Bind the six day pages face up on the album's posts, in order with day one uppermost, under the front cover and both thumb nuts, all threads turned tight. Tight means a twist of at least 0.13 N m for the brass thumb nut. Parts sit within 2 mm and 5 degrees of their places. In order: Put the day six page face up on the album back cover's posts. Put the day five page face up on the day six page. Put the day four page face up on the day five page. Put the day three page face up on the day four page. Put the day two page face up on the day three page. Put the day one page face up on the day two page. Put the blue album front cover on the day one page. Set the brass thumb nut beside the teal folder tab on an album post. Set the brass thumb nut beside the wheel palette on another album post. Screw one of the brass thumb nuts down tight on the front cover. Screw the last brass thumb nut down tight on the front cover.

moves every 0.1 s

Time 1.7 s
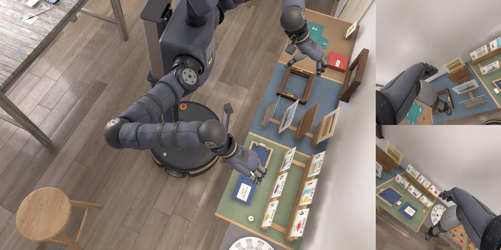C563 R541716325500600500595500468096t515488623i521606624m504606625r487607622l472604602e447702346 L606716418500600500405500532096t515512623i521394624m504394625r487393622l472396602e601683504

hold
hold
Li501500500r500511501l500502501
Li502500500m501500500r500542494l502524507
Li502500500m502500500r502563467l506554496
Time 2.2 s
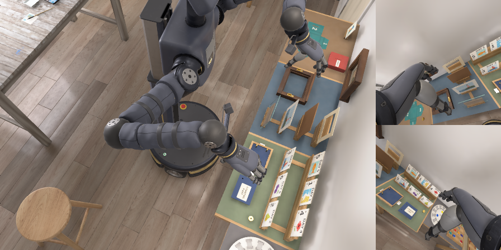C563 R541716325500600500595500468096t515488623i521606624m504606625r487607622l472604602e447702346 L606716418500600500405500532096t515512623i523395624m505394625r487425619l473413608e601683504

Lr503549448l507560468
Ll504536455
Ll501509466
Ll500499488
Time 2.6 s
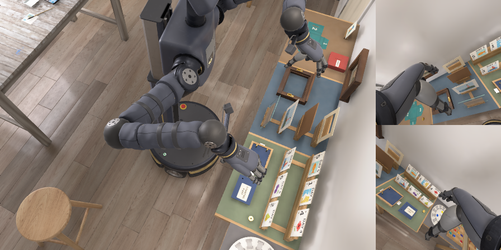C563 R541716325500600500595500468096t515488623i521606624m504606625r487607622l472604602e447702346 L606716418500600500405500532096t515512623i523394624m506394625r490461571l478462564e601683504

Lr500499495l501500495
Ll501499497
Ri501500500r500489501l500498501 Ll500499497
Ri502500500m501500500r500458494l502476507
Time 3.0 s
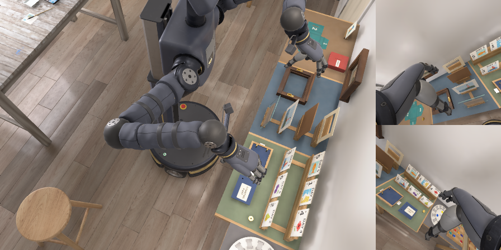C563 R541716325500600500595500468096t515488623i522605624m504606625r487598623l472602604e447702346 L606716418500600500405500532096t515512623i523394624m506394625r490460566l479461560e601683504

Rm502500500r502437467l506446496
Rm502500500r503452448l507440467
Ri501500500l505464455
Rr501497481l501491466
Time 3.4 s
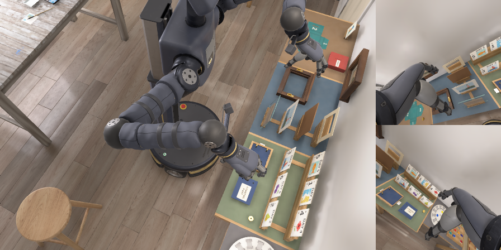C563 R541716325500600500595500468096t515488623i523605624m506606625r490540572l479537569e447702346 L606716418500600500405500532096t515512623i523394624m506394625r490460566l478461560e601683504

Rl500501485
Rr500500498l500501496
R500498500r500501496l500501498 L500498500
R500494500e500494500 L500494500e500494500
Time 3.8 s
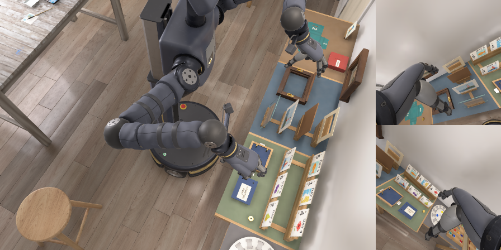C563 R541716325500600500595500468096t515488623i524605624m506606625r490540567l478539560e447702346 L606716418500600500405500532096t515512623i523394624m506394625r490460566l478461560e601683504

R500489500r500500498e500488500 L500489500e500488500
R500484501e499482500 L500483501e500483500
R500479501e500480500 L500479501e500480500
R500474501e502478499 L500474501e499477500
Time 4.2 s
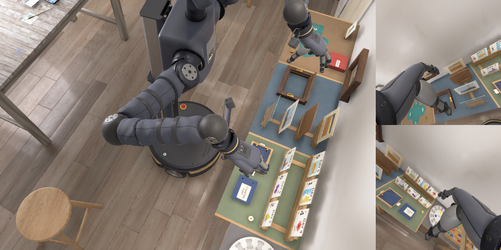C563 R541708325500600500595500468096t515488623i524605624m506606625r490540566l478539560e448695346 L606708418500600500405500532096t515512623i523394624m506394625r490460566l478461560e601676504

R500474500e502479499 L500475500e499477500
R500476500e501479499 L500476500e499478500
R500478500e500479500 L500478500e500479500
R500479500e500479500 L500479500e500479500
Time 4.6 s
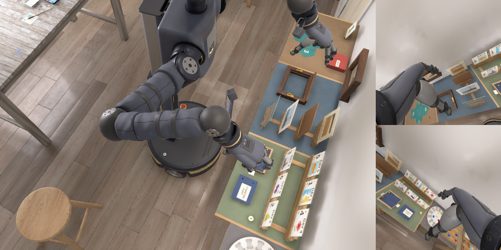C563 R541698325500600500595500468096t515488623i524605624m506606625r490540566l478539560e448686346 L606698418500600500405500532096t515512623i523394624m506394625r490460566l478461560e600666504

R500480500e499480500 L500481500e501480500
R500480501e499479501 L500480500e501479500
R500479501e499478501 L500479500e500479500
R499478500e500479500 L500478501e500479500
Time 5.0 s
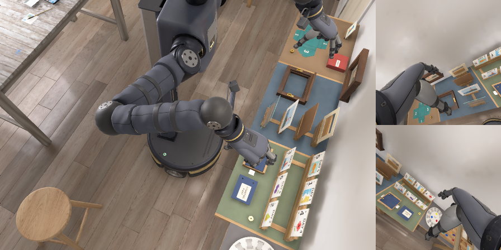C563 R541689325500600500595500468096t515488623i524605624m506606625r490540566l478539560e448676346 L606689418500600500405500532096t515512623i523394624m506394625r490460566l478461560e600657503

R499478500e500479500 L499478501e500479500
R500479500e500479500 L500479500e500479500
R500480500e500479500 L500480500e500479500
R500480500e500479500 L500479500e500479500
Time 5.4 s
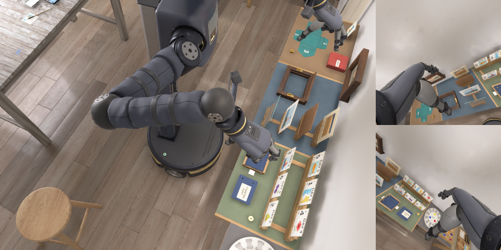C563 R541679325500600500595500468096t515488623i524605624m506606625r490540566l478539560e448667346 L606680418500600500405500532096t515512623i523394624m506394625r490460566l478461560e600648503

R500480501e500479500 L500479500e500479500
R500479501e500479500 L500480500e500479500
R500478500e500479500 L500479501e500479500
R500481500e499479500 L500481501e501480500
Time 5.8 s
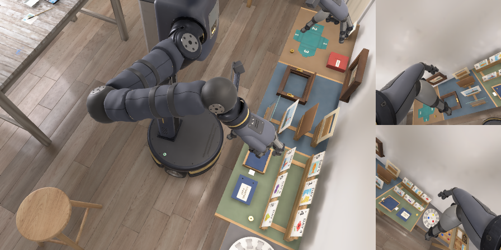C563 R541670325500600500595500468096t515488623i524605624m506606625r490540566l478539560e448658346 L606670418500600500405500532096t515512623i523394624m506394625r490460566l478461560e600639503

R500485500e498480501 L500485500e502481501
R500491500e498486501 L500491500e501488500
hold
hold
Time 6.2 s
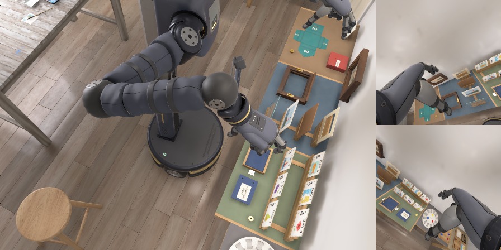C563 R541668325500600500595500468096t515488623i524605624m506606625r490540566l478539560e447653346 L606668418500600500405500532096t515512623i523394624m506394625r490460566l478461560e601634504

hold
hold
R500499501
Rt500505501i500492501m500495500 Lt500495501i500508501m500505500
Rt500512501i500485501m500488500 Lt500488501i500515501m500512500
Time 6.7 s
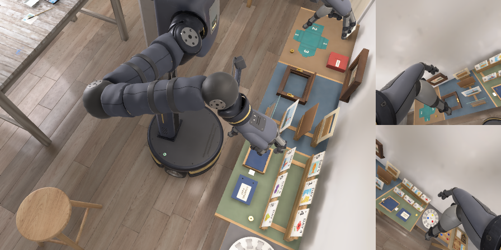C563 R541667325500600500595500468096t515489623i524603625m506605625r490540566l478539560e447653346 L606667418500600500405500532096t515511623i523397625m506395625r490460566l478461560e601634504

Rt500512501i500487500m500488500 Lt500488501i501514500m500512500
Rt500513500i500489500m500488500 Lt500487500i501511500m500512500
Rt500512500i500488500m500488500 Lt500488500i500512500m500512500
Rt500512500i500488500m500488500 Lt500488500i500513500m500512500
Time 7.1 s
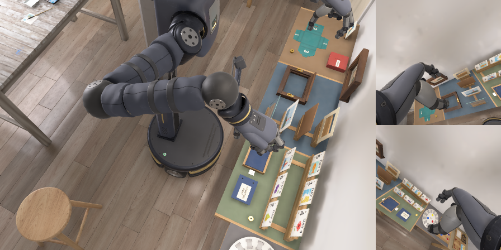C563 R541667325500600500595500468066t515506624i524585625m506588625r490540566l478539560e447653346 L606667418500600500405500532065t515494624i524415625m506412625r490460566l478461560e601634504

Rt500512500i500488500m500488500 Lt500488500i500512500m500512500
Rt500511500i500488500m500488500 Lt500489500i500512500m500512500
Rt500510500i500488500m500488500 Lt500490500i500512500m500512500
Rt500509500i500489500m500488500 Lt500491500i500510500m500512500
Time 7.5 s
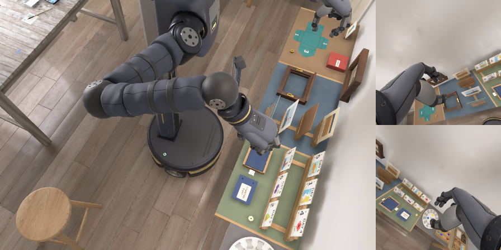C563 R541667325500600500595500468036t515520624i524569626m506572625r490540566l478539560e447653346 L606667418500600500405500532035t515480624i524432626m506428625r490460566l478461560e601634504

Rt500510500i500494500m500489500 Lt500490500m500510500
Rt500509500i500497500m500494500 Lt500491500i500503500m500505500
Rt500504500i500499500m500497500 Lt500496500m500503500
Ri500499500 Li500501500
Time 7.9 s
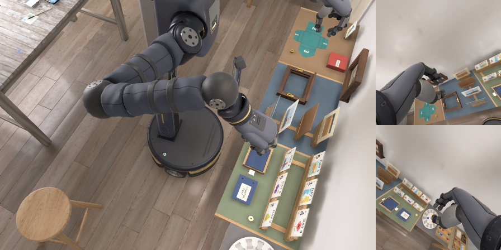C563 R541667325500600500595500468017t515530625i524562626m506562626r490540566l478539560e447653346 L606667418500600500405500532017t515470625i524438626m506437626r490460566l478461560e601634504

Rt500504499i500497499m500497499r500500499l501500499 Lt500495498i499503499m500504499r500500499l500500499
Rt500502500i500499500m500499500r500501500l501500500 Lt500498500i499500500m501501500r499500500l501500500
Ri500501500 Li500499500r500500501
Rm500501500 Lm500499500r500500501
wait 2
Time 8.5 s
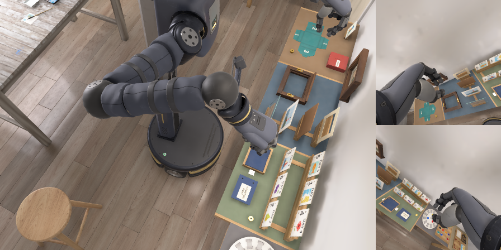C563 R541667325500600500595500468015t515532625i524562625m506562625r490541566l479539560e447653346 L606667418500600500405500532015t515468625i524438625m506439625r490460566l479461560e601634504

hold
L501501500
L502504499
L504508499500501500500e505510499
L507513498e509517498
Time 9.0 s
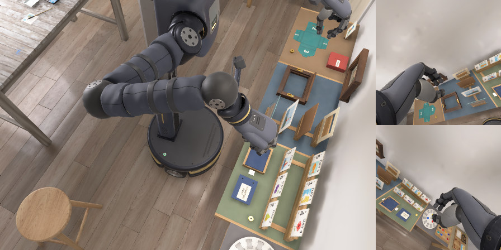C563 R541667325500600500595500468015t515532625i524562625m506562625r490541566l479539560e447653346 L607670417500600500405500533015t515468625i524438625m506439625r490460566l479461560e602636503

L510517497499501500500e511522498
L511521496499501500500e512527498
L512525496499502500500e512531498
L512528496498502500500e512536498
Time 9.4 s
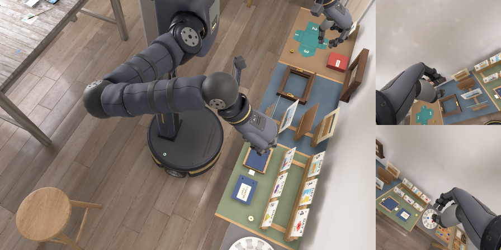C563 R541667325500600500595500468015t515532625i524562625m506562625r490541566l479539560e447653346 L612679415500600499406500535015t515468625i524438625m506439625r490460566l479461560e607647502

L513532496498501500500e512541499
L513536497498500500500e510545498
L513539498497500500500e508549499
L513541500497499500500e506554502
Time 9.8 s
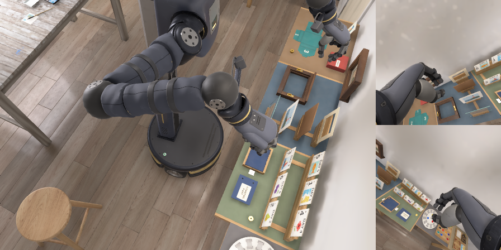C563 R541667325500600500595500468015t515532625i524562625m506562625r490541566l479539560e447653346 L618695414500600495406501535015t515468625i524438625m506438625r490460566l479461560e611666502

L512544502498498500500e502555503
L510546504498497500500e498556504
L508547506498496500500e493559504
L507547508498496500500e489559506
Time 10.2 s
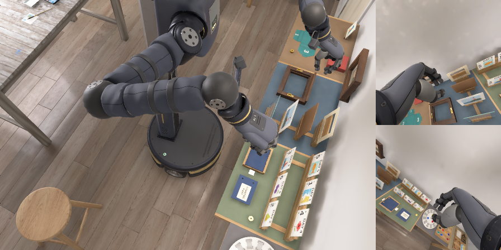C563 R541667325500600500595500468015t515532625i524562625m506562625r490541566l479539560e447653346 L622715415499600492405502530015t515468625i524438625m506438625r490460566l479461560e610690503

L505548511498495500500e485557508
L504548514499494500500e481554509
L501547517500493500500e478551510
L499546519501493500500e475547510
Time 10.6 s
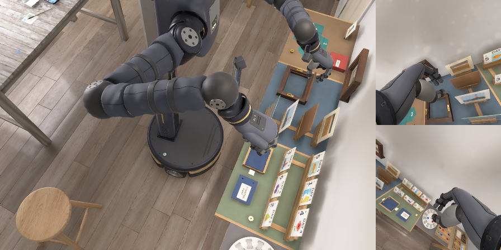C563 R541667325500600500595500468015t515532625i524562625m506562625r490541566l479539560e447653346 L624735422500600491402502521015t515468625i524438625m506438625r490460566l479461560e603714507

L497543520502492500500e473543510
L496541521502492500500e472539510
L494538521502493500500e472535511
L493534522503494500500e473529511
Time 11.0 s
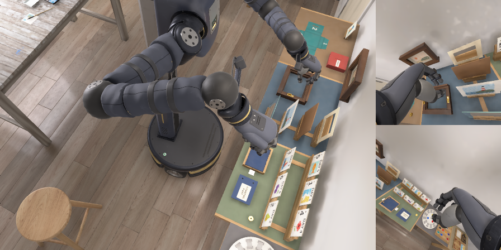C563 R541667325500600500595500468015t515532625i524562625m506562625r490541566l479539560e447653346 L622753431500600494401501511015t515468625i524438625m506438625r490460566l479461560e591731512

L493530521503494500500e475524509
L493526519503494500500e478520508
L494521517503495500500e481516507
L495517514503497500500e484512505
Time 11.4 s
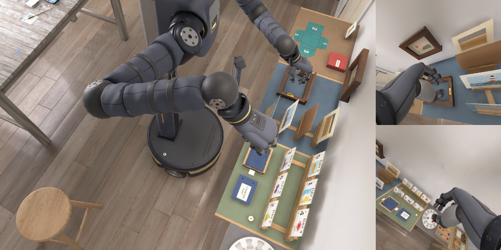C563 R541667325500600500595500468015t515532625i524562625m506562625r490541566l479539560e447653346 L619763439500600498400500503015t515468625i524438625m506438625r490460566l479461560e581740516

L496513510502497500500e488509504
L497507506e493505502
L498503503501499500500e497502501
Le499501500
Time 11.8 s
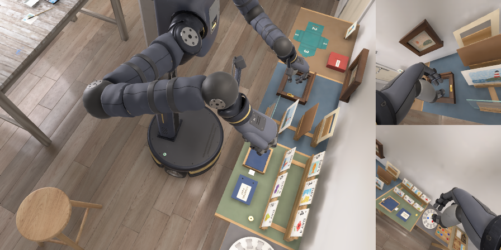C563 R541667325500600500595500468015t515532625i524562625m506562625r490541566l479539560e447653346 L618766441500600500400500501015t515468625i524438625m506438625r490460566l479461560e577743517

hold
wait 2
R501500500
R504503501501499500500
R509508503502497501500
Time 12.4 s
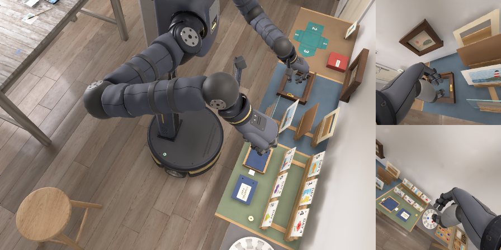C563 R542668325500600500595500469015t515532625i524562625m506562625r490541566l479539560e448653346 L618766441500600500400500501015t515468625i524438625m506438625r490460566l479461560e577743517

R515514505503496501500
R522519507505494501500 L501500500
R527526509507492502500e521508485
R530532513508491503500e525512483
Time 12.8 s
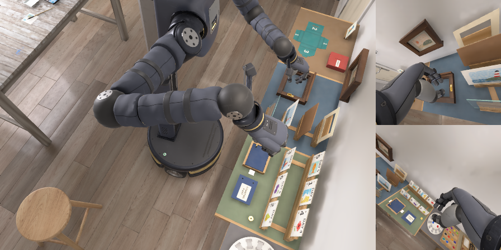C563 R550676328498600508597504478015t515532625i524562625m506562625r490541566l479539560e455656340 L618766441500600500400500501015t515468625i524438625m506438625r490460566l479461560e577743517

R532539517510491502500e529518482
R534544522512490502500e530526482
R533550526514490502500e533532483
R532555531516491502500
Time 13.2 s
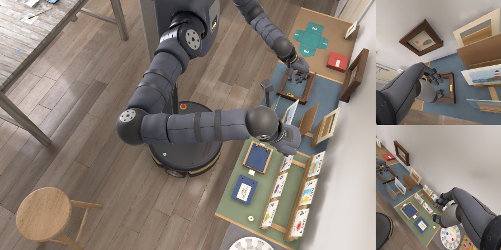C563 R564695338491597524599510493015t515532625i524562625m506562625r490541566l479539560e468667332 L618766441500600500400500501015t515468625i524438625m506438625r490460566l479461560e577743517

R529559536518491502500e530541491
R524562542520492502500e529548495
R519563546521494502500e523556501
R514563549522496502500e518560508
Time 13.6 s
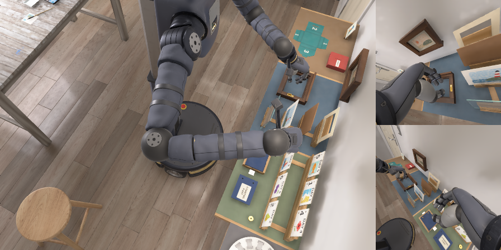C563 R575721356484585550599513509015t515532625i524562625m506562625r490541566l479539560e480688330 L618766441500600500400500501015t515468625i524438625m506438625r490460566l479461560e578743517

R508562552523497503500e512559514
R502559555524499503500e506560520
R498554556524501503500e499559527
R494550555523503504500e493556533
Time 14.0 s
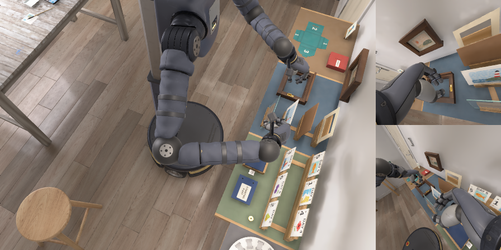C563 R577745380480562576598513516015t515532625i524562625m506562625r490541566l479539560e483714338 L618766441500600500400500501015t515468625i524438625m506438625r490460566l479461560e577743517

R491545553522505505500e488551537
R488540551521507505500e484546540
R486535548520507505500e481540542
R486530544518508505500e480533543
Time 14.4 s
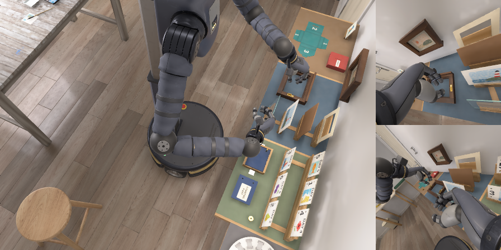C563 R572762403484533593598516512015t515532625i524562625m506562625r490541566l479539560e477734356 L618766441500600500400500501015t515468625i524438625m506438625r490460566l479461560e577743517

R486525539516508505500e479526542
R487521535514508505500e480520539
R488517530512508505500e481516536
R489514525510507505500e484511531
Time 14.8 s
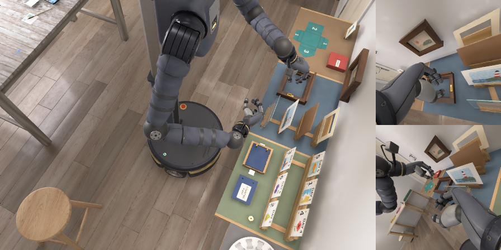C563 R567771418494511599598521504015t515532625i524562625m506562625r490541566l479539560e469744373 L618766441500600500400500501015t515468625i524438625m506438625r490460566l479461560e577743517

R491511520508505504500e487507525
R493508515506504503500e491505519
R496505509504503502500
R498502505502502501500
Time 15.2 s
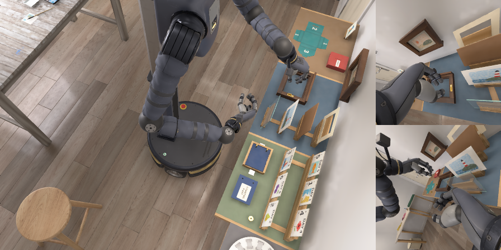C563 R564774425500501600597526500015t515532625i524562625m506562625r490541566l479539560e465746382 L618766441500600500400500501015t515468625i524438625m506438625r490460566l479461560e577743517

hold
hold
hold
B495500498
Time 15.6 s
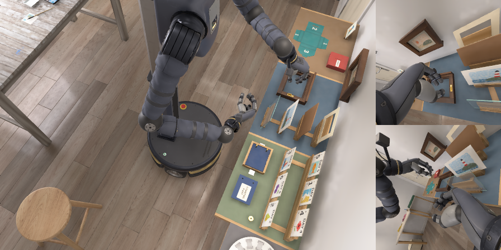C563 R564774426501500600597526499015t515532625i524562625m506562625r490541566l479539560e464746382 L618766441500600500400500501015t515468625i524438625m506438625r490460566l479461560e577743517

B485500495
B473500490
B461501485
B451501481
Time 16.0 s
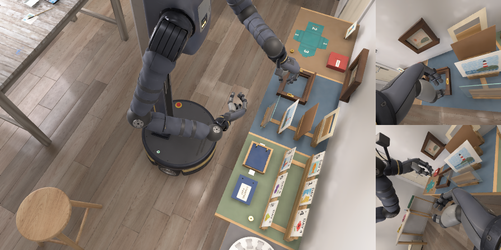C563 R551774427504500600596526496015t515532625i524562625m506562625r490541566l479539560e452746386 L605766441500600500400500504015t515468625i524438625m506438625r490460566l479461560e569743518

B444501479
R498500500 L498499500 B438501478
B435501476
B435502476
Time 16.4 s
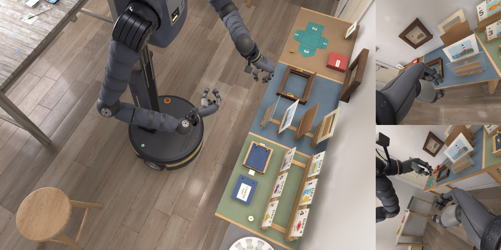C563 R522774433511500599596526489015t515532625i524562625m506562625r490541566l479539560e422746398 L577766443500600500401500511015t515468625i524438625m506438625r490460566l479461560e548743522

B437502476
B441501479
B448501483
L503501501 B457501484
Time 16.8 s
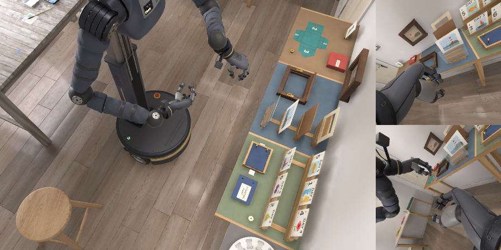C563 R497774440518500598595526483015t515532625i524562625m506562625r490541566l479539560e394746412 L552766447501600500401501517015t515468625i524438625m506438625r490460566l479461560e527743528

B468501488
B479500494
R503501499 B492500497
B501500493
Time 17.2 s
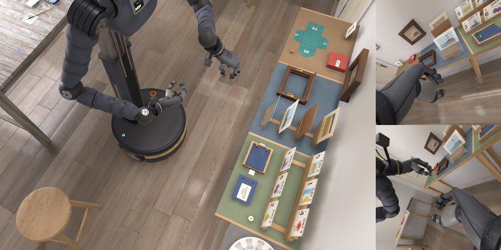C563 R489774443519500598595526481015t515532625i524562625m506562625r490541566l479539560e383746418 L545765448501600500402501519015t515468625i524438625m506438625r490460566l479461560e519743530

B507500481
L501501498 B510500466
R499500499 B513500453
B516499443
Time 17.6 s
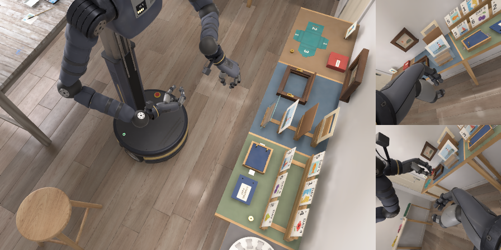C563 R487774434530500596592526471015t515532625i524562625m506562625r490541566l479539560e380746420 L543766434500600500404500529015t515468625i524438625m506438625r490460566l479461560e525743521

L499500499500501500500 B520499435
R500500499 B522499429
B523499425
L500500499 B523498422
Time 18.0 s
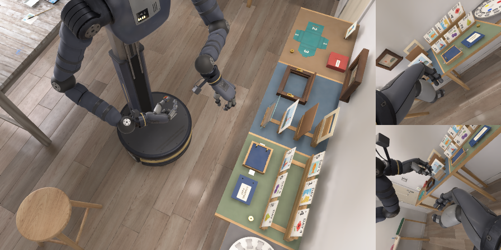C563 R481774418549500587584526453015t515532625i524562625m506562625r490541566l479539560e373746427 L535766406500600500413500549015t515468625i524438625m506438625r490460566l479461560e535743496

B523498423
B522498427
B520499433
B518499441
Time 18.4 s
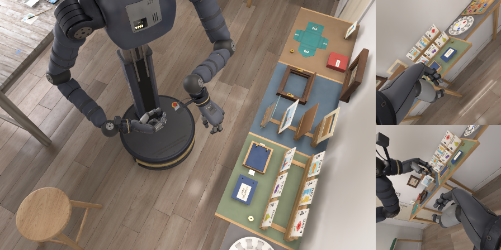C563 R470774404566500575572526436015t515532625i524562625m506562625r490541566l479539560e366746436 L520766380500600500426500567015t515468625i524438625m506438625r490460566l479461560e540743467

L501500501 B515499451
B512499462
B508500475
L501499502 B504500489
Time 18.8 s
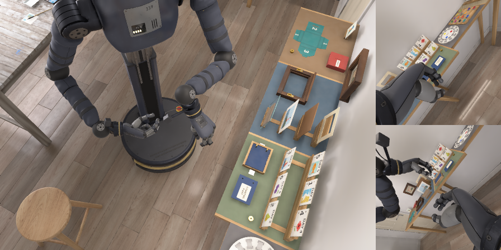C563 R464774398574500568565526429015t515532625i524562625m506562625r490541566l479539560e364746442 L512766369500600500433500574015t515468625i524438625m506438625r490460566l479461560e540743452

R501500501 L502499502500499500500 B505500502
B514500512
R502500500 L501501500 B527500521
B539501529
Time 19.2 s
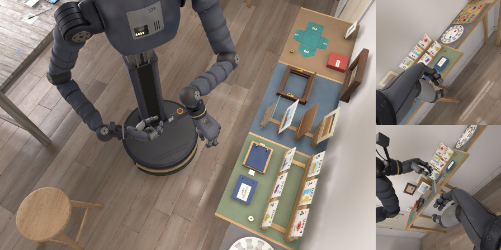C563 R470774393571500570568525431015t515532625i524562625m506562625r490541566l479539560e367746434 L519765366500600500429501571015t515468625i524438625m506438625r490460566l479461560e543743449

B548501537
L503502497 B556502541
R502500500 B562502545
B565503548
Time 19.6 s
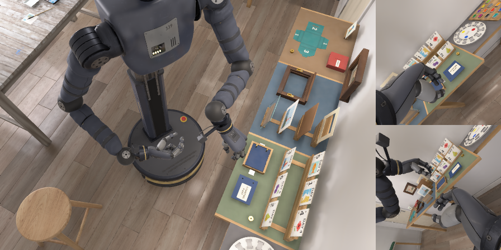C563 R493774373562500579576526441015t515532625i524562625m506562625r490541566l479539560e384746404 L545766353500600500421500561015t515468625i524438625m506438625r490460566l479461560e557743440

B565503549
B564503547
L501500500 B560502543
B554502539
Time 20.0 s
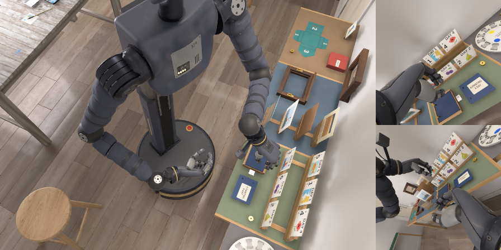C563 R520774356550500587584526452015t515532625i524562625m506562625r490541566l479539560e408746371 L575766344500600500413500550015t515468625i524438625m506438625r490460566l479461560e574743431

B545502534
B535501526
B524501516
L496498501 B512500508
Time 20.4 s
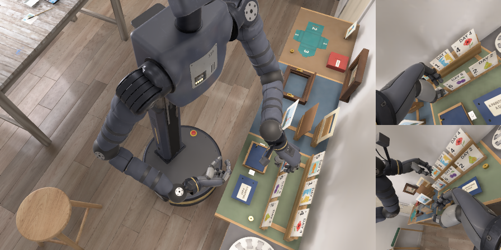C563 R535774350544500590587526458015t515532625i524562625m506562625r490541566l479539560e425746354 L590766341500600500410500543015t515468625i524438625m506438625r490460566l479461560e585743427

R496499501 L496498501
hold
hold
hold
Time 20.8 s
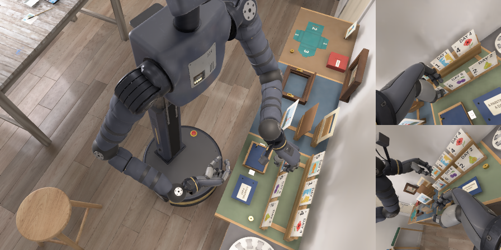C563 R534774350544500590587526458015t515532625i524562625m506562625r490541566l479539560e425746353 L589766341500600500410500543015t515468625i524438625m506438625r490460566l479461560e585743427

hold
hold
hold
hold
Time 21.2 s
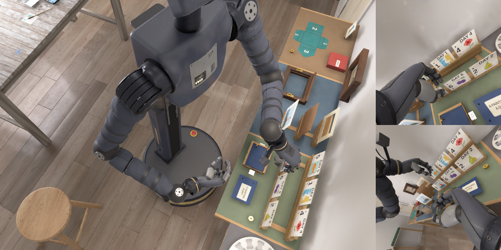C563 R534774350544500590587526458015t515532625i524562625m506562625r490541566l479539560e425746353 L590766341500600500410500543015t515468625i524438625m506438625r490460566l479461560e585743427

R507501499 L502506497
R517503496 L506515491
R531505491 L510527484
R541506488 L512533479
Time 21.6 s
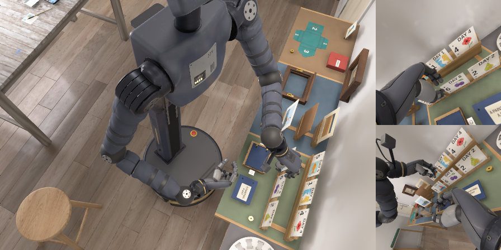C563 R544776347544500590587526458015t515532625i524562625m506562625r490541566l479539560e431749351 L592774336500600501410500543015t515468625i524438625m506438625r490460566l479461560e584743426

R546507487 L511529482
R544507487500500500500 L508520487
R534505491 L503510494
R522503495 L501503499
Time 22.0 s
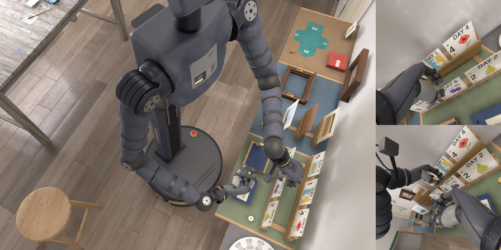C563 R560778342543499590587526459015t515532625i524562625m506562625r490541566l479539560e449753346 L595782332500600500410500543015t515468625i524438625m506438625r490460566l479461560e582743423

R510501498
hold
hold
hold
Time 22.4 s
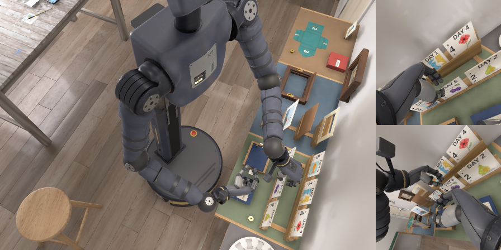C563 R562778342543500590587526458015t515532625i524562625m506562625r490541566l479539560e451754345 L595781332500600500410500543015t515468625i524438625m506438625r490460566l479461560e582743423

L501503499
L501507499
R500500500500499500500 L501512499
R500501499 L500516499t500495500i500504500m500504500
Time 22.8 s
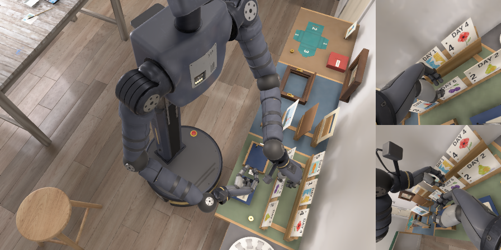C563 R562778342543500590587526459015t515532625i524562625m506562625r490541566l479539560e452754345 L596785331500600500410500543014t515468625i524438625m506439625r490460566l479461560e582744423

L499515500t500494500i500505500
R500500500 L499511500t500494500i500505500m500505500e500501502
L499505500499499500500t500495500i500505500m500505500e502499501
Lt500495500i500505500m500505500e501499501
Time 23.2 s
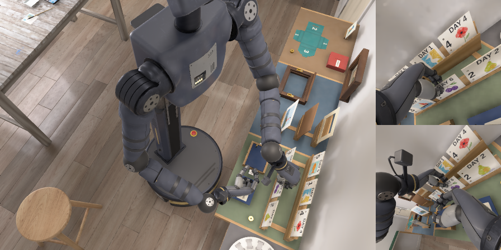C563 R562779342543500590587526459015t515532625i524562625m506562625r490541566l479539560e452754345 L595789331500600500409500543001t515461625i524445626m506445625r490460566l479461560e581744423

L500500501500500500500t500497500i500505500m500505500
Lt500495498i499501499m500501499r500500499
Lt501490496i499503498m500502498r500500498l500500498
L500500500t501488495i499504498m500503497r500500497
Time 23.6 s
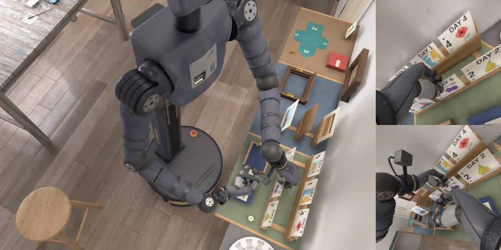C563 R562779342543500590587526459015t515532625i524562625m506562625r490541566l479539560e452754345 L595789331500600500410500543000t515459624i524445625m506445625r490460565l479461559e581744423

L500497500t501490496m500505497r500500497l500500497
L499493500i499505498r500500497
L498485501m499505498r500500497l501500498
L496477503r500500497l501499498
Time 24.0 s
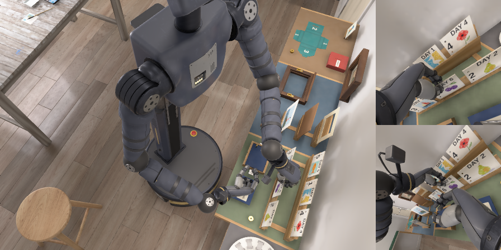C563 R562779342543500590587526459015t515532625i524562625m506562625r490541566l479539560e452754345 L595785332500600500410500543000t515459624i524446625m506445625r490460561l479460556e582744423

L494472508501500502500
L492472515502500504500t501490497r500499497l500500498
L489474528504500507500
L486477539505500510500r500499498l500500498
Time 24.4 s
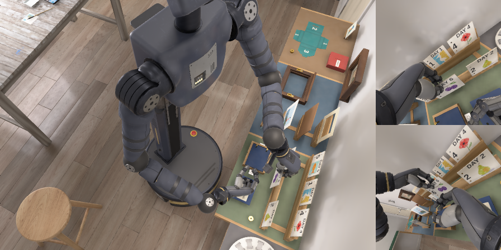C563 R562779342543500590587526459015t515532625i524562625m506562625r490541566l479539560e452754345 L590773341493600503410492543000t515460624i524446625m506446625r490459558l479460553e583744426

L485480543505500512500e506502523
L486483540505500512500r499499498l500499498
L490487530505500509500
L493492519504500506500
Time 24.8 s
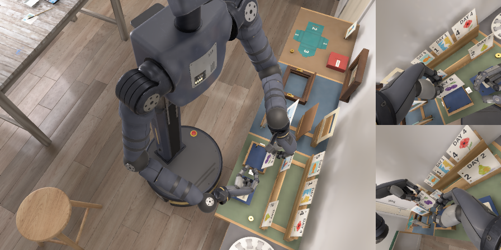C563 R562779342543500590587526459015t515532625i524562625m506562625r490541566l479539560e452754345 L585766356478597510412476542000t515460624i524446625m506446625r490459556l478459551e585745435

L496496509r500498499l500499499
hold
hold
hold
R506497500500500501500
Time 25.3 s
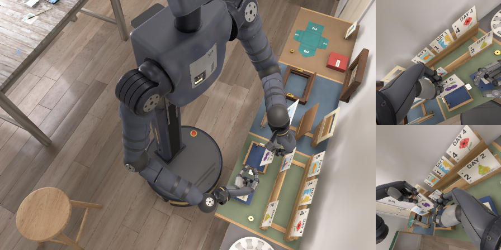C563 R562779342543500590587526459015t515532625i524562625m506562625r490541566l479539560e452754345 L584766357477597511412475541000t515460624i524446625m506446625r490457555l478458550e585745436

R513494500501500503500
R522491501502500505500
R528488503502500506500
R526489507502500505500
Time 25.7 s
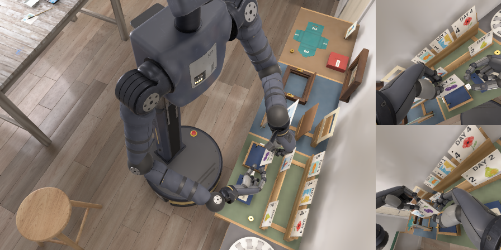C563 R570775342542500591586532460015t515532625i524562625m506562625r490541566l479539560e457753341 L584766357477597511412475541000t515460624i524446625m506446625r490457555l478458550e585745436

R520493510501500504500
R511497510
R505499508
hold
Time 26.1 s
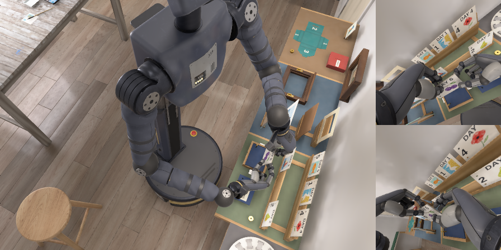C563 R576773346542501591584536460015t515532625i524562625m506562625r490541566l479539560e461753341 L584766357477597511412475541000t515460624i524446625m506446625r490457555l478458550e585745436

hold
hold
R500500500t500506500i500495500m500495500
hold
Rt500506500i500495500m500495500
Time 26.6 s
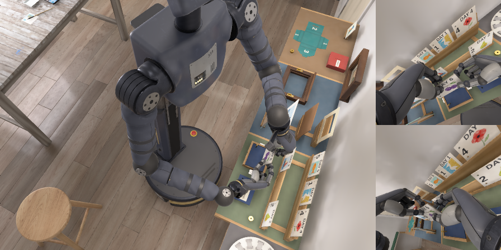C563 R576773346542501591584536460007t515536625i524558625m506558625r490541566l479539560e461753341 L584766357477597511412475541000t515460624i524446625m506446625r490457555l478458550e585745436

Rt500505500i500495500m500495500
Rt500505500i500495500m500495500
Rt500503500i500494500m500495500
Rt500506498i499498499m500499499r500500499l500500499
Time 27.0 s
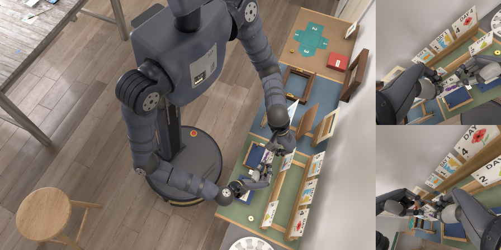C563 R576773346542501591584536460000t515539625i524554626m506554626r490541566l479539560e461753341 L584766357477597511412475541000t515460624i524446625m506446625r490457555l478458550e585745436

Rt501511496i499497498m500498498r500500497l500500497
Rt501513495m500497497
Rt501511496i499495498m500495497r500500497l500500497
Ri498493497m499493497r500500497 Lt500495498i499502499m500502499
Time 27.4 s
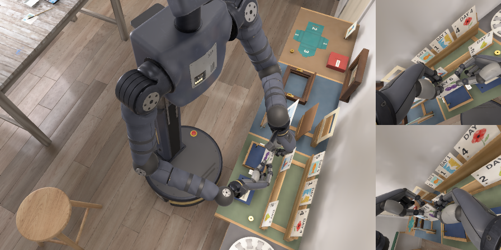C563 R576773346542501591584536460000t515541624i524555626m507555625r490541563l479540557e461753341 L584766357477597511412475541000t515460624i524446625m506446625r490457555l478458550e585745436

Ri498493498l501501498 Lt499500500i500501500m500499500
Rr500500497l501501498 Lt500501500i500499500m500498500
Lt500503500i500497500m500497500
Ri499495498m500495498r500500497l500500498 Lt500504500i500496500m500496500
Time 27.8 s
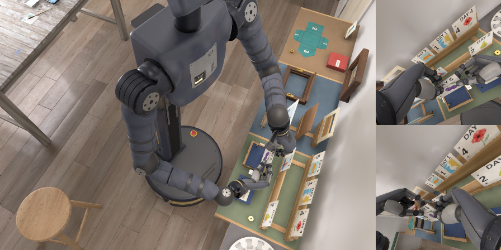C563 R576773346542501591584536460000t515540624i524554626m506554625r491541560l479541554e461753341 L584766357477597511412475541003t515462624i524444625m506443625r490457555l478458550e585745436

Lt500506500i500495500m500496500r500501502l500501501
Rr499501498l500500498 Lm500497500r500504503l501502505
Lr500501505l500501504
Lr500501504l501502504
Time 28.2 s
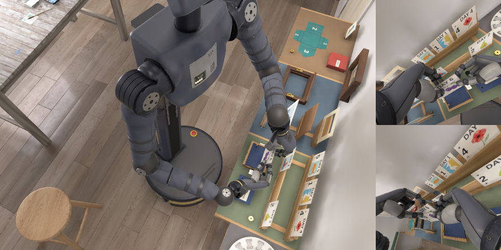C563 R576773346542501591584536460000t515540624i524554626m506554625r490541557l479541552e461753341 L584766357477597511412475541013t515467624i524439625m506439625r490460559l478460554e585745436

Rt501511496r500501499l500501499 Lr500499505l501501504
R499501500 L501498500t500501500i500499500m500499500l501501504
R499503501 L502494500r500499503l500500502
R498505501501500501500r500501499 L505490503499500499500r500500502l500500502
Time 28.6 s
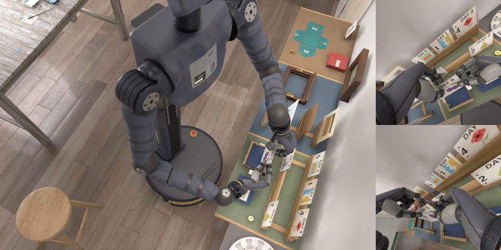C563 R576774347542501591584536460000t515540624i524554626m506554625r490542557l478542551e461753341 L584765357477597511412475541015t515468624i524438625m506438625r490459564l479461559e585745436

R497507501502500504500 L508487509499500497500l500500501
R496509502503501508500 L512488520498501494500r500501501
R497508502504501512500 L515492533496501491500r500501501
R497507502505501516500 L516497542495500490500
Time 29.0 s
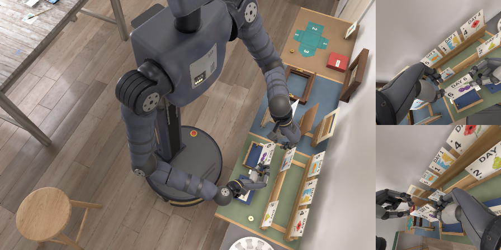C563 R574778347543501590580547461000t515540624i524554626m506554625r490543556l478542551e459753340 L590760365485599507411484543015t515468624i524438625m506438625r490460566l478461560e589743445

R497506501506501517500 L516500545495500489500e508490560
R497506501506501517500 L513501538496500490500
R497506501506501518500 L509501526497500493500
R497507500506501518500 L505500513
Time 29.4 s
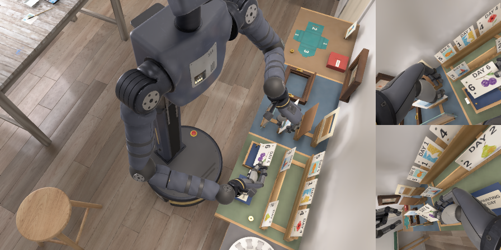C563 R573780348544505590564569465000t515540624i524554626m506554625r490543556l478542551e459751334 L596760381499600500410499543015t515468624i524438625m506438625r490460566l478461560e591739466

R497507500506501517500 L502500505500500499500
R497507501506501517500
R498506501506501517500
R497506501506501517500
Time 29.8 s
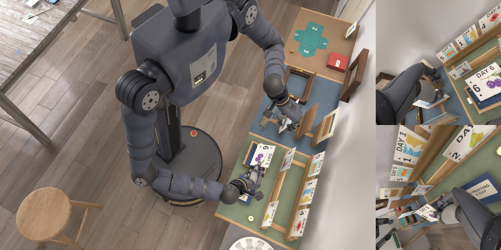C563 R572783348544507590544585472000t515540624i524554626m506554625r490543556l478542551e461749330 L597760382500600500410500543015t515468624i524438625m506438625r490460566l478461560e591738468

R497506501506501517500
R497507501506501518500e511495489
R498506501506501518500
R497506501506501517500
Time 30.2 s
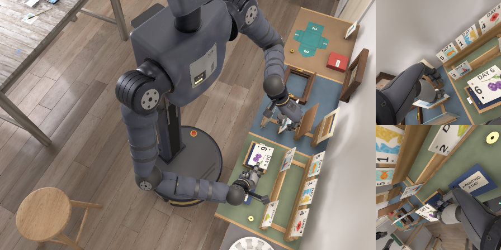C563 R571786348543510590519596480000t515540624i524554626m506554625r490543556l478542551e466747326 L597760382500600501410500543015t515468624i524438625m506438625r490460566l478461560e591739468

R498506501506501517500
R498507501505501516500
R498508501504500513500
R498509501503500509500
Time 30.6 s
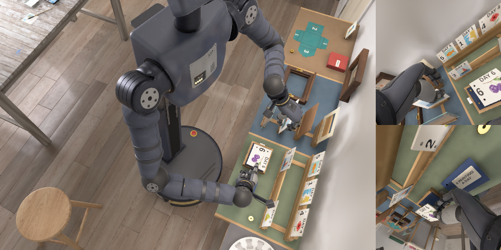C563 R570790349542513590497599487000t515540624i524554626m506554625r490543556l478542551e471746324 L597760382500600500410500543015t515468624i524438625m506438625r490460566l478461560e591739468

R499508501502500505500
R500505501501500502500
hold
R500500500
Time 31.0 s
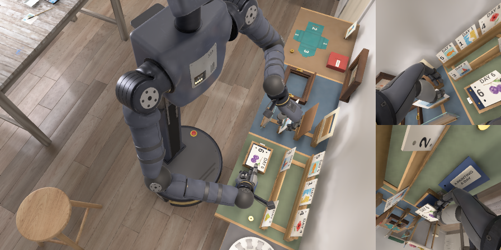C563 R570792349541513590492599489000t515540624i524554626m506554625r490543556l478542551e473746324 L597760382500600500410500543015t515468624i524438625m506438625r490460566l478461560e591739468

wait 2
R502500504499500500500
R504500508498500499500
R506500511497500498500
R506501512497500498500
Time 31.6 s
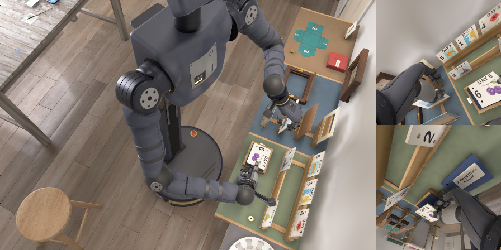C563 R571792352541515590493599487000t515540624i524554626m506554625r490543556l478542551e474746325 L597760382500600501410500543015t515468624i524438625m506438625r490460566l478461560e591739468

R504503508
R501506503499499500500
R500508500498500500500
R500509500496500501500
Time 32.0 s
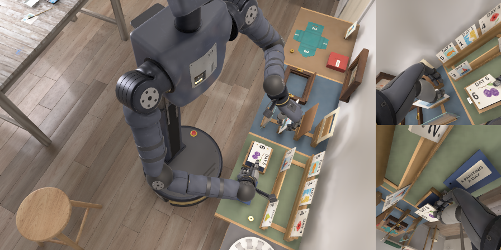C563 R572794354541517590494599484000t515540624i524554626m506554626r490543556l478542551e475747327 L597760382500600501410500543015t515468624i524438625m506438625r490460566l478461560e591739468

R500509501495500502500
R501506501495500503500
R501504501496500502500t502510497i499494498m500494497
hold
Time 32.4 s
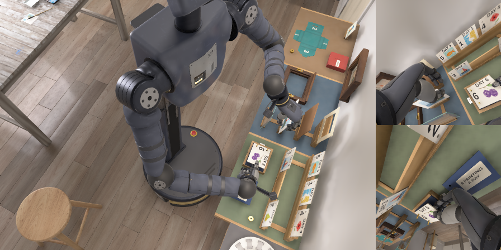C563 R573797354540524588491597478000t515540624i524554626m506553625r490543556l478542551e476747327 L597760382500600500410500543015t515468624i524438625m506438625r490460566l478461560e591739468

hold
hold
Rt500506498i499497499m500498499
Rt499500500i499500500m499500500
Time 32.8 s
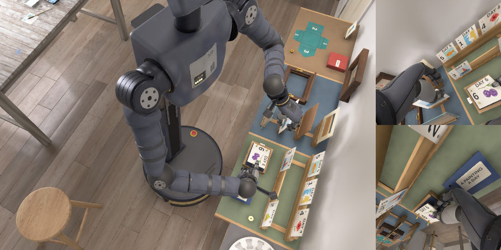C563 R573798354540525588491597477000t516539625i524554626m507553625r490543556l478542551e476747327 L597760382500600500410500543015t515468624i524438625m506438625r490460566l478461560e591739468

R499500500t500499500i500502500m500502500
Rt500498500i500503500m500503500
Rt500497500i500504500m500505500
Rt500495500i500505500m500508501r500499502l500499501
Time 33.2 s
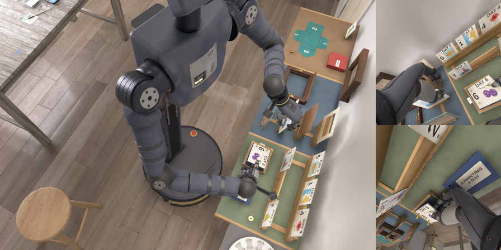C563 R572797354540525588491597477005t515536625i524558626m506554624r490543556l478542551e476747327 L597760382500600500410500543015t515468624i524438625m506438625r490460566l478461560e591739468

Rt500496499m500509501r500497503l501497503
Rm500510502r500498506l500498505
Rm500510503r500499504l500499503
Rm500511503r500500503l500500502
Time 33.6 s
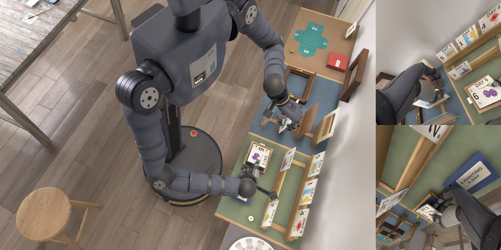C563 R573797354541524588491597477011t515533624i524561626m506555623r490540562l478539555e476747327 L597760382500600500410500543015t515468624i524438625m506438625r490460566l478461560e591738468

R499502500t500501501m500512504r500500502l501500502 L501500499
R499501500t500501500m501513504r500500502 L502501497
R499501500m501513504r500500502l500500502 L509502491499500498500t500501500i500499500m500499500
R499501499m501513504r500500502l500500502 L518504482498500495500
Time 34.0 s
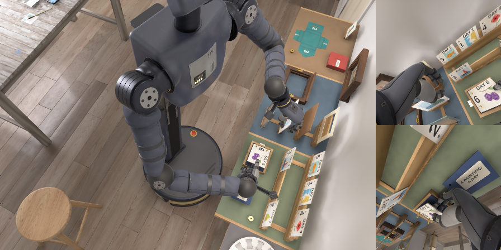C563 R572796354540525588491597477011t516534624i524561626m506558624r490540564l478539558e476747326 L599761380502600500410502543016t515469624i524438625m506438625r490460566l478461560e591739467

R497500495r500500502 L527506474497500493500
R495498490m501512504 L534507468496500492500
R494496488500500499500t499498501i500501500m500511503 L537508464495500491500e507499480
R495494488500500497500m499500500l500500501 L538509463495500490500e507498478
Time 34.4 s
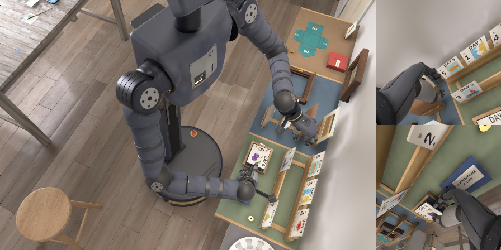C563 R570795350541525588492597477019t515532625i524561626m507571628r490540566l479539559e474746325 L614764365514599494411515543017t515469624i524437625m506437625r490460566l478461560e593739459

R494493490498499493500t500499500m499493498 L538508463495500490500
R495493493497498488500m500491498 L537508464495500491500
R495493495496498485500m500494498 L531507470496500492500
R496493496496499484500 L522505479497500494500
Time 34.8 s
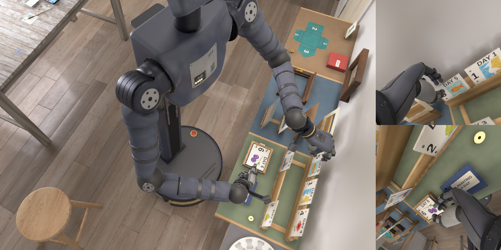C563 R568792347543522588509596472015t515532624i524562626m506562626r490540566l478539560e467746324 L629768351526596489413528541017t515469624i524437625m506437625r490460566l478461560e595739449

R497494497496499486500 L513502488498500496500
R498496499497499490500
R498498500499499495500 L501500500
R499499500500500498500
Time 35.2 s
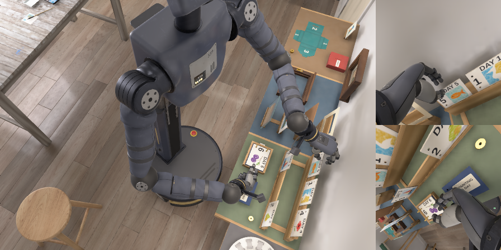C563 R567791347544519588522593469015t515532624i524562626m506562625r490540566l478539560e461747325 L631768349528595487414531541017t515469624i524437625m506437625r490460566l478461560e595739446

hold
hold
hold
R500499500499500498500 L501503500
R499498500499499495500 L501507500499500500500
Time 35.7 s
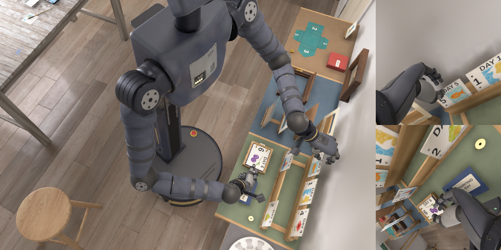C563 R568790347545519587523592468015t515532624i524562626m506562625r490540566l478539560e461747325 L631768349528595487414531541017t515469624i524437625m506437625r490460566l478461560e595739447

R498496498498498491500 L500512500
R497494497496498486500 L500516500t500495500i500504500m500504500e499501502
R496493497495498484500 L499514500i500505500
R495494497496499484500 L499509500t500495500i500505500m500505500
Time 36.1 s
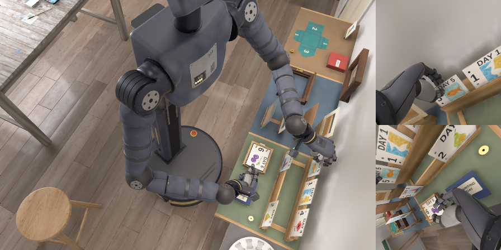C563 R566788346545516588540585465015t515532624i524562626m506562625r490540566l478539560e456747327 L631774349528595487414531541010t515466624i524440625m506440625r490460566l478461560e594740447

R496493497496499483500 Lt500495500i500505500m500505500
R497493498496498483500 Lt500495500i500505500m500505500
R497493498495497483500 L500500500t500495500i500505500m500505500
R497493497495498482500 Lt500498499i499501499m500501499
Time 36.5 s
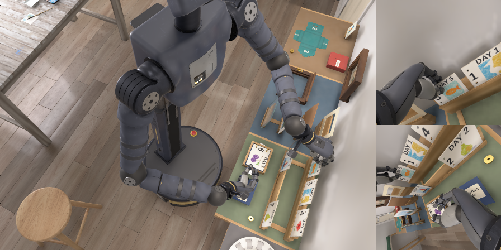C563 R565785345545510588560570461015t515532624i524562626m506562625r490540566l478539560e451748331 L631775349528595486414531541002t515462625i524445626m506445626r490460566l478461560e593740447

R497493496496498482500 Lt501494497i499503498m500502498r500500499l500500499
R496494497496498483500 L500500501t501489496i498505498m500503498r500500497l501500497
R496494497495498483500 L499497501m500504498
R497493497495498483500 L498492501r500500497l501499497
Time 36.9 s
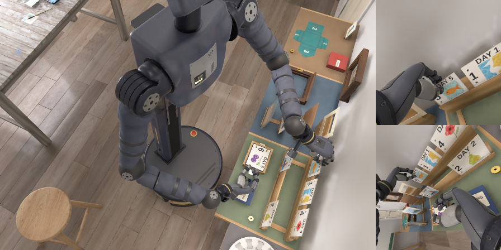C563 R563782343545505589577549459015t515532624i524562626m506562625r490540566l478539560e449750337 L631775349528595487414531541001t515461624i523445625m506445625r490460564l479461557e593740447

R497493498496498484500 L494486502500500501500m499505498r500500497
R497494498496498485500 L489482503501500503500r500500497l500500498
R498496498497499489500 L477483504503500507500r500500497l500500498
R499497499498500493500 L466488506505500511500
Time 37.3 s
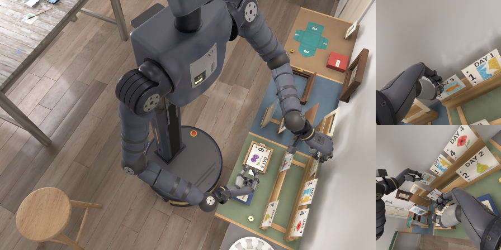C563 R562779342543501590586529458015t515532624i524562626m506562625r490540566l478539560e451753342 L625768350523597488413526541000t515460624i523446625m506446625r490460560l479460554e594740447

R499498499499500496500 L457494507507500514500r500499497l500499498
L453497507508500516500e494504488
R500500500 L452498506509501517500
L452498506508501517500r499499499l500499498
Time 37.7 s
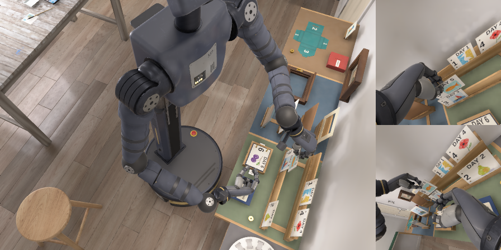C563 R562779342543500590587526458015t515532624i524562626m506562625r490540566l478539560e451753343 L605766354501600499410501543000t515460624i523446625m506446625r490459557l479459552e591742443

L454499507508500517500
L457499507508500515500
L467499505506500512500t500492497r500499499
L479500503504500508500
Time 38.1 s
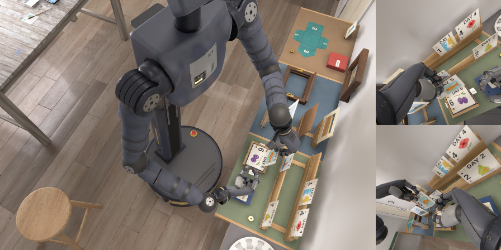C563 R562779342543500590587526458015t515532624i524562626m506562625r490540566l478539560e451753343 L587766357480598509412478542000t515460624i523446625m506446625r490458556l478459551e585745437

L490500501
hold
hold
hold
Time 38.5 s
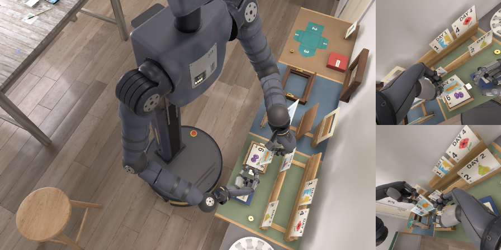C563 R562779342543500590587526458015t515532624i524562626m506562625r490540566l478539560e451753343 L584766358477597511413474542000t515460624i523446625m506446625r490458556l478459551e584746436

R505498501501499502500
R512496501502499504500
R522493502503499506500
R527492505504499507500e518498486
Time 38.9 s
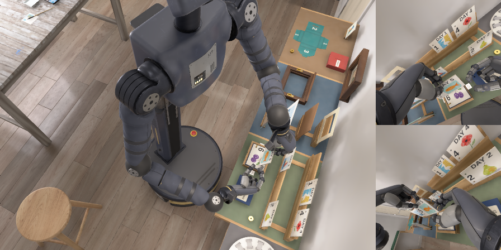C563 R569777343542499591586533461015t515532624i524562626m506562625r490540566l478539560e455753340 L584766358477597511413474542000t515460624i523446625m506446625r490458556l478459551e584746436

R524493508503500506500
R517496510502500504500
R509497510
R504499508
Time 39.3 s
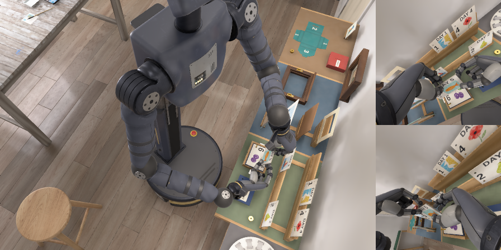C563 R575775346542499591584538462015t515532624i524562626m506562625r490540566l478539560e460752338 L584766358477597511413474542000t515460624i523446625m506446625r490458556l478459551e584746436

R501500504
hold
hold
Rt500504500i500494500m500495500 Lt500493498r500499500
hold
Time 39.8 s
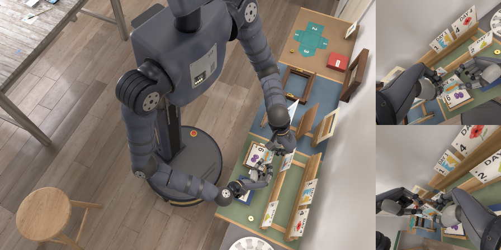C563 R575775347542499591584538462013t515533624i524560626m506561625r490540566l478539560e460753338 L584766358477597511413474542000t515460624i523446625m506446625r490457556l478459551e584746436

Rt500505500i500493500m500495500
Rt500505500i500493500m500495500
Rt500504500m500495500
Rt500505500m500495500
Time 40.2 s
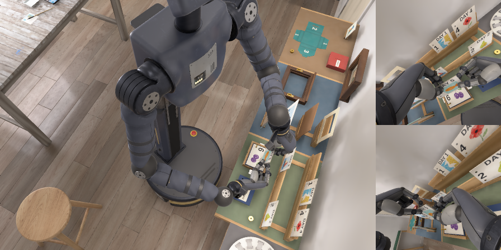C563 R575775347542499591584538462001t515538625i525553627m506554626r490540566l478539560e460753338 L584766358477597511413474542000t514460624i523447625m506446625r490457556l478459551e584746436

Rt500504498i498496498m500499499l501500499
Rt501509497i498494498m500498498r500501498l501501498
Rt501511495i498493497m500497497r500500497l501500497
Rr500500497l501500497
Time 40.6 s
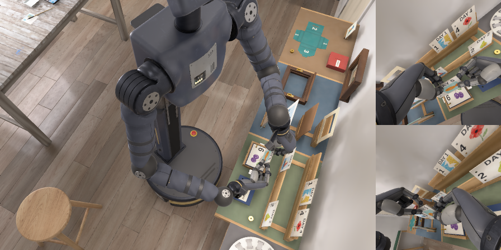C563 R575775347542499591584538462000t515539624i524552626m506554625r490540564l479539558e460753338 L584766358477597511413474542000t514460624i523447625m506446625r490457556l478459551e584746436

Rm499496498r500500497 Lt500496499i500502499m500502499
Rt501511497i498493498r500500497l500500498 Lt500499500i500499500m500501500
Rr500500497l500500498 Lt500501500i500498500m500498500
Lt500502500i500497500m500497500
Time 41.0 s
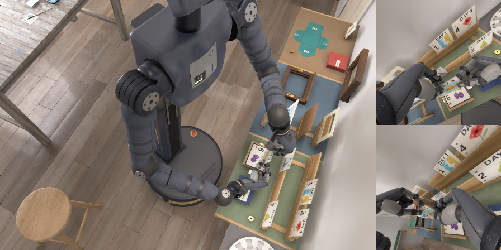C563 R575775347542499591584538462000t515539624i524552626m506554625r491540560l479539555e460753338 L584766358477597511413474542002t514462625i523445625m506445625r490457556l478459551e584746436

Rr500500497l500501498 Lt500504500i500496500m500496500
Lt501505499i500494500m500495500r500501502l500501501
Lr500500504l501502505
Rr499501499l500501498 Lt501502500r500501504l500501504
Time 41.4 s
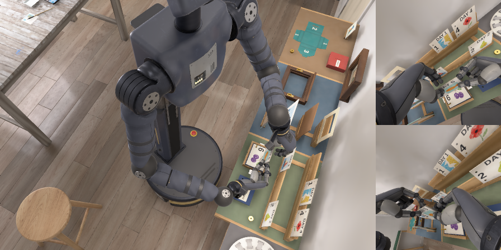C563 R575775347542499591584538462000t515539624i524551626m506554625r491540558l479540553e460753338 L584766358477597511413474542013t515467624i523439625m506439625r490457559l479460554e584746436

Ll500501503
Li501500500r500503504l500500503
R500501500r500501499l500501499 L501498500i501499500m501499500r500502504
R499502501 L502495499r500501504l500499503
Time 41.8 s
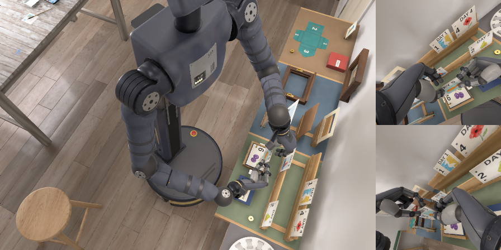C563 R575775347542499591584538462000t515539624i524551626m506554625r490541557l478542551e460753338 L585765358477597511413474542014t515468624i524438625m506439625r490460564l478460557e584746436

R498505501501500501500 L505490502499500499500m500499500l500500502
R497508502502500504500r500502499 L508487508499500498500
R497508502503501508500 L512489520498500495500r500500501
R497507502503501512500 L515493535496500491500l501501501
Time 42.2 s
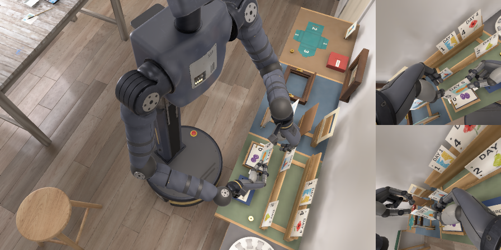C563 R574778348543499591580546463000t515539624i524551626m506554625r490543556l478542551e459752338 L589761363482598508412480543015t515468624i524438625m506438625r490460566l478461559e586745439

R497506501504501515500 L515497544495500489500t500501500e509494555
R497505502505501517500 L515499545494500488500e508489559
R497506501506501518500 L512501537495500490500
R497506500506501517500 L508501525497500493500
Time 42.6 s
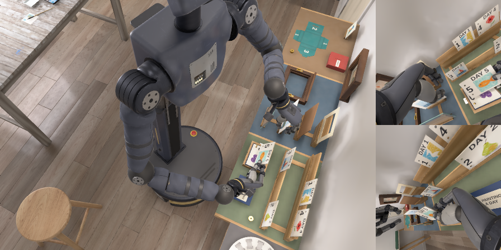C563 R573781348544503590566567466000t515539624i524551626m506554625r490543556l478542551e458750331 L595761380498600500410498543016t515469624i524438625m506438625r490460566l479461560e589741463

R497506499506501517500 L505501513
R497505499506501517500
R497505500505500517500
R498505501505500517500
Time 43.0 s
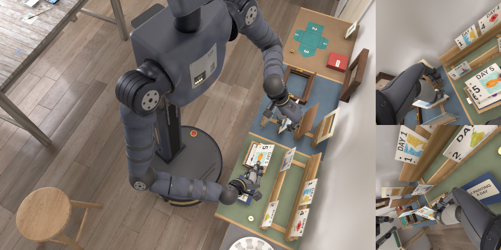C563 R572784348543506590546584472000t515539624i524551626m506554625r490543556l478542551e460747326 L596761382499600500410499543016t515469624i524438625m506438625r490460566l479461560e590740468

R498506502506501518500
R497506501506501518500
R497505501506501517500
R497505501505501517500
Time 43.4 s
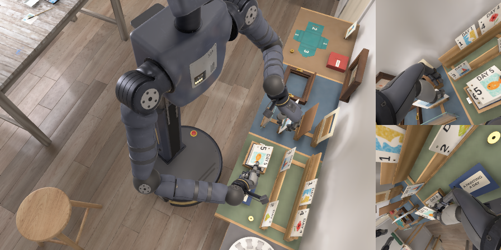C563 R570786349543509590522595480000t515539624i524551626m506554625r490543556l478542551e464745322 L596761382499600500410499543016t515469624i524438625m506438625r490460566l479461560e590740468

R498506501505501518500
R498505501506501518500
R498506501506500516500
R498508500504500512500
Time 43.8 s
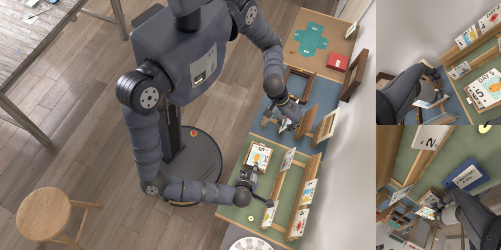C563 R570789349541512590498599488000t515539624i524551626m506554625r490543556l478542551e470744320 L597761382499600500410499543016t515469624i524438625m506438625r490460566l479461560e590740468

R499508500503500508500
R499507501502500505500
R499505500
R500502500
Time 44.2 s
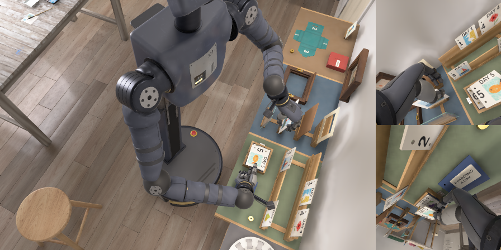C563 R569792349541513590491599490000t515539624i524551626m506554625r490543556l478542551e473743321 L596761382499600500410499543016t515469624i524438625m506438625r490460566l479461560e590740468

hold
hold
hold
R502501504500501502500
R503502508501503503500
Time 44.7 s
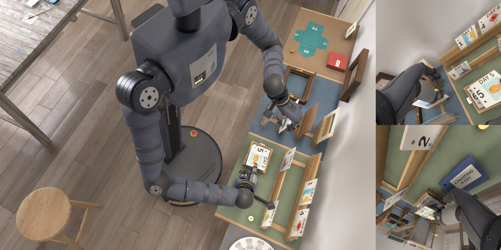C563 R570792350541513590491599490000t515539624i524551626m506554625r490543556l478542551e473744321 L596761382499600500410499543016t515469624i524438625m506438625r490460566l479461560e590740468

R505502511503504505500e505500502
R505502511503504505500
R504504507502503504500
R501506503t503512496i499495498m500496499
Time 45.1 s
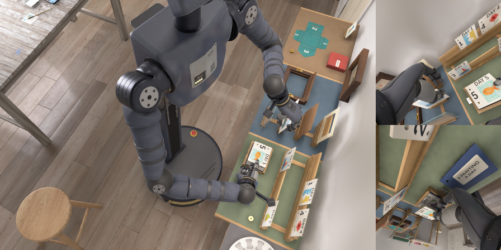C563 R572793354545513588484599494000t515539624i524551626m506554625r490543556l478542551e475744322 L597761382499600500410499543016t515469624i524438625m506438625r490460566l479461560e589740468

R500507501498500501500
R500508501496500501500
R501507501495500502500
R501505501494500503500
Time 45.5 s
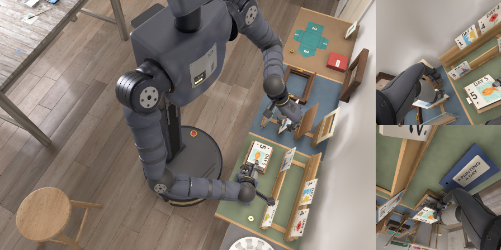C563 R572797354545517588482598490000t515538625i524550626m506554626r490543556l478542551e476744323 L596761382499600500410499543016t515469624i524438625m506438625r490460566l479461560e589740468

R501503501
hold
hold
hold
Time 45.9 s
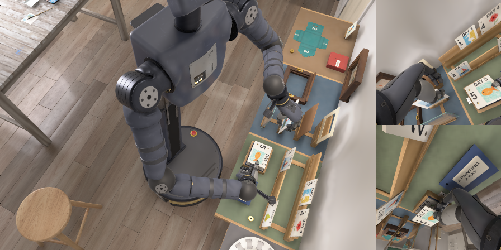C563 R572797354545521587480597487000t515538625i524550626m506553625r490543556l478542551e477744322 L596761382499600500410499543016t515469624i524438625m506438625r490460566l479461560e589740468

R499499500
R499497500501500499500
R500493500503500498500
R500489499504500498500
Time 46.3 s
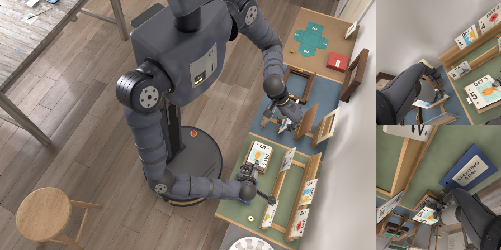C563 R572796354545518588481598489000t515538625i524550625m506553626r490543556l478542551e476744322 L596761382499600500410499543016t515469624i524438625m506438625r490460566l479461560e589740468

R499488497504500498500
R497491495504500498500
R495495492i499498499m500496497
R495497489
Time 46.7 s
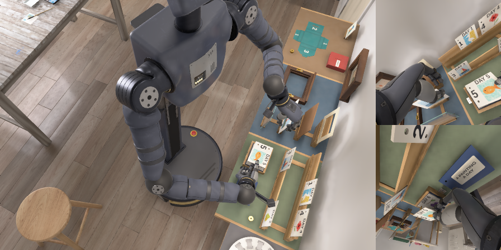C563 R571792352545513588484598494000t515538625i524550625m506554626r490543556l478542551e474744321 L596761382499600500410499543016t515469624i524438625m506438625r490460566l479461560e589740468

R496499491
R497500494
R498500497501500500500
hold
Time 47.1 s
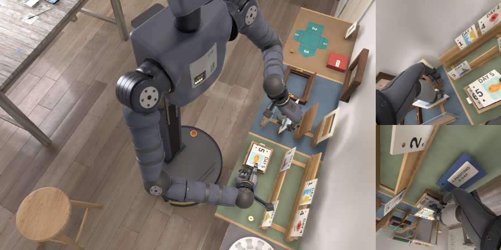C563 R569792349545513588484598494000t515538625i524550625m506554625r490543556l478542551e473743320 L596761382499600500410499543016t515469624i524438625m506438625r490460566l479461560e589740468

R500500500
hold
R501500501
R502501504500500502500
R503502507500501503500
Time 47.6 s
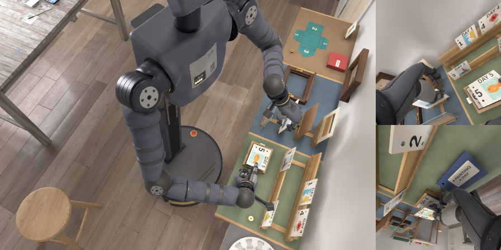C563 R570792350545513588482598495000t515538625i524550625m506554625r490543556l478542551e474743320 L596761382499600500410499543016t515469624i524438625m506438625r490460566l479461560e589740468

R505503511500501505500
R506503513500501506500
R504504508
R501505503
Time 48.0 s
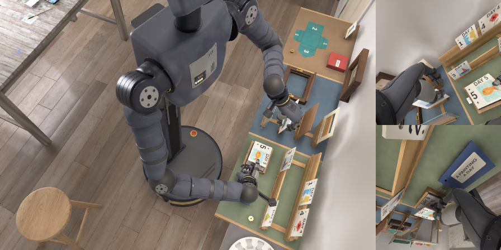C563 R572794354545516588476597495000t515538625i524550625m506554625r490543556l478542551e477744322 L597761382499600500410499543016t515469624i524438625m506438625r490460566l479461560e589740468

R500508501498500501500
R500509501496500502500
R500507501495500503500
R500505501494500503500
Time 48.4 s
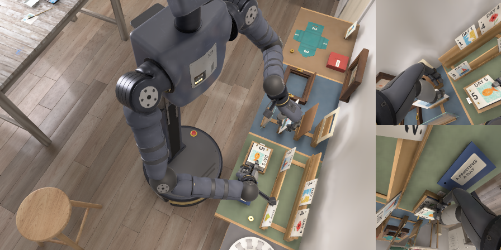C563 R572797354545522587473596490000t515538625i524550625m506554625r490543556l478542551e478744322 L596761382499600500410499543016t515469624i524438625m506438625r490460566l479461560e589740468

hold
hold
hold
Rt502507498i500499500m500498499 L500500500
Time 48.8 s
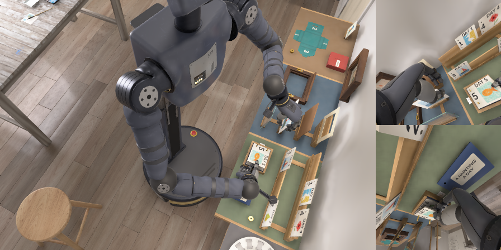C563 R572797354545525586472595487000t515538625i524550625m506553625r490543556l478542551e479743322 L596761382499600500410499543016t515469624i524438625m506438625r490460566l479461560e589740468

Rt499500500i500501500m500500499
Rt500498500i500501500m500502500
Rt500497500i500503501m500503500
Rt501497500i501506501m500505501
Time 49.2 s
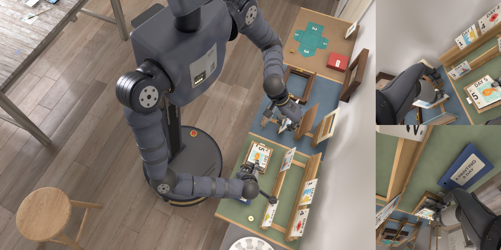C563 R572797354545525586472595487003t514534625i524551626m506553624r490543556l478542551e479743322 L596761382499600500410499543016t515469624i524438625m506438625r490460566l479461560e589740468

Rt501496499i500511501m500509501r500499502l500499501
Ri499507500m500510502r500496503l501497503
Rt500500499i500509500m500511503r500499505l500499504
Rt500502500i500503499m501511503r500499504l500499503
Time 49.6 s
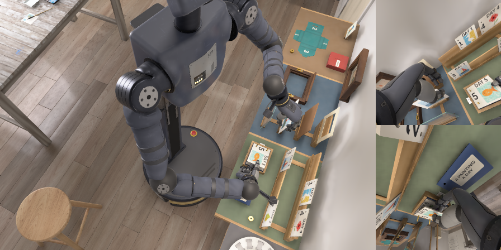C563 R572797354545525586472595487013t515532624i523561626m506558624r490541560l478540554e479743322 L596761382499600500410499543016t515469624i524438625m506438625r490460566l479461560e589740468

Rm501510503r500501505l501499506
Ri500499499m501510503
R501500502m501510503r500500503 L501500498500500499500
R500499501m501511503 L501501491i500499500m500499500
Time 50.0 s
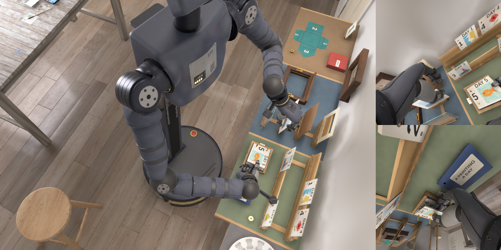C563 R572797354544525586472595487012t515533624i523560625m506561624r490541565l479539559e479743322 L596761381500600500410500543016t515469624i524438625m506438625r490460566l479461560e589740468

R500499499r500499501 L502502480499500498500
R498498496m501509503r500499501 L503502467498500497500
R495497491 L504503456498500496500
R494495488500500498500t500498500i500502500m500505501 L504504449498500495500
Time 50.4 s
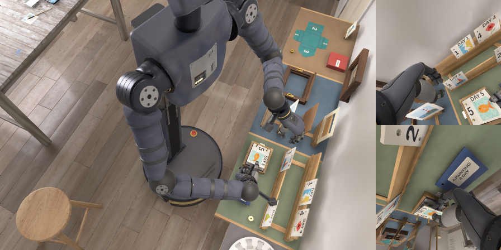C563 R570796352544525586472595487017t515533624i523560625m507570627r490540566l479539559e477743321 L598762366505600498410505543016t515469624i524437625m506437625r490460566l479461560e589743455

R494493487498499495500m499495499 L504504446497500495500t500501500e498503453
R494493490497498490500t500499500m499492498 L504504447497500495500e498500454
R495493494496498486500 L505504448497500495500e496498456
R496494497495498484500m500496499 L504504448497500495500e494496456
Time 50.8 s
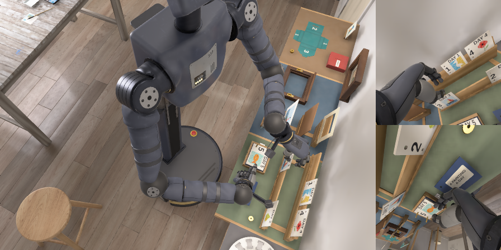C563 R568793348546522586488598482016t515532624i523562625m506563626r490540566l479539559e471743319 L600764343512599495411513543017t515469624i524437625m506437625r490460566l479461560e587744435

R497494497494498483500 L504504447497500495500e493493457
R497495498495498486500 L504504447497500495500
R498496498497498490500 L505504447497500495500
R500498499499499494500 L505505448497500495500
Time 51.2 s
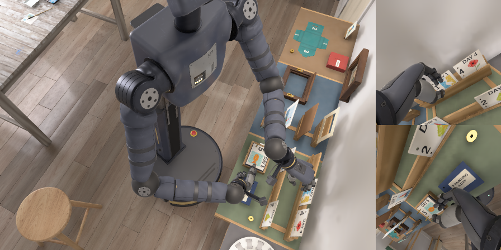C563 R567791347547519586506597475015t515532624i523562625m506562625r490540566l479539559e464743319 L602765320519598491412521542017t515470624i524437625m506437625r490460566l479461560e583740416

R500499500 L505505449497500495500
L504504451497500495500e493478459
L503504452497500495500e499468458
L504503459497500496500e500467463
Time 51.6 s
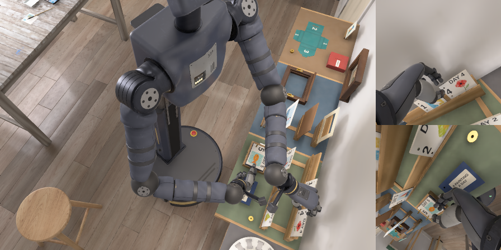C563 R567790347547518586507597475015t515532624i523562625m506562625r490540566l479539559e463743320 L603767299526596488414529542017t515470624i524437625m506437625r490460566l479461560e580730398

L504502471e499474473
L502502485499500499500e499485485
L501501495
L501500500499500500500
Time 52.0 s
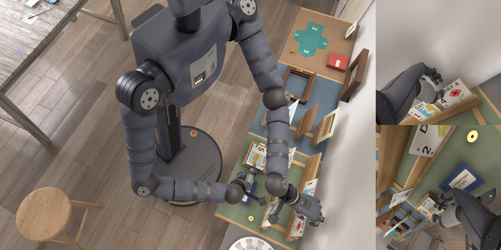C563 R567790347547518586507597475015t515532624i523562625m506562625r490540566l479539559e463743320 L604768292528595487414531541017t515470624i524437625m506437625r490460566l479461560e579722390

hold
hold
L500500500
R500500500499500499500
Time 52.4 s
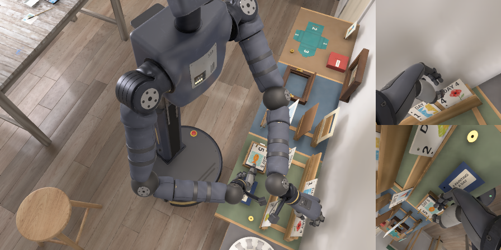C563 R567790347547518586507597475015t515532624i523562625m506562625r490540566l479539559e463743320 L604768293528595487414531541017t515470624i524437625m506437625r490460566l479461560e579723390

R500499500499500497500 L500504500
R499498500498499495500 L500508500e500497498
R498497498497499491500 L500513500e501495496
R497495497496498487500 L500515500t500496500i500503500m500504500e501495496
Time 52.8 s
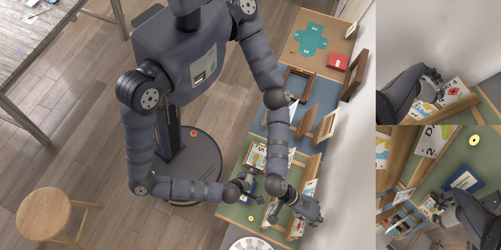C563 R567789346548517586518594472015t515532624i523562625m506562625r490540566l479539559e460743320 L605772293528595487414531541017t515469624i524437625m506437625r490460566l479461560e579721389

R497494498495498484500 L499513500t500495500i500504500e500497497
R497494497494498483500 L499508500t500495500i500504500m500505500e500497497
R496494498494498483500 L499504501t500495500i500504500m500505500
R497494498495497483500 Lt500495500i500504500m500505500
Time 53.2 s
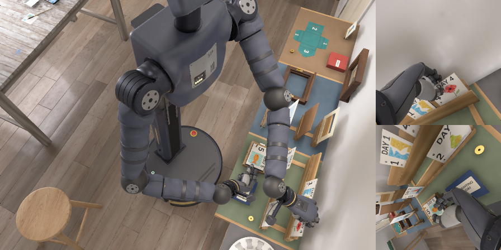C563 R565786345549512587541584465015t515532624i523562625m506562625r490540566l479539559e454744323 L604775293528595487414531541005t515463625i524442625m506444625r490460566l479461560e579720389

R498494498495497483500 Lt500495500i500505500m500505500
R498494497494498483500 L500500500t500500499i500505500m501500500
R497494497494498482500 Lt500498499i499501500m500502499
R497494497495497482500 L500499500t501493498i499502499m500503498r500500499l500500499e503496498
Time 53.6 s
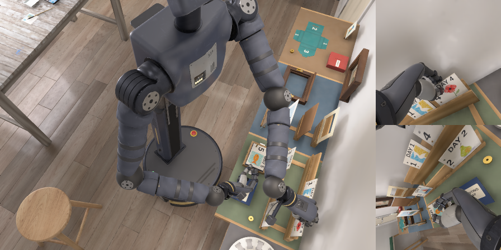C563 R564784344548507588562567461015t515532624i523562625m506562625r490540566l479539559e449746327 L604775293528595487414531541002t515463624i524445626m507445625r490460566l479461560e579720389

R497494497495498483500 L498492501t501488497i499503498m499505498r500500497l500500497e509492499
R497494498494498483500 L497485503t501488496i499504498l501500497e514489501
R497494498494498483500 L495481512502500504500m499506498r500500497l501499497e523487507
R498494498494497483500 L492482522504500507500t501490497r500500497l501499497e528490514
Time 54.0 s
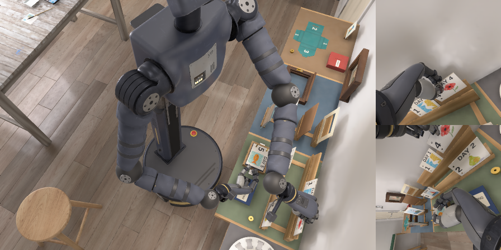C563 R563781343546503589578546458015t515532624i523562625m506562625r490540566l479539559e448749333 L602769296525596488413527541000t515460624i524445625m506446625r490460562l479461556e585716390

R498494498494497484500 L491487535506500512500t501491497r500500497e531497524
R498494498495498485500 L490494545507500516500i499504499r500500497l500500498e530504532
R498496499496499488500 L490497550508500518500e527506536
R499497500498499492500 L489498551509500518500m500504498r500499497l500500498e523507536
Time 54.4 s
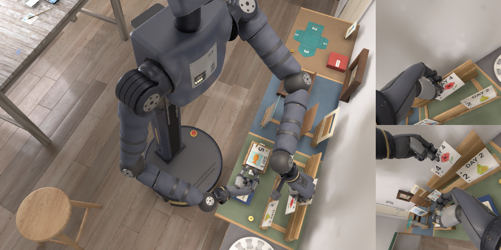C563 R562779342544501590586527458015t515532624i523562625m506562625r490540566l479539559e449751339 L597766315503600498410503543000t515460624i523445625m506447625r490460559l479460553e598717402

R499499500 L489497551509500518500e520506536
L489499551509500518500e518506536
L487499552507500515500t500490497r499499499l500499499
L485500554506500511500
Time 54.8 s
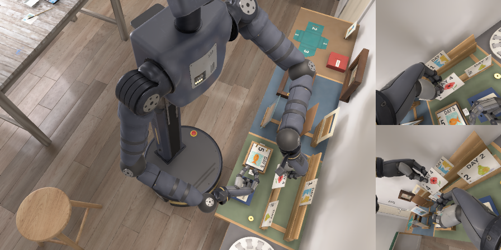C563 R562779342543500590587526458015t515532624i523562625m506562625r490540566l479539559e450752340 L591766338480598509412478542000t515460624i523446625m506447625r490459557l479460552e606720418

L483499553504500506500
L482500548r500499499l500499499
L486500536e505503528
L491501523500500501500e503500518
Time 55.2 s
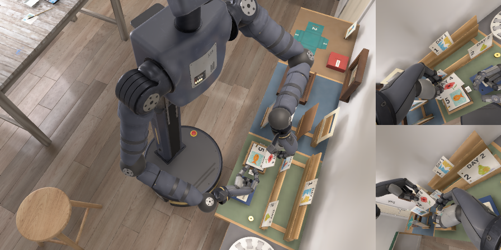C563 R562779342543500590587526458015t515532624i523562625m506562625r490540566l479539559e450752340 L585765356477597511413475541000t515460624i523446625m506447625r490458556l478458551e609722433

L496501511
hold
L500500500501500500500
hold
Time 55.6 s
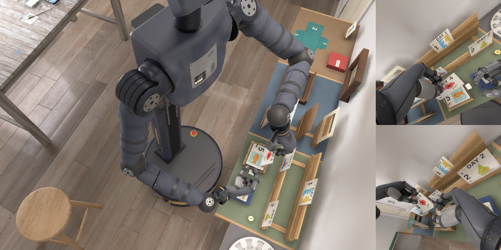C563 R562779342543500590587526458015t515532624i523562625m506562625r490540566l479539559e450752340 L584766358477597511413474541000t515460624i523446625m506447625r490458556l478458551e609722435

hold
R506497500501499502500
R514495500502497504500
R524491500504496506500
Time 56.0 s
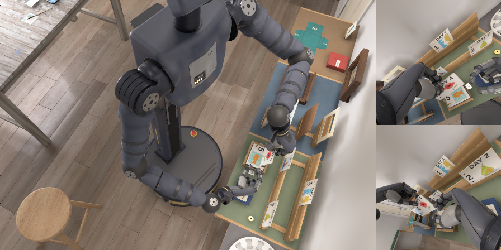C563 R566777342541499591587530461015t515532624i523562625m506562625r490540566l479539559e452751338 L584766358477597511413474541000t515460624i523446625m506447625r490458556l478458551e609722435

R530489502505495508500
R527490506504496507500
R519494510503498504500
R510497511502499502500 Lt499491496r500499500
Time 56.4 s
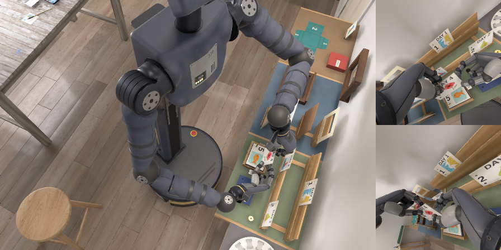C563 R576774345537497593586539468015t515532624i523562625m506562625r490540566l479539559e462750333 L584766357477597511413474541000t515460624i523446625m506447625r490458556l478458551e609722435

R504498508
R501499504
hold
hold
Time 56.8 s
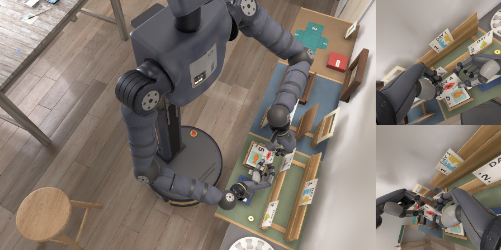C563 R576774346536497593586540468015t515532624i523562625m506562625r490540566l479539559e463750333 L584766357477597511413474541000t514461624i523446625m506447625r490457556l478458551e609722435

Rt500503500i500496500m500496500
Rt500504500m500495500
Rt500504500i500495500m500495500
Rt500504500i500495500m500495500
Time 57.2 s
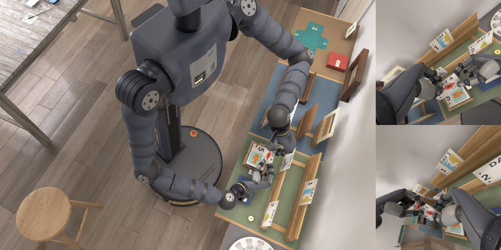C563 R576773346536497593586540468006t515536624i523557625m506556625r490540566l479539559e463750333 L584766358477597511413474541000t514461624i523446625m506447625r490457556l478458551e609722435

Rt500504500i500495500m500495500
Rt500504500i500495500m500495500
Rt500501500m500498500 Lt499493498i500503499m500502499
Rt501504498i500498499m500498498 Lt500498500i500501500m500501500
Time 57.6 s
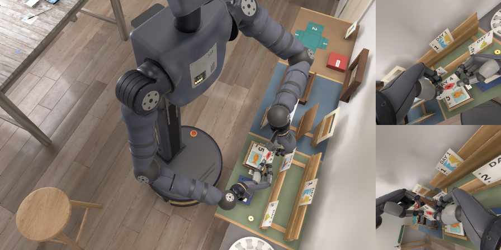C563 R576774346536497593586540468001t515537625i524553626m506553626r490540566l479539559e463750333 L584766358477597511413474541000t514461624i524446625m506447625r490457556l478458551e609722435

Rt501509496i499497498m500497497r500500497l500500498 Lt500501500i500499500m500499500
Rt501511496m499496497 Lt500502500i500497500m500498500
Ri499496498m499496498r500500497l501500497 Lt500503500i500496500m500497500
Rr500500497 Lt500504500i500495500m500496500
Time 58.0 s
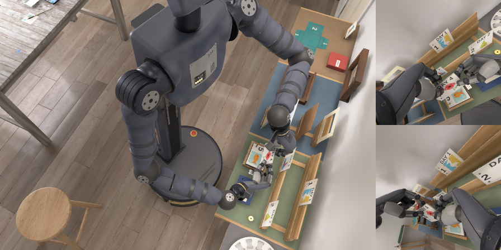C563 R576774346536497593586540468000t515539624i524553625m506553625r490540562l479539557e463750333 L584766357477597511413474541006t514464624i524443625m506444625r490457556l478458551e609722435

Rr500500497l501501497 Lt501504500i500496500m500495500r500501502l500501504
Rr500500497 Lm500496500r500502506l500501503
Lm500497500r500502506l501502506
Rr500501497l500500498 Li500499500r500500502l500501503
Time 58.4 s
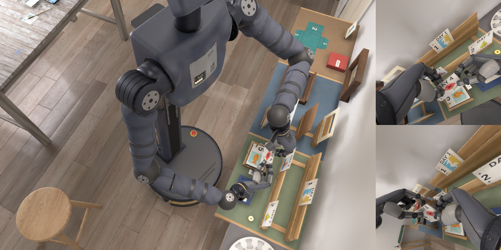C563 R576774346536497593586540468000t515539624i524553625m506553625r491540559l480540554e463750333 L584766357477597511413474541013t515467624i524439625m506439625r490460562l478460556e609722435

L500499500t500501500i500499500r500500502l500500503
R499502501 L501496500r500500502l500500502
R498504501t501508498r499501499l500501499 L503492500l501501502
R497507501501500503500 L507489506499500498500r500500502l501500501
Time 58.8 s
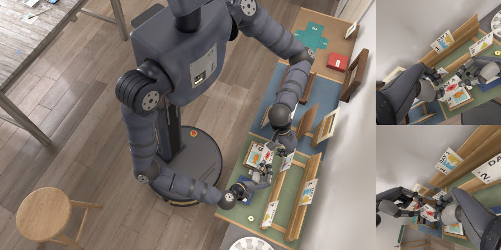C563 R576775347536497593586540468000t515539624i524553625m506553625r490541557l479540552e463751333 L585764358477597511413474541014t515468624i524439625m506439625r490459564l479461559e610722435

R496509502502501508500e495497492 L511487514498500496500r500500502l501500501
R496509502503502513500r500501499l500501499 L514490527496500493500l500500501
R496508502504502516500 L515495538495500490500
R496507502505501518500 L514499545495500489500
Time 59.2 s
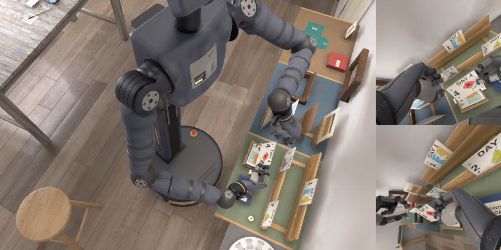C563 R574779347539499592575558469000t515539624i524553625m506553625r490542556l478541551e460749329 L592760370489599505410488543014t515468624i524439625m506439625r490459566l479461560e613719447

R497506502505501518500 L514500544495500489500e503486549
R497507501505502519500 L510501533496500491500
R497507500505502518500 L506501519498500495500
R496506499504501515500 L503500508499500498500
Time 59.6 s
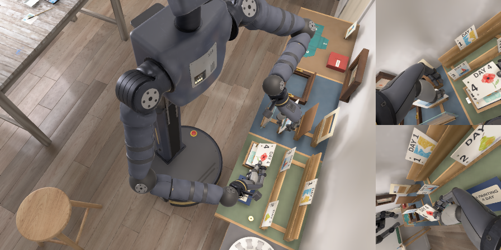C563 R573782348541503591556578473000t515539624i524553625m506553625r490542556l478541551e461745323 L596760382499600500410500543014t515468624i524439625m506439625r490459566l478461560e613714463

R498504500503501512500
R498503501503501510500
R498503501503501510500
R497505501503501514500
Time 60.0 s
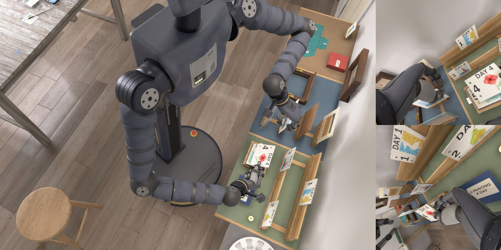C563 R572783348542505591542587476000t515539624i524553625m506553625r490542556l478541551e462743320 L596760382500600500410500543014t515468624i524439625m506439625r490459566l478461560e613714464

R497506501504501517500
R497507501505502518500
R497506501506502518500
R497507502505501519500
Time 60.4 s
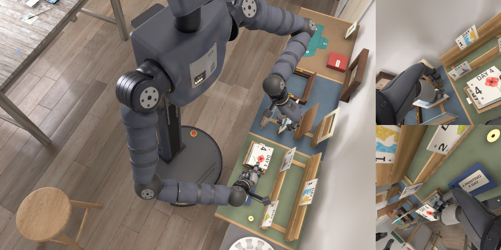C563 R571786349542509590517597482000t515539624i524553625m506553625r490542556l478541551e466741317 L596760382500600500410500543014t515468624i524439625m506439625r490459566l478461560e613714464

R497507502505501519500
R498508502505502516500
R498509501504502514500
R498508500502500509500
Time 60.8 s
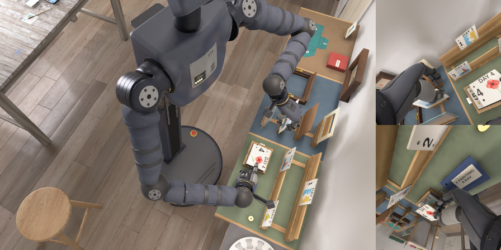C563 R570790349542513590494599489000t515539624i524553625m506553625r490542556l478541551e472740316 L596760382500600500410500543014t515468624i524439625m506439625r490459566l478461560e613714464

R499507500501500504500
hold
hold
hold
R502501504500500499500t500509497r500501500
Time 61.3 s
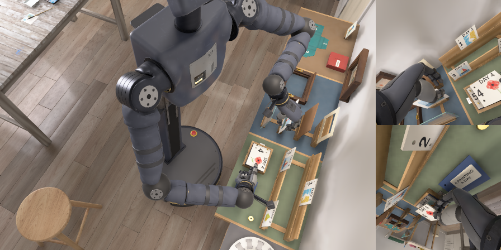C563 R570792349542513590492599489000t515539624i524553625m506553625r490542556l478541551e473740316 L596760382500600500410500543014t515468624i524439625m506439625r490459566l478461560e613714464

R504501508500500498500
R505502511500500497500
R505503512499500496500
R504504509
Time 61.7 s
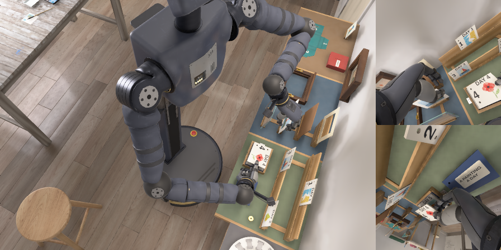C563 R572793353542512590496599489000t515539624i524553625m506553625r490543556l478541551e474741318 L596760382500600500410500543014t515468624i524439625m506439625r490459566l478461560e613714464

R502505504
R500506501498500500500
R500507500496500501500
R500506500495500502500
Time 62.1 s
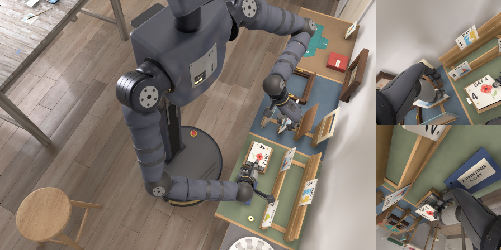C563 R572795354542515590496599486000t515539624i524553625m506553625r490543556l478541551e474742319 L596760382500600500410500543014t515468624i524439625m506439625r490459566l478461560e613714464

R500504501495500503500
R500502501
Rt501509497i499495498m500498499
hold
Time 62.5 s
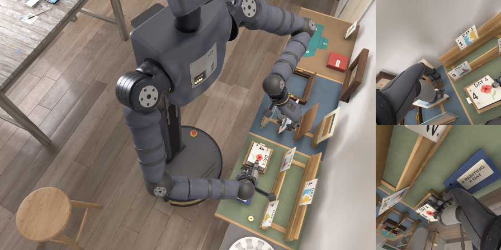C563 R572796354542520589494598481000t515539624i524553625m506552625r490543556l478541551e475742319 L596760382500600500410500543014t515468624i524439625m506439625r490459566l478461560e613714464

hold
Rt500505498i499498499m500499499
Rt499500500i500501500m499500500
Rt500499500i500502500m500502500
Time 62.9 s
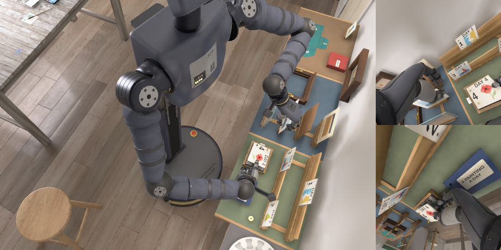C563 R572796354541520589494598481000t515538624i524554625m506552624r490543556l478541551e475742319 L596760382500600500410500543014t515468624i524439625m506439625r490459566l478461560e613714464

Rt500498500i500503500m500504500
Rt500497500i500504500m500505500
Rt500497500m500506501
Rm500507502
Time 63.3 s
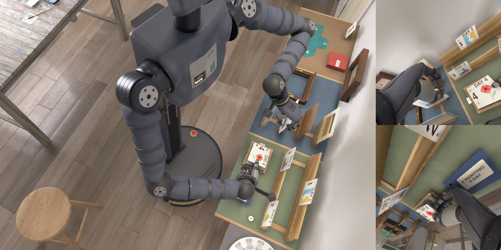C563 R572796354541520589494598481006t515534624i524558625m505552623r490543556l478541551e475742319 L596760382500600500410500543014t515468624i524439625m506439625r490459566l478461560e613714464

Rt500500499m500508503
R499500500t500501500m501509503 L500501499
Rm501509503 L501502499
R499500500m501509503 L504506494
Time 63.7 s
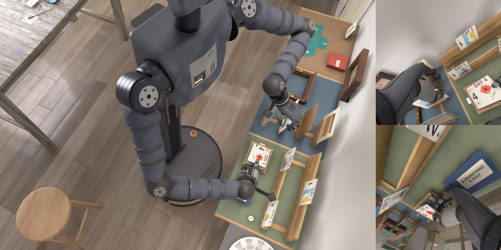C563 R572796354541520589494598481007t515534624i524558625m506554623r490543556l478541551e475741318 L596761382500600500410500543014t515468624i524439625m506439625r490459566l478461560e613714464

R499499500m500509503 L508514486
R498498497 L513523477
R497497492m500507503 L518529469
R495496489500500499500t500498500i500503500m500507501r500499504l500498502e493495492 L520532465e497511474
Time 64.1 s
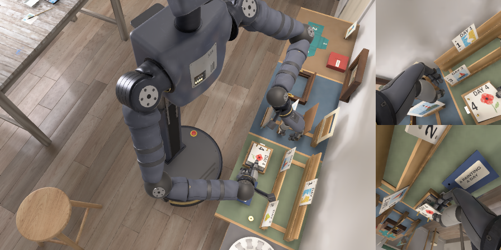C563 R571795353541520589493598481011t515534624i524558625m506563626r490543556l478541551e474741317 L602770373499600500410499543014t515468624i524439625m506439625r490459566l478461560e612718458

R494494487499500497500m500500499l500498505 L519532466e497510473
R493493489498499493500t500498500m500498499r500497504l501498505 L515526472
R494493492496499488500m500497499r500499505l500500502 L511518480
R495493495496499486500r500499505l500500502 L506510489
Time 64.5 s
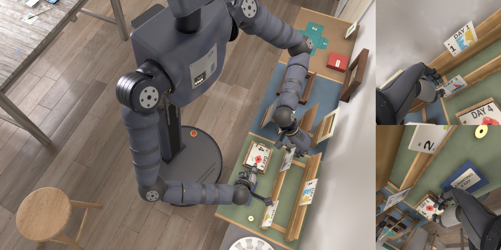C563 R569792348543519588503597478015t515532624i524561625m506563625r490540562l479539556e468740315 L608781361499600500410499543014t515468624i524439625m506439625r490459566l478461560e611722449

R496493498496498485500r500501503
R497494498496498486500r500500502l501499502
R498496498497499490500l501500502
R499499499498500495500 L501500500
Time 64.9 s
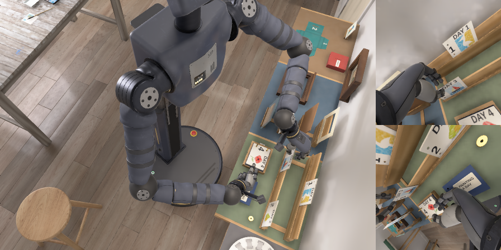C563 R567790347544516589522594472014t515532624i524561625m506562625r490540565l479539558e462740316 L609782360500600500410500543014t515468624i524439625m506439625r490459566l478461560e610722448

R500499500
R500500500l500500501
hold
hold
R499499500499500497500 L500503500
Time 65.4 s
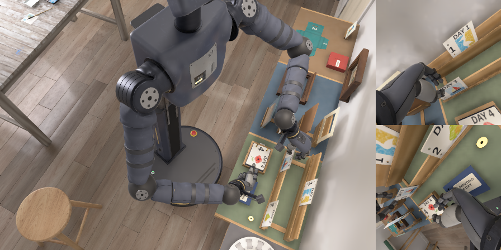C563 R568790347544516588524593472014t515532624i524561625m506562625r490540566l479539559e461741316 L609782360500600500410500543014t515468624i524439625m506439625r490459566l478461560e610722448

R498498499498499493500 L500508499
R497496498497499489500 L500514500
R496493497496499484500 L500516500501500499500t500496500i500503500m500504500
R496493497495498482500 L499514500t500495500i500504500m500505500
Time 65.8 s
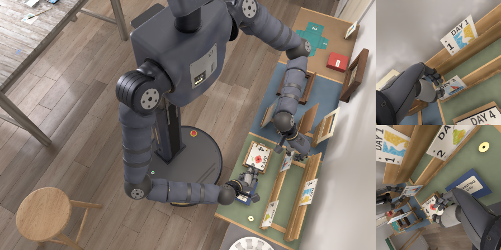C563 R566788346545513588538587468015t515532624i524561625m506562625r490540566l479539560e456741317 L609787360500600500410500543013t515467624i524439625m506440625r490459566l478461560e609724447

R496493496495498482500 L498508500t500495500i500504500m500505500
R497494497495499485500 L499503501t500495500i500505500m500505500
R497496498496499488500 L500501501t500496500i500505500m500505500
R498496499497499490500 Lt500495500i500505500m500505500
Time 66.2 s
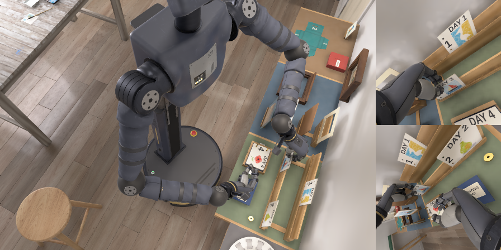C563 R565785345545509589557573463015t515532624i524561625m506562625r490540566l479539560e451743321 L609789360500600501410500543001t515462625i524445625m506446626r490459566l478461560e608725447

R498496498498499490500 Lt500498499i500501500m500501499
R497495498497499487500 L500500500t501494498i499502499m500502498r500500499l500500499
R497494497495499483500 L500499500t501490496i499503498m500505497r500500497l501500497
R496493497494499481500 L499492500t501490496i499504498
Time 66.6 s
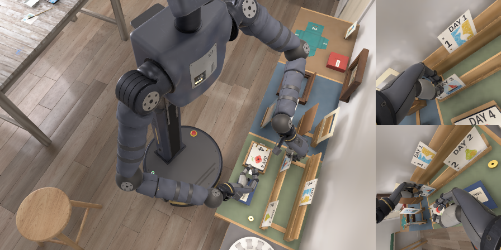C563 R564783344545505589571558460015t515532624i524561625m506562625r490540566l479539560e448746326 L609789360500600501410500543000t515460624i524446625m506446626r490459564l479461558e608725447

R496492497494498481500 L498484501i499505498m500506497r500500497l501499497
R496492497494498481500 L495476501500500501500r500500497e507490501
R497493496495498482500 L490471501501500502500t501490497l500500498
R497496497496499487500 L480470498503500505500m499505498r500500497l500500498
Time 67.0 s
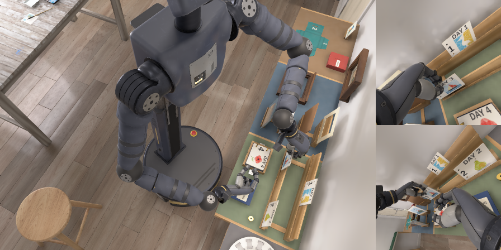C563 R562780342544501590585533458015t515532624i524561625m506562625r490540566l479539560e448750335 L606780360499600501410499543000t515460624i524446625m507447625r490459561l479460555e610722447

R498497499497499492500 L469472495504500509500
R499498500499500496500 L460474493505500512500r500499497l500499498
R500499500500500498500 L457477493506501513500
L466482495506501511500e497500478
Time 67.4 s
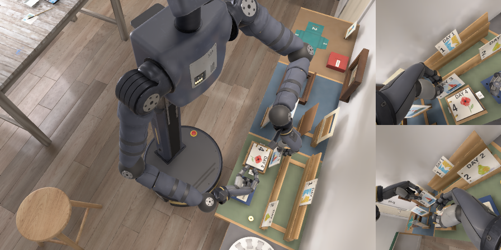C563 R562779342544499590587526458015t515532624i524561625m506562625r490540566l479539560e449751338 L590769358484598508411482543000t515460624i524446625m506447625r490459557l479459553e610723439

R500500499 L478489497504500507500r499499499l500499498e499499484
L490495498502500504500
hold
Lr500499499
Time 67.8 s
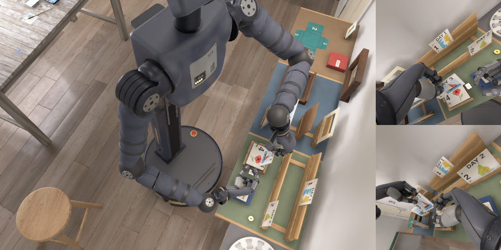C563 R562779342543499590587525458015t515532624i524561625m506562625r490540566l479539560e449751337 L584766357477597512413474542000t515460624i524446625m506447625r490458557l478458551e609722435

hold
R501500500
R505498500501499502500
R512494501502499504500
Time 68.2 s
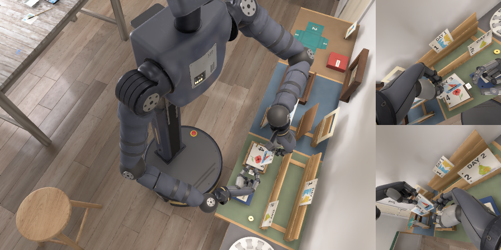C563 R563778342543499590587527459015t515532624i524561625m506562625r490540566l479539560e450751337 L584766358477597512413474542000t515460624i524446625m506447625r490457556l478458551e609722435

R521490501503498506500
R528488502503498507500
R526490506502498506500
R519493511502499504500
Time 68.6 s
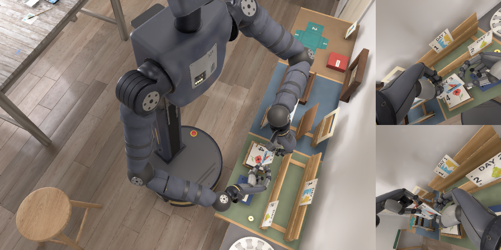C563 R574774344540499592585537463015t515532624i524561625m506562625r490540566l479539560e457749331 L584766357477597512413474542000t515460624i524446625m506447625r490457556l478458551e609722435

R510497511501500502500
R504498508
R501499504
hold
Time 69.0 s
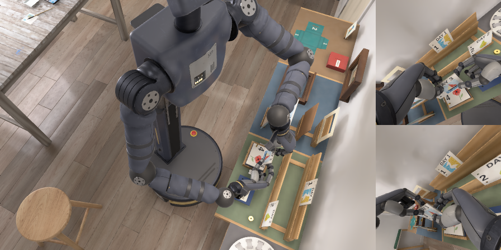C563 R576773346540499591585538463015t515532624i524561625m506562625r490540566l479539560e459750331 L584766358477597512413474542000t515460624i524446625m506447625r490457556l478458551e609722435

L500500500
Rt500505500i500496500m500495500
R500500500
Rt500505500i500496500m500495500
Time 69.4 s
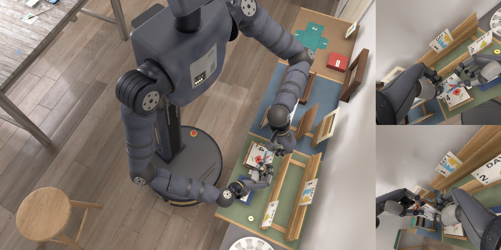C563 R576773346540499591585538463007t515536624i524558625m506558625r490540566l479539560e459750331 L584766358477597512413474542000t515460624i524446625m506447625r490457556l478458551e609722435

Rt500505500i500496500m500495500
Rt500504500i500496500m500495500
Rt500505500i500496500m500495500
Rt500502499i500498500m500499499 Lt500495499i500502500m500503499
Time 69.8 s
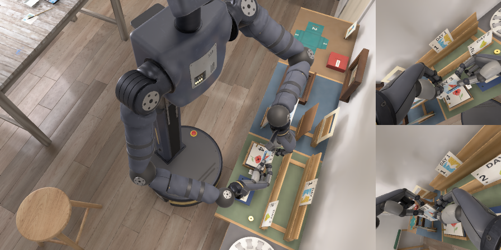C563 R576773346540499591585538463000t515539625i524554626m506554626r490540566l479539560e459750331 L584766358477597512413474542000t515460624i524446625m506447625r490457556l478458551e609722435

Rt501507497i499499499m500498498 Lt501500500i500499500m500501500
Rt501511496i499497498m500496497r500500497l500500498 Lt500501500i500498500m500499500
Rt501512496i499496498l501500497 Lt500502500i500497500m500497500
Rt501510497m500495498r500500497 Lt500503500i500496500m500496500
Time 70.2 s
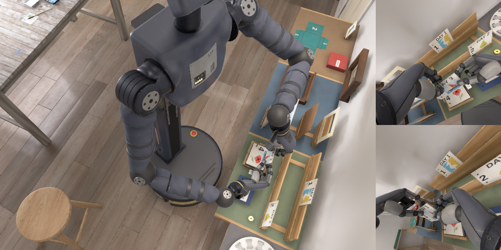C563 R576773346540499591585538463000t515541624i524555625m507554625r491540563l479539557e459750331 L584766358477597512413474542004t515463625i524443625m507444626r490457556l478458551e609722435

Rr500500497l501501497 Lt500505500i500495500m500494500r500501502l500501501
Lr500503503l501502505
Rr499500497l500500498 Lr500502506l501502505
Rr499500497l500500498 Lr500501504l501502504
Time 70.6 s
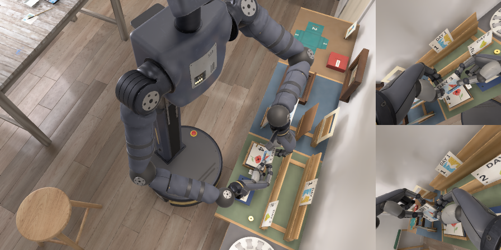C563 R576773346540499591585538463000t515541624i524555625m507554625r490540560l479540554e459750331 L584766358477597512413474542013t515467625i524439625m507439626r490460561l479461555e609722435

Lt500501500l500500504
R499501500r500501498l500501498 L501498500i500499500m500499500r500500502
R499503500 L502495499r500500502l500500502
R498505501501500502500 L505490503499499499500r500500502l500500501
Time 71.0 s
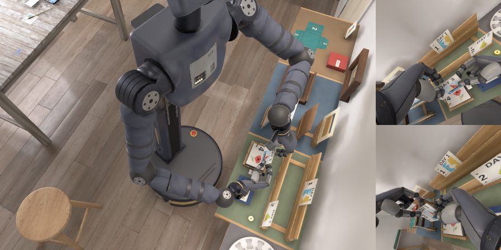C563 R575774346540499591585538463000t515541624i524555625m507554625r490541557l479541552e459750331 L585764357477597512413474542014t515468625i524438625m507438626r490460563l478461559e610722435

R497508502501500504500r500501499l500501499 L508487510498499497500r500500502
R496509502502501508500e497495491 L512488521497500494500r500500502
R497508502504501512500 L515493534496500491500l501500501
R497506502505501515500r500501499 L515498542495500489500r500500501
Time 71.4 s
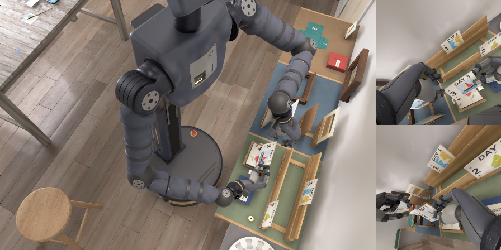C563 R574778347541500591578551464000t515541624i524555625m507554625r490542557l478541551e458748328 L591760368487599506411486542014t515468625i524438625m507438626r490460566l479461560e612719444

R497506502505501517500 L515500545495500489500
R497506502505501517500 L512501539495500490500
R497506501506501517500 L509501526497500493500
R497507500506501518500 L505501513499500496500
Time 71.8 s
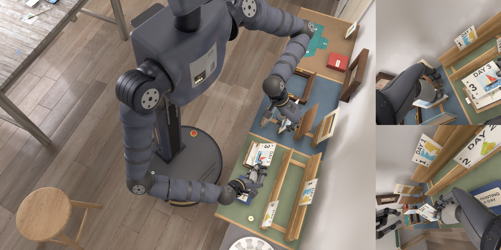C563 R573780348542503590562572468000t515541624i524555625m507554625r490542556l478541551e458744321 L596761382500600500410500543014t515468625i524438625m507438626r490460566l479461560e613715463

R497507500506501518500
R497507500505502517500 L500500500
R497506501505501517500
R497506502506501517500
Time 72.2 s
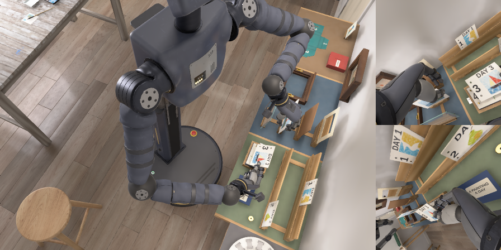C563 R572783348543507590541588474000t515541624i524555625m507554625r490542556l478541551e461741316 L596761382500600500410500543014t515468625i524438625m507438626r490460566l479461560e613715464

R498506502506501518500
R498506502506501518500
R498507501505501517500
R497507500505501517500
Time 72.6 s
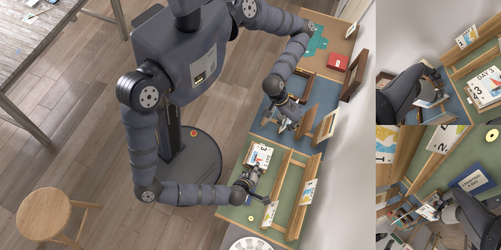C563 R571787349543510590516597481000t515541624i524555625m507554625r490542556l478541551e466739314 L596761382500600500410500543014t515468625i524438625m507438626r490460566l479461560e613715464

R497506501506501518500
R498507502505501516500e515495495
R498508502504501513500
R498509501503501509500
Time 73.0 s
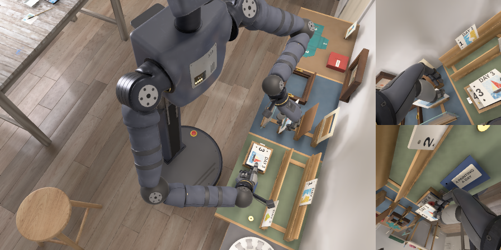C563 R570790349542513590494599489000t515541624i524555625m507554625r490542556l478541551e472737312 L596761382500600500410500543014t515468625i524438625m507438626r490460566l479461560e613715464

R499508500502500505500
R500505500
hold
hold
hold
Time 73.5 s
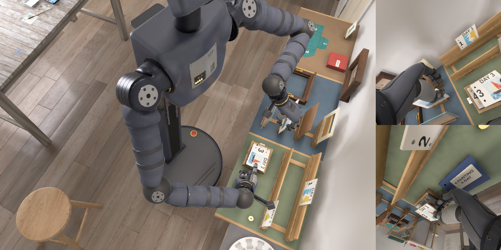C563 R569792349541513590491599490000t515541624i524555625m507554625r490542556l478541551e474737313 L596761382500600500410500543014t515468625i524438625m507438626r490460566l479461560e613715464

R502500504499500499500
R503500507498501498500
R505501511498501497500
R506501512498500496500
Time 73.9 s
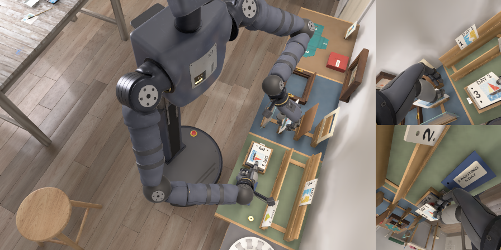C563 R571792353542514590495599488000t515541624i524555625m507554625r490542556l478541551e474738313 L596761382500600500410500543014t515468625i524438625m507438626r490460566l479461560e613715464

R504503509498500497500
R502505504
R501506501498500501500
R500506501496500502500
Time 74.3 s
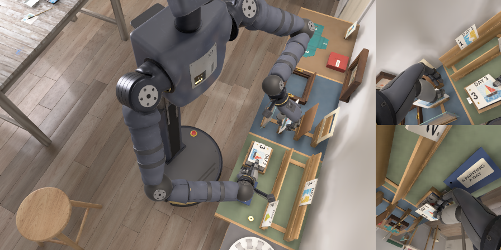C563 R572794354542516589495599484000t515541624i524555625m507554625r490542556l478541551e475739315 L596761382500600500410500543014t515468625i524438625m507438626r490460566l479461560e613715464

R500504501495500502500
R500502500494500502500
R500501500
hold
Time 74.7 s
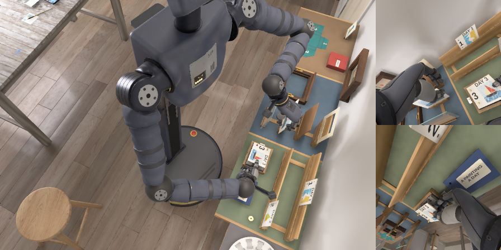C563 R572795355542523588493597478000t515540624i524555625m507553625r490542556l478541551e476738314 L596761383500600500410500543014t515468625i524438625m507438626r490460566l479461560e613715464

hold
hold
hold
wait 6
R500500500t501506498i499498499m499498499
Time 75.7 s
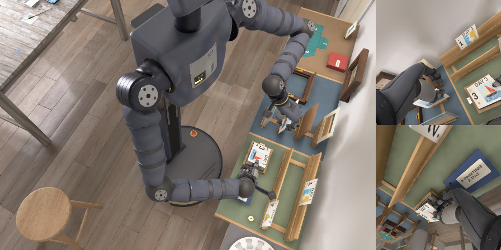C563 R572795355542523588493597478000t515540624i524555625m507553625r490542556l478541551e476738314 L596761382500600500410500543014t515468625i524438625m507438626r490460566l479461560e613715464

Rt500501500i500499500m500499500
R500500500500500501500t500499500i500501500m500501500
Rt500498500i500503500m500503500
Rt500497500i500504500m500505500
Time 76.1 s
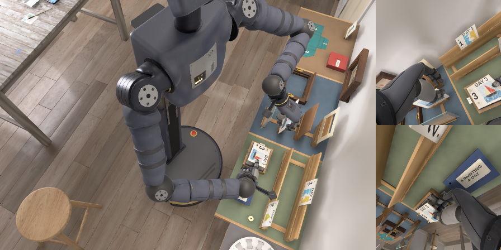C563 R572795355542523588492597478003t515537625i524557625m506553624r490542556l478541551e476738314 L596761382500600500410500543014t515468625i524438625m507438626r490460566l479461560e613715464

Rt500495499i500504500m500507500r500499502l500499501
Ri500502500m500509501r500499504
Rm500509502l501498505
Rt500499500m500509502r500499506l501499504
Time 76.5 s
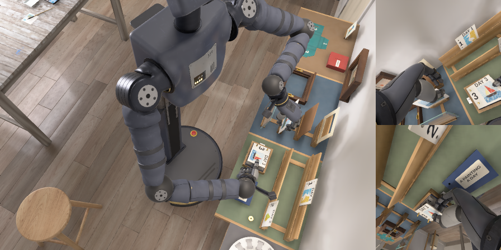C563 R572795354542523588492597478011t515533624i524560625m506559624r490541560l479539555e476738314 L596761382500600500410500543014t515468625i524438625m507438626r490460566l479461560e613715464

Rm500508502
R501500503m500507502r500499504l500500502
R501499503m501506503
R500499502m501506503r500500502l500500502
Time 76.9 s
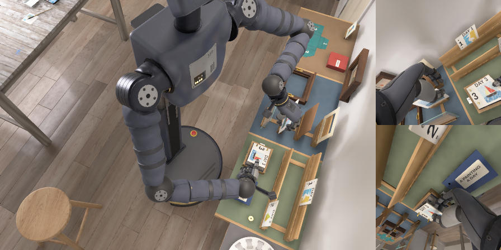C563 R572795354542523588492597478012t515533624i524560625m506561624r490540565l479539557e476738314 L596761382500600500410500543014t515468625i524438625m507438626r490460566l479461560e613715464

R500498501m501506503l500500502
R499497498m500505503
R497496494 L500500499e502497498
R495494490500500498500t500499500i500502500m500503501 L499502491
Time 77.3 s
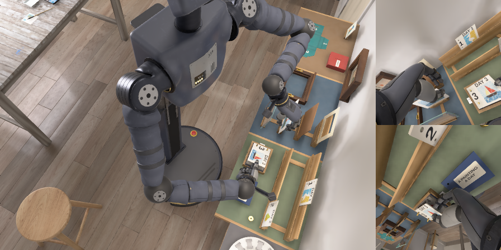C563 R571794352542523588492597478015t515533624i524560625m507566628r490540566l478539559e475738313 L596761382500600500410500543014t515468625i524438625m507438626r490460566l479461560e613715464

R494493487499500496500m500498498 L496506478
R493494488498499493500m500496498 L493510465500500500500
R495494492497498488500 L492512454
R495494495496498485500 L491514448e491516449
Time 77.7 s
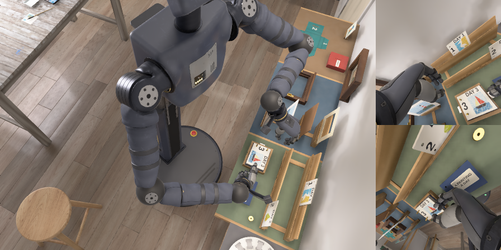C563 R569791348543521588506596474015t515532624i524562625m507562626r490540566l478539559e469737311 L593765366500600500410500543014t515468625i524438625m507438626r490460566l479461560e611721450

R496493496495498483500 L491514448e489512449
R496494496495498482500 L491513448e487510452
R496494497495499483500 L491514448e483509453
R496494497495499483500 L491514447e481507454
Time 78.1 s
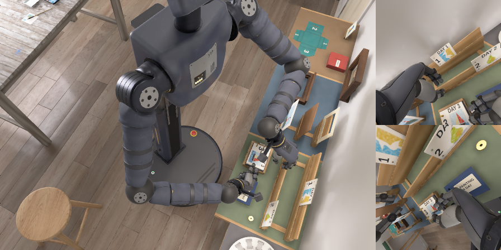C563 R567788347546517587530590467015t515532624i524562625m507562626r490540566l478539559e460738312 L589771343500600501410500543014t515468625i524438625m507438626r490460566l479461560e605725428

R496494496495498483500 L491514448e479504455
R496494497496497482500 L491514448e477501456
R496493497496498482500 L491514447e474499456
R496494497495498482500 L492513448e472496457
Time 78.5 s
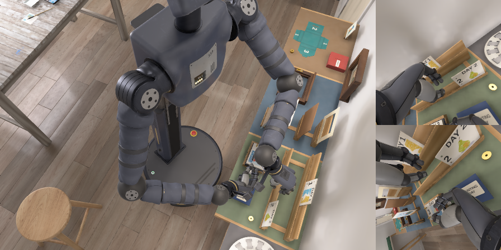C563 R565785345546511588553576463015t515532624i524562625m507562626r490540566l478539559e453739315 L585778320500600501410500543014t515468625i524438625m507438626r490460566l479461560e595726409

R496494497495498482500 L492513451499500500500e471493459
R497494497495498482500 L493512458e475487463
R497494498495498483500 L495509469e483485471
R497493498495498482500 L498504482e491488482
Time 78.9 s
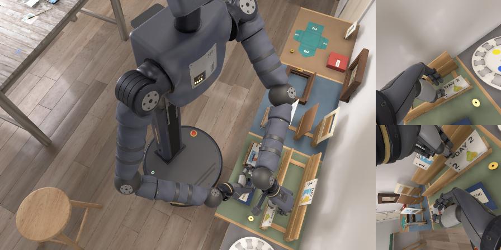C563 R564782344546506589572556459015t515532624i524562625m507562626r490540566l478539559e448743322 L582782304500600500410500543014t515468625i524438625m507438626r490460566l479461560e584721393

R497493498495498482500 L499501493e497494493
R497494497494498482500
R496495497494498483500
R497495498496499486500
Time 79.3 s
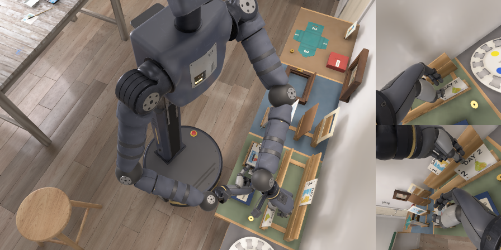C563 R562780342544502590584533458015t515532624i524562625m507562626r490540566l478539559e448748331 L582782303500600500410500543014t515468625i524438625m507438626r490460566l479461560e583719391

R498496498497499490500
R499498499498499494500
hold
R500500500500500499500
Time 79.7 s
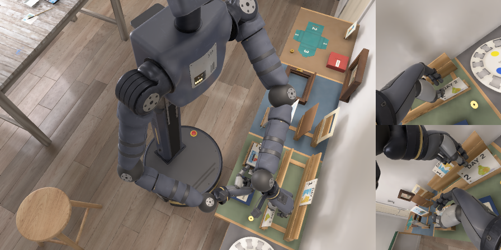C563 R562779342543500590587526458015t515532624i524562625m507562626r490540566l478539559e448749335 L582782303500600500410500543014t515468625i524438625m507438626r490460566l479461560e583719391

hold
hold
L501504500
R500499501 L501509500
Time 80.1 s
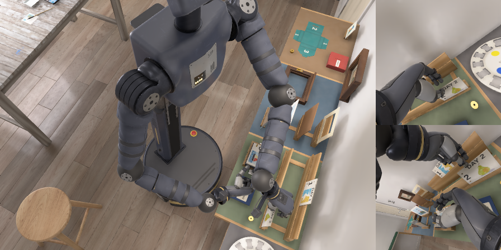C563 R562779342543500590587525458015t515532624i524562625m507562626r490540566l478539559e448749335 L582783303500600500410500543014t515468625i524438625m507438626r490460566l479461560e583720391

R500499501501500501500 L500514500
L499516500t500495500i500504500m500505500
L499513500t500494500i500505500m500506500
L499508500t500494500i500505500m500506500
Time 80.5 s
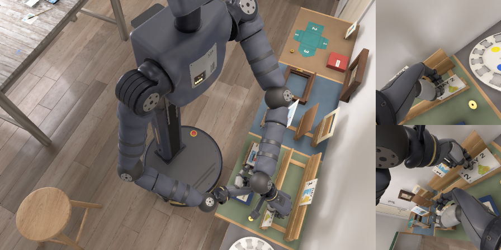C563 R562778342543500590587526458015t515532624i524562625m507562626r490540566l478539559e448749335 L582789303500600500410500543005t515463625i524442625m507443626r490460566l479461560e581722391

L499504501t500495500i500505500m500506499
R501500500 Lt500495500i500505500m500506499
Lt500500499i500506500m500501500
Lt500494498i499501499m499502499l500500499
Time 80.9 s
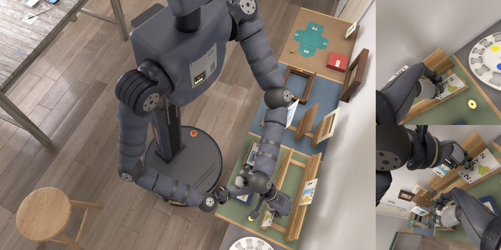C563 R562778342543500590587526458015t515532624i524562625m507562626r490540566l478539559e449749335 L582789303500600500410500543001t515462625i524447626m507446626r490460566l479461560e580722391

Lt500489496i499502498m499504497r500500498l500500498
L500499500t501487496i499503498m499505497r500500497l501500497
L500494500i499504498r500500497
L499488501m500506497r500500497l501500497
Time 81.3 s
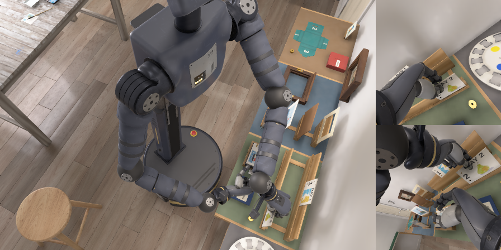C563 R562778342543500590587526458015t515532624i524562625m507562626r490540566l478539559e449749335 L582788303500600500410500543000t515459624i524446625m506446626r490460563l479461557e581722391

L498479502t501490497r500500497
L498472505500500501500i499505498r500500497l500500498e518487502
L502471515501500503500r500500497l500500498e528482508
L507475527503500506500e533487518
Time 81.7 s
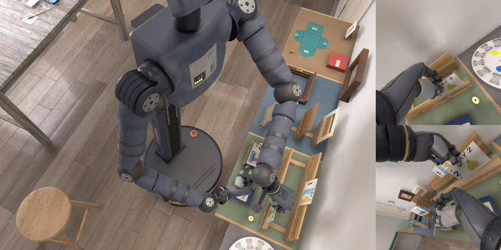C563 R562778342543500590587526458015t515532624i524562625m507562626r490540566l478539559e448749334 L582777308498600501410498543000t515459625i524446625m507446625r490460559l479461554e588717393

L513479539504500509500r500499498l500499498e536494530
L517481547505500510500e536497539
L519482551505500510500e534496543
L516484551505500510500r499499499l500499499e530496544
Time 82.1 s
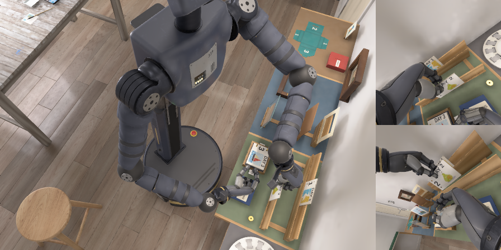C563 R562779342543500590587526458015t515532624i524562625m507562626r490540566l478539559e448749334 L589769328484599507411483542000t515459625i524446625m507446625r490459558l479460552e603715408

L509488550504500509500e524497543
L501492549504500506500
L492496549502500503500r500499499l500499499
L485499547501500502500
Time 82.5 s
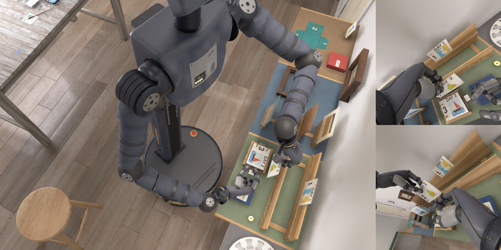C563 R562779342543500590587526458015t515532624i524562625m507562626r490540566l478539559e449749335 L588766349477597510412475541000t515459625i524446625m507446625r490458557l478458551e612715426

L486500537
L491501523
L496501511
hold
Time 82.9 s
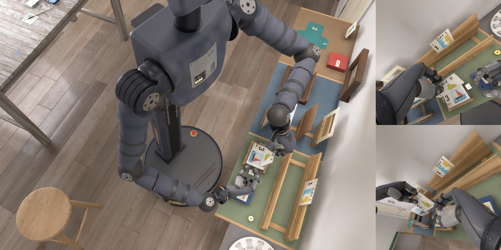C563 R562778342543500590587526458015t515532624i524562625m507562626r490540566l478539559e449749335 L584766358476597510413474541000t515459625i524446625m507446625r490458556l478458551e613716434

hold
hold
R506497500500499501500
R513494500500498502500
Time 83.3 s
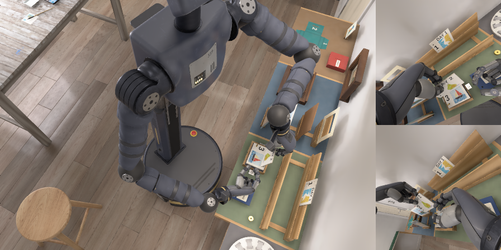C563 R564778342543500591587527459015t515532624i524562625m507562626r490540566l478539559e449749334 L584766358476597511413474541000t515459625i524446625m507446625r490458556l478458551e613716434

R523490500500497503500
R529489501501497505500
R527490505501498504500
R520493510500499502500e515498492
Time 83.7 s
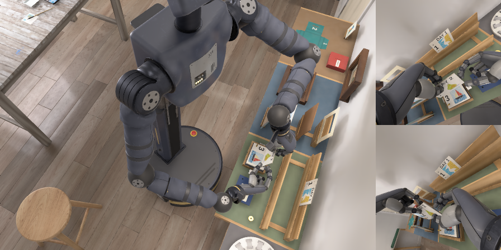C563 R574774343539501592587532463015t515532624i524562625m507562626r490540566l478539559e458748329 L584766357476597511413474541000t515459625i524446625m507446625r490458556l478458551e613716434

R511497511500499501500
R504499507
R501500504
hold
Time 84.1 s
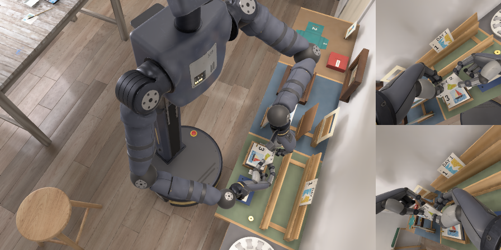C563 R576773346538501592587533463015t515532624i524562625m507562626r490540566l478539559e461748328 L584766358476597511413474541000t515459625i524446625m507446625r490458556l478458551e613716434

hold
Rt500503500i500497500m500495500
Rt500504500i500496500
Ri500496500m500494499
R499500500t500504500i500495500m500494499
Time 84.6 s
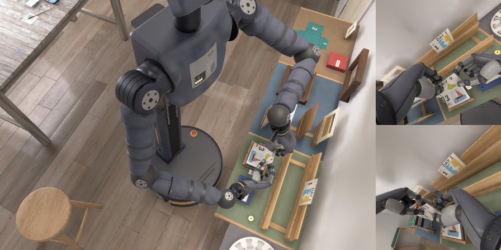C563 R577773346538501592587533463007t515536624i524558625m507557625r490540566l478539559e461748328 L584766358476597511413474541000t515459625i524446625m507446625r490458556l478458551e613716434

Ri500495500m500495500
Rt500503500i500495500m500495500
Ri500495500m500501500
Rt500504499i499499499m499499499
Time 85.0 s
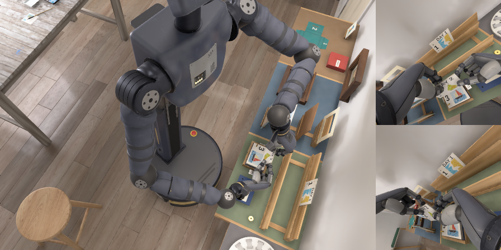C563 R576773346538501592587533463001t515537625i524553626m507553626r490540566l478539559e460748328 L584766358476597511413474541000t515460625i524446625m507446625r490458556l478458551e613716434

Rt501508497i498498498m499496498r500500497l501500498
Rt501510496i498497498m499494497
Rt501509497r500500497l501500497 Lt501492497i499503499m499504498r500499500
Ri499495499r500500497 Lt500497499i500501500m500501500
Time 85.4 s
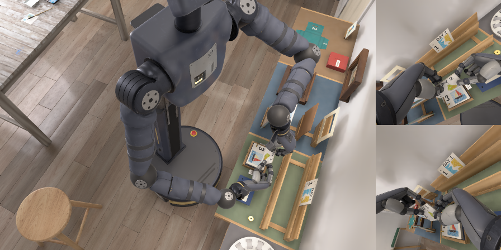C563 R576773346538501592587533463000t515539624i523554625m506553625r491540563l479539557e461748328 L584766358476597511413474541000t515460625i524446625m507446625r490458556l478458551e613716434

Rm500495498l500500498 Lt500501500i500499500m500499500r500501500
Rt500508497r500500497l500500498 Lt500502500i500498500m500498500r500501500
Lt500503500i500497500m500497500
Rt500509497r500500497l500501498 Lt500504500i500496500m500496500
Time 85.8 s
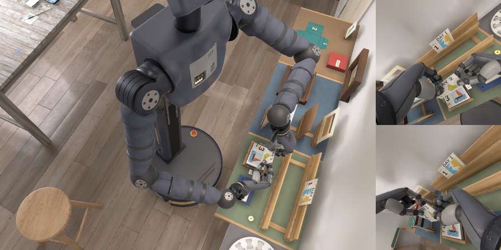C563 R576773346538501592587533463000t515539624i523553626m506552625r491540560l479539554e461748328 L584766358476597511413474541004t515462625i524443625m507444626r490458556l478458551e613716434

Lt500506500i500496500m500495500r500500503l500502504
Lr500501504l500501503
Rm500496498r499501499l500501498 Lr500501507l501502505
Li500499500l500500503
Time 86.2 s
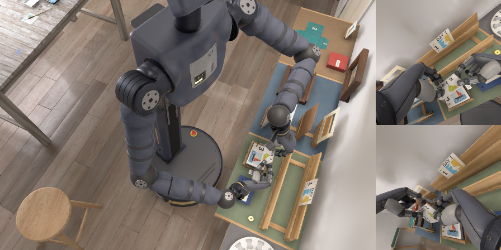C563 R576773346538501592587533463000t515539624i523553626m506552625r490540558l479541552e461748328 L584766358476597511413474541014t515468625i524439625m507439626r490460561l478460555e613716434

L500499500i500499500r500500504l500500503
R499502500r500501499l500501499 L501496500l500500502
R499504501500500501500 L503492500r500500502
R498507502501500503500 L506488506499500498500l501500501e506491505
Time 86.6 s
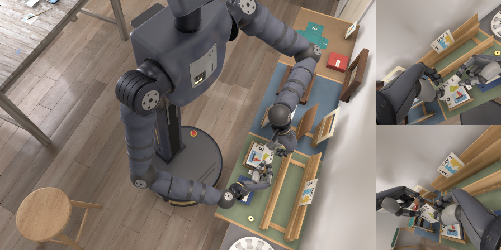C563 R576774346538502592587533463000t515539624i523553626m506552625r490541557l478542551e460748328 L585764358476597511413474541014t515468625i524439625m507439626r490460565l478460558e613716434

R497509501502501506500r500502499 L509487514498500496500l501500501
R496509501503502511500 L513490527497501492500
R496507502505502515500 L516495539496501489500l500501501
R497506503506501516500 L516498545495500488500
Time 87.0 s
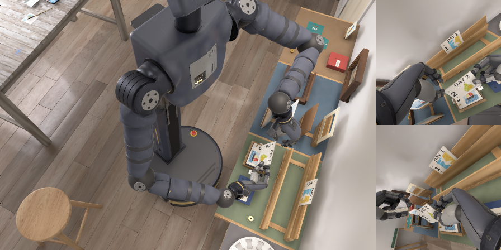C563 R575778347540503592580548464000t515539624i523553626m506552625r490543556l478542550e459746325 L591760368487599506411486543014t515468625i524439625m507439626r490460566l479461559e617712445

R497506502506501517500 L514500542495500489500
R497506501505502518500 L510501531497500492500
R496507501506502518500 L506501519498500495500e500492521
R496507501506501518500 L503500508
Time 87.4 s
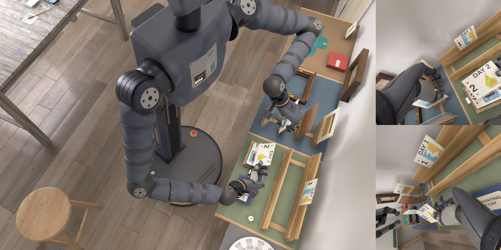C563 R573781348541505591564569467000t515539624i523553626m506552625r490543556l478542550e460741317 L596760382499600500410499543014t515468625i524439625m507439626r490460566l479461560e617709461

R496507501506501518500
R497506500506502518500
R497506501506502518500
R497506502506502518500
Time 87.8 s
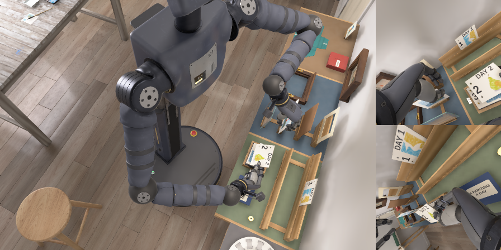C563 R572784348542507590543586473000t515539624i523553626m506552625r490543556l478542550e463737312 L596760382500600500410500543014t515468625i524439625m507439626r490460566l479461560e617708462

R497506502506502518500
R497506502506501518500
R497506501506501518500
R497507501506501518500
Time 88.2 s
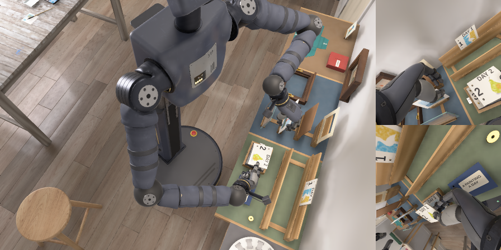C563 R571786349542510590517597481000t515539624i523553626m506552625r490543556l478542550e468735310 L596760382500600500410500543014t515468625i524439625m507439626r490460566l479461560e617708462

R497506501505502517500e515494495
R497507502505501515500
R498509501504501512500
R499509501502501507500
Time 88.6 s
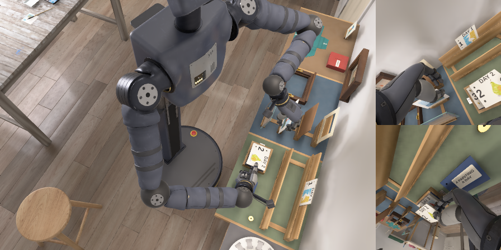C563 R570790349541513590495599488000t515539624i523553626m506552625r490543556l478542550e474734309 L596760382500600500410500543014t515468625i524439625m507439626r490460566l479461560e617708462

R499506501501500503500
R499504500
R500501500
hold
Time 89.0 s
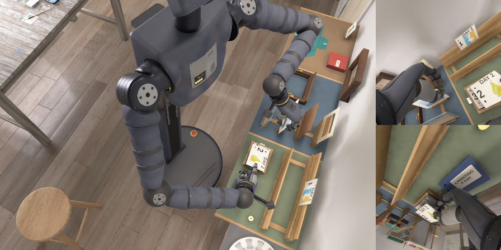C563 R569792349541513590492599489000t515539624i523553626m506552625r490543556l478542550e475734309 L596760382500600500410500543014t515468625i524439625m507439626r490460566l479461560e617708462

hold
R502500504499501499500
R504501508498501497500t499508497i500496498
R505502512496502496500
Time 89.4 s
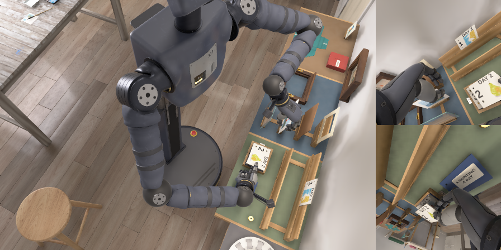C563 R570792351542514590494599488000t515539624i523553625m506552625r490543556l478542550e475735310 L596760382500600500410500543014t515468625i524439625m507439626r490460566l479461560e617708462

R505502512496502495500
R504503508
R502505504498501499500
R500505501497501500500
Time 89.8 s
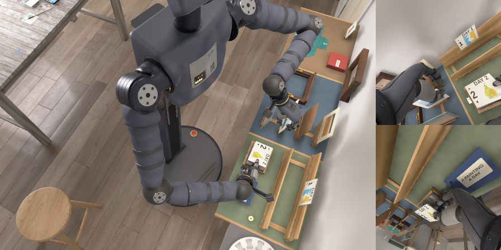C563 R572794354545516588498599484000t515538624i524553625m506552625r490543556l478542550e474736311 L596760382500600500410500543014t515468625i524439625m507439626r490460566l479461560e617708462

R500505500496500501500
R500503500495500503500
R500500501495500503500
R500500501
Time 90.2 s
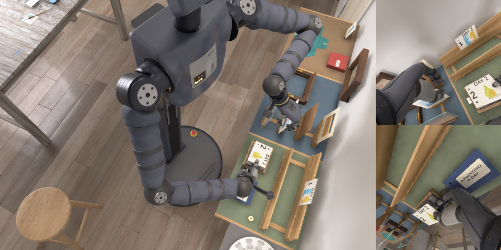C563 R572795354544523587495597477000t515538624i524553625m506552625r490543556l478542550e475735310 L596760382500600500410500543014t515468625i524439625m507439626r490460566l479461560e617708462

hold
R500500500499500500500
R500500500
hold
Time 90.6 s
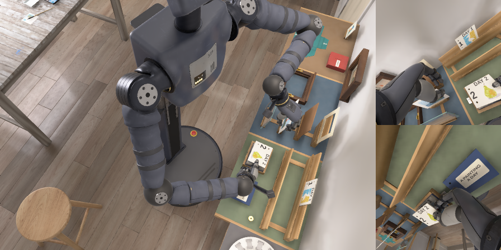C563 R572795354544524586495597476000t515538624i524553625m506552625r490543556l478542550e475735310 L596760382500600500410500543014t515468625i524439625m507439626r490460566l479461560e617708462

hold
R500498500502500500500
R500496500503500499500
R499494498504500498500
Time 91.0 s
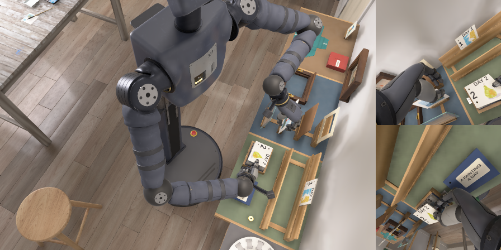C563 R572794354544521587496598478000t515538624i524553625m506552625r490543556l478542550e475735310 L596760382500600500410500543014t515468625i524439625m507439626r490460566l479461560e617708462

R498492496505500497500
R496493491504500498500
R494496488503500499500
R495499489t501509498i499497499
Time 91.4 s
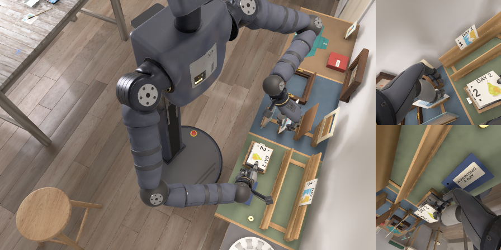C563 R570791351545515588498599484000t515538624i524553625m506552625r490543556l478542550e472735310 L596760382500600500410500543014t515468625i524439625m507439626r490460566l479461560e617708462

R497500493
R498500497
hold
hold
hold
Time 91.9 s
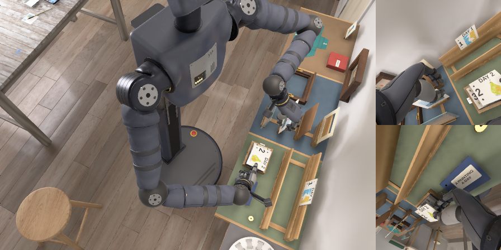C563 R570791349545515588498599484000t515539624i524553625m506552625r490543556l478542550e471734309 L596760382500600500410500543014t515468625i524439625m507439626r490460566l479461560e617708462

R502501504500499500500
R504502507
R506502511500498500500
R506503512500498501500
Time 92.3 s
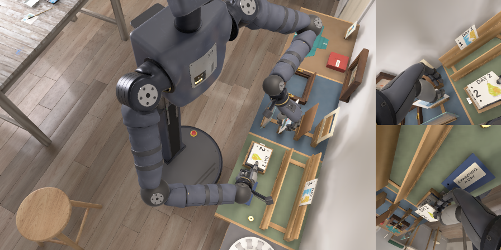C563 R571792352543515589498599484000t515539624i524553625m506552625r490543556l478542550e473735310 L596760382500600500410500543014t515468625i524439625m507439626r490460566l479461560e617708462

R504504508
R501505503e504500500
R500505501498500500500
R500504500496500501500
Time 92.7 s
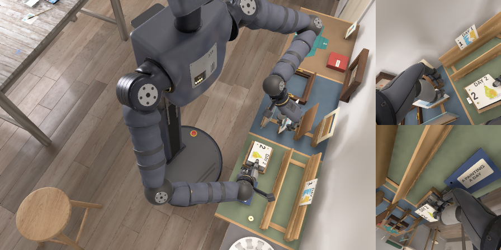C563 R572794354542517589498598483000t515539624i524553625m506552625r490543556l478542550e475736311 L596760382500600500410500543014t515468625i524439625m507439626r490460566l479461560e617708462

R500502501495500502500
R501501501495500503500
hold
R500500500
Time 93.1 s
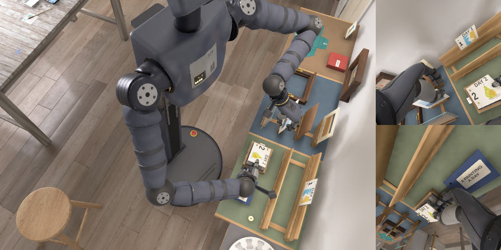C563 R572795354542523588494597477000t515539624i524553625m506552625r490543556l478542550e477735310 L596760382500600500410500543014t515468625i524439625m507439626r490460566l479461560e617708462

hold
hold
Rt500507498i499497499m500497499
Rt500502500i500499500m500499500
Rt500499500i500501500m500501500
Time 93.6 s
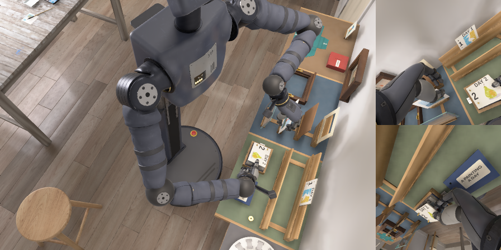C563 R572795354541523588494597477000t515538625i524554626m507552625r490543556l478542550e477734310 L596760382500600500410500543014t515468625i524439625m507439626r490460566l479461560e617708462

Rt500498500i500502500m500502500
Rt500497500i500504500m500504500
R500500501t500496500i500505500m500506500
Ri500504500m500509501r500498504l500498504
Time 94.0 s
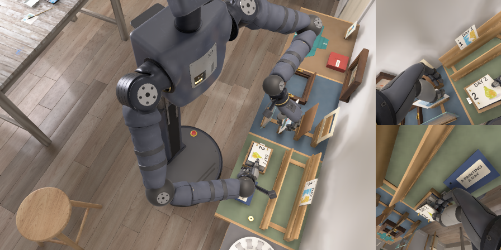C563 R572795355542523588494597477007t515534625i524558625m506553623r490543556l478542551e477734310 L596760382500600500410500543014t515468625i524439625m507439626r490460566l479461560e617708462

Rt500499499m500511501l501497504
Rm500512502r500498507l500499504
Rm500512503l500500502
Rr500500504l500500502 L501500500
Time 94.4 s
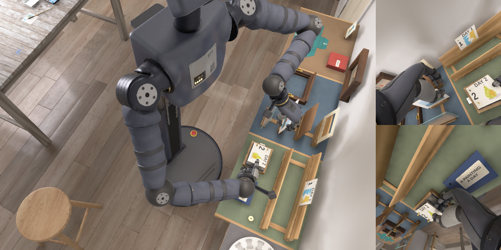C563 R572795354542524588494597477011t515534624i524560625m506559623r490540563l478540555e477734310 L596760382500600500410500543014t515468625i524439625m507439626r490460566l479461560e617708462

Rm500509504r500500502 L501500499
R500500502r500500502l500500502 L502500497500500499500t500501500i500499500m500499500
R500499502t500500501 L505501488499500498500
R499499501500500500500m501508503l500500502 L508503478498500497500
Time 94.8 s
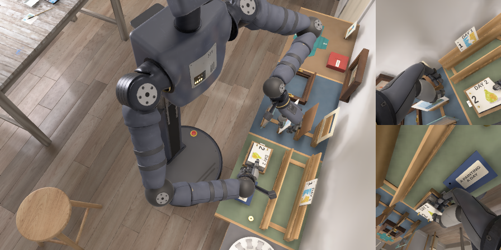C563 R572794354542524588494597476013t515533624i524560625m506562625r490540565l478540558e476734309 L598761378502600499410502543016t515469625i524438625m507438626r490460566l479461560e617709460

R498498497m501507503r500500501 L512505465498500495500
R496496492t500498500i500502500m501507502l501500501 L515506455497500494500
R495495488500499498500l501499501 L516505451497500494500e498506462
R493494487499499495500m500497499 L516505451497500493500e498503462
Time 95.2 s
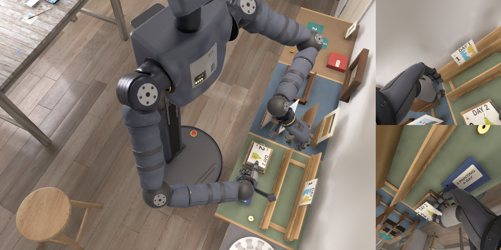C563 R570792350541524588496597476018t515532625i524562625m507569627r490540566l479539559e474733308 L604763359510599496410511543016t515469625i524438625m507438626r490460566l479461560e616713446

R493493490497499491500m499494498 L516505451496500493500
R495493494496499487500m499494498 L516506451496500493500
R496494496496498485500 L516506452496500493500
R496495497496498485500 L516506453497501493500e490502464
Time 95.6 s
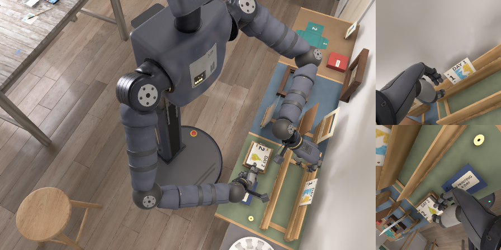C563 R568790347544521588515594470016t515532625i524562625m506562625r490540566l479539559e467733307 L611766338520598491412522542016t515469625i524438625m507438626r490460566l479461560e613715429

R498496498497499488500 L516506454497501493500e489499465
R498498499498499493500 L515505457496500494500e488500467
R499499500 L510504468497500496500
R500499500500500499500 L507502481498500497500
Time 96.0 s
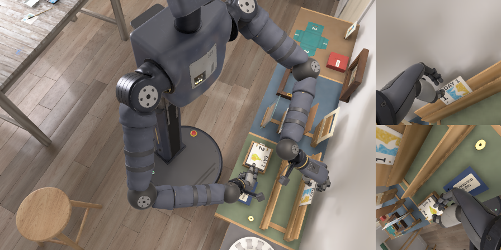C563 R567789347544519588524592468015t515532625i524562625m506562625r490540566l479539559e463733308 L617767322527596488414530542016t515469625i524438625m507438626r490460566l479461560e608715416

L503501492
hold
hold
hold
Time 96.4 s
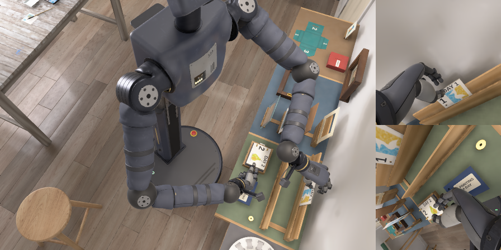C563 R568788347544519588524592468015t515532625i524562625m506562625r490540566l479539559e463733308 L617767321528595487414531541016t515469625i524438625m507438626r490460566l479461560e607715414

R499499499499500497500 L501504500
R498498499498499494500 L502508500
R497496498497498489500 L501512500
R497495498497498484500 L500515501t500495500i500504500m500505500
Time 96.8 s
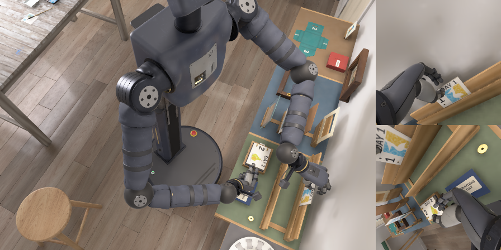C563 R567787346545516588536587466015t515532625i524562625m506562625r490540566l479539559e460734308 L618771321528595487414531541016t515469625i524438625m507438626r490460566l479461560e606716414

R496494497496498482500 L499514501t500494500i500505500m500506500
R495494496495498482500 L499510501t500494500i500505500m500506500
R495494496495498482500 Lt500494500i500505500m500506500
R496494497495498482500 L500502500t500495500i500505500m500506500
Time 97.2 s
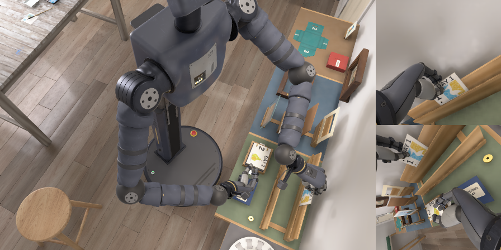C563 R565784345546510588558572461015t515532625i524562625m506562625r490540566l479539559e453737312 L618775321528595487414531541003t515462625i524444626m507445626r490460566l479461560e605718414

R497495497496499484500 L500500500t500500499i500506500m500502499
R498496498497499488500 Lt500495498i499502499m499503498
R498497498497499490500 Lt501490497i498503498m499504497r500500498l500499499
R498496498497499489500 Lt501485496i498503498m499505498r500500497l501500497
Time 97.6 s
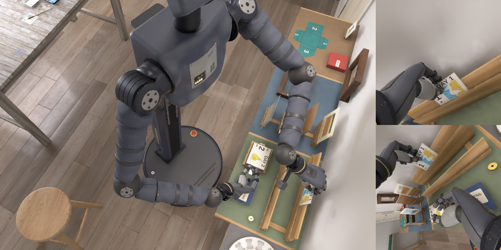C563 R564783343546507589571558459015t515532625i524562625m506562625r490540566l479539559e449741318 L618775321528595487414531541001t515461625i523445625m506446626r490460565l478461559e605719414

R497496498497498486500 L500497500t501487496m500506497r500500497l501499497
R497494498496498484500 L498492502i499505498r500500497
R497494498495498483500 L495485504500500501500t502489496r500500497l501500498e506493503
R497494497495498483500 L491481508501500502500m499507497r500500497l500500498e508491505
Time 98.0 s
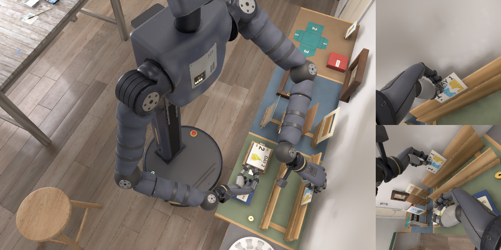C563 R562780342544502590583537458015t515532625i524562625m506562625r490540566l479539559e447746327 L616771322527595487414530541000t515460624i523446625m507446626r490460561l479460555e606717415

R498496498496498486500 L483484518503500506500e509493511
R498497499498499491500 L475489527505500511500t501489497r500500497l500500498e509497516
R499498500499500496500 L471494534507500515500e508500519
L468497537508500516500m500504498r500499498l500499498e507502521
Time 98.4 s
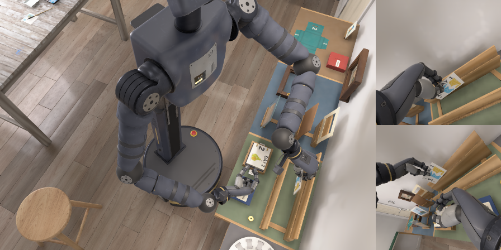C563 R562779342543500590587526458015t515532625i524562625m506562625r490540566l479539559e448748332 L605767334510599495411512543000t515461625i523446625m506448625r491460558l479460553e610716421

R500500500 L466499539508500517500e505503521
L466499539508500517500e504503521
L468499537508500517500t500489496i500504499r499499499l500499499e503503519
L470500534508500516500e502504517
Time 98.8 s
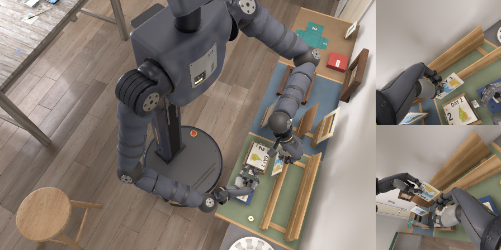C563 R562779342543500590587526458015t515532625i524562625m506562625r490540566l479539559e448748332 L590766351487599506411485543000t515460625i524446625m507447625r490459557l478459552e612717430

L477500526506500512500
L485500517504500508500r500499499
L492500508
hold
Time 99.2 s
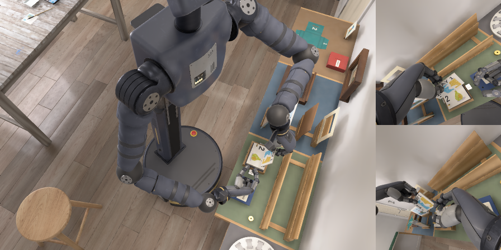C563 R562779342543500590587526458015t515532625i524562625m506562625r490540566l479539559e448749332 L584766358477597510413475542000t515460625i524446625m507447625r490458556l478458551e612718434

L500500500501500501500
hold
hold
R506497500501499501500
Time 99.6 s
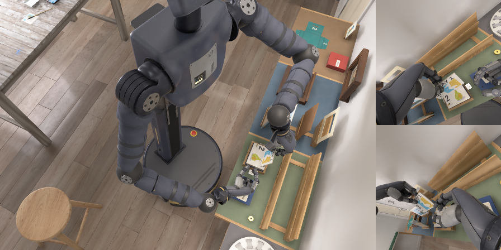C563 R562779342543500590587526458015t515532625i524562625m506562625r490540566l479539559e448749332 L584766358477597511413474542000t515460625i524446625m507447625r490458556l478458551e612718434

R514495500502498503500
R524491500503496505500 L500500500
R530489501504496506500
R527490506503497504500
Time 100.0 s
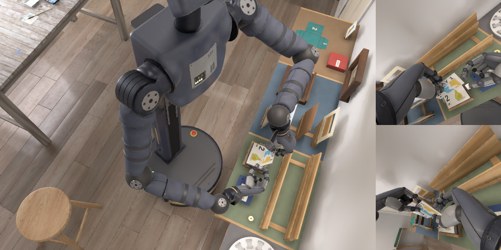C563 R572775342539498592587534464015t515532625i524562625m506562625r490540566l479539559e457747327 L584766358477597511413474542000t515460625i524446625m507447625r490458556l478458551e612718434

R519494510502498503500
R510497511e509498496
R504498508
R501499504
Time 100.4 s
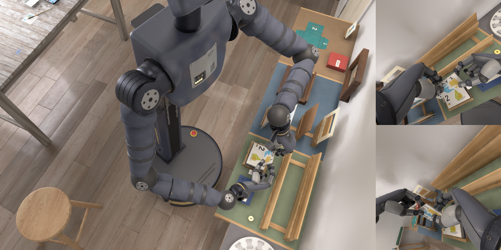C563 R576773346537497593587536466016t515532625i524562625m506562625r490540566l479539559e461747326 L584766358477597511413474542000t515460625i524446625m507447625r490458556l478458551e612718434

hold
hold
Rt500504500i500496500m500496500
Rt500505500i500495500m500495500
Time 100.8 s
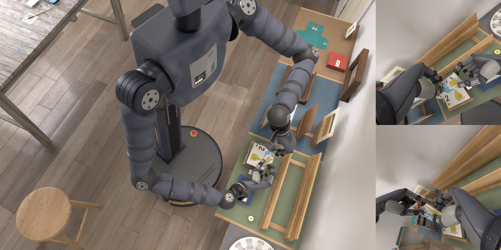C563 R576773346538498593587536466011t515534625i524560626m506560625r490540566l479539559e461747326 L584766358477597511413474542000t515460625i524446625m507447625r490458556l478458551e612718434

Rt500505500i500494500m500495500
Rt500505500i500494500m500495500
Rt500505500i500494500m500495500
Rt500505500i500495500m500495500
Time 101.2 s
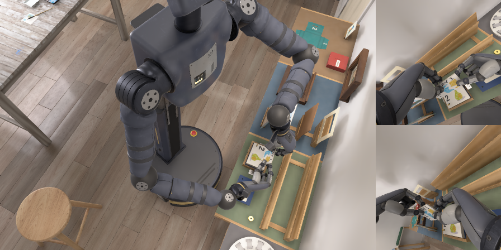C563 R576773346538498593587536466001t515538625i524554626m506554626r490540566l479539559e461747326 L584766358477597511413474542000t515460625i524446625m507447625r490458556l478458551e612718434

Rt500503499i499498499m500499499
Rt500507497i498496498m500498498r500500498l500500499
Rt501512495i498495497m500496497r500500497l501500497
Rt501511496 Lt500488496m499504499
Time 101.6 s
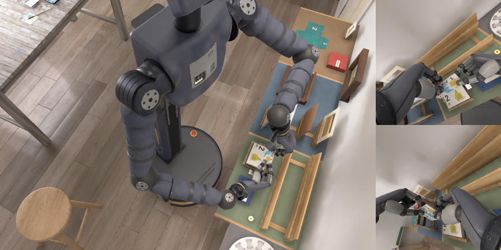C563 R576773346538497593587536466000t515540624i524553626m506554625r490540564l479539557e461747326 L584766358477597511413474542000t515460625i524446625m507447625r490458556l478458551e612718434

Ri499494498r500500497l501500497 Lt500491497i499503499m500503499
Rr500500497 Lt500497499i500501499m500501499
Rr500500497l500500498 Lt500501500i500499500m500499500
Rr500500497l500500498 Lt500502500i500498500m500498500
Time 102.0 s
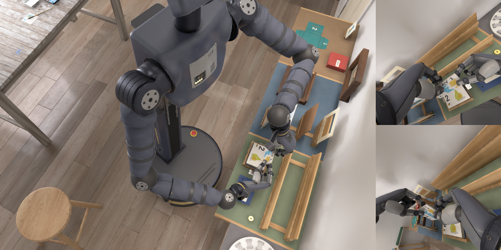C563 R576773346538498593587536466000t515540624i524553626m506554625r491540561l479539555e461747326 L584766358477597511413474542001t515462625i524445625m507446626r490458556l478458551e612718434

Lt500503500i500497500m500497500
Rr500501497l500501498 Lt500504500i500496500m500496500
Lt500505499i500495500m500494499r500500503l500501501
R500500500 Lr500501504l501502505
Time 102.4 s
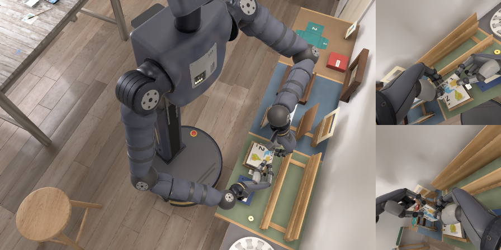C563 R576774346538498593587536466000t515540624i524553626m506554625r491541558l479540552e461747326 L584766358477597511413474542011t515467624i524440625m507440625r490458558l478459552e612718434

Rr499501499l500501499 Lm500497500r500500505l500501504
Lr500500504l500501502
R500500500 L500499500i500499500r500500503l500500502
R499502500r500501499l500501499 L501496500
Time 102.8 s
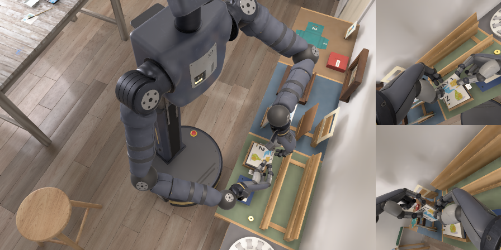C563 R576774346538498593587536466000t515540624i524553626m506554625r490542557l478541552e461747326 L584766358477597511413474542014t515468624i524439625m507438625r490458563l478460556e612718434

R499504501 L503492500r500500502
R498506502501500503500 L507489505499500498500l500500502
R497508503501501506500 L510487513498500495500r500501501
R496508503502501510500 L513490528496500492500r500501501
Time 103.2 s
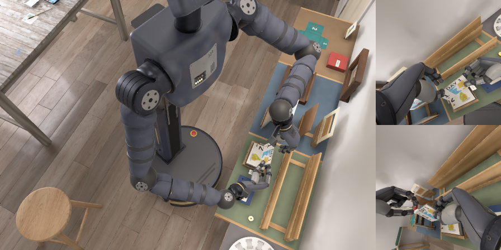C563 R575777347539499592584542466000t515540624i524553626m506554625r490542556l478542551e461747326 L588761361481598509412479542015t515468624i524438625m507438625r490459565l478460558e614716437

R497506505504501514500 L515495540495500490500r500501501l501500501
R498505505505502516500 L515498545495500489500r500501501e506489548
R498505505505502517500 L514500542495499489500l501501501e503488545
R498506504505502517500 L510500532497499492500
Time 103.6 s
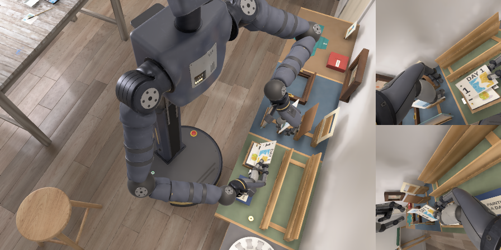C563 R575779349541501591571563468000t515540624i524553626m506554625r490542556l478542551e460743319 L595760379497600501410497542015t515468624i524438625m507438625r490460566l479461560e616712456

R498506503505502517500 L506500520498500495500
R498506503505502518500 L503501508
R498505503505502518500 L501501502500500499500
R498505504505501518500
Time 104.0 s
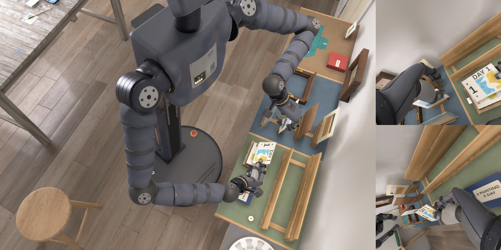C563 R574782351543505590551581471000t515540624i524553626m506554625r490542556l478542551e463737311 L596760382500600500410500543015t515468624i524438625m507438625r490460566l479461560e616710463

R498506504505502518500
R498506504505502517500
R497505504505502517500
R498505504505502517500e514491492
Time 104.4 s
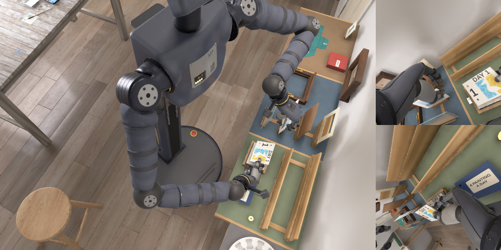C563 R573784352544509590528593477000t515540624i524553626m506554625r490542556l478542551e467733308 L596760382500600500410500543015t515468624i524438625m507438625r490460566l479461560e616710463

R498505504504502518500
R499506504505501518500
R499506504505501516500
R499508503504501513500
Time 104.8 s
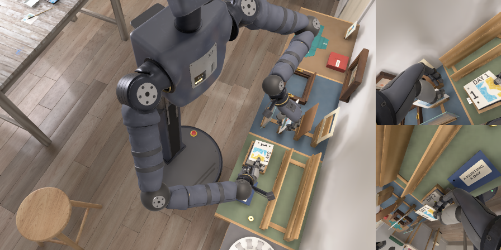C563 R572787354543513589504599483000t515540624i524553626m506554625r490542556l478542551e474731306 L596760382500600500410500543015t515468624i524438625m507438625r490460566l479461560e616710463

R499509503502501509500
R499509502
R500507500500500501500
R500504500
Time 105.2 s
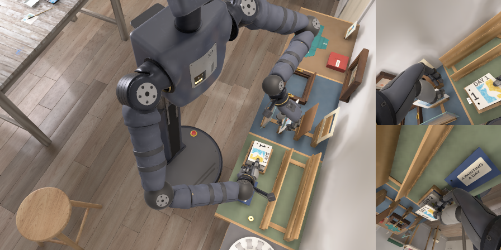C563 R572791354543515589498599485000t515540624i524553626m506554625r490542556l478542551e476731307 L596760382500600500410500543015t515468624i524438625m507438625r490460566l479461560e616710463

hold
hold
hold
R499502500502501503500
R499504500504502505500
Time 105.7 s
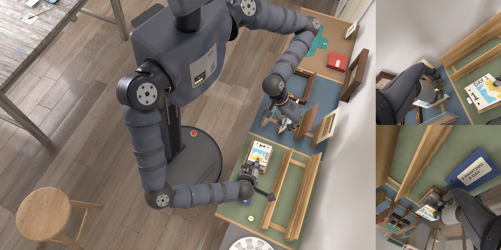C563 R572791354543515589496599486000t515540624i524553626m506554625r490542556l478542551e477732307 L596760382500600500410500543015t515468624i524438625m507438625r490460566l479461560e616710463

R500505500503502504500
R500506500501501503500
R500506500499500502500
R500505500497500502500t502510497r500501499
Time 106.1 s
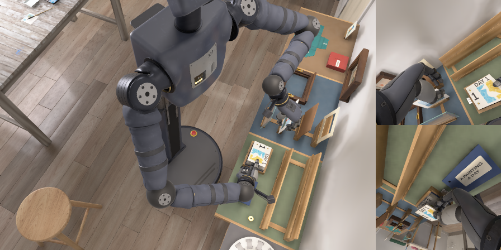C563 R572794354544515589491599488000t515540624i524553626m506553625r490542556l478542551e478732308 L596760382500600500410500543015t515468624i524438625m507438625r490460566l479461560e616710463

R500502501495500502500
R500500501494500503500
R501500501m500498500
hold
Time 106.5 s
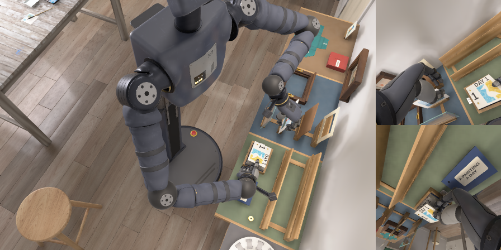C563 R572794354543522588488598482000t516539624i524553626m506552625r490543556l478542551e479731307 L596760382500600500410500543015t515468624i524438625m507438625r490460566l479461560e616710463

hold
hold
Rt501505498i499497499m500499499 L502501507500499500500t500508500i500492500m500492500
R500500501t499500500i500499500m500500499 L505504516500497500500
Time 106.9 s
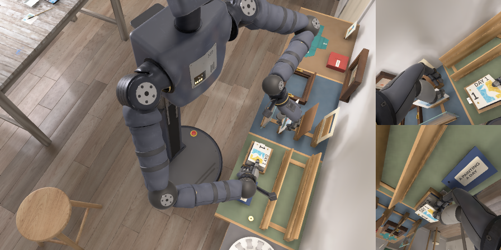C563 R572794354543522588487598482000t516539625i524553626m507552625r490543556l478542551e479731307 L597761383500600500409500542018t515470624i524436625m507436625r490460566l479461560e616710464

R500499501t500499500i500502500m500502500 L510508530500493500500
R500498501t500498500i500503500m500503501 L513511542500490500500
R499497499t500497500i500505500m500505501 L515512549500490499500
R498497497t500495500i500506500m500508500r500499502l500499501 L516513551500489499500
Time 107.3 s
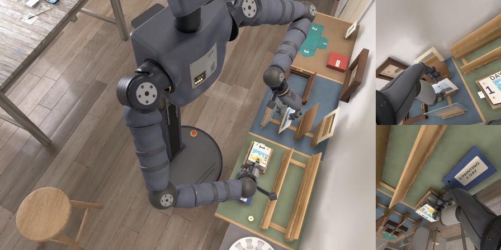C563 R572794355543522588487598482005t515536625i524556626m506555625r490543556l478542551e479730306 L602765399501600500405501531030t515476624i524430625m507430625r490460566l479461560e613704479

R496496492t500497500m500508500r500498506l501498505 L516513551500489500500
R495495488499500500500 L516513551500489500500
R494494486497498499500t500492500i500509500m500509500r500499503l500499503 L516513551500489499500
R495495487495495497500t500483500i500517500m500515500r500500502l500500502 L516513551501489499500
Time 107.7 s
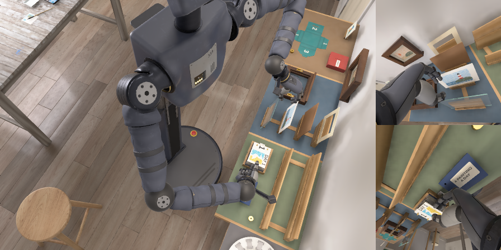C563 R570792350542524588488597480017t515531625i524563626m507564625r490541561l479540555e477729304 L609771421501600500401501515030t515476624i524430625m507430625r490460566l479461560e607692496

R496497489492492496500t500477500i500520500m500522500r500500502 L516513551501488500500
R497498492489489495500t500474500i500525500m500524500l500500502 L516514551500488500500
R498498494487488495500t500477500i500526499m500525500r500500502 L516514551500489499500
R498498494486488495500t500483499i500516500m500518500r500500502l500500502e505488492 L516513551500489499500
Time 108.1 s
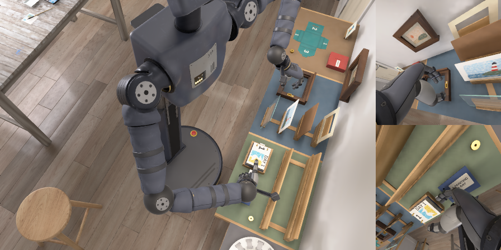C563 R568791346531535588499593464079t515500625i524594626m507594626r490541563l478539557e477725302 L616777443502600500400502498030t515476624i524430625m507430625r490460566l479461560e602679505

R498498494486487494500t500490498i500507499r500500502 L515512550500489500500
R498498493486487494500i500503500 L516512550500489500500
R498499494487487494500r500499501l501500501 L516513551501489499500
R498499494487488494500t500499500 L516513551501489499500e493490506
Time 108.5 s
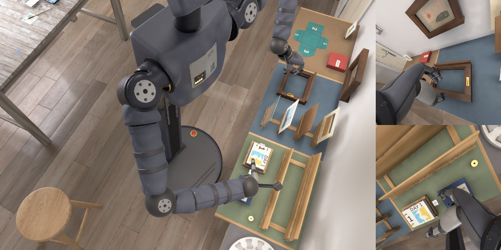C563 R567791344518550584515583447096t515491624i524603625m507604626r490541565l478539559e479721299 L623782465503600501402503481030t515476624i524430625m507430625r490460566l479461560e599670508

R498498494487488494500 L516513551500489500500
R497498494487488495500 L516513550500489499500
R498498495487488495500 L515513552501488499500
R498499495486488494500 L516513551500488500500
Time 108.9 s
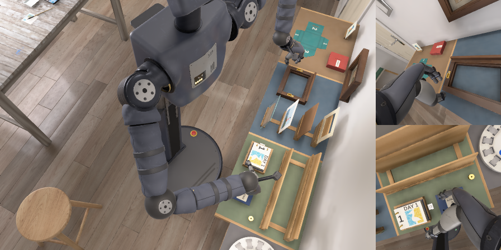C563 R565791341508565575532570436096t515490624i524603625m507604626r490540566l479539559e479719297 L630788487503600501406504465030t515476624i524430625m507430625r490460566l479461560e597668509

R498500495486488494500 L517513551500489500500
R497501495487487494500 L516513550501489499500
R497502495487487494500 L515513548501489499500
R497503495487488494500e500495497 L514511545500490499500
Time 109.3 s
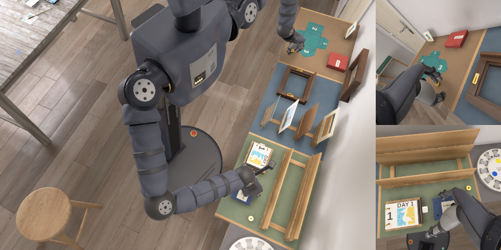C563 R564792338502579562550553431096t515490624i524603625m507604626r490540566l479539559e478717296 L638794509503600502414504450030t515476624i524430625m507430625r490460566l479461560e598670509

R497504495487488495500 L510508534500493500500
R496504495487488495500 L507505522501495500500
R496504496487488494500 L503502510
R496504495486488494500
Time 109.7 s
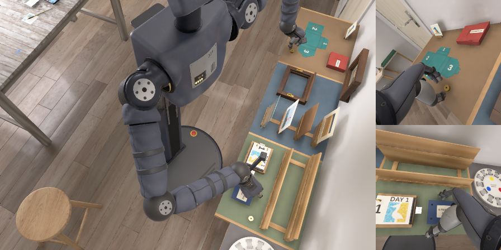C563 R563794335499589545566534433096t515490624i524603625m507604626r490540566l479539559e478716295 L641797520503600502418504443030t515476624i524430625m507430625r490460566l479461560e598673508

R496504495486487494500
R496504496487487494500
R496505496487488494500 L500500500
R497505496487488494500
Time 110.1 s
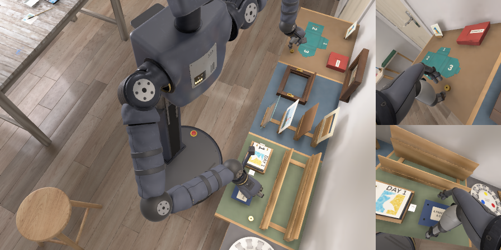C563 R561796333501597526580515442096t515490624i524603625m507604626r490540566l479539559e476717295 L641796520503600503418504443030t515476624i524430625m507430625r490460566l479461560e598673508

R496505496487488495500e496500500
R496504496488489495500e496499499
R497503496491492496500
R498502498494495497500
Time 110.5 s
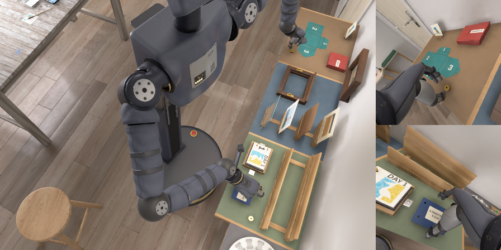C563 R560798330505599509589500454096t515490624i524603625m507604626r490540566l479539559e474717295 L641797520503600503418504443030t515476624i524430625m507430625r490460566l479461560e599673508

hold
hold
hold
R499504500 L501504500t500498500m500501500
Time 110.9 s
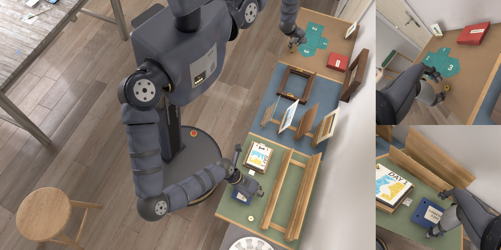C563 R560798330506600507590498456096t515490624i524603625m507604626r490540566l479539559e473717296 L641797520503600503418504443030t515476624i524430625m507430625r490460566l479461560e599673508

R499509500 L501509500t501494499i499503499m500503499r500500498l500500498
R499514500 L501515501499500500500t500499500i500501500m500501500r500499500l500499500
R499517500499499500500t500506501i500494501m500497500 L502519501t500496499i500502500m500502499r500500499l500500499
R500515500t500507501m500496500 L502518501t499498501i500503501m500504501r500500501l500500501
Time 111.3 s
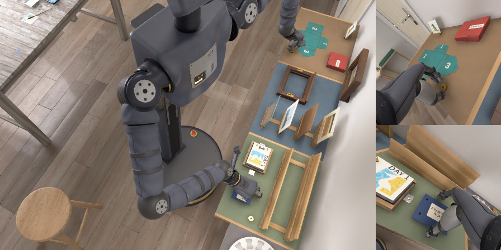C563 R559804330506600506590498457092t515494625i524599626m507602626r490540566l479539559e473720297 L642803520503600501418504443024t515472623i524433625m507433625r490460565l479461559e600679506

R499510500i500495500m500496500 L501515500
R500505499t500503500i500497500m500496500 L500509500t500498501i500504500m500504500
Rt500503500i500497500m500496500 L499504500t500496500i500506500m500506500
Ri500496500m500496500 Lt500496500
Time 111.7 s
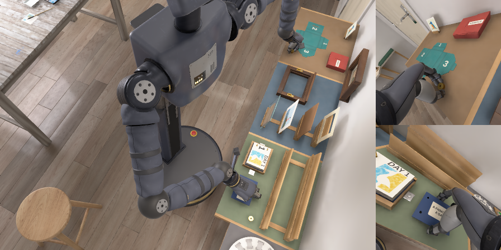C563 R559806330506600506590497457082t515499625i524595626m507597626r490540566l479539559e474722298 L642806520504600502418504443015t515469625i524438626m507439626r490460566l479461560e601683505

Rt500503500m500496500 Lt500495500i500506500m500505500
Rt500498500i500502500m500496500 Lt500497499i500502499m500501499
Rm500496500 Lt500493497i499503498m499503498r500500499l500500499
Rt500501500i499500500m500500499 Lt501488496i499504498m499504497r500500497l501500497
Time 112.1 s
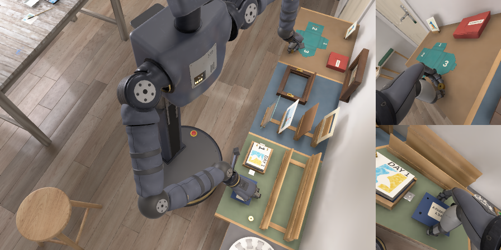C563 R559806330506600506590497457083t515497625i524596626m506593626r490540566l479539559e474722298 L642806520503600501418504443014t515469624i524440625m506441625r490460565l478461559e601683505

R500499501t500507501i499496500m500499500r500500499l500500499 Lt501487496i499505498
R500495502t500511501i500494500m500497500r500500497l500500497 Lt501489497r500500497l501499497
R502489503t500511501i500494501m500494500 Lm500504499r500500497
R505483508m500493500r500500497l501500497e507493496 L500499501r500500497l500500498
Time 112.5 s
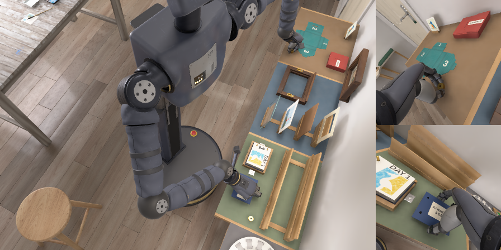C563 R560803331506600506590497457078t515500625i524593626m507593625r490540563l479539557e474721298 L642807520503600501418504443012t515468624i524440625m506441625r490460561l479460555e601683505

R508479516r500500497 L500495500r500500497l500500498
R514479528499500501500r500500497l501501498 L501490500
R519481536498500501500r500500497l500500498 L501486500r500499497l500499498
R521485541498500501500e535508516 L500487500
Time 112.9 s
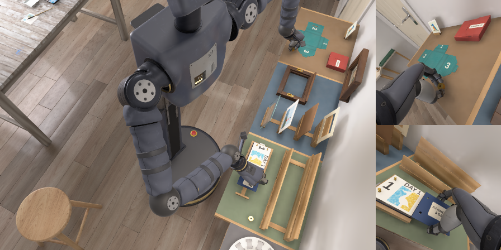C563 R566795343505600504590497457078t515500625i524593626m507593625r491540560l479540554e482721300 L642802520503600502418504443012t515468624i524439625m506441625r490459558l479460553e600679506

R520489541499500501500r500501497l500500498e536508519 L500490500
R519494537499500501500e531509520 Lr499499499l500499498
R515498531e524510519
R510500522r499501499l500501499
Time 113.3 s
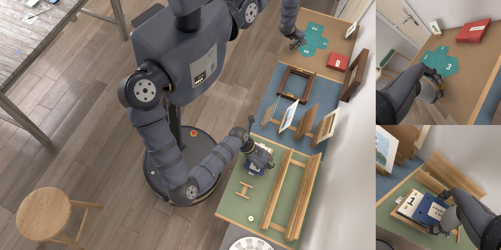C563 R574792358504600503590498457078t515500625i524593626m507593625r491541557l479540552e495725308 L642801520503600502418504443012t515468624i524439625m506441625r490458557l478458551e600677507

R506500513 Lr500498499
R502500506
Rr500502499l500501499
hold
hold
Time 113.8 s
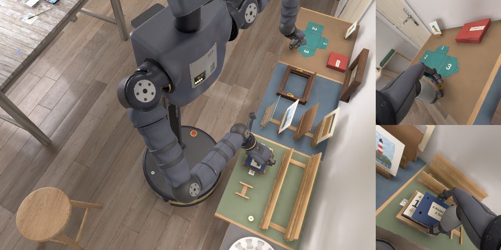C563 R575793360504600503590498457078t515500625i524593626m507593625r490543556l478542551e498727310 L642800520503600502418504443012t515468624i524439625m506441625r490457556l478458551e600677507

hold
R501500502
R503501504500500499500
R505503508501500498500
R506504510501499498500
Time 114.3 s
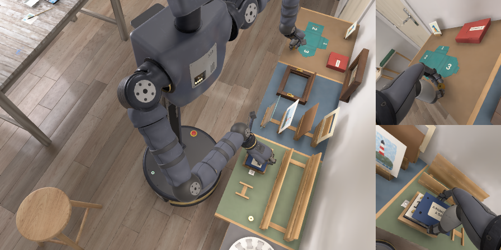C563 R576793362505600504590497457078t515500625i524593626m507593625r490543556l478542551e498728312 L642800520503600502418504443012t515468624i524439625m506441625r490457556l478458551e600677507

R505503509
R503503506500500499500
R501504502
R500504500
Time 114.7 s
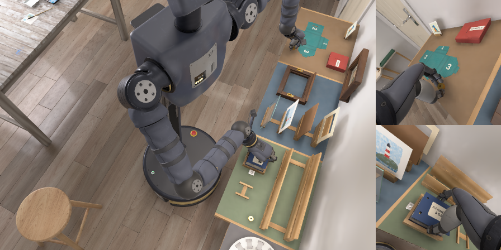C563 R578795365506600504590496457078t515500625i524593626m507593625r490543556l478542551e499729314 L642801520503600502418504443012t515468624i524439625m506441625r490457556l478458551e600677507

R499506500
R499507500501500499500
R500507500e499500500
R500504499501500499500
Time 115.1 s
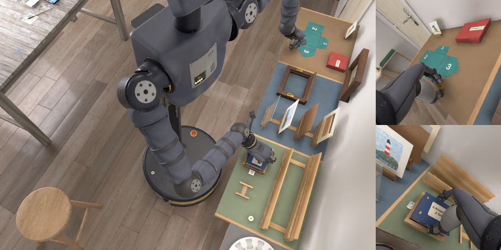C563 R577798365507600505590496457078t515500625i524593626m507593625r490543556l478542551e499730315 L642800520503600502418504443012t515468624i524439625m506441625r490457556l478458551e600677507

hold
R500501499
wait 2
Rt501508501i500497500m500496500
Rt500503500i500499500m500499500
Rt500499500i500501500m500501500
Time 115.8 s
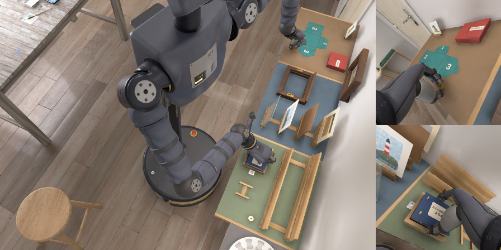C563 R578798365508600506590495457079t515499625i524593626m507593626r490543556l478542551e499730315 L642801520503600502418504443012t515468624i524439625m506441625r490457556l478458551e600677507

Rt500498500i500502500m500502500
Rt500497500i500503500m500503500
Rt500496500i500504500m500504500
Rt500497500i500504500m500506500r500499502l500499501
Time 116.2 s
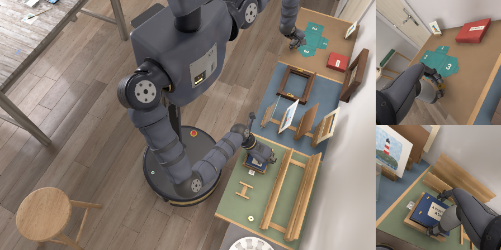C563 R578798365508600505590495457088t515494625i524598626m507597626r490543556l478542551e499730315 L642801520503600502418504443012t515468624i524439625m506441625r490457556l478458551e600677507

Rt500498500i500503500r500497503l501497503
Ri500502500r500499505l500499504
Rt500499500i500502500r500499503l500499503
Rr500500502l500501504
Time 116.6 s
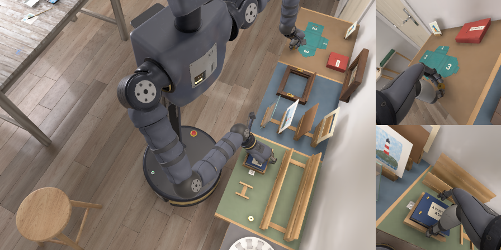C563 R578798365508600505590495457093t515493625i524601626m507601626r490541561l478540555e499730315 L642800520503600502418504443012t515468624i524439625m506441625r490457556l478458551e600677507

R499497500r500500502
R499493500t500503500i500498500m500497500r500499505l501499504
R499487496500498500500t500511500i500491500m500489500
R498482491500495500500t500511500i500491500m500489500r500500503
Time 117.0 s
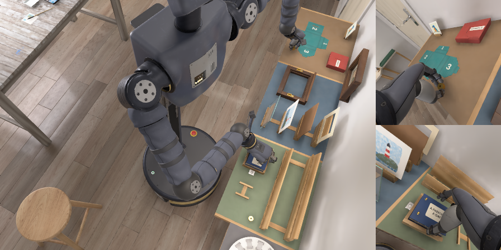C563 R577794364508600505591495459079t515500625i524594626m507593626r490540565l479539560e498729313 L642801520503600502418504443012t515468624i524439625m506441625r490457556l478458551e600677507

R496485481500490500500t500509499i500491499m500489499
R495491472499486500500t500510500i500491500m500488500e488475472
R493497467499483500500t500511500i500490500m500488500
R492499465499481500500t500511500i500489500m500488500
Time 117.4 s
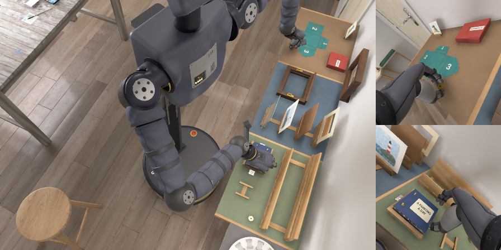C563 R575791352507600506598495480052t515513625i524582626m507578625r490540566l479539560e493719302 L642800520503600502418504443012t515468624i524439625m506441625r490457556l478458551e600677507

R492500464499481500500t500510500i500489500m500490500
R492501464499481500500t500509500i500489500m500495500 Li499506498m500505497
R492504465499480500500t500503500i500494500m500497500e493466481
R492505464499481500500t500503500i500497500e502463485
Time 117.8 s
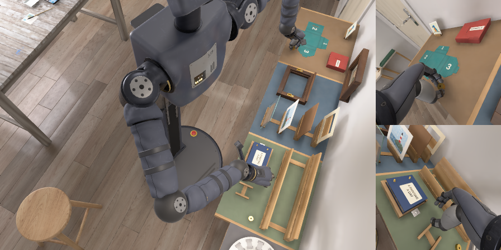C563 R571792337505600505599494509034t515522625i524571626m507571625r490540566l479539560e487707293 L642800520503600502418504443012t515468624i524440625m506441624r490457556l478458551e600677507

R493505464499481500500t500503499i500497499m500497499e509461489
R493504465499481500500t500502500i500499500m500499500
R495503471499485500500
R496502478499488500500i500501500
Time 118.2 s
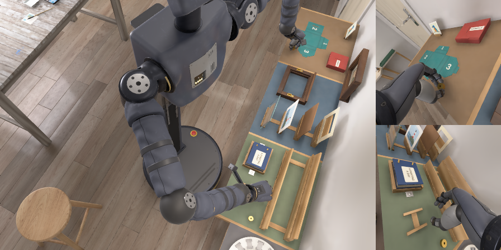C563 R568794323504600504594495533031t515524625i524570626m507570625r490540566l479539560e493691290 L642800520503600502418504443012t515468624i524440625m506441624r490457556l478458551e600677507

R496502482499490500500
R496502480499490500500
R495503475499487500500e515487505
R494504471499484500500e510496504
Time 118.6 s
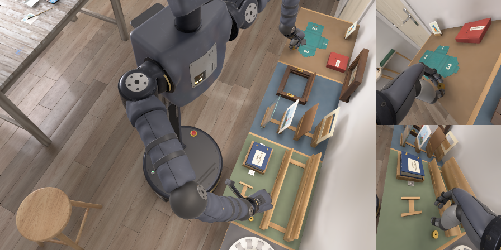C563 R567795313504600503587495550031t515524625i524570625m507570625r490540566l479539560e500684291 L642801520503600502418504443012t515468624i524440625m506441624r490457556l478458551e600677507

R493505468499482500500e503506502
R492505468499482501500e501510502
R492504474499486501500e500511501
R495503483499491500500e500509501
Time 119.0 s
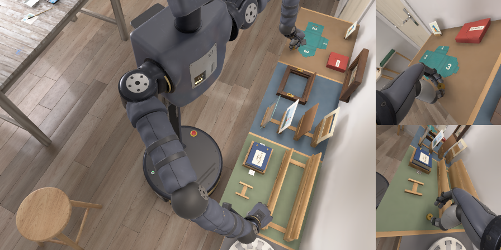C563 R563797301503600503573496568031t515524625i524570625m507570625r490540566l479539560e500687292 L642801520503600502418504443012t515468624i524440625m506441624r490457556l478458551e600677507

R498501491500495500500e500506501
hold
R500500500500500500500
Lm500504499
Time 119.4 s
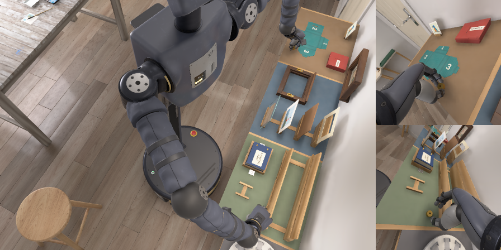C563 R563797300503600503571496570031t515524625i524570625m507570625r490540566l479539560e500688292 L642801520503600502418504443012t515468624i524440625m506441624r490457556l478458551e600677507

Rt500502500i500498500m500498500
R500503500t500505499
R500507501t500502500
R500513501e497515502
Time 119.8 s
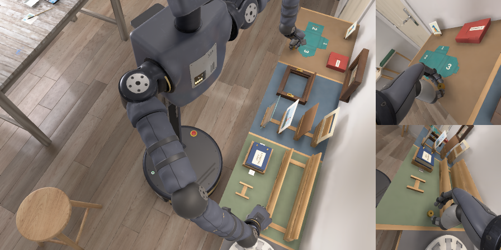C563 R563799300503600503571496570026t515527624i524568625m507568625r490540566l479539560e500690293 L642800520503600502418504443012t515468624i524440625m506441625r490457556l478458551e600677507

R500518500t500501500i500498500m500498500e494522503
R499519500500501500500t500505500i500495500m500495500
R499515500i500495500
R500509501t500504500i500495500m500495500
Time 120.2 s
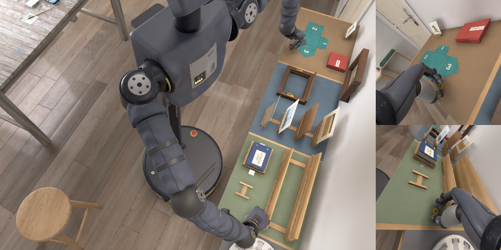C563 R563806300503600503572496570018t515531624i524563625m507563625r490540566l479539560e499698294 L642800520503600502418504443012t515468624i524440625m506441625r490457556l478458551e600677507

R500505501t500504500i500495500m500495500e496507501
Rt500505500i500495500m500495500
Rt500501500i500498500m500499500
Rt500506498i499498499m499498499r500500499l500500499
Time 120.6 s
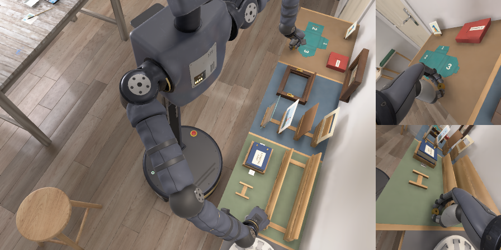C563 R563806300503600503572496570015t515531625i524560626m507560626r490540566l479539560e498699294 L642800520503600502418504443012t515468624i524440625m506441625r490457556l478458551e600677507

Rt501510497i499496498m499496498r500500497l500500498
Rt501513496i499495498m500495497l501500497
Rr500500497
Ri499494498m500495498r500500497l501501497
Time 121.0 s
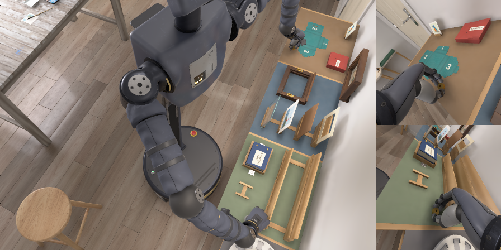C563 R563806300503600503572496570013t516533624i524560625m507560625r490540562l479539557e498699294 L642800520503600502418504443012t515468624i524440625m506441625r490457556l478458551e600677507

Rr500500497
R500499500r500500497l500500498
R500496500r500500497l500500498
R500491500e493496495
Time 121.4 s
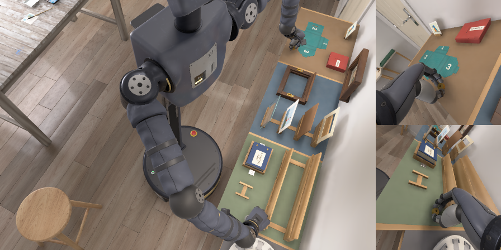C563 R563805300503600503572496570012t516533624i524560625m506559625r491540559l479540553e498699294 L642801520503600502418504443012t515468624i524440625m506441625r490457556l478458551e600677507

R499486500r499501498l500501498e489492493
R499486500e491491494 L499499500
R500489500e494493496
Rr500501499l500501499
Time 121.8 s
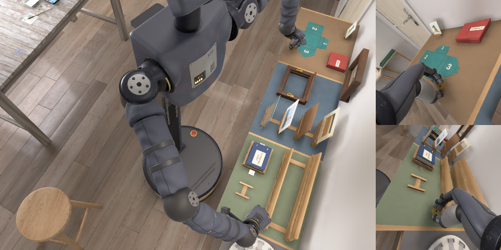C563 R563800300503600503572496570012t516533624i524560625m506559625r490541557l479540552e495696292 L642800520504600502418504443012t515468624i524440625m506441625r490457556l478458551e600677507

R501498499
hold
Rt500512496r500501499l500501499
R499500501
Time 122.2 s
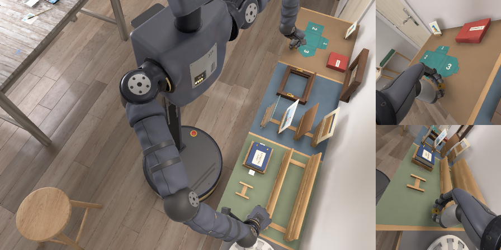C563 R563800300503600503572496570012t515533624i524560625m506560625r490542556l478542551e495696292 L642800520503600502418504443012t515468624i524440625m506441625r490457556l478458551e600677507

R500499506 L497498495500502500500
R503497513e497498499 L495495488500504500500
R506495527500501500500e500495499 L490490476500507500500
R508493539 L485486464500511501500
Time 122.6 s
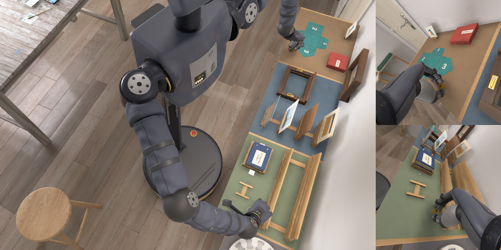C563 R565799308503600503572496569012t515533624i524560625m506560625r490542556l478542551e494695291 L639797512503600502413504450012t515468624i524440625m506441625r490457556l478458551e599674508

R511490548500501500500 L482484457500514501500
R511490552500502500500 L481483454500515501500
R512490554500502500500 L480483453499515501500
R512490553 L481483453499515501500
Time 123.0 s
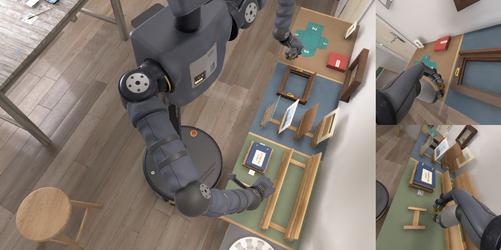C563 R570794330503600503574496567012t515533624i524560625m506560625r490542556l478542551e502689294 L630790493502600501405502470012t515468624i524440625m506441625r490457556l478458551e597668509

R511491552500501500500 L481482453500515501500
R511491552501502500500 L479482452500515501500
R512492552501502500500 L479482452499515500500
R512494553500502500500 L480482452499515500500
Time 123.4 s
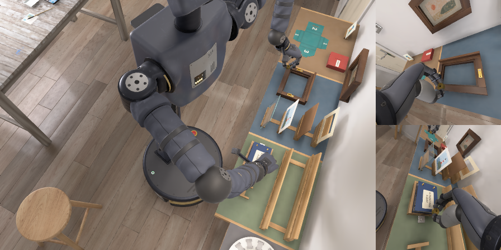C563 R575791353503600503576496565012t515533624i524560625m506560625r490542556l478542551e515684301 L621782472502600501400502492012t515468624i524440625m506441625r490457556l478458551e596665509

R511496552 L480483453499515501500
R510498549500501501500 L481483453499515501500
R509499538 L481484455500515501500
R506499525500501500500 L482484457500514501500
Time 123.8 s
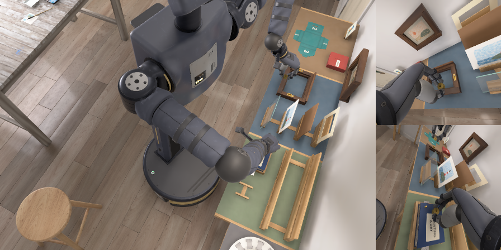C563 R580790372502600503577497564012t515533624i524560625m506560625r490542556l478542551e528682314 L613775453501600501401501514012t515468624i524440625m506441625r490457556l478458551e597666509

R502499512t501511497i498493498r500501500 L485487466500510501500
L490491477499507501500t503489497i498506499m500505498
L495496488499504500500
R500500500
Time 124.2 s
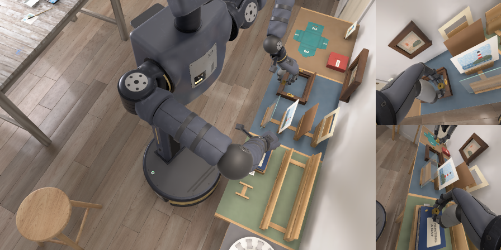C563 R580790373502600503577497564012t515533624i523560625m506560625r490543556l478542551e530681316 L609772444500600500403500523013t516468624i523439626m507441625r490457556l478458551e598669508

L500500500500500500500
hold
Lt500489497m500504498
hold
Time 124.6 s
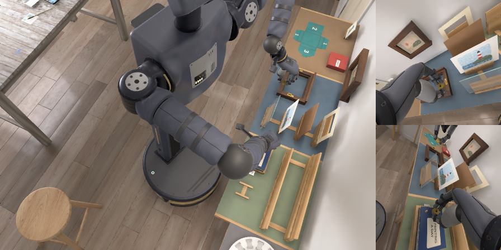C563 R580790374502600503577497564012t515533624i523560625m506560625r490543556l478542551e530682316 L609772444500600500403500523013t516468624i523439626m507441625r490457556l478458551e598669508

R498500501e497506497
R497501502e496508496
R494503505501500500500e496507496
R491504507
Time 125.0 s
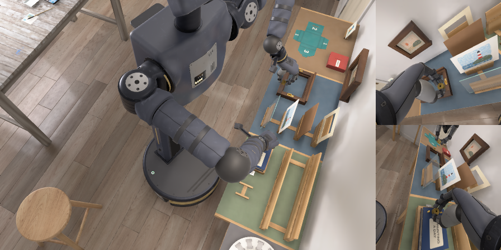C563 R578791375502600504577496564012t515533624i523560625m506560625r490543556l478542551e529684314 L609772444500600500403500523013t515468624i523439626m507441625r490457556l478458551e598669508

R492504507501501499500
R495503505
R497503502
R499504501e498506499
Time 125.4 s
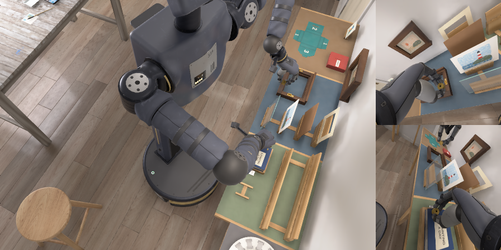C563 R576793377503600504577495563012t515533624i523560625m506560625r490543556l478542551e528687313 L609772444500600500403500523013t515468624i523439626m507441625r490457556l478458551e598669508

R500505500e498507499
R500505500500501500500e498506499
R500503499500505500500e496510498
R500502499500511500500e492514495
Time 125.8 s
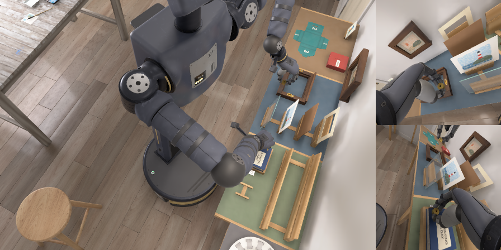C563 R577794377503600504581495559012t515532624i523560625m506559625r490543556l478542551e526690313 L609772444500600500403500523013t515468624i523439626m507441625r490457556l478458551e598669508

R500501500500515500500e488517492
R500501500500517500500e485523492
R500500500500518500500
R500500500500519500500e482528495
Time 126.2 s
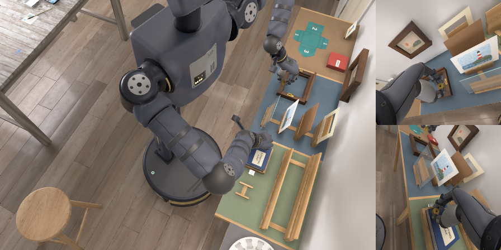C563 R576794377504600504593495537012t515532624i523560625m506559625r490543556l478542551e521698310 L609772444500600500403500523013t515468624i523439626m507441625r490457556l478458551e598669508

R500500500500519500500e480532497
R500500500500518500500e481532500
R500501500500517500500e483531503
R500500500500517500500e484530506
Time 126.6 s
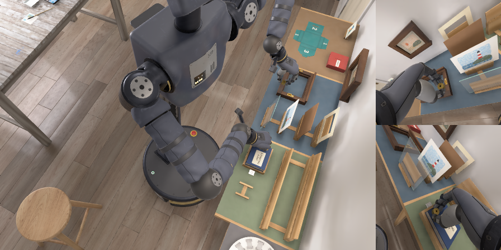C563 R576795377504600503599496511012t514532624i523560625m506559625r490543556l478542551e513712310 L609772444500600500403500523013t515468624i523439626m507441625r490457556l478458551e598669508

R500500500500514499500
R500501500500509499500t503512497i499494498
R500500500500504500500
hold
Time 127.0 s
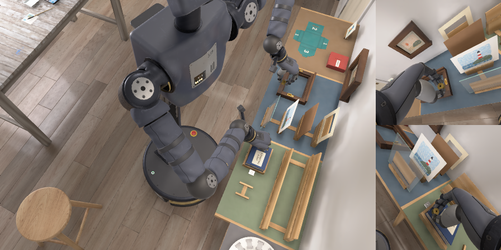C563 R576795377504600502600496499012t515532624i524560625m506559625r490543556l478542551e510718311 L609772444500600500403500523013t515468624i523439626m507441625r490457556l478458551e598669508

hold
Rt501510497i499495498m500496498 L498500492500502500500
Rt501504499i500498499m500498499 L495500482500504500500
Rt500499500i500501500m500501500 L491500467500508499500
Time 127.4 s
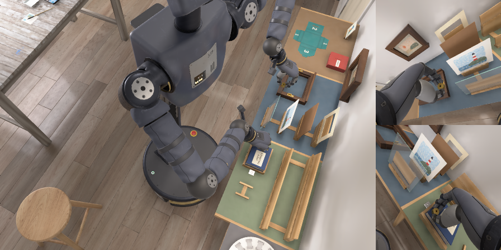C563 R576795377504600502600496499014t515531625i524560625m506560625r490543556l478542551e510718311 L608772439500600500404500527013t515468624i523439626m507441625r490457556l478458551e599672507

Rt500498500i500502500m500502500 L489500455500511499500
Rt500497500i500503500m500503500 L487500449499512499500
R500498500t500496500i500504500m500504500 L486500447499512499500t500490497m499504499
R500493499t500494500i500507500m500508500r500498503l500498503 L486500446500512499500e517542470
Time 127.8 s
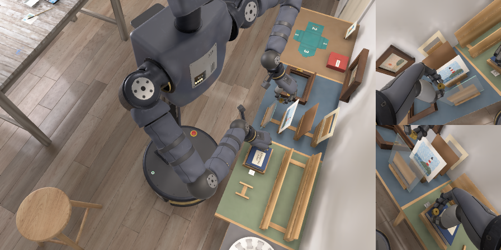C563 R576794377504600502600496499022t515527625i524564625m506564625r490543556l478542551e510718311 L602772417502600499410502544013t515468624i523439626m506440625r490457556l478458551e605689500

R499487498500499499500t500504500i500498500m500499500r500497510l501497509 L486500446500513499500e516540463
R498484494501495496500t500508499r500498509 L486501446499513498500e513538461
R497483489503492494500t500505500i500498500m500497500 L486506448499512499500e509536460
R496486485504489491500t500503500i500499500m500499500 L487514452499511499500e505533461
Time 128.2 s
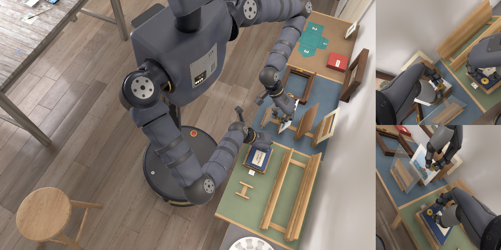C563 R576787374511599505599489507016t515532624i524563625m506563625r490540566l479539559e507714306 L596774394503600498420504560012t514467624i523440626m506440625r490457556l478458551e610706483

R495489483505486490500t501506498i499497499m500498499r500500499l500500499 L489523457499510499500e501530464
R494493482505485489500t500502500i500499500m500499500r500500501l501500500 L490530462499509499500e498528467
R495495482505485489500t500498500i500499500r500500501l500500501 L491533467499508499500e496525470
R495499482505485489500l500500501 L493527475500506499500
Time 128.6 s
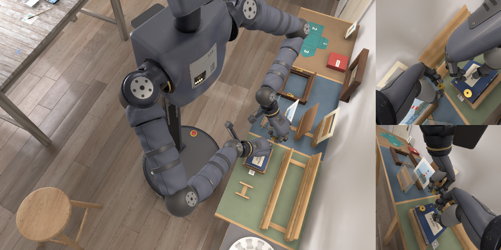C563 R574784367524596516592472527013t515534624i524561625m506562625r490540566l479539560e494711297 L592787379504600497428505570012t514467624i523440626m506440625r490457556l478458551e610718468

R496500482505486489500 L495517484500504500500
R495501482505486489500 L497508493
R495501482505485489500
R496503482505485489500
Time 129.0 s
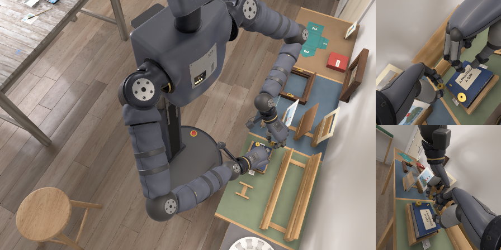C563 R573784359535589529578455544014t515532624i524561625m506562625r490540566l479539560e480715295 L591790376504600497430505571012t514467624i523440626m506440625r490457556l478458551e609721464

R496506483505485489500
R496513482505485489500 L501500500
R496518482505485489500
R497521486505487490500
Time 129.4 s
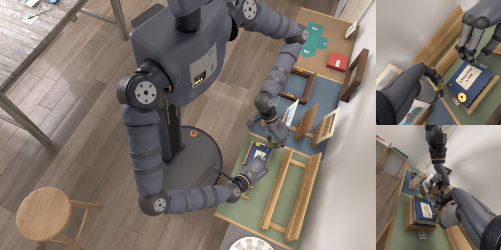C563 R571790352541581543559441555014t515532624i524561625m506562625r490540566l479539560e473725301 L591790376504600497430505571012t514467624i523440626m506440625r490457556l478458551e609721464

R499520491504489492500
R501517499503493495500
R503514505501497497500
R503511507500499499500
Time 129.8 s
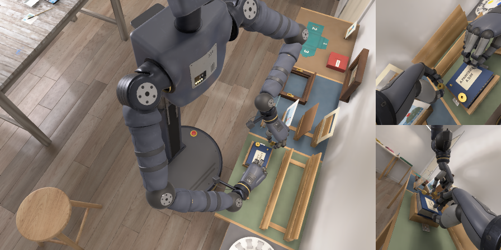C563 R572797352543576549550435558014t515532624i524561625m506562625r490540566l479539560e477732307 L591790376504600497430505571012t514467624i523440626m506440625r490457556l478458551e609721464

R502508505
R501505503
R500504501
Lt503490498m500505498
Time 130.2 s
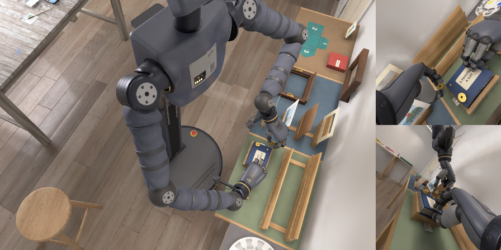C563 R572799353543576549549435558015t515532624i524561625m506563625r490540566l479539560e479733309 L591790376504600497430505571012t514467624i523440626m506440625r490457556l478458551e609721464

Rm500499500
hold
Rm500498500
Rm500498501
Ri500500501 L499501498
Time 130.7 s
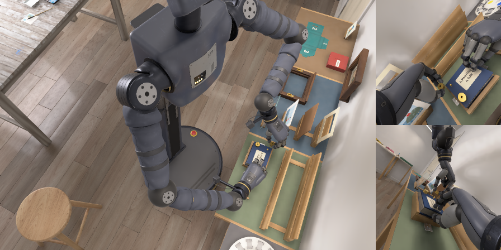C563 R572799353543576549549435558015t515532624i524561625m507562625r490540566l479539560e479733309 L591790376504600497430505571012t515468625i523440626m506441625r490457556l478458551e609721464

L497502496499500501500t501490497i499507497m500504498
Rm499498500 L494503493
Ri500500499 L492504492498500502500
L493504493
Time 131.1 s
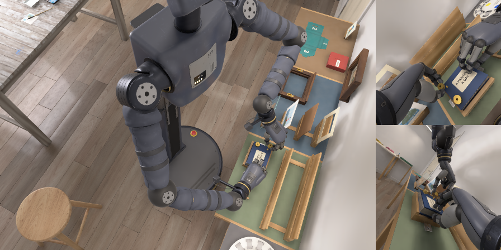C563 R572798353543576549549435558015t515532624i524561626m506562626r490540566l479539560e479733309 L588791373502600495430505571012t515468624i523440625m506441625r490457556l478458551e608723462

Rm500497500 L496504496499500501500
L498504498
L499504499
L500505500500501501500
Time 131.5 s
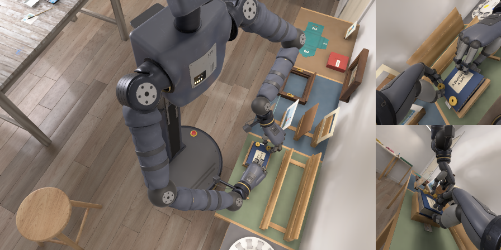C563 R572798353543576549549435558014t515532624i524561625m506562626r490540566l479539560e479733309 L587793372502600495430505571012t515468624i523440625m506441625r490457556l478458551e607725461

L500505500500503501500
L501504500500507500500t501489497i500505499m500503499
L501502500500512500500
L501501500500516500500
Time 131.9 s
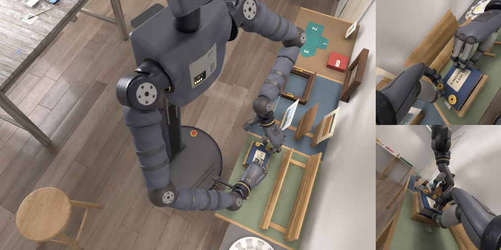C563 R572798353543576549549435558014t515532624i524561625m506562626r490540566l479539560e479733309 L587794372501600495438504578012t515468624i524440625m506441625r490457556l478458551e608723463

Rm500497499 L501500500500518500500e510484505
L501500500500519500500
L501500500500519500500
L500500500500519500500
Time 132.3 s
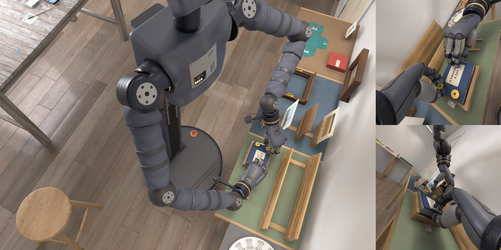C563 R573798353543576549549435558014t515532624i524561625m506562625r490540566l479539560e479733309 L587794372499600495461505592012t515468624i524440626m506441625r490457556l478458551e612717464

L501500500500519500500
L501500500500519501500
L500500500500517501500
Rm501497499 L500500500500513500500t500490497i498506498m500504498
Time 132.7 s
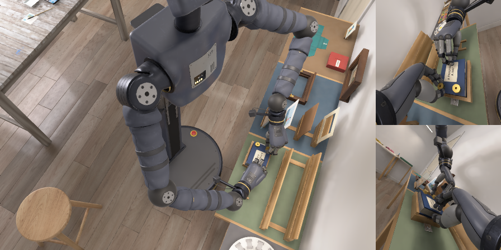C563 R573798353543576549549435558014t515532624i524561625m506562625r490540566l479539560e479733309 L587794372498600495488504599012t515467624i524440626m506440625r490457556l478458551e615711464

L500500500500508500500
L501499500500504501500
hold
hold
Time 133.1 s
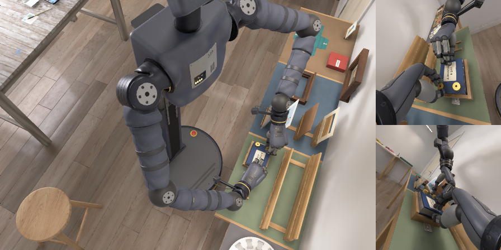C563 R573799353543576549549435558015t515532624i524561625m507562625r490540566l479539560e479733309 L587794372497600496496504600012t515467624i523439626m506440625r490457556l478458551e617708463

Rm499496499 L500500500
L500500500500500499500t500493498i500505498m500503499
Lt500497499i500502499m500501499
Rm499496500 Lt500501500i500499500m500499500
Lt500502500i499498500m500498500
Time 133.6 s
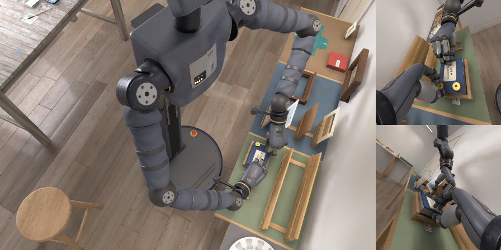C563 R572798353543576549549435558014t515532624i524561625m506562625r490540566l479539560e479733309 L587794372498600496496504600015t515469624i524438626m506439625r490457556l478458551e617709463

Lt500503500i499497500m500497500
Lt500504500i500496500m500496500
Rm500496499 Lt500504500i500495500m500495500r500502503l500501504
Li501497500r500503504l500501503
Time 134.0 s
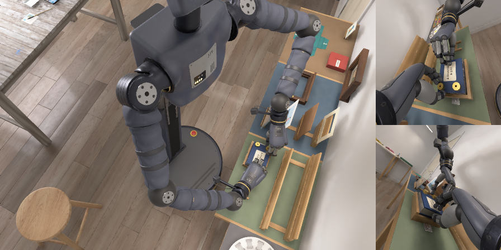C563 R572798353543576549549435558014t515532624i524561625m506561626r490540566l479539560e479733309 L587794372498600495496504600024t515473624i523433625m506434625r490458558l478459553e617709463

Lr500502507l501502505
Ll500500503
L499500500r500501503l500500503
L492502499502500499500r500500502l500500502e501501492
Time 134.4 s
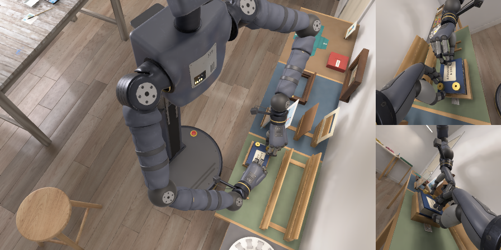C563 R572798353543576549549435558014t515532624i524561625m506561625r490540566l479539560e479733309 L587794372498600496495504600026t515474624i524433625m506433625r490460564l478460557e616709463

L486503496505500498500r500500502
L490502490504500498500l500500501
L498500486r500500501l501500501
L509500490r500500501
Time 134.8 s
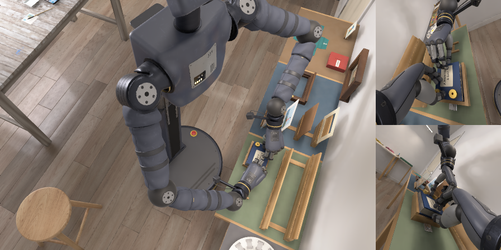C563 R572798353543576549549435558014t515532624i524561625m506562626r490540566l479539560e479733309 L584795368500600500496500600026t515474624i524433625m506433625r490460565l479460558e617710456

L517500497
L522500501l500501501
L524500504t493498500
L521501514t491494499
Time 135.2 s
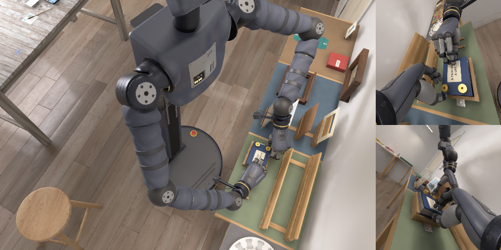C563 R572798353543576549549435558014t515532624i524561625m506561625r490540566l479539560e479733309 L591795369500600500495500600028t516476625i524433625m506433625r490460566l479461559e618707457

L509501524t494493499
Rm500497499 L492500520t499499500
L479499507t501500500
L472500499t502501500
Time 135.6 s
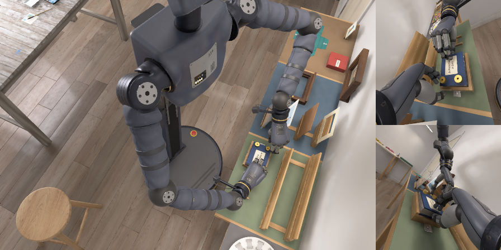C563 R573798353543576549549435558014t515532624i524561625m506561625r490540566l479539560e479733309 L588795375501600499495501600029t514473625i523425627m506433625r490460566l479461559e617707464

L469501496i501507499
L483501487i500508499
L497501477i500502499m500506498e503503475
L513500481m500502499
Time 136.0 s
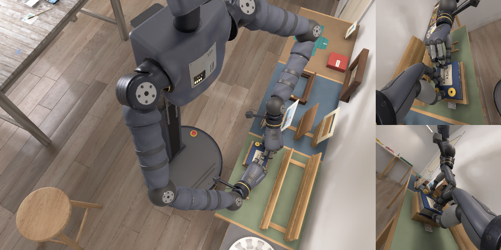C563 R572798353543576549549435558014t515532624i524561625m506561625r490540566l479539560e479733309 L584795369500600500496500600025t515474624i524434625m506433625r490460566l479461559e616711458

L519500492i500499500
L521500499
L523500504t494497499
L521501515t491494499
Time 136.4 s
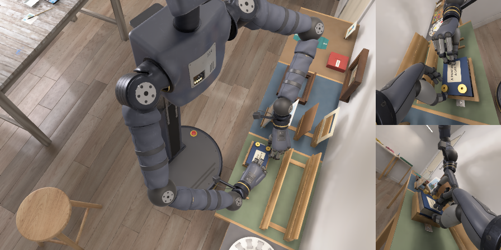C563 R572798353543576549549435558014t515532624i524561625m506561625r490540566l479539560e479733309 L591795369500600500495500600028t516476625i524433625m506433625r490460566l479461559e618707457

L510501524t493492498
L493501519t499498500
L479500507t501500500
L471500500t502501501
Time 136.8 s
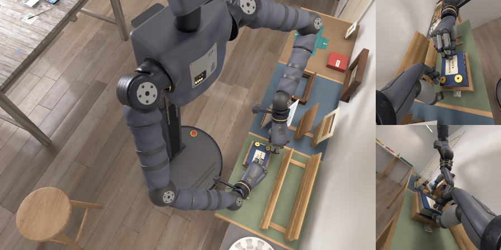C563 R573798353543576549549435558014t515532624i524561625m507561625r490540566l479539560e479733309 L589795375501600499495501600028t514473624i523426626m506433625r490460566l479461559e617707464

L468501497t501501500
Rm499497500 L482501487i500508499
L498501477i500502500e503503475
L513500480e506495481
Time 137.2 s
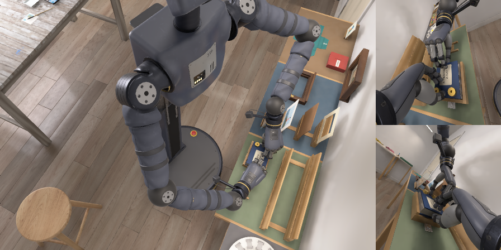C563 R572798353543576549549435558014t515532624i524561625m506561625r490540566l479539560e479733309 L584795369500600500496500600025t515474624i524434625m506433625r490460566l479461559e616711458

L519500492i500499500
L521500499
L523500503
Rm501496499 L520500514t492493499
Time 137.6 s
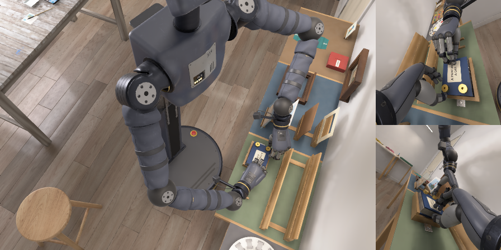C563 R572798353543576549549435558014t515532624i524561625m506561625r490540566l479539560e479733309 L591795369500600500496500600028t516476625i524433625m506433625r490460566l479461559e618707457

L509500524t495493499
L492500519t499498500
L479500507t501501500
L472501500i500501500
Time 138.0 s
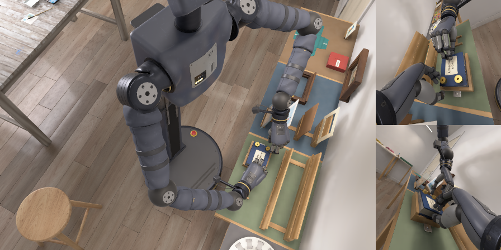C563 R573798353543576549549435558014t515532624i524561625m507561625r490540566l479539560e479733309 L589795375500600499495501600029t514473624i524426626m506433625r490460566l479461559e617707464

L469501497t501501500
L482501487i500508499
Rm499497499 L497501477i500502499
L513500481m500502500e505495482
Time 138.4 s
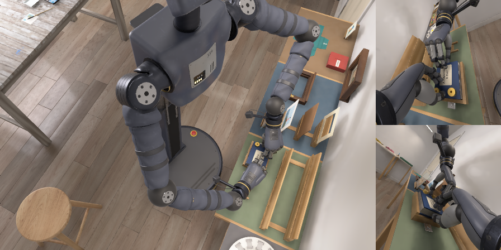C563 R572798353543576549549435558014t515532624i524561625m506561625r490540566l479539560e479733309 L583795369500600500496500600026t515474624i524434625m506433625r490460566l479461559e616711458

L519500492i500499500
L521500499
L523500503t494497500
Rm500496499 L520500514t492493499
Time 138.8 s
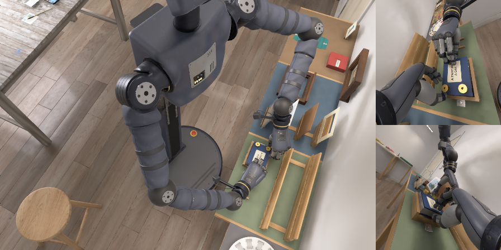C563 R572799353543576549549435558014t515532624i524561625m506562625r490540566l479539560e479733309 L591795369500600500495500600028t516476625i524433625m506433625r490460566l479461559e618707457

L509501524t495493499
L493501520t500498500
Rm499496500 L479499507t501501500
L471500500i500501500
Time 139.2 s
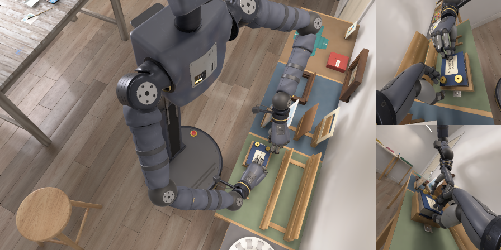C563 R573798353543576549549435558014t515532624i524561625m506561625r490540566l479539560e479733309 L589795375501600499495501600029t514473624i524426626m506433625r490460566l479461559e617707464

L468501496t501501500i501506499
L483501487i500508499
L498501477i500502500e503504475
Rm500496499 L513500481e506495481
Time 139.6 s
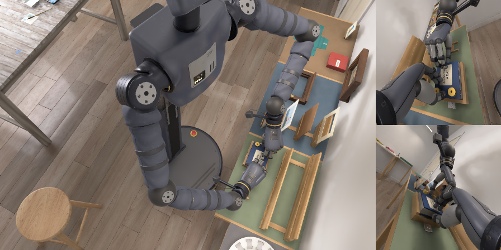C563 R572798353543576549549435558014t515532624i524561625m506561626r490540566l479539560e479733309 L584795369500600500496500600026t515474624i524434625m506433625r490460566l479461559e616711458

L519500492i500499500
L521500499
L523500503t494497499
Rm501496498 L520500514t491493499
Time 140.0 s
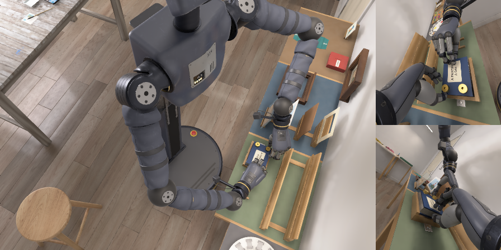C563 R572798353543576549549435558014t515532624i524561625m506561626r490540566l479539560e479733309 L591795369500600500496500600028t516476625i524433625m506433625r490460566l479461559e618707457

L510500524t495493499
L503501520t500498500
L500500508t502501500
hold
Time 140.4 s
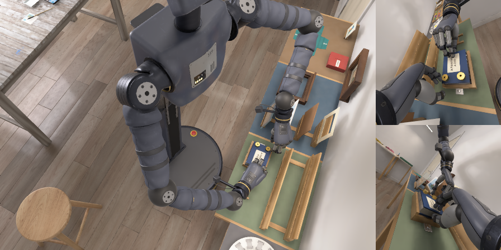C563 R573798353543576549549435558015t515532624i524561625m507562625r490540566l479539560e479733309 L593795376500600500496500600025t515473624i524433625m506433625r490460566l479461559e618705464

hold
hold
Rm499496499 L500500500
L494500500
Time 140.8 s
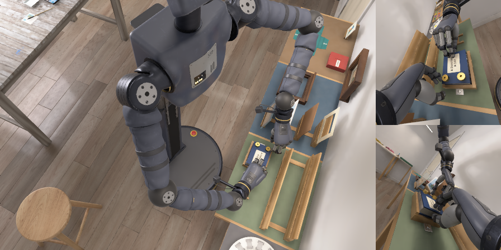C563 R573798353543576549549435558015t515532624i524561625m507562625r490540566l479539560e479733309 L593795376500600500496500600026t515474624i524433625m506433625r490460566l479461559e618705464

L484500499
Rm499496500 L475500498
L467501499
L475501494
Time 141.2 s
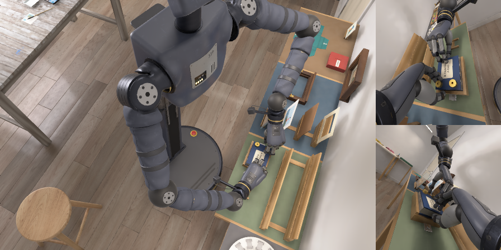C563 R573798353543576550549435558015t515532624i524561625m506562626r490540566l479539560e479733309 L584795374500600500495500600029t515474624i524432626m506427627r490460566l479461559e616709463

L489501481i500504499
Rm500495499 L507500477i500501500
L517500486
L521501497
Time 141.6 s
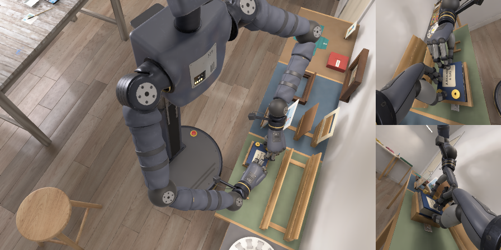C563 R572798353543576549549435558015t515532624i524561625m506562626r490540566l479539560e479733309 L586795368499600500496500600029t520477625i524433625m506433625r490460566l479461559e616711457

L523500501e505489501
L522500509t492495499e504488507
Rm500495498 L516500520t491491499
L501501523t497496500
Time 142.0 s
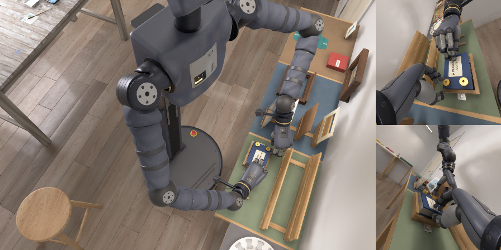C563 R573798353543576550549435558014t515532624i524561625m506561625r490540566l479539560e479733309 L593795374500600500495500600025t513473624i524433625m506433625r490460566l479461559e618706461

Rm500496498 L485500513t501500500
L475500503
L468501499
Rm500496499 L476501493i500508498
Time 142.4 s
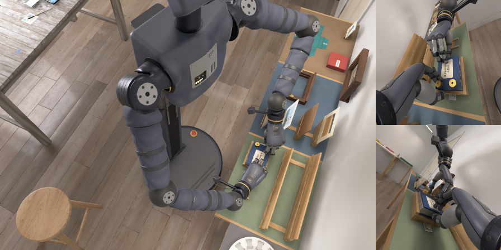C563 R573799353543576549549435558015t515532624i524561625m506562625r490540566l479539560e479733309 L584795374500600500495500600029t515473624i524432626m506427627r490460566l479461559e616709464

L490501480
L507500477
L516500487i500499501
L520500497
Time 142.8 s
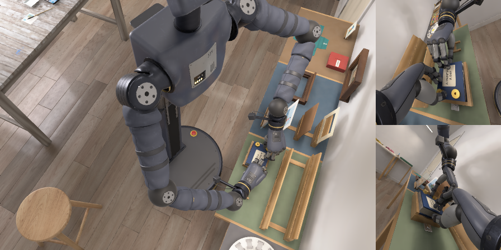C563 R573798353543576549549435558015t515532624i524561625m507562625r490540566l479539560e479733309 L586795368499600500496500600028t520476625i524433625m506433625r490460566l479461559e616711457

L523500500e506488500
L522500508t492496500
L515500520t492492499
L501501523t498497500
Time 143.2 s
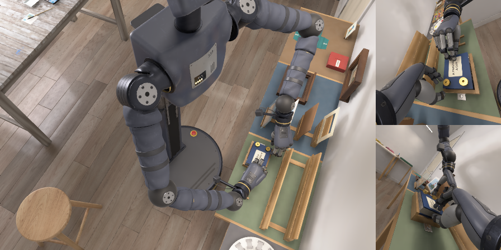C563 R573798353543576549549435558014t515532624i524561625m507561625r490540566l479539560e479733309 L593795374500600500495500600025t513473625i524433626m506433625r490460566l479461559e618706461

L485500513t501500500
Rm499496500 L476500503
L469501499
L476501492i500509498
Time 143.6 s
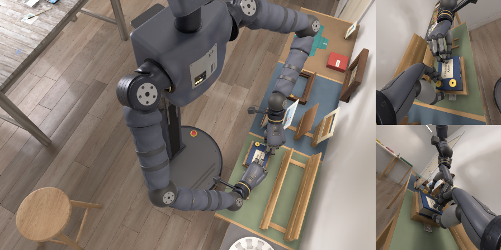C563 R573798353543576549549435558015t515532624i524561625m506562626r490540566l479539560e479733309 L584795374500600500495500600029t515474625i524431626m506427627r490460566l479461559e616710464

L489501480
L506500478i500501500m500504499
L517500487
R500504500 L520501497i500499500e505490497
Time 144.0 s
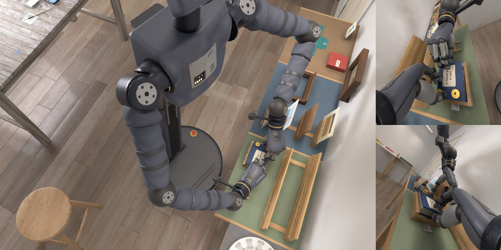C563 R573798353543576549549435558015t515532624i524561625m506562626r490540566l479539560e479733309 L586795368500600500496500600029t520477625i524433625m506433625r490460566l479461559e616711458

L523500500
Rm501496498 L522500508t493495499
L515500520t493491498
L501501524t498496499
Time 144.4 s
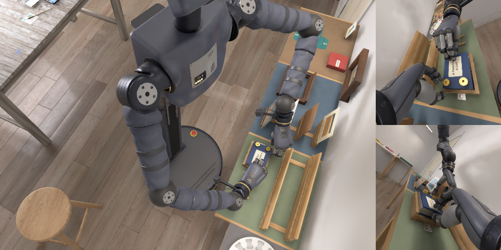C563 R573799353543576549549435558015t515532624i524561625m507562625r490540566l479539560e479733309 L593795374500600500495500600025t514473624i524433625m506433625r490460566l479461559e618707462

L485500513t501500500m500499500
L475500502
Rm499496499 L468501499i501503500
L475501493i501508499
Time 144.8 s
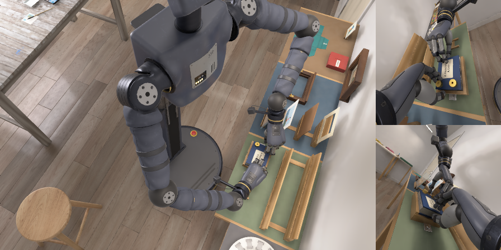C563 R573799353543576549549435558015t515532624i524561625m507562625r490540566l479539560e479733309 L584795375501600500495500600029t515473624i524431626m505427627r490460566l479461559e616710464

L489501480i500505499m501505499
Rm499495499 L507500477i500501500m501505499e505499477
L517500486i500499500m500501500
L520500497
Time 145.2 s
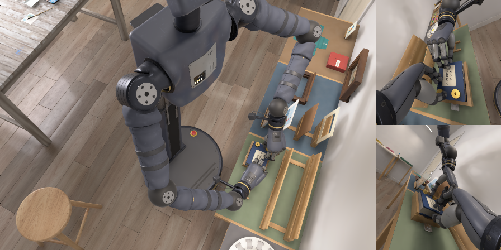C563 R572798353543576549549435558015t515532624i524561625m506562625r490540566l479539560e479733309 L586795368499600500496500600029t520477625i524433625m506433625r490460566l479461559e617711457

L523500500
Rm500495499 L522500508t492495499
L517500521t490492499
L501501523t497496499
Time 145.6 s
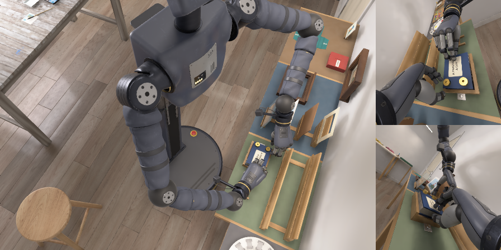C563 R573798353543576549549435558014t515532624i524561625m506561625r490540566l479539560e479733309 L593795374500600500495500600025t513473624i524433625m506433625r490460566l479461559e618707462

Rm500496499 L485500513t501500500
L475500503
L468501499
L472501492i501508499
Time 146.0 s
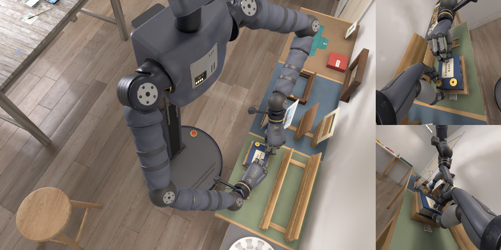C563 R573798353543576550549435558015t515532624i524561625m506561625r490540566l479539560e479733309 L585795375501600500495500600029t515474624i524431625m505428627r490460566l479461559e616710464

Rt500501501 L487501480i500507499m501503499
L505500477i500502500m501505498e504500477
Rm500496499 L516500486i500499500e506492487
Rt500500499 L520500497m501500500
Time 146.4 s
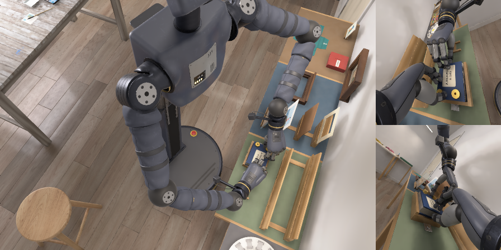C563 R573798353543576549549435558014t515532625i524561625m506562626r490540566l479539560e479733309 L586795368500600500496500600029t520477625i524433625m506433625r490460566l479461559e616711457

L523500501m500499500
L522500508t493494499
L516500520t492491498
L506501524t498496499
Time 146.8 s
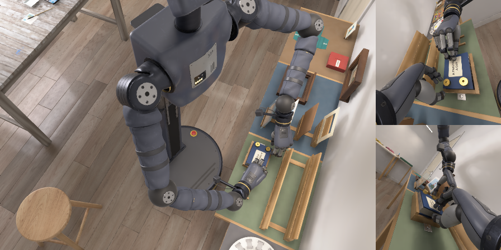C563 R573798353543576549549435558014t515532624i524561625m507561625r490540566l479539560e479733309 L593795374500600500495500600025t514473624i524433625m506432625r490460566l479461559e617707462

Rm500496499 L501500514t501500500
hold
hold
hold
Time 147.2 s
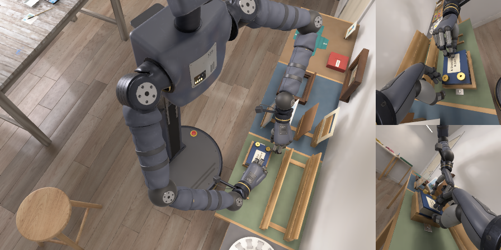C563 R573798353543576549549435558014t515532624i524561625m507561625r490540566l479539560e479733309 L593795376500600500496500600025t515473624i524432625m506432625r490460566l479461559e617706465

hold
L489500500
Rm499496499 L478500499
L471500498t500501500
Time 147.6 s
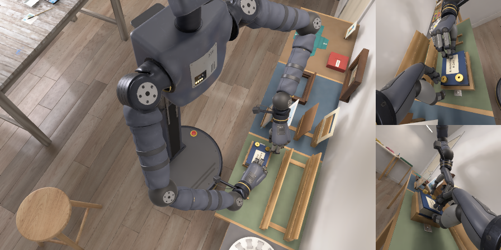C563 R573798353543576549549435558015t515532624i524561625m506561625r490540566l479539560e479733309 L591795375502600500494500600027t515473624i521430625m506432625r490460566l479461559e616708465

Rt500500501 L465500496i501501500
L475501486i501507499
Rt500501500 L493501477i501504500m501505500
L513500481i501501500m500503500
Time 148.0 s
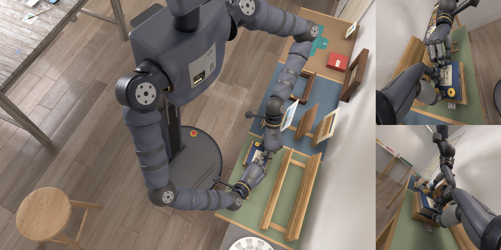C563 R572798353543576549549435558015t515532625i524561625m506562626r490540566l479539560e479733309 L583795369500600500496500600026t515474624i524433625m506432625r490460566l479461559e615712459

L520500493m500501500e506490494
L522500500
L523500503t494497500
Rm500495499 L521500514
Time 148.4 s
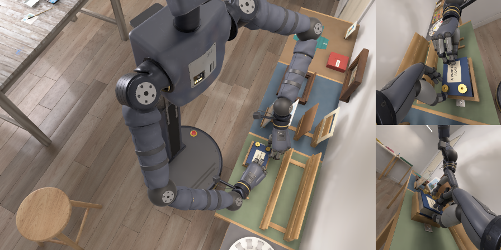C563 R572798353543576549549435558014t515532624i524561625m506562625r490540566l479539560e479733309 L591795369500600500495500600028t516476625i524433625m506433625r490460566l479461559e617709458

L509500524t493493499
L493500519t499498500
L479500507t501500500
Rm500496499 L472501500
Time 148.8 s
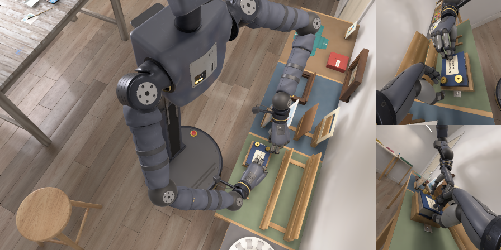C563 R573798353543576549549435558014t515532624i524561625m506561625r490540566l479539560e479733309 L589795375501600499495501600029t514473625i523426626m506433625r490460566l479461559e616708465

L467501498
L481501494i500508499
L495501490i500503500
L512500491i499500500m500504499
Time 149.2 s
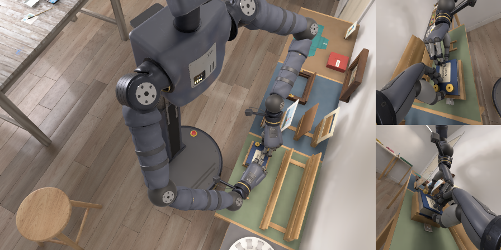C563 R572798353543576549549435558014t515532624i524561625m506562625r490540566l479539560e479733309 L583795372500600500496500600025t515473624i524434625m506433625r490460566l479461559e615712462

L518500496500497500500i500499500m500501500
L513501499500478500500e493511505
L504501500500457500500m500499500e482531503
L499499500500447500500e476540494
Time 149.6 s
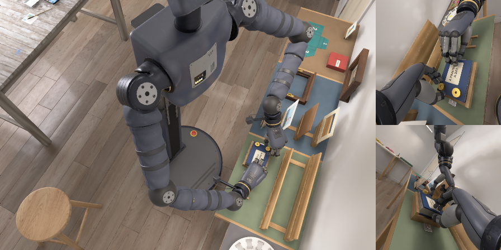C563 R573798353543576549549435558014t515532624i524561625m506561625r490540566l479539560e479733309 L588795372500600500456500590025t515473624i524433625m506433625r490460566l479461559e612717463

L500499500500444499500
L501500499500444499500e472541475
L500501499500448499500
L500500500500467499500
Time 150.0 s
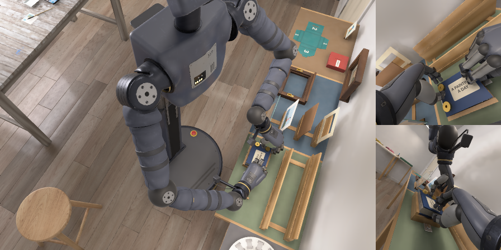C563 R573798353543576549549435558014t515532624i524561625m506562625r490540566l479539560e479733309 L587795372500600500406500535026t515474624i524433625m506433625r490460566l479461559e601733454

L499500501500487499500
hold
hold
L500501500501500501500t500495500i500504500m500504500
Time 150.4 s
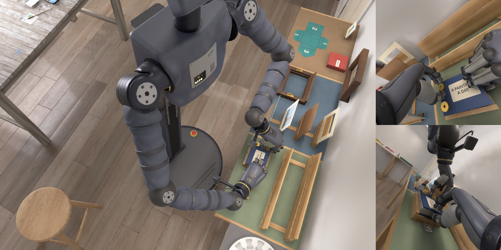C563 R573798353543576549549435558014t515532624i524561625m506561625r490540566l479539560e479733309 L587795372500600500405500530025t515473624i524433625m506433625r490460566l479461559e598736452

L499502499i500505500m500505500
Lt500495500i500505500m500505500
L500501500500502500500t501495500i500505500m500505500
L501501501500510500500t501499500i500505500m500505500
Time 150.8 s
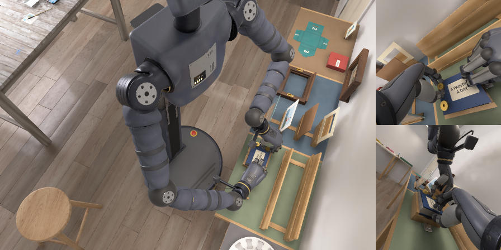C563 R573798353543576549549435558014t515532624i524561625m506562625r490540566l479539560e479733309 L587795372500600500405500533015t514469625i524439626m506439625r490460566l479461559e598736452

L501501500500519500500i499501500m500505500e513486510
L500501500500523500500t501492498i499503499m500502499
L500501500500524500500t501481494i498508497m500505497r500499498l500499498
L500501500500524500500t502472489i498513495m499509495r500500497l501500497
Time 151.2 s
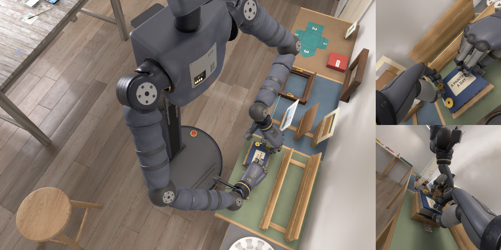C563 R573798353543576549549435558014t515532624i524561625m506561625r490540566l479539560e479733309 L587795372500600501422500562012t516467624i524440626m506441625r490459565l478461558e604730457

L500501500500524500500t501471488i498515494m499511494r500500497l501499497
L500501500500525501500r500500497l501499498e513481510
L501501499500525501500i497515494r500500497l500500498
L500501499500524501500t499473489r500500497l500500498
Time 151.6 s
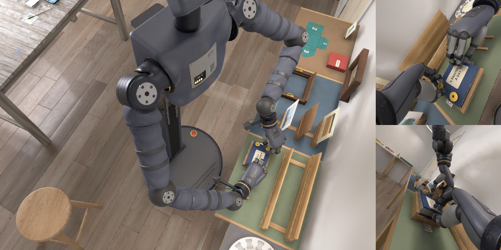C563 R573798353543576549549435558014t515532624i524561625m506561625r490540566l479539560e479733309 L587796372500600501449500586010t517466624i524440625m505442624r490460561l479460555e609722461

Rm499496499 L500501500500524501500r500500497l500500498
L500501500500524501500
L500501500500524500500t496473488i497516494r500499497l500499498e512480499
L499501499500524500500
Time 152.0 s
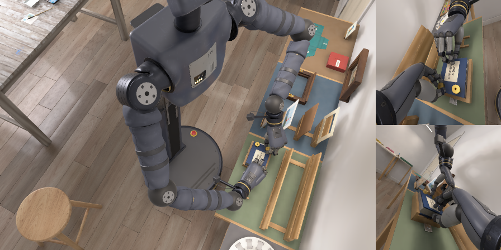C563 R572798353543576549549435558014t515532624i524561625m506561625r490540566l479539560e479733309 L587795372501600500482500598010t520466624i524439626m505443624r490459558l479459553e613715463

L499501499500523501500t494474489l500499498
Rm500496499 L499501500500515501500t493474489m501509496r499499499
hold
hold
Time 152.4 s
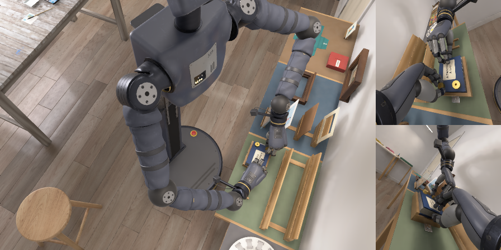C563 R572798353543576549549435558014t515532624i524561625m506561625r490540566l479539560e479733309 L587795372500600500499500600010t518466624i524439626m506442624r490458557l478459551e617709461

L499501500t494474488r500498499
Rm500496499 L500500500500500500500
hold
Lt493474488
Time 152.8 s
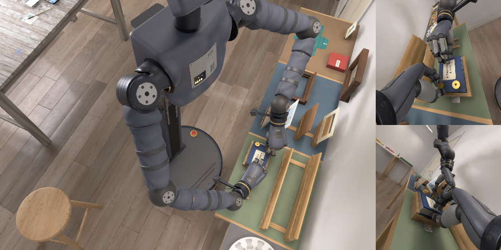C563 R572798353543576549549435558014t515532624i524561625m506561625r490540566l479539560e479733309 L587795372501600500499500600011t517466624i524440626m506442625r490457556l478459551e616709461

hold
Rt499500500 Lt497478491i498513495m499509496
Lt499490497i499506498m500504498
Lt509505502i500499500m500499500
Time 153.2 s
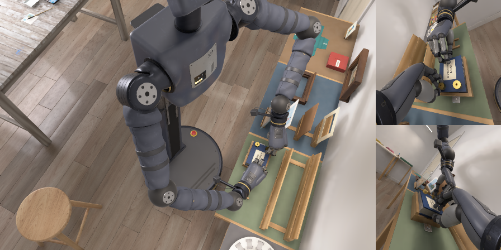C563 R573798353543576549549435558014t514532624i524561625m506561625r490540566l479539560e479733309 L588795372501600500499500600005t507461622i525439626m506444624r490457556l478459551e616709461

Lt508508503i499498500m500495501
Lt508507502i499497500m500495501
Rt501500500 Lt505505500i499497500m500495500
Lt503506500i500495500m500493500r500502503l500500502
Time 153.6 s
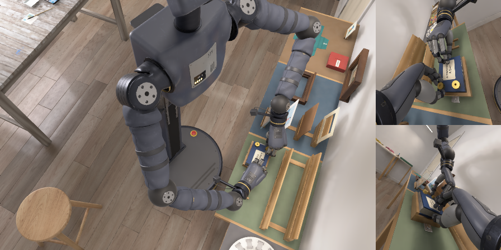C563 R573798353543576549549435558014t515532624i524561625m506561625r490540566l479539560e479733309 L587795372500600500499500600019t516471624i524435626m506437625r490457556l478459551e617709461

Lt500504500i500497500m500495500r500501503l500501503
Lr500502506l501502506
Lr500501504
Ll500500503
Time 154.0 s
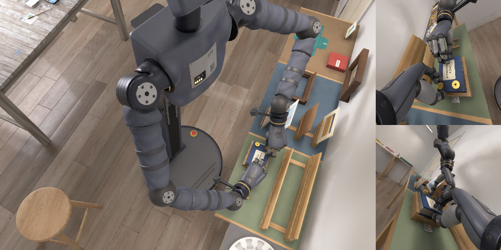C563 R573798353543576549549435558015t515532624i524561625m506561625r490540566l479539560e479733309 L587795372500600500499500600026t515474624i524433626m506433625r490459562l478460557e617709461

Lr500500502l500500502
Lr500500502
Lr500500502
Lr500500502l501500501
hold
L500500499r500501501
L498500499501499501500
L498500500501486501500
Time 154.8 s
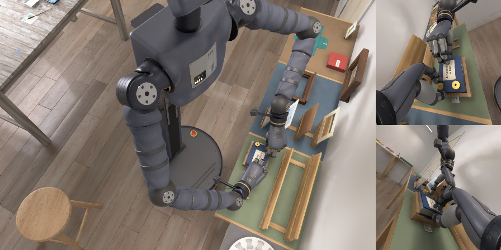C563 R573798353543576549549435558015t515532624i524561625m506561625r490540566l479539560e479733309 L587795372500600500499500600026t515474624i524433626m506433625r490460566l479461559e617709461

L499500500500469500500
L500501500500460500500e481532504
L501500500500458500500
L501500499500457499500
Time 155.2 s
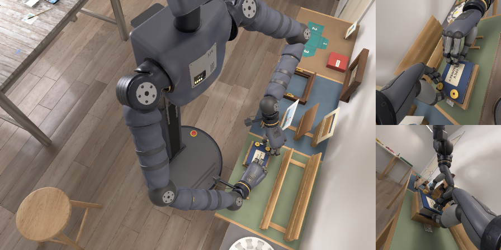C563 R573798353543576549549435558015t515532624i524561625m506561625r490540566l479539560e479733309 L587795372499600500449499586026t515474624i524433626m506433625r490460566l479461559e609721462

L500501499501457499500e479531481
L500501499501457499500
L500500500501459499500t500499500i500504499m500502500
L500501500501472500500t500496500i500506499m500504500
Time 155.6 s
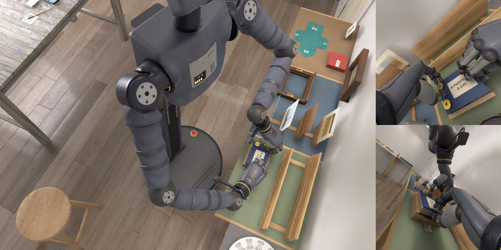C563 R573798353543576549549435558015t515532624i524561625m506561625r490540566l479539560e479733309 L587795372499600500408499540025t515474624i524434625m506433625r490460566l479461559e600734454

L500502500501488500500i500505500m500504500
Rm500496499 Lt500496500i500503500m500504500
Lt500497500i500504500m500504500
L500502500500508500500t500497500i499500500m500504500e507494504
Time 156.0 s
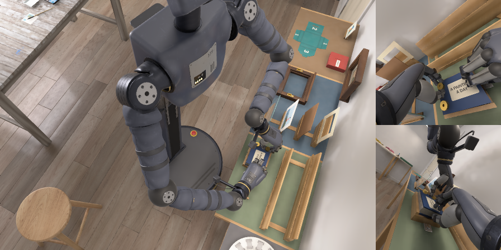C563 R573798353543576549549435558015t515532624i524561625m506561625r490540566l479539560e479733309 L587795372499600500405499530015t515469624i524439625m506439625r490460566l479461559e597736452

L500502500500518500500t500501500i500499500m500505500
L500502500500524500500t500494498i499504499m500503499
L500502501500525501500t500483494i499510497m500506496r500499498l500500498
L499501500500525501500t501473489i498514495m499510494r500500497
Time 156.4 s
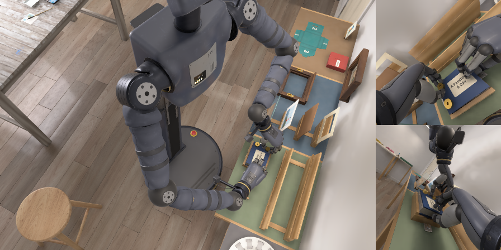C563 R573798353543576549549435558015t515532624i524561625m506561625r490540566l479539560e479733309 L587796372500600500418499557012t517468624i524439625m506441625r490460565l479461559e603731457

L499501500500525500500i498514495r500500497l501500497e514481511
L499501500500525500500r500500497
L500501499500525501500t499476491r500500497l501500498
Rm500496500 L500501499500524501500t498476491r500500497l500500498
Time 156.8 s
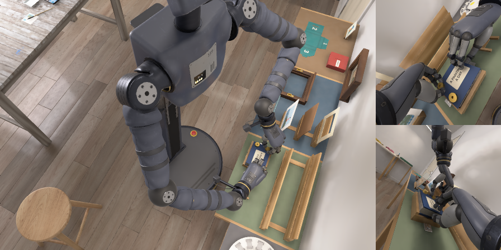C563 R573798353543576549549435558015t515532624i524561625m507561625r490540566l479539560e479733309 L587796372500600501443500582009t518466623i524439625m505443624r490460561l479461556e608723462

L499501499500524501500i497515494m501508496r500500497l500500498
L498501499500525501500
L498501499500526501500t495477490i498515495m501506497r500499498l500499498e513480499
Rt500501500m499497499 L497501498500525501500t492477490i498515495
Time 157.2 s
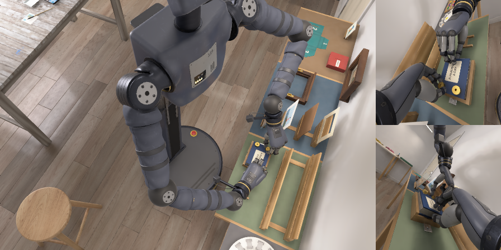C563 R573798353543576549549435558014t515532624i524561625m507561625r490540566l479539560e479733309 L588796372500600500475500597009t522465624i524438625m505445624r490460558l479460553e613715463

L497501499500524501500i498516494r500499498l500499498
L496501499500517501500
L496501499500508501500t490477490i498515495m500504497r499499499l500499499
Rm500498500
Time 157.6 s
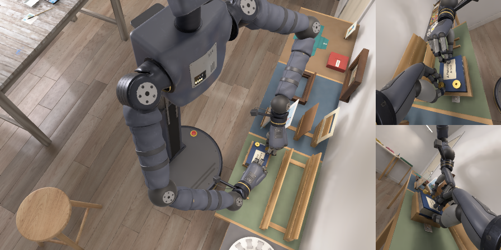C563 R573798353543576549549435558014t515532624i524561625m506561625r490540566l479539560e479733309 L588796372500600500498500600008t515465623i525438625m505445623r490459556l478459551e616710462

hold
L500500500500500500500t506480492i496520493m500506498r500498499
Rt500501500 Lt512485495i496516495m500508497
Lt510491497i496514495m500509496
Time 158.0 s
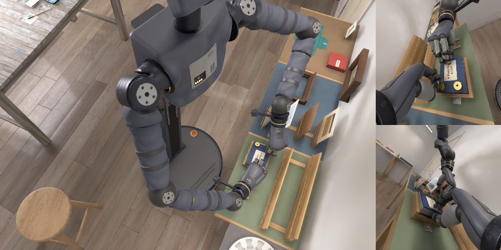C563 R572799352543576549549435558014t515533624i524561625m506563626r490540566l479539560e479733309 L588795371500600499498501600000t507450617i525442625m506445624r490457556l478458551e616710462

Rt500499500 Lt510490497i496514495m500511495
Rt500499500m499496499 Lt510490496i497516494
Lt509494498i497513495m499509495r500500501l500500501
Rm500496499 Lt507507503i498504498m499501498r500503503l500500503
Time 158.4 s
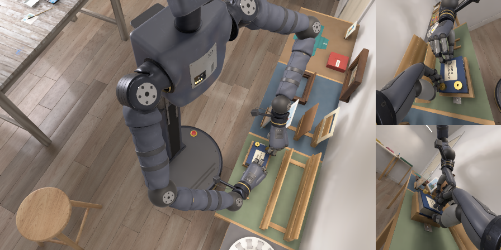C563 R572798353543576549549435558015t515532624i524561625m506562626r490540566l479539560e479733309 L588795371500600499498501600000t508449618i525442626m507443625r490457556l478458551e616710462

Rm500496499 Lt505521505i499495499m500491500r500504506l501502507
Lt504525506i500492500m500489501r500501505
Lt505528507i500492500r500500504
Lt508526506i499495500m499496500r500500502l500501502
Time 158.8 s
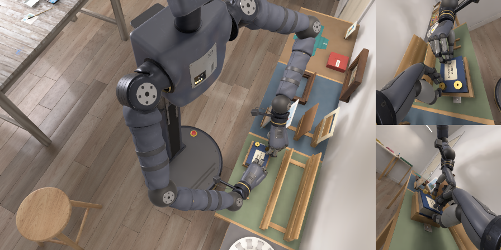C563 R573798353543576549549435558015t515532624i524561625m506562625r490540566l479539560e479733309 L588795372500600500499500600021t511469623i524434625m507433626r490460562l479460558e616709462

Rm500496499 Lt506511502i499499500r500500502
Rm500496499 Lt501499500r500500502l500500501
Lt499494500m500501499r500500502
Lr500500502
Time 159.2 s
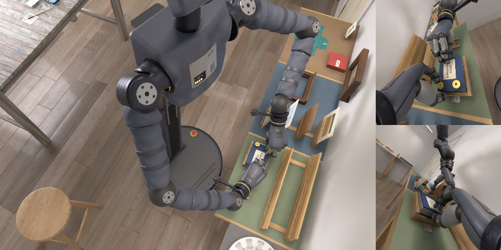C563 R573798353543576549549435558015t515532624i524561625m506562625r490540566l479539560e479733309 L588796372500600500498500600029t516477624i523433625m506432625r490460565l478461559e616710462

hold
hold
L500500499m500500501
hold
L500500499
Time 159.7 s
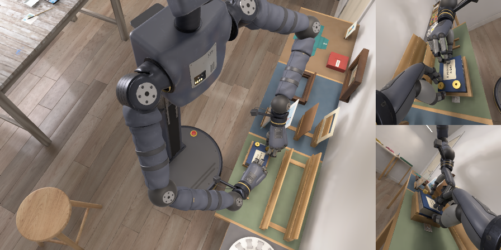C563 R573798353543576549549435558015t515532624i524561625m506562625r490540566l479539560e479733309 L588796372500600500498500600026t515474625i523433625m506433626r490460566l479461559e616710462

L501500499501501501500
Rm500495499
hold
hold
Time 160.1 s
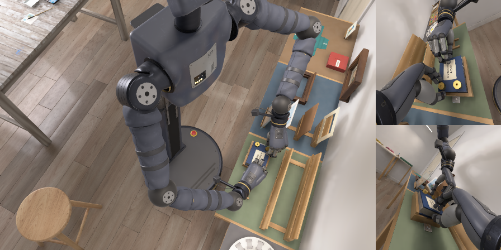C563 R573798353543576549549435558015t515532624i524561625m506561625r490540566l479539560e479733309 L588795372499600501499499600026t515474625i523433625m506433626r490460566l479461559e617709461

L499501500
L496501500
L493500501499497499500
L494501501500483499500
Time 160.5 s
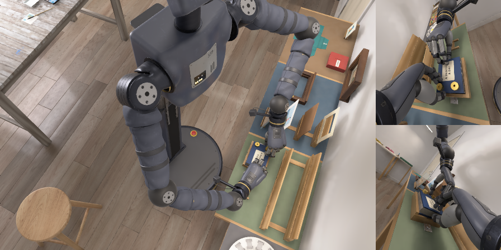C563 R573798353543576549549435558015t515532624i524561625m506561625r490540566l479539560e479733309 L586796372500600500495500600026t515474625i523433625m506433626r490460566l479461559e616711462

L498501500500467500500m500499500
L500501500500459500500e480532501
L501501500500457499500
L500501499500457500500t501499500
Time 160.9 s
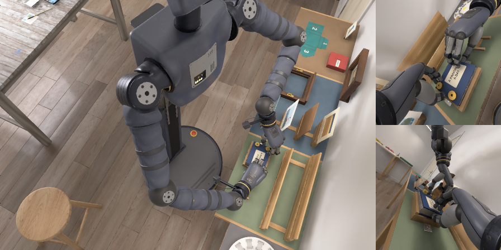C563 R573798353543576549549435558015t515532624i524561625m506561625r490540566l479539560e479733309 L586796372500600500440500580028t511476625i523433625m506432625r490460566l479461559e608723463

L499500498500457500500t503498500e478532480
Rt500501500m500496499 L498500498500457500500t507497500
L497501497500460500500t509493500i500504500m500504500
Rm500497499 L498502498501474500500t506493500i500505500m500505500
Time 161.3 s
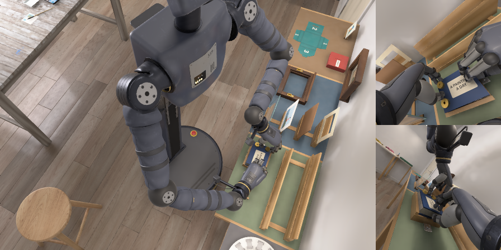C563 R573798353543576549549435558015t515532625i524561625m506561625r490540566l479539560e479733309 L586795372500600499406500533022t514471624i524434626m506434626r490460566l479461559e598736455

Lt503494500i500501500m500505500
L500503500t500496500i500499500m500500499
L499503501500502500500t500496500
L499503501500510500500t500496500
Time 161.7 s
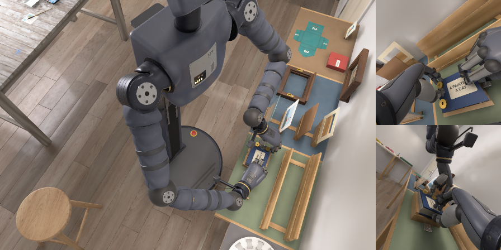C563 R573798353543576549549435558014t515532625i524561625m506562625r490540566l479539560e479733309 L585795372500600499405500532018t515466624i524434626m506434625r490460566l479461559e596738453

Rm500496499 L500503500501519500500t500496500e514486510
L501503500501524500500t499495500m500501500
L501503501500525500500m500501500
L501503501500525500500
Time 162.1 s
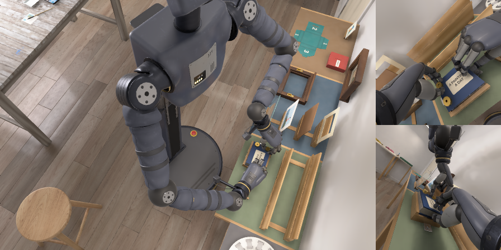C563 R573798353543576549549435558014t515532625i524561625m507562625r490540566l479539560e479733309 L585795372500600500421500562014t517463625i524434626m506433626r490460566l479461559e602732458

L501503501500525500500t499491496i499506498m500506498r500500499l500500499
L502503501500525500500t500482492i499511497m500511496r500500497l500500497e514481510
L502503501500525500500t501475488i498514496m499515494l501500497
Rm500495499 L502502500500525500500t500476489i499511497r500500497
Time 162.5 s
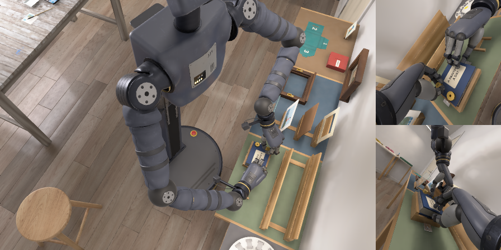C563 R573798353543576549549435558014t515532625i524561625m507562625r490540566l479539560e479733309 L585796372500600500448500585007t519460623i523441624m505435625r490460563l479461557e607724462

L502501500500525500500t498477489i499508497r500500497l501499498
L501501500500525500500r500500497l501499498
L501501499500525500500t496478490r500500497l500500498e513480499
L501501499500525500500t494479490r500500497l500500498
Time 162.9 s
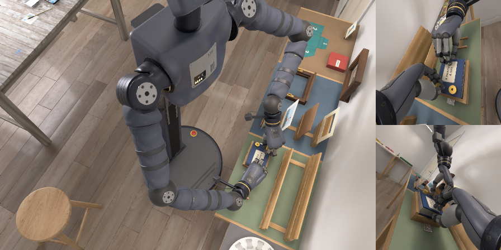C563 R573798353543576549549435558014t515532625i524561625m507561625r490540566l479539560e479733309 L585796372500600500482500598002t521458623i523444623m505436624r490460560l479460554e612717464

Rm499496499 L501501499500523500500
L502501499500514500500i499502500m501513495r500499498l500499498
hold
Rt500500499 L501500500500501501500t492482491
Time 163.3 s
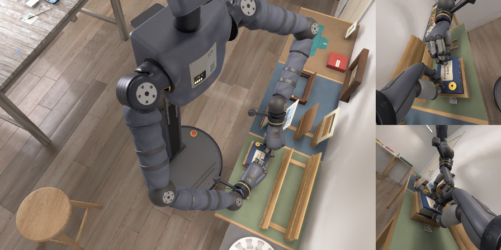C563 R573798353543576549549435558014t515532625i524561625m506561625r490540566l479539560e479733309 L585796372500600500499500600001t521456622i522445623m505436624r490459557l479459552e615712462

Li500502499r499499499l500499499
L502501499t492481491i500503499m500515494
Rt500500501 L501500500t493482492i499505498m500514495r500499499
Rt500500501 L501500500
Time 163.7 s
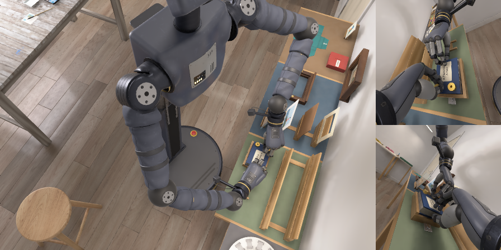C563 R573798353543576549549435558015t515532624i524561625m506561625r490540566l479539560e479733309 L584796372500600500499500600000t517456622i522446623m506436625r490458556l478458551e615712462

hold
Rm501496499 Lt495481491m500514494r499498499
Lt496483492m500512495r499499500
Lt498493497i500502499m500505498r500501500
Rm500495498 Lt500501500i500499500m499500500
Lt500502500i500498500m499498500
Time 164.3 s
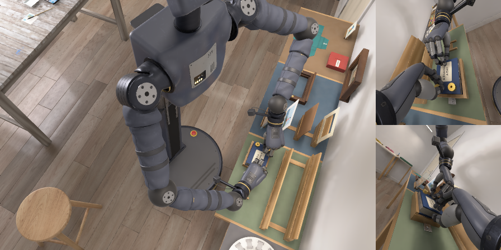C563 R573798353543576549549435558014t515532625i524561625m507562625r490540566l479539560e479733309 L585796372500600500499500600003t518458623i522445623m506435625r490459556l478458551e615712462

Lt499502500i500497500m500497500
Lt499503500i500496500m500496500
Rm499496499 Lt497513501i501492502m500493501r500501502l500501503
Lt496516501i501493502m500493501r500501506
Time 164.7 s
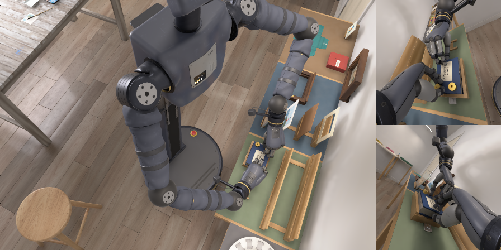C563 R573798353543576549549435558014t515532625i524561625m506561625r490540566l479539560e479733309 L585796372500600500499500600017t517466623i523438624m506430625r490459558l478459553e615711462

Lt496516501i501494502m500493501r500500505l501502506
Lt497512501r500500503l500501503
Lt499503501i500497501r500500502l500500503
Lt500497500r500500502l500500502
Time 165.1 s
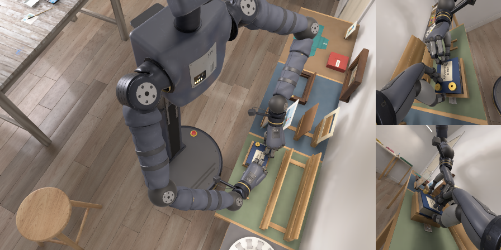C563 R573798353543576549549435558014t515532625i524561625m506561625r490540566l479539560e479733309 L585796372500600500499500600033t514478625i523435625m506426625r490460563l478460557e615711462

Lt501495500i501497501r500500502
Li501496501r500500502
Lr500500502l501500501
Lm500500501r500500502
Rt500500499 L502501499i501496500
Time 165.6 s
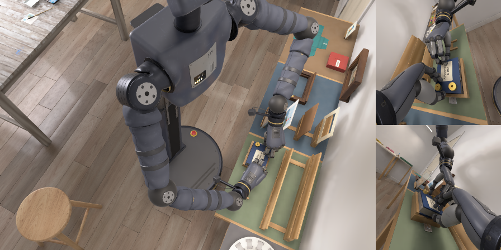C563 R573798353543576549549435558014t515532625i524561625m506561625r490540566l479539560e479733309 L585796372500600500499500600030t515474625i524433626m506425626r490460566l479460559e615711462

L505500498501501500500m500501500l500501501
L508500497
L508500497i499501500m500501500
Li499502500m500503500
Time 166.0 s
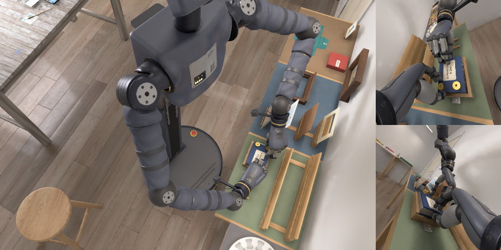C563 R573798353543576549549435558014t515532624i524561625m506561625r490540566l479539560e479733309 L588795371500600501500499600030t515474625i524431625m506427626r490460566l479461560e616710461

Rt500500501
Rm500496500 Lm500504500
Lm500504500
hold
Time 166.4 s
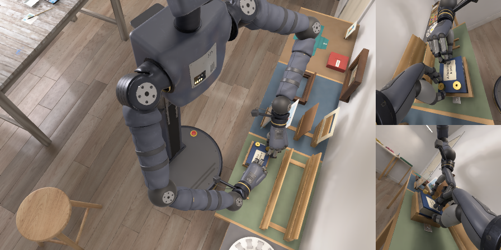C563 R573798353543576549549435558014t515532625i524561625m506561626r490540566l479539560e479733309 L588795371500600501500499600027t515474625i524432625m506432626r490460566l479461560e616710461

hold
Rm500497499 L499499500499498499500
L498499500499485499500
L499500500500469500500
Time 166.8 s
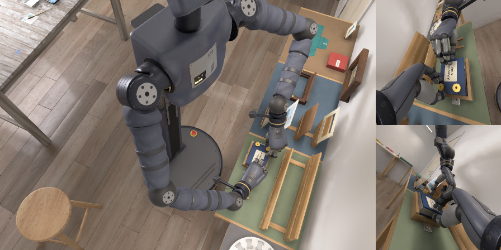C563 R573798353543576549549435558014t515532625i524561625m506561625r490540566l479539560e479733309 L587795371501600500485500599026t515474625i524432625m506432625r490460566l479461560e615713463

L500500500500460500500e481531502
L501500500500458500500
L501500499500458500500
L500501499500457500500e478532482
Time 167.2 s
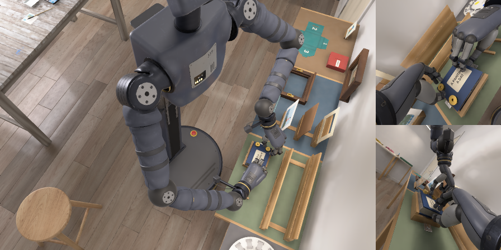C563 R573798353543576549549435558014t515532625i524561625m506561625r490540566l479539560e479733309 L588795371500600500430500572026t515474625i524432625m506432625r490460566l479461560e606726462

L500501500500457499500
L500500500500459499500
L499500500501472499500
L500501500501488500500
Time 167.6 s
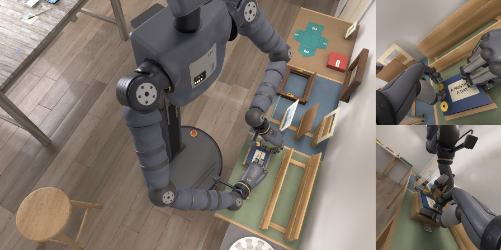C563 R573798353543576549549435558015t515532625i524561625m506562625r490540566l479539560e479733309 L587795371500600500405501531026t515474625i524432625m506433625r490460566l479461560e597737454

L501501500500497500500
hold
L500500500t500497500i500503500m500503500
L500501500t500495500i500505500m500505500
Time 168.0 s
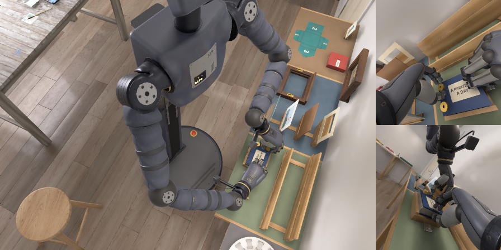C563 R573798353543576549549435558014t515532625i524561625m506561625r490540566l479539560e479733309 L587795372500600499405501530023t515472625i524434625m506434626r490460566l479461560e596738453

L499502501t500495500i500505500m500506500e503498499
L500502501501501500500t500495500i500505500m500506500e503498499
L501501501t500501500i500505500m500506500
L501501500500508500500i500506500m500501500
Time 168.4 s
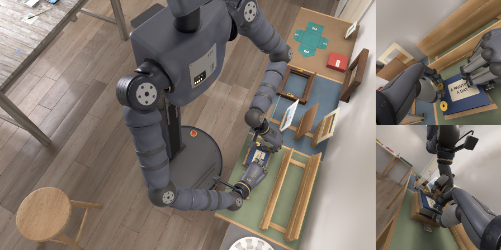C563 R573798353543576549549435558015t515532625i524561625m506562625r490540566l479539560e479733309 L587795372500600500405500532015t516470625i524439626m506440626r490460566l479461560e597737453

L501501500500517500500t500490498i499504499m500504498r500500499l500500499
L500501501500523500500t501479493i499507497m500508496r500500497l500500498
L500501501500524500500t502470488i498511495m499512494l501500497
L501501500500525500500i498513494m499513493r500500497e515481512
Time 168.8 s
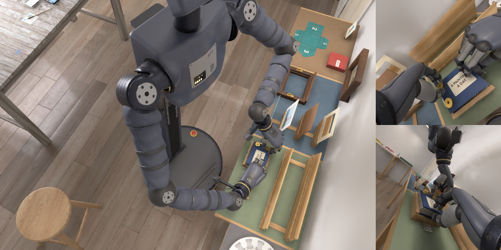C563 R573798353543576549549435558014t515532625i524561625m506561625r490540566l479539560e479733309 L587795372501600500421501561010t518466624i524440625m506442625r490460563l479461557e601732458

L501501499500525501500t500473489i497515494r500500497l501499497
L501500499500524501500m500512494r500500497
L500500499500524500500t496473489m500511495r500500497l500500498
L499500499500524500500m500510495r500500497l500500498
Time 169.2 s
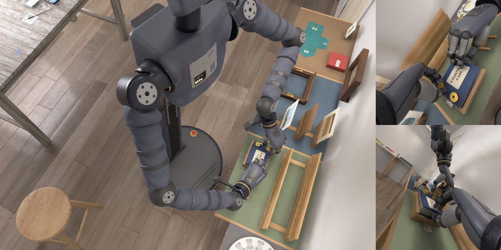C563 R573798353543576549549435558014t515532625i524561625m506561625r490540566l479539560e479733309 L588796372501600500447500585009t523466624i523439625m506444624r490460560l479461555e607724463

L499500499500524501500
L498500499500525501500t491474489i498516494m500508496r500499498l500499498e513480502
L498500499500525501500t489474489l500499498
L498500499500525501500t486475488i498515494r499499498
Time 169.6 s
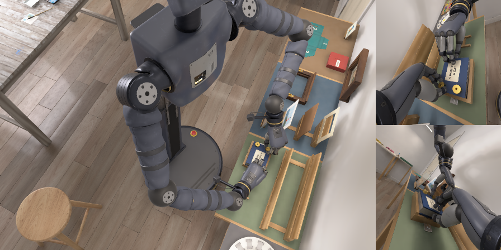C563 R573798353543576549549435558014t515532625i524561625m507561625r490540566l479539560e479733309 L588796372501600500480500598008t522465624i524438626m506446624r491459557l479460552e612716464

L498501499500524501500
Rt500501499 L497501499500517501500i497518494m500505497r499499499l500499499
Rm499498500
Lt506480493i496519493m499504498r500498499
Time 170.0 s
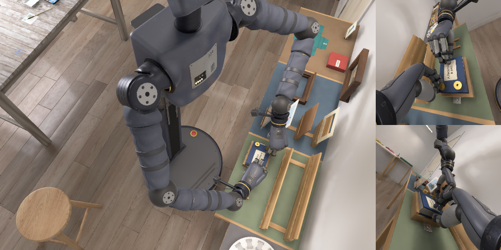C563 R573798353543576549549435558014t515533624i524561625m506562625r490540566l479539560e479733309 L588795371501600499500501600000t507450617i524442625m507445624r490458556l478459551e616711462

L497501502t511488496i497514495m499510495
Rt500499500
Rm500496499 L498499504t509496500i499508497m499508496r500501502l500500501
L498496504t506510504i500499499m499499498r500503503l501502503
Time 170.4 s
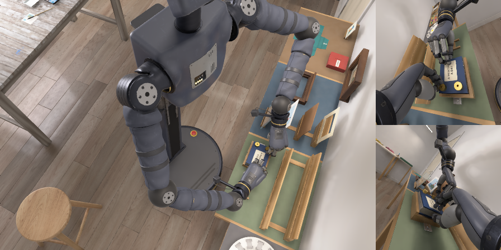C563 R573799353543576549549435558015t515532624i524561625m506562625r490540566l479539560e479733309 L588795371501600500500500600000t508449618i523442625m507442626r490458557l478459551e616711462

L498495503t504522506i501492500m500491499r500502508l501502505
L497497503501498500500t504524506i501491500m500491499r500501505l501502507
L498501503501485500500t506522505i501492501m500493501e494511504
Rm500496499 L500502501500469500500t504513502r500500502l500500503
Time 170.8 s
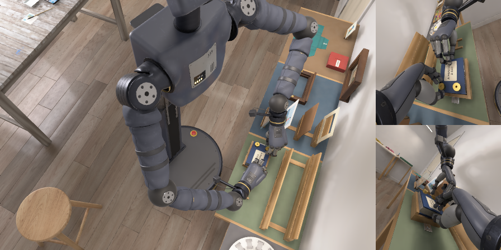C563 R573798353543576549549435558015t515532624i524561625m506561625r490540566l479539560e479733309 L587794372500600500485500599025t514474624i524433625m507433625r490459563l479461559e615712463

L501500499500460500500t502503500r500500502
L501500499500457500500t500499500r500500502
L501500499500457499500r500500502e480531486
L501500499500457499500
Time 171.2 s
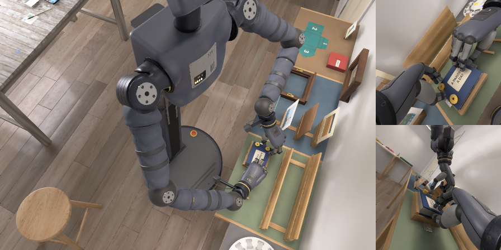C563 R573798353543576549549435558015t515532624i524561625m506561625r490540566l479539560e479733309 L587794372500600500431500572027t515474624i524432626m507433625r490460565l478461559e607725462

L501500499500457499500t500499500
Rm501496500 L500501500500458500500e476529475
L500502500501471500500
L501504500501488499500
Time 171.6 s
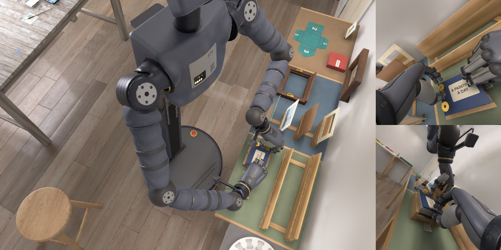C563 R573798352543576549549435558015t515532624i524561625m507562626r490540566l479539560e479733309 L587794372500600500405500531026t515474624i524432626m507433625r490460566l479461559e598736454

L501504501
Rm499496499
hold
hold
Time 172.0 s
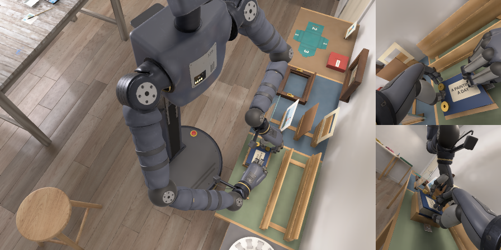C563 R573798353543576549549435558014t515532624i524561625m506561626r490540566l479539560e479733309 L587795372500600500405500531026t515474624i524432626m507433625r490460566l479461559e597737453

Rm500497499 L499502500499499498500t500498500i500503500m500503500
L498503500498499496500t500495500i500506500m500505500
Lm500505500
L500503501500500498500t500495500i500506500m500505500
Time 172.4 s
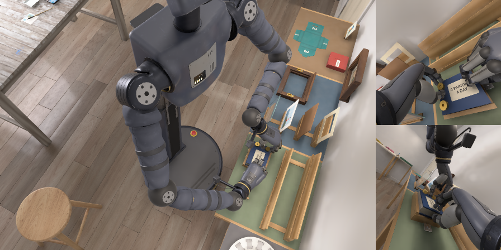C563 R573798353543576549549435558015t515532624i524561625m506562625r490540566l479539560e479733309 L587795372504600498405504530018t515471625i524438626m507438625r490460566l479461559e596738453

L501503500t500495500i500506500m500505500
Lt500494500i499501500m500501500
Lt500493499i499500499
Lt501494498i499505498m499504498
Lt502485495i498512497m499510496r500500498l500500498
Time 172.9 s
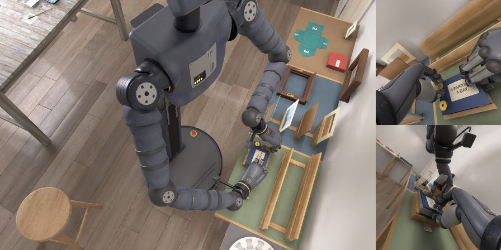C563 R573798353543576549549435558015t515532624i524561625m507562625r490540566l479539560e479733309 L587795372505600498405505530014t515468625i524439626m507439626r490460566l479461559e596738453

Lt503475491i497516495m499515494r500500497l501500497
Lt503472488i497517494m499515493r500500497
Lm499513494r500500497l501499497
Rm499496498 L500503501500501500500i497515494r500500497
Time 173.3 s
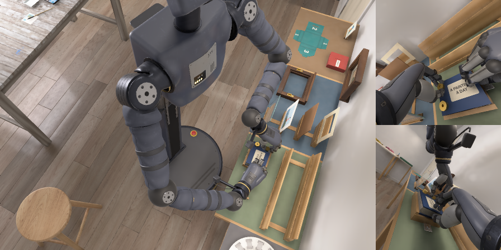C563 R573798353543576549549435558015t515532624i524561625m507562625r490540566l479539560e479733309 L587795372505600498405505530010t515467624i524442626m506441625r490460562l479461556e596738453

L501502501500507500500r500500497l500500498
L501502501501515500500t503473489m500514493r500500497l500500498
Rm500496499 L501502501501519500500
L501502501500519500500r500499497l500499498
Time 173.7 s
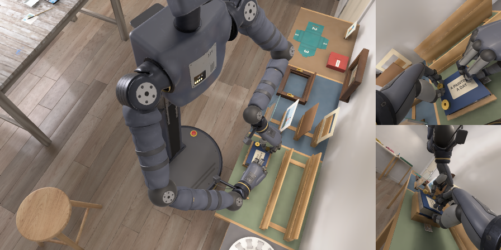C563 R573799353543576549549435558015t515532624i524561625m506562625r490540566l479539560e479733309 L587795372505600498411505546010t517466624i524442626m506442625r490460559l479460553e599735456

L501502501500519501500e514485512
L500502501500519501500t497473489i497516494m500512494
L500502500500520500500r499499499l500499499
Rm500496500 L500502500500520500500
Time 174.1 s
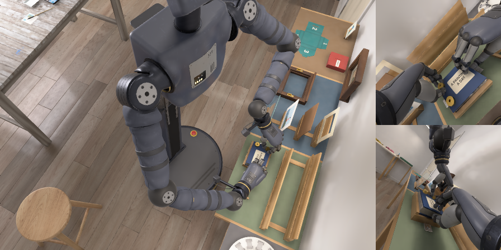C563 R573799353543576549549435558015t515532624i524561625m506561625r490540566l479539560e479733309 L587795372504600497427505568009t520466624i525440626m506443625r490459557l478459552e604729461

L500502499500520500500t494474489i496517493r500498499
L499502499500520501500e511484507
L499502499500520501500t492474489i496519492m500509495
L499502499500520500500
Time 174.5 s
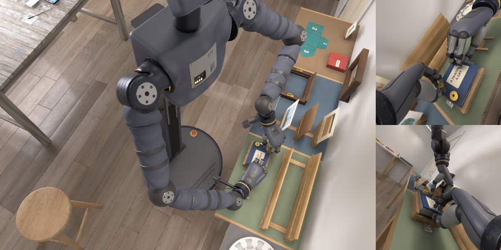C563 R573798353543576549549435558014t515532624i524561625m506561625r490540566l479539560e479733309 L587795372503600496449505586009t521466624i526440626m505444625r490457556l478458551e609722464

L499501499500520500500t490474489
L499501499500520501500
Rm500497500 L499501499499520501500
L498502499499520501500e510483497
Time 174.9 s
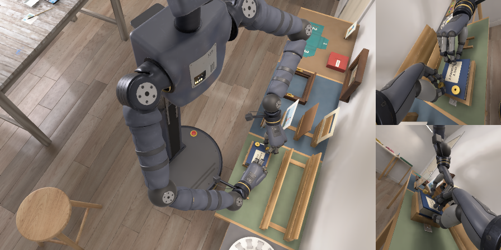C563 R573798353543576549549435558014t515532624i524561625m506561625r490540566l479539560e479733309 L588796372501600495474505597007t521465624i527441626m505445624r490457556l478458551e612716466

Rm500498500 L498501499500520500500t488475489i493518493
L498501499500519500500t486476489i494517494m501507496
L498501498500512501500
L497502500500505501500t506483494i494524490m500507497
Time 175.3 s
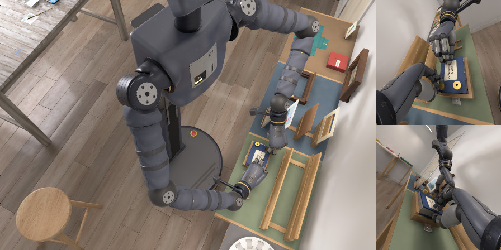C563 R573798353543576549549435558015t515532624i524561625m506562626r490540566l479539560e479733309 L588796371500600495497505600000t504450617i525443626m506446623r490457556l478458551e616710463

Rm500497499 Lt513489496i495516493m499510495
L499501505i497514494
L499501505t511490496m499512494
L498498504504500501500t509498500i499508497m499507496r500501502l500501501
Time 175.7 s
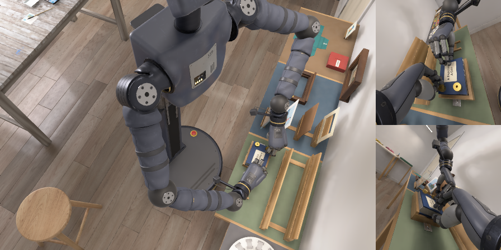C563 R573799352543576549549435558015t515532624i524561625m507562625r490540566l479539560e479733309 L587795371500600494499506600000t506448617i525445625m507443625r490457556l478458551e616710463

Rm500496499 L497495503506500501500t506513505i499497499m499497498r500501504l500501503
L497495502t504524506i499489500m499491499r500503507l501503506
L498498503502498500500t504525507i500488500m500491500r500502507l501502507
Rm499495499 L500501502501483500500t506522505i500491501
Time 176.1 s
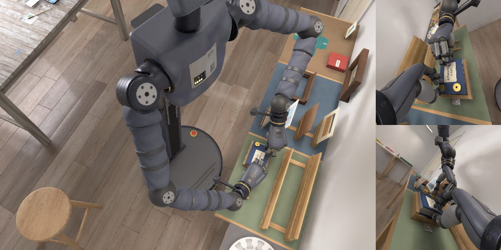C563 R573799353543576549549435558015t515532624i524561625m507562625r490540566l479539560e479733309 L587793371500600499497501600014t510464622i524436625m506435625r490460563l479461557e617708461

L500502501501467500500t507515503e485528506
L500500500500459500500t503503500r500500502
L500499499500457500500t500497500e483531492
L501500499500457499500
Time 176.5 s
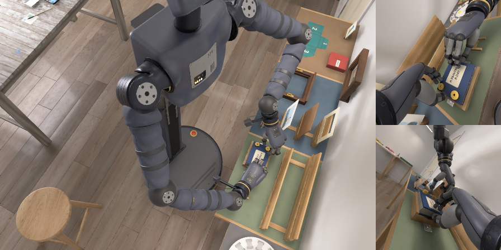C563 R573798353543576549549435558015t515532624i524561625m506561625r490540566l479539560e479733309 L587794372499600500446499584028t516476624i524432626m507433625r490460566l479461559e610720461

L501500499500457499500
L500500500500457500500e478530476
L500500500501460500500
L500502499501475499500
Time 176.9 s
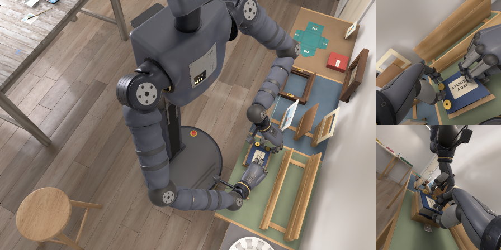C563 R573798353543576549549435558015t515532624i524561625m506561625r490540566l479539560e479733309 L587794372499600500407500537026t515474625i524432626m507433625r490460566l479461559e602733452

L500505499
Rm500496499
L501502500500500500500
hold
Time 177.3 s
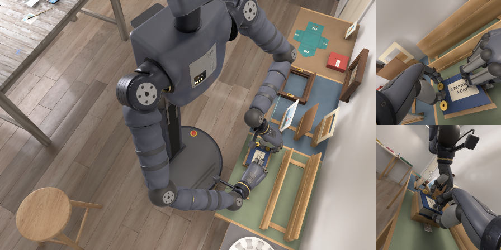C563 R573798353543576549549435558015t515532624i524561625m506561625r490540566l479539560e479733309 L587795372500600500405500530026t515474625i524432626m507433625r490460566l479461559e600735451

hold
L499500499t500495500i500505500m500504500
Rm500497499 L499501499t500494500i500506500m500505500
L499501499500501501500t500494500i500506500m500505500
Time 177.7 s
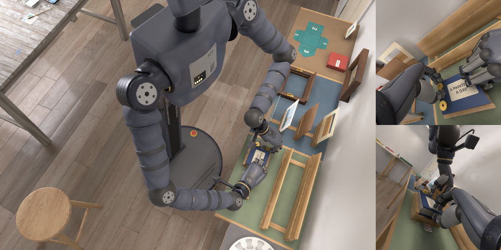C563 R573798353543576549549435558015t515532624i524561625m506561625r490540566l479539560e479733309 L586795372500600500405500530019t515470625i524436626m507436625r490460566l479461559e599735450

Lt500495500i500507500m500505500
L501501500500500500500t500494500i500506500m500501500
L500501500500501500500t500498499i500502499m500502499
L500501500500509500500t501487495i499505497m499506497r500500498l500499499
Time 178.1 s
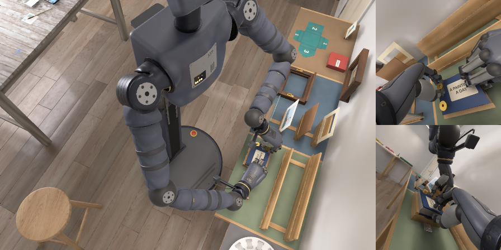C563 R573798353543576549549435558015t515532624i524561625m506562625r490540566l479539560e479733309 L586795372500600500405500531014t515467625i524440626m507437626r490460566l479461559e600735451

L500501500500518500500t502477491i498511496m499512495r500500497l501500497
L500500500500522500500t502476490i497512495m499512494r500500497l501500497e514484512
L501500500500522500500i497511496m500512495r500500497l501500497
Rm500496500 L501500500499522500500r500500497
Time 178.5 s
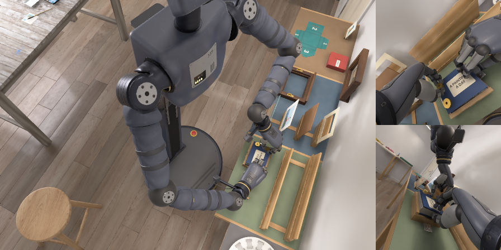C563 R573799353543576549549435558015t515532624i524561625m506562625r490540566l479539560e479733309 L586796372500600500418500557010t518465624i524441625m506439625r490460563l479461556e605729455

L500500500499522500500t499475490i498513496m500512495r500500497l500500498
L500500499500522500500t498474489i498514495r500500497l500500498
L500500500500521501500t497474489m499513494r500500497l500499498
L501500500500513501500t496478490i498509496m500512494l500499498e508488504
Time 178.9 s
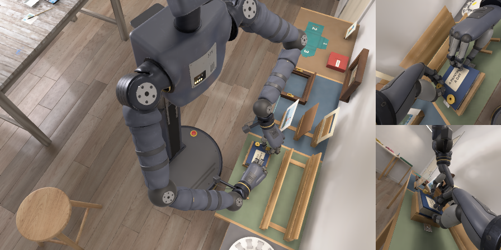C563 R573798353543576549549435558015t515532624i524561625m506562626r490540566l479539560e479733309 L586796372500600500440500580007t520464624i524445625m506439625r491460559l479460553e609723460

Lt496476489m500514494r499499498l500499498
Rm500496499 Lt495476489
L501499500500500500500r500499499l500499499
L501499500500502500500t494476489m500514493r500499499
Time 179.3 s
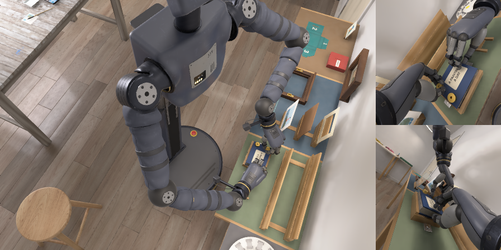C563 R573798353543576549549435558015t515532624i524561625m507562626r490540566l479539560e479733309 L586795372500600500444500583007t520463624i524444624m506439625r490459557l478459551e610722460

L501500500500508500500
L501500500500516500500
L501499500500520500500t493476489r500498499
Rm500496498 L501500500500520500500
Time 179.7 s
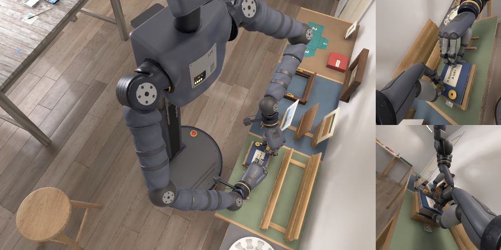C563 R573798353543576549549435558015t515532624i524561625m507562626r490540566l479539560e479733309 L586796371500600500464500593004t519462623i523448623m507438625r490458556l478459551e612718461

L503500501500520500500t493478490i499503499m499516493l500499500
L503499501500520500500e511481498
L504499501500520500500
Rm499496499 L506500501500518500500t491483492i499505498
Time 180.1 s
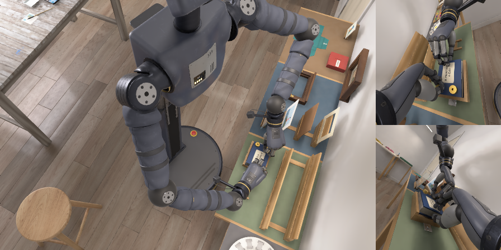C563 R573798353543576549549435558015t515532624i524561625m507562625r490540566l479539560e479733309 L585795371499600500493500600000t520457622i523448623m507439625r490457556l478458551e616711461

L506501500500511500500i498507497m499517492
L506501500t499480491m499514494
hold
Rm500495499
L505501501
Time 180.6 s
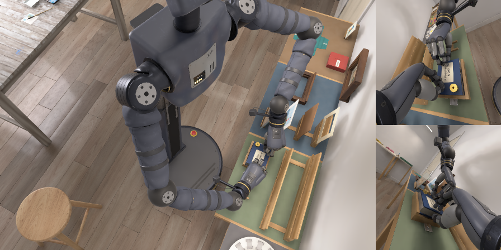C563 R572798353543576549549435558015t515532624i524561625m506561625r490540566l479539560e479733309 L585795371499600500499500600000t521457622i522447624m507440625r490457556l478458551e617708459

L505498501t496489495i500504498m499509495r500501502l501501501
Rm500496499 L506496501t495505500i501494500m499500498r500502506l501503503
L506496501t494516502i501487501m500494499r500501506l500502505
L505498501500497499500t493518503i501488502m500492501r500501504l500501504
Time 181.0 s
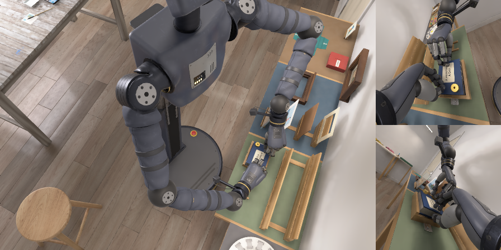C563 R572798353543576549549435558015t515532624i524561625m506561625r490540566l479539560e479733309 L586794372499600500499500600007t520462622i523441624m506439624r490459561l479460554e618707460

L502500501500483500500t494515502
L500501500501467500500t498505501r500500502l500500502e486527506
Rm500497500 L499500500501459500500t501500500r500500502
L499500499500457500500t501498500l500500502
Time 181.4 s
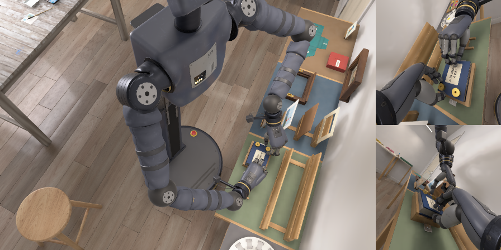C563 R573798353543576549549435558014t515532624i524561625m506561625r490540566l479539560e479733309 L587794372499600500461499592027t514475625i524433626m506433625r490459564l478460557e613716462

L500501499500457499500r500500502e482531485
L500500499500457499500
L500500499500457500500r500501501l501500501
L499501500501460500500r500501501e478528476
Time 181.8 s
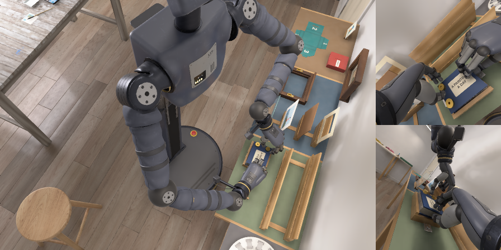C563 R573798353543576549549435558014t515532624i524561625m507561625r490540566l479539560e479733309 L587793372499600499414500551026t515474624i524433626m506433625r490459565l478460559e604729455

L500503500501475499500
Rm500497500 L500505500
L501504500500498500500
L500502500
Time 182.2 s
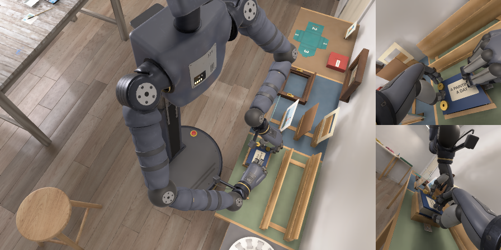C563 R573798353543576549549435558015t515532624i524561625m507561625r490540566l479539560e479733309 L587795372500600500405500530026t515474624i524433626m506433625r490460566l479460559e600734451

hold
hold
Rm499498499 L500501500501500500500t500496500i500505500m500504500
L500502500t500495500i500506500m500505500
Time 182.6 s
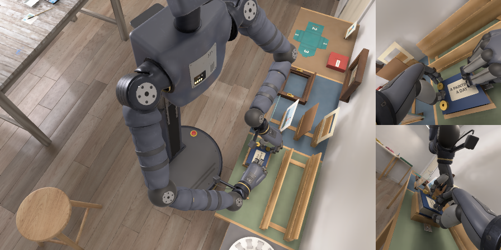C563 R572798353543576549549435558015t515532624i524561625m506561625r490540566l479539560e479733309 L587795372500600500405500530024t515473624i524434626m506433625r490460566l479460559e600734451

Lt500495500i499506500m500505500
Lt500496500i499506500m500505500
Rm500498500 Lt500496500i500501500m500505500
L500501500500502500500t500499500i500503499m500501500
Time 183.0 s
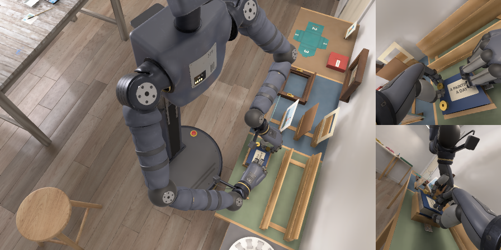C563 R572798353543576549549435558015t515532624i524561625m506561625r490540566l479539560e479733309 L587795372500600500405500530014t515468625i524439626m506438626r490460566l479460559e600734450

L500501500500508500500t501489496i499507497m500505497r500500499l500500499
L500501500500513500500t502479492i498513496m500510495r500500497l500500497
L500501500500516500500t503473488i497516494m499513493
L500500500500517500500t502474489r500500497l501500498
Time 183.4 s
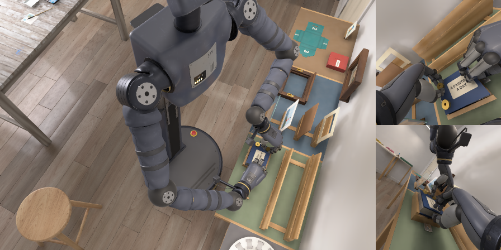C563 R572798353543576549549435558015t515532624i524561625m506561625r490540566l479539560e479733309 L587795372500600500411500545010t516466624i524441626m506440625r491460564l479460557e602732453

Rm500498501 L500500500500518500500m499513494r500500497l501499498e512486508
L501500500500516501500l500500498
L501500500500510501500r500500497l500500498
hold
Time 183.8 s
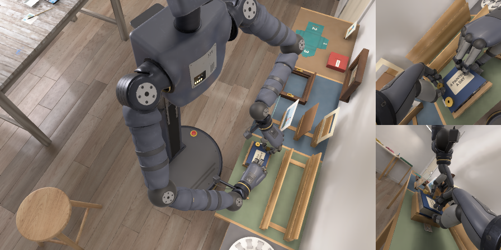C563 R572798353543576549549435558015t515532624i524561625m506561625r490540566l479539560e479733309 L587795372500600500423500563009t519465624i524441626m504441625r491460560l479460554e606727456

Lt498475489r499500497l500499498
hold
L500500499500501500500
L500500499500506500500t497475490r500499499l500499498
L500500499500512501500
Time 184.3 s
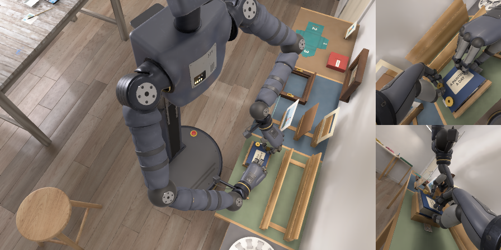C563 R572798353543576549549435558014t515532624i524561625m506561626r490540566l479539560e479733309 L587795372501600500425500566009t519465624i524441626m504441625r490460558l478459552e607726457

L500500499500514501500t496475489m501511495r500498499
Rm500499500 L500500499500513500500
L500500499500509500500
Lt492475489i497516494r500498499
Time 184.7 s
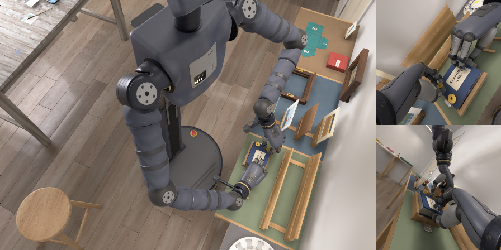C563 R572798353543576549549435558014t515532624i524561625m506561625r490540566l479539560e479733309 L587795372501600500437500578008t521465624i524441626m504442625r490458557l478458551e609723459

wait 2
Rm500499500 Lt495487495i498508497m501505497r500501500
Lt501500500i499500500m500501500
Lt500502500i499498500m500498500
Lt499502500i500497500m500497500
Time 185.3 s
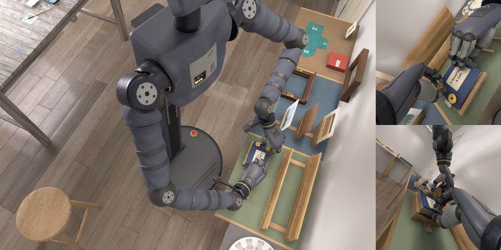C563 R572798353543576549549435558015t515532624i524561625m506561625r490540566l479539560e479733309 L587795372500600500438500578012t522467624i525439626m504441625r490458556l478458551e609723459

Lt499503500i500496500m500496500
Lt498506500i500493500m500494500r500501502l500501501
Lt496505500i499495500m501493500r500501504l501502505
Lt495504500m502495500l500501504
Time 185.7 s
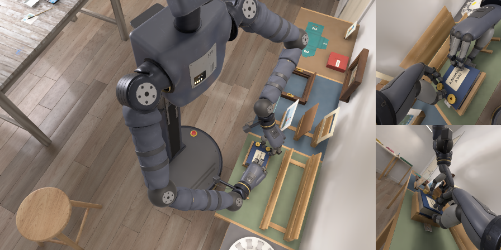C563 R572798353543576549549435558015t515532624i524561625m506562625r490540566l479539560e479733309 L587795372500600500438500578025t518472624i524432626m505433625r490459559l479460554e609723459

Lm501498500r500501506l501502504
Lm501500500l500501504
Lt499500500r500501504l501501504
Ll500500502
Lr500500502l500500501
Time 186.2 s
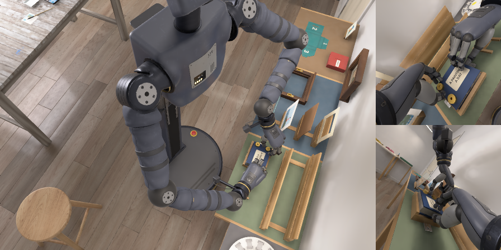C563 R572798353543576549549435558015t515532624i524561625m506562625r490540566l479539560e479733309 L587795372500600500438500578026t516474624i524432626m506432625r490460565l479461559e609723459

Rm500498501 L500500500
L500496500
L500490500500501500500
L499487501500503500500
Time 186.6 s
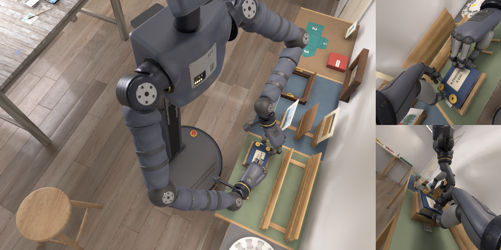C563 R572798353543576549549435558015t515532624i524561625m506561626r490540566l479539560e479733309 L587793372501600500439500579026t516474624i524432626m506432625r490460566l478461559e609722460

L496488502500507501500
L494491503500511501500
Rm500499500 L492496504500515500500e507487505
L490499505500518500500
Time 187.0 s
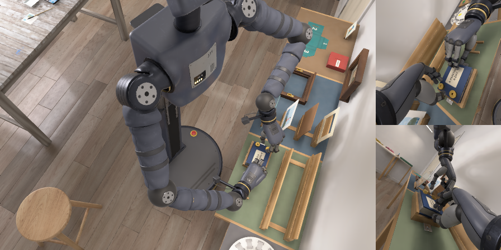C563 R572798353543576549549435558015t515532624i524561625m507561626r490540566l479539560e479733309 L583789373500600500454500589026t516474624i524432626m506432625r490460566l478461559e612718462

L490500505500518500500
L490500505500518501500
Rm499498500 L490500505500518500500
L490501505500518500500
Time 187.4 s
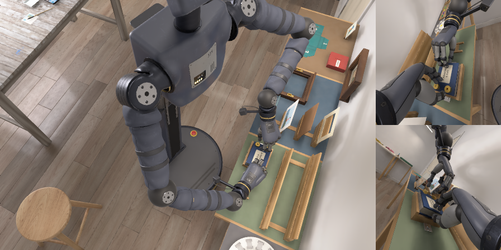C563 R572798353543576549549435558015t515532624i524561625m506562625r490540566l479539560e479733309 L579789376501600500480500598026t516474624i524432626m506432625r490460566l478461559e614713464

L491503505500516501500
L494507503500512501500
L496511502500508500500
L498512501
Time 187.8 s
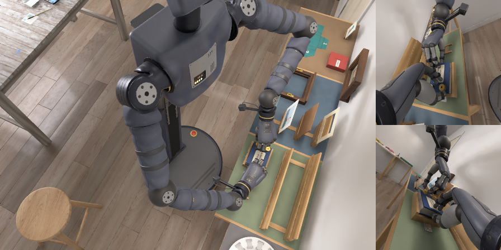C563 R572798353543576549549435558015t515532624i524561625m506561625r490540566l479539560e479733309 L576793377501600500496500600026t516474624i524432626m506432625r490460566l478461559e615712464

L500510500
Rm500498499 L501506500
Rm501498499 L501503500
hold
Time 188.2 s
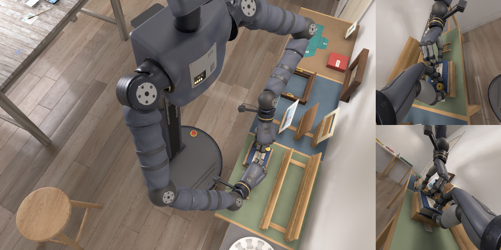C563 R573799353543576549549435558015t515532624i524561625m506562625r490540566l479539560e479733309 L576795377500600500496500600026t516474624i524432626m506432625r490460566l478461559e614713464

hold
Rm500498500
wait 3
Rm499497500 L501500501
hold
hold
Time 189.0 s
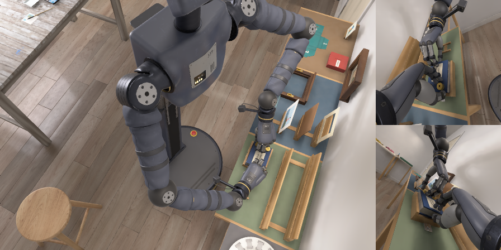C563 R572798353543576549549435558015t515532624i524561625m506562625r490540566l479539560e479733309 L576795377500600500496500600026t516474624i524432626m506432625r490460566l478461559e614713464

hold
Rm500498500 L492500499
L486500497500500501500
L489500491e500505488
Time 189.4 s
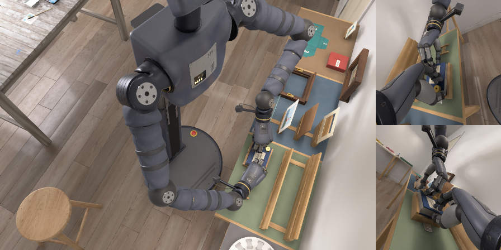C563 R572798353543576549549435558015t515532624i524561625m506562625r490540566l479539560e479733309 L572795376500600500496500600026t516474624i524432626m506432625r490460566l478461559e613715463

L498501486
L509501490
L516500497
Rm500497500 L521500501t499500500
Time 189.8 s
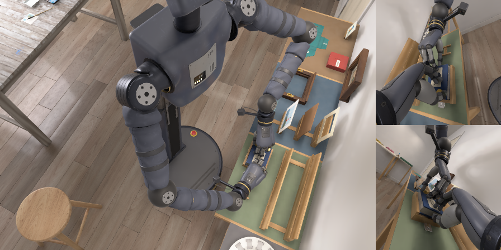C563 R572798353543576549549435558015t515532624i524561625m506562625r490540566l479539560e479733309 L575795373499600500496500600027t522475624i524432626m506432625r490460566l478461559e614714460

Rm500497500 L524500503t494499500
L521500515
L512500524t490492499
L493501519t498497500
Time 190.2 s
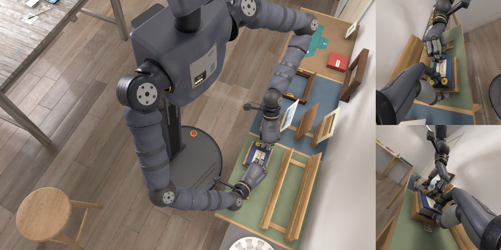C563 R573798353543576549549435558015t515532624i524561625m506562626r490540566l479539560e479733309 L581795380500600500496500600026t513473624i524431626m507432625r490460566l478461559e615710466

L481501507t501500500
L471501501i500504499
L471501498
L483501487i500507498e500509482
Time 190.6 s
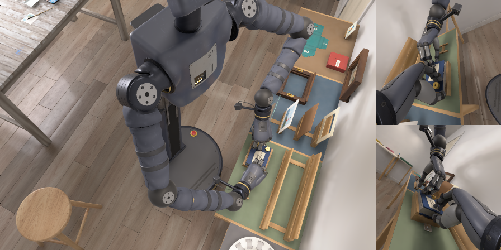C563 R572798353543576549549435558015t515532624i524561625m506562626r490540566l479539560e479733309 L571795379499600500495500600027t515474624i524433625m506429626r490460566l478461559e613714466

L499501477i500501500m500507499
L513500480m500502500
L519500492
L521500500
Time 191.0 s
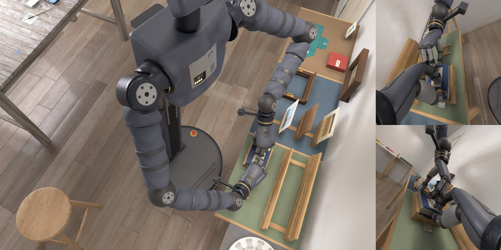C563 R572798352543576549549435558015t515532624i524561625m506562626r490540566l479539560e479733309 L575795373499600501496499600029t522477625i524433625m506433625r490460566l478461559e614714460

L523500504
Rm500496499 L520500515t491494499
L510500524t492492498
Rm500497499 L493501519t499498500
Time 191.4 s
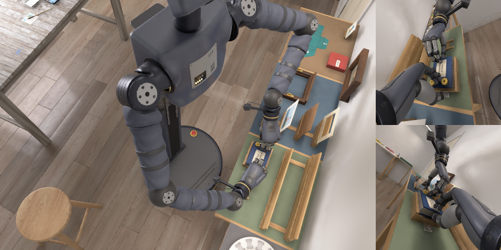C563 R573798353543576549549435558015t515532624i524561625m507561626r490540566l479539560e479733309 L581795380500600500496500600026t513473624i524431626m507433626r490460566l478461559e615710467

L481500507
L471501501
L471501498
L482501487i500507499e500509482
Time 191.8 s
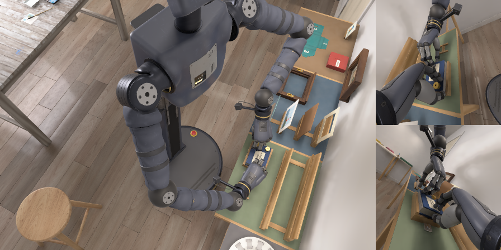C563 R573799353543576549549435558015t515532624i524561625m507562625r490540566l479539560e479733309 L572795379499600500495500600027t514473625i524433626m506429626r490460566l478461559e613715466

L498501477i500501500m500506498
L513500481t501500500
L519500493
L521500500
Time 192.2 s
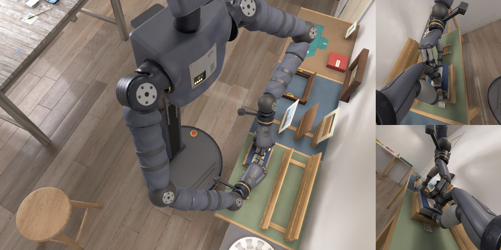C563 R572798353543576549549435558015t515532624i524561625m506562625r490540566l479539560e479733309 L575795373499600501496499600028t522476625i524433626m506433625r490460566l478461559e614714460

Rm499496499 L522500503t494498499m500499500
L520500514t491495499
Rm500496499 L510500523t492492498
L493501519t499498500
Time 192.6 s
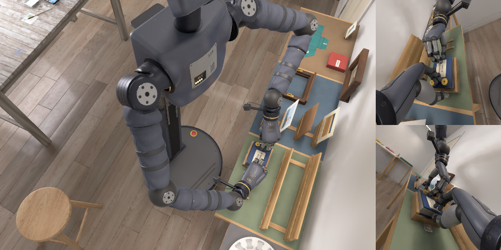C563 R573798353543576549549435558015t515532624i524561625m506562625r490540566l479539560e479733309 L581795380500600500496500600026t513473624i524432626m506432625r490460566l478461559e615710466

L481501508t501500500m500502500
L472501502
L471501498i500508498
L482501487i499507498e499510482
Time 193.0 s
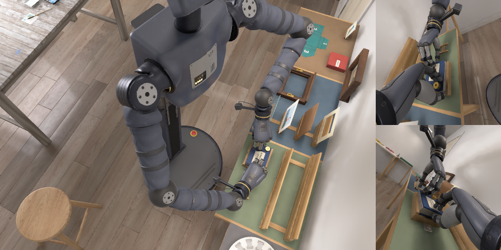C563 R573798353543576549549435558015t515532624i524561625m506562625r490540566l479539560e479733309 L571795379499600500495500600027t515473624i524433625m506430626r490460566l478461559e613715466

L498501477i500501499m500506498e504504475
L513500481i500499500
L518500492
L521500500i500499501m500500501
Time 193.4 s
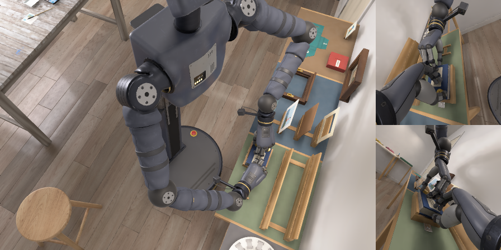C563 R572798353543576549549435558015t515532624i524561625m506562625r490540566l479539560e479733309 L575795373499600501496499600028t522476625i524433625m506433625r490460566l478461559e614714460

L523500503
L521500514t491495499
Rm500496499 L510500523t492492499
L492501520t498498500
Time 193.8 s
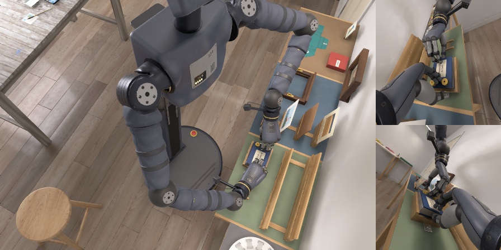C563 R573798353543576549549435558015t515532624i524561625m506561625r490540566l479539560e479733309 L581795380500600500496500600026t513473624i524432626m506432626r490460566l478461559e615710466

L481500509t501500500m500501499
L472501501t502501500
L471501497i500508499
L482501487i500508498m500503499
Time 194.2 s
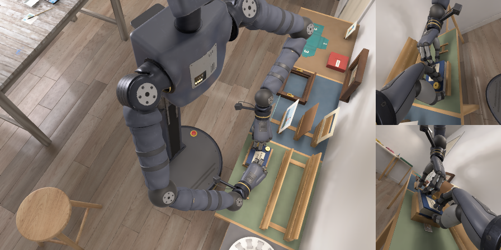C563 R572798353543576549549435558015t515532624i524561625m507561625r490540566l479539560e479733309 L571795379500600500495500600027t515473624i524433626m506430626r490460566l478461559e613715466

L499501477i500502499m500506498e503504476
L513500481i500499500m500502500
L518500492
L521500499
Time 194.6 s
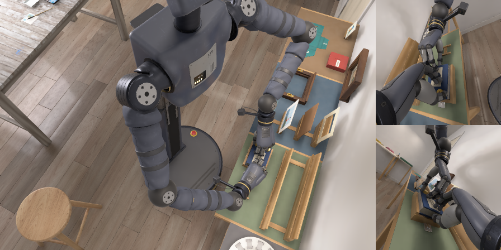C563 R572798353543576549549435558015t515532624i524561625m506562625r490540566l479539560e479733309 L575795373499600501496499600029t521477625i524433625m506433625r490460566l478461559e614715460

L523500503
L520500515t491495499
L510500524t492492499
L493501519t499498500
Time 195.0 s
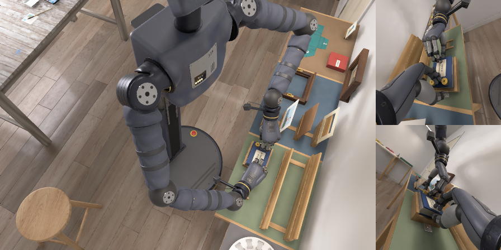C563 R573798353543576549549435558015t515532624i524561625m507561625r490540566l479539560e479733309 L581795380500600500495500600026t513473624i524431626m507433626r490460566l478461559e615710467

L483500507t501500500
L483500501t502501500
Rm499497500 L489501501i501507499
Li500509499
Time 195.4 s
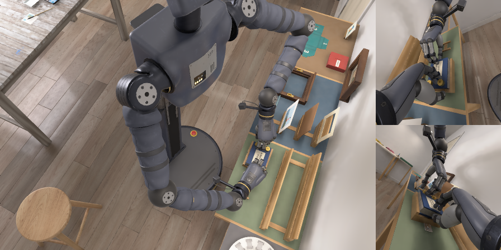C563 R572798353543576550549435558015t515532624i524561625m506562626r490540566l479539560e479733309 L577795380500600500495500600029t515474624i524427626m506432626r490460566l478461559e613712468

Li500510498
Li499510498
Li498511498m500501499
Rm500496499 Li498511498
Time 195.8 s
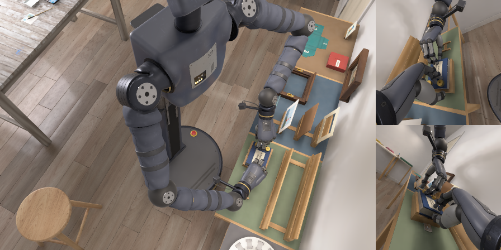C563 R572798353543576549549435558015t515532624i524561625m506562626r490540566l479539560e479733309 L577795380500600500495500600028t515474624i525429626m506432625r490460566l478461559e613713468

L496501503i498512497
L486501502i498512497
L480501499i498512497m501503499
L487501487e500508482
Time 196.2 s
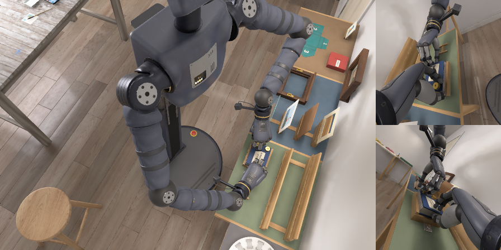C563 R573798353543576549549435558015t515532624i524561625m506561625r490540566l479539560e479733309 L571795379499600500496500600023t515474624i523441623m507430625r490460566l478461559e612715467

Rm500496499 L500501477i500496501m500507498
L513500481i501492502m500502500
L519500493m500499501
L521499500
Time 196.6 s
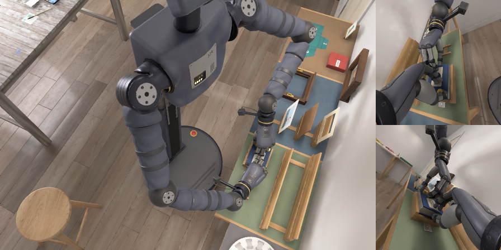C563 R573798353543576549549435558015t515532624i524561625m506562626r490540566l479539560e479733309 L576795373499600501496499600029t522478625i524434625m507433625r490460566l478461559e614715461

L522500504t494497499
L519500515t491493499i500499500
L508500524t494492499
L491500518t499498500
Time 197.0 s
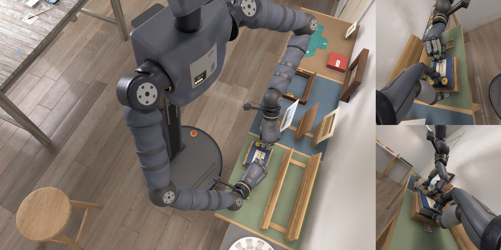C563 R573798353543576549549435558015t515532624i524561625m506561625r490540566l479539560e479733309 L581795380500600500495500600025t513472624i524431625m507432626r490460566l478461559e614711467

Rm500496499 L480500506t502501500
L471501501
L472501497i500508499
L484501486i500507499m500504499e500510481
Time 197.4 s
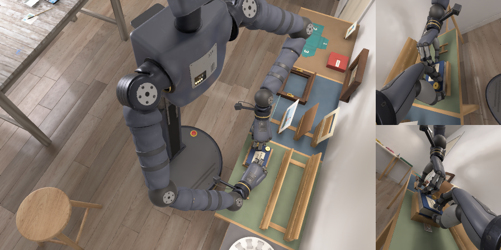C563 R573798353543576549549435558015t515532624i524561625m507561625r490540566l479539560e479733309 L571795379500600500495500600027t515474624i524433625m507430626r490460566l478461559e612715467

Rm500496499 L500501477i500501500m500507498e504504475
L513500481m500502499
L519500493
L521500500m500499500
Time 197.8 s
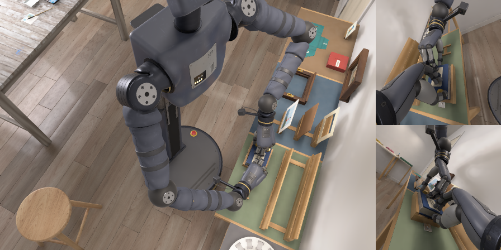C563 R573798353543576549549435558015t515532624i524561625m507562625r490540566l479539560e479733309 L576795373499600501496499600029t522477625i524433625m506434625r490460566l478461559e614715461

Rm499496499 L522500504t494497499
L519500516t491494499
L509500524t493492499
L492501518t499498500
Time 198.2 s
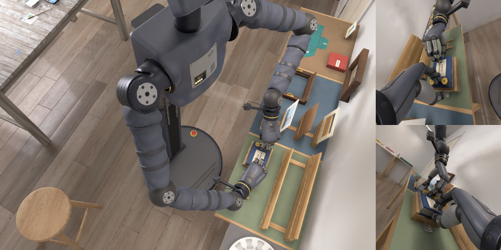C563 R573798353543576549549435558015t515532624i524561625m506561625r490540566l479539560e479733309 L581795380500600500495500600026t513472624i524431626m507432625r490460566l478461559e614711467

L480500506t501500500
L471500500t502501500
L471501497i500508499
L483501486i500507499
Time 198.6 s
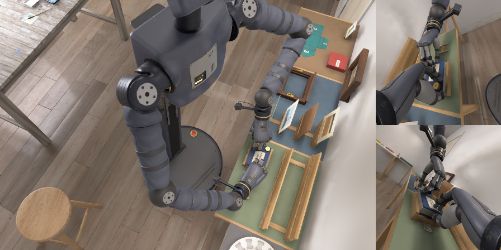C563 R573798353543576549549435558015t515532624i524561625m506562625r490540566l479539560e479733309 L571795379500600500495500600027t515473624i524433625m506430626r490460566l478461559e612715467

L500501477i500501500m500506499e504504476
L514500481m500502500
Rm500496500 L519500493
L521500500i500499500
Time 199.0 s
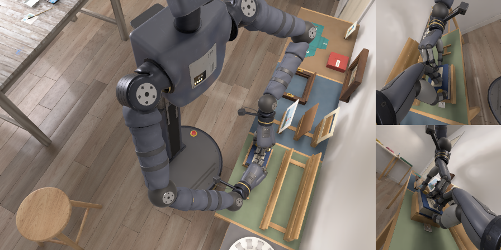C563 R572798353543576549549435558015t515532624i524561625m506562626r490540566l479539560e479733309 L576795373499600500496499600028t523477625i524433625m506433625r490460566l478461559e614715461

L522500504t494497500m500499500
Rm500496499 L520501516
L509500524t492492499
Rm500497499 L492501518t498498499
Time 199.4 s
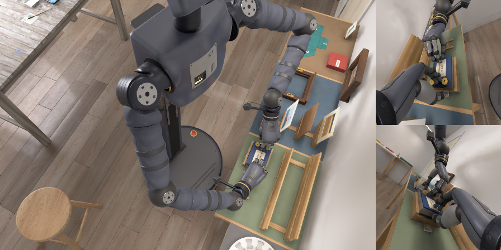C563 R573798353543576549549435558014t515532624i524561625m506561626r490540566l479539560e479733309 L581795380500600500496500600026t513473624i524431626m507432625r490460566l478461559e614711467

L480500506t501500500m500502500
L471501501m500501500
L472501497i500508499
L483501486i500507499
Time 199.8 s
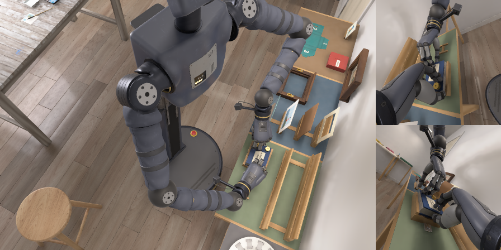C563 R572798353543576549549435558015t515532624i524561625m507561625r490540566l479539560e479733309 L571795379500600500495500600027t515473625i524433625m506430626r490460566l478461559e612715467

L500501477i500501500m500506498e504504476
L514500482
Rm500497499 L519500493m499500500
L521500500i500499500m500499501
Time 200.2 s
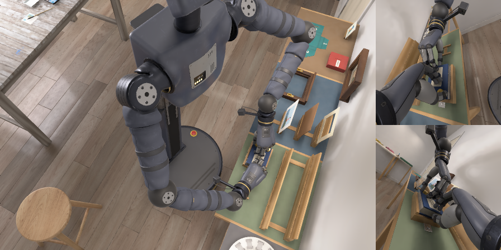C563 R572798353543576549549435558015t515532624i524561625m506562625r490540566l479539560e479733309 L575795373499600500496499600029t522477625i524433625m506433625r490460566l478461559e614715461

L522500504t494497499
L520500516
L509500524t492492498
L491501518t498498500
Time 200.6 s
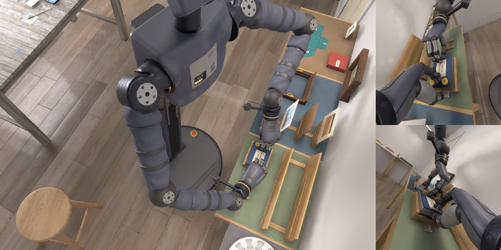C563 R573798353543576549549435558015t515532624i524561625m507562625r490540566l479539560e479733309 L581795380500600500496500600026t513473624i524431626m507431626r490460566l478461559e614711467

L480501507t501500500m499502499
Rm499497500 L471501501m500501499
L472501497i500508499
L483501485i500507499
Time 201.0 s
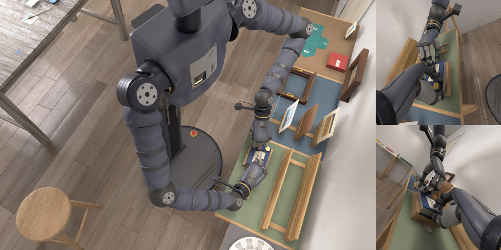C563 R573798353543576549549435558015t515532624i524561625m506562625r490540566l479539560e479733309 L571795379500600500495500600027t515473624i524433625m506430626r490460566l478461559e612715467

L500501477i500502500m500506499e504504476
L514500482t500501500i500499500
L519500493
L521500500m500499500
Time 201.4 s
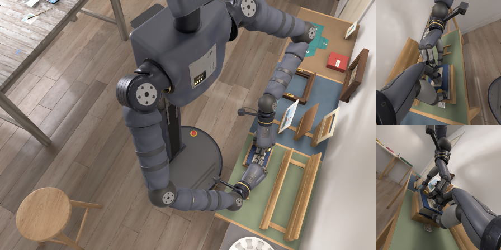C563 R572798353543576549549435558015t515532624i524561625m506562626r490540566l479539560e479733309 L575795373499600501496499600029t522477625i524433625m506433625r490460566l478461559e614715461

L523500505t494497500m500499500
L520500516t491494499
Rm501496499 L508500524t493492499
L491501518t499498500
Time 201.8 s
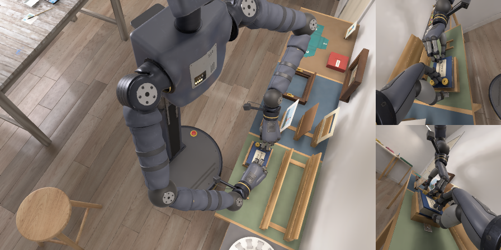C563 R573798353543576549549435558015t515532624i524561625m506562625r490540566l479539560e479733309 L581795380500600500496500600026t513472624i524431626m506432625r490460566l478461559e614711468

L483501507t501500500
L484501501t502501500m500501500
L489501501i501507499
Li500509498
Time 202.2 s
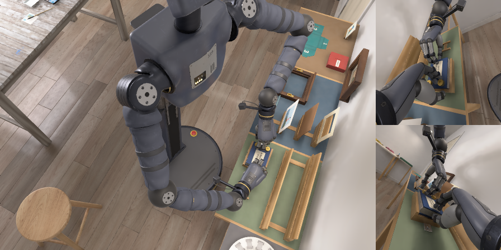C563 R573798353543576549549435558015t515532624i524561625m507562626r490540566l479539560e479733309 L577795380500600500495500600028t515473624i525427626m506432625r490460566l478461559e613713468

Rm499496499 Li499509498
L495500502i499510498
L486500502i499511498
L478500498i498512498
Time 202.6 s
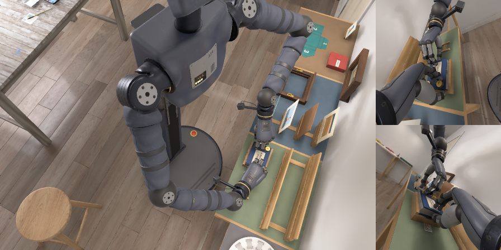C563 R573798353543576550549435558015t515532624i524561625m506561625r490540566l479539560e479733309 L574795380500600500495500600027t515473624i524434625m505428627r490460566l478461559e612714468

L484501486
L499501477i500499500m501507498e503504476
L513500482i501494501m500502499
L519500493
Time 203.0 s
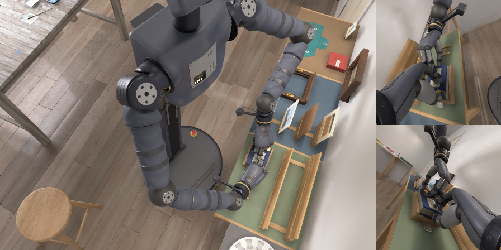C563 R573798353543576549549435558015t515532624i524561625m506562625r490540566l479539560e479733309 L574795373499600501496499600026t518475625i524435625m506434625r490460566l478461559e613716461

L521500500m500499500
L523500504
L521501516
Rm500496498 L512501524t490493499
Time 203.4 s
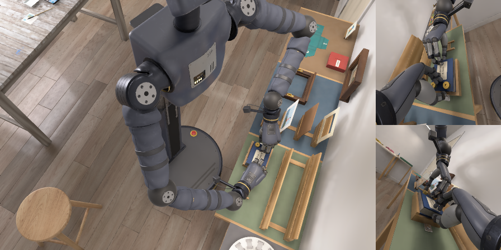C563 R573798353543576549549435558015t515532624i524561625m506561625r490540566l479539560e479733309 L581795378499600500496500600027t516475624i524433625m507432625r490460566l478461559e614712465

L492501518t497498499
L480500506t499500500
L470500501t501501500
Rt500501501 L470501499i500507499
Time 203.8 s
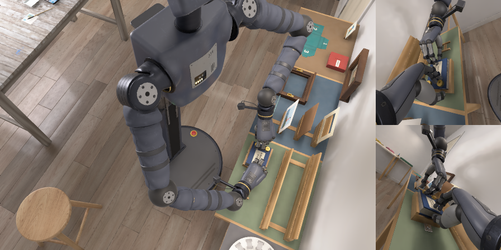C563 R573799353543576549549435558015t515532624i524561625m506562625r490540566l479539560e479733309 L575795380501600500495500600030t514474624i524430626m505428626r490460566l478461559e612714468

Rm499496500 L481501493i499507499
L496501490i500502500m501507499
L512500492i500499500e506494492
L517500497500495500500i500499500m500501500
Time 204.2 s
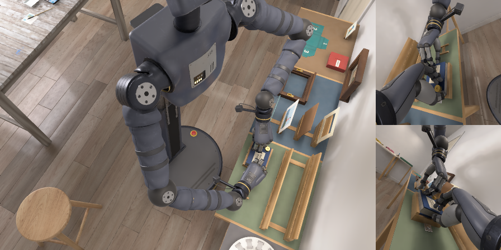C563 R572798353543576549549435558014t515532625i524561625m506561625r490540566l479539560e479733309 L574795377500600500495500600025t515474624i524433625m507434625r490460566l478461559e612716465

Rt500500499m500496499 L513501499500476500500m500499500
L504501500500456500500
L499500501500446500500e471542491
Rm500497500 L499499500500444499500
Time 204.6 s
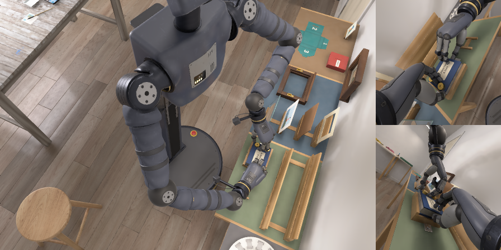C563 R572798353543576549549435558014t515532624i524561625m506561625r490540566l479539560e479733309 L576795377499600500437499577026t515474624i524433625m507433625r490460566l478461559e605726465

R500504500500500501500 L501500498501445499500
L500500499501450499500e465537472
Rm501497499 L499500500500469499500
hold
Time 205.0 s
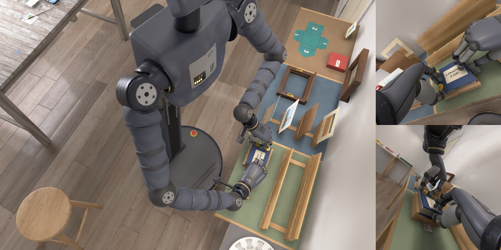C563 R572798353543576550549435557015t515532624i524561625m507562626r490540566l479539560e479733309 L576795377500600500405500531026t515474624i524433625m507433625r490460566l478461559e592740456

L501501501501498500500
hold
hold
Rm499497500 L498500499t500496500i500504500m500505500
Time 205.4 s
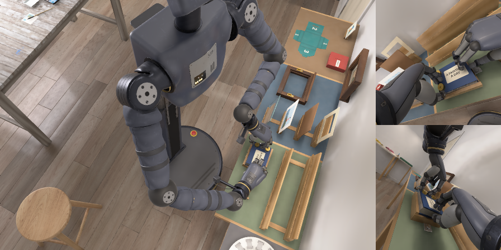C563 R573798353543576549549435557014t515532624i524561625m507561625r490540566l479539560e479733309 L576795377500600501405499530026t515474624i524433625m507433625r490460566l478461559e592741455

L498501499499500499500
L499501500t500496500i500504500m500505500
Lt500497500i500504500m500505500
Lt500497500i500504500m500506500
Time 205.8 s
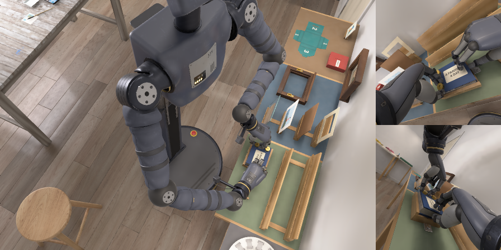C563 R573798353543576550549435558014t515532624i524561625m506561625r490540566l479539560e479733309 L576795377501600500405501530015t515469624i524439625m507439626r490460566l478461559e591741455

L500500500500501500500t500497500i500504500m500500499
L500501500500510500500t500501500i500505500
L500501500500519501500t500496499i500502499m499505498
L500500501500523501500t501486496i499506498m499511497r500500498l501499498
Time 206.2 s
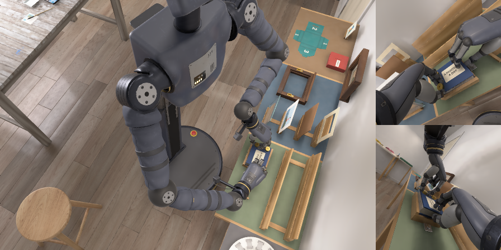C563 R573798353543576550549435558014t515532624i524561625m506561625r490540566l479539560e479733309 L576795377500600500412500547013t515469624i524441625m506440625r490460566l478461559e594739457

L500500501500524500500t502478492i498509496m499513495r500500497e519482511
L500500500500524500500t502477491i498511495m499513494l501499497
L500500499500524500500t500480493i498510496m500511495r500500497
L500500499500524500500t497483494i498509497m500510496r500500497l500500498
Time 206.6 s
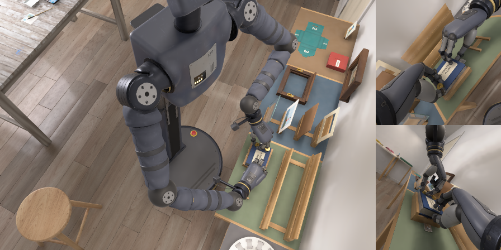C563 R573798353543576550549435558014t515532624i524561625m506561625r490540566l479539560e479733309 L576796377501600500434501575010t519467624i524442625m506441625r490460562l479460556e602731462

L500500500500525501500t497480493i498510497m500511496r500500497l500500498
L500500500500525501500t497477491i498511496m500512495r500500497l500500498
L500500500500524501500t497475489i497512495m500514493r500500497l500499498e515479505
L500500500500523500500t496475489i497512495l500499498
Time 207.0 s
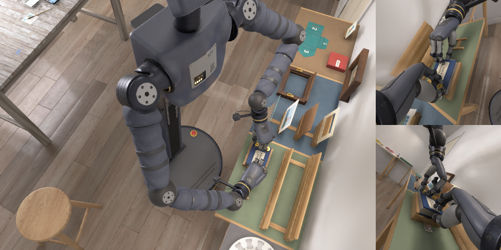C563 R573798353543576550549435558014t515532624i524561625m506561625r490540566l479539560e479733309 L576795377500600500465500594009t520466624i523442625m506441626r491460559l479459553e608723465

L500500500500524500500r499499498l500499498
Rm500498500 L500500500500524501500t494476489
L501500500500522501500
L501500500500514501500r500499499l500499499
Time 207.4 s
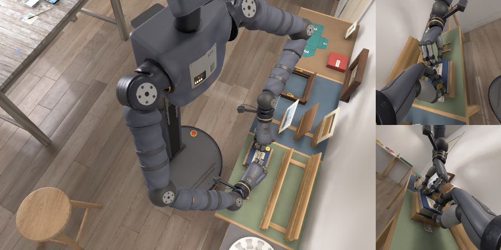C563 R573798353543576550549435558014t515532624i524561625m506561625r490540566l479539560e479733309 L576796377501600500497500600009t520466624i523442625m506441625r490459557l478459551e613716465

hold
L500499499500501500500t493476490i498511496r500498499
hold
Lt496482493i499508497m500510495
Lt498493498i500503499m500504499r500501500
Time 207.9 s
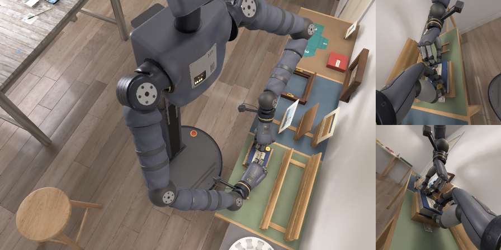C563 R573798353543576550549435558014t515532624i524561625m506561625r490540566l479539560e479733309 L576795377501600500499500600010t520467624i524443625m506441626r490458556l478458551e613714465

Lt500501500i500499500m500499500
L500500500t500502500i499497500m500498500
Lt500502500i500496500m500496500
Lt500503500i500495500m500496500
Lt497505500i500494500m500493499r500502503l500502503
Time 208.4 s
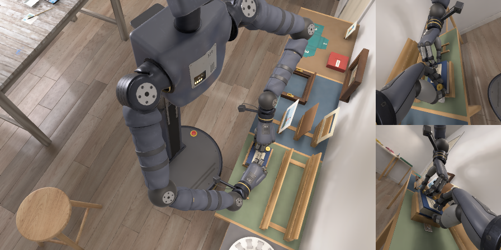C563 R573798353543576550549435557014t515532624i524561625m506561625r490540566l479539560e479733309 L576795377500600500499500600017t520470624i524438625m506437626r490458556l478458551e613714465

Lt496504500m500495499r500501506l500501503
Li500497501l501502506
Lr500500503l500500504
Lt499500500r500500502
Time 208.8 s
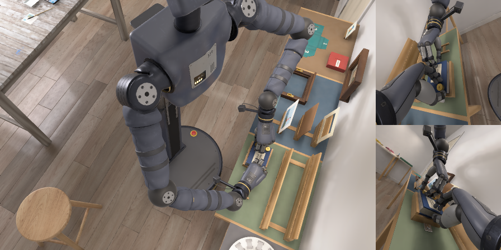C563 R573798353543576550549435557014t515532624i524561625m506561625r490540566l479539560e479733309 L576795377500600500499500600026t516474624i524433626m506432625r490460562l478460556e613714465

L501499500r500500502l500500502
L501498500r500500502
Lr500500502
L500499500500497500500r500500502
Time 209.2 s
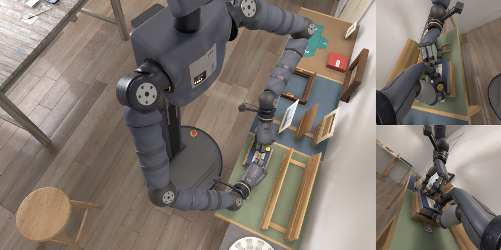C563 R573798353543576550549435557014t515532624i524561625m506561625r490540566l479539560e479733309 L576795377500600500499500600026t516474624i524433626m506432625r490460564l478460558e613714465

L500500500500483500500l501501501e492512502
L500501500500467500500
L500501500500459500500
L500500500500458500500e477533492
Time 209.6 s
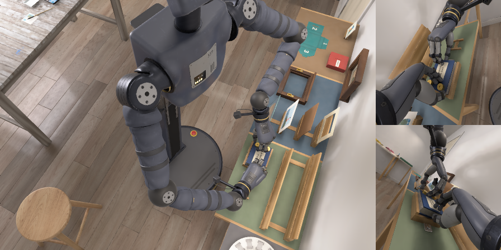C563 R573798353543576549549435558014t515532624i524561625m506561625r490540566l479539560e479733309 L576795377500600500460500592026t516474624i524433626m506432625r490460566l479461559e607723466

L500500499500458500500
L500500499500457500500e474533481
L500501500500457499500
L500501500501460499500
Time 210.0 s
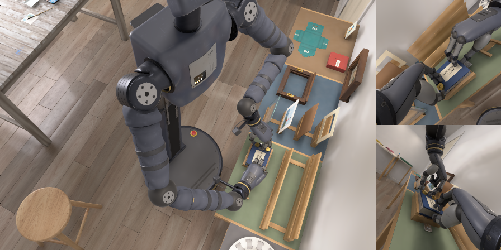C563 R573798353543576550549435557014t515532624i524561625m506561625r490540566l479539560e479733309 L576795377500600499414500551026t516474624i524433626m506432625r490460566l479461559e596737459

L500500500501475500500
hold
hold
L500501500500500500500
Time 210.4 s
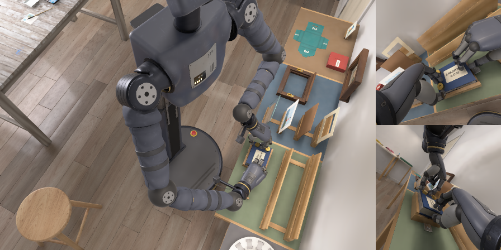C563 R573798353543576550549435557015t515532624i524561625m506562625r490540566l479539560e479733309 L576795377500600500405500530026t516474624i524433626m506432625r490460566l479461559e591741456

hold
Lt499497501i500505500m500503501
L501502500i500506500m500504501e502499498
L502503500500499499500t500496500i500507499m500505500e502499497
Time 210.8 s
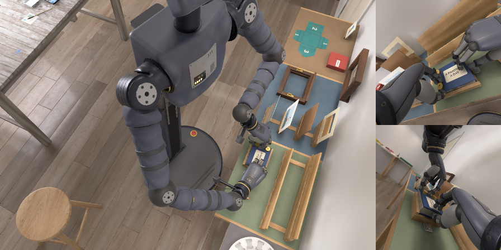C563 R573798353543576550549435557015t515532624i524561625m506562625r490540566l479539560e479733309 L576795377500600500405500530021t515472625i524437626m506434626r490460566l479461559e591741455

Lt500494500i500507500m500506500
Lt500494500i500504500m500506500
L500501500t500500499i500499500m500505500
L500502500501502501500t500494498i499505498m500503498
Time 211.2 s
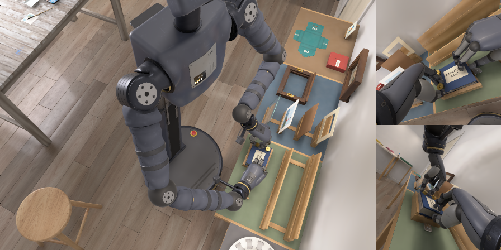C563 R573798353543576549549435558015t515532624i524561625m506562625r490540566l479539560e479733309 L576795377501600500404501529014t515469625i524441626m506439626r490460566l479461559e592741455

L500502500501510501500t502482494i498510496m500507496r500500498l500500498
L499501501500519500500t503473490i497515495m500511494r500500497
Rm500497499 L500501501500524500500t503470488i497515494m499513494r500500497l501500497
L500501500500525501500t502472488i497516494r500500497
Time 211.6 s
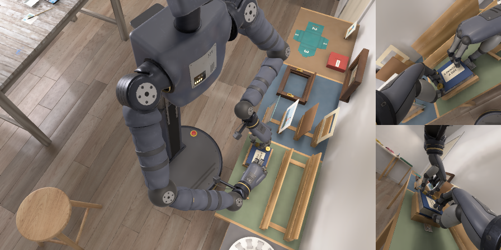C563 R573798353543576550549435558015t515532624i524561625m506562625r490540566l479539560e479733309 L576795377501600500414501551011t517467624i523441626m506441625r490460563l479461557e596737459

L500501500500525501500r500500497l501499498e518481512
L500501500500524500500m501510495r500500497l500500498
L500501500500524500500t498473489i498517493m501510495r500500497l500500498
L500501499500525501500
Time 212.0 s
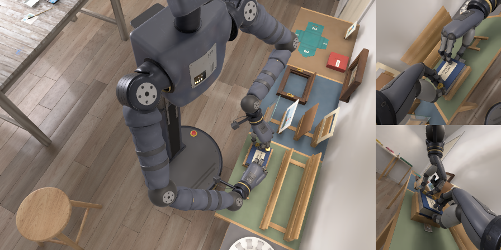C563 R573798353543576549549435558014t515532624i524561625m506561625r490540566l479539560e479733309 L576795377501600500437501577009t521466624i524441626m505443624r490460560l479461554e603729464

L499501499500525501500t494474489r500499498l500499498
Rm500498500 L499501499500525501500e515479504
L499501499501525501500
L499501499501524501500t493474489i495515494r499499498l500499499
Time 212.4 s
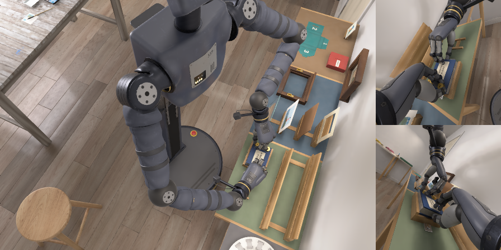C563 R573798353543576549549435558014t515532624i524561625m507561625r490540566l479539560e479733309 L576796377501600500469500595008t521466624i526442625m505443624r491459558l479460552e609721466

L499501499500524501500
L499501499500523501500t492474488r500499499l500499499
L500500499500515501500
Rm500498501 Lt490474488r500498499
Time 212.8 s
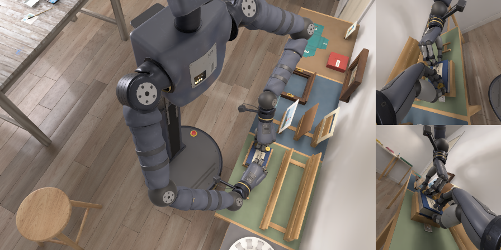C563 R573798353543576549549435558014t515532624i524561625m507561625r490540566l479539560e479733309 L576796377501600500498500600009t521466624i524441626m505443624r490458556l478458551e613714465

hold
hold
Rm499498500 Lt496481493i498512496m501507497
Lt497493498i499504499m500502499
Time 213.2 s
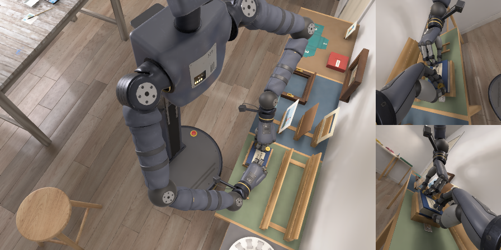C563 R572798353543576550549435558014t515532624i524561625m506561625r490540566l479539560e479733309 L576795377500600500498500600009t521466624i524441626m505443625r490457556l478458551e613714465

L499501499t500501500i500499500m500499500
Lt499502500i500498500m500498500
Rm500498500 Lt499503500i500496500m500496500
Lt500503500i500495500m500496500
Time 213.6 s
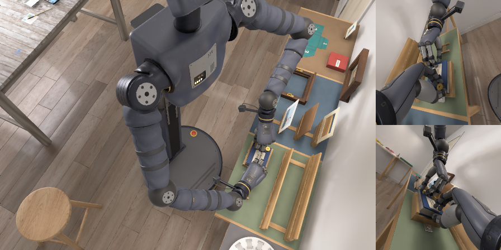C563 R572798353543576550549435558014t515532624i524561625m506561626r490540566l479539560e479733309 L576796377500600500499500600015t521470624i523439625m505439625r490457556l478458551e613714465

Lt497506500i500491500m501493500r500500503l500502504
Lt496504500i500491500r500501504l500501503
Lt496502500i500492500r500502507l501502506
Lt497500500m501499500r500501504l501501504
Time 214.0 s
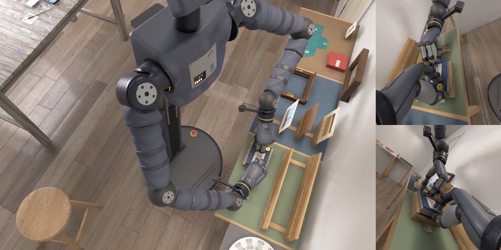C563 R572798353543576550549435558014t515532624i524561625m506561626r490540566l479539560e479733309 L576796377500600500499500600027t517474624i523430625m506433625r490459562l479461556e613714465

L501500500r500500503l501501504
L501499500i501499500r500500502l500500502
L501498500i501502500
Rm501498499 Li500503500r500500502l500500501
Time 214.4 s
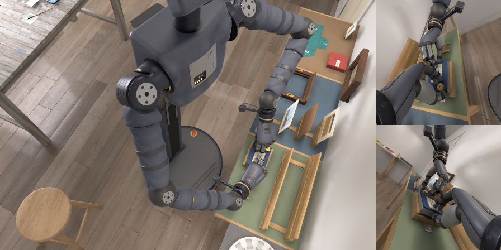C563 R572798353543576550549435558014t515532624i524561625m506561626r490540566l479539560e479733309 L576795377500600500498500600027t516474624i524430625m506433625r490459564l478461559e613714465

L501500500500497500500i500503500r500501501
L500500500500483500500r500501501e492512502
Rm500497500 L499500500500467500500i500501500r500501501
L500500500500459499500
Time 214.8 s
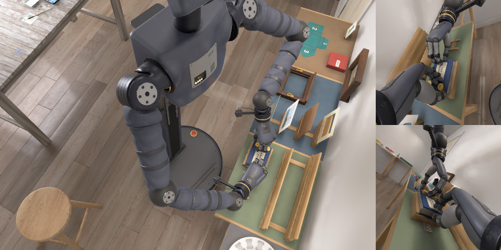C563 R573799353543576549549435558015t515532624i524561625m507562625r490540566l479539560e479733309 L576795377500600500467500594026t515474624i524432625m506433625r490460566l479461560e610719466

L500500500500458499500e477534491
L500500499500458500500
Rm499497500 L500501499500457500500
L500501500500457499500e471532478
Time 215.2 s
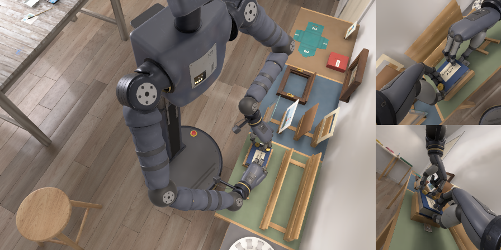C563 R573798353543576550549435557014t515532624i524561625m507561625r490540566l479539560e479733309 L576795377500600500418500557026t515474624i524432625m506433625r490460566l479461560e599733461

L500500500500460499500
L500500500501475499500
L500501500501491500500
hold
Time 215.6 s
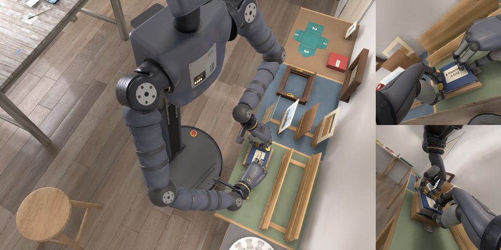C563 R572798353543576550549434557015t515532624i524561625m506562626r490540566l479539560e479733309 L576795377500600500405500530026t515474624i524432625m506433625r490460566l479461560e591741455

Rm500497499
hold
hold
L500501499t500496500i500504500m500504500
L500502500
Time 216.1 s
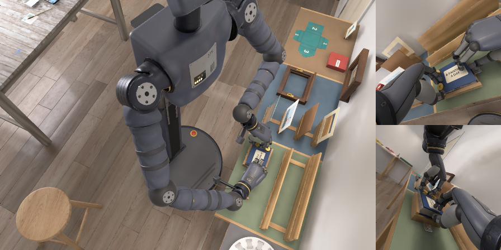C563 R573798353543576550549435558015t515532624i524561625m506562625r490540566l479539560e479733309 L576795377500600500405500530024t516473624i524433625m506434625r490460566l479461560e591741455

L500502500t499496500i500505500m500504500
Lt499496500i500505500m500504500
Lt500496500i500505500m500504500
L500500500500502500500t500501500i500505500m500499500
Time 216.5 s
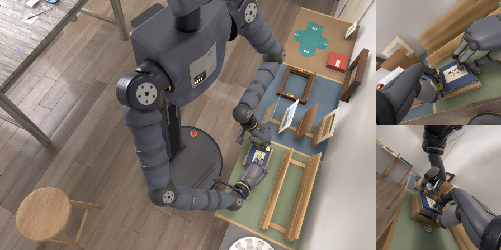C563 R573798353543576549549435558014t515532624i524561625m506562625r490540566l479539560e479733309 L576795377501600500405501530015t515469625i524439626m506439625r490460566l479461560e591741455

L500501500500510500500i500506500m500499500
L501501500500519501500t501489497i499504498m500506498r500500499l500500499
L500501501500524501500t502479493i498508496m499510496r500500497l501500497e519483512
L500501501500524500500t503471488i497512494m499513494
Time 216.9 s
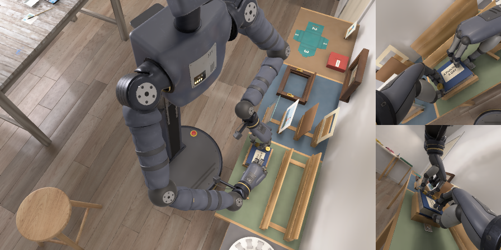C563 R573798353543576550549435558015t515532624i524561625m506562625r490540566l479539560e479733309 L576796377500600500414500551012t516467624i524441625m506440625r490460565l479461558e596737459

L501500500500524500500t502473489i497514495r500500497l501499497
L501500500500524500500r500500497l501500497
L501500499500524501500r500500497l500500498
L500500499500524501500t498475489r500500497l500500498e516479507
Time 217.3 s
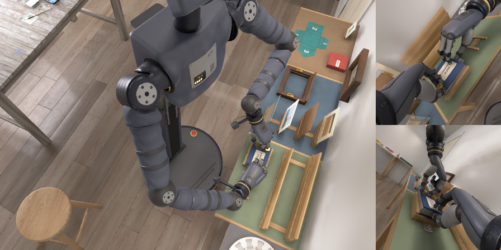C563 R573798353543576549549435558014t515532624i524561625m506561625r490540566l479539560e479733309 L576796377501600500438500578010t520466624i524441625m505442624r491460561l479461555e603729464

L500500499500525501500
L500500499500525501500t494475490i498515494r500499497l500499498
L499500499500524500500
L499500499500523500500t490475490m501508496l500499498
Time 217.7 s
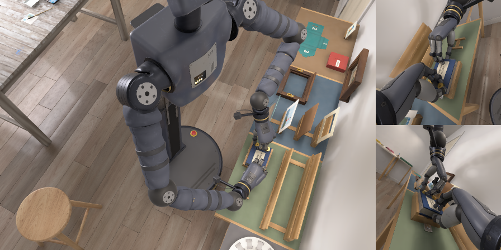C563 R573798353543576550549435558014t515532624i524561625m506561625r490540566l479539560e479733309 L576796377501600500469500595008t523465624i525441625m505443624r491459557l479460552e609721466

L499500499500515501500r499499499l500499499
Lt488475489i496514494l500499499
Rm500498500
Lt487475489r500498499
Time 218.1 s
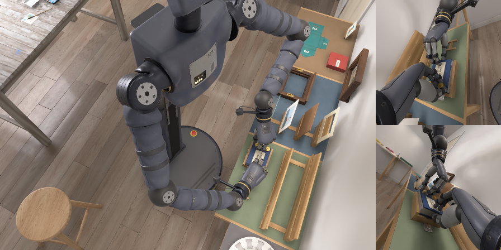C563 R573798353543576549549435558014t515532624i524561625m506561625r490540566l479539560e479733309 L576796377501600500482500598009t523465624i524441625m505443624r490458556l478459551e611718466

R499503500 Lt495482493i498511496m500506497r500499499
R499501499 Lt496493498i500504499m500502499r500501500
R499499498m500498500 Lt500501500i500499500m500499500
R497492494 Lt499502500i500498500m500497500
R494484489t500495500i500505500m500503500 Lt499503500i500497500m500496500
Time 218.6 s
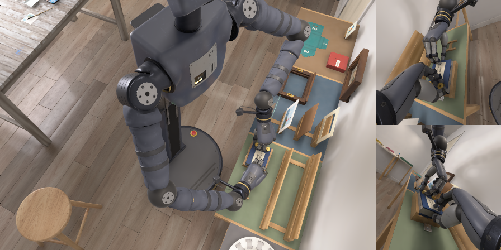C563 R572797352542576549550435558014t515532624i524561625m506560625r490540566l479539560e478732308 L576796377500600500482500598012t524467624i525439625m505441624r490459556l478459551e611718466

R488477482t500487500i500513500m500514500 Lt499504500i500496500m500496500
R481475477t500481500i500519500m500520500 L500499500t495506500i500494500m501494501r500501502l500501504
R473474473m500516500 L500495500t494505500i499494500m501495501r500501506l500501503
R469475473m500509500 L500489501t494504500m501495500r500501505l500500504
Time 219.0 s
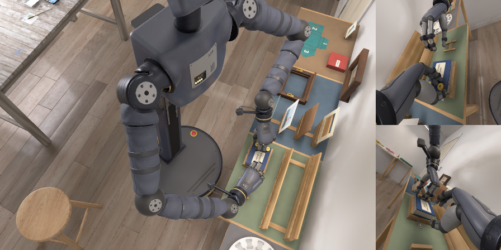C563 R564787342542576549550436558049t515515624i524579625m506579625r490540566l479539560e468724300 L576795377500600500482500598024t519473624i524433625m506435625r490460559l478460554e611718466

R474481478 L499480505500498500500t497510500i499490500m500489500l501501504
R483488486 L499473511500495500500t498514500i500486500m500485500r500500502e505487510
R492494494 L499467518500492500500i500489500r500500502l501501503
L499466522500490500500m500494500r500500502l500500502
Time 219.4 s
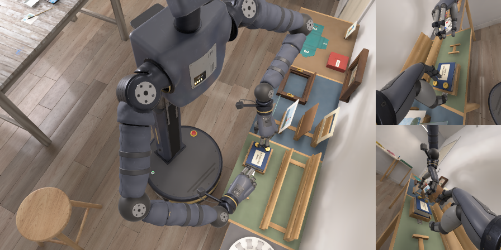C563 R556781336542576549550435558055t515512624i524581625m506582625r490540566l479539560e460719296 L576784381500600500475500597051t515486624i524420625m506420625r490460563l479461558e612713471

L498474519500492500500r500500502
L499484512500495500500r500500502l500500501
L499493505
L500498501501499500500
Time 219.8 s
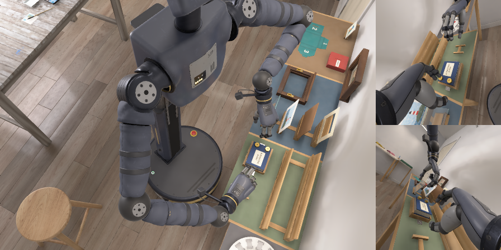C563 R556781336542576549550435558055t515512624i524581625m506582625r490540566l479539560e460719296 L575776387500600499467500594054t515488624i524419625m506419625r490460566l479461560e612710476

hold
L500500499
hold
hold
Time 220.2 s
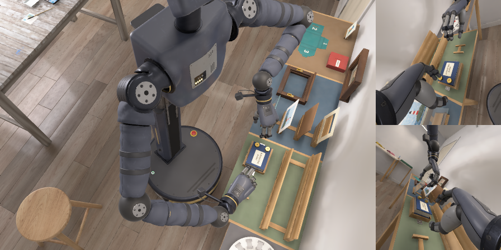C563 R556781336542576549550435558055t515512624i524581625m506582625r490540566l479539560e460719296 L575776387500600500466500594054t515488624i524419625m506419625r490460566l479461560e612710476

hold
hold
hold
hold
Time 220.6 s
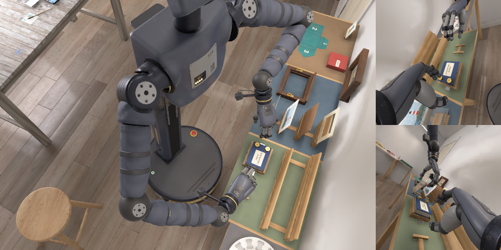C563 R556781336542576549550435558055t515512624i524581625m506582625r490540566l479539560e460719296 L575776387500600500466500594054t515488624i524419625m506419625r490460566l479461560e612710476

hold
hold
hold
hold
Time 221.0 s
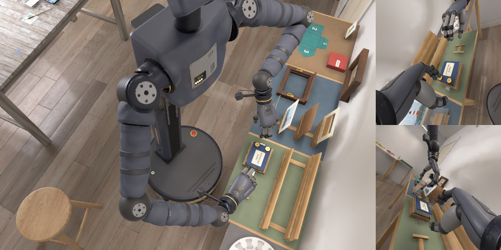C563 R556781336542576549550435558055t515512624i524581625m506582625r490540566l479539560e460719296 L575776387500600500466500594054t515488624i524419625m506419625r490460566l479461560e612710476

done
